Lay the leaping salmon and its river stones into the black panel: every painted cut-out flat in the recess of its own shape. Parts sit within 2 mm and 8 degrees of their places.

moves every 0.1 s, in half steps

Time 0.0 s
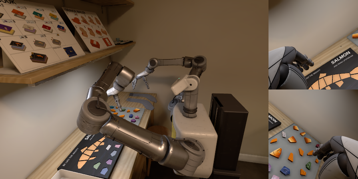C520 R513620571500600500402500520104t509490633i525612635m507613635r489613631e621570545 L464612463500600500598500480104t509510633i525388635m506387635r489387631e463575376

R502498498 L503498496
Ri499500500m500498500
Ri497500500m499479498r500489501
Ri494500500m498453484r499455493
Ri493500499m500441458r499437468
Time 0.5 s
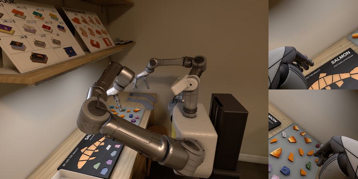C520 R513620571500600499402500520088t509490633i520612635m505577627r488583630e621570545 L464612463500600500598500480104t509510633i525388635m506387635r489387631e463575376

Rm501458454r500446443
Rm502482466r501475449
Rr501494476
Rm500499493r501499493
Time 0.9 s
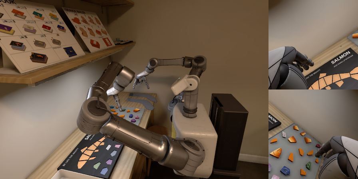C520 R513620571500600499402500520074t509490633i517612634m507547584r489543575e621570545 L464612463500600500598500480104t509510633i525388635m506387635r489387631e463575376

Rm500500495r501500497
hold
Rr500501498
hold
Rt500504501i499493502
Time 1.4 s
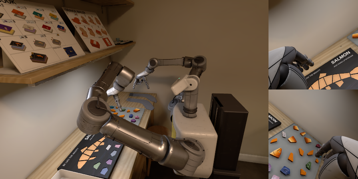C520 R513620571500600499402500520074t509490633i517612634m507547580r489543571e621570545 L464612463500600500598500480104t509510633i525388635m506387635r489387631e463575376

R501498496t501507501i499489502 L515498496e508486499
Rt502510500i500487501 L533498493e521466495
Rt502510500i500488500 L561498487e535444493
R505496497t502510500i500490500 L582498480e539444496
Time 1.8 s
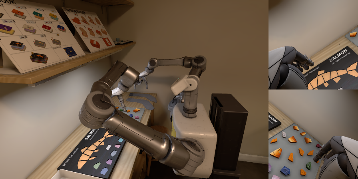C520 R513620571500600499402501520054t511502634i516596636m507547580r489543571e621570545 L472612462500600500598500480104t509510633i525388635m506387635r489387631e467568375

Rt502510500i500496500 L603496478e546436501
Rt501504500i500496500 L615498476e545444511
Rt501504500i500497500 L621498475e541452523
Rt500501500i500499500 L621500475e538462530
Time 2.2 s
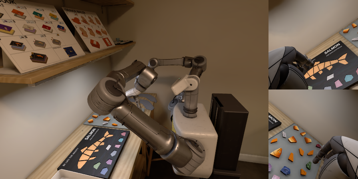C520 R513620570500600499402501520044t512509634i516591636m507547580r489543571e621570545 L495612457499600500598501481104t509510633i525388635m506387635r489387631e476557377

Rt501511500i501491500m500500499r500500499 L609498477
Rt500499500i500499500m500500501r500500501 L592498480
Rt500499500i500499500m500500501r500500501 L571498485e538466516
Rt500498500i500504500m500500501r500500501 L551498488e542462503
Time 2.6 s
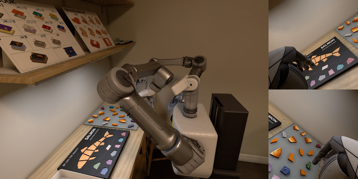C520 R513620571500600499402501520041t512511634i516588636m507547581r489543572e620570545 L512612454499600500598501481104t509510633i525388635m506387635r489387631e484549382

Ri500502500 L532498491e531474499
L517498495
hold
L502498498
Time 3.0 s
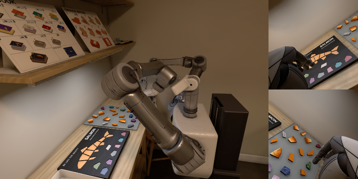C520 R513620570500600499402501520040t512512634i517590636m507547581r489543572e620570545 L515612453500600500598500481104t509510633i525388635m506387635r489387631e488546381

hold
hold
hold
hold
R501496496 L501498496
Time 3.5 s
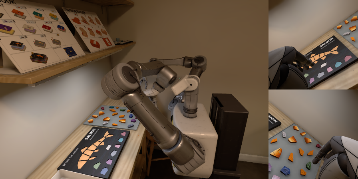C520 R513620570500600499402500520040t512512634i517590636m507547581r489543572e620570545 L515612453500600500598500480104t509510633i525388635m506387635r489387631e488546381

R503496494 L503498494
L503498494
hold
hold
hold
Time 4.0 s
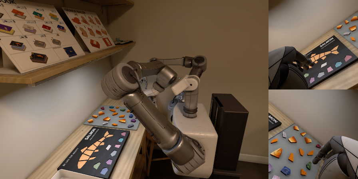C520 R513620570500600499402500520040t512512634i517590636m507547581r489543572e621570545 L515612453500600500598500480104t509510633i525388635m506387635r489387631e488546381

R500494498 L502496498
R500482498e500486502 L502484498e500486502
R503468496e500470502 L503468496e500468502
R503454496e500456500 L503454496e500456502
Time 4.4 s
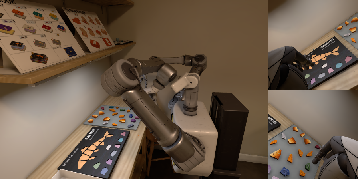C520 R513615570500600499402500520040t512512634i517590636m507547581r489543572e621567545 L515607453500600500598500480104t509510633i525388635m506387635r489387631e488543381

R503444496e500454500 L503446496e500454500
R500444498e498456502 L500446498e500454500
R500450498e500456502 L500452498e500456502
R502454498e500458502 L502454498e500456502
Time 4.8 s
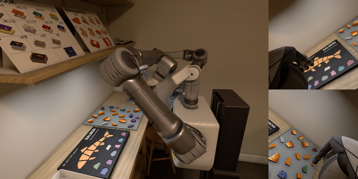C520 R513605570500600499402500520040t512512634i517590636m507547581r489543572e621558545 L515597453500600500598500480104t509510633i525388635m506387635r489387631e489533381

R502454498e500458500 L503456496e500456502
R502454498e500458502 L503456496e500456502
R503454496e500456502 L503456496e499458504
R501456496e500456502 L502456498e499456504
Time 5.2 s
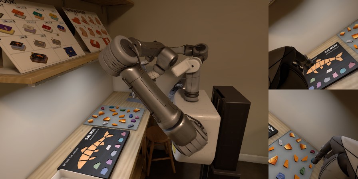C520 R513596570500600499402500520040t512512634i517590636m507547581r489543572e621549545 L515588453500600500598500480104t509510633i525388635m506387635r489387631e489524380

R500460498e500458502 L502462498e499458504
R502472498e499464504 L501472496e497462506
hold
hold
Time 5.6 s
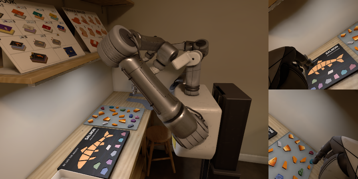C520 R513591570500600499402500520040t512512634i517590636m507547581r489543572e621541545 L515583453500600500598500480104t509510633i525388635m506387635r489387631e488517381

R501498496 L502500498
hold
hold
B499499501
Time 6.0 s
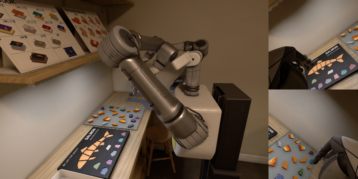C520 R513591570500600499402500520040t512512634i517590636m507547581r489543572e621542545 L515583453500600500598500480104t509510633i525388635m506387635r489387631e488517381

B496492504
B490479509
B484465515
R509500507500500502500 B479454520
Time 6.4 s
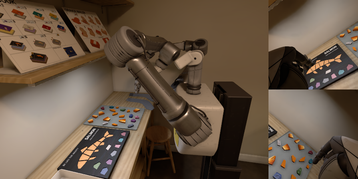C520 R514591576501600500401501517040t512512634i517590636m507547581r489543572e623542553 L521583459500600500599500484104t509510633i525388635m506387635r489387631e495517386

R509502509 B477448522
B476447522
B478451521
B482459518
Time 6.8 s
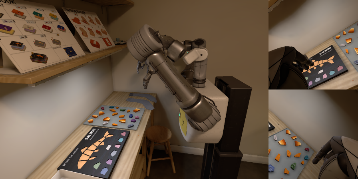C520 R519592592500600499401500511040t512512634i517590636m507547581r489543572e628542574 L533583476500600499599500490104t509510633i525388635m506387635r489387631e510517399

B488472513
B494487506
hold
R500494490
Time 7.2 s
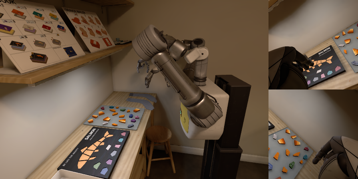C520 R519591594500600500400500509040t512512634i517590636m507547581r489543572e629541581 L534583478500600500600500491104t509510633i525388635m506387635r489387631e515517403

hold
hold
hold
hold
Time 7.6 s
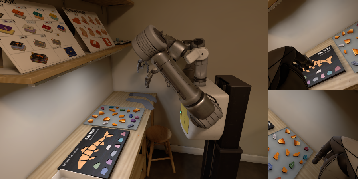C520 R519591595500600499400500509040t512512634i517590636m507547581r489543572e629542581 L535583479500600500600500491104t509510633i525388635m506387635r489387631e515517404

hold
hold
R499496496
R490496496497496506500
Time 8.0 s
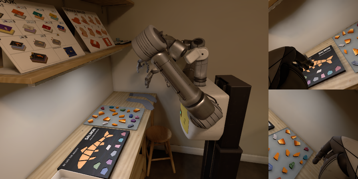C520 R519591594500600500400500509040t512512634i517590636m507547581r489543572e629542581 L534583478500600500600500491104t509510633i525388635m506387635r489387631e515517404

R472492496492492515500e489514520
R447486492488488524500e479520531
R420478492483486534500e467530543
R399470496481484546500e457542556
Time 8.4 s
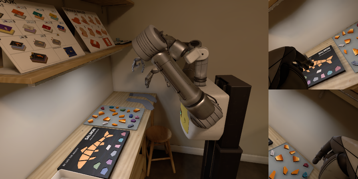C520 R505588593482598489402482501040t512512634i517590636m507547581r489543572e625545587 L535583479500600500600500491104t509510633i525388635m506387635r489387631e515517404

R381464510479490553500e447552565
R370466530479500557500e435558567
R360476551479510555500e421564567
R355494572482524548500e407568564
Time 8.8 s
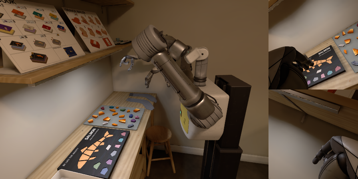C520 R477582601448582476415448507040t512512634i517590636m507547581r489543572e612556600 L535583479500600500600500491104t509510633i525388635m506387635r489387631e515517404

R355526587485536534500e396568557
R360566591489542517500
R371610585495546495500
R387638565499546478500
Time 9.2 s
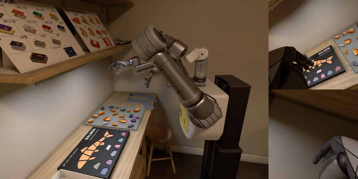C520 R449599620438577486424444533040t512512634i516590636m507547581r489543572e590569610 L534583479500600500600500491104t509510633i525388635m506387635r489387631e515517404

R409660538502540460500
R435672512506530448500
R461672488509520443500
R484654471509510443500
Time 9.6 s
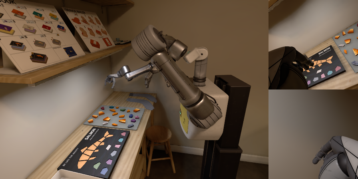C520 R438634622467594497416472546040t512512634i516590636m507547581r489543572e566578611 L534583479500600500600500491104t509510633i525388635m506387635r489387631e516517404

R502630460507504444500
R510602459505500452500
R514572464504498462500
R512542476504496476500
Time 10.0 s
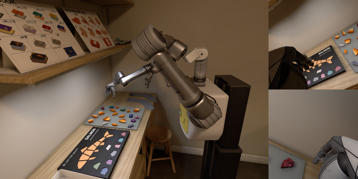C520 R440654615497600499411498545040t512512634i516590636m507547581r489543572e553582608 L534583479500600500600500491104t509510633i525388635m506387635r489387631e516517404

R508516487502498488500
R505502495
hold
hold
R500508498502496500500t500499500
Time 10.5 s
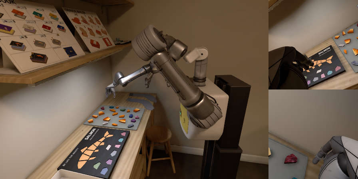C520 R441656614500600500410500544040t512512634i516590636m507547581r489543572e551582607 L535583479500600500600500491104t509510633i525388635m506387635r489387631e516517404

R500520498502492500500t501502500i500497500e490502496
R502536498500490500500t500502500m500500499r500500499e488512498
R502546498500488500500t500499500i500499500e488518498
R502556498500488500500t500501500i500499500
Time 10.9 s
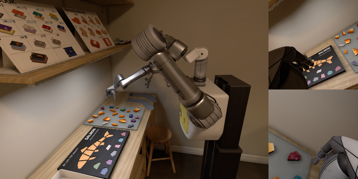C520 R441663614500600500408500538038t513514634i517587636m507547580r489543571e550584607 L534583479500600500600500491104t509510633i525388635m506387635r489387631e516517404

R500554498500490500500t500502500i500496500m500500499r500500499
R500542498500494502500t500499500i500499500m500500501r500500501 L502498498
R502528498500496502500m500500501r500500501
R502512498t500501500
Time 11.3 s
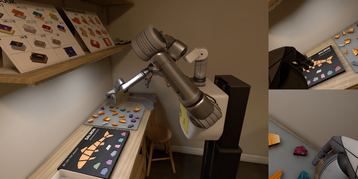C520 R441672614500600500406500533037t512513634i516586636m507547580r489543572e548588607 L534583479500600500600500491104t509510633i525388635m506387635r489387631e516517404

Rt500502500
R503498496
hold
R502500498
R502510498
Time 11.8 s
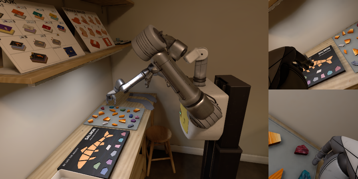C520 R441673614500600500406500533036t513515634i516586636m507547581r489543572e548589607 L534583479500600500600500491104t509510633i525388635m506387635r489387631e516517404

R502524498
R502532498
R502530500502500500500
R502524498
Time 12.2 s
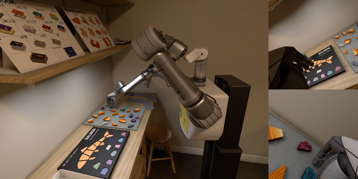C520 R441679615500600500406500533036t513515634i516586636m507547581r489543572e547592607 L534583479500600500600500491104t509510633i525388635m506387635r489387631e516517404

R503516496
R503510496
R502508498
hold
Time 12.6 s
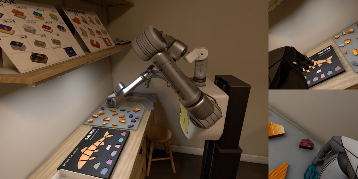C520 R441682615500600501406500533036t513515634i516586636m507547581r489543572e546594607 L535583479500600500600500491104t509510633i525388635m506387635r489387631e516517404

hold
Ri500501500
hold
Ri500498500
R502498498t501503500i500495500
R502494498
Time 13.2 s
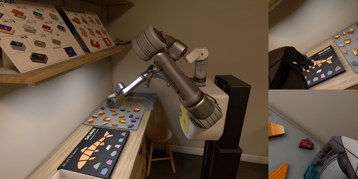C520 R441682615500600500406500533034t513516634i516584636m507547581r489543572e546594607 L534583479500600500600500491104t509510633i525388635m506387635r489387631e516517404

R502492498i500495500
Rt501503500i500494500
Ri500495500
Rt501503500i500494500
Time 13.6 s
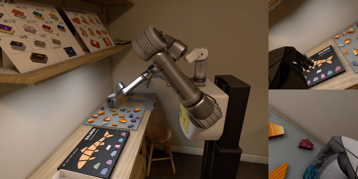C520 R441681615500600500406500533027t513519634i517578636m507547581r489543572e546594607 L535583479500600500600500491104t509510633i525388635m506387635r489387631e516517404

Rt501504500i500494500
R502498498t501504500i500494500
Rt500501500i500497499
Rt500502500i500497499m500500498r500500498
Rm500500497r500500497
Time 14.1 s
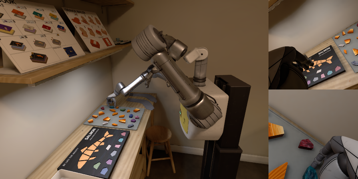C520 R441681615500600500406500533025t513520634i517575636m507547580r489543571e546594607 L534583479500600500600500491104t509510633i525388635m506387635r489387631e516517404

Rt500503499m500500496r500500497
Rr500501498
hold
R502494498
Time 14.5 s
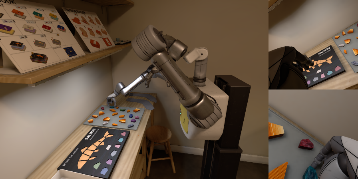C520 R441681615500600500406500533025t514520634i516575635m507547576r489544568e546594607 L534583479500600500600500491104t509510633i525388635m506387635r489387631e516517404

R503482496
R503468494500498500500
R505454483500494500500
R510446465500488500500
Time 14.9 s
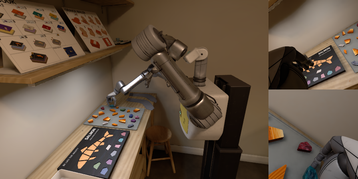C520 R441676614500600500405500531025t514520634i516575635m507547576r489544568e548591607 L534583479500600500600500491104t509510633i525388635m506387635r489387631e516517404

R516448438500480500500e516466502
R522454412500472500500e518468503
R528466389500464500500e514476502
R532478373500458498500e510484502
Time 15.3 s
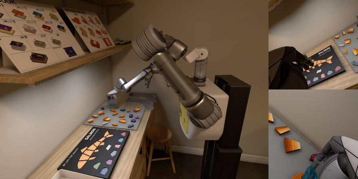C520 R445667598499600501401499514025t514520634i516575635m507547576r489544568e552584608 L535583479500600500600500491104t509510633i525388635m506387635r489387631e516517404

R533490368498454498500e498490498
R533496368498454498500e494494497
R533500368498456500500e485498494
R533500366498456500500
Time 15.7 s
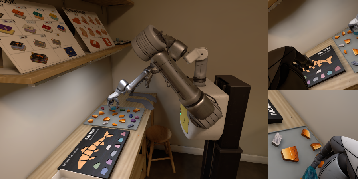C520 R451666571499600501402500483025t514520634i516575635m507547576r489544568e552583608 L534583479500600500600500491104t509510633i525388635m506387635r489387631e516517404

R534500364498456498500
R533498366498454498500
R533498366498454500500
R533498366498456500500e447502476
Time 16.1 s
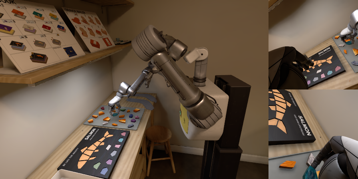C520 R457666544499600501412500453025t514520634i516575635m507547576r489544568e546584606 L534583479500600500600500491104t509510633i525388635m506387635r489387631e516517404

R533500366500456500500e442500473
R533500368500456500500
R533500368498456498500
R533498368498456498500
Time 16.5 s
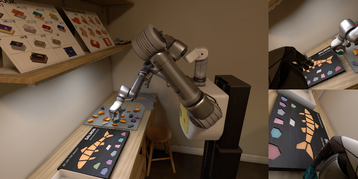C520 R464666518499600501430500428025t514520634i516575635m507547576r489544568e534584599 L534583479500600500600500491104t509510633i525388635m506387635r489387631e516517405

R533500368500456500500
R532506371500456500500e419502435
R528514383498460500500e425504436
R523518402498468500500e435508437
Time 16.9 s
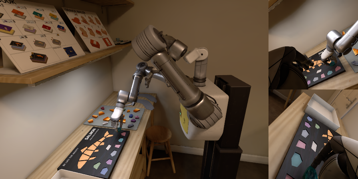C520 R470668492500600501456500410025t514520634i516575635m507547576r489544568e518585587 L534583479500600500600500491104t509510633i525388635m506387635r489387631e516517405

R520518426498476500500e451514450
R514518448500482500500
R509514467500490500500
R505510483500496500500
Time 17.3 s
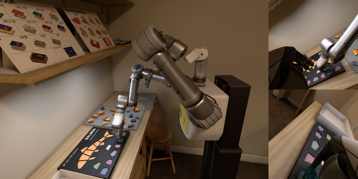C520 R472672480500600500468500405025t514520634i516575635m507547576r489544568e510587579 L534583479500600500600500491104t509510633i525388635m506387635r489387631e516517405

R503504492
hold
hold
R504504499
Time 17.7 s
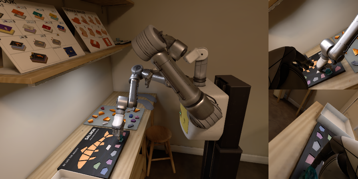C520 R472673480500600500468500405025t514520634i516575635m507547576r489544568e510588579 L535583479500600500600500491104t509510633i525388635m506387635r489387631e516517405

R506510499
R504514499
R502514498
R502510498
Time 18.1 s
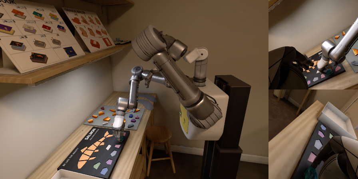C520 R473676480500600500468500405025t514520634i516575635m507547576r489544568e509591579 L534583479500600500600500491104t509510633i525388635m506387635r489387631e516517405

R502506498t499502500m500500499r500500499
R502504498t500501500i500499500m500500499
Rt500499500i500501500m500500501r500500501
Rm500500501r500500501
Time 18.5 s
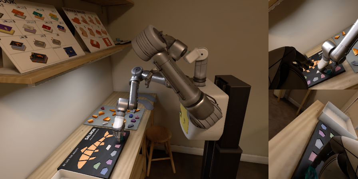C520 R473676480500600500468500405027t513519634i516576636m507547577r489544568e509592579 L535583479500600500600500491104t509510633i525388635m506387635r489387631e516517405

Rt500499500i500502500
Rt500499500
Rt500497500i500504500
Ri500505500
hold
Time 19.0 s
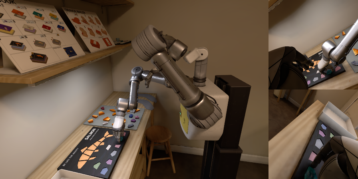C520 R473676480500600500468500405031t513516634i517579635m507547577r489544568e510592579 L534583479500600500600500491104t509510633i525388635m506387635r489387631e516517405

Rt500500499i500503500
Rt500501500
Rt501502500
hold
Rt500502500i500499500
hold
R502496498
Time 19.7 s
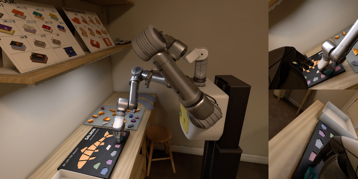C520 R473676480500600500468500405030t513518633i517581635m507547577r489544568e509592579 L534583479500600500600500491104t509510633i525388635m506387635r489387631e516517405

R502484498i500499500
R502472500t500501501i499499500m500500504r500499503
R502466514500498502500t501504501i500496500
R501466535500496502500i500496500m500500503
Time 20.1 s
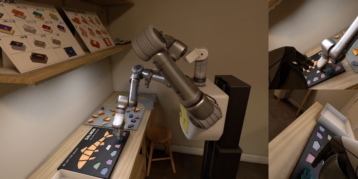C520 R473671482499600500469500405026t514520634i516579635m507547580r489543571e511588580 L534583479500600500600500491104t509510633i525388635m506387635r489387631e516517405

R498468564500490500500t501505500
R496472588500486498500i500497500
R494480614502482498500t500503499i500497499m500500498r500500498
R496488629502480498500t500502500i499500500m499500500r500500501
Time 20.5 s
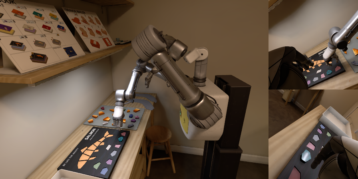C520 R472667502499600500479500402020t514525634i517575635m507547579r489543570e520576587 L535583479500600500600500491104t509510633i525388635m506387635r489387631e516517405

R497492633500478498500t500501500i500501500m500500501r500500501
R497496635500478498500m500500501r500500501
R495498637502478498500e554526543
R495500637502478498500e544518531
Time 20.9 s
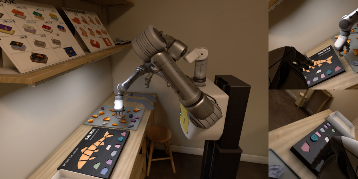C520 R471666530499600499494499400020t514525634i517576635m507547580r489543571e534580599 L535583479500600500600500491104t509510633i525388635m506387635r489387631e516517405

R495502635502478498500e535518524
R495508635502480498500e522518516
R495514623502482498500
R496520603502484498500
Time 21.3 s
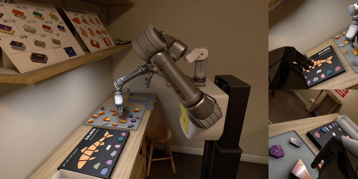C520 R469668556499600499508499400020t514525634i517576635m507547580r489543571e541583603 L535583479500600500600500491104t509510633i525388635m506387635r489387631e516517405

R498522577502488498500
R500522553502492498500
R501516531502494498500
R501510516
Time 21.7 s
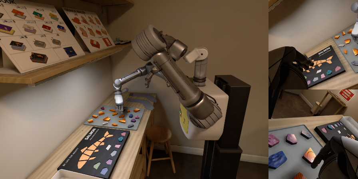C520 R469673566499600499514499401020t514525634i517576635m507547580r489543571e540587603 L534583479500600500600500491104t509510633i525388635m506387635r489387631e516517404

R501506506
hold
hold
hold
R502508498
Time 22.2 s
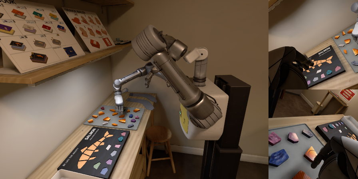C520 R469673567500600499514500401020t514525634i517576635m507547580r489543571e540588603 L534583479500600500600500491104t509510633i525388635m506387635r489387631e516517404

R504522499
R505530497
R503530496t500501500i499499500e487512494
R502524498i500499500
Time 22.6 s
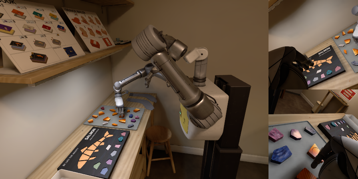C520 R469679567500600500514500401020t514525634i517576635m507547580r489543571e539590603 L534583479500600500600500491104t509510633i525388635m506387635r489387631e516517405

R500514498t500503500i500497500m500500498r500500498
Rt500501500i500499500m500500501r501500500
Rt500501500i500499500m500500501r500500501
Rt500503500i500497500m500500499r500500499
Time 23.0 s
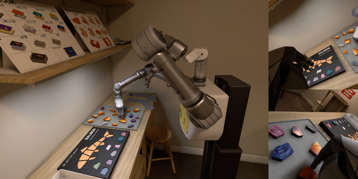C520 R469681567500600500513500401017t515527634i517575635m507547580r490543571e538591603 L535583479500600500600500491104t509510633i525388635m506387635r489387631e516517404

Rt500502500m500501500r499500500
R502498498t501504500i500495500
Rt501504500i500495500m500500501r500500501
Ri500495500
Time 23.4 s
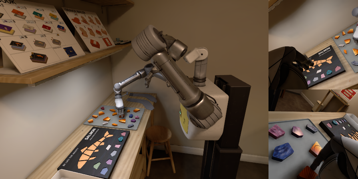C520 R469681567500600500513500401011t515532634i517570636m507547580r489543571e538591603 L534583479500600500600500491104t509510633i525388635m506387635r489387631e516517404

Rt501503500i500495500
Rt500502499i500497499r500500499
Rt500502499m500500498r500500498
Rm500500497r500500497
Rm500500497
Rm500500497r500501498
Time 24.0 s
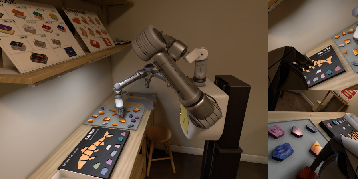C520 R469681567500600500513500401010t515531634i517568635m507547577r489544568e538591603 L534583479500600500600500491104t509510633i525388635m506387635r489387631e516517404

hold
hold
R502482498
R501466496500502500500
R495452483500510500500
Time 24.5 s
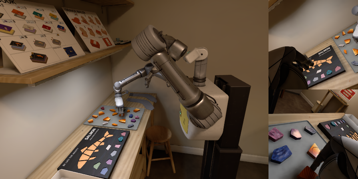C520 R469677566500600500512500401010t515531634i517568635m507547576r489544567e539589603 L534583479500600500600500491104t509510633i525388635m506387635r489387631e516517404

R486448463500520500500
R471450437500538500500
R459456415500552500500e491468491
R448468393500566500500e475460480
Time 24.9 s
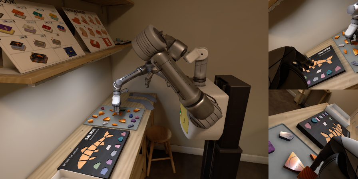C520 R462668553500600500483500401010t515531634i517568635m507547576r489544567e539584602 L535583479500600500600500491104t509510633i525388635m506387635r489387631e516517404

R441478383500572502500e462454470
R452488395500564502500
R464492417499550504500
R470496433499542504500e456452455
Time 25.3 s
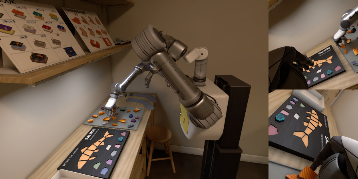C520 R452666534501600501444501417010t515531634i517569635m507547576r489544567e531574596 L534583479500600500600500491104t509510633i525388635m506387635r489387631e516517405

R471498437499538504500e455456452
R472498433500538502500e461494467
R473498429498540502500e469550491
R468500430499542504500e473582502
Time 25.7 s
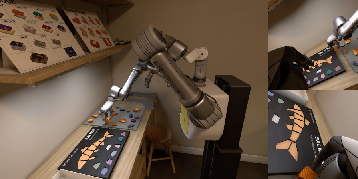C520 R446666521502600500424501435010t515531634i517569635m507547576r489544567e524572589 L534583479500600500600500491104t509510633i525388635m506387635r489387631e516517405

R463500425499548504500e459590488
R452498405499560504500e434578453
R442498382499574504500e410570417
R436500368499580504500e397556383
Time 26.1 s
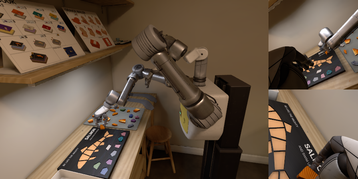C520 R436666501501600500403501474010t515531634i517568635m507547576r489544567e511587581 L534583479500600500600500491104t509510633i525388635m506387635r489387631e516517405

R436498366499580504500e398540352
R436504368502582502500 Le496506499
R439506373502580502500
R445510386504572503500
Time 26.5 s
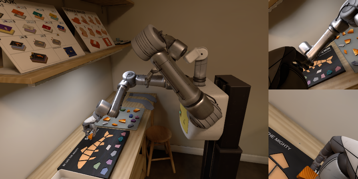C520 R422667476501600499404501529010t515531634i517569635m507547576r489544567e493594549 L534583479500600500600500491104t509510633i525388635m506387635r489387631e516517405

R456520404504560503500
R469520428502544502500
R479520450502530502500
R488516472502520502500
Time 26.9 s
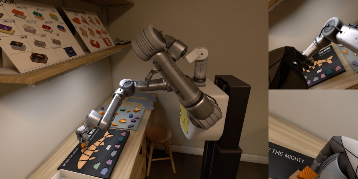C520 R415672462501600500417501555010t515531634i517568635m507547576r489544567e488601522 L534583478500600500600500491104t509510633i525388635m506387635r489387631e516517405

R496510485502510502500
R501504494
R502502498
hold
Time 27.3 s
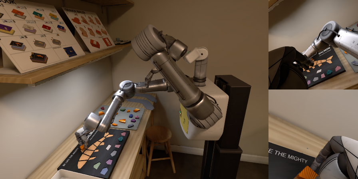C520 R415673461500600500418500557010t515531634i517568635m507547576r489544567e488603518 L534583478500600500600500491104t509510633i525388635m506387635r489387631e516517405

hold
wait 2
R502498500500502500500
R502498502
R503498505
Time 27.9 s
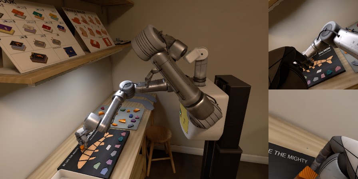C520 R415673461500600500419500558010t515531634i517568635m507547576r489544567e488603517 L534583478500600500600500491104t509510633i525388635m506387635r489387631e516517405

hold
hold
hold
Rt499503500
R502502498t499503500
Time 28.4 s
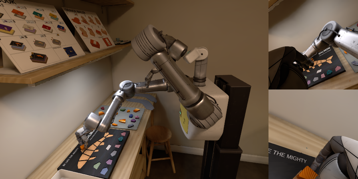C520 R415673462500600500419500558010t515531634i517568635m507547576r489544567e488603518 L534583478500600500600500491104t509510633i525388635m506387635r489387631e516517405

R502508500t499503500
R502512500t499503499i500497499
R502512500t499503499
R502510500t499503499
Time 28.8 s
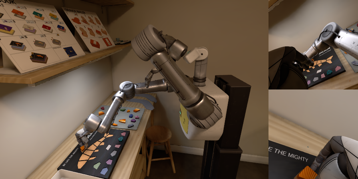C520 R415675461500600500419500558010t515531634i516568635m507547576r489544567e488605517 L534583478500600500600500491104t509510633i525388635m506387635r489387631e516517405

R502506500t499503500i500498500
R502502500t500501500i500499500
Rt500499500i500501500
hold
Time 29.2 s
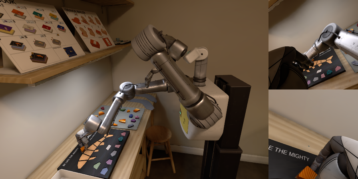C520 R415677462500600500419500558011t515531635i516569635m507547576r489544567e488605517 L534583478500600500600500491104t509510633i525388635m506387635r489387631e516517405

Rt500499500i500501500
Rt500499500i500502500
Rt500497500i500503500
Ri500504500m500500502r500500501
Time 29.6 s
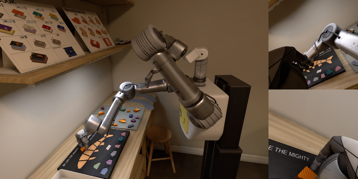C520 R415677462500600500419500558014t515529634i517571635m507547576r489544567e488605517 L534583478500600500600500491104t509510633i525388635m506387635r489387631e516517405

Rr500499503
Rm500500502
Rm500500502
Rm500500502r500500501
Rm500500502r500500501
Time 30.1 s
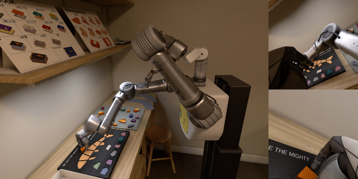C520 R415677462500600500419500558017t515527634i517574635m507547579r489543571e488605517 L534583478500600500600500491104t509510633i525388635m506387635r489387631e516517405

hold
hold
R502484500e499486496
R502470502t500498500i500502500
R502462514500498500500t499495500i499505500
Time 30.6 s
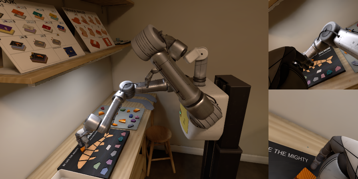C520 R415674462500600500419500558017t515527634i517574635m507547580r489543571e488603518 L534583478500600500600500491104t509510633i525388635m506387635r489387631e516517405

R505466533500494500500
R505470561502488498500i500503500
R504474588505482497500i500501500
R505480610505478497500e516474606 Le496506497
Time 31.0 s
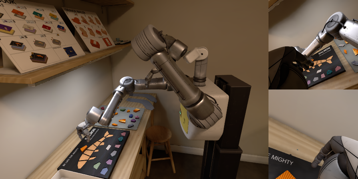C520 R415668473501600502414500551024t514523634i516579635m507547580r489543571e488598531 L534583478500600500600500491104t509510633i525388635m506387635r489387631e516517405

R505486624507476497500e523472611
R506492630507474497500
R506496630507474495500
R506498629507474495500e543490602
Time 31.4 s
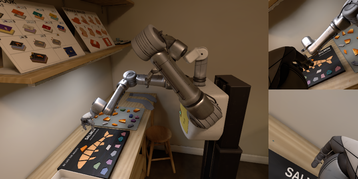C520 R416666499502600507406499535024t514522634i516579635m507547580r489543571e495594554 L535583479500600500600500491104t509510633i525388635m506387635r489387631e516517405

R504498628507474497500e548486597
R506498629506474499500e551484589
R506498627506474499500
R506498627506474499500
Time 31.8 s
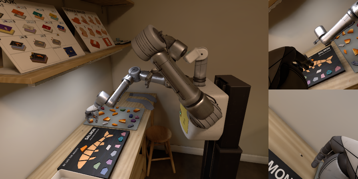C520 R417667526502599512401500517024t514522634i516579635m507547580r489543571e505590573 L535583479500600500600500491104t509510633i525388635m506387635r489387631e516517405

R506496627506474499500
R508498629508474499500e552490559
R506498629508476499500e551482550
R506498627506476501500
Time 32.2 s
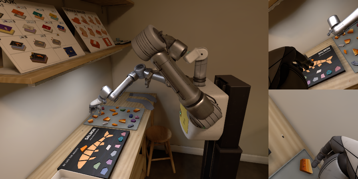C520 R418666552500598517400500498024t514522634i516579635m507547580r489543571e517588587 L535583479500600500600500491104t509510633i525388635m506387635r489387631e516517405

R506498627506474501500
R508498627508474501500
R508498627508474501500
R506500627508474501500e522484514
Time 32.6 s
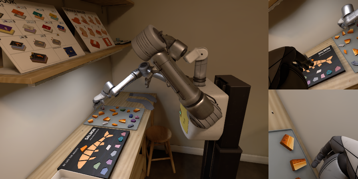C520 R419667579496598522402500480024t514522634i516579635m507547580r489543571e526586595 L535583479500600500600500491104t509510633i525388635m506387635r489387631e516517405

R507504625508474503500
R505510610506478503500
R507518594506482501500
R505520570506486501500
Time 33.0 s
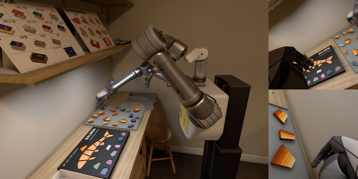C520 R420669603490597524407500464024t514522634i516579635m507547580r489543571e529586596 L535583479500600500600500491104t509510633i525388635m506387635r489387631e516517405

R505520547504490501500
R504516527502494500500
R504510513502496500500
R503504505
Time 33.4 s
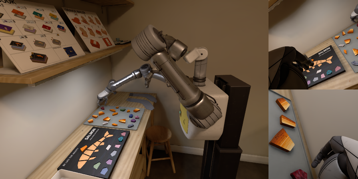C520 R420673610489596525409500459024t514522634i516579635m507547580r489543571e529591597 L534583479500600500600500491104t509510633i525388635m506387635r489387631e516517405

R502498498
hold
hold
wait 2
R503496494
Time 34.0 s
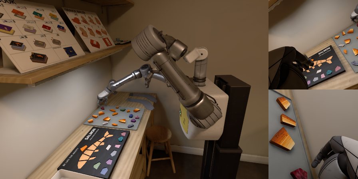C520 R420673611489596525409500459024t514522634i516579635m507547580r489543571e528591597 L534583479500600500600500491104t509510633i525388635m506387635r489387631e516517405

hold
R503496494
hold
hold
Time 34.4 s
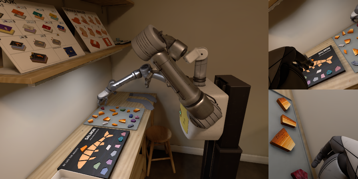C520 R420673610489596525409500459024t514522634i516579635m507547580r489543571e529591597 L534583479500600500600500491104t509510633i525388635m506387635r489387631e516517405

hold
R503508496
R501522496
R501530496
R503530496t500503500i500498500
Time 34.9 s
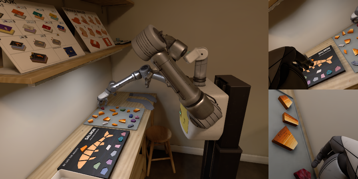C520 R420677610489596525409500459024t514522634i516579635m507547580r489543571e527593596 L534583479500600500600500491104t509510633i525388635m506387635r489387631e516517405

R504522499t500504500
R502512498t500504499i500497499m500500498r500500498
R503504496t500501500i500499500m500500501r500500501
Ri500499500r500500501
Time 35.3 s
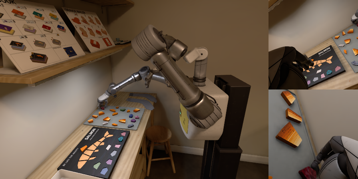C520 R420681610488596525409500459019t515526634i516576635m507547579r489543570e527596596 L535583479500600500600500491104t509510633i525388635m506387635r489387631e516517405

Rr500500501
Rt500501500
Rt501505500i500496500
hold
Rt501505500i500496500
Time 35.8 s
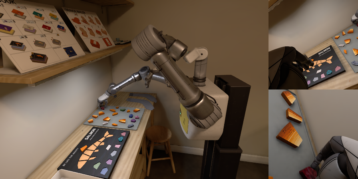C520 R420681610488596525409500459015t515529634i516574635m507547581r489543571e527596596 L534583479500600500600500491104t509510633i525388635m506387635r489387631e516517405

Rt501505500i500496500
Rt500503499i500497499m500500499r500500499
Rt500502499m500500497r500500498
Rt500502499r500500497
Rm500500497
Ri500498500m500500498r500501498
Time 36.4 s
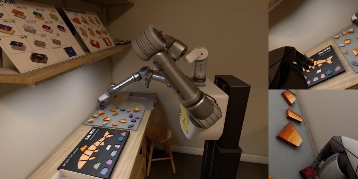C520 R420681610489596525409500459014t515530634i516573635m507547577r489544568e527596596 L534583479500600500600500491104t509510633i525388635m506387635r489387631e516517405

hold
R503494496
R502482498e493490495
R505468495e500478498
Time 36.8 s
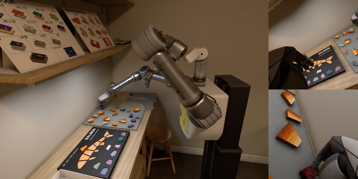C520 R420680610488596525409500459014t515530634i516573635m507547576r489544568e527595596 L534583479500600500600500491104t509510633i525388635m506387635r489387631e516517405

R509452483500502500500e512468504
R519446467500504500500e519456509
R529444442500506500500e527442510
R544454416500508500500e534450515
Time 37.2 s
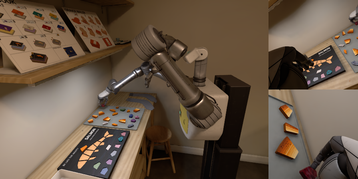C520 R424669602489596526408500462014t515530634i516573635m507547576r489544567e531585598 L534583479500600500600500491104t509510633i525388635m506387635r489387631e516517404

R555468395500508500500e543478523
R561480384498510500500
R562492378498512500500
R562496376498512500500
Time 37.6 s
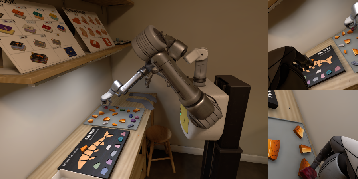C520 R436666579491596527405500469014t515530634i516573635m507547576r489544567e540582602 L535583479500600500600500491104t509510633i525388635m506387635r489387631e516517404

R562500374498512500500
R562500376498510498500e488508496
R562502376500510498500e474510488
R560498378500512498500e461512480
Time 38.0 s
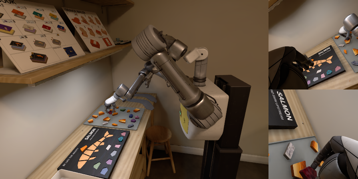C520 R448666554493596527403499477014t515530634i516573635m507547576r489544567e539585602 L535583479500600500600500491104t509510633i525388635m506387635r489387631e516517404

R562500376500512498500e451518474
R562498378500512498500e442518467
R564502378500512498500e434520459
R562502376500512498500e423526447
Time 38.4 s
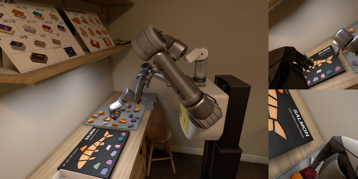C520 R460666529495596527401499485014t515530634i516573635m507547576r489544567e528588596 L534583479500600500600500491104t509510633i525388635m506387635r489387631e516517405

R562504374500510498500e415528434
R562508378500510498500e413530424
R556514391500510498500e418530416
R547520406500510498500
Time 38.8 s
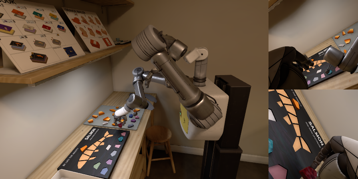C520 R472668506497596527400499493014t515530634i516573635m507547576r489544567e512594582 L534583479500600500600500491104t509510633i525388635m506387635r489387631e516517405

R535520429
R526520451502504498500
R517516470
R511512483500502498500
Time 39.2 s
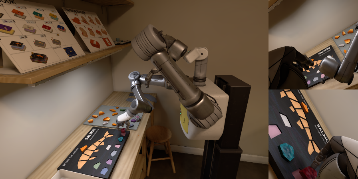C520 R476672497498596528400500495014t515530634i516573635m507547576r489544567e504600571 L534583479500600500600500491104t509510633i525388635m506387635r489387631e516517405

R506506491
hold
Rt499503499i500497499m499500499r500500499
Rt499503499
Rt499503499
Rt499503500
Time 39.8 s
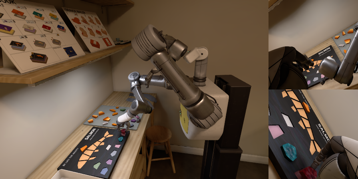C520 R477673497499596528400500496014t515530634i516573635m507547575r489544567e503601570 L534583479500600500600500491104t509510633i525388635m506387635r489387631e516517405

Rt499503500
Rt499503500
R502500500t499503499
Rt499503499
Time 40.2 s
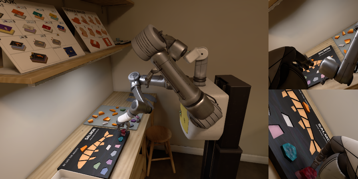C520 R477673497499596528400500496014t515530634i516573635m506547575r489544567e503601570 L534583479500600500600500491104t509510633i525388635m506387635r489387631e516517405

Rt499503499
R500498500t499503499
Rt499503499
Rt499503500
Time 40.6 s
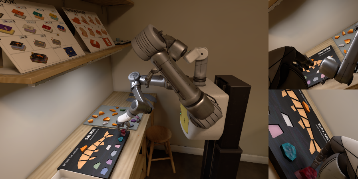C520 R476673497499596528400500496014t515530634i516573635m506547575r489544567e503601571 L534583479500600500600500491104t509510633i525388635m506387635r489387631e516517405

R502500498t499503500
R502506498500498502500t499503500
R502510498t499503499
R502514498t499503499
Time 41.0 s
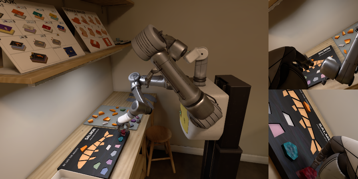C520 R476674497498596527400500495014t515530634i516573635m506547575r489544567e503603571 L534583479500600500600500491104t509510633i525388635m506387635r489387631e516517405

R502512498t499503499
R500508498t499503499
R500504498t499502500i500499500
Rt500500501i500499500
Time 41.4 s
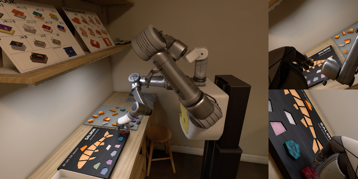C520 R476676497498596527400500495015t515529634i516573635m506547575r489544567e503604571 L534583479500600500600500491104t509510633i525388635m506387635r489387631e516517405

Rt500499500i500501500
hold
Rt500499500i500501500
Rt500498500i500502500
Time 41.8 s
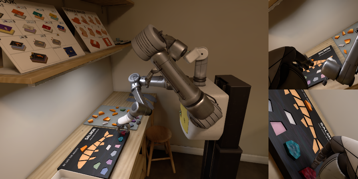C520 R476676497498596527400500495016t515528635i516574635m506547575r489544567e503604571 L534583479500600500600500491104t509510633i525388635m506387635r489387631e516517405

Rt500497500i500503500
Rt500496499m500500502r500499502
Rr500499503
Rm500499503r500499504
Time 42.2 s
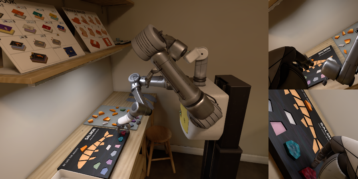C520 R476676497498596527400500495021t514524634i517577635m506547577r489543569e504604571 L534583479500600500600500491104t509510633i525388635m506387635r489387631e516517405

Rm500500502
Rm500500502
Rm500501502
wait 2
R502484498t500499500i500501500
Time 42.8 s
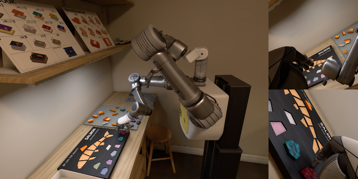C520 R476676497498596527400500495022t514524634i517577635m507547580r489543571e504604571 L534583479500600500600500491104t509510633i525388635m506387635r489387631e516517405

R502472500t500498500i500502500e500476502
R496464515498502500500
R486466538496504499500
R473468571494506499500
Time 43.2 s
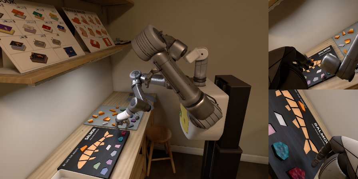C520 R474670502499597526400500496025t514522634i517579635m507547580r489543571e506599575 L534583479500600500600500491104t509510633i525388635m506387635r489387631e516517405

R466474598490510500500e575466587
R467480622488512500500e596464596
R475486636486514500500e614468601
R494490639486514502500e623472590
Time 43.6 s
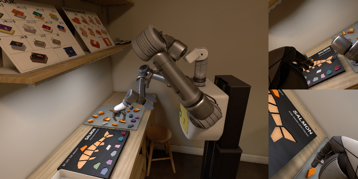C520 R468666528501599517400500505025t514522634i517579635m507547580r489543571e525592594 L534583479500600500600500491104t509510633i525388635m506387635r489387631e516517405

R515496634486514502500e629472581
R543502628486514502500
R562506623486514502500
R574514607488512502500
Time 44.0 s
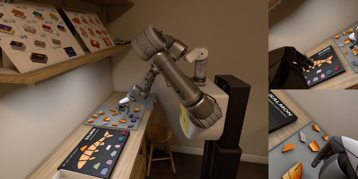C520 R477667553501600506401500515025t514522634i517579635m507547580r489543571e553586609 L535583479500600500600500491104t509510633i525388635m506387635r489387631e516517405

R572518586490510502500
R559522562491508503500
R544520543494506501500
R528518527
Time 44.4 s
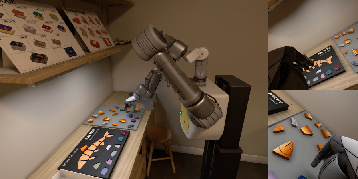C520 R488672566500600501402500520025t514522634i517579635m507547580r489543571e573582613 L535583479500600500600500491104t509510633i525388635m506387635r489387631e515517404

R516512515
R508506503500502500500
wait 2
R500496498
R500498498
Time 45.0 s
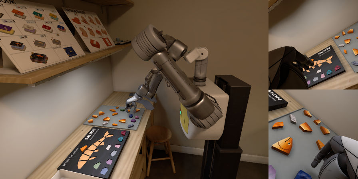C520 R489673567500600501402500521025t514522634i517579635m507547580r489543571e575582613 L534583479500600500600500491104t509510633i525388635m506387635r489387631e515517405

R500510498
R502522498
R502530498
R502530498t500501500
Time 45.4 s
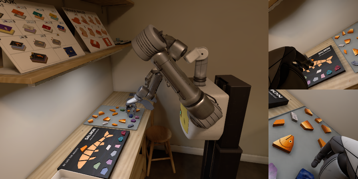C520 R489677567500600501402500521025t514522634i517579635m507547580r489543571e573584613 L534583479500600500600500491104t509510633i525388635m506387635r489387631e515517405

R502524498i500499500
R502514498t500503500i500498500m500500498r500500499
R502504498t500502500m500499500r500500501
R500500498t500502500i500498500r500501500
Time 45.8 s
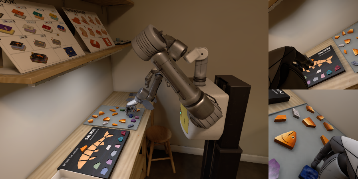C520 R490681567500600501402500521022t514525634i517578635m507547579r489543571e572587613 L534583479500600500600500491104t509510633i525388635m506387635r489387631e515517405

Rt500502500i500498500m500500499r500501498
Rt500501500i499498500m500501501r500500501
Rt500503500i499496500r500499501
hold
Rt500503501i500496500
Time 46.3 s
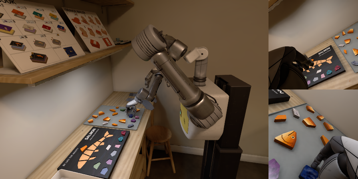C520 R489681567500600501402500521017t515527634i516574635m507547580r489543571e572587613 L534583479500600500600500491104t509510633i525388635m506387635r489387631e515517405

Rt500502501i500495500
Rt500503500i500498500
Ri500497499m500500499r500500499
Rm500500497r500501498
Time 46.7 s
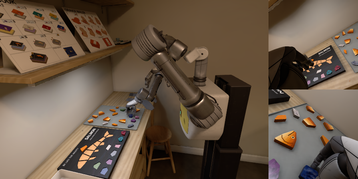C520 R489681567500600501402500521016t515528634i516573636m507547580r489543571e572587613 L534583479500600500600500491104t509510633i525388635m506387635r489387631e515517405

Rt500504499i500495499r500500497
Rm500500497r500500497
Rm500500497r500500498
hold
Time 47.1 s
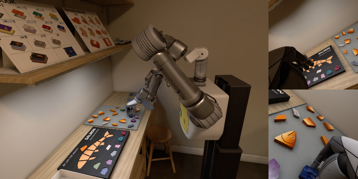C520 R489681567500600501402500521016t515528634i516572635m507548576r489544568e572587613 L534583479500600500600500491104t509510633i525388635m506387635r489387631e515517405

hold
R502482498
R501468496
R495454483
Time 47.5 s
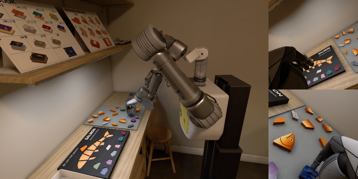C520 R489677567500600500402500521015t515528634i516572635m507548575r489544568e573585613 L534583479500600500600500491104t509510633i525388635m506387635r489387631e515517405

R485448465e483486495
R469448438500502500500e447496490
R454456416500504500500
R442468394500504500500
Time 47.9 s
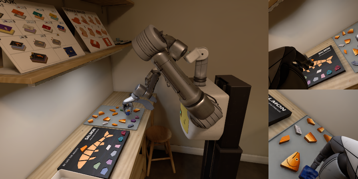C520 R482668553500600500403500522015t515528634i516572635m507548575r489544568e564584611 L535583479500600500600500491104t509510633i525388635m506387635r489387631e516517404

R438480381500504500500
R437488373500504500500e354534447
R441494371500504500500e354528426
R446496370502504500500
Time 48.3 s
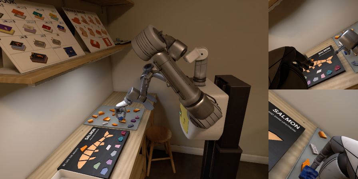C520 R469666528500600500403500525015t515528634i516572635m507548575r489544568e535591601 L534583479500600500600500491104t509510633i525388635m506387635r489387631e516517405

R449498371502506500500
R454496369500506502500e384528401
R458496368500504502500e393520394
R464496369500504502500e404516388
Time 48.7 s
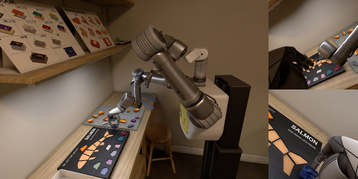C520 R459666502500600500404500529015t515528634i516572635m507548575r489544568e511596581 L534583479500600500600500491104t509510633i525388635m506387635r489387631e516517405

R470498368500504502500e415516381
R478498367500504500500
R483496366500504500500
R487496362500504502500e446516366
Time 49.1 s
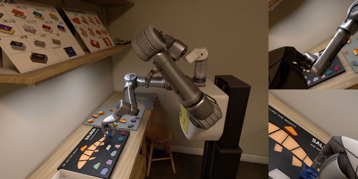C520 R454666474501600500405501532015t515528634i516572635m507548575r489544568e495600556 L534583479500600500600500491104t509510633i525388635m506387635r489387631e516517405

R491498363500504502500e458512368
R495498364500504502500e468512365
R501500363500504502500e479512365
R505502363500504502500e489514365
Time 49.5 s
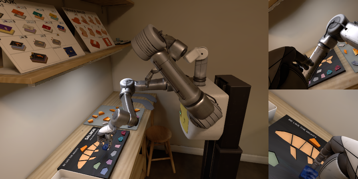C520 R453667446500600501406500535015t515528634i516572635m507548575r489544568e488602528 L534583479500600500600500491104t509510633i525388635m506387635r489387631e516517405

R507506365500504502500e499514364
R507510378498504502500e507516376
R508516396498504502500e514520397
R508520424e514518421
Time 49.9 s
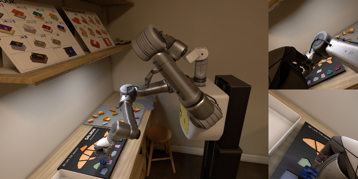C520 R454670422501600501408501538015t515528634i516572635m507548575r489544568e489605502 L534583478500600500600500491104t509510633i525388635m506387635r489387631e516517405

R506520448
R503514470
R502510486
R501504496
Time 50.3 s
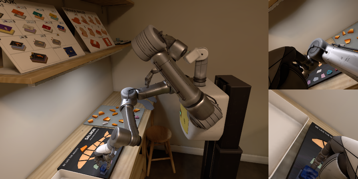C520 R454673416500600500408500538015t515528634i516572635m507548575r489544568e491607494 L534583478500600500600500491104t509510633i525388635m506387635r489387631e516517405

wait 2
Rt500504499r500501499
Rt500504499
R502498500t500504499
Rt500504499
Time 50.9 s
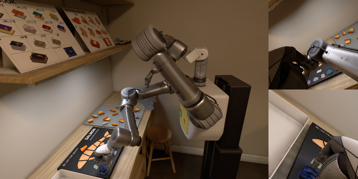C520 R454673416500600500407500538015t515528634i516572635m507548575r489545567e491607494 L534583478500600500600500491104t509510633i525388635m506387635r489387631e516517405

R502502502t500504499
R501508504t500504499
R501512504t500504499
R502512502t499504499
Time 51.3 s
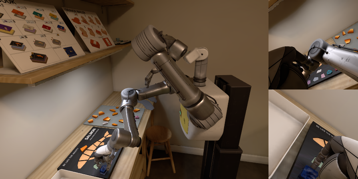C520 R454675417500600500407500538015t515528634i516572635m507548575r489545567e491608494 L534583478500600500600500491104t509510633i525388635m506387635r489387631e516517405

R502510500t499504499
R502506500t500503500i501497500
Rt500501500i500499500
R504500503t500499500i500501500
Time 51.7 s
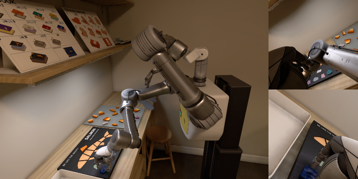C520 R454676416500600500407500538016t515528634i516572636m507548575r489545567e492610494 L534583478500600500600500491104t509510633i525388635m506387635r489387631e516517405

hold
Rt500499500i500501500
Rt500499500i500501500
Rt500497500i500503500
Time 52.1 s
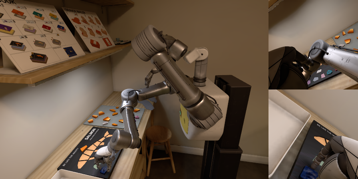C520 R454676417500600500407500538018t515526634i516574636m507548575r489545567e492610494 L534583478500600500600500491104t509510633i525388635m506387635r489387631e516517405

Ri500503500
Ri500503500m500500502r500499502
Ri500502500r500499503
Rm500499504r500499504
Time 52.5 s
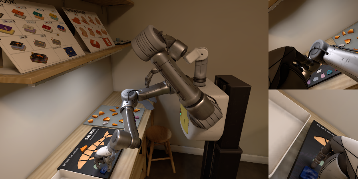C520 R454676417500600500407500538022t514524634i516577636m507547577r489544569e492610494 L534583478500600500600500491104t509510633i525388635m506387635r489387631e516517405

Rm500500502
Rm500500502
Rm500500502
hold
hold
hold
R502498502
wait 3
R502484502
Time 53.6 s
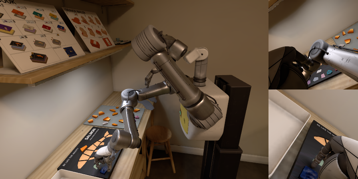C520 R454676417500600500407500538022t514524634i516578636m507547580r489543571e492610494 L534583478500600500600500491104t509510633i525388635m506387635r489387631e516517405

R501470504t500499500i500501500
R501462518500496500500
R500466536500494500500
R498470564500490500500e484476574
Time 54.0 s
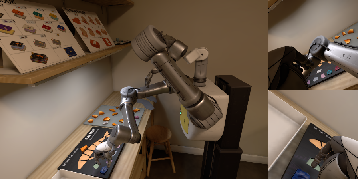C520 R454670420500600500407500536023t514523634i516579636m507547580r489543571e490606499 L534583478500600500600500491104t509510633i525388635m506387635r489387631e516517405

R498474589500486500500e484472603
R496480615500482500500e488478628
R496488629500480500500e498486643
R495494635500480498500e509488647
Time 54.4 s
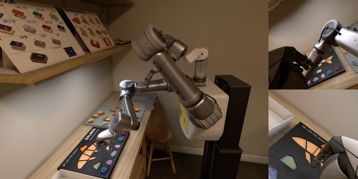C520 R453666441499600500403499525024t514523634i516579636m507547580r489543571e488602523 L534583478500600500600500491104t509510633i525388635m506387635r489387631e516517405

R495498635502480498500e521488647
R495498635502480498500e532484643
R495500635500480498500e544484643 Le496504499
R495498635500478498500e553482640
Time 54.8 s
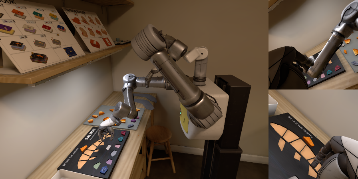C520 R452666469500600500401500510024t514523634i516579636m507547580r489543571e494598553 L534583479500600500600500491104t509510633i525388635m506387635r489387631e516516405

R495498633500478500500e566488634
R495498633500480500500e574482625
R495498633500480500500 Le496500499
R495498633500480500500
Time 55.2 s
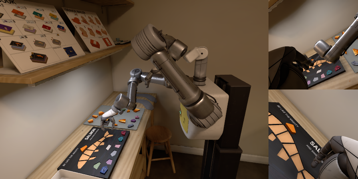C520 R450666497499600500400499495024t514523634i516579636m507547580r489543571e509595579 L534583479500600500600500491104t509510633i525388635m506387635r489387631e516516405

R496500631500480498500
R496496631500480498500e589470579
R496498631500480500500e587468566
R496498631500480500500e582466555
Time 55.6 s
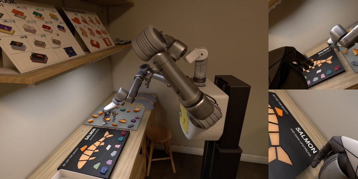C520 R450666524500600500402500480024t514523634i516579636m507547580r489543571e528590596 L534583479500600500600500491104t509510633i525388635m506387635r489387631e516517405

R493498633500480500500e574466544
R494498631500480500500e562466532
R494498631502480500500e551464522
R496498631502478500500e539460512
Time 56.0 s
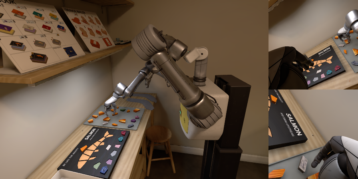C520 R448666551500600500406500466024t514523634i516579636m507547580r489543571e542582603 L535583479500600500600500491104t509510633i525388635m506387635r489387631e516517405

R496498631502478500500
R495500633502480500500
R496506629502480498500
R496512613500482498500
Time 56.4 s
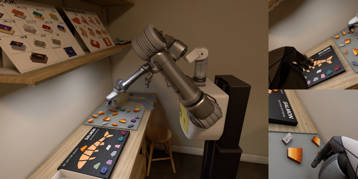C520 R447667579499600500412499453024t514523634i516579636m507547580r489543571e546578605 L535583479500600500600500491104t509510633i525388635m506387635r489387631e516517405

R500518593500484500500
R499520569500488500500
R500520549502490500500
R500514526
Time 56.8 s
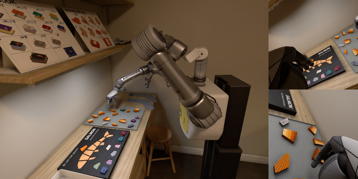C520 R446672595499600499417499445024t514523634i516579636m507547580r489543571e546585606 L534583479500600500600500491104t509510633i525388635m506387635r489387631e516517404

R502510514502496498500
hold
R502500500
hold
hold
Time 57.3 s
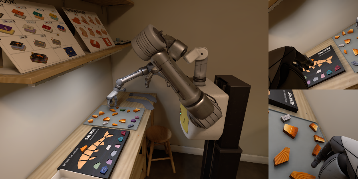C520 R446673597500600500418500443024t514523634i516579636m507547580r489543571e545587606 L535583479500600500600500491104t509510633i525388635m506387635r489387631e516517405

hold
hold
R503496496
R501496494
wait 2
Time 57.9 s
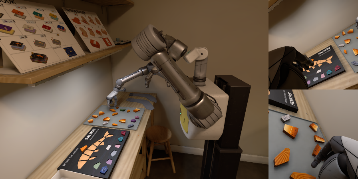C520 R446673597500600500418500443024t514523634i516579636m507547580r489543571e545587606 L534583479500600500600500491104t509510633i525388635m506387635r489387631e516517405

hold
R502508498
R503522496500502500500
R503530496
R503530496t500502500i500497500
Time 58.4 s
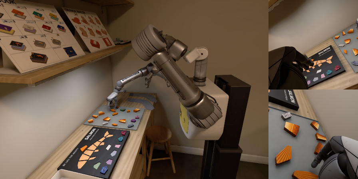C520 R446677597500600500417500444024t514523634i516579636m507547580r489543571e544589605 L535583479500600500600500491104t509510633i525388635m506387635r489387631e516517405

R502522498t500503500m500500499
R502514498t500504499i500495499m500500497r500500498
R502506498t500499500i500498500m500501500r500500501
Rt500500501m500500501r500500501
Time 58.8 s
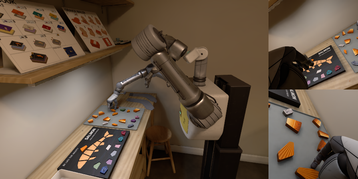C520 R446681597500600500417500444018t515526634i517575635m507547579r489543570e543591605 L534583479500600500600500491104t509510633i525388635m506387635r489387631e516517405

Ri500501500
Rt500501500i500498500
Rt501504500i500494500
Rt501507500i499495500
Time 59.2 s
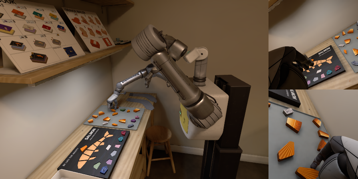C520 R446681597500600500417500444016t515527634i517572636m507547580r489543571e543591605 L534583479500600500600500491104t509510633i525388635m506387635r489387631e516517405

Rt501506500i500494500
Rt500501500i500498500
Rt500503499i501494499m500500499r500500499
Rt500503499m500500497r500500497
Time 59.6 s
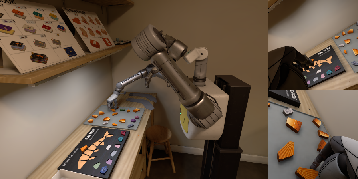C520 R446681597500600500417500444014t515529635i516570636m507547580r489543571e543591605 L534583479500600500600500491104t509510633i525388635m506387635r489387631e516517405

Rt501506499i501493499
Ri500494499m500500497r500500497
hold
hold
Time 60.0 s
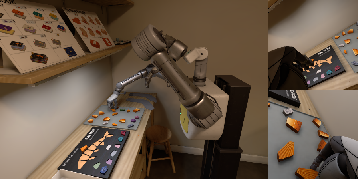C520 R446681597500600500417500444013t515529635i516570636m507547576r489543568e543591605 L535583479500600500600500491104t509510633i525388635m506387635r489387631e516517405

R500482498e496494497
R501466494e500482498
R501450480e504472499
R504446462500502500500e506466499
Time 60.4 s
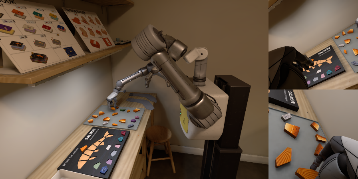C520 R446675595500600500417500444013t515529635i516570636m507547576r489543567e544587605 L534583479500600500600500491104t509510633i525388635m506387635r489387631e516517404

R502448436500506500500e505462497
R501456413500510500500e499456492
R501468391500516500500
R501478381500520500500
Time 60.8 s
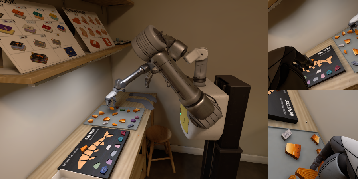C520 R446667577500600501412500452013t515529635i516570636m507547576r489543567e545578604 L534583479500600500600500491104t509510633i525388635m506387635r489387631e516517404

R501488377500524500500e480490489
R502496383498528502500e482526497
R502500383498534502500e476546498
R501500377498540502500
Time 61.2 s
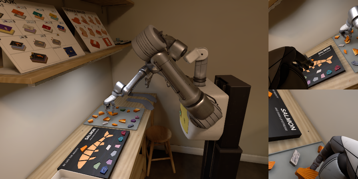C520 R446666553501600501404501471013t515529635i516570636m507547576r489543567e541580602 L535583479500600500600500491104t509510633i525388635m506387635r489387631e516517405

R498496370500546502500
R499498364500552502500t500506499m500500499r500501499
R499498364500556502500t500506499e401538434
R501504366500560502500t500506499e390536414
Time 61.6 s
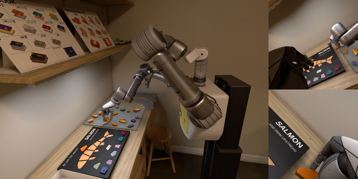C520 R445666526500600500400500508013t515529635i516570636m507547576r489544567e525589594 L534583479500600500600500491104t509510633i525388635m506387635r489387631e516517405

R499508374500560500500t500506499e389536397
R500514387500556500500t500505499e399534395
R500518409500546500500t499505499e420528402
R502522434502536500500t499506499
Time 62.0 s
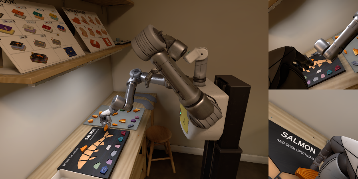C520 R445670504500600499410500543013t515529635i516570636m507547575r489544567e506595575 L534583479500600500600500491104t509510633i525388635m506387635r489387631e516517405

R503520456502526498500t499506499
R504514474502514498500t499506499
R502508486502506500500t499506498
Rt499506498
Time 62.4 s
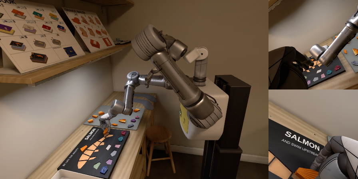C520 R445673500500600501414500551013t515529635i516570636m507547575r489544567e501599566 L534583479500600500600500491104t509510633i525388635m506387635r489387631e516517405

R500500498500502500500t499506498
Rt499505499i501494498
Rt499505499
R502498498t499505499
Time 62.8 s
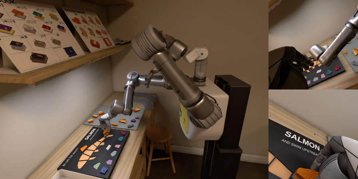C520 R445673500500600500414500552014t515528634i516569636m507547575r489544567e500599566 L534583479500600500600500491104t509510633i525388635m506387635r489387631e516517405

Rt499506499i501495499
Rt499506499
Rt499506499
R502498500t499506499
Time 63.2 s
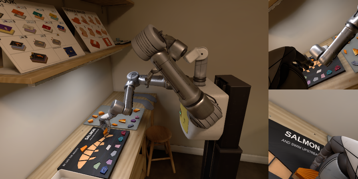C520 R445673500500600500414500552013t515529635i517570636m507547575r489544567e500599566 L534583479500600500600500491104t509510633i525388635m506387635r489387631e516517405

Rt499506499
Rt499506499
Rt499506499
Rt499506499
R502500498t499506499
R502504498t499506499
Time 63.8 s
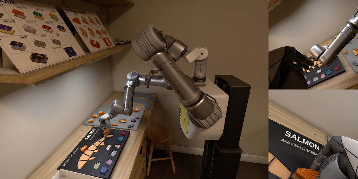C520 R445673500500600500414500552013t515529635i517570636m507547575r489544567e500599566 L534583479500600500600500491104t509510633i525388635m506387635r489387631e516517405

R504508499t499506499
R504512501t499506499
R502514500t499506499
R502512498t499506499
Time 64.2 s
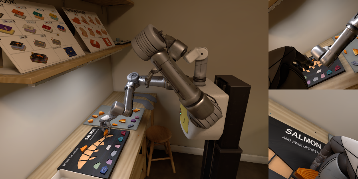C520 R445676500500600500414500552013t515529635i517570636m507547575r489544567e501601566 L534583479500600500600500491104t509510633i525388635m506387635r489387631e516517405

R502508498t499504499i500496499
Rt500502500i500498500
Rt500499500i500501500
hold
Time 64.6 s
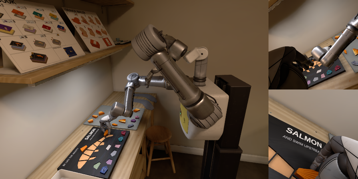C520 R445676500500600500414500552015t515527635i517570636m507547575r489544567e501602566 L535583479500600500600500491104t509510633i525388635m506387635r489387631e516517405

Rt500499500i500501500
Ri500502500
Rt500498500i500504500
Rt499495499i500509499m500500501r500500501
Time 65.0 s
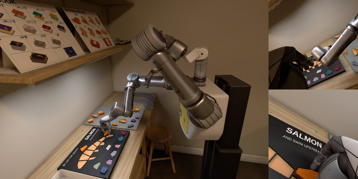C520 R445677500500600500414500552018t514526635i517572636m507547575r489544567e501602566 L534583479500600500600500491104t509510633i525388635m506387635r489387631e516517405

Rt499497499m500500502r500499503
Rt500499499r500499504
Rt500501500i499500500m500500503
Rt500501500i499498501m499500503r500500502
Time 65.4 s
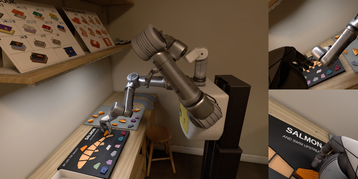C520 R445677500500600500414500552023t514524634i516579635m507547578r489543570e501602566 L534583479500600500600500491104t509510633i525388635m506387635r489387631e516517405

hold
hold
hold
R502486498i500498499
R504472501t500499500i500499499
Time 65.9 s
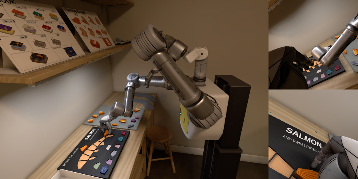C520 R445676500500600500414500552022t514524634i516577636m506546580r489544571e501602566 L534583479500600500600500491104t509510633i525388635m506387635r489387631e516517405

R508462511500498500500t499496500i500504500
R516464525500494500500t499492500i500508500
R529466549500488500500t498490500i500511500e537470559
R541472571500482500500t498489500i500511500e558464582
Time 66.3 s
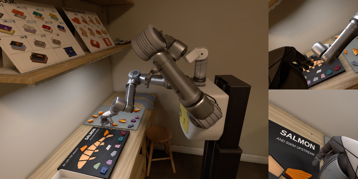C520 R448669505500600500412500548032t513517634i516584635m506547580r489544571e505597573 L534583479500600500600500491104t509510633i525388635m506387635r489387631e516517405

R550480593500478500500t499492500i500508500e582470600
R557488604500476500500i500505500e599474605
R560500609500474498500e612480601
R558504606500474498500e618482589
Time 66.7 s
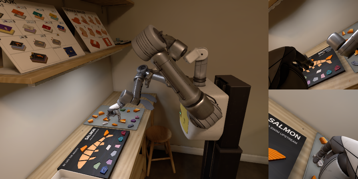C520 R459667526499600500405499533044t512509634i516593635m506547580r489544571e524591593 L535583479500600500600500491104t509510633i525388635m506387635r489387631e516517405

R554514596500476498500e610486572
R546520580500480500500
R535522560500486500500
R526522543500490500500
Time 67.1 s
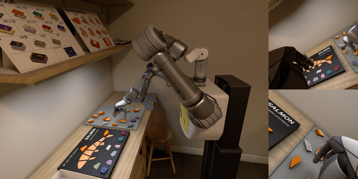C520 R468670543500600500402499518044t512509634i516593635m506547580r489544571e544589605 L535583479500600500600500491104t509510633i525388635m506387635r489387631e516517404

R514516525500494500500
R508510511
R504504503
R502500500500500500500
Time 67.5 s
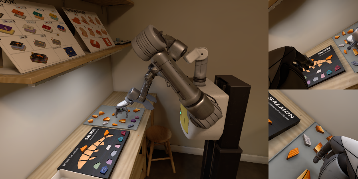C520 R470673547500600500401500516044t512509634i516593635m506547580r489544571e548590607 L534583479500600500600500491104t509510633i525388635m506387635r489387631e516517404

R502498498
hold
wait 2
R500510498
R500524498
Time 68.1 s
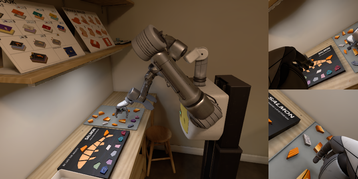C520 R470674547500600500401500515044t512509634i516593635m506547580r489544571e548590607 L535583479500600500600500491104t509510633i525388635m506387635r489387631e516517405

R502532498
R502530498i500498500
R502522498t500499500i500499500
R502514498t500503500i500495500m501500499r500500499
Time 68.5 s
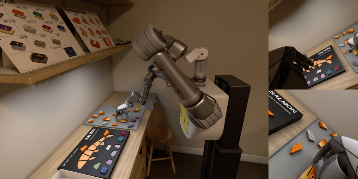C520 R470680547500600500401500515044t512509634i516592635m506547580r489544571e547594607 L534583479500600500600500491104t509510633i525388635m506387635r489387631e516517405

R502506498t500499500i500499500m501500500r500500501
Rt500502500i500499500
R500498498t499500500i500498500r500500501
Rt500503500i500495500m500500498r500500497
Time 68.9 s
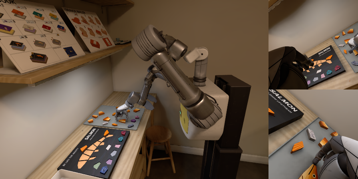C520 R470681547500600500401500515041t512510634i516589635m507547580r489544572e547595607 L535583479500600500600500491104t509510633i525388635m506387635r489387631e516517405

Rt500500499i500497500m499500501r500500499
Rt500502500i500496500
Rt500502500i500495500
Rt501503500r500500501
Ri500495500
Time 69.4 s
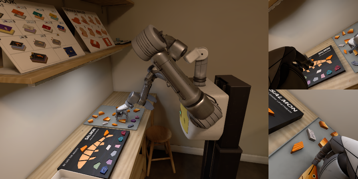C520 R470681547500600500401500515036t512512634i516583636m506547581r489543571e547595607 L534583479500600500600500491104t509510633i525388635m506387635r489387631e516517405

Ri500497500m500500499
Ri501496499m501500497r500500497
Rt500504500i500495499m501500496
Rt500505500r500500497
Rt500505500m500500497r500501497
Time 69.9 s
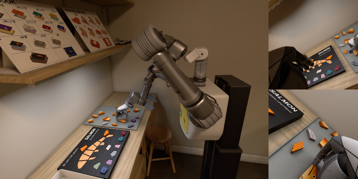C520 R470681547500600500401500515036t512512634i516582635m507547577r489544568e547595607 L534583479500600500600500491104t509510633i525388635m506387635r489387631e516517405

Rt500505500m500500497
hold
R502496498
R502484498
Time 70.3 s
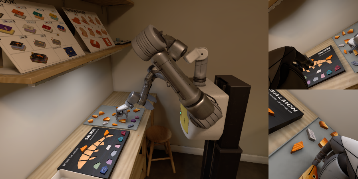C520 R470681547500600500401500515036t512512634i516582635m507547574r489545566e547595607 L534583479500600500600500491104t509510633i525388635m506387635r489387631e516517405

R501468496e498474498
R495454483500494500500e495472495
R487446464500486500500e485470492
R477450438500476498500
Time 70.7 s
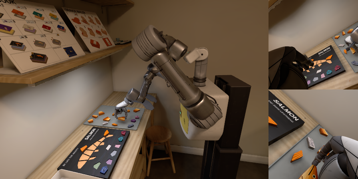C520 R468672542500600500400500509036t512512634i516582635m507547574r489545566e546590606 L535583479500600500600500491104t509510633i525388635m506387635r489387631e516517404

R467454414500466500500
R458468392500456500500
R452478379500452500500
R449488375500450500500e410496441
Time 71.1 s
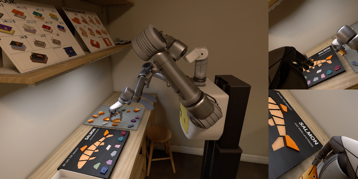C520 R459667521500600500402500479036t512512634i516582635m507547574r489545566e532588599 L534583479500600500600500491104t509510633i525388635m506387635r489387631e516517405

R447494370500448500500e408494431
R449496371500448502500e411494423
R449498373500448502500e416494418
R449496373498448502500e419486408
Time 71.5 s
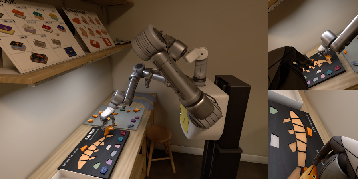C520 R448666495500600501417501444036t512512634i516582635m507547574r489545566e514586583 L534583479500600500600500491104t509510633i525388635m506387635r489387631e516517405

R449498373498448500500e421478395
R449496373500450502500t500505500i501496500m500501500r500500499e426470381
R447496372500450502500t499505500
R447496374500450502500t499505500
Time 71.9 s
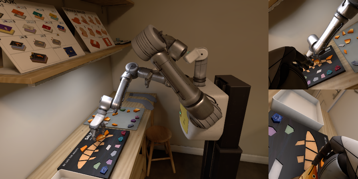C520 R437666469501600500442501418036t512512634i516582635m507548574r489545565e498580559 L534583479500600500600500491104t509510633i525388635m506387635r489387631e516517405

R445498374500450502500t499504500e447514362
R445500372500450502500t499504500
R451506375500450502500t499504500
R457512390500454502500t499505500 L502500500
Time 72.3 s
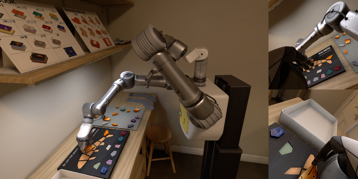C520 R426667443500600500475500403036t512512634i517582635m507548574r489545565e489590532 L534583479500600500600500491104t509510633i525388635m506387635r489387631e516517405

R464518407500460502500t499505500
R475520429500470502500t499505500
R483520451500480502500t499504499
R490516474500490502500t499504499
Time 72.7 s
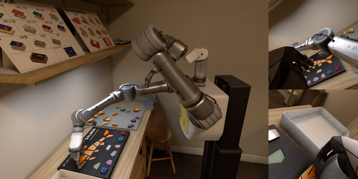C520 R420672429501600500494500400036t512512634i517582635m507548574r489545565e489604506 L535583478500600500600500491104t509510633i525388635m506387635r489387631e516517405

R496512487500494502500t499504499
Rt499505500
Rt499505500
hold
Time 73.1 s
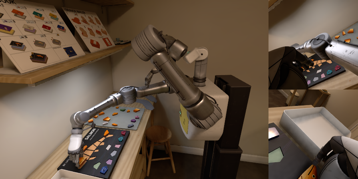C520 R420673428500600499496499400036t512512634i517582635m507548574r489545565e490606500 L534583478500600500600500491104t509510633i525388635m506387635r489387631e516517405

hold
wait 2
R506498503
hold
R506496503
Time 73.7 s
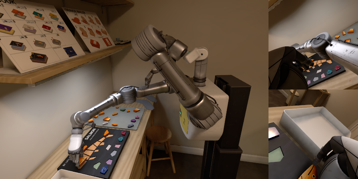C520 R420673429500600500496500400036t512512634i517582635m507548574r489545565e489606501 L534583478500600500600500491104t509510633i525388635m506387635r489387631e516517405

hold
hold
hold
R504502503
R504508503
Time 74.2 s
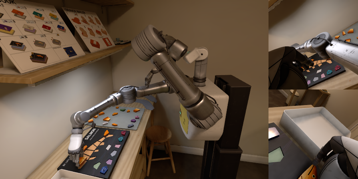C520 R420673429500600500496500400036t512512634i517582635m507548574r489545565e489606501 L534583478500600500600500491104t509510633i525388635m506387635r489387631e516517405

R504512503
R504512501
R504510501
R504506503t500503500i500497500
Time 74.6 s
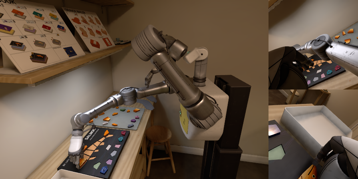C520 R420676429500600499496499400036t512512634i517582635m507548574r489545565e490608500 L534583478500600500600500491104t509510633i525388635m506387635r489387631e516517405

Rt500501500i500499500
Rt500499500i500501500
hold
Rt500499500i500501500
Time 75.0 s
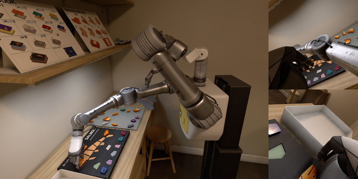C520 R420676429500600499496499400038t512511634i516583636m507548574r489545565e490608500 L535583478500600500600500491104t509510633i525388635m506387635r489387631e516517405

Rt500499500i500501500
Rt499497500i500503500
Ri500504500m500500501r500500501
Rt500498500i500506500m500500503r500499503
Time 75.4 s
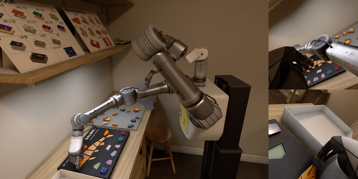C520 R420676429500600500496500400042t512509634i516586636m507548574r489545565e490608500 L534583478500600500600500491104t509510633i525388635m506387635r489387631e516517405

Rt500501500m500499505r500499505
hold
Rt500502500m500500503r500500503
hold
hold
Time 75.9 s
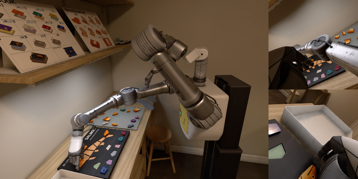C520 R420676429500600500496500400042t512510634i516590636m507547579r489544571e490608500 L534583478500600500600500491104t509510633i525388635m506387635r489387631e516517405

R504484501t500499500i500502500
R506470503i500499500
R512462514500498500500t501503500i500495500e493474531
R523464532t501507500i500491500e488468565
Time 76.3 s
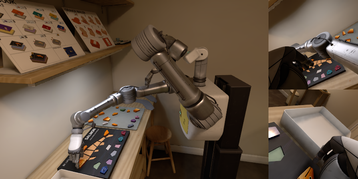C520 R420672429500600500496500400042t512510634i516589636m507547580r489544571e489605503 L534583478500600500600500491104t509510633i525388635m506387635r489387631e516517405

R537468559t502509500i500495500e488464605
R550472581t502509500i500495500
R563480599500498500500t499498500
R572486610500496498500t499499500i500494500m500500498r500500498e518470645 Le496502497
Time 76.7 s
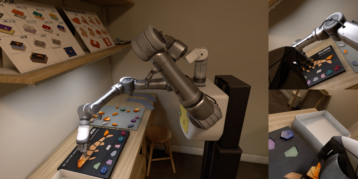C520 R429667444499600500497500400029t513519634i516582636m507547580r489544571e488597529 L534583478500600500600500491104t509510633i525388635m506387635r489387631e516517405

R577492615i500498500m500500501r500500501e531474638
R575496617500498498500t501504500r500500501e538478630
R575500617500496498500t500501500e548482623
R573500617t500504499i500496499m500500499r500500499e553486614
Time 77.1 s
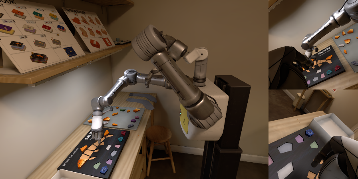C520 R444666468499600500499500400029t513519634i516580636m507547580r489544571e496590557 L535583479500600500600500491104t509510633i525388635m506387635r489387631e516517405

R573500615t500501500i500500499m499500500r500499500e558490606
R575500615501496496500t500502500i500498500r500500499e565492601
R575500615i500502500r500500501e572492596
R573498615500496498500t500501500e579490591
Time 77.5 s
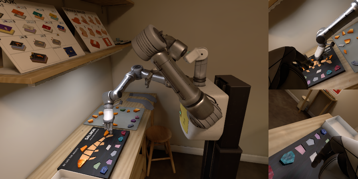C520 R459666491499600499501499400026t514521634i517579635m506547580r489543571e510587579 L535583479500600500600500491104t509510633i525388635m506387635r489387631e516517405

R573500617i500501500
R573500615502496498500
R575500615
R573498615e597486564
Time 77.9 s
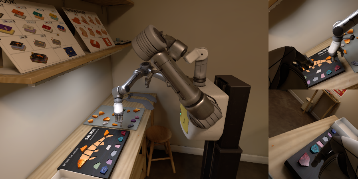C520 R474666515499600499502499400026t514521634i517580635m506547580r489543572e530585597 L535583479500600500600500491104t509510633i525388635m506387635r489387631e516517405

R573498615500498498500e600482556
R573500615500496498500e602480548
R573504615
R571508612502496498500
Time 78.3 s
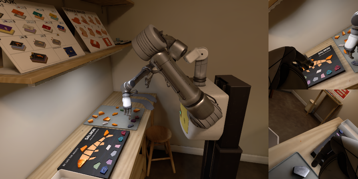C520 R489666538499600499504499400026t514521634i517580635m506547580r489543572e551581607 L535583479500600500600500491104t509510633i525388635m506387635r489387631e516517404

R565514601
R553520585
R541522563500498498500
R529522545
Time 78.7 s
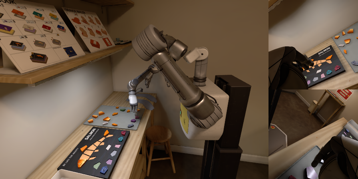C520 R500670556499600499505499400026t514521634i517580635m506547580r489543572e566579611 L535583479500600500600500491104t509510633i525388635m506387635r489387631e516517404

R518516527
R512510514
R505504505
hold
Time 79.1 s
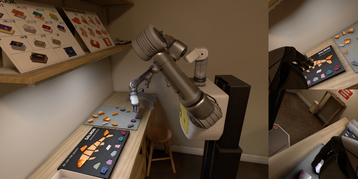C520 R502673560499600499506499400026t514521634i517580635m506547580r489543572e568580611 L534583479500600500600500491104t509510633i525388635m506387635r489387631e516517404

hold
hold
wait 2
R501498494
hold
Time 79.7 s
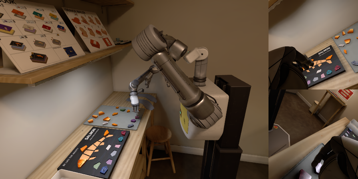C520 R502673560500600499506499400026t514521634i517580635m506547580r489543572e568580611 L535583479500600500600500491104t509510633i525388635m506387635r489387631e516517404

hold
R500498498
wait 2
R503510496
R503522496
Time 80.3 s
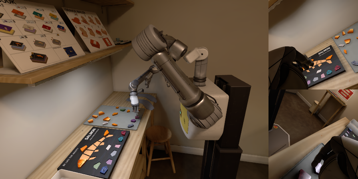C520 R502674560499600499506499400026t514521634i517580635m506547580r489543572e568580611 L535583479500600500600500491104t509510633i525388635m506387635r489387631e516517404

R502530498
R500530498t500501500
R501524496
R503516496t500503500i500498500m500500498r500500498
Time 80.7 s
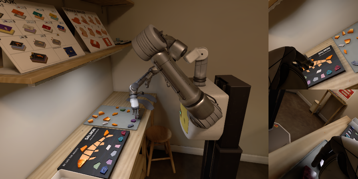C520 R502680560500600499506499400026t514522634i517580635m506547580r489543572e565583612 L534583479500600500600500491104t509510633i525388635m506387635r489387631e516517404

R502506498t500501500i499500500m501500500r500500499e490502498
Re488494496
Rt500502500i500498500m500500499
R503498496500500498500t500501500i500499500m500500501r500500501
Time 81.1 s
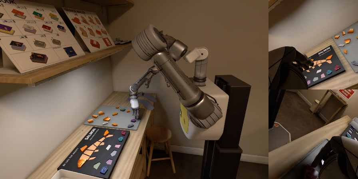C520 R502681560499600499506499400024t514523634i516579635m507547580r489543571e564582611 L535583479500600500600500491104t509510633i525388635m506387635r489387631e516517404

Rt500504500i500496500
Rt501504500i500496500m500500501
Ri500496500
Rt501504500i500496500
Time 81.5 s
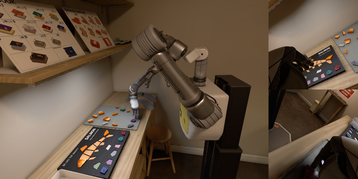C520 R502681560500600499506499400018t515527634i516575635m507547580r489543571e564582611 L535583479500600500600500491104t509510633i525388635m506387635r489387631e516517404

Ri500496500
R500498498t501504500i500495500
Rt500502499i500497499r500500499
Ri500498499m500500498r500500498
Rm500500497r500500497
Rt500502500m500500497
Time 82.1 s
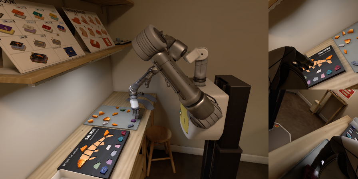C520 R502681560500600499506499400016t515528634i516573635m507547578r489543569e564583611 L535583479500600500600500491104t509510633i525388635m506387635r489387631e516517404

hold
hold
R502482498
R501466496
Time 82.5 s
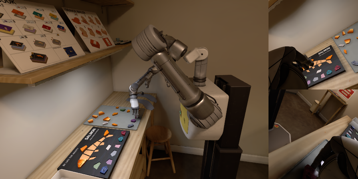C520 R502679560500600499506499400016t515528634i516573635m507547577r489543568e564582611 L534583479500600500600500491104t509510633i525388635m506387635r489387631e516517404

R497454483502494500500
R489448464502486500500
R479450438500478500500m500500499r500501499
R469456412500470500500
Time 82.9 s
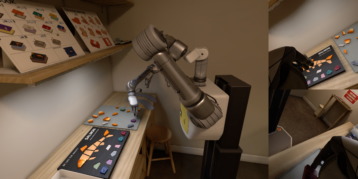C520 R499670551500600500517500401016t515528634i516573635m507547576r489544568e562580610 L535583479500600500600500491104t509510633i525388635m506387635r489387631e516517404

R463468389500460500500
R457480376500454500500
R455490372500452500500e364526440
R456494370500452500500e364524426
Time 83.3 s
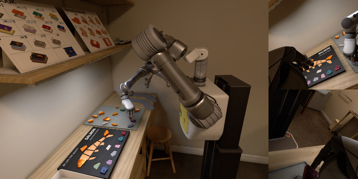C520 R490666526500600500548500412016t515528634i516573635m507547576r489544568e538585602 L534583479500600500600500491104t509510633i525388635m506387635r489387631e516517404

R456496370498454500500e370528415
R458498370498454502500e376528402
R458498370500452502500
R456498370500452502500
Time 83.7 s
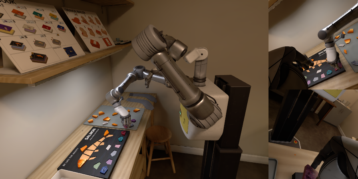C520 R480666500501600500575499433016t515528634i516573635m507547576r489544568e512590582 L535583479500600500600500491104t509510633i525388635m506387635r489387631e516517405

R456502368500452502500e400528363
R457506372500454502500e413524355
R463514387502460502500e431526362
R469518404500466502500e451530375 Le497504495
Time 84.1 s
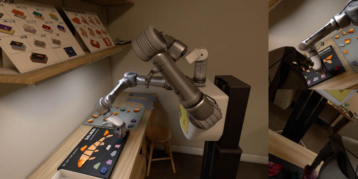C520 R471669476501600500591499459016t515528634i516573635m507547576r489544568e494595554 L534583478500600500600500491104t509510633i525388635m506387635r489387631e516517405

R477520428500474502500e469526402
R484520449500482502500
R491516470500488502500
R496510485
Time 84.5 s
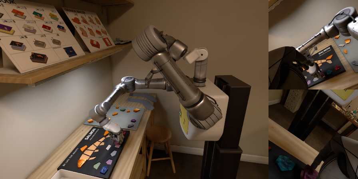C520 R468672466501600500596499471016t515528634i516573635m507547576r489544568e490600538 L534583478500600500600500491104t509510633i525388635m506387635r489387631e516517405

R499504496500498502500
hold
hold
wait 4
R504500501
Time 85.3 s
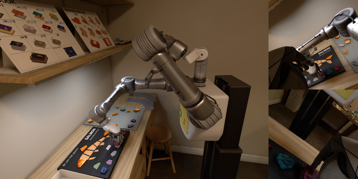C520 R468673466500600500596500471016t515528634i516573635m507547576r489544568e489600537 L534583478500600500600500491104t509510633i525388635m506387635r489387631e516517405

hold
R502498500
hold
R502498500
R504504501
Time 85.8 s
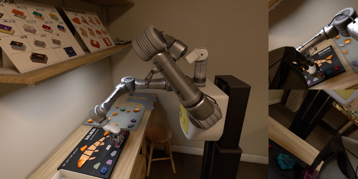C520 R468673466500600500596500471016t515528634i516573635m507547576r489544568e490601537 L534583479500600500600500491104t509510633i525388635m506387635r489387631e516517405

R504508501502500500500
R502510500
R502512498
R502510498
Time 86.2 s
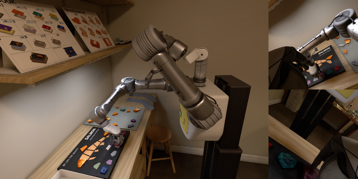C520 R468675466500600500596500471016t515528634i516573635m507547576r489544568e490602537 L534583479500600500600500491104t509510633i525388635m506387635r489387631e516517405

R502506498
Rt500501500i500499500
R502500500t500499500i500501500
hold
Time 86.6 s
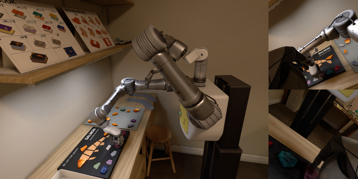C520 R468676466500600500596500471016t515528634i516574635m507547576r489544568e490603537 L535583479500600500600500491104t509510633i525388635m506387635r489387631e516517405

Rt500499500i500501500
Rt500499500i500502500
Rt500497500i500503500
Rm500500501r500500501
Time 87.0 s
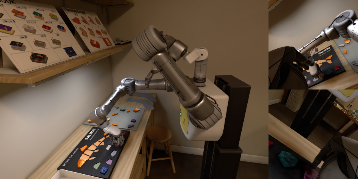C520 R468676466500600500596500471019t515526634i516576635m507547576r489544568e490603537 L534583479500600500600500491104t509510633i525388635m506387635r489387631e516517405

Rt500497500m500500502r500499502
Rr500499503
Rm500500502
Rm500500502r500500502
hold
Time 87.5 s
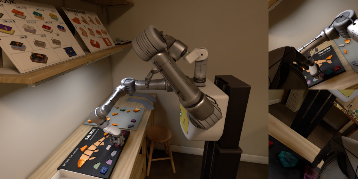C520 R468676466500600500596500471022t514524634i516577635m507547579r489543571e490603537 L534583479500600500600500491104t509510633i525388635m506387635r489387631e516517405

hold
R502484498m500500501
R502470502
R501464516500504500500e503476519
R498468536500510500500e507474533
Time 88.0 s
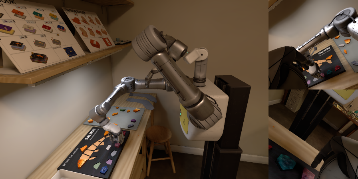C520 R468672467500600500596500471022t514524634i516578635m507547580r489544571e490600539 L534583478500600500600500491104t509510633i525388635m506387635r489387631e516517405

R494470566500518500500
R490474592500524500500
R488480616500528498500e539484599
R486488627500532498500e545488602 Le491500503
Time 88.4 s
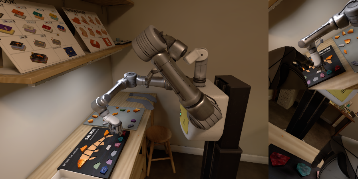C520 R466667484500600500590500456022t514524634i516578635m507547580r489544571e495595555 L534583478500600500600500491104t509510633i525388635m506387635r489387631e516517405

R485494635500536500500e551488601
R487500636500536500500e558494596
R483496635500534500500e558494584
R485498635500534498500e557498574
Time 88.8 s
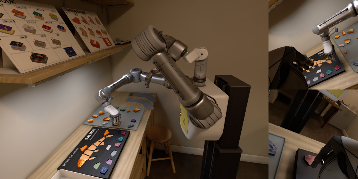C520 R462666512500600500576500435022t514524634i516577635m507547580r489544571e507593576 L535583479500600500600500491104t509510633i525388635m506387635r489387631e516517405

R485498635500534500500e553500565
R485498633502534500500e550496554
R485498633502534500500e545496546
R485498633502536500500e540498539
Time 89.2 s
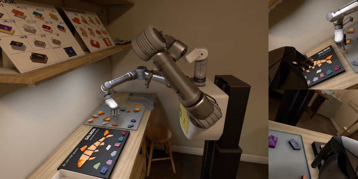C520 R459666540500600499558499419022t514524634i516577635m507547580r489544571e518592588 L535583479500600500600500491104t509510633i525388635m506387635r489387631e516517405

R485502633500536500500e535504532
R486508629500534500500
R486512617502530500500
R488520599502526500500
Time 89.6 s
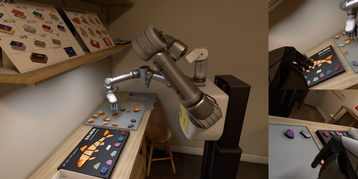C520 R456668567500600499537498407022t514524634i516577635m507547580r489544571e525594594 L535583479500600500600500491104t509510633i525388635m506387635r489387631e516517405

R493520572502520502500
R496520550502514502500
R497516530504508501500e489510494
R500510514502504500500
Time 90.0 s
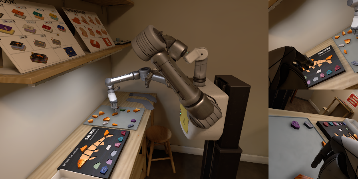C520 R454673580500600499526499403022t514524634i516577635m507547580r489544571e526597595 L535583479500600500600500491104t509510633i525388635m506387635r489387631e516517404

R500502502
R502500498
hold
hold
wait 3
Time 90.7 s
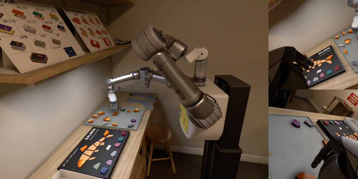C520 R454673580500600499525499403022t514524634i516577635m507547580r489544571e526597595 L535583479500600500600500491104t509510633i525388635m506387635r489387631e516517405

R503496496
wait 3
R501510496
R501522496
R503530496
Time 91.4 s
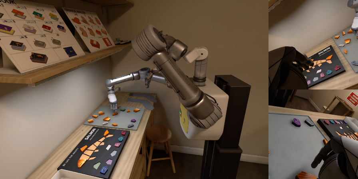C520 R454676580500600499525499403022t514524634i516577635m507547580r489544571e525598594 L535583479500600500600500491104t509510633i525388635m506387635r489387631e516517405

R503530496t500502500i500499500
R503524496
R502514498t500504500i500498500m500500498r500500498
Rt500501500i500499500m499500500r500499500
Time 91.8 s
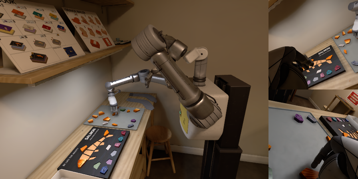C520 R454681580500600499525499403020t514526634i516577635m507547580r489544571e524601594 L534583479500600500600500491104t509510633i525388635m506387635r489387631e516517405

Rt500501500r500500501
Rt500503500i500497500m500500499r500500499
Rt500501500i500499500m500500501r500501500
Rt501504500i500496500
R503498496500500498500t501504500i500496500r500500501
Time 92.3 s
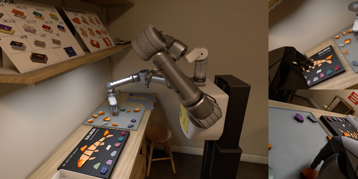C520 R454681580500600499525499403015t515529634i517574635m507546580r489544571e524601594 L535583479500600500600500491104t509510633i525388635m506387635r489387631e516517405

hold
Rt501504500i500496500
Rt500501500i500499500
Rt500502499i500497499m500501498r500500498
Rt500504499i500496499m500500497r500500497
Rm500500497
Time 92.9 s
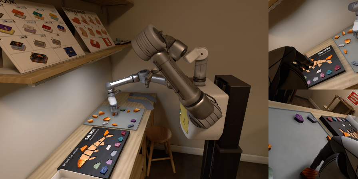C520 R454681580501600499525499403012t515531634i517571635m507547579r489544570e524602593 L535583479500600500600500491104t509510633i525388635m506387635r489387631e516517405

Rm500500497r500500498
hold
R502496498
hold
hold
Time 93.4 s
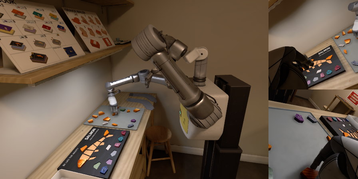C520 R454681580501600499525499403012t515532634i517571635m507547576r489544568e524602593 L535583479500600500600500491104t509510633i525388635m506387635r489387631e516517405

R502482498
R503468494
R501452482e504472503 Le496504501
R502448464502502500500e504468503
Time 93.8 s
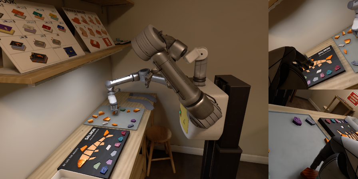C520 R454676579501600499525499403012t515532634i517571635m507547576r489544568e525599594 L535583479500600500600500491104t509510633i525388635m506387635r489387631e516517405

R500448433500504500500e508466501
R500456407500506500500e502474500
R502466385500508500500e497476495
R500476370500508500500e488482488
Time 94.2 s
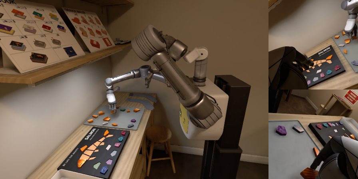C520 R454668562500600501522500402012t515532634i517571635m507547576r489544568e526592595 L535583479500600500600500491104t509510633i525388635m506387635r489387631e516517405

R501488363498508500500e478492482
R499494362498508502500e471496477
R501498363498508502500e466500472
R501498363498508502500e461498466
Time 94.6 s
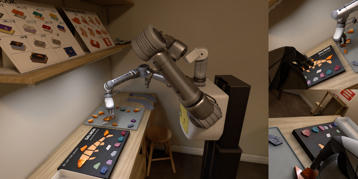C520 R453666534500600501516501401012t515532634i517571635m507547576r489544568e521589591 L535583479500600500600500491104t509510633i525388635m506387635r489387631e516517405

R500502360498510502500e456498459
R501506365498510502500e449502451
R501512377498508500500e451508450
R500518397498506502500e457510453
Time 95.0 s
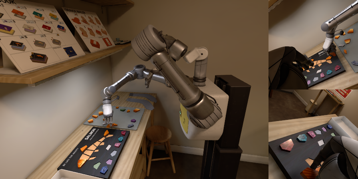C520 R453668508501600500510500400012t515532634i517571635m507547576r489544568e512589582 L535583479500600500600500491104t509510633i525388635m506387635r489387631e516517405

R502522421
R501520443500504502500
R501516466
R501510480
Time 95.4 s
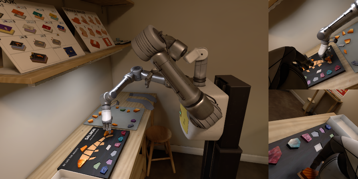C520 R453672496501600500507500400011t515532634i517571635m507547576r489544568e507590576 L535583479500600500600500491104t509510633i525388635m506387635r489387631e516517405

R502504490
hold
hold
Rt499503499r500501499
Rt499503499
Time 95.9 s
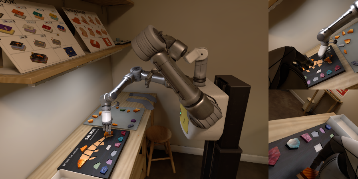C520 R453673495500600500507500400012t515532634i517571635m507547576r489544567e507591575 L535583479500600500600500491104t509510633i525388635m506387635r489387631e516517405

Rt499503499
Rt499504499
R502504498t499504499
R502508498500498500500t499504499
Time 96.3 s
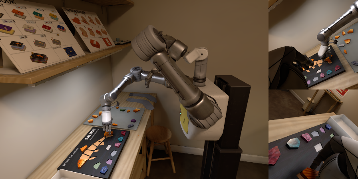C520 R453673495500600500507500400012t515531634i517571635m507547576r489545567e507591575 L535583479500600500600500491104t509510633i525388635m506387635r489387631e516517405

R502512498t499504499
R502512498t499503499
R502510498t499503499
R502506498t499503500
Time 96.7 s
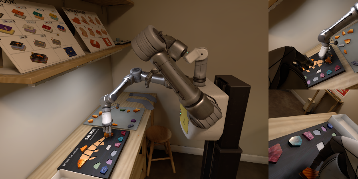C520 R453676495500600500508500400012t515531634i517571635m507547576r489545567e506593575 L534583479500600500600500491104t509510633i525388635m506387635r489387631e516517405

Rt500501500i500499500
Rt500500501i500501500
R501498496t500499500
Ri500501500
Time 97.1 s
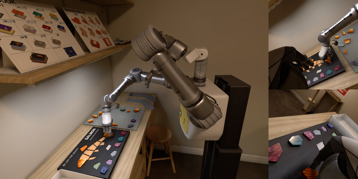C520 R453676495500600500508500400013t515530635i517572635m507547576r489545567e506593575 L535583479500600500600500491104t509510633i525388635m506387635r489387631e516517405

Rt500499499i500501500
R502498498t500497499i500503500
hold
Rt500497500m500500502r500499502
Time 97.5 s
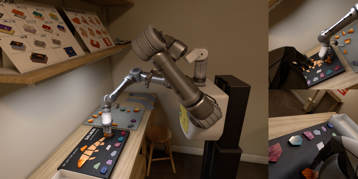C520 R453676495500600500508500400017t515528634i517575635m507547576r489545567e506593575 L535583479500600500600500491104t509510633i525388635m506387635r489387631e516517405

Rr500499503
Rm500500502r500499503
Rm500500502r500500503
Rt500499500m500500502
Rm500500502
hold
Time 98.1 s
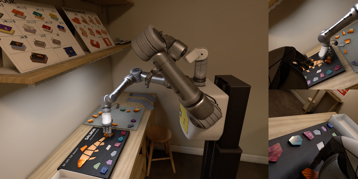C520 R453676495500600500508500400019t515526634i517575636m507547579r489544571e506593575 L535583479500600500600500491104t509510633i525388635m506387635r489387631e516517405

R502496498m500500501
R502484498
R502472500
R498464512500498500500e502486502
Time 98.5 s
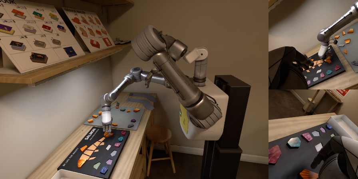C520 R453673495500600500508500400019t515526634i517575636m507547580r489544571e507592575 L534583479500600500600500491104t509510633i525388635m506387635r489387631e516517405

R492466527500494500500e503490505
R482470548500486500500e505502507
R475474569500480500500e503510507
R470482588500476498500e503516505
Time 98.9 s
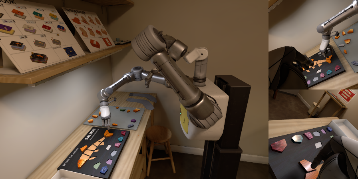C520 R449667506500600499519499402019t515526634i517575636m507547580r489544571e508591578 L535583479500600500600500491104t509510633i525388635m506387635r489387631e516517405

R464488602500474500500e496516497
R463498606502472500500
R463506604502472500500
R467514594502476498500
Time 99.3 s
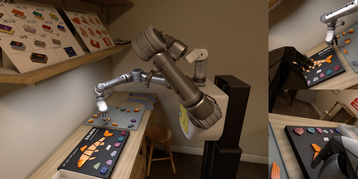C520 R441667528499600498537499407019t515526634i517575636m507547580r489544571e508595577 L535583479500600500600500491104t509510633i525388635m506387635r489387631e516517405

R471520579502480498500
R481522560502484500500
R488520541502488500500
R494518523504492501500
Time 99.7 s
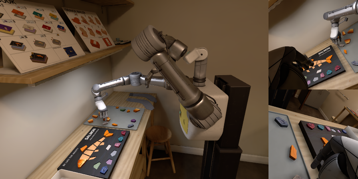C520 R437672540500600498547498412019t515526634i517575636m507547580r489544571e505600573 L534583479500600500600500491104t509510633i525388635m506387635r489387631e516517405

R496512512
hold
hold
R502498498
hold
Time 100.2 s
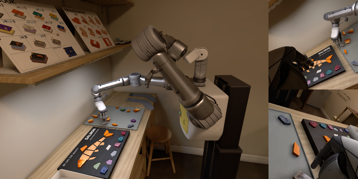C520 R436673541500600500547500412019t515526634i517575636m507547580r489544571e504602571 L535583479500600500600500491104t509510633i525388635m506387635r489387631e516517405

hold
hold
R502510498e490504486
R504522499
R505530497
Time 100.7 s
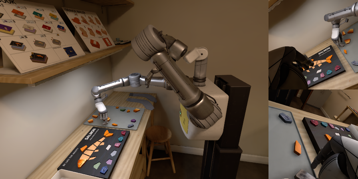C520 R436676541500600500547500412019t515526634i517575636m507547580r489544571e503602571 L535583479500600500600500491104t509510633i525388635m506387635r489387631e516517405

R505530497t500501501i499498500
R502522498500498500500t500500501i500499500
R502514498t500502500i500497500m500500499r500500499
Ri500498500m500500501r500499500
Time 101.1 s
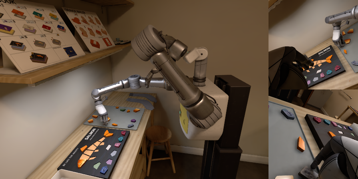C520 R436681541500600499548499412017t515527634i517574636m507547579r489544571e503605569 L534583479500600500600500491104t509510633i525388635m506387635r489387631e516517405

R503500496t501505499i500497499m500501500r500500499
Ri500497499m500500499r500500498
Rt500502500i499497500m500501500r500500501
Rt500503501i499497501m500500501r500500501
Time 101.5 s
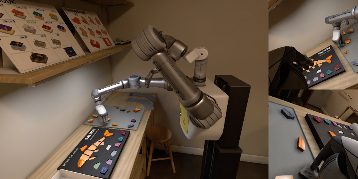C520 R436681541500600500548500412012t515530634i516571635m507547579r489543571e503606569 L535583479500600500600500491104t509510633i525388635m506387635r489387631e516517405

hold
Rt501504500i501495500
Rt501506500i501493500
Rt500502499i500497499
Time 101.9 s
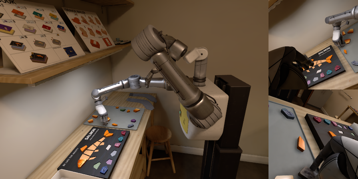C520 R436681541500600500548500412008t516533635i517568637m507547580r489543571e503606569 L535583479500600500600500491104t509510633i525388635m506387635r489387631e516517405

Rt500504499i500496499m500500498r500500499
Rm500500497r500500498
Rm500500497r500500497
Rm500500497
hold
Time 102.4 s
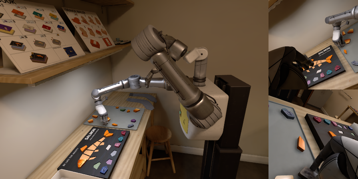C520 R436681541500600500548500412009t516533635i516567636m507548576r489543568e503606569 L535583479500600500600500491104t509510633i525388635m506387635r489387631e516517405

hold
R502482498
R503466496
R506452485500498500500
R512448465500492500500e495470495
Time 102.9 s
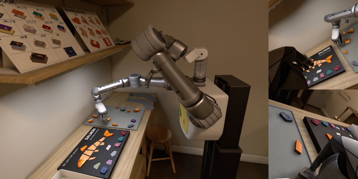C520 R436676540500600499548500413009t516533635i516567636m507547576r489543568e503603571 L534583479500600500600500491104t509510633i525388635m506387635r489387631e516517405

R516450440500484500500
R519456416500478500500
R527468395500474498500
R528476383500470500500e473490451 Le496506499
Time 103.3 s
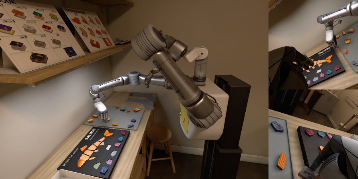C520 R440667524500600500560500420009t516533635i516567636m507547576r489543568e501598568 L535583479500600500600500491104t509510633i525388635m506387635r489387631e515516405

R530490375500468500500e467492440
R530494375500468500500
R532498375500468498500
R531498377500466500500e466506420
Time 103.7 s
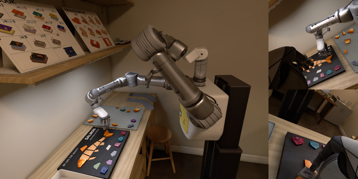C520 R446666499500600500577500436009t516533635i516567636m507547576r489543568e495597556 L534583479500600500600500491104t509510633i525388635m506387635r489387631e516517405

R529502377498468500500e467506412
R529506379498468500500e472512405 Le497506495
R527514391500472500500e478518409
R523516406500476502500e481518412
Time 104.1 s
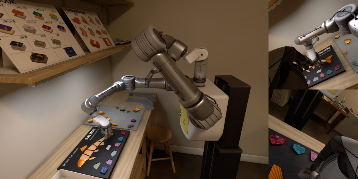C520 R451668475501600500589499455009t516533635i516567636m507547576r489543568e490598538 L534583479500600500600500491104t509510633i525388635m506387635r489387631e516517405

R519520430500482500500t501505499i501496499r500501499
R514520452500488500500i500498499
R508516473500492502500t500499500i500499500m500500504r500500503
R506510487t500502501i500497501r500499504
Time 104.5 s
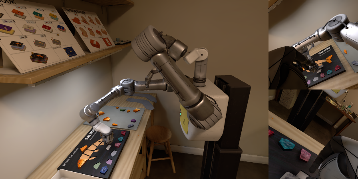C520 R453672464500600500593500464002t516537634i517563635m507547577r489544568e488602527 L534583478500600500600500491104t509510633i525388635m506387635r489387631e516517405

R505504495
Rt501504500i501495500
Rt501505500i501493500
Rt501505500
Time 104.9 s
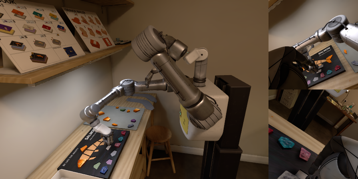C520 R454673463500600500594500465000t517540634i518558636m507547580r489543571e488602527 L535583478500600500600500491104t509510633i525388635m506387635r489387631e516517405

hold
Ri500499500
Rt500503499i500497499r500500499
Rt500498499i500501500
Rt498489500i499512501r500501500
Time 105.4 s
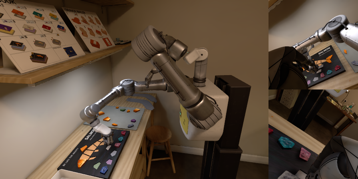C520 R454673463500600500594500465000t517542635i518556636m507547580r489543571e488602527 L534583478500600500600500491104t509510633i525388635m506387635r489387631e516517405

Rt497483500i498520500r500500501
Rt497484500i498518500
Ri499511499
hold
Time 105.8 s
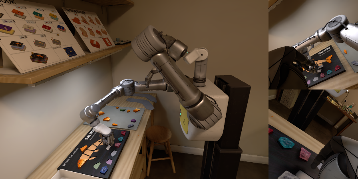C520 R454673463500600500594500465020t514525634i516576636m507547580r489543572e488602527 L534583478500600500600500491104t509510633i525388635m506387635r489387631e516517405

hold
hold
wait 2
R502490500
R502480500
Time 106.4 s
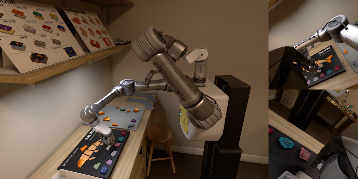C520 R454672463500600500594500465022t514524634i516577635m507547580r489543572e488602527 L534583478500600500600500491104t509510633i525388635m506387635r489387631e516517405

R502474500
R504474499
R504482499
R502492500
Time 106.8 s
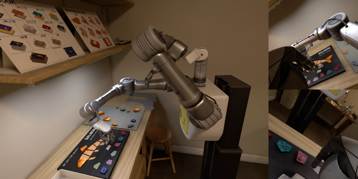C520 R454668463500600500594500465022t514524634i516577635m507547580r489543572e488599528 L535583478500600500600500491104t509510633i525388635m506387635r489387631e516517405

hold
hold
hold
hold
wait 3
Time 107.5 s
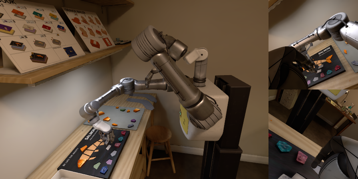C520 R454668463500600500594500465022t514524634i516577635m507547580r489543572e488600528 L535583478500600500600500491104t509510633i525388635m506387635r489387631e516517405

R494500523500498500500t500503500i500499500
R487500545500496500500t500505499i500497499m500500499r500500498
R484500552500494500500t500502500i500498500m499500500r500500499
R490498541r500500501e499498506
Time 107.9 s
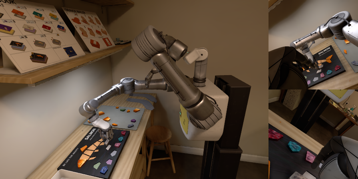C520 R451668471500600500595500468018t515527634i516575635m507547579r489543570e488600531 L534583479500600500600500491104t509510633i525388635m506387635r489387631e516517405

R494498523r500500501 Le496504497
Rm500500501
hold
hold
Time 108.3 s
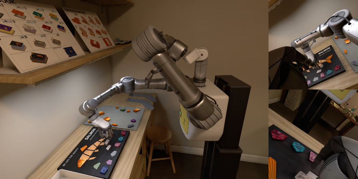C520 R450668473500600500595500468019t515526634i516576635m507547580r489543571e489599532 L535583478500600500600500491104t509510633i525388635m506387635r489387631e516517405

R502512500500498500500
R502524500
R504532499
R504532499t500502500i500498500
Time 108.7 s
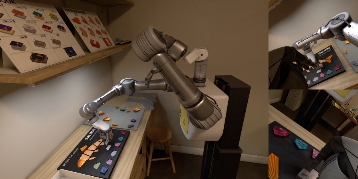C520 R450673473500600500595500468019t515526634i516576635m507547580r489543571e489602531 L534583479500600500600500491104t509510633i525388635m506387635r489387631e516518405

R504524499t500503500
R502516500t500503499i500497499m500500498r500500498
Rt500501500i500498500m501500500r500501500
Rt500502500i500497500m500500499r500500499
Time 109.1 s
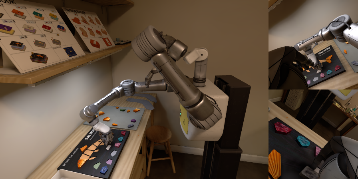C520 R450676473500600500595500469015t515529634i516573635m507547579r489544571e489604531 L534583479500600500600500491104t509510633i525388635m506387635r489387631e516517405

Rt500502500i500498500m500500498r500500499
Rt500501500m499500501r500500501
Rt501504500i500496500r500500501
Rm500500502
Rt501504500i500496500
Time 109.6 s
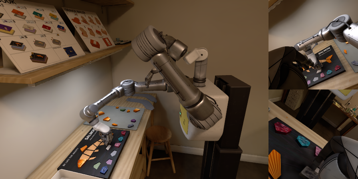C520 R450676473500600500595500469009t516533634i517569636m507547580r489544571e489604531 L534583479500600500600500491104t509510633i525388635m506387635r489387631e516518405

Rt500499500
Rt500502499i500497499m500500499r500500499
Rm500500498r500500498
Rt500504499m500500497r500500497
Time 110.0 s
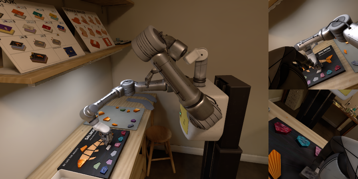C520 R450676473500600500595500469009t516533634i517568635m507547579r489544570e489604531 L534583479500600500600500491104t509510633i525388635m506387635r489387631e516518405

Rm500500497
hold
hold
R502484498r500500499
R505472497
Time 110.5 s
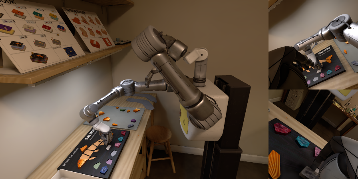C520 R450675473500600500595500468008t516533634i517568635m507547576r489544568e489604531 L534583479500600500600500491104t509510633i525388635m506387635r489387631e516518405

R508476485500502500500
R514492474
R516500464500504500500
R516502462500504500500
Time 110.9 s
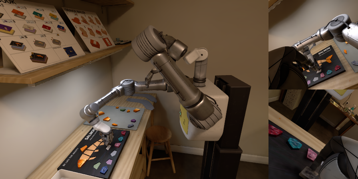C520 R453673467500600500594500466008t516533634i517568635m507547576r489544567e488603530 L535583479500600500600500491104t509510633i525388635m506387635r489387631e516518405

R515500472500504500500
R511500481e498498486
hold
hold
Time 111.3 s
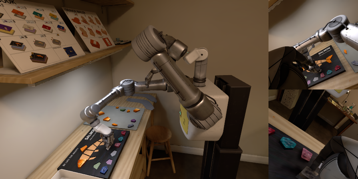C520 R454673464500600500594500465008t516533634i517568635m507547576r489544567e488602528 L535583478500600500600500491104t509510633i525388635m506387635r489387631e516517405

hold
R502502500
R502506498
R502510498
R502510500
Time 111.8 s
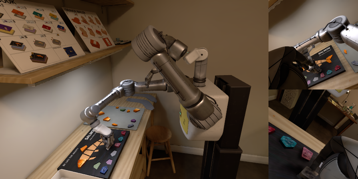C520 R454675464500600500594500465008t516533634i517568635m507547576r489544567e488603527 L534583478500600500600500491104t509510633i525388635m506387635r489387631e516517405

R502508500
R502506500t500502500
Rt500501500i500499500
Rt500499500i500501500
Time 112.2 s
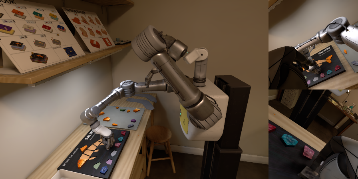C520 R454676464500600500594500465009t516533634i517568635m507547576r489544567e488605527 L534583478500600500600500491104t509510633i525388635m506387635r489387631e516517405

hold
Rt500499500i500502500
Rt500499500
Rt500498500i500503500
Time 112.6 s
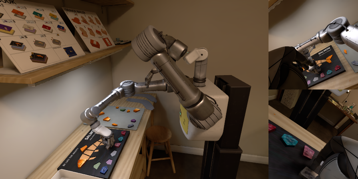C520 R454676464500600500594500465011t515532634i517570635m507547576r489544567e488605527 L534583478500600500600500491104t509510633i525388635m506387635r489387631e516517405

hold
hold
Rt500499500m500500502r500500502
Rt500499500
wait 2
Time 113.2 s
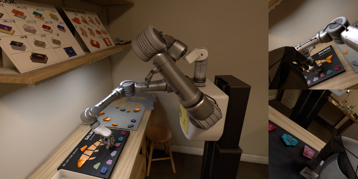C520 R454676464500600500594500465014t515529634i517572635m507547578r489544569e488605527 L534583478500600500600500491104t509510633i525388635m506387635r489387631e516517405

R504484501
R504472503500502500500t500498500i500502500
R510464514500510500500t499494500i499505500m500500501r500500501
R518466529500520500500t499493500i500507500
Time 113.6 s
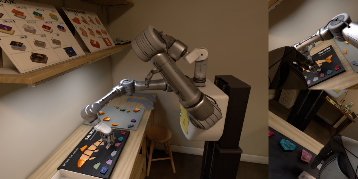C520 R455671466500600500592500461019t514526634i516576635m507547579r489544570e488602530 L534583478500600500600500491104t509510633i525388635m506387635r489387631e516517405

R528468553500536500500m500500501r500500502e517470598
R539474575500552500500i500503500m500500501e530468630
R548480597500566500500e552468656
R556486608498574500500e577466668
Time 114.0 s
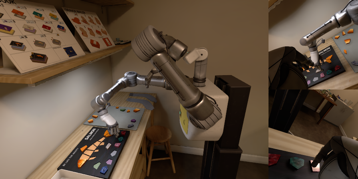C520 R463667482499600501571501429025t514522634i516580635m507547580r489544571e495595555 L534583479500600500600500491104t509510633i525388635m506387635r489387631e516517405

R559494615498578500500e592466660
R559498615498580498500e608468649
R557498612498580498500e619464632
R558498610498580500500e628460615
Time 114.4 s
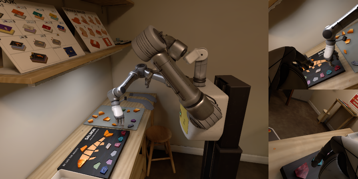C520 R474666505500600501522501402025t514522634i516580635m507547580r489544571e517587586 L535583479500600500600500491104t509510633i525388635m506387635r489387631e516518405

R560500611498578500500e636458600
R560500611498578500500e643462585
R558502610500578500500e643470569
R556508608500576500500e643482557
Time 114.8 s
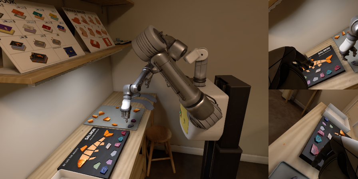C520 R486667528500600500467500406025t514522634i516580635m507547580r489544571e546579605 L535583479500600500600500491104t509510633i525388635m506387635r489387631e516518404

R552514595500568500500
R544518580500558500500
R533522558500544500500
R522522542500532500500
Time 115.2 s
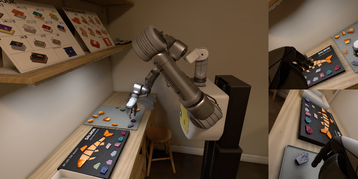C520 R494671544500600500434500425025t514522634i516580635m507547580r489544571e569579611 L535583479500600500600500491104t509510633i525388635m506387635r489387631e516518404

R514518525500520500500
R508510511500510500500
R506504503
hold
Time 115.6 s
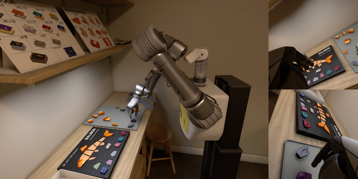C520 R495673547501600500429500430025t514522634i516580635m507547580r489544571e573580612 L535583479500600500600500491104t509510633i525388635m506387635r489387631e516518404

R502500498
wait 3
R501498496
hold
hold
R500498498
hold
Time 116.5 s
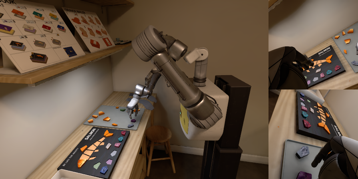C520 R495673547501600500429500430025t514522634i516580635m507547580r489544571e572580612 L535583479500600500600500491104t509510633i525388635m506387635r489387631e516518404

hold
R503510496502502502500
R501524496
R501532496
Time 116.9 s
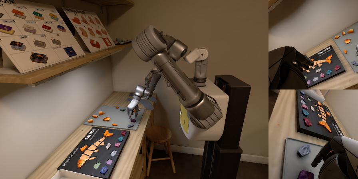C520 R495677546500600500428500430025t514522634i516580635m507547580r489544571e571582612 L535583479500600500600500491104t509510633i525388635m506387635r489387631e516518404

R500530498t501502500i500499500
R503522496
R502514498t500504500i500497500m500500499r500500498
R502506498t500501500m500500501r500499500
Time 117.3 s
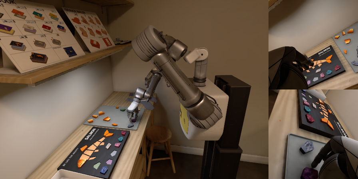C520 R495681546500600500428500430021t514525634i517578635m507547579r489544570e570585613 L535583479500600500600500491104t509510633i525388635m506387635r489387631e516518404

Rt500502500m499500500r500500499
Rt500502500i500498500m500500498r500500499
Rt500501500i500499500m500501500r500500501
Rt501503500i500496500m500500501
Rt501504500i500496500
Ri500496500
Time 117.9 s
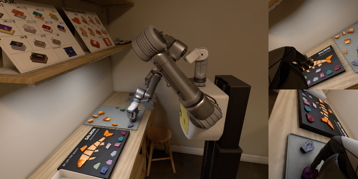C520 R495681546500600500428500430017t515528634i517574635m507547580r489543571e570585613 L535583479500600500600500491104t509510633i525388635m506387635r489387631e516518404

Rt500499500i499500500
Rt500502499i500497499m500500499r500501499
Rm500500497r500501497
Ri500496499
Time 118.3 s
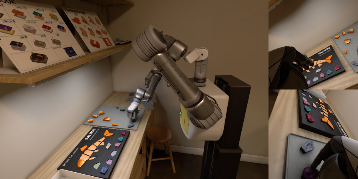C520 R495681546500600500428500430016t515528634i517573635m507547579r489544570e570585613 L535583479500600500600500491104t509510633i525388635m506387635r489387631e516518404

Rt500503500i500497500m500500497r500500497
hold
hold
R503484496
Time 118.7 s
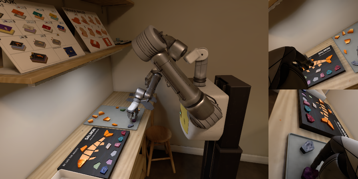C520 R495681546500600500428500430016t515528634i516573636m507547576r489544567e570585613 L535583479500600500600500491104t509510633i525388635m506387635r489387631e516518404

R501468494500498500500
R497454481500492500500
R491448464500482500500
R482450434500470500500
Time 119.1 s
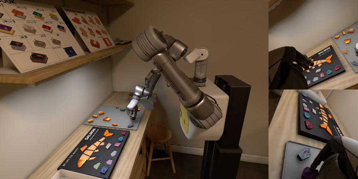C520 R494674543500600500433500426016t515528634i516573636m507547576r489544567e569581612 L535583479500600500600500491104t509510633i525388635m506387635r489387631e516518404

R472456409502458500500e411480476
R464468383502446500500e373484460
R460478368500438500500e351490442
R461488362500434498500
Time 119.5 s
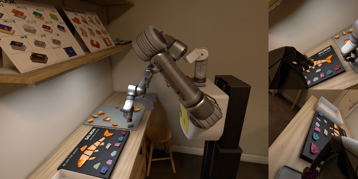C520 R487667522499600500463500407016t515528634i516573636m507547576r489544567e546578605 L534583479500600500600500491104t509510633i525388635m506387635r489387631e516518404

R461494362500434500500
R461496362500434500500
R461498362500436500500
R459496362500436500500e375542379
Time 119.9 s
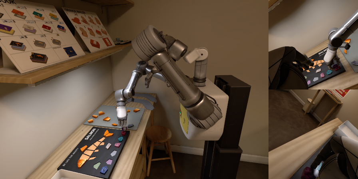C520 R478667494500600500509500400016t515528634i516573636m507547576r489544567e517582586 L535583479500600500600500491104t509510633i525388635m506387635r489387631e516517405

R461498362500436500500e387550369
R461496362500434500500e399548355
R461498362500434502500e413550343
R459502364500436502500e428552329
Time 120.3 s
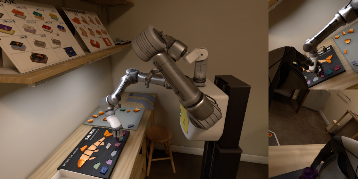C520 R469666466500600500553500415016t515528634i516573636m507547576r489544567e496592556 L534583479500600500600500491104t509510633i525388635m506387635r489387631e516518405

R460506366500438502500e446546317
R464514379500444502500e465542320
R471520398502452502500e484536331 Le494504497
R479522426502464502500e499530366
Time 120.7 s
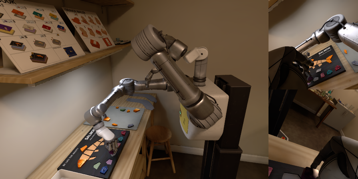C520 R462669441501600499582499443016t515528634i516573636m507547576r489544567e488600521 L534583478500600500600500491104t509510633i525388635m506387635r489387631e516517405

R486522447502474502500e506524396
R489514470499486504500
R496510487499492504500
R498504498
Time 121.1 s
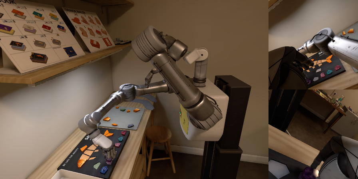C520 R459673433500600499589499455016t515528634i516573636m507547576r489544567e489604506 L535583478500600500600500491104t509510633i525388635m506387635r489387631e516518405

hold
hold
hold
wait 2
R501498504
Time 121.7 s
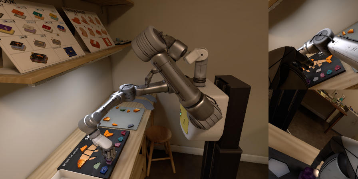C520 R459673433500600499589500455016t515528634i516573636m507547576r489544567e489604506 L534583478500600500600500491104t509510633i525388635m506387635r489387631e516518405

hold
R504498503
hold
hold
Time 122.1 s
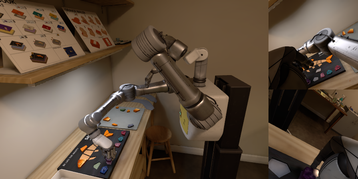C520 R459673433500600499589500455016t515528634i516573636m507547576r489544567e488604506 L534583478500600500600500491104t509510633i525388635m506387635r489387631e516518405

R502502500
R502508498
R502512498502500498500
R502512500
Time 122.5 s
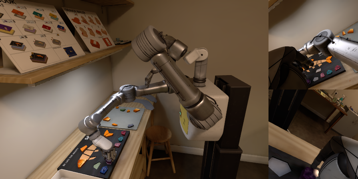C520 R459675433500600500589500455016t515528634i516573636m507547576r489544567e489605505 L534583478500600500600500491104t509510633i525388635m506387635r489387631e516518405

R502508500500500500500
R504504501i500498499
R504502503t500501500i500499500
Rt500499500i500501500
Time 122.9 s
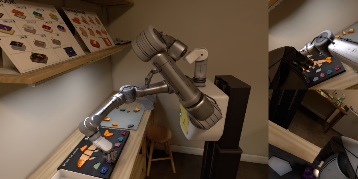C520 R459676433500600500589500455016t515528634i516574635m507547576r489544567e489606505 L535583478500600500600500491104t509510633i525388635m506387635r489387631e516518405

R502498500
R502498500t500499500i500501500
Rt500499500i500502500
Rt500497500i500504500
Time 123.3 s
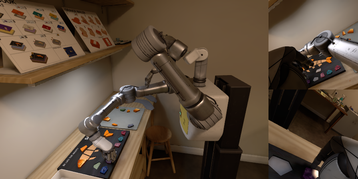C520 R459676433500600500589500455018t515527634i517575636m507547576r489544567e489606505 L534583478500600500600500491104t509510633i525388635m506387635r489387631e516518405

Ri500505500
Rt500497500
Ri500501500
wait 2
R502484500
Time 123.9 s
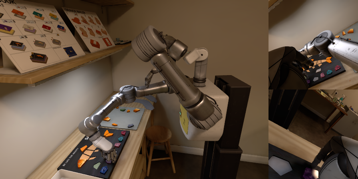C520 R459676433500600500589500455023t514523634i517579636m507547576r489544567e489606505 L534583478500600500600500491104t509510633i525388635m506387635r489387631e516518405

R504470503
R507464517500502500500m500500502r500500502
R513468536500508500500m500500503r500500503e494474554
R521470562500514500500
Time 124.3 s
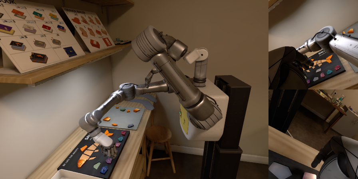C520 R460670436500600500588500453023t514523634i517579636m507547578r489544569e488602511 L534583478500600500600500491104t509510633i525388635m506387635r489387631e516517405

R529474588500520500500m500500502r500500502
R537482611500524500500e509478647
R541486626498526498500e522478655
R542492632498528498500e537480654
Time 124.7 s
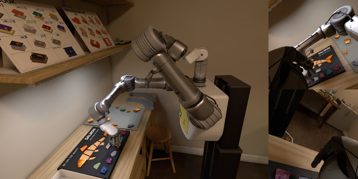C520 R467667457499600500580501440023t514523634i517579636m507547579r489544571e490596540 L534584478500600500600500491104t509510633i525388635m506387635r489387631e516518405

R542496632500528498500e552480648
R544500630500530498500e563486641
R542498630500528498500e571484631
R542500630500528498500e582484624
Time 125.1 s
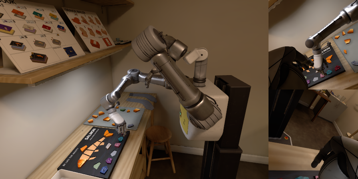C520 R475666484499600500566501425023t514523634i517579636m507547579r489544571e502592569 L535583479500600500600500491104t509510633i525388635m506387635r489387631e516518405

R540500630500528498500e588484613
R543504628500528498500e595486604
R541508626500528498500e599484592
R537514613500526498500
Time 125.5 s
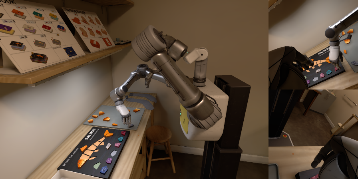C520 R483667510499600499550500413023t514523634i517579636m507547579r489544571e522588592 L535583479500600500600500491104t509510633i525388635m506387635r489387631e516518405

R530518594502522498500
R524522568502516498500
R517522547502510498500
R512516528500506500500
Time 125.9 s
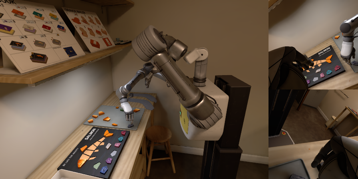C520 R488672526500600500538500408023t514523634i517579636m507547579r489544571e535588601 L535583479500600500600500491104t509510633i525388635m506387635r489387631e516518404

R508510515
R503504507
hold
hold
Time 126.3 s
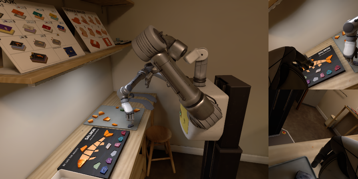C520 R489673529500600499537500407023t514523634i517579636m507547579r489544571e537589602 L535583479500600500600500491104t509510633i525388635m506387635r489387631e516518404

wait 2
R503498496
R503498494
hold
R501498496
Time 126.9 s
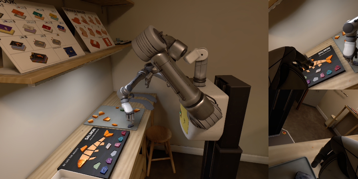C520 R489673528500600500537500407023t514523634i517579636m507547579r489544571e537589602 L535583479500600500600500491104t509510633i525388635m506387635r489387631e516518404

hold
hold
R502510498
R502522498500502498500
R503530496
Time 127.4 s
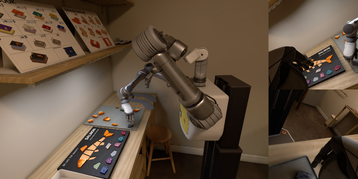C520 R489676528500600500537500407023t514523634i517579636m507547579r489544571e536590602 L535583479500600500600500491104t509510633i525388635m506387635r489387631e516518404

R501530496t500502500i499498500e487514494
R500524498t500503500i500498500
R502514498502500502500t500504499i500496499m500500499r500500498
R504506499t500501500i500498500m500500501r500500501
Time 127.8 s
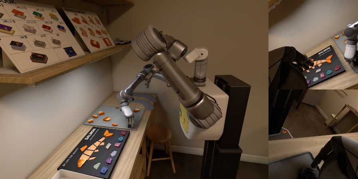C520 R489681528501600500536500407020t515526634i516577635m507547579r489544571e535592601 L534583479500600500600500491104t509510633i525388635m506387635r489387631e516517405

Rt500503499i500496499m500501500r500500499
Rt500499500i500500501m500501501r500500501
Rt500502500i500498500
Ri500498500m500500498r500500499
Rm500500501r500500501
Rt501503500i500495500
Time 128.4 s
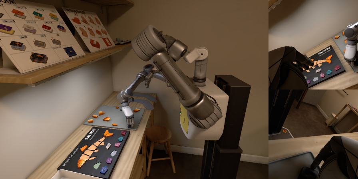C520 R489681528500600500536500407016t515528634i517573635m507547579r489544570e535592601 L535583479500600500600500491104t509510633i525388635m506387635r489387631e516517405

Rt501503500
Rt501503500i500496500
Rt500501500i500498499r500500499
Rt500502499i500497499m500500497r500500498
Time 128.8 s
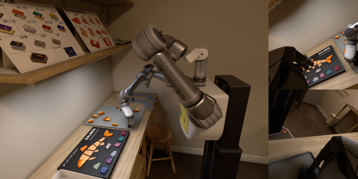C520 R489681528500600500536500407013t515529634i517571635m507547580r489544571e535592601 L535583479500600500600500491104t509510633i525388635m506387635r489387631e516517405

Rt500504499i500496499r500500497
Rm500500496r500500497
Rt500504500
hold
hold
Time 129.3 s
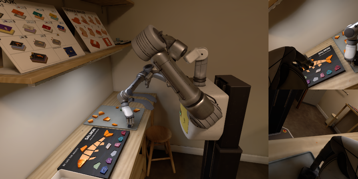C520 R489681528500600500536500407013t515530634i516570635m507547576r489544568e535592601 L535583479500600500600500491104t509510633i525388635m506387635r489387631e516517405

R500484498
R501468496
R497454483500496500500
R493448465500490500500
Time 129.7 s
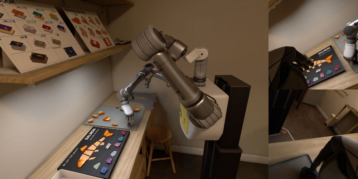C520 R489676527500600500537500407013t515530634i516570635m507547576r489544568e535590601 L535583479500600500600500491104t509510633i525388635m506387635r489387631e516517405

R483450439500484500500e452488468
R475458415500478500500e427492448
R468470394500472500500
R464478381500468500500
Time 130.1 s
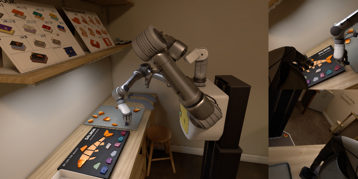C520 R484668511500600500551500414013t515530634i516570635m507547576r489544568e522588592 L534583479500600500600500491104t509510633i525388635m506387635r489387631e516518404

R463488375500466500500e398518399
R463494373500466500500e401520385
R465498375500466500500e413522381
R463498375500466500500e423524372
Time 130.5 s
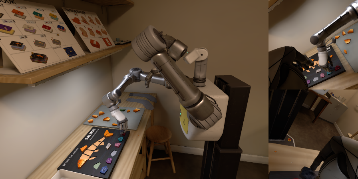C520 R476666486501600500570499429013t515530634i516570635m507547576r489544568e502592569 L534583479500600500600500491104t509510633i525388635m506387635r489387631e516518405

R463502375500466502500e430528364
R463506377500468502500e441524357
R469514390500472502500e458528368
R474518407500476502500e472528382
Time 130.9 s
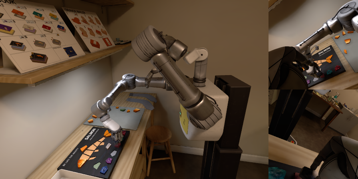C520 R468668462501600500585499447013t515530634i516570635m507547576r489544568e490597541 L534583478500600500600500491104t509510633i525388635m506387635r489387631e516518405

R483520430500482502500e484524408
R487520451500486502500
R492514472t499503499m500500499r500500499
R496510487500496502500t499504499
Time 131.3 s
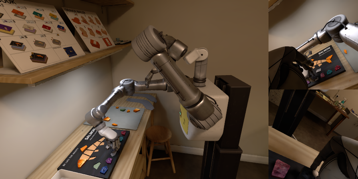C520 R464672450501600500590499456013t515530634i516570635m507547576r489544568e488602526 L535583478500600500600500491104t509510633i525388635m506387635r489387631e516517405

R499504496t499504499
R500502500500500502500t499504499
R502498500t499504499
Rt499504499
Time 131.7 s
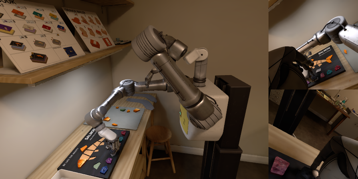C520 R464673450500600500590500456013t515530634i516570635m507547575r489544567e488602525 L534583478500600500600500491104t509510633i525388635m506387635r489387631e516517405

Rt499503499
Rt499503499
Rt499504499
Rt499504499
Rt499504499
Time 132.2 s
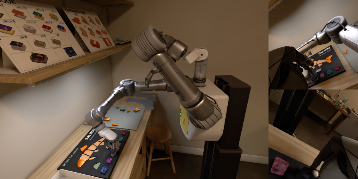C520 R464673450500600500590500456013t515530634i516570635m507547575r489544567e488602525 L534583478500600500600500491104t509510633i525388635m506387635r489387631e516517405

R502500502t499504499
Rt499503499
Rt499503499
Rt499504499
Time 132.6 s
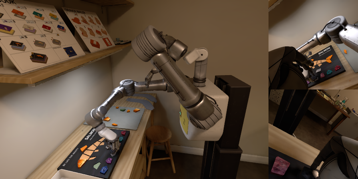C520 R464673450500600500590500456013t515530634i516570635m507547575r489544567e488602525 L534583478500600500600500491104t509510633i525388635m506387635r489387631e516517405

Rt499504500
R504500501t499504500
R504504501500502500500t499504499
R504510501t499504499
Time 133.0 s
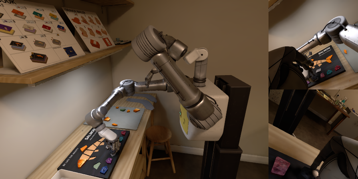C520 R464674450500600500590500455013t515530634i516570635m507547575r489544567e488603526 L535583478500600500600500491104t509510633i525388635m506387635r489387631e516517405

R502512500t499503499
R502512500t499503499
R502508500t499503499
R502504500t499502500i500499500
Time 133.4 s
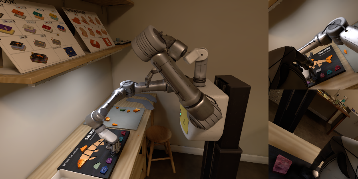C520 R464676450500600500590500455013t515529634i516570635m507547575r489544567e488604526 L534583478500600500600500491104t509510633i525388635m506387635r489387631e516517405

Rt500501500i500501500
Rt500499500
Ri500501500
Rt500499500i500501500
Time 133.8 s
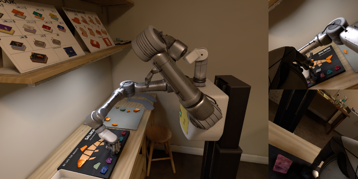C520 R464676450500600500590500455015t515528634i516572635m507547575r489544567e488604526 L534583478500600500600500491104t509510633i525388635m506387635r489387631e516517405

Rt500499500
Rt500497500i500504500m500500501r500500501
Rm500500502r500500503
hold
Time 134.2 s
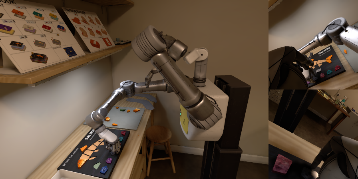C520 R464676450500600500590500455019t515526634i517575635m507547577r489544569e488604526 L534583478500600500600500491104t509510633i525388635m506387635r489387631e516517405

Rm500500502r500500503
Rm500500502
hold
Rm499500502
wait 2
R502486500
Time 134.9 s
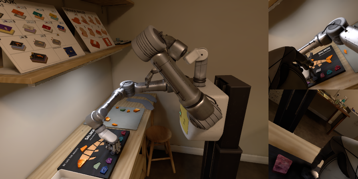C520 R464676450500600500590500455020t514526634i517576636m506547580r489544571e488604526 L534583478500600500600500491104t509510633i525388635m506387635r489387631e516517405

R502472502t500498500i500502500
R503464517t499495500i500505500e500474514
R504466537t499492500i500508500
R504470567500498500500t499491500i500508500
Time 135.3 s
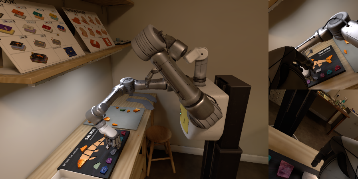C520 R464670455500600500590500456029t514520634i517582636m506547580r489544571e488600529 L535583478500600500600500491104t509510633i525388635m506387635r489387631e516517405

R505476594t499494500
R505482620500498500500e521486596
R505488634500498500500e527482601
R506492643502496498500e533488598
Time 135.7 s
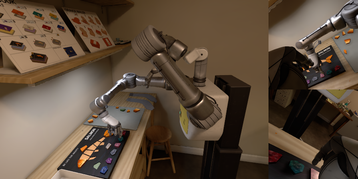C520 R465667480499600499590500457035t513516634i517586636m506547580r489544571e493596549 L534584479500600500600500491104t509510633i525388635m506387635r489387631e516517405

R508496643502496498500e540494595
R508498641500496498500e543496590
R508500641e544494582
R506498643502496498500e545496574
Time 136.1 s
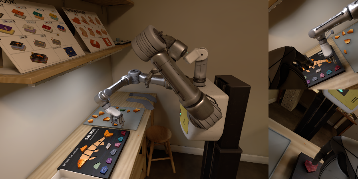C520 R466666509500600499591500459035t513515634i517586636m506547580r489544571e502594569 L535583479500600500600500491104t509510633i525388635m506387635r489387631e516517405

R506498643e546496568
R506498641502496500500e547496562
R506500641e546496556
R506498641502496498500e543498547
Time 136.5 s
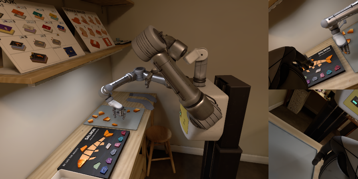C520 R467666538500600499592500461035t513515634i517586636m506547580r489544571e513593583 L535583479500600500600500491104t509510633i525388635m506387635r489387631e516518405

R506498641502496498500e540498541
R506500641e539502536
R506498643502496500500e532498529
R506502643
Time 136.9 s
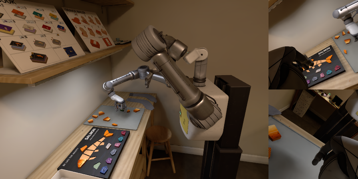C520 R468667567500600499593500464035t513515634i517586636m506547580r489544571e522592592 L535583479500600500600500491104t509510633i525388635m506387635r489387631e516517405

R507506639502496500500
R507514623
R506520604504498501500e504514503
R504522578504498501500
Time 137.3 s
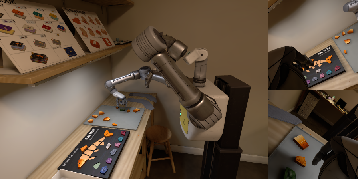C520 R469670591500600499594500465035t513515634i517586636m506547580r489544571e526595595 L535583479500600500600500491104t509510633i525388635m506387635r489387631e516518404

R503520555
R503516533
R501510518502498500500
hold
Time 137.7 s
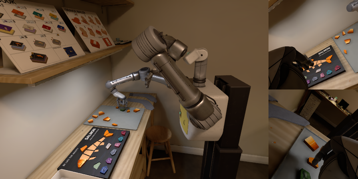C520 R469673598500600499594500466035t513515634i517586636m506547580r489544571e525597595 L535583479500600500600500491104t509510633i525388635m506387635r489387631e516518404

hold
R503498496502500500500
hold
R502500498
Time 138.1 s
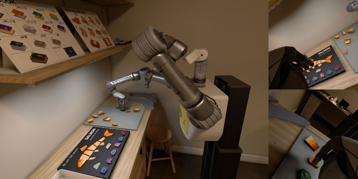C520 R470673598500600500594500466035t513515634i517586636m506547580r489544571e525597595 L535583479500600500600500491104t509510633i525388635m506387635r489387631e516518404

R502510498
R501522496
R501528496
R503528496t500503500i499498500
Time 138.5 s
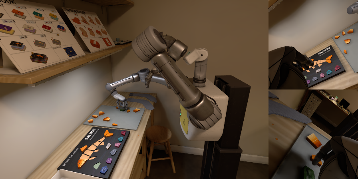C520 R469678597500600500594500466035t513516634i517586636m506547580r489544571e525600594 L534583479500600500600500491104t509510633i525388635m506387635r489387631e516518404

R502522498t501505500i500497500
R502514498m501500498r500500498
Rt500500499i500499500m501500500r500500501
R503500496t500499500m500500501r500500501
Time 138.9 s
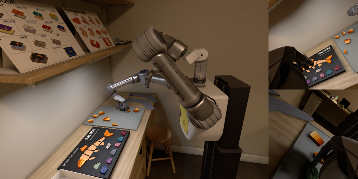C520 R469681598500600500594500466030t513519634i516583636m507547579r489544571e524602594 L535583479500600500600500491104t509510633i525388635m506387635r489387631e516518404

Rt500499500i500498500
Rt501503501i500495500
Rt501504500i500495500
Rt501504500i500495500
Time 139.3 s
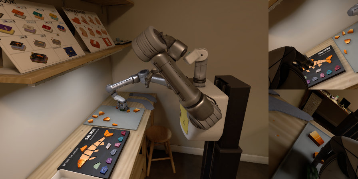C520 R469681597500600500594500466026t514521634i516580636m506547580r489544571e524602594 L535583479500600500600500491104t509510633i525388635m506387635r489387631e516518404

Rt500499500i500498500
Rt500503499i500496499m500500499r500500499
Rm500500497r500500497
Rt500505499
Rt500504500m500500497r500500497
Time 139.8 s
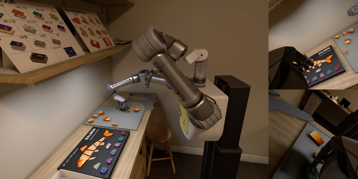C520 R469681597500600500594500466026t514521634i516579635m507547578r489544569e524602594 L535583479500600500600500491104t509510633i525388635m506387635r489387631e516518404

Rm500500498
Rt500503500
hold
hold
R503496496
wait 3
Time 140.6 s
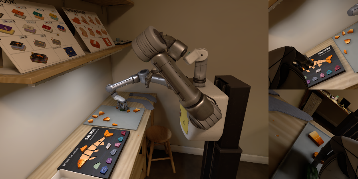C520 R469681597500600500594500466026t514521634i516579635m507547576r489544567e524602594 L535583479500600500600500491104t509510633i525388635m506387635r489387631e516518404

R503482496
R501466494
R499452482500506500500
R498448463500512500500e496470497
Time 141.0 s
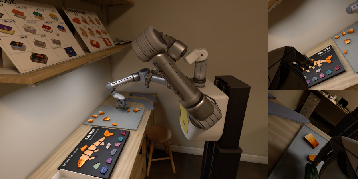C520 R469675595500600500593500464026t514521634i516579635m507547576r489544567e525599594 L535583479500600500600500491104t509510633i525388635m506387635r489387631e516518404

R492450434500520500500
R488456407500528500500
R484468384500536500500
R482478370500542500500e484490487
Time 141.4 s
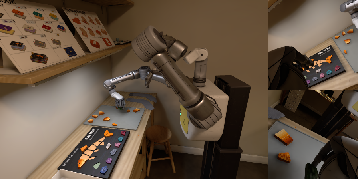C520 R466667576500600501584501445026t514521634i516579635m507547576r489544567e525594594 L535583479500600500600500491104t509510633i525388635m506387635r489387631e516518404

R481488361498544500500e480490483
R482494359498544500500
R482498359496544499500
R482496359496544501500e478504482
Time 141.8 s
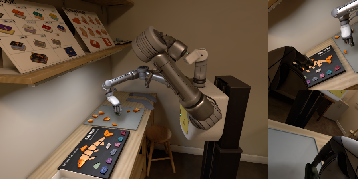C520 R462666548501600501563500422026t514521634i516579635m507547576r489544567e521592591 L534583479500600500600500491104t509510633i525388635m506387635r489387631e516518404

R484498360498544502500e475498478
R482498359498544502500e474494474
R481500361498544502500e472502471
R482498359497544504500e467500466
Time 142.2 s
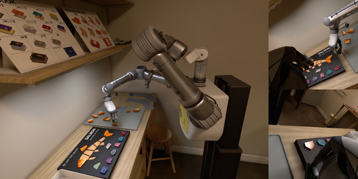C520 R458666520502600502536501407026t514521634i516579635m507547576r489544567e516591586 L535583479500600500600500491104t509510633i525388635m506387635r489387631e516518405

R482498357497544504500e464492460
R482496357497544504500e459486451
R482498359498544502500e456482443
R482498359498544502500t499503500m500500499e454482434
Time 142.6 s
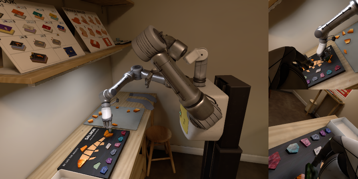C520 R453666492502600501506501400026t514521634i516579635m507547576r489544567e507588576 L535583479500600500600500491104t509510633i525388635m506387635r489387631e516518405

R482498359497544504500t499503500e452470422
R482498359497544504500t499504500e452460407
R482498357497544504500t499504499e453444387
R482498357497544504500t499504499e457442372
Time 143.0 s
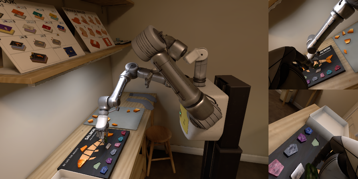C520 R449666464502600501475501403025t514521634i516579635m507547575r489544567e497579557 L534583479500600500600500491104t509510633i525388635m506387635r489387631e516517405

R482502359497542504500t499503499
R483506362497542504500t499503500
R485514376497538504500t499503500
R486518397497532504500t499504500
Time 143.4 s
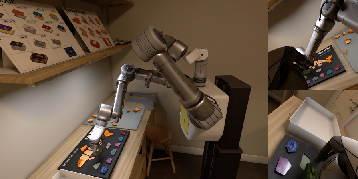C520 R445668438502600501450502414026t514521634i516579635m507547575r489544567e491576533 L535583478500600500600500491104t509510633i525388635m506387635r489387631e516517405

R488522421497526504500t499504499
R493520444499518504500t499504499
R497516465499510504500t499503499
R499510480499506504500t499503500
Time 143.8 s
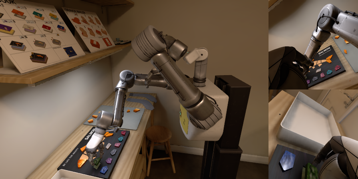C520 R444672427501600500440501420025t514521634i516579635m507547575r489544567e488586524 L534583478500600500600500491104t509510633i525388635m506387635r489387631e516517405

Rt499503500
Rt499504500
Rt499504499
R502500500t499504499
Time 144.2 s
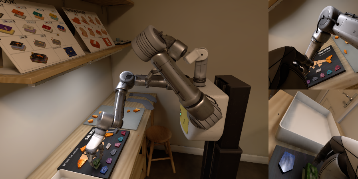C520 R443673427500600500440500420025t514521634i516579635m507547575r489544567e488588523 L534583478500600500600500491104t509510633i525388635m506387635r489387631e516517405

Rt499503499
Rt499503500
Rt499503500
Rt499504500
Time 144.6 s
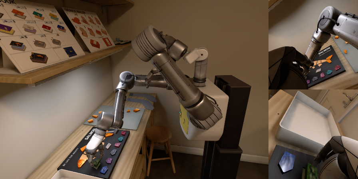C520 R443673427500600500440500420026t514521634i516579635m507547575r489544567e488588523 L534583478500600500600500491104t509510633i525388635m506387635r489387631e516517405

Rt499504499
R504498503t499504499
Rt499503499
Rt499503500
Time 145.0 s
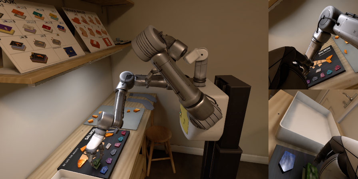C520 R443673427500600500440500420026t514521634i516579635m507547575r489544567e488588524 L534583478500600500600500491104t509510633i525388635m506387635r489387631e516517405

Rt499503500
Rt499504500
R502502500t499504499
R502506500t499504499
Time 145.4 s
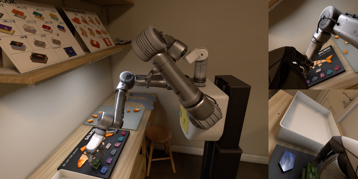C520 R443673427500600500440500420025t514521634i516579635m507547575r489544567e488588524 L535583478500600500600500491104t509510633i525388635m506387635r489387631e516517405

R502510502498500500500t499503499
R502512500t499503500
R502512500t499503500
R502508500t499504500
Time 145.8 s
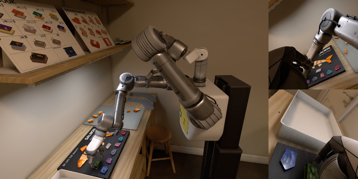C520 R443676427501600499440500420026t514521634i516579635m507547575r489544567e488591524 L534583478500600500600500491104t509510633i525388635m506387635r489387631e516517405

R502504500t499502500i500498500
Rt500500499i500499500
Rt500499500i500501500
hold
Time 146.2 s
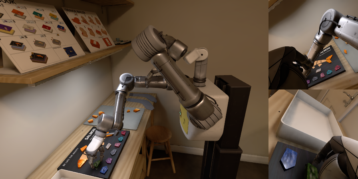C520 R443676427500600499440500420027t514520634i516580635m507547575r489544567e488592524 L535583478500600500600500491104t509510633i525388635m506387635r489387631e516517405

Rt500499500i500502500
Rt500499500
Rt499497500i500503500
Ri500503500m500500502r500500502
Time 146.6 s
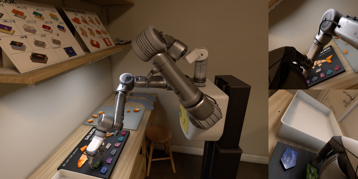C520 R443676427500600499440500420030t513518634i516582635m507547575r489544567e488592524 L534583478500600500600500491104t509510633i525388635m506387635r489387631e516517405

Rm500500504r500500503
Rm500500504
Ri500501500m500500503r500500502
hold
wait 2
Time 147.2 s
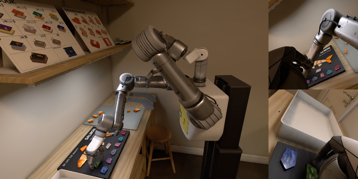C520 R443676427500600499440500420033t513517634i516584635m507547580r489544571e488592524 L534583478500600500600500491104t509510633i525388635m506387635r489387631e516517405

R502484500
R504472503t500502500i500499500e502470498
R503464517500504500500t501505500i500495500e504464513
R507466535500508500500t501505500e505472531
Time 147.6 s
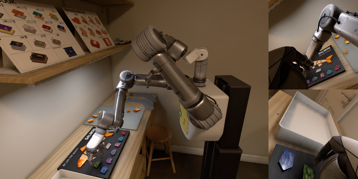C520 R443671429500600499438500421028t513520634i516581635m507547580r489544571e488587525 L535583478500600500600500491104t509510633i525388635m506387635r489387631e516517405

R506468566500514500500t501505500i500495500e509482560
R508474592500520500500t501504500i500495500
R508482617500526498500t500501500i500499500
R510488629500528498500t500503499i500497499m500500499r500500499
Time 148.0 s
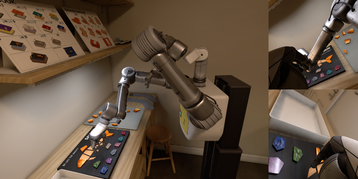C520 R445667449500600499427499431023t514524634i516578635m507547580r489544571e491585542 L534583479500600500600500491104t509510633i525388635m506387635r489387631e516518405

R511494635502530498500t500501500i500499500m500500501r500500501e538496609
R511498637502530498500t500503500i500498500m500500501r500499500e544498606
R511500635502530498500t500502500i500498500m500500499r500500499e549496599
R511502635500530500500t500503500i500497500m500500497r500500497e554498594
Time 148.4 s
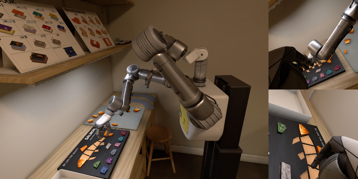C520 R447666477500600499414499448019t515526634i517576635m507547579r489543570e500585564 L535583479500600500600500491104t509510633i525388635m506387635r489387631e516518405

R511500637502530500500t500501500i500501500m500500501r500500501
R511500637502530498500t500499500i500501500m500500502
R511500635502532498500r500500502
R511500635500532498500e570494572
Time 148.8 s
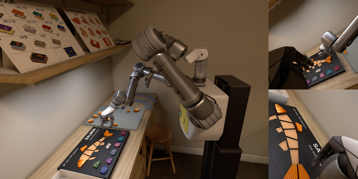C520 R449666505500600499405499468019t515526634i517576635m507547580r489543572e514585583 L535583479500600500600500491104t509510633i525388635m506387635r489387631e516517405

R509500635500530498500e571488564
R511500635502530498500e572492560
R509498633502530500500e573490554
R509498633502530500500
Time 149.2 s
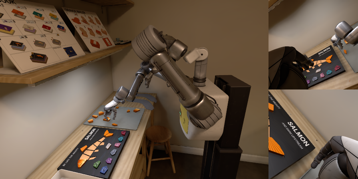C520 R450666533500600499401499489020t514526634i517576635m507547580r489543571e530582596 L535583479500600500600500491104t509510633i525388635m506387635r489387631e516517405

R509500633502530500500
R511498633502532498500
R511498633500532498500e562488530
R511498633500530500500e555488523
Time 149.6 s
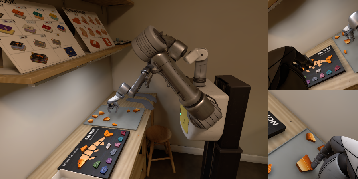C520 R453667561500600499401500511020t514526634i517576635m507547580r489543571e544581604 L535583479500600500600500491104t509510633i525388635m506387635r489387631e516518404

R509496633502530500500
R509498635502530500500
R509502635502530500500
R510508631502530500500
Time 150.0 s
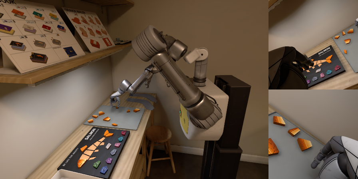C520 R454667589500600499405500532020t514526634i517576635m507547580r489543571e555580608 L535583479500600500600500491104t509510633i525388635m506387635r489387631e516518404

R508512615502528500500e514500504
R509516599502524500500
R507518572502516500500
R506520552502512500500
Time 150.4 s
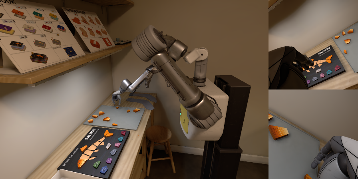C520 R456671608500600499411501546020t514526634i517576635m507547580r489543571e558580609 L534583479500600500600500491104t509510633i525388635m506387635r489387631e516518404

R503516531502508500500
R502510514
R502504502
hold
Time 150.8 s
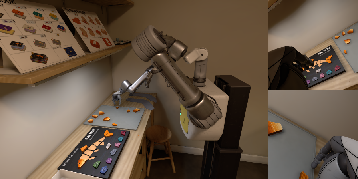C520 R456674611500600500412500548020t514526634i517576635m507547580r489543571e557582609 L535583479500600500600500491104t509510633i525388635m506387635r489387631e516518404

R502496498
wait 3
R501496496
hold
R501496496
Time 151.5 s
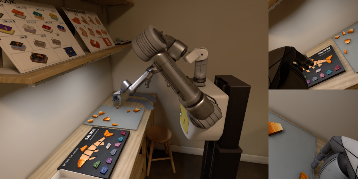C520 R456673611500600500412500548020t514526634i517576635m507547580r489543571e557582609 L535583479500600500600500491104t509510633i525388635m506387635r489387631e516518404

hold
hold
R502510498500502500500
R502522498
R502530498
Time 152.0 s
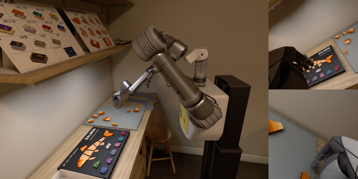C520 R456676611500600500413500549020t514526634i517576635m507547580r489543571e556583609 L535583479500600500600500491104t509510633i525388635m506387635r489387631e516518404

R502530498t500502500
R500522498500500502500t500503500i499497500
R503514496
R502504498t500501500i500499500
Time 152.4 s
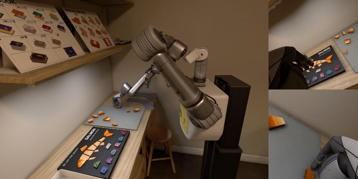C520 R456681611500600500413500549016t515528634i516575635m507547580r489543571e555586609 L534583479500600500600500491104t509510633i525388635m506387635r489387631e516518404

Rt500503500i500498500m500500499r500500499
Rt500501500i500499500m500501500r500501500
Rt500502500i500498500r500500499
Rt500502500i500498500m500500498r500500499
Ri500498500m500500501r500499500
Rt501504500i500496500m500500501r500500501
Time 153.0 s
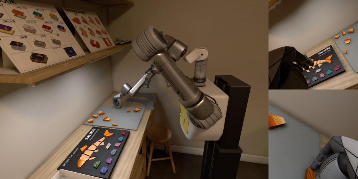C520 R456681611500600500413500549012t515531634i516572635m507547579r489543570e555586609 L535583479500600500600500491104t509510633i525388635m506387635r489387631e516518404

Rt501504500i500496500
Rt501504500i500496500
Rt500501500i500499500
Rt500502499i500498499m500500498r500500498
Rt500503499i500496499m500500497r500500497
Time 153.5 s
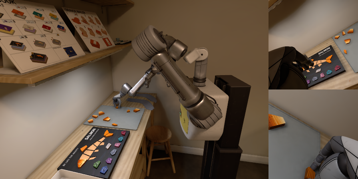C520 R456681611500600500413500549009t516534634i516570635m507547579r489544570e555586609 L535583479500600500600500491104t509510633i525388635m506387635r489387631e516518404

Rm500500497
Rm500500497r500500498
hold
hold
R502484498
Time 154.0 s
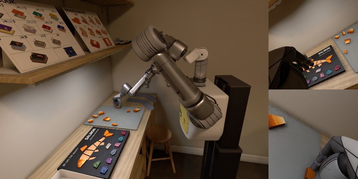C520 R456681611500600500413500549009t516534634i516569635m507548576r489544568e555586609 L535583479500600500600500491104t509510633i525388635m506387635r489387631e516518404

R501468494
R499452482
R498446461500498500500
R494448434500494500500e491474493
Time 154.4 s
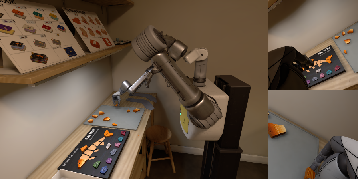C520 R455672606499600500412500548009t516534634i516569635m507548576r489544568e557583609 L535583479500600500600500491104t509510633i525388635m506387635r489387631e516518404

R490454407500492500500e481482491
R486466384500490498500e464492486
R486480372500490498500e456500485
R485490364500490500500e443504479
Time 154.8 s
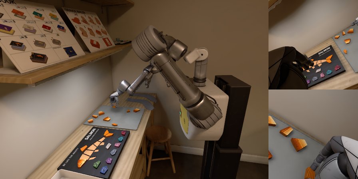C520 R452666583500600500409500542009t516534634i516569635m507548576r489544568e552580607 L534583479500600500600500491104t509510633i525388635m506387635r489387631e516518404

R485494362500490500500e433508473
R485496362500490500500e428510468
R485496362500490500500e425510464
R485498362498490500500e423514460
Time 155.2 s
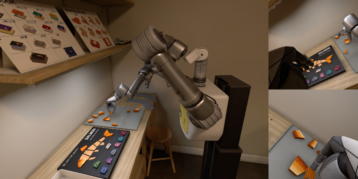C520 R449666555500600500407499536009t516534634i516569635m507548576r489544568e538582601 L535583479500600500600500491104t509510633i525388635m506387635r489387631e516518404

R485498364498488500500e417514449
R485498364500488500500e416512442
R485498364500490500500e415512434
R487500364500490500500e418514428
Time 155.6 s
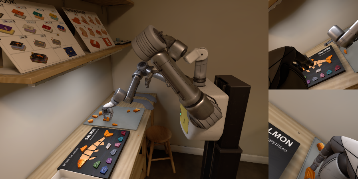C520 R445667527500600500404500529009t516534634i516569635m507548576r489544568e521584590 L535583479500600500600500491104t509510633i525388635m506387635r489387631e516517405

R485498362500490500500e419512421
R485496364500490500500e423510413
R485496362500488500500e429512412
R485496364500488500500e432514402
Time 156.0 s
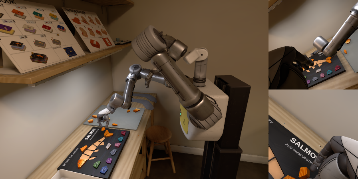C520 R441666499500600500402500521006t516535634i517567635m507547576r489544568e505586573 L534583479500600500600500491104t509510633i525388635m506387635r489387631e516518405

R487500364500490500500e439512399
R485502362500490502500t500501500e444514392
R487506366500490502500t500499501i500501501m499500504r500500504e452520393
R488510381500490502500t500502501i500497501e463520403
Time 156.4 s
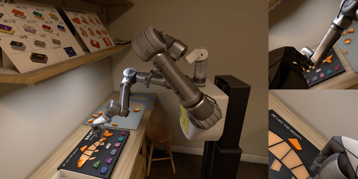C520 R438667472500600500401500514005t516536634i517567635m507547578r489543570e494588551 L534583479500600500600500491104t509510633i525388635m506387635r489387631e516517405

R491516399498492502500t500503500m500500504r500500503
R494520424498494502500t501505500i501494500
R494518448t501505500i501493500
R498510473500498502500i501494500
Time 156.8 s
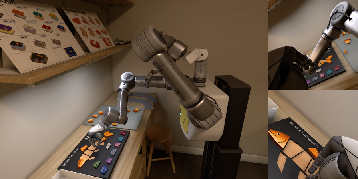C520 R436671458500600500401500511000t517541634i517560636m507547580r489543572e489593537 L534583478500600500600500491104t509510633i525388635m506387635r489387631e516517405

Rt501504500i501493499
Rt501504500
R502498500t500503499i500496499m500500499r500500499
Rt500500499i500500499
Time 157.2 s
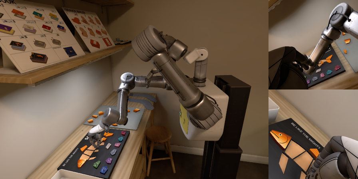C520 R436672457500600500401500510000t517543635i518557636m507547580r489543571e489594536 L535583479500600500600500491104t509510633i525388635m506387635r489387631e516517405

Rt498491500i499509501
Rt497483500i498520501m500500501r500500501
Rt497483500i498519500m500500501r500500501
hold
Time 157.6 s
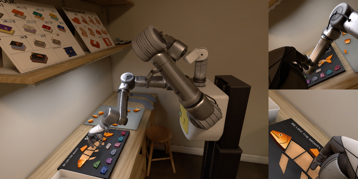C520 R436672457500600500401500510018t515527634i516574636m507547581r489543572e489594536 L534583478500600500600500491104t509510633i525388635m506387635r489387631e516517405

Ri500505499
hold
Rt500499500
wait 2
R502492500
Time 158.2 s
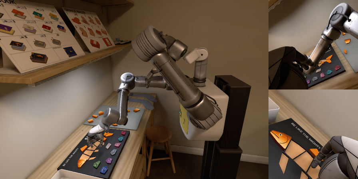C520 R436672457500600500401500510022t514524634i516577635m507547581r489543572e489594536 L534583478500600500600500491104t509510633i525388635m506387635r489387631e516517405

R502482500
R502474498
R502474498
R502480498
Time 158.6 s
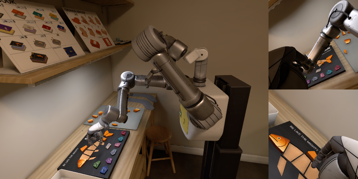C520 R436667457500600500401500510022t514524634i516577635m507547581r489543572e489591537 L535583478500600500600500491104t509510633i525388635m506387635r489387631e516517405

R502490500
hold
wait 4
R504500501
hold
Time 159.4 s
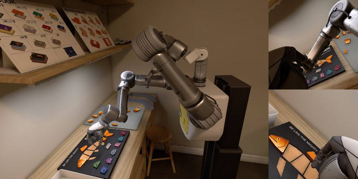C520 R436667457500600500401500510022t514524634i516577635m507547581r489543572e490591537 L535583478500600500600500491104t509510633i525388635m506387635r489387631e516517405

hold
R504496503
R509486518
R517478535t500498500i500501500
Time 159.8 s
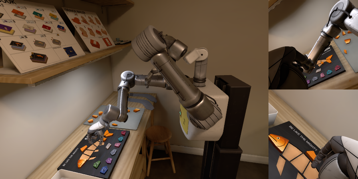C520 R437666459500600500401500510022t514524634i516577635m507547581r489543572e490590538 L534583478500600500600500491104t509510633i525388635m506387635r489387631e516517405

R529474559t500496500i500504500e517474557
R539478577
R541482587
R541490587
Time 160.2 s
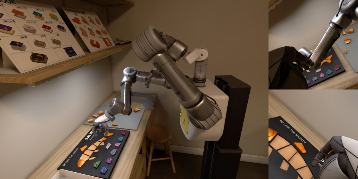C520 R444662473499600500401499510027t514521634i516581635m507547581r489543572e495586553 L535583479500600500600500491104t509510633i525388635m506387635r489387631e516518405

R535496572e532488568
R528500555
R517498533
R509498518
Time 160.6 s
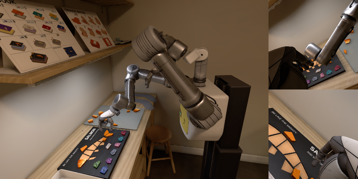C520 R449661485499600499401499510028t514520634i516581635m507547581r489543572e500584565 L535583479500600500600500491104t509510633i525388635m506387635r489387631e516518405

R505498505
hold
hold
hold
R497502491508502499500t501505500i500497500
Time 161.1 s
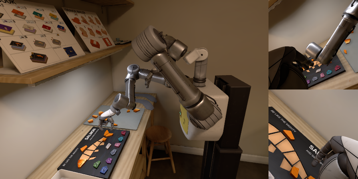C520 R450661486500600500401500510028t514520634i516581635m507547581r489543572e501584565 L534583479500600500600500491104t509510633i525388635m506387635r489387631e516518405

R492508485516504499500i500495500
R486514473525506496500
R484518471529506496500t500503500m500500499r500500499
R486520472527506496500t500503500i500498500m500500498r500500498
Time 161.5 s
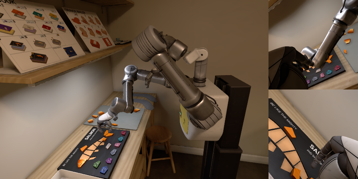C520 R447664483502599515401500514020t514525634i516577635m507547580r489543571e495584553 L534583479500600500600500491104t509510633i525388635m506387635r489387631e516518405

R489520478523506497500t500500499m499500500r500500499
R494516487516504499500t500499500m500500501r500500501
R497510491510502500500t500499500m500500501
R499504496r500500501
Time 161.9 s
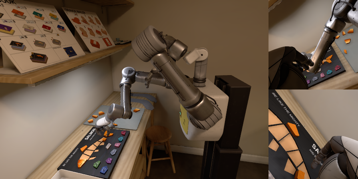C520 R445668480505596527401500517020t514526634i517576635m507547580r489543571e491585542 L534583478500600500600500491104t509510633i525388635m506387635r489387631e516518405

hold
hold
hold
R502510498
R502524498e496516489
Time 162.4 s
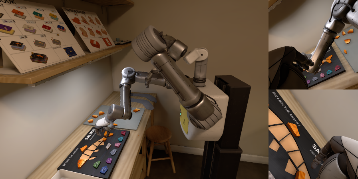C520 R445669480505596527401500517019t515526634i517576635m507547580r489543571e491586542 L535583479500600500600500491104t509510633i525388635m506387635r489387631e516518405

R500532498502500500500e495518491
R500532500t500501500i499498500e495524491
R502526500i500498500e497518493
R502516500t500503500i500497500m500500498r500500498e498514498
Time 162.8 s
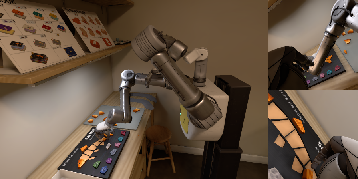C520 R445675480505596528401500517018t515527634i516575636m507547580r489543571e490589540 L534583479500600500600500491104t509510633i525388635m506387635r489387631e516517405

Rt500502500m499500500r500500499e500508502
R502500498t500502500i500497500m500500499
Rt500500501i500499500m500500501r500500501
Rt500502499i500497499
R502498500t500503499i500497499m500500499r500500499
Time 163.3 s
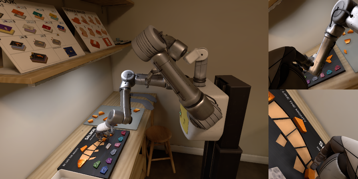C520 R445676480505596528401500517014t515529634i517572635m507547579r489543571e490590540 L535583479500600500600500491104t509510633i525388635m506387635r489387631e516517405

Rt501503500i500497500m500500501r500500501
Rt500502501i499497501
Rt501502501i500497501r500500501
Rt500504500i500495500
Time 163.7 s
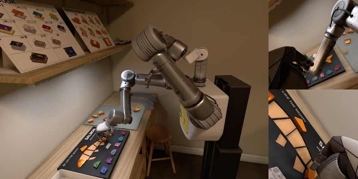C520 R445676480505596528401500517010t515532635i516569636m507547580r489543572e490590540 L535583479500600500600500491104t509510633i525388635m506387635r489387631e516517405

Rt500501500i500497500
Rt500503499i500495499m500500499r500500498
Rm500500497r500500497
Rt501506499i501494499
Rt501505499i501495499m500500497r500500498
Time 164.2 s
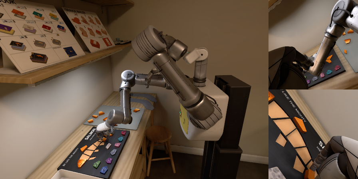C520 R445676480505596528401500517009t515532635i516567636m507547578r489544569e490590540 L534583479500600500600500491104t509510633i525388635m506387635r489387631e516517405

hold
hold
R502484500
R500470500500498500500
R492462499500490500500
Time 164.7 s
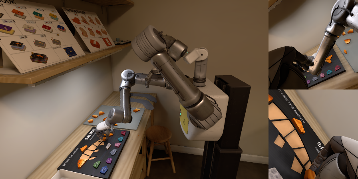C520 R445674480504596528401500517009t515532635i517567636m507547576r489544568e491588541 L534583479500600500600500491104t509510633i525388635m506387635r489387631e516517405

R480466497500480500500
R460470498500464500500e508480524
R441476499500448500500e511484532
R429480499500434500500e513488536
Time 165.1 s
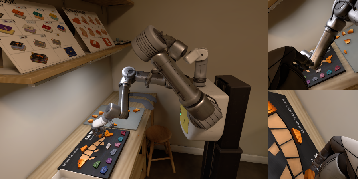C520 R436668480498596528400500493009t515532635i517567636m507547576r489544568e492584545 L535583478500600500600500491104t509510633i525388635m506387635r489387631e516517405

R424486496498424500500e513496536
R424492496498420502500e511500532
R430496497498420502500
R438498494498418502500
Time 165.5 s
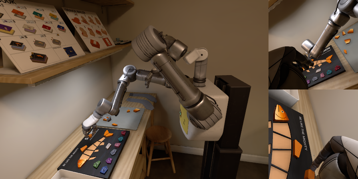C520 R421667479485596524418502442009t515532635i517567636m507547576r489544568e494582550 L534583479500600500600500491104t509510633i525388635m506387635r489387631e516518405

R448498494498422500500
R463496492498434502500
R473492492498448502500e492474458
R481494493498458502500e494520489
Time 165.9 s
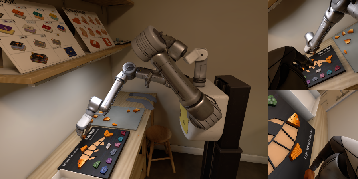C520 R411666477476596514454501411009t515532635i517567636m507547576r489544568e493576544 L534583479500600500600500491104t509510633i525388635m506387635r489387631e516517405

R487496490498456502500e491576517
R493500491500444500500e491616521
R498500490502432498500e488620496
R506500485500424498500e486596461
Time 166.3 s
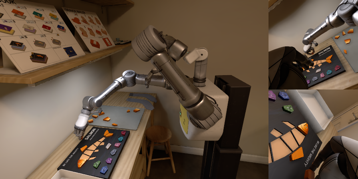C520 R409666475472596503490500401009t515532635i517567636m507547576r489544568e492594546 L534583479500600500600500491104t509510633i525388635m506387635r489387631e516517405

R516498478500420500500e482564432
R528500474500420500500e481544416
R539498472502420498500e485528402
R549500471502420498500e486516395
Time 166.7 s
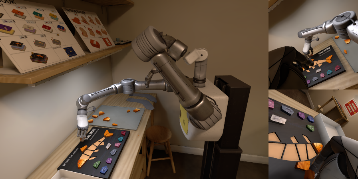C520 R413666469475596487544499410009t515532635i517567636m507547576r489544568e489604534 L534583479500600500600500491104t509510633i525388635m506387635r489387631e516518405

R557500471502420498500e491506391
R564502469502420498500e498504394
R570506468504420501500e497502400
R569516470504428501500e501502415
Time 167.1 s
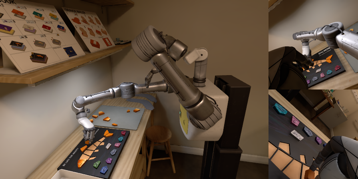C520 R425667463485595474585499448009t515532635i517567636m507547576r489544568e488605517 L534583479500600500600500491104t509510633i525388635m506387635r489387631e516518405

R561518473504440499500e507506428
R549520481504454499500e505510442
R536520487504466499500
R523514494504480501500
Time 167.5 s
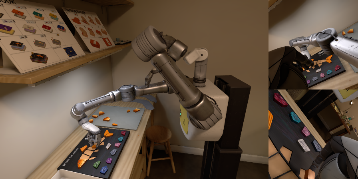C520 R434671458495596471598499480009t515532635i517567636m507547576r489544568e488606508 L534583478500600500600500491104t509510633i525388635m506387635r489387631e516518405

R517510497504490501500
R510504502
R508500501
hold
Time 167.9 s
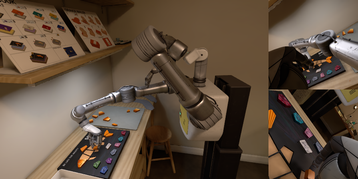C520 R436673457496596473599500484009t515532635i517567636m507547576r489544568e489607507 L535583478500600500600500491104t509510633i525388635m506387635r489387631e516518405

hold
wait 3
R508498501
hold
hold
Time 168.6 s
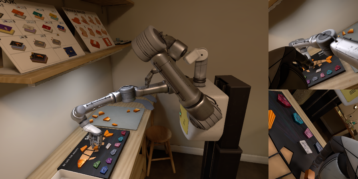C520 R436673458496596473599500484009t515532635i517567636m507547576r489544568e489607508 L534583478500600500600500491104t509510633i525388635m506387635r489387631e516518405

hold
hold
R504500501500498500500
R504506501
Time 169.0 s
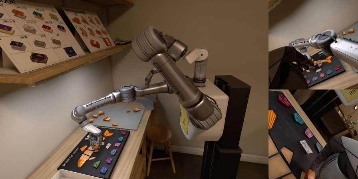C520 R436673458496596473599500485009t515532635i517567636m507547576r489544568e489607507 L534583478500600500600500491104t509510633i525388635m506387635r489387631e516518405

R506510501
R506512501
R504508501
R504504501t501504500i500497499
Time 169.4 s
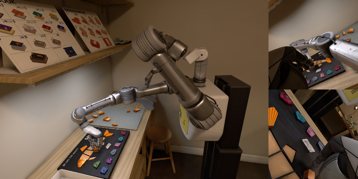C520 R436676457496596473599499485009t515532635i517567636m507547576r489544568e489609505 L534583478500600500600500491104t509510633i525388635m506387635r489387631e516518405

Rt500501500i500499500
Rt500499500i500501500
R506498501
Rt500499500i500501500
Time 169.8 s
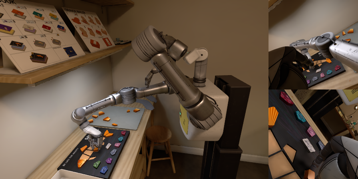C520 R436676457496596473599500485011t515530635i517568636m507547576r489544568e489609505 L535583478500600500600500491104t509510633i525388635m506387635r489387631e516518405

Rt500499500i500501500
Rt500497500i500504500
Rt499495499i499509499m500500501r500500501
Ri499509499m500500502r500500502
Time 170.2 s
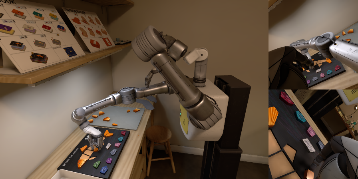C520 R436676457496596473599500485017t515527634i517573636m507547577r489543568e489609505 L534583478500600500600500491104t509510633i525388635m506387635r489387631e516518405

Rt500499499i499505499r500500503
Rt500501500i500499500m500500502
Rt500502500m500500502
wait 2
Ri500499500
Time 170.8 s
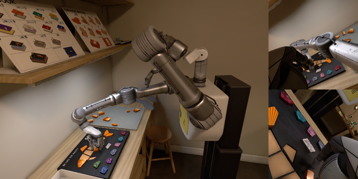C520 R436676457496596473599500485017t515528634i516574636m507547580r489544571e489609505 L534583478500600500600500491104t509510633i525388635m506387635r489387631e516518405

R506496501t500499500i499500500
R506484501i499500500
R508472503t500498500i500502500
R512464516500502502500t499495500i500505500
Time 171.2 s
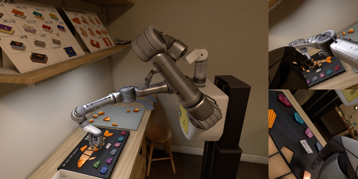C520 R437673458496596473599500485019t515526634i516575636m507547580r489544571e489608507 L534583478500600500600500491104t509510633i525388635m506387635r489387631e516518405

R519464533500504500500t499492500i501508500
R529468559502508498500t499493500i500507500e498484605
R542474580504510499500e506484629
R553480601504512499500e518484645
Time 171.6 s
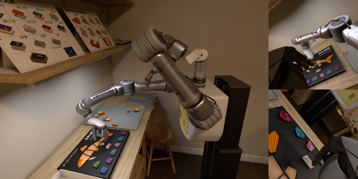C520 R443667470494597476598501480030t513519634i516583636m507547580r489544571e488604529 L534583478500600500600500491104t509510633i525388635m506387635r489387631e516518405

R559486613505514497500t500499500i500501500e532486645
R560492619505516497500e540486634 Le494502499
R560500619507516495500e547490625
R558500618507514495500e553490614
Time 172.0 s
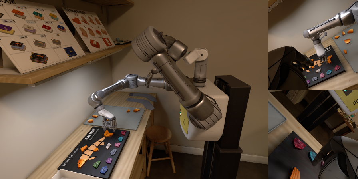C520 R455666494492598480595501469031t513518634i516584636m507547580r489544571e497600559 L535584479500600500600500491104t509510633i525388635m506387635r489387631e516518405

R559496617507514495500e558486606
R561498617507514495500e561486599
R561500617507516495500e567490591
R559498617507516495500e568484582
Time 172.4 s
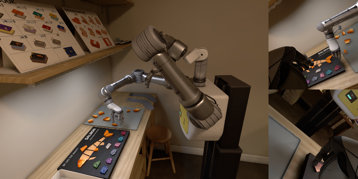C520 R466666519492599486591501459031t513518634i516584636m507547580r489544571e510597580 L535583479500600500600500491104t509510633i525388635m506387635r489387631e516518405

R559500617507514493500e573480574
R559500617507514493500
R559498617507516495500
R559500617507516495500
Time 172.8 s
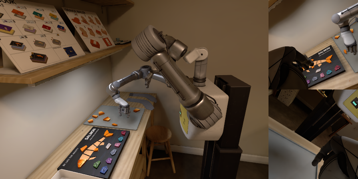C520 R478666543494599490586500450031t513518634i516584636m507547580r489544571e527593596 L535583479500600500600500491104t509510633i525388635m506387635r489387631e516517405

R559498617507514495500e577480549
R557498616507514495500e573474540
R557498614507514495500
R557502614507516495500
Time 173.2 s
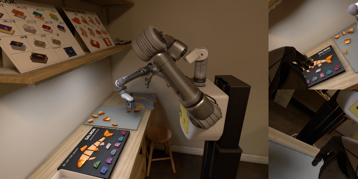C520 R490666567496600495581500441031t513518634i516584636m507547580r489544571e544588605 L535583479500600500600500491104t509510633i525388635m506387635r489387631e516518404

R557508612507514495500
R553514601507512495500
R543518586507510495500
R532520564505508497500
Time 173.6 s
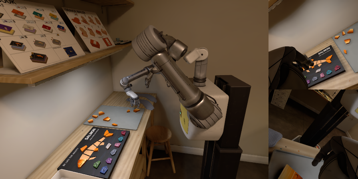C520 R500670587499600499575500434031t513518634i516584636m507547580r489544571e556586610 L535583479500600500600500491104t509510633i525388635m506387635r489387631e516518404

R523520544505506497500
R514516525502504498500
R508510511
R505504505
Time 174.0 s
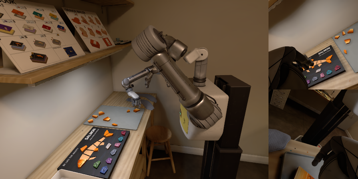C520 R502673592500600499574499433031t513518634i516584636m507547580r489544571e559587611 L534583479500600500600500491104t509510633i525388635m506387635r489387631e516518404

hold
hold
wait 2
R501498496
R499498494
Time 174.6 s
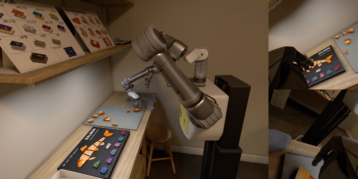C520 R502673592500600499574500433031t513518634i516584636m507547580r489544571e559587611 L535583479500600500600500491104t509510633i525388635m506387635r489387631e516518404

hold
R499496496
hold
hold
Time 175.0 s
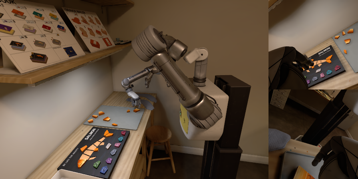C520 R502673592500600499574500433031t513518634i516584636m507547580r489544571e559587610 L535583479500600500600500491104t509510633i525388635m506387635r489387631e516518404

R502510498
R503524496502502500500
R503532496e486514498
R502530498t500502500i500498500e484512498
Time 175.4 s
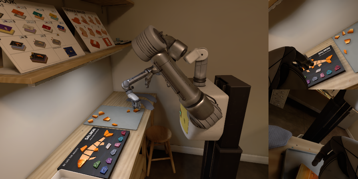C520 R502678592500600500573500432031t513518634i516584636m507547580r489544571e557589610 L535583479500600500600500491104t509510633i525388635m506387635r489387631e516518404

R502522498t500503500i500497500e486512498
R503514496500500500500t500505500i500495500m500500498r500500498e488510498
Rt500499500i500499500m499500500r500500501
R502500498t500500501r500500501
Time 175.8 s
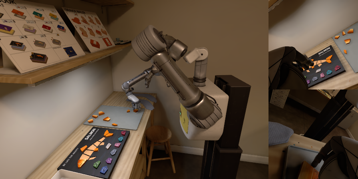C520 R502681592500600500573500432027t514521634i516580636m507547579r489543571e556590610 L535583479500600500600500491104t509510633i525388635m506387635r489387631e516517404

Rt500499500i500501500m500500501
Rt501503500i500495500
Rt501506500
Ri500494500
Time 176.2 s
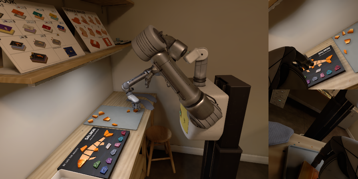C520 R502681592500600500573500432022t514524634i516577636m507547580r489544572e556590610 L535583479500600500600500491104t509510633i525388635m506387635r489387631e516517404

Rt501505500i500494500
Rt500502499i500496499r500500499
Rt500504499i500495499m500500498r500500497
Rt500504499m500500497
Rt501507499i501494499m500500496r500500497
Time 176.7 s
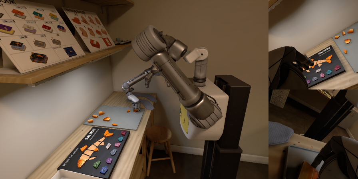C520 R502681592500600500573500432021t514524634i516575636m507547577r489544569e556590610 L535583479500600500600500491104t509510633i525388635m506387635r489387631e516517404

Rt501507499m500500497r500500497
hold
hold
R502482498t500506499i500494499m500500498r500501499
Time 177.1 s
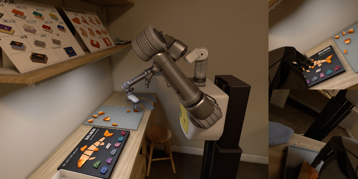C520 R502681592500600500573500432021t514524634i517575636m507547575r489544566e556590610 L535583479500600500600500491104t509510633i525388635m506387635r489387631e516517404

R501466496
R493452483500504500500
R483448465500508500500
R469450440500514500500
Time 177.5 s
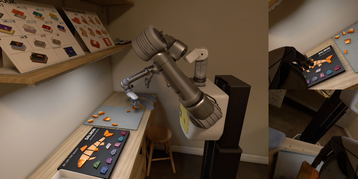C520 R500672588500600500571500429021t514524634i516575636m507547573r489545566e557587610 L535583479500600500600500491104t509510633i525388635m506387635r489387631e516517404

R456456418500520500500
R445468398500524500500e456502485
R437478385500528500500e443504479
R434490376498530500500e439510476
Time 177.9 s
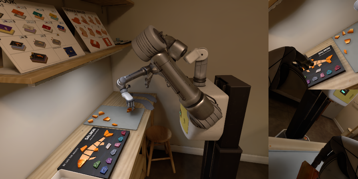C520 R488666567501600501557500418021t514524634i516575636m507547573r489545566e549587607 L534583479500600500600500491104t509510633i525388635m506387635r489387631e516518404

R435494374498532502500e437516474
R434498376498532502500e436514470
R434498376498532502500e433516465
R432498376498532502500e433514461
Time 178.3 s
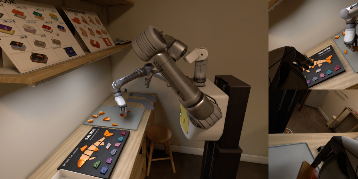C520 R474666542502600500537500407021t514524634i516575636m507547573r489545566e536589601 L535583479500600500600500491104t509510633i525388635m506387635r489387631e516518404

R434498376499530504500e434512457
R434498376499530504500t500506499e431510451
R434498376499532504500t500506499e428510444
R432498376498532502500t500506499e431506439
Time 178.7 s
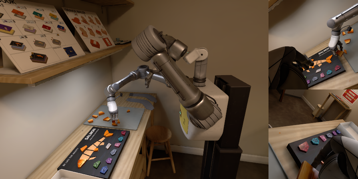C520 R460666517501600501517501401021t514524634i516575636m507547573r489545566e521591591 L535583479500600500600500491104t509510633i525388635m506387635r489387631e516517405

R432498376497532504500t500506499e430506432
R432498376499532504500t500506499e433504427
R434498376499530504500t500506499e434498419
R434498376499530504500t500506499e435498411
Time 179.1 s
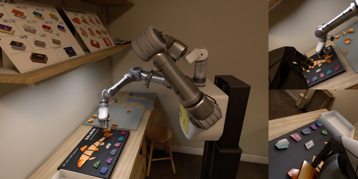C520 R446666492502600500495500400021t514524634i516575636m507547573r489545566e507591576 L534583479500600500600500491104t509510633i525388635m506387635r489387631e516517405

R434498376499532504500t499506499e440494406
R432502376499532504500t499506499e441500396
R434506378499530504500t499506499e448500391
R442514390499528504500t499506499e456506394
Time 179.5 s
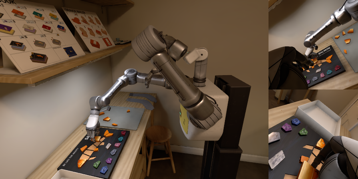C520 R432667468502600500474501403021t514524634i516575636m507547573r489545566e495590555 L534583479500600500600500491104t509510633i525388635m506387635r489387631e516517405

R450518407499524504500t499506499e468508406
R462522431499518504500t499506499
R473520451499512504500t499506499
R484516471499508504500t499506499
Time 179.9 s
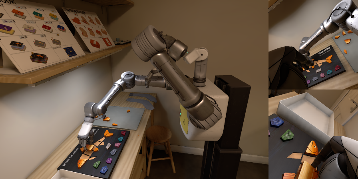C520 R425671455502600500463501407021t514524634i516575636m507547573r489545566e490592539 L534583478500600500600500491104t509510633i525388635m506387635r489387631e516517405

R492512487t499506499
R499506496t499506499
Rt499506499
Rt499506499
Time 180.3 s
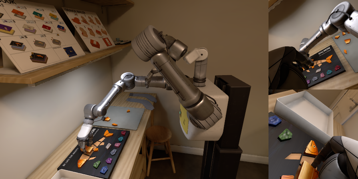C520 R424673454501600500462500407021t514524634i516575636m507547573r489545566e489593537 L535583479500600500600500491104t509510633i525388635m506387635r489387631e516517405

Rt499506499
Rt499506499
Rt499506499
Rt499506499
Rt499506499
R502498500t498506499
R504498503t498506499
Rt498506499
Rt498506499
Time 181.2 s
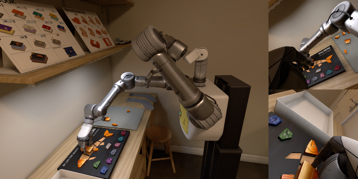C520 R424673454500600500462500407021t514524634i516575636m507547573r489545566e490593537 L535583479500600500600500491104t509510633i525388635m506387635r489387631e516517405

R502498498t498506499
Rt498506499
R502502498t498506499
R502506498t498506499
R502510498t498506499
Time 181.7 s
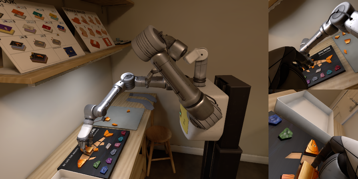C520 R424674454500600500462500407021t514524634i516575636m507547573r489545566e489594537 L535583479500600500600500491104t509510633i525388635m506387635r489387631e516517405

R502512498t498506499
R504512499t498506499
R504508501t498506499
R502504500t499503500i500497500
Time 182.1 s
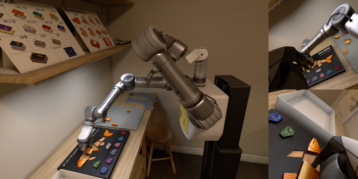C520 R424676454500600500462500407021t514524634i516575636m507547573r489545566e489595537 L534583479500600500600500491104t509510633i525388635m506387635r489387631e516517405

Rt500501500i500499500
Rt500499500i500501500
hold
Rt500499500i500501500
Rt500499500i500501500
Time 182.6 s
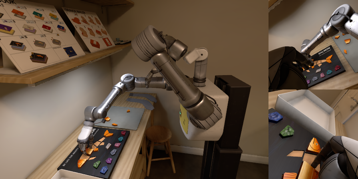C520 R424677454500600500462500407023t514523634i516577636m507547573r489545566e489596537 L534583479500600500600500491104t509510633i525388635m506387635r489387631e516517405

Rt499495500i500505500
Rt499496500m500500502r500499503
Rt500498500m500500505r500499504
Rm500500506r500499504
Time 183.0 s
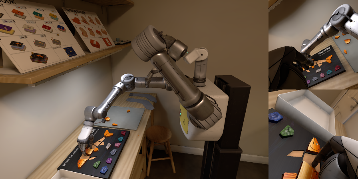C520 R424677454500600500462500407029t513519635i516581636m507547575r489544568e489596537 L534583479500600500600500491104t509510633i525388635m506387635r489387631e516517405

Rr500500503
hold
hold
hold
R504484499
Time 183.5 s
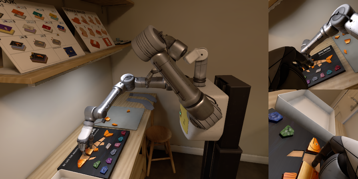C520 R424676454500600500462500407029t513520634i516582636m507547580r489544571e489596537 L534583479500600500600500491104t509510633i525388635m506387635r489387631e516517405

R504470503500502500500
R504464515500508500500t499496500i500504500e504464511
R507466531500516500500t499494500i500506500e508452524
R511468558502530502500e517438545
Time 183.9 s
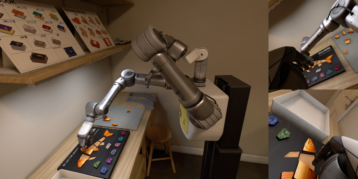C520 R425670458500600500455500411035t513515634i516586636m507547580r489544571e490588540 L534583478500600500600500491104t509510633i525388635m506387635r489387631e516517405

R513474583500542500500e525438561
R518482606500552500500m500500501e534454580
R522488619498560500500e541486600
R523494623498562500500
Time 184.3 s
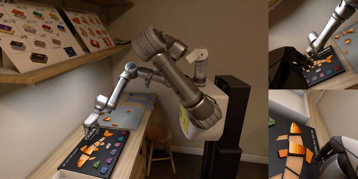C520 R428666480499600500425499434038t512513634i516588636m507547580r489544571e497579556 L535583479500600500600500491104t509510633i525388635m506387635r489387631e516517405

R521498625498564500500
R519500624500564498500
R519500624500564498500e547516572
R517500622500564498500e545512562
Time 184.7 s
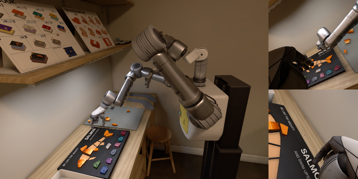C520 R432666506500600499404500473038t512513634i516588636m507547580r489544571e508584576 L535583479500600500600500491104t509510633i525388635m506387635r489387631e516517405

R517500622502564500500e546506556
R519500624502564500500e543502547
R519502626502564498500
R517502624500564498500
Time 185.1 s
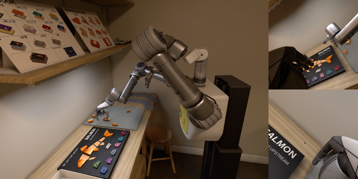C520 R435666531499600499402499518038t512513634i516588636m507547580r489544571e518584587 L535583479500600500600500491104t509510633i525388635m506387635r489387631e516518405

R519508622502562498500
R517516610502556498500e521506520
R514520593502548498500
R511522571502538498500
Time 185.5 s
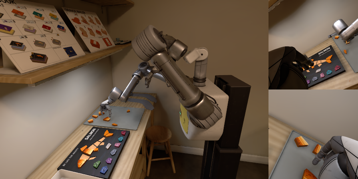C520 R438670553499600499415500552038t512513634i516588636m507547580r489544571e524585593 L535583479500600500600500491104t509510633i525388635m506387635r489387631e516517405

R508522550502528498500
R506518529502516498500
R504512513502508500500
R503504505
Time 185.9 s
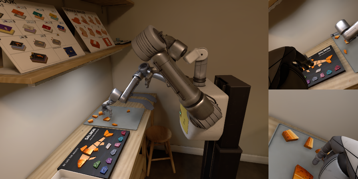C520 R439673558500600500421500561038t512513634i516588636m507547580r489544571e525588594 L534583479500600500600500491104t509510633i525388635m506387635r489387631e516517405

hold
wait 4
R501498496
hold
hold
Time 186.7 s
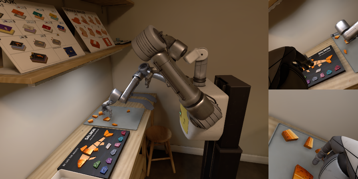C520 R439673558500600500421500561038t512513634i516588636m507547580r489544571e525588594 L535583479500600500600500491104t509510633i525388635m506387635r489387631e516517405

hold
R502510498
R504522499
R504532499
R502530498500502500500i500498500
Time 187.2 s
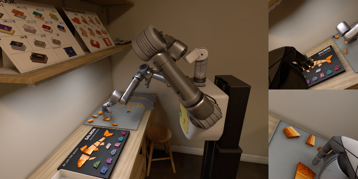C520 R439678558500600500421500561038t512513634i516588636m507547580r489544571e524591594 L535583479500600500600500491104t509510633i525388635m506387635r489387631e516517405

R502524498t500499500i500500499e489512492
R502514498500500500500t500503499i500496499m500500498r500500499
Rt500499500i500499500m499500500r500500501
Rt500503500
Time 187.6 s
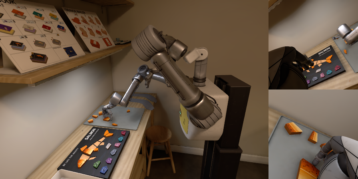C520 R439682559500600500421500561035t513515634i516585635m507547579r489544571e523592593 L535583479500600500600500491104t509510633i525388635m506387635r489387631e516517405

Rt500502500i501496500m499500500r500499500
Rt500499500i500498500m501500500r500499500
Rt500501500i500495500m501500500r500500499
Rt501503500i500495500r500501500
Ri500495500
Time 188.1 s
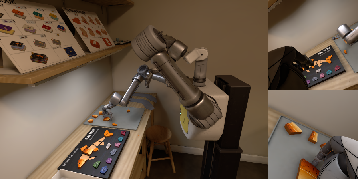C520 R439681559500600500421500561032t513516634i516580636m507547580r489543571e523592593 L535583479500600500600500491104t509510633i525388635m506387635r489387631e516517405

Rt501504500i500495500
R500498498t500501500i500498500
Rt500504499i500496499m500500498r500500498
Rt500504499m500500497r500500497
Rt500506499i500495499m500500496r500500497
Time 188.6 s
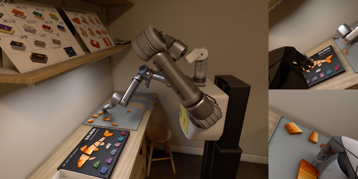C520 R439682559500600500421500561029t513518634i516578635m507547578r489544569e523592593 L535583479500600500600500491104t509510633i525388635m506387635r489387631e516517405

Rt500505500m500500497r500500497
Rt500505500m500500497
Rt500505500r500501498
hold
R502490498
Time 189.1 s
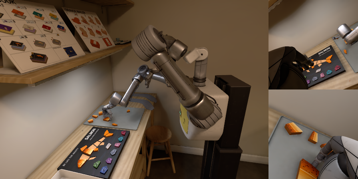C520 R439681559500600500421500561028t513518634i516578635m507547574r489545566e523592593 L535583479500600500600500491104t509510633i525388635m506387635r489387631e516517405

R502476498
R502460490
R500448476
R498446451500498500500
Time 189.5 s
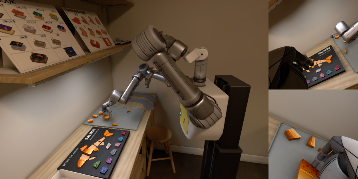C520 R439673556500600500421500561028t513518634i516578635m507547574r489545566e524589593 L535583479500600500600500491104t509510633i525388635m506387635r489387631e516517405

R493452426500494500500t500505499e470478471
R489462401500494500500t499505499e453482454
R488472385500494498500t499505499e440494442
R487482375500492498500t499505500e436502433
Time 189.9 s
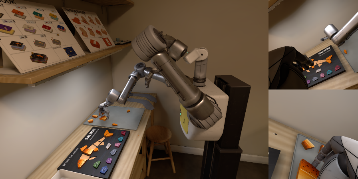C520 R436667535500600500418500558028t513518634i516578635m507547574r489545566e516585585 L534583479500600500600500491104t509510633i525388635m506387635r489387631e516517404

R488492373500492500500t499505500e435506425
R488498373500492500500t499505500e437512421
R488496373500492500500t499505499e440508416
R488496373500492500500t499505499e443510410
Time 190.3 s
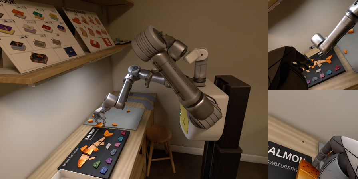C520 R433666510501600500415501553028t513518634i516578635m507547574r489545566e503586569 L534583479500600500600500491104t509510633i525388635m506387635r489387631e516517405

R488498373500492502500t499505499e448514407
R488500373500492502500t499505499e454516406
R488504373500492500500t499505500e457518398
R490510381500492500500t499505500e465520401
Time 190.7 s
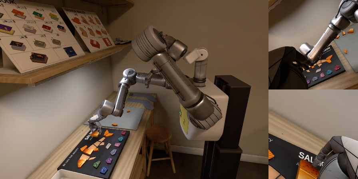C520 R430667484501600500412501548028t513518634i516578635m507547574r489545566e493589550 L534583479500600500600500491104t509510633i525388635m506387635r489387631e516518405

R490514397500494502500t498505500e473524413
R494520420500496502500t498505499e481524426
R495518441500496502500t498505499i501495499
R498518461t498505499
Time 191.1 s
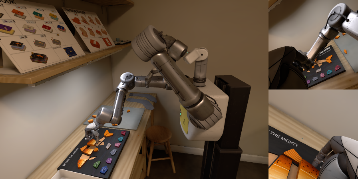C520 R428671468500600501411500546028t513518634i516578635m507547574r489545566e489593534 L535583478500600500600500491104t509510633i525388635m506387635r489387631e516517405

R499512480t498505499
R502506490t498505500i501495500
R501502496t498505500
Rt498505499
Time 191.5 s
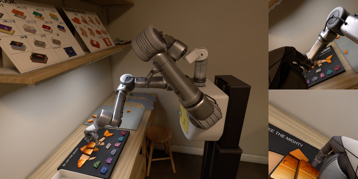C520 R428673466500600500411500546029t513517634i517578636m507547574r489545566e488595531 L535583478500600500600500491104t509510633i525388635m506387635r489387631e516517405

Rt498505499
Rt498505499
Rt498505499
Rt498505499
Rt498505499
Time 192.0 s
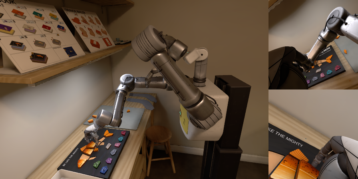C520 R428673466500600500411500545029t513518634i517578636m507547574r489545566e488595531 L534583478500600500600500491104t509510633i525388635m506387635r489387631e516517405

Rt498505500
R504498503t498505500
Rt498505500
Rt498506499i500496499
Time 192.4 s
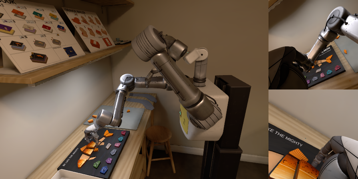C520 R428673466500600500411500545029t513517634i517577636m507547574r489545566e489595532 L534583478500600500600500491104t509510633i525388635m506387635r489387631e516517405

Rt498506499
Rt498505499
Rt498505499
R502502500500502500500t498505499
R502508500500504500500t499505499
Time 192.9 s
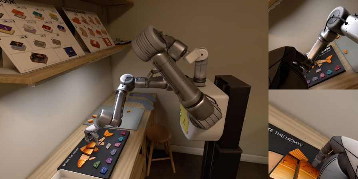C520 R428673466500600500411500546029t513518634i516578635m507547574r489545566e489595532 L535583478500600500600500491104t509510633i525388635m506387635r489387631e516517405

R502512500t498505499
R502512500t498505499
R502510500t498505500
R502506500t499504500i501496500
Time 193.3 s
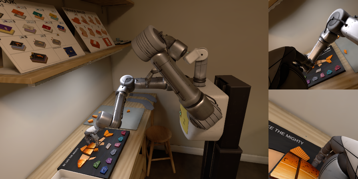C520 R428676467500600500412500547029t513518634i516578635m507547574r489545566e488597531 L534583478500600500600500491104t509510633i525388635m506387635r489387631e516517405

Rt499501500i500499500
Rt500500499i500501500
R502498500t500499500
Rt500499500i500501500
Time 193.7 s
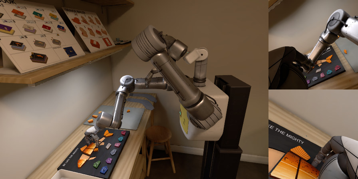C520 R428677467500600500412500547030t513517634i516579636m507547574r489545566e488597531 L535583478500600500600500491104t509510633i525388635m506387635r489387631e516517405

Rt500499500i500501500
Rt500497500i500503500
Ri500507500m500500502r500499502
Rt500498500m500500504r500499504
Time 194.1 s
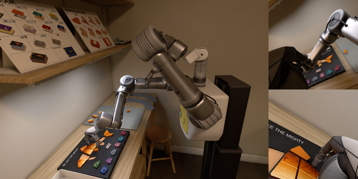C520 R428677467500600500412500547034t513514634i516582636m507547574r489545566e488598531 L535583478500600500600500491104t509510633i525388635m506387635r489387631e516517405

Rt500501500m500500505r500499504
Rr500500503
Rr500500502
hold
Rm499500501
hold
R502496500i500501500m500500501
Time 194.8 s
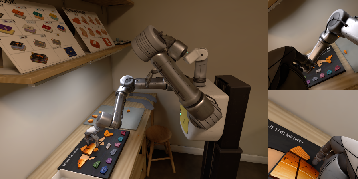C520 R428677467500600500412500547035t513515634i516586636m506547580r489544571e488597531 L534583478500600500600500491104t509510633i525388635m506387635r489387631e516517405

R502484500
R502472502i500498500
R498464514500504500500t500499500i500499500
R493466533500508500500t500503500i500496500m500500498r500500499e503480519
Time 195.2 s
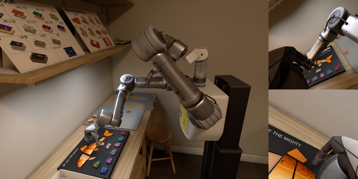C520 R428672468500600500412500548035t513515634i516586636m507547580r489544571e489595533 L535583478500600500600500491104t509510633i525388635m506387635r489387631e516517405

R484470564500514500500t500500501i500499500m499500500r500499500e507476533
R476474591500518500500t501503501i500498500
R468480614500524500500t500503500i500495500m500500499r500500499
R464484628500526500500t500500499i500499500m501500500r500500501e515494559
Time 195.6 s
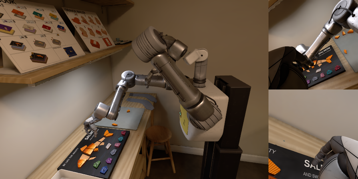C520 R423667485500600500419500558031t513517634i517583636m506547580r489543571e491591543 L534583478500600500600500491104t509510633i525388635m506387635r489387631e516518404

R463494634500528500500t500500499r500500501e517498557
R462496636500528500500i500502500m500500501r500500501e518500553
R465500634502528500500e516506543
R463498632502528500500e514510537
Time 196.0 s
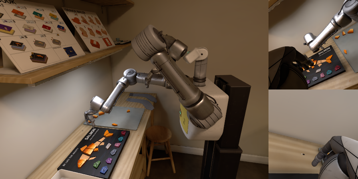C520 R415666512500600499432501573031t513517634i516583636m507547580r489543572e495590554 L535583479500600500600500491104t509510633i525388635m506387635r489387631e516517405

R463502634502530500500t500501501e512514528
R463504630500528500500e507516519
R470512617502524502500e504522513
R474518599502520502500e501524504
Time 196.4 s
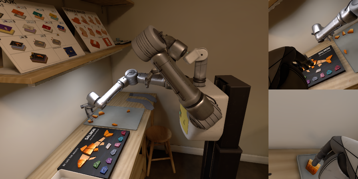C520 R407668539501600499447501585031t513518634i517583636m507547580r489543571e497593560 L534583479500600500600500491104t509510633i525388635m506387635r489387631e516517405

R480520574502516502500
R486520550502512500500
R492514527502508500500
R498510514
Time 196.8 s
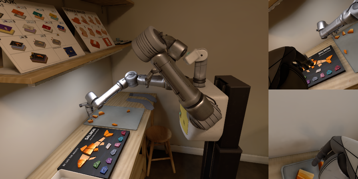C520 R404672551501600500455501590030t513518635i517583636m507547580r489543571e497597559 L534583479500600500600500491104t509510633i525388635m506387635r489387631e516518404

R501504504
hold
hold
hold
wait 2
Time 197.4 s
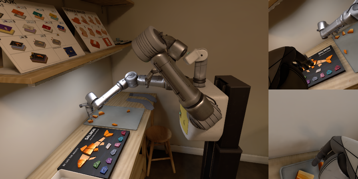C520 R404673552500600500456500590030t513518635i517583636m507547580r489543571e497598560 L535583479500600500600500491104t509510633i525388635m506387635r489387631e516518405

R503496496
R501496494
hold
hold
hold
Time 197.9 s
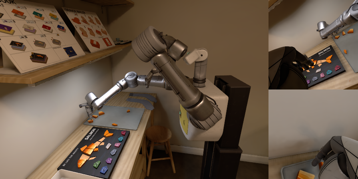C520 R403673552500600500456500590030t513518635i517583636m507547580r489543571e497598559 L534583479500600500600500491104t509510633i525388635m506387635r489387631e516518405

R504510499
R504522499
R504532499
R502530500500502502500t501502500i500498500
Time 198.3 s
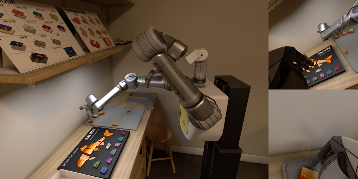C520 R404678552501600500456500590030t513518635i517583636m507547580r489543571e497601559 L535583479500600500600500491104t509510633i525388635m506387635r489387631e516518405

R502522500t500503499i500496499
R502514498t500504499i500495499m500500498r500501497
Rt500501500i500499500m500501500r500501500
Rm500500501r500500501
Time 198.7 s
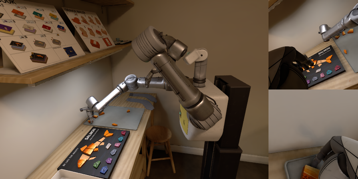C520 R404681552500600500456500590026t514521634i517580635m507547580r489544571e496603558 L535583479500600500600500491104t509510633i525388635m506387635r489387631e516518405

hold
Rt501503500i500497500
Rt501505500i500495500
Rt501505500
Rt501505500i500495500
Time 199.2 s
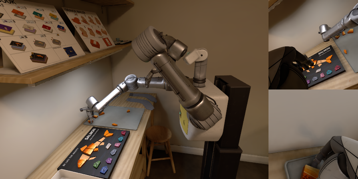C520 R404681552500600500456500590021t514525634i517577636m507547580r489544572e496603558 L535583479500600500600500491104t509510633i525388635m506387635r489387631e516518405

Rt500502500i500498500r500500499
Rt500503499i500496499m500500497r500500498
Rt500505499i500494499r500500497
Rt500505499m500500496r500500497
Rt500505499i500495499m500500497r500500497
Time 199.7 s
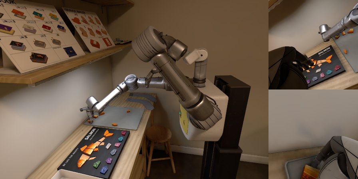C520 R404681552500600500456500590020t514525634i516576636m507547577r489544568e496603558 L534583479500600500600500491104t509510633i525388635m506387635r489387631e516518405

hold
hold
R504482499
R505468497500498500500
R505452493500490500500
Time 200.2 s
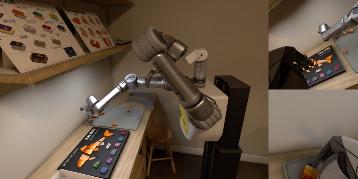C520 R404679552500600500456500590020t514525634i516576635m507547575r489544567e497601559 L534583479500600500600500491104t509510633i525388635m506387635r489387631e516518405

R508446485500480500500e509462520
R513448472500464500500e517458531
R516454460500450500500e522460538
R522470451500436500500
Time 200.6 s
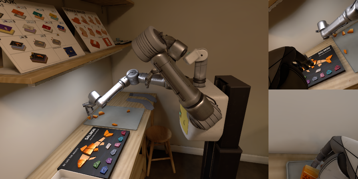C520 R406669547500600500436500577020t514525634i516576635m507547575r489544567e500593566 L535584479500600500600500491104t509510633i525388635m506387635r489387631e516518405

R521474445500426500500
R525490441500422500500
R523494441498422500500t500505499m500500499r500501499e523488532
R525498441498422500500t500505499
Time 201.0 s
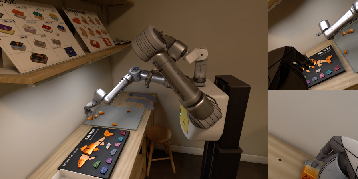C520 R410666536500600501406499534020t514525634i516576635m507547575r489544567e506589575 L535583479500600500600500491104t509510633i525388635m506387635r489387631e516517405

R523498441498422500500t500505499
R526498439498422500500t499505499
R523498441498422500500t499505499
R523498441498422500500t499505499e494478489
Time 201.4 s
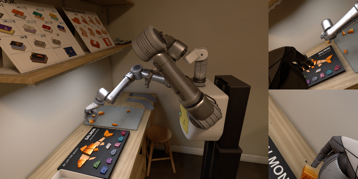C520 R415666524500600501402500480020t514525634i516576635m507547574r489545566e509587578 L535583479500600500600500491104t509510633i525388635m506387635r489387631e516518405

R523498441498422500500t499505499
R523498441500422500500t499505499
R523498441500422500500t499505499
R524496439500422498500t499505499
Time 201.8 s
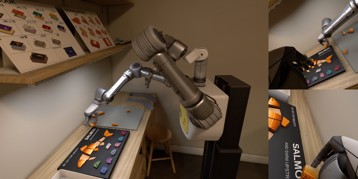C520 R419666512499600501427500432020t514525634i516576635m507547574r489545566e506583574 L535583479500600500600500491104t509510633i525388635m506387635r489387631e516517405

R526498437498422498500t499505499
R526498437498422498500t499505499
R526498439498422498500t499505499
R524498439500422498500t499505499e460552433
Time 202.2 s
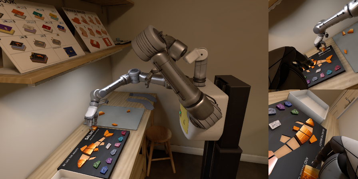C520 R424666501499600500473500404020t514525634i516576635m507547574r489545566e501594568 L534583479500600500600500491104t509510633i525388635m506387635r489387631e516517405

R524498437500422498500t499505499e456540416
R524498437500420498500t499505499e455530402
R526500437500422498500t499505499e458524394
R526504437500422498500t499505499e461526385
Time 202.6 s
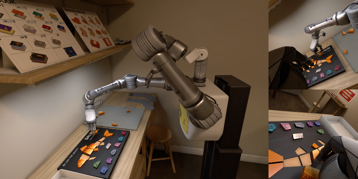C520 R428666489499600500528500404020t514525634i516576635m507547574r489545566e494600551 L535584479500600500600500491104t509510633i525388635m506387635r489387631e516517405

R526506439500424498500t499505499e467518375
R525514445502430498500t499505499
R521516455502440498500t499505499
R518522464502456498500t499505499
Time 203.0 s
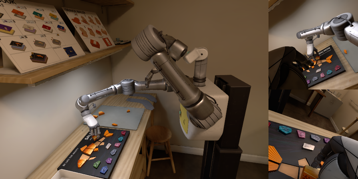C520 R432669478500600500570500428020t514525634i516576635m507547574r489545566e488604530 L535583478500600500600500491104t509510633i525388635m506387635r489387631e516517405

R514520474502468498500t499505499
R510516485502480498500t499505499
R507510493500490500500t499505499
R505504497t499505499
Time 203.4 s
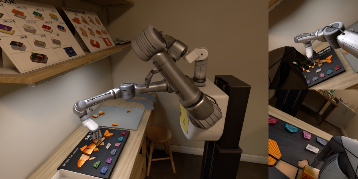C520 R433672474500600500580499440020t514525634i516576635m507547574r489545566e488606520 L534583478500600500600500491104t509510633i525388635m506387635r489387631e516517405

R504502499t499505499
R504500501502500500500t499505499
R504498501t499505499
Rt499505499
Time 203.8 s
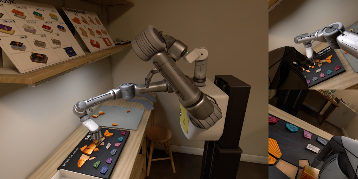C520 R433673474500600500581500441020t514525634i516576635m507547574r489545566e488606519 L534583479500600500600500491104t509510633i525388635m506387635r489387631e516517405

Rt499505499
Rt499505499
Rt499505499
R506498501t499505499
R508498503t499505499
Rt499505499
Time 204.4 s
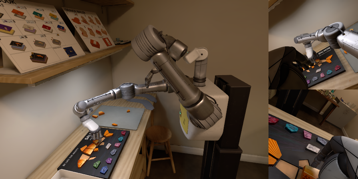C520 R434673474500600500580500441020t514525634i516576635m507547574r489545566e488606520 L534583478500600500600500491104t509510633i525388635m506387635r489387631e516517405

Rt499505499
Rt499505499
Rt499505499
R504500501t499505499
R504504503t499505499
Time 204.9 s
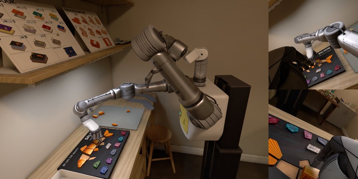C520 R434673475500600500580500441020t514525634i516576635m507547574r489545566e488606521 L534583478500600500600500491104t509510633i525388635m506387635r489387631e516517405

R504510503t499505499
R504512501t499505499
R504510499t499505499
R504508499t499505499
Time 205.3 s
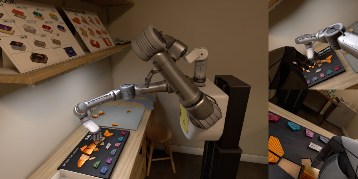C520 R434676475500600500580500441020t514525634i516576635m507547574r489545566e488608520 L534583478500600500600500491104t509510633i525388635m506387635r489387631e516517405

Rt499502500i500498500
Rt500500501i500499500
Rt500499500i500501500
hold
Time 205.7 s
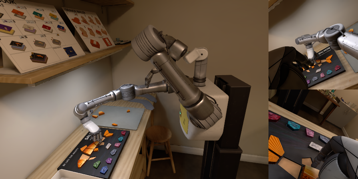C520 R434676475500600500580500441022t514524634i516577636m507547574r489545566e488608520 L535583478500600500600500491104t509510633i525388635m506387635r489387631e516517405

R504498501t500499499i500501500
Ri500501500
Rt499496500i500504500
Rt499497500m500500501r500500501
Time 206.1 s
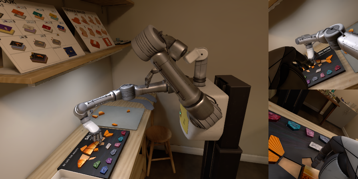C520 R434676475500600500580500441026t514521634i516579636m507547574r489545566e488608519 L534583478500600500600500491104t509510633i525388635m506387635r489387631e516517405

Rm500500503r500499503
Rm500500504r500499504
Rm500500504
Rr500500502
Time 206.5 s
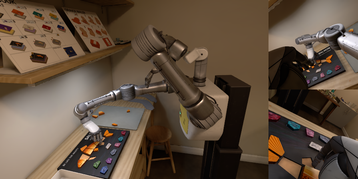C520 R434676475500600500580500441028t514520634i516581636m507547579r489544570e488608519 L534583478500600500600500491104t509510633i525388635m506387635r489387631e516517405

Rm500500502
Rr500500501
hold
R504490501
R504478501
R509468507t500501500i500498500
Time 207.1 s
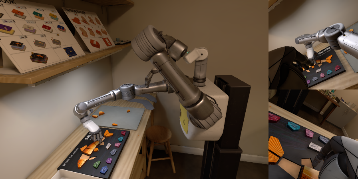C520 R433675475500600500580500441028t514520634i516581636m507547580r489544571e488607520 L534583478500600500600500491104t509510633i525388635m506387635r489387631e516517405

R515466521500504500500t500504500i500495500m500500498r500500498e501478545
R523466546500510500500t500501500i500498500m500501500r500500501
R533470572498516500500i500501500r500500501
R543476598498520500500i500502500m500500501
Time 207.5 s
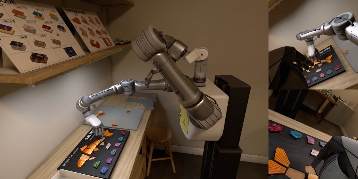C520 R437668483500600501577501436025t514522634i516579636m507547579r489543571e490603538 L534583478500600500600500491104t509510633i525388635m506387635r489387631e516517405

R551484615498524500500e542484644
R553490624498526498500
R557494624498526498500
R556496622500526498500e572490621
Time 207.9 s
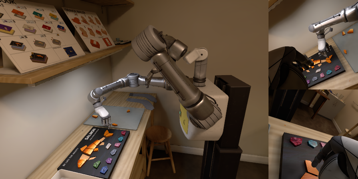C520 R448666507499600500565500424026t514521634i516580636m507547580r489544572e501600568 L535583479500600500600500491104t509510633i525388635m506387635r489387631e516517405

R555498624500526498500e576486611
R555500624498526498500e582488598
R555500624498526498500e585486588
R556500622500526498500e591486579
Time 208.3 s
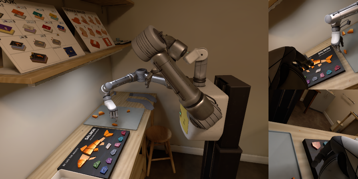C520 R459667533500600500549500413026t514521634i516580636m507547580r489544572e519596589 L535583479500600500600500491104t509510633i525388635m506387635r489387631e516517405

R554496622500526500500e586480568
R556498622500526500500
R556498622500526498500
R554498620500526498500
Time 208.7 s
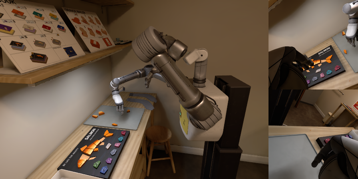C520 R470666558499600499532500405026t514521634i516580636m507547580r489544572e539592603 L535583479500600500600500491104t509510633i525388635m506387635r489387631e516518404

R554506620500526498500e576480534
R551512615502524498500
R545516600502522500500
R536520579502516500500
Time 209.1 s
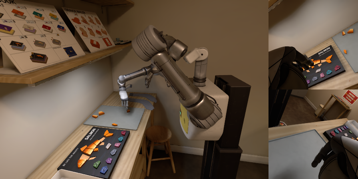C520 R480669582500600500515500401026t514521634i516580636m507547580r489544572e554589609 L535583479500600500600500491104t509510633i525388635m506387635r489387631e516517404

R527520557500512500500
R517518535500508498500
R511512518
R505506507502502500500
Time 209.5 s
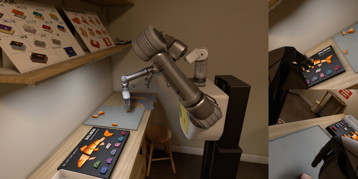C520 R484673591500600499509499400026t514521634i516580636m507547580r489544572e557590610 L535583479500600500600500491104t509510633i525388635m506387635r489387631e516518404

R504502503
hold
hold
hold
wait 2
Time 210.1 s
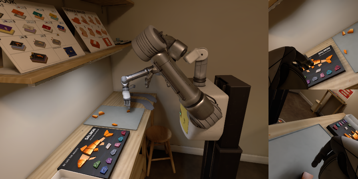C520 R484673591500600500508500400026t514521634i516580636m507547580r489544572e558590611 L535583479500600500600500491104t509510633i525388635m506387635r489387631e516518404

R499496494
hold
hold
hold
R502510498
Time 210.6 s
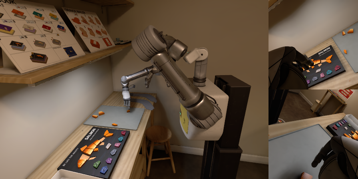C520 R484673591500600500508500400026t514521634i516580636m507547580r489544572e558590610 L535583479500600500600500491104t509510633i525388635m506387635r489387631e516518404

R502522498
R503530496
R502530498t500501500i500498500
R502522498
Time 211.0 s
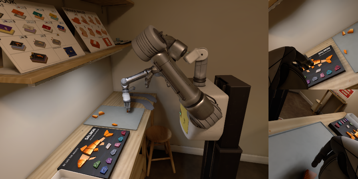C520 R484679591500600500508500400026t514521634i516580636m507547580r489544572e556593610 L534583479500600500600500491104t509510633i525388635m506387635r489387631e516518404

R502514498t500503500i500496500m500500499r500500498
Ri500498500m500500501r500500499
Rt500503500i500496499m499500500
Rt500501500i500500499m500500501r500500501
R500498498t500502500i500496500
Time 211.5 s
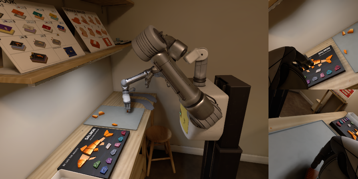C520 R484681591500600500508500400020t514525634i517575635m507547580r489544571e556594610 L535583479500600500600500491104t509510633i525388635m506387635r489387631e516518404

Rt501504500
hold
Rt501504500i500495500
Rt500499500i500499500
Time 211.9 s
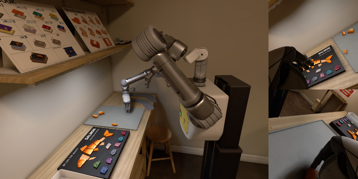C520 R484681591500600500508500400016t515528634i516573636m507547580r489544571e556594610 L535583479500600500600500491104t509510633i525388635m506387635r489387631e516518404

Rt500502500i500497499m500500499r500500499
Rm500500497r500500498
Rt500504499i500497499r500500497
Rm500500497
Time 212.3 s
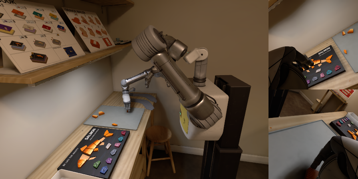C520 R484681591500600500508500400016t515527634i516572635m507547578r489544569e556594610 L535583479500600500600500491104t509510633i525388635m506387635r489387631e516518404

hold
Ri500497500r500500499
R502488498t500503500
R502476498
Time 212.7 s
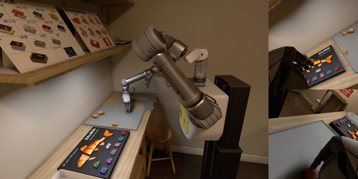C520 R484680591500600500508500400016t515528634i516573636m507547576r489544568e556594610 L534583479500600500600500491104t509510633i525388635m506387635r489387631e516518404

R500460490
R494450475e496478497
R485448451
R477452426500502500500
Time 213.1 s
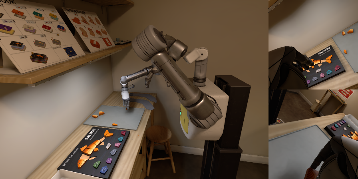C520 R482671584500600500508500400016t515528634i516573636m507547576r489544568e556589610 L535583479500600500600500491104t509510633i525388635m506387635r489387631e516517404

R469462402500504500500
R461472385
R459484376498504500500e443504479
R457492372
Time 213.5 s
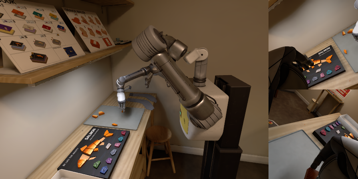C520 R473667561501600500505500400016t515528634i516573636m507547576r489544568e549589607 L535583479500600500600500491104t509510633i525388635m506387635r489387631e516518404

R459496372500504502500
R459498372500504502500
R459498372e429514463
R459498372498504502500e424512456
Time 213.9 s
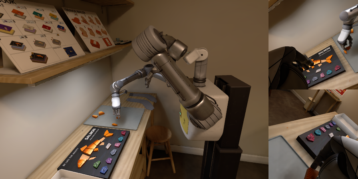C520 R465666536501600500504500400016t515528634i516573636m507547576r489544568e535591601 L535583479500600500600500491104t509510633i525388635m506387635r489387631e516518404

R457498372e419510447
R457500372500504502500
R457498372500504502500
R459498374500504502500e424514429
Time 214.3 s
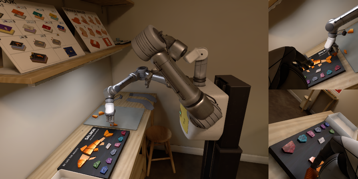C520 R455666510501600500501500400016t515528634i516573636m507547576r489544568e519593589 L534583479500600500600500491104t509510633i525388635m506387635r489387631e516517405

R459500374498504502500e425508421
R459504372
R460508380500504502500
R466516395
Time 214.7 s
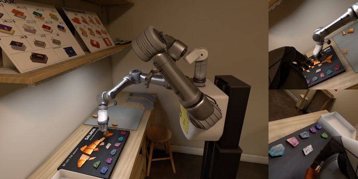C520 R447668485501600500499500400016t515528634i516573636m507547576r489544568e504596573 L534583479500600500600500491104t509510633i525388635m506387635r489387631e516518405

R473520417e458520433
R481522440499502504500e472516449
R488518462t499503499e483514467
R493516479t499503499e489514478
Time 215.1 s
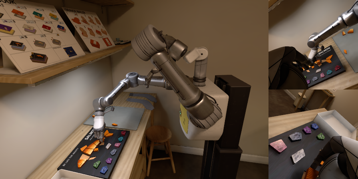C520 R443672474500600500498500400016t515528634i516573636m507547576r489544568e498598561 L535583479500600500600500491104t509510633i525388635m506387635r489387631e516517405

R498510490t499503499
Rt499503499
Rt499503499
Rt499503500
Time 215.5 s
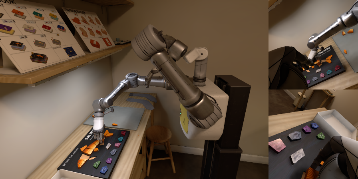C520 R443673473500600500498500400016t515528634i516573636m507547576r489544568e497599560 L535583479500600500600500491104t509510633i525388635m506387635r489387631e516517405

Rt499503500
Rt499503500
Rt499503499
Rt499503499
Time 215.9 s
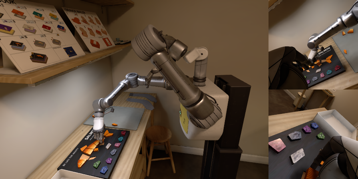C520 R443673473500600500498500400016t515528634i516572636m507547576r489544568e497599560 L535583479500600500600500491104t509510633i525388635m506387635r489387631e516517405

Rt499503499
R502500500t499503499
Rt499503499
Rt499503500
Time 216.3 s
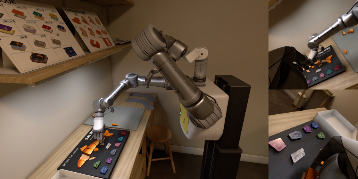C520 R443673473500600500498500400016t515528634i516572636m507547576r489544568e497599560 L535583479500600500600500491104t509510633i525388635m506387635r489387631e516517405

Rt499503500i501496499
Rt499503500
Rt499503499
R502502498t499503499i500497499
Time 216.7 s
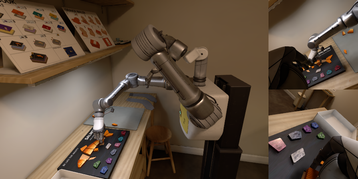C520 R443673473500600500498500400016t515527634i517572635m507547576r489544568e497599560 L535583479500600500600500491104t509510633i525388635m506387635r489387631e516517405

R504508499t499503499
R504512499t499503500
R502512498t499504500
R500508498t499504500
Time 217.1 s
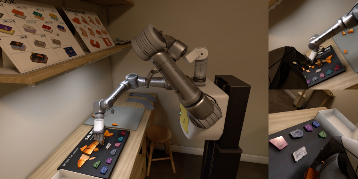C520 R443676473500600500498500400016t515527635i517572635m507547576r489544568e497601560 L535583479500600500600500491104t509510633i525388635m506387635r489387631e516517405

R502506498t499503499i500498500
Rt500501500i500499500
Rt500499500i500500499
Ri500501500
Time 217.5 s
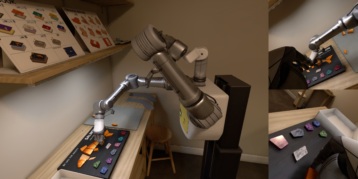C520 R443676473500600500498500400017t515526635i516572635m507547576r489544568e497602560 L535583479500600500600500491104t509510633i525388635m506387635r489387631e516517405

Rt500499500
Rt500498499i500501500
Rt499496500i500503500
Rm500500501r500500501
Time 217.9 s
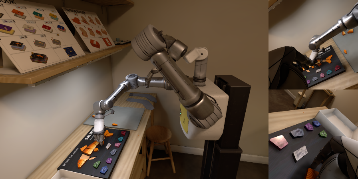C520 R443676473500600500498500400021t514524634i517575635m507547576r489544568e497602560 L534583479500600500600500491104t509510633i525388635m506387635r489387631e516517405

Rt500498500i500503500m500500502r500500502
Ri500502500r500500503
Rt500501500m500500502
Rt500501500m499500502
Rr500500501
hold
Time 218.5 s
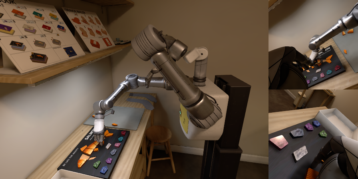C520 R443676473500600500498500400023t514523634i517578635m506546580r489544571e497602560 L535583479500600500600500491104t509510633i525388635m506387635r489387631e516517405

hold
R502484498
R500470502t500501500
R496464515500502502500
R491466533500504502500
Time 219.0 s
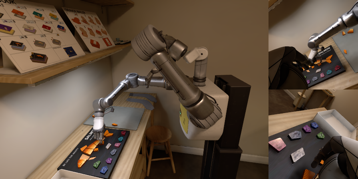C520 R442672474499600500497500400022t514524634i517578635m506546580r489544571e498599562 L534583479500600500600500491104t509510633i525388635m506387635r489387631e516517405

R482470562501510504500e517482535
R472474587501514506500e527482547
R465482610501518508500e538484557
R460486623500520510500
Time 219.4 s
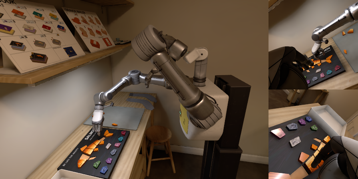C520 R436667491495600500488500401022t514524634i517578635m506546580r489544571e504595571 L534583479500600500600500491104t509510633i525388635m506387635r489387631e516517405

R459494631502520510500
R457496631504520511500
R457498631504520511500e534504540
R457500631504520511500e527502533
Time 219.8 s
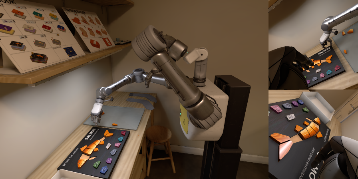C520 R427666518488599503474500403022t514524634i517578635m506546580r489544571e512596582 L535583479500600500600500491104t509510633i525388635m506387635r489387631e516517405

R457498629504520511500e524502526 Le496504497
R458500627504520511500e517510519
R457504629504522511500e516514515
R458504627506522511500
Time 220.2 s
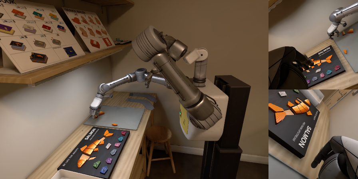C520 R418667546482598507460499408022t514524634i517578635m506546580r489544571e517597587 L534583479500600500600500491104t509510633i525388635m506387635r489387631e516518404

R464514614507518509500
R469518594505514509500
R477522569505512507500
R482520550505510505500
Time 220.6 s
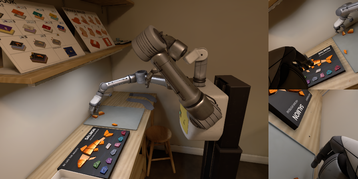C520 R411670567478597512450499413022t514524634i517578635m506546580r489544571e517601588 L534583479500600500600500491104t509510633i525388635m506387635r489387631e516518404

R492516527
R496510512502502502500
R499504504
hold
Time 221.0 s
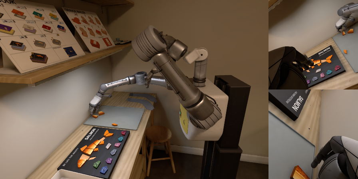C520 R409673571477596514448500414022t514524634i517578635m506546580r489544571e516604587 L535583479500600500600500491104t509510633i525388635m506387635r489387631e516518404

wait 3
R503496496
hold
R503496496
R503496496
hold
hold
R503508496e491504491
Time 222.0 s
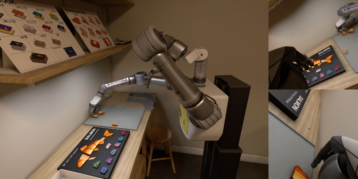C520 R409673571477596514448500414022t514524634i517578635m506546580r489544571e516604587 L535583479500600500600500491104t509510633i525388635m506387635r489387631e516518404

R503522496e492508489
R503530496e492518489
R502532498t500502500i499499500
R502522498t500501500i499500500
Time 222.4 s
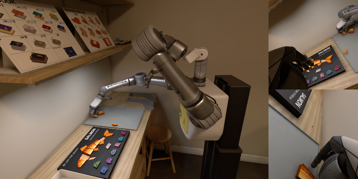C520 R409679571477596514448500414021t514524634i517578635m506546580r489544571e516606586 L534583479500600500600500491104t509510633i525388635m506387635r489387631e516517405

R503514496t500504499i500497499m500501499r500500499
Rt500501500i500499500m500501501r500500501
Ri500500501r500500501
Rt500502500i500498500m500500499r500500499
Rt500501500i500499500m500500501r500500499
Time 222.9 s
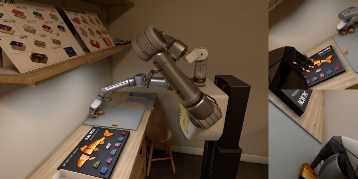C520 R409681571477596514448500414018t515527634i517576635m506547579r489544571e515608585 L535583479500600500600500491104t509510633i525388635m506387635r489387631e516517405

Rt501504500i500496500
Rt501504500i500496500m500500501r500500501
Ri500495500
Rt501504500i500494500
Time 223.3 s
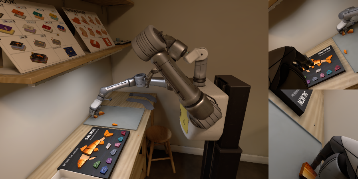C520 R409681571477596514448500414012t515531634i517572636m507547580r489544571e515608585 L535583479500600500600500491104t509510633i525388635m506387635r489387631e516517405

hold
Rt500500499i500498500
Rt500502499i500497499m500500498r500500498
R502498498m500500497r500500497
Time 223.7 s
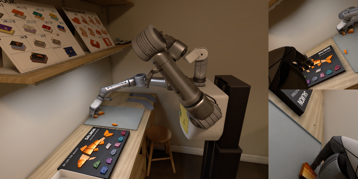C520 R409681571477596514448500414012t515531634i517571636m507547579r489544571e515608585 L535583479500600500600500491104t509510633i525388635m506387635r489387631e516517405

Rt500505500i500495499m500500497r500500497
Ri500496499m500500497r500500497
hold
hold
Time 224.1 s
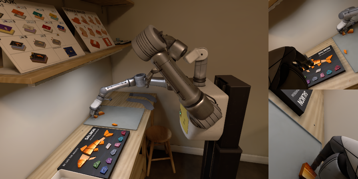C520 R409681571477596514448500414011t515531635i516570636m507547576r489544567e515608585 L535583479500600500600500491104t509510633i525388635m506387635r489387631e516517405

R502482498m500500499
R503466494500502500500
R507452483500510500500
R513446466502516500500
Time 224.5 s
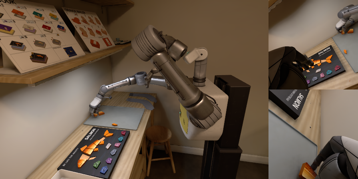C520 R410675569477596515444500417011t515531635i516570636m507547575r489544567e517604587 L534583479500600500600500491104t509510633i525388635m506387635r489387631e516517405

R503496496500500500500
hold
hold
hold
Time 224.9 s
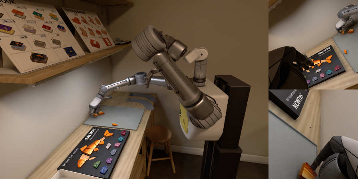C520 R409677570477596514446500416011t515532635i516570636m507547575r489544567e516604587 L534583479500600500600500491104t509510633i525388635m506387635r489387631e516517405

hold
Rt500504499
Rt500502500i500498500
R502498498t500499500i500501500
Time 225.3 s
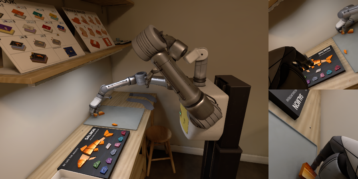C520 R409676570477596515446500416012t515531635i516571636m507547575r489544567e517604587 L535583479500600500600500491104t509510633i525388635m506387635r489387631e516517405

hold
Rt500499500
Rt500499500i500501500
Rt500498500i500502500
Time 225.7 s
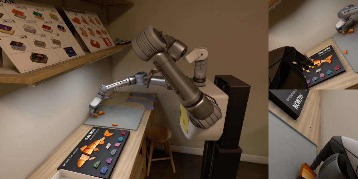C520 R409676570477596515446500416014t515530635i516572636m507547575r489544567e517604587 L535583479500600500600500491104t509510633i525388635m506387635r489387631e516517405

Rt499495500i500505500m500500501
Rt499492500i500508500m500500502r500500502
Ri500506500r500500503
Rm500500502r500500504
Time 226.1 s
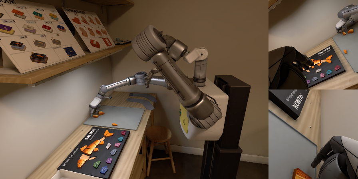C520 R409676570477596515446500416025t514522635i517579636m507547577r489544569e517604587 L534583479500600500600500491104t509510633i525388635m506387635r489387631e516517405

Rt500499499m500500502
Rm500500502
Rm500500502
Rm500500502
R502492498
R502482498
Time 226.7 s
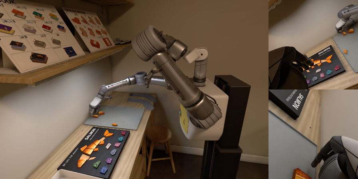C520 R409676570477596515446500416025t514522634i517580636m507547580r489544571e517604587 L535583479500600500600500491104t509510633i525388635m506387635r489387631e516517405

R502474498
R503472496
R503478496
hold
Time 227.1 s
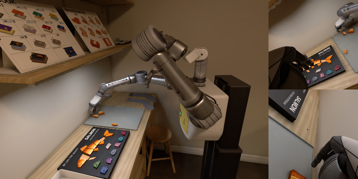C520 R409672570477596515446500416025t514522634i517580636m507547580r489544571e517602588 L535583479500600500600500491104t509510633i525388635m506387635r489387631e516517405

hold
hold
L483490481
L467482464
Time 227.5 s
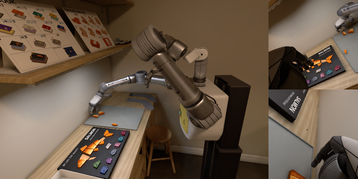C520 R409671570477596514446500416025t514522634i517580636m507547580r489544571e517602587 L533583478500600500600500491104t509510633i525388635m506387635r489387631e515518403

R503496496 L462480460
L469484467
L483490481
hold
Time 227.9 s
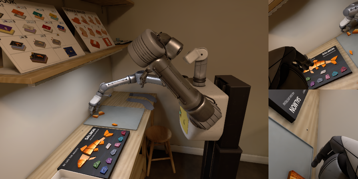C520 R409671570477596515446500416025t514522634i517580636m507547580r489544571e517602588 L526580471500600500600500491104t509510633i525388635m506387635r489387631e513520393

hold
hold
R506500501502486500500t500501500i500498499
R508504503502472500500t500502500i500496499
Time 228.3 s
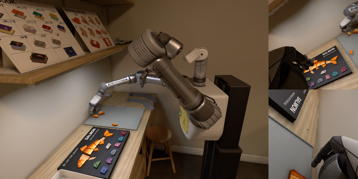C520 R410671570477596514449500414025t514522634i517579636m507547580r489544571e517602587 L527580472500600500600500491104t509510633i525388635m506387635r489387631e513520393

R510506504500470502500t500503500m500500498r500500498
R510506504500476502500t500501500i499500500m499500500r500500501
R508502503500486500500t500503500i500498500m500500499r500500499
R504498499t500500501i500501500m500500501r500500501
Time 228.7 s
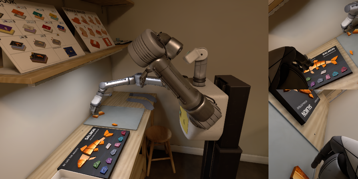C520 R411673571474596510464500407021t514524634i516577635m506547579r489544571e515606585 L526580472500600500600500491104t509510633i525388635m506387635r489387631e513520393

Rt500503500i500498500m501500500r500500499
Rt500499500i500501500m500500501r500500501
R502500498
R500510498
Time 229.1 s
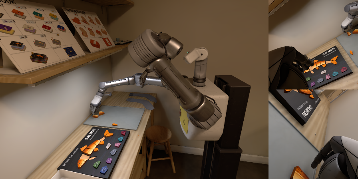C520 R411673571474596510464500407021t514525634i517577635m507547580r489544571e515606585 L526580472500600500600500491104t509510633i525388635m506387635r489387631e513520393

R500522498
R501532496
R501532496t500502500e485516481
R502524498t500501500
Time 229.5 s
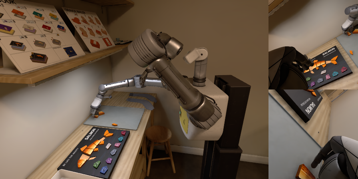C520 R410679571474596510464500407022t514524634i517577635m507547580r489544571e514609583 L526580472500600500600500491104t509510633i525388635m506387635r489387631e513520393

R502512498t500504499i500498500m500500499r500500499
R503506496t500501500i499500500m500501500r500499500
Rt500501500i499497500m500500501r500499500
Rt500502500i500499500m500500499r500500499
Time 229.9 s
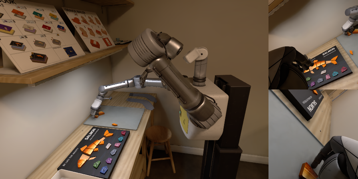C520 R410682571474596510464500407019t515527634i516576635m507547580r489543571e513610582 L526580472500600500600500491104t509510633i525388635m506387635r489387631e513520393

Rt500500501i500500501m500500501r500501500
Rt500503500i500498500
Rt501504500i500496500m500500501r500500501
Rt501506500i500494500
Ri500495500
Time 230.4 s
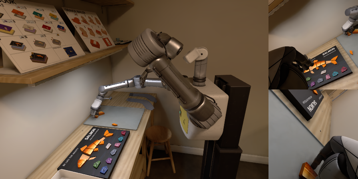C520 R410682571474596510464500407013t515531634i516573635m507547580r489544571e513610582 L526580472500600500600500491104t509510633i525388635m506387635r489387631e513520393

Rt501504500i500495500
Rt500502499i500497499m500500499
Rt500503499i500496499m500500497r500500498
Rt500503499r500500497
Rt500505499i500496499m500500497r500500497
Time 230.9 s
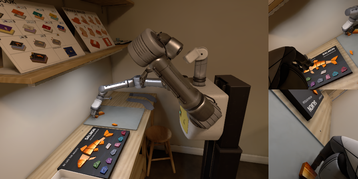C520 R410682571474596510464500407011t515532634i516571635m507547578r489543569e513610582 L526580472500600500600500491104t509510633i525388635m506387635r489387631e513520393

Rt500505499m500500497r500501497
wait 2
R504482499
R505466497
R506450487500506500500
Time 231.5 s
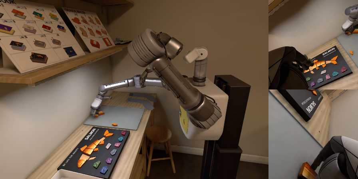C520 R410679571474596510464500407011t515532634i516571635m507547575r489544567e514609583 L526580472500600500600500491104t509510633i525388635m506387635r489387631e513520393

R510444473500514500500
R517444454500526500500
R522452437502536500500e528436529 Le496506499
R526466423500544500500
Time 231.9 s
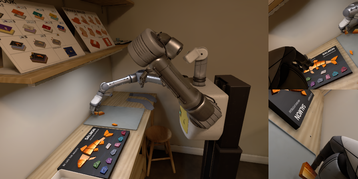C520 R413669564476596515449501414011t515532634i516571635m507547575r489544567e520598590 L527580472500600500600500491104t509510633i525388635m506387635r489387631e513520393

R529478416498548500500
R532490410498550500500e505496505
R533496404498552502500
R533498404500556502500
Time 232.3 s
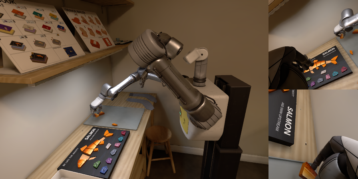C520 R419666546484596522423502437011t516532634i516571635m507547575r489544567e522594591 L526580472500600500600500491104t509510633i525388635m506387635r489387631e513521393

R531496404500556502500
R529498403500558502500t500504499i501496499
R529498403500558502500
R531498406500558500500
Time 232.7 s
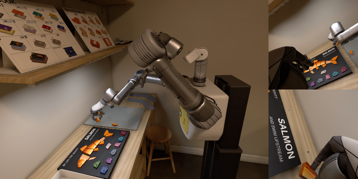C520 R426666527492596526404500472011t515532634i517571635m507547575r489544567e514601585 L526580472500600500600500491104t509510633i525388635m506387635r489387631e513520393

R531498406500558500500e435522421
R531498406502558500500e433520409
R531500406502556498500e433520396
R531502406502556498500e436510389
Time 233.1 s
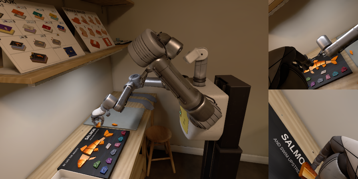C520 R432666508502596527401499511011t515532634i517571635m507547575r489544567e502605568 L526580472500600500600500491104t509510633i525388635m506387635r489387631e513520394

R533506406502558498500e442512382
R530510414502554498500e453514387
R526516425501546496500e463500399
R521520443500536498500e473486417
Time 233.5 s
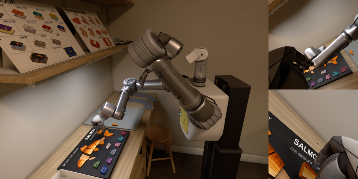C520 R438668491512596524411500546011t515532634i517571635m507547575r489544567e493607547 L526580471500600500600500491104t509510633i525388635m506387635r489387631e513520393

R517520458502526498500e480482432
R512516474502516498500e489484456
R506512487500508498500e494486475
R503506494500504500500e496486485
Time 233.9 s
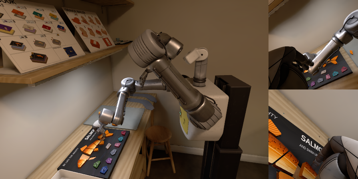C520 R440672484516596523418500557011t515532634i517571635m507547575r489544567e490603538 L526580471500600500600500491104t509510633i525388635m506387635r489387631e513521394

R502500498e499484494
Re500490498
hold
hold
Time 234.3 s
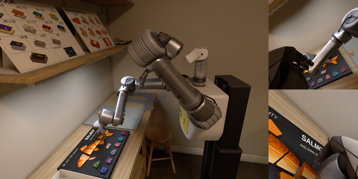C520 R440672484516596523419500558011t515532634i517571635m507547575r489544567e489601537 L526580471500600500600500491104t509510633i525388635m506387635r489387631e513520394

hold
hold
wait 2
R502500502
hold
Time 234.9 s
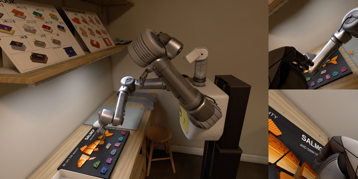C520 R440673484516596523419500558011t515532634i517571635m507547575r489544567e489601537 L526580471500600500600500491104t509510633i525388635m506387635r489387631e513520394

hold
hold
R502502500
R500508500498502500500
R500514500
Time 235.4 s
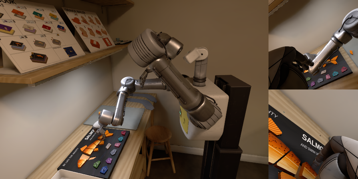C520 R440674485517596522419501559011t515532634i517571635m507547575r489544567e489602537 L526580471500600500600500491104t509510633i525388635m506387635r489387631e513520394

R502514498
R502512498
R502508500t500503499i500497499
Rt500501500i500499500
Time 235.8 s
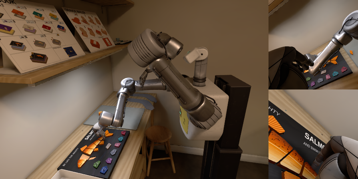C520 R440677484517596522419501559011t515532634i517571635m507547575r489544567e490603536 L526580471500600500600500491104t509510633i525388635m506387635r489387631e513520394

Rt500499500i500501500
hold
Rt500499500i500501500
Rt500499500i500502500
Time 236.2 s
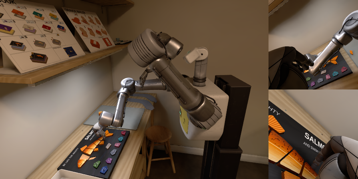C520 R440676484517596522419501559013t515530634i517572635m507547575r489544567e490603537 L526580471500600500600500491104t509510633i525388635m506387635r489387631e513520394

Rt500497500i500504500
Ri500505500
Ri500505500
Rt500499500
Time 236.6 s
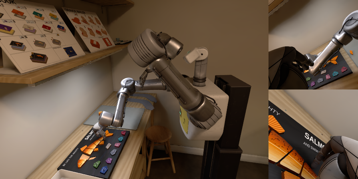C520 R440676484517596522419501559018t515528634i517577635m507547575r489544567e490603537 L526580471500600500600500491104t509510633i525388635m506387635r489387631e513520394

hold
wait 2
R502484500t500499500
R502468500502500500500i500499500 L504498501
R502450498t500498500i500498500m500500502r500500502e497460495 L512498498
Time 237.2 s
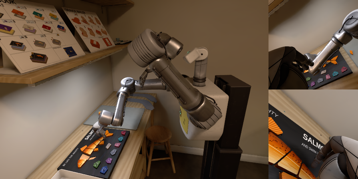C520 R440674485517596522419500559019t515527634i517578635m507547575r489544567e490602537 L526580471500600500600500491104t509510633i525388635m506387635r489387631e513520394

R502438498m500500503r500499503e499434496 L525498498
R502428498m500500504r500499503e501428496 L541498496
R502426500r500499502e503428494 L549498496
R502436500e505436495 L541500498
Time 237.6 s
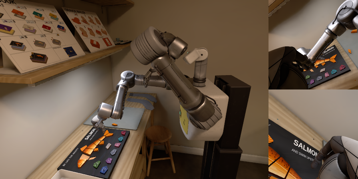C520 R440661484516596523419500559020t514526634i517576635m507547579r489543570e490588536 L533579471500600500600500491104t509510633i525388635m506387635r489387631e516518396

R502450500i499500500m500500501r500500501e505452495 L520500499
R500470500
hold
hold
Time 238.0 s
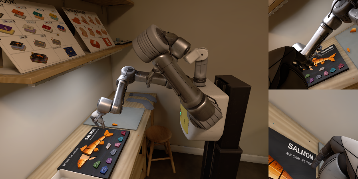C520 R440654484517596523419500559020t514526634i516576635m507547580r489543571e490581536 L535580471500600500600500491104t509510633i525388635m506387635r489387631e517517396

hold
hold
hold
hold
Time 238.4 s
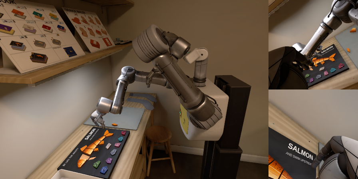C520 R440654484517596523419500559020t514526634i516576635m507547580r489543571e490581536 L535580471500600500600500491104t509510633i525388635m506387635r489387631e517517396

R502498500 L504500501
hold
L504498501
hold
hold
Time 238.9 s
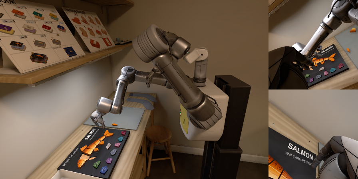C520 R440654484517596523419500559020t514526634i516576635m507547580r489543571e490581536 L536580471500600500600500491104t509510633i525388635m506387635r489387631e517517397

B503497500
B512489501
B523480502
B529476502
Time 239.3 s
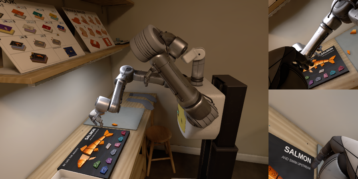C520 R435653489516596523419500558020t514526634i516576635m507547580r489543571e486581540 L531579475500600500600500492104t509510633i525388635m506387635r489387631e513517401

B526479502
B515488501
hold
hold
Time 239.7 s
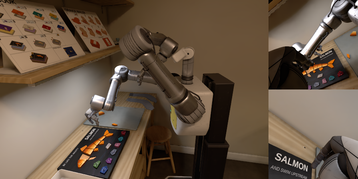C520 R429654495517596522419500558020t514526634i516576635m507547580r489543571e479581546 L525580482500600500600500492104t509510633i525388635m506387635r489387631e507517407

hold
hold
hold
hold
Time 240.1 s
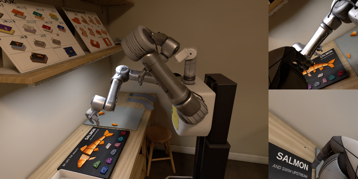C520 R429654494517596523419500558020t514526634i516576635m507547580r489543571e479581546 L524580481500600500600500492104t509510633i525388635m506387635r489387631e506517406

hold
hold
hold
hold
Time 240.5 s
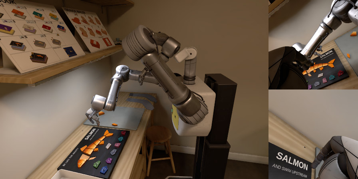C520 R429654494516596523419500558020t514526634i516576635m507547580r489543571e479581546 L525579481500600500600500492104t509510633i525388635m506387635r489387631e507517407

R500500512500490500500t499497500i500503500
R500500526500480500500t499494500i500506500
R499498546500464500500t498491500i500509500
R498496564500450500500t498489500i500510500
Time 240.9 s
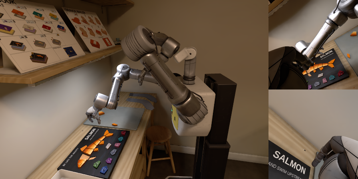C520 R428654500512596526409500542030t513519634i516583635m507547580r489543571e481581553 L525580481500600500600500492104t509510633i525388635m506387635r489387631e507517407

R497496583500436500500t498490500i500510500
R497498595500428500500e562492635
R497500599498424500500e577492640
R497498599498424500500e587496631
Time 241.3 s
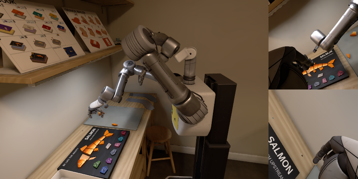C520 R427654519498596528400500493043t512510634i516592635m507547580r489543571e493578578 L525580481500600500600500492104t509510633i525388635m506387635r489387631e507517407

R497498599498422500500e593500620
R497498599498422500500e593496602
R494500600498422500500e587486580
R495500598498426500500e573470554
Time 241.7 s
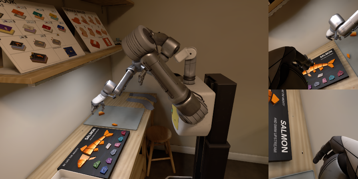C520 R425654539485596524419501442043t512510634i516592635m507547580r489543571e511577599 L525580481500600500600500492104t509510633i525388635m506387635r489387631e507517406

R496496578498438500500e545458523
R496494562498452500500e522448499
R494494552498460500500e506450487
R494494554500462500500e505482497
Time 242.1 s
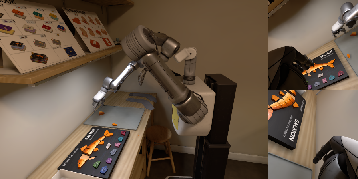C520 R424654552477596516443500418043t512510634i516592635m507547580r489543571e518567602 L525580481500600500600500492104t509510633i525388635m506387635r489387631e506517406

R495498556502458500500e507534517
R497500558500454500500e506574529
R498504564500448498500e500592526
R496516578500438498500e484592510
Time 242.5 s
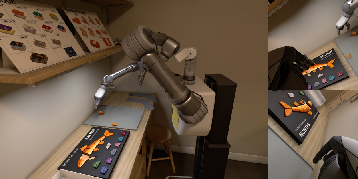C520 R422655565473596508474500403043t512510634i516592635m507547580r489543571e521578607 L525580482500600500600500492104t509510633i525388635m506387635r489387631e507517407

R494532588500430498500e458584485
R493546584500434498500
R495558572500442498500
R500562555501456496500
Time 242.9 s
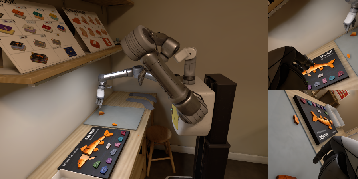C520 R420665581472596494518499402043t512510634i516592635m507547580r489543571e512593603 L525580481500600500600500492104t509510633i525388635m506387635r489387631e506517406

R502558539503468496500
R503546523502480498500
R505532509502490498500
R506516503
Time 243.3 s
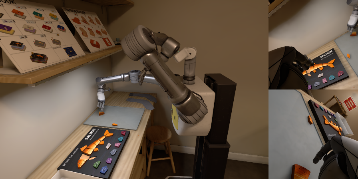C520 R420673586473596491530499405043t512510634i516592635m507547580r489543571e504602596 L525580481500600500600500492104t509510633i525388635m506387635r489387631e507517406

hold
hold
R503498496
hold
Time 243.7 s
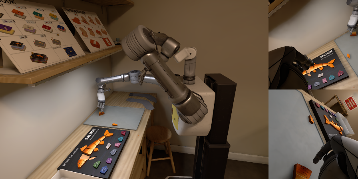C520 R420674586474596491530500405043t512510634i516592635m507547580r489543571e504602595 L525580481500600500600500492104t509510633i525388635m506387635r489387631e507517406

hold
hold
R503496496
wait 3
R503510496
R503522494
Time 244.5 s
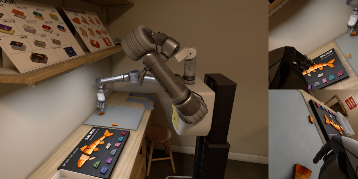C520 R420674586474596491530500405043t512510634i516592635m507547580r489543571e504603595 L525580481500600500600500492104t509510633i525388635m506387635r489387631e507517406

R505530495
R505530497t500499500i500498500
R504524499t500502500i500497500
R502514498e486510486
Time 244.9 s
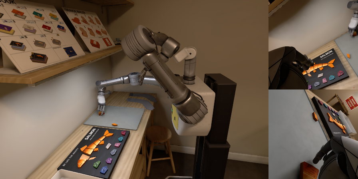C520 R420681585474596491530499405043t512510634i516590635m507547580r489543571e503607594 L525580481500600500600500492104t509510633i525388635m506387635r489387631e507517406

Rt500502500e488504488
hold
Rt500501500
R505498497500498500500i501495500m500500499r500500499
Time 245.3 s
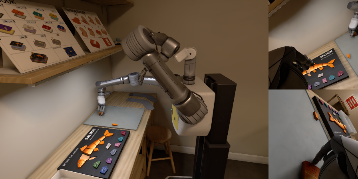C520 R420682585474596491530500405040t512512634i516589635m507547580r489543571e502607594 L525580481500600500600500492104t509510633i525388635m506387635r489387631e507517406

Rt500497499i500498500m499500500r500500501
Rt500501500i500496500
Rt500502500i499495500m500500501r500500501
R503496496i500495500
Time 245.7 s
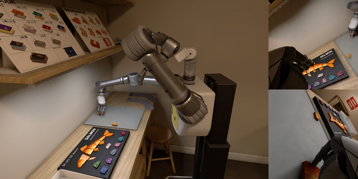C520 R420682585474596491531499405036t512513634i516583635m507547580r489543572e502607593 L525580481500600500600500492104t509510633i525388635m506387635r489387631e507517406

Rt500503500i500495500
Rt500499500i501499500
Rt500503500i501496500m500500498r500500498
Rm500500497r500500497
Rt500504499i500496499m500500496r500500497
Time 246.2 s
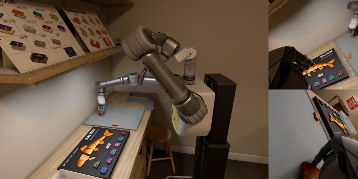C520 R420682585474596491531499405035t512512634i517581636m507547579r489543570e502607593 L525580481500600500600500492104t509510633i525388635m506387635r489387631e507517406

Rt501505499i500496499m500500497r500500497
Rm500500497r500500497
Ri500496500r500501498
R502494498m500500498r500501498
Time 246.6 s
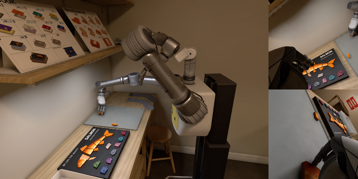C520 R420682585474596491531499405035t513513634i516581635m507547575r489544567e502607593 L525580481500600500600500492104t509510633i525388635m506387635r489387631e507517406

R502482498
R503468494502502500500
R505454483502506500500
R503446468500514500500e521460523
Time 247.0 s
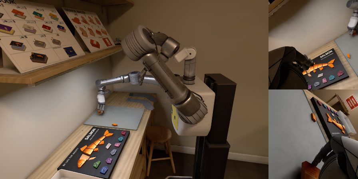C520 R420677584474596492529500404035t513513634i516581636m507547574r489544565e504604596 L525580481500600500600500492104t509510633i525388635m506387635r489387631e507517406

R503446444500524502500
R502454421500534502500
R504466399500544500500
R504476387498550500500e518450513
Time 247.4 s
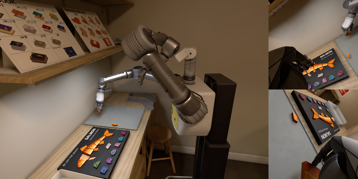C520 R420668570473596499506501400035t513513634i516581636m507547574r489544565e512594603 L525580481500600500600500492104t509510633i525388635m506387635r489387631e507517406

R503488379498552502500
R502494381498552502500
R502496395498544502500
R502496411499536504500e470434459
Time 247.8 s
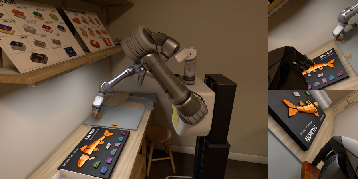C520 R420667548475596508472501404035t513513634i516581636m507547574r489544565e511582600 L525580481500600500600500492104t509510633i525388635m506387635r489387631e507517406

R502496423499534504500
R503496430500530502500e467446450
R507498432498526500500e481502481
R504500434498524502500e486548502
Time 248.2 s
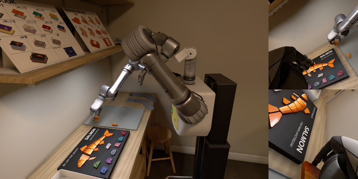C520 R420666534477596514451501413035t513513634i516581636m507547574r489544565e505572592 L525580481500600500600500492104t509510633i525388635m506387635r489387631e507517407

R502500438499526504500
R500500423500534502500
R500498399500546502500
R498496382500552502500e439556436
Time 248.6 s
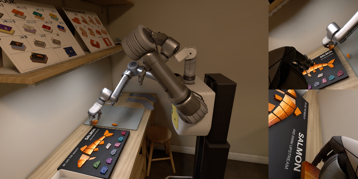C520 R421667519481596519432501427035t513513634i516581636m507547574r489544565e500585590 L525580482500600500600500492104t509510633i525388635m506387635r489387631e507517407

R499496378499552504500e432542414
R499498380500552502500e430532394
R500498383502552502500e432526380
R501498381502552500500e438522369
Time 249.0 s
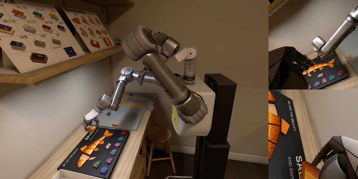C520 R420666495489596524410500457035t513513634i516581636m507547574r489544565e487592571 L525580481500600500600500492104t509510633i525388635m506387635r489387631e507517407

R501498381502552500500e446518356
R501498381502552500500e456514343
R500498383502552502500 Le496504497
R501502381502552502500
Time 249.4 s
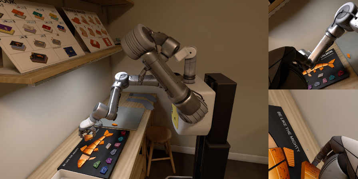C520 R420666471498596527400500493035t513513634i516581636m507547574r489544565e477595541 L525579481500600500600500492104t509510633i525388635m506387635r489387631e506516407

R502508385502552500500e495528327
R503510393502548500500e510514334
R502516409502542500500e522520350
R503520432502532502500e525526378
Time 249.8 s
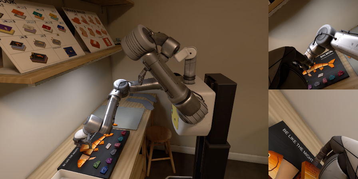C520 R420669450508596526404501527035t513513634i516581636m507547574r489544565e479599509 L525580481500600500600500492104t509510633i525388635m506387635r489387631e507517407

R503518452502522502500
R502516472500512502500
R502514484500506500500
hold
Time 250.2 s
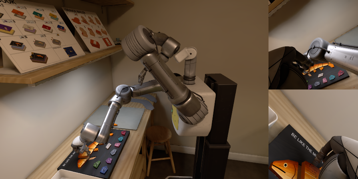C520 R420673442511596526407500537035t513513634i516581636m507547574r489544565e482604496 L525580481500600500600500492104t509510633i525388635m506387635r489387631e507517407

hold
R502498502500500502500
hold
hold
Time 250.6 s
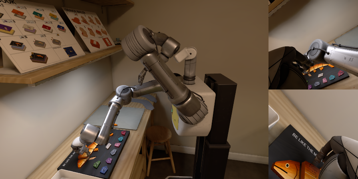C520 R420673442510596526407500538035t513513634i516581636m507547574r489544565e483604496 L525580481500600500600500492104t509510633i525388635m506387635r489387631e507517407

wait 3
R503498505
R503498507
hold
hold
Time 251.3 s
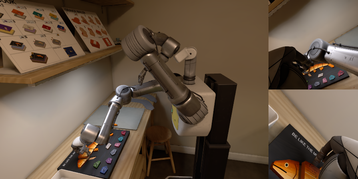C520 R420673442510596526407500538035t513513634i516581636m507547574r489544565e482604496 L525580481500600500600500492104t509510633i525388635m506387635r489387631e507517407

hold
R504502503
R504506503
R504510503
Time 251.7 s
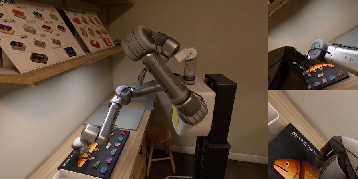C520 R420674443510596526407500538035t513513634i516581636m507547574r489544565e482604496 L525580481500600500600500492104t509510633i525388635m506387635r489387631e507517407

R504510501
R502508500
R502504502t500503500
R502502502t500501500i500499500
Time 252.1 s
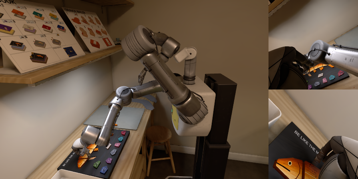C520 R420676443510596526407500538035t512513634i516581636m507547574r489544565e483606496 L525580481500600500600500492104t509510633i525388635m506387635r489387631e507517407

Rt500499500i500501500
hold
Rt500499500i500501500
Rt500499500i500501500
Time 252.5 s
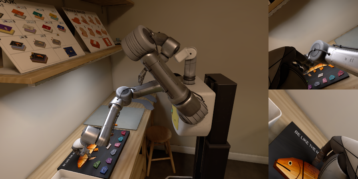C520 R420676442510596526407500538037t512512634i516583636m507547574r489544565e483606496 L525580481500600500600500492104t509510633i525388635m506387635r489387631e507517407

Rt499497500i500503500
Rt499496500i500504500
Rt500498500i500507500m500500503r500499503
Rt500501500i500505500m500500505r500499504
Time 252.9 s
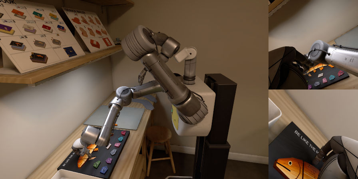C520 R420676442510596526407500538042t512509634i516588636m507547575r489544567e483606496 L525580481500600500600500492104t509510633i525388635m506387635r489387631e507517407

Rm500500505r500499504
Rt500502501r500500503
Rm500500502
Rt500501500
Rr500500501
R504496503t500498500i500503500
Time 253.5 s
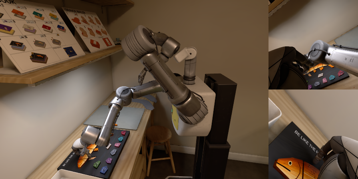C520 R420676442510596526407500538041t512512634i516590636m507547580r489543571e483606496 L525580481500600500600500492104t509510633i525388635m506387635r489387631e507517407

R504484503
R503470505t500499500i500499500
R507464517498494500500t501505500i500494500
R515466535496488501500t501508500i500490500
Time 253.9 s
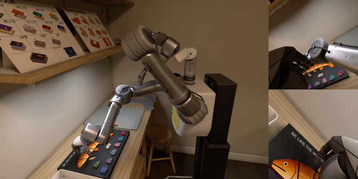C520 R421672444510596526407500536041t512511634i516590636m507547580r489543571e481603499 L525580480500600500600500492104t509510633i525388635m506387635r489387631e507517407

R525470561494478501500t501509500i500489500e472462611
R535474586494470501500t501509500i500489500
R543478610492462501500t501507500i500494500
R551486623490456498500t501507500i500494500
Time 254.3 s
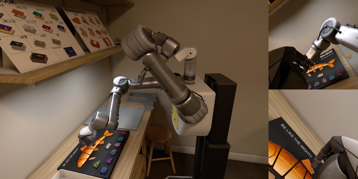C520 R426667459503597522401499517024t514522634i516577636m507547580r489543571e477596527 L525580481500600500600500492104t509510633i525388635m506387635r489387631e506516407

R554494630488452498500t499498500e522480694
R554498630488452496500t500501500i501492499m500500498r500500498 Le496508497
R554500632490454496500t500501500i500499500m500500501r499500500
R553500630491454494500t501505500m500500501r500500501
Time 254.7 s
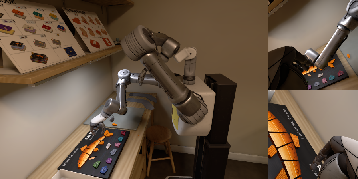C520 R437666485496599515401499484020t514523634i517571635m507547579r489543570e484593566 L525580481500600500600500492104t509510633i525388635m506387635r489387631e506517407

R553500628489452494500i499499499m500500501r500500501e596488663
R553502630489452494500t501503500i500501500e612476653
R553504630491452493500
R549508625491454493500
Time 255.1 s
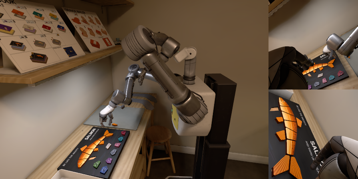C520 R447667511496600507412500452017t515527634i517573635m507547580r489543571e506589597 L525580481500600500600500492104t509510633i525388635m506387635r489387631e506517407

R543514610491460493500
R538520595493466493500
R527522571495472495500
R518520551497480495500
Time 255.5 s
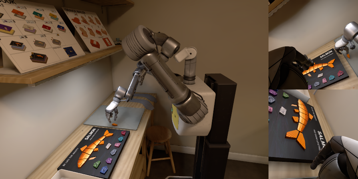C520 R455670530498600501427500432017t515527634i517574636m507547580r489543571e523584610 L525580481500600500600500492104t509510633i525388635m506387635r489387631e506517406

R511516530499488496500
R508512515
R505506505
R504500501500500500500
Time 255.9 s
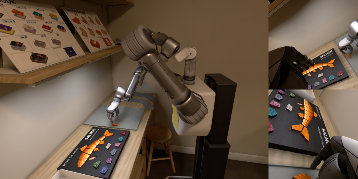C520 R456673535500600500431500428017t515527634i517574636m507547580r489543571e526582611 L525580481500600500600500492104t509510633i525388635m506387635r489387631e506517406

hold
hold
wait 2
R501498494
R501500492
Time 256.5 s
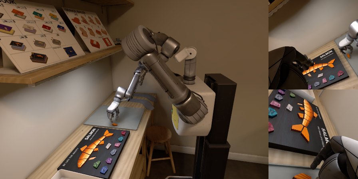C520 R456673535500600500431500428017t515527634i517574636m507547580r489543571e526582611 L525580481500600500600500492104t509510633i525388635m506387635r489387631e506517406

hold
hold
hold
R502510498
R502522498
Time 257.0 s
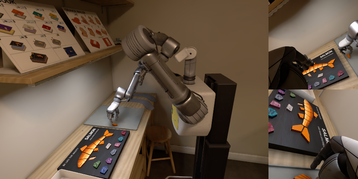C520 R456674534500600500431500428017t515527634i517574636m507547580r489543571e525583611 L525580481500600500600500492104t509510633i525388635m506387635r489387631e506517406

R502530498
R502528500t500502500i499498500
R502522498i500497499e489512494
R502514498t500503499i500496499m500500498r500500498e491506494
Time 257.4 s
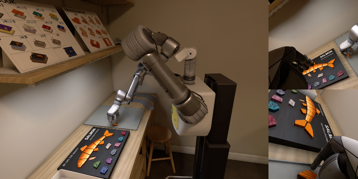C520 R456680534500600500431500428015t515529634i516572636m507547580r489543571e524587611 L525580481500600500600500492104t509510633i525388635m506387635r489387631e506517406

Rt500502500i500498500m499500500r501500500e493504495
R502502498t500502500i500498500m500500499r500500499
Rt500502500m500500499r500500499
Rt500501500i500498500m500500501r499500501
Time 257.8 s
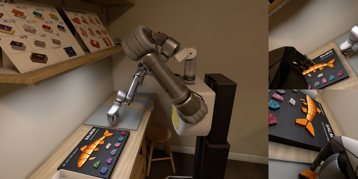C520 R456681534500600500431500428011t515531634i517570635m507547579r489543570e524588611 L525580481500600500600500492104t509510633i525388635m506387635r489387631e506517406

Rt501504500i500496500r500500501
hold
Rt501504500i500496500
Rt500504500i500496500
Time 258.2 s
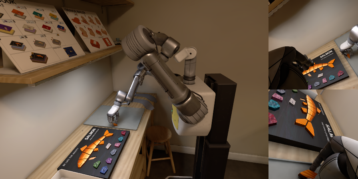C520 R456681534500600500431500428006t516534634i517567635m507546580r489543571e524588611 L525580481500600500600500492104t509510633i525388635m506387635r489387631e506517406

Rt500502499i500498499m500501499r500500499
R502498498m500501498r500500498
Rm500500497r500500497
Rt500502500i500498500
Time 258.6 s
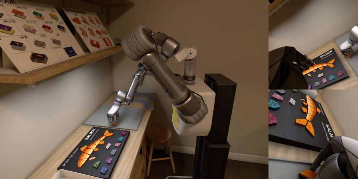C520 R456681534500600500431500428006t516534634i517566635m507548578r489544569e524588611 L525580481500600500600500492104t509510633i525388635m506387635r489387631e506517406

hold
hold
R502484498t500503499i500497499m500500499r500501499
R501468496500498500500
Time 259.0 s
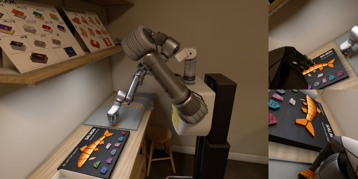C520 R456680534500600500431500428006t516534634i517566636m507547577r489544568e524587611 L525580481500600500600500492104t509510633i525388635m506387635r489387631e506517406

R499454482500494500500
R496448463500490500500
R488450437500484500500
R479456414500478500500
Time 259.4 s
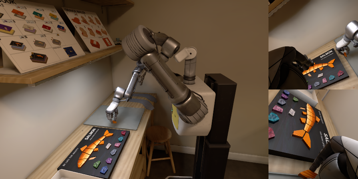C520 R455671528500600500436499423006t516534634i517566635m507547576r489544567e520579607 L525580481500600500600500492104t509510633i525388635m506387635r489387631e506517406

R475468391500472498500
R473478376500468500500
R472488370502466500500e405460386
R472494370502464500500e410460375
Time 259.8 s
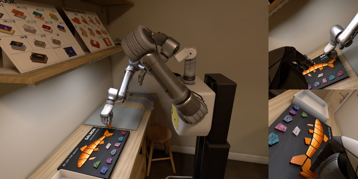C520 R449667504501600500454500411006t516534634i517566635m507547576r489544567e502571589 L525580481500600500600500492104t509510633i525388635m506387635r489387631e506517407

R470494372500466502500e421476374
R470496370500466502500e430516392
R472498370500466500500e438552407
R474498370500466500500e443574412
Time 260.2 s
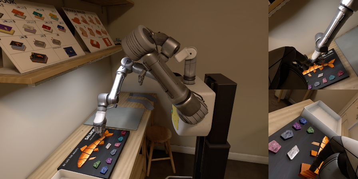C520 R442666478500600500477501403006t516534634i517566635m507547576r489544567e488572566 L525580481500600500600500492104t509510633i525388635m506387635r489387631e507517407

R471502374500466500500e450582407
R471506376500466502500e456580396
R475512387498470502500e466574395
R481516404498474502500e477562401
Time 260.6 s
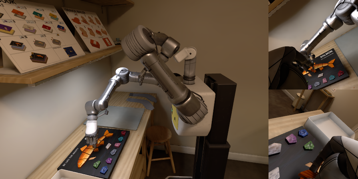C520 R436668453501600500501500400006t516534634i517566635m507547576r489544567e479588546 L525580481500600500600500492104t509510633i525388635m506387635r489387631e507517407

R485520429500482502500e488554421
R490518450500488502500e491546440
R494516471500492502500e496532461
R498510486
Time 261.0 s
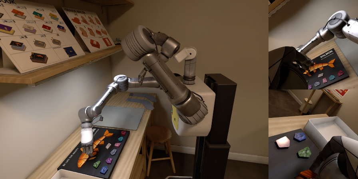C520 R433672441501600500512500401006t516534634i517566635m507547576r489544567e477596533 L525579481500600500600500492104t509510633i525388635m506387635r489387631e507517407

hold
hold
hold
R502498500
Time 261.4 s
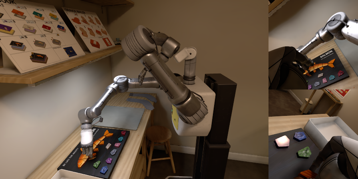C520 R433673440500600500512500401006t516534634i517566635m507547576r489544567e477597532 L525580481500600500600500492104t509510633i525388635m506387635r489387631e507517407

hold
R502504500500498500500
R502508502
R502512502500498500500
R500512502
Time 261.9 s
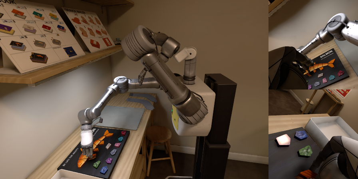C520 R433674440500600500513500401006t516534634i517566635m507547576r489544567e477598531 L525580481500600500600500492104t509510633i525388635m506387635r489387631e507517407

R502510500
R502506500t500503500
Rt500501500i500499500
Rt500499500i500501500
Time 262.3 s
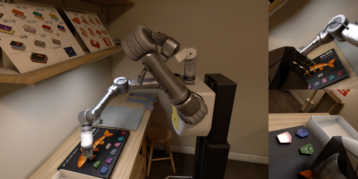C520 R432676440500600500514500401006t516534634i517566635m507547576r489544567e477600531 L525580481500600500600500492104t509510633i525388635m506387635r489387631e507517407

hold
Rt500499500i500501500
Rt500499500i500502500
Rt500497500i500503500
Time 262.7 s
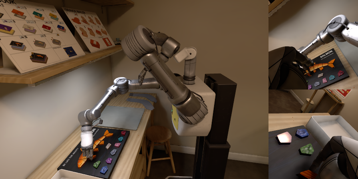C520 R433676440500600500514500401008t516533634i517567635m507547576r489544567e477600531 L525580481500600500600500492104t509510633i525388635m506387635r489387631e507517407

Ri500504500
Rm500500502r500499502
Ri499502500r500499503
Rm500500502r500499503
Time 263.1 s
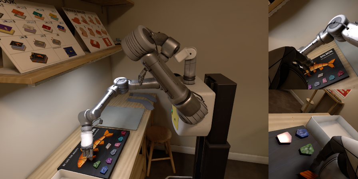C520 R433676440500600500514500401012t515530634i517571635m507547578r489544569e477600531 L525580481500600500600500492104t509510633i525388635m506387635r489387631e507517407

Rm500500502r500500502
hold
Rr500500501
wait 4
R504498503
hold
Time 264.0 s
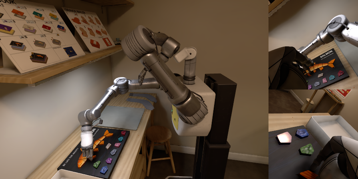C520 R433676441500600500514500401013t515530634i516571635m507547579r489543571e477600531 L525580481500600500600500492104t509510633i525388635m506387635r489387631e507517407

hold
hold
R502484500
R503468505t500498500i500502500
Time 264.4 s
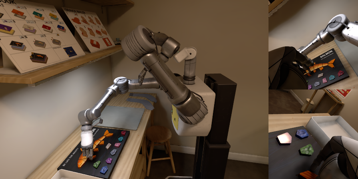C520 R433675441500600500514500401013t515530634i516571635m507547580r489543571e477599532 L525580481500600500600500492104t509510633i525388635m506387635r489387631e507517407

R502498500t499495500i500505500
Rt499492500i500508500
Rt498490500i500511500
Rt498489500i500511500
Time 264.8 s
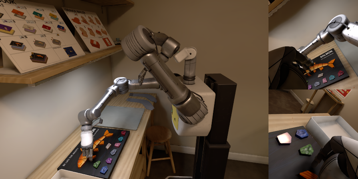C520 R433676441500600500514500401026t514522634i516581635m507547580r489543571e477600532 L525580481500600500600500492104t509510633i525388635m506387635r489387631e507517407

Rt498488500i500511500
Rt498484499i500511500
Rt497483499
Rt497483499i500504500
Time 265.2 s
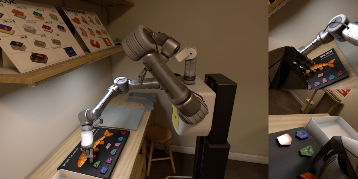C520 R433675440501600500513500401039t513515633i516593635m507547580r489543571e477600531 L525580481500600500600500492104t509510633i525388635m506387635r489387631e507517407

Rt497483499
R497500506t497483499 L486496496
Rt497483499 L464490484
L451488478
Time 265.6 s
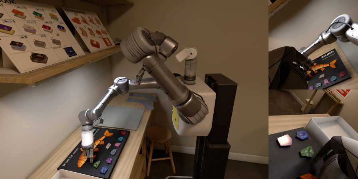C520 R434675440501600500513500401043t512511634i516594635m507547580r489543571e477600531 L521578479500600500600500492104t509510633i525388635m506387635r489387631e505518403

Rt498484499 L453488478
Rt498484499 L470492487
Rt498484499 L486496496
hold
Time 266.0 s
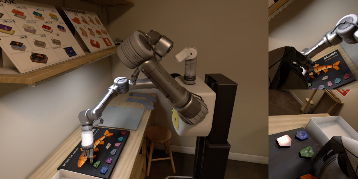C520 R434675440501600500513500401044t512510634i516594635m507547580r489543571e477599531 L515577476500600500600500492104t509510633i525388635m506387635r489387631e502522397

hold
Rt498484498
hold
Rt498485497 L501500504
L499500506
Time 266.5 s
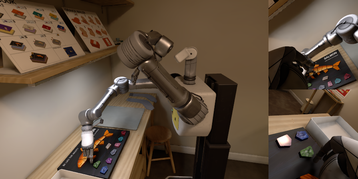C520 R434675440501600500513500401044t512510633i516594635m507547580r489543571e477599531 L515577476500600500600500492104t509510633i525388635m506387635r489387631e502522397

Rt498487498
Rt498487498
Rt498488498
Rt498487498 L502498502
R495496507
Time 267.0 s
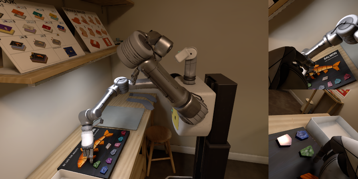C520 R434675440501600500513500401044t512510631i516594635m507547580r489543571e477600532 L515577476500600500600500492104t509510633i525388635m506387635r489387631e502522398

R495484507
R496470510
R499450522500502502500e501468522
R502438539500506500500e504450539
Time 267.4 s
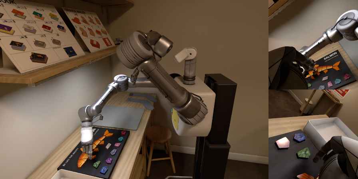C520 R433668443500600500511500401054t511500631i516594635m507547580r489543571e477596534 L514577476500600500600500492104t509510633i525388635m506387635r489387631e502522398

R508432564500512500500
R513430585500518500500t501506503
R515432608500524500500t501510503e530434608
R516438620500526500500e541434612
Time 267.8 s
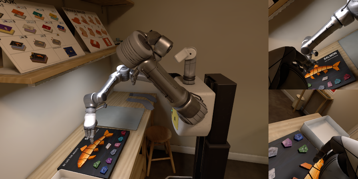C520 R435655461499600500497500400049t511505633i516594635m507547580r489543571e481582552 L515577477500600500600500492104t509510633i525388635m506387635r489387631e502522398

R515442626500528500500e550438609
R517448626500528498500t500502500e558446606
R517450626500528498500e563452599
R515454622500528498500e567460591
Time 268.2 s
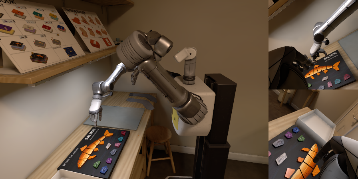C520 R438645486499600499477499403046t512508634i516594635m507547580r489543571e493569574 L515577477500600500600500492104t509510633i525388635m506387635r489387631e502522398

R514460607502524498500e561472576
R512468591502520498500e553476559
R510480566502516498500e540488543 L502500498
R507488546500512498500e526496528
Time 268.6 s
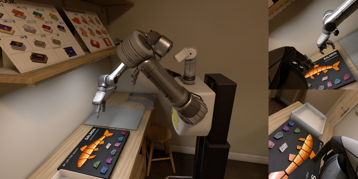C520 R440639504500600500464500407046t512508634i516594635m507547580r489543571e505563588 L515577477500600500600500492104t509510633i525388635m506387635r489387631e502522398

R504494527
R502496514502504500500
R501498504502502500500
R502498498
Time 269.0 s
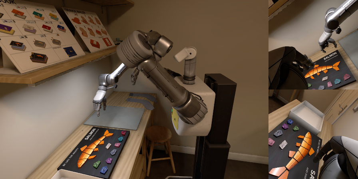C520 R440639507500600500462500408046t512508634i516594635m507547580r489543571e507563590 L515577477500600500600500492104t509510633i525388635m506387635r489387631e502522398

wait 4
R503498496
R503498494
hold
hold
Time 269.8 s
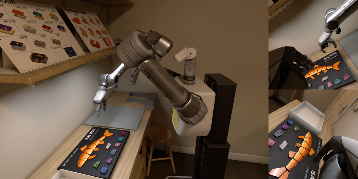C520 R440639506500600500462500407046t512508634i516594635m507547580r489543571e507563590 L515577477500600500600500492104t509510633i525388635m506387635r489387631e502522398

hold
hold
hold
hold
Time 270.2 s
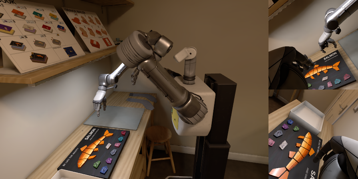C520 R440639506500600500462500407046t512508634i516594635m507547580r489543571e507563590 L515577477500600500600500492104t509510633i525388635m506387635r489387631e502522398

hold
hold
hold
hold
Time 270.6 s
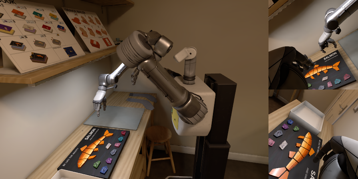C520 R440639506500600500462500407046t512508634i516594635m507547580r489543571e507563590 L515577477500600500600500492104t509510633i525388635m506387635r489387631e502522398

done
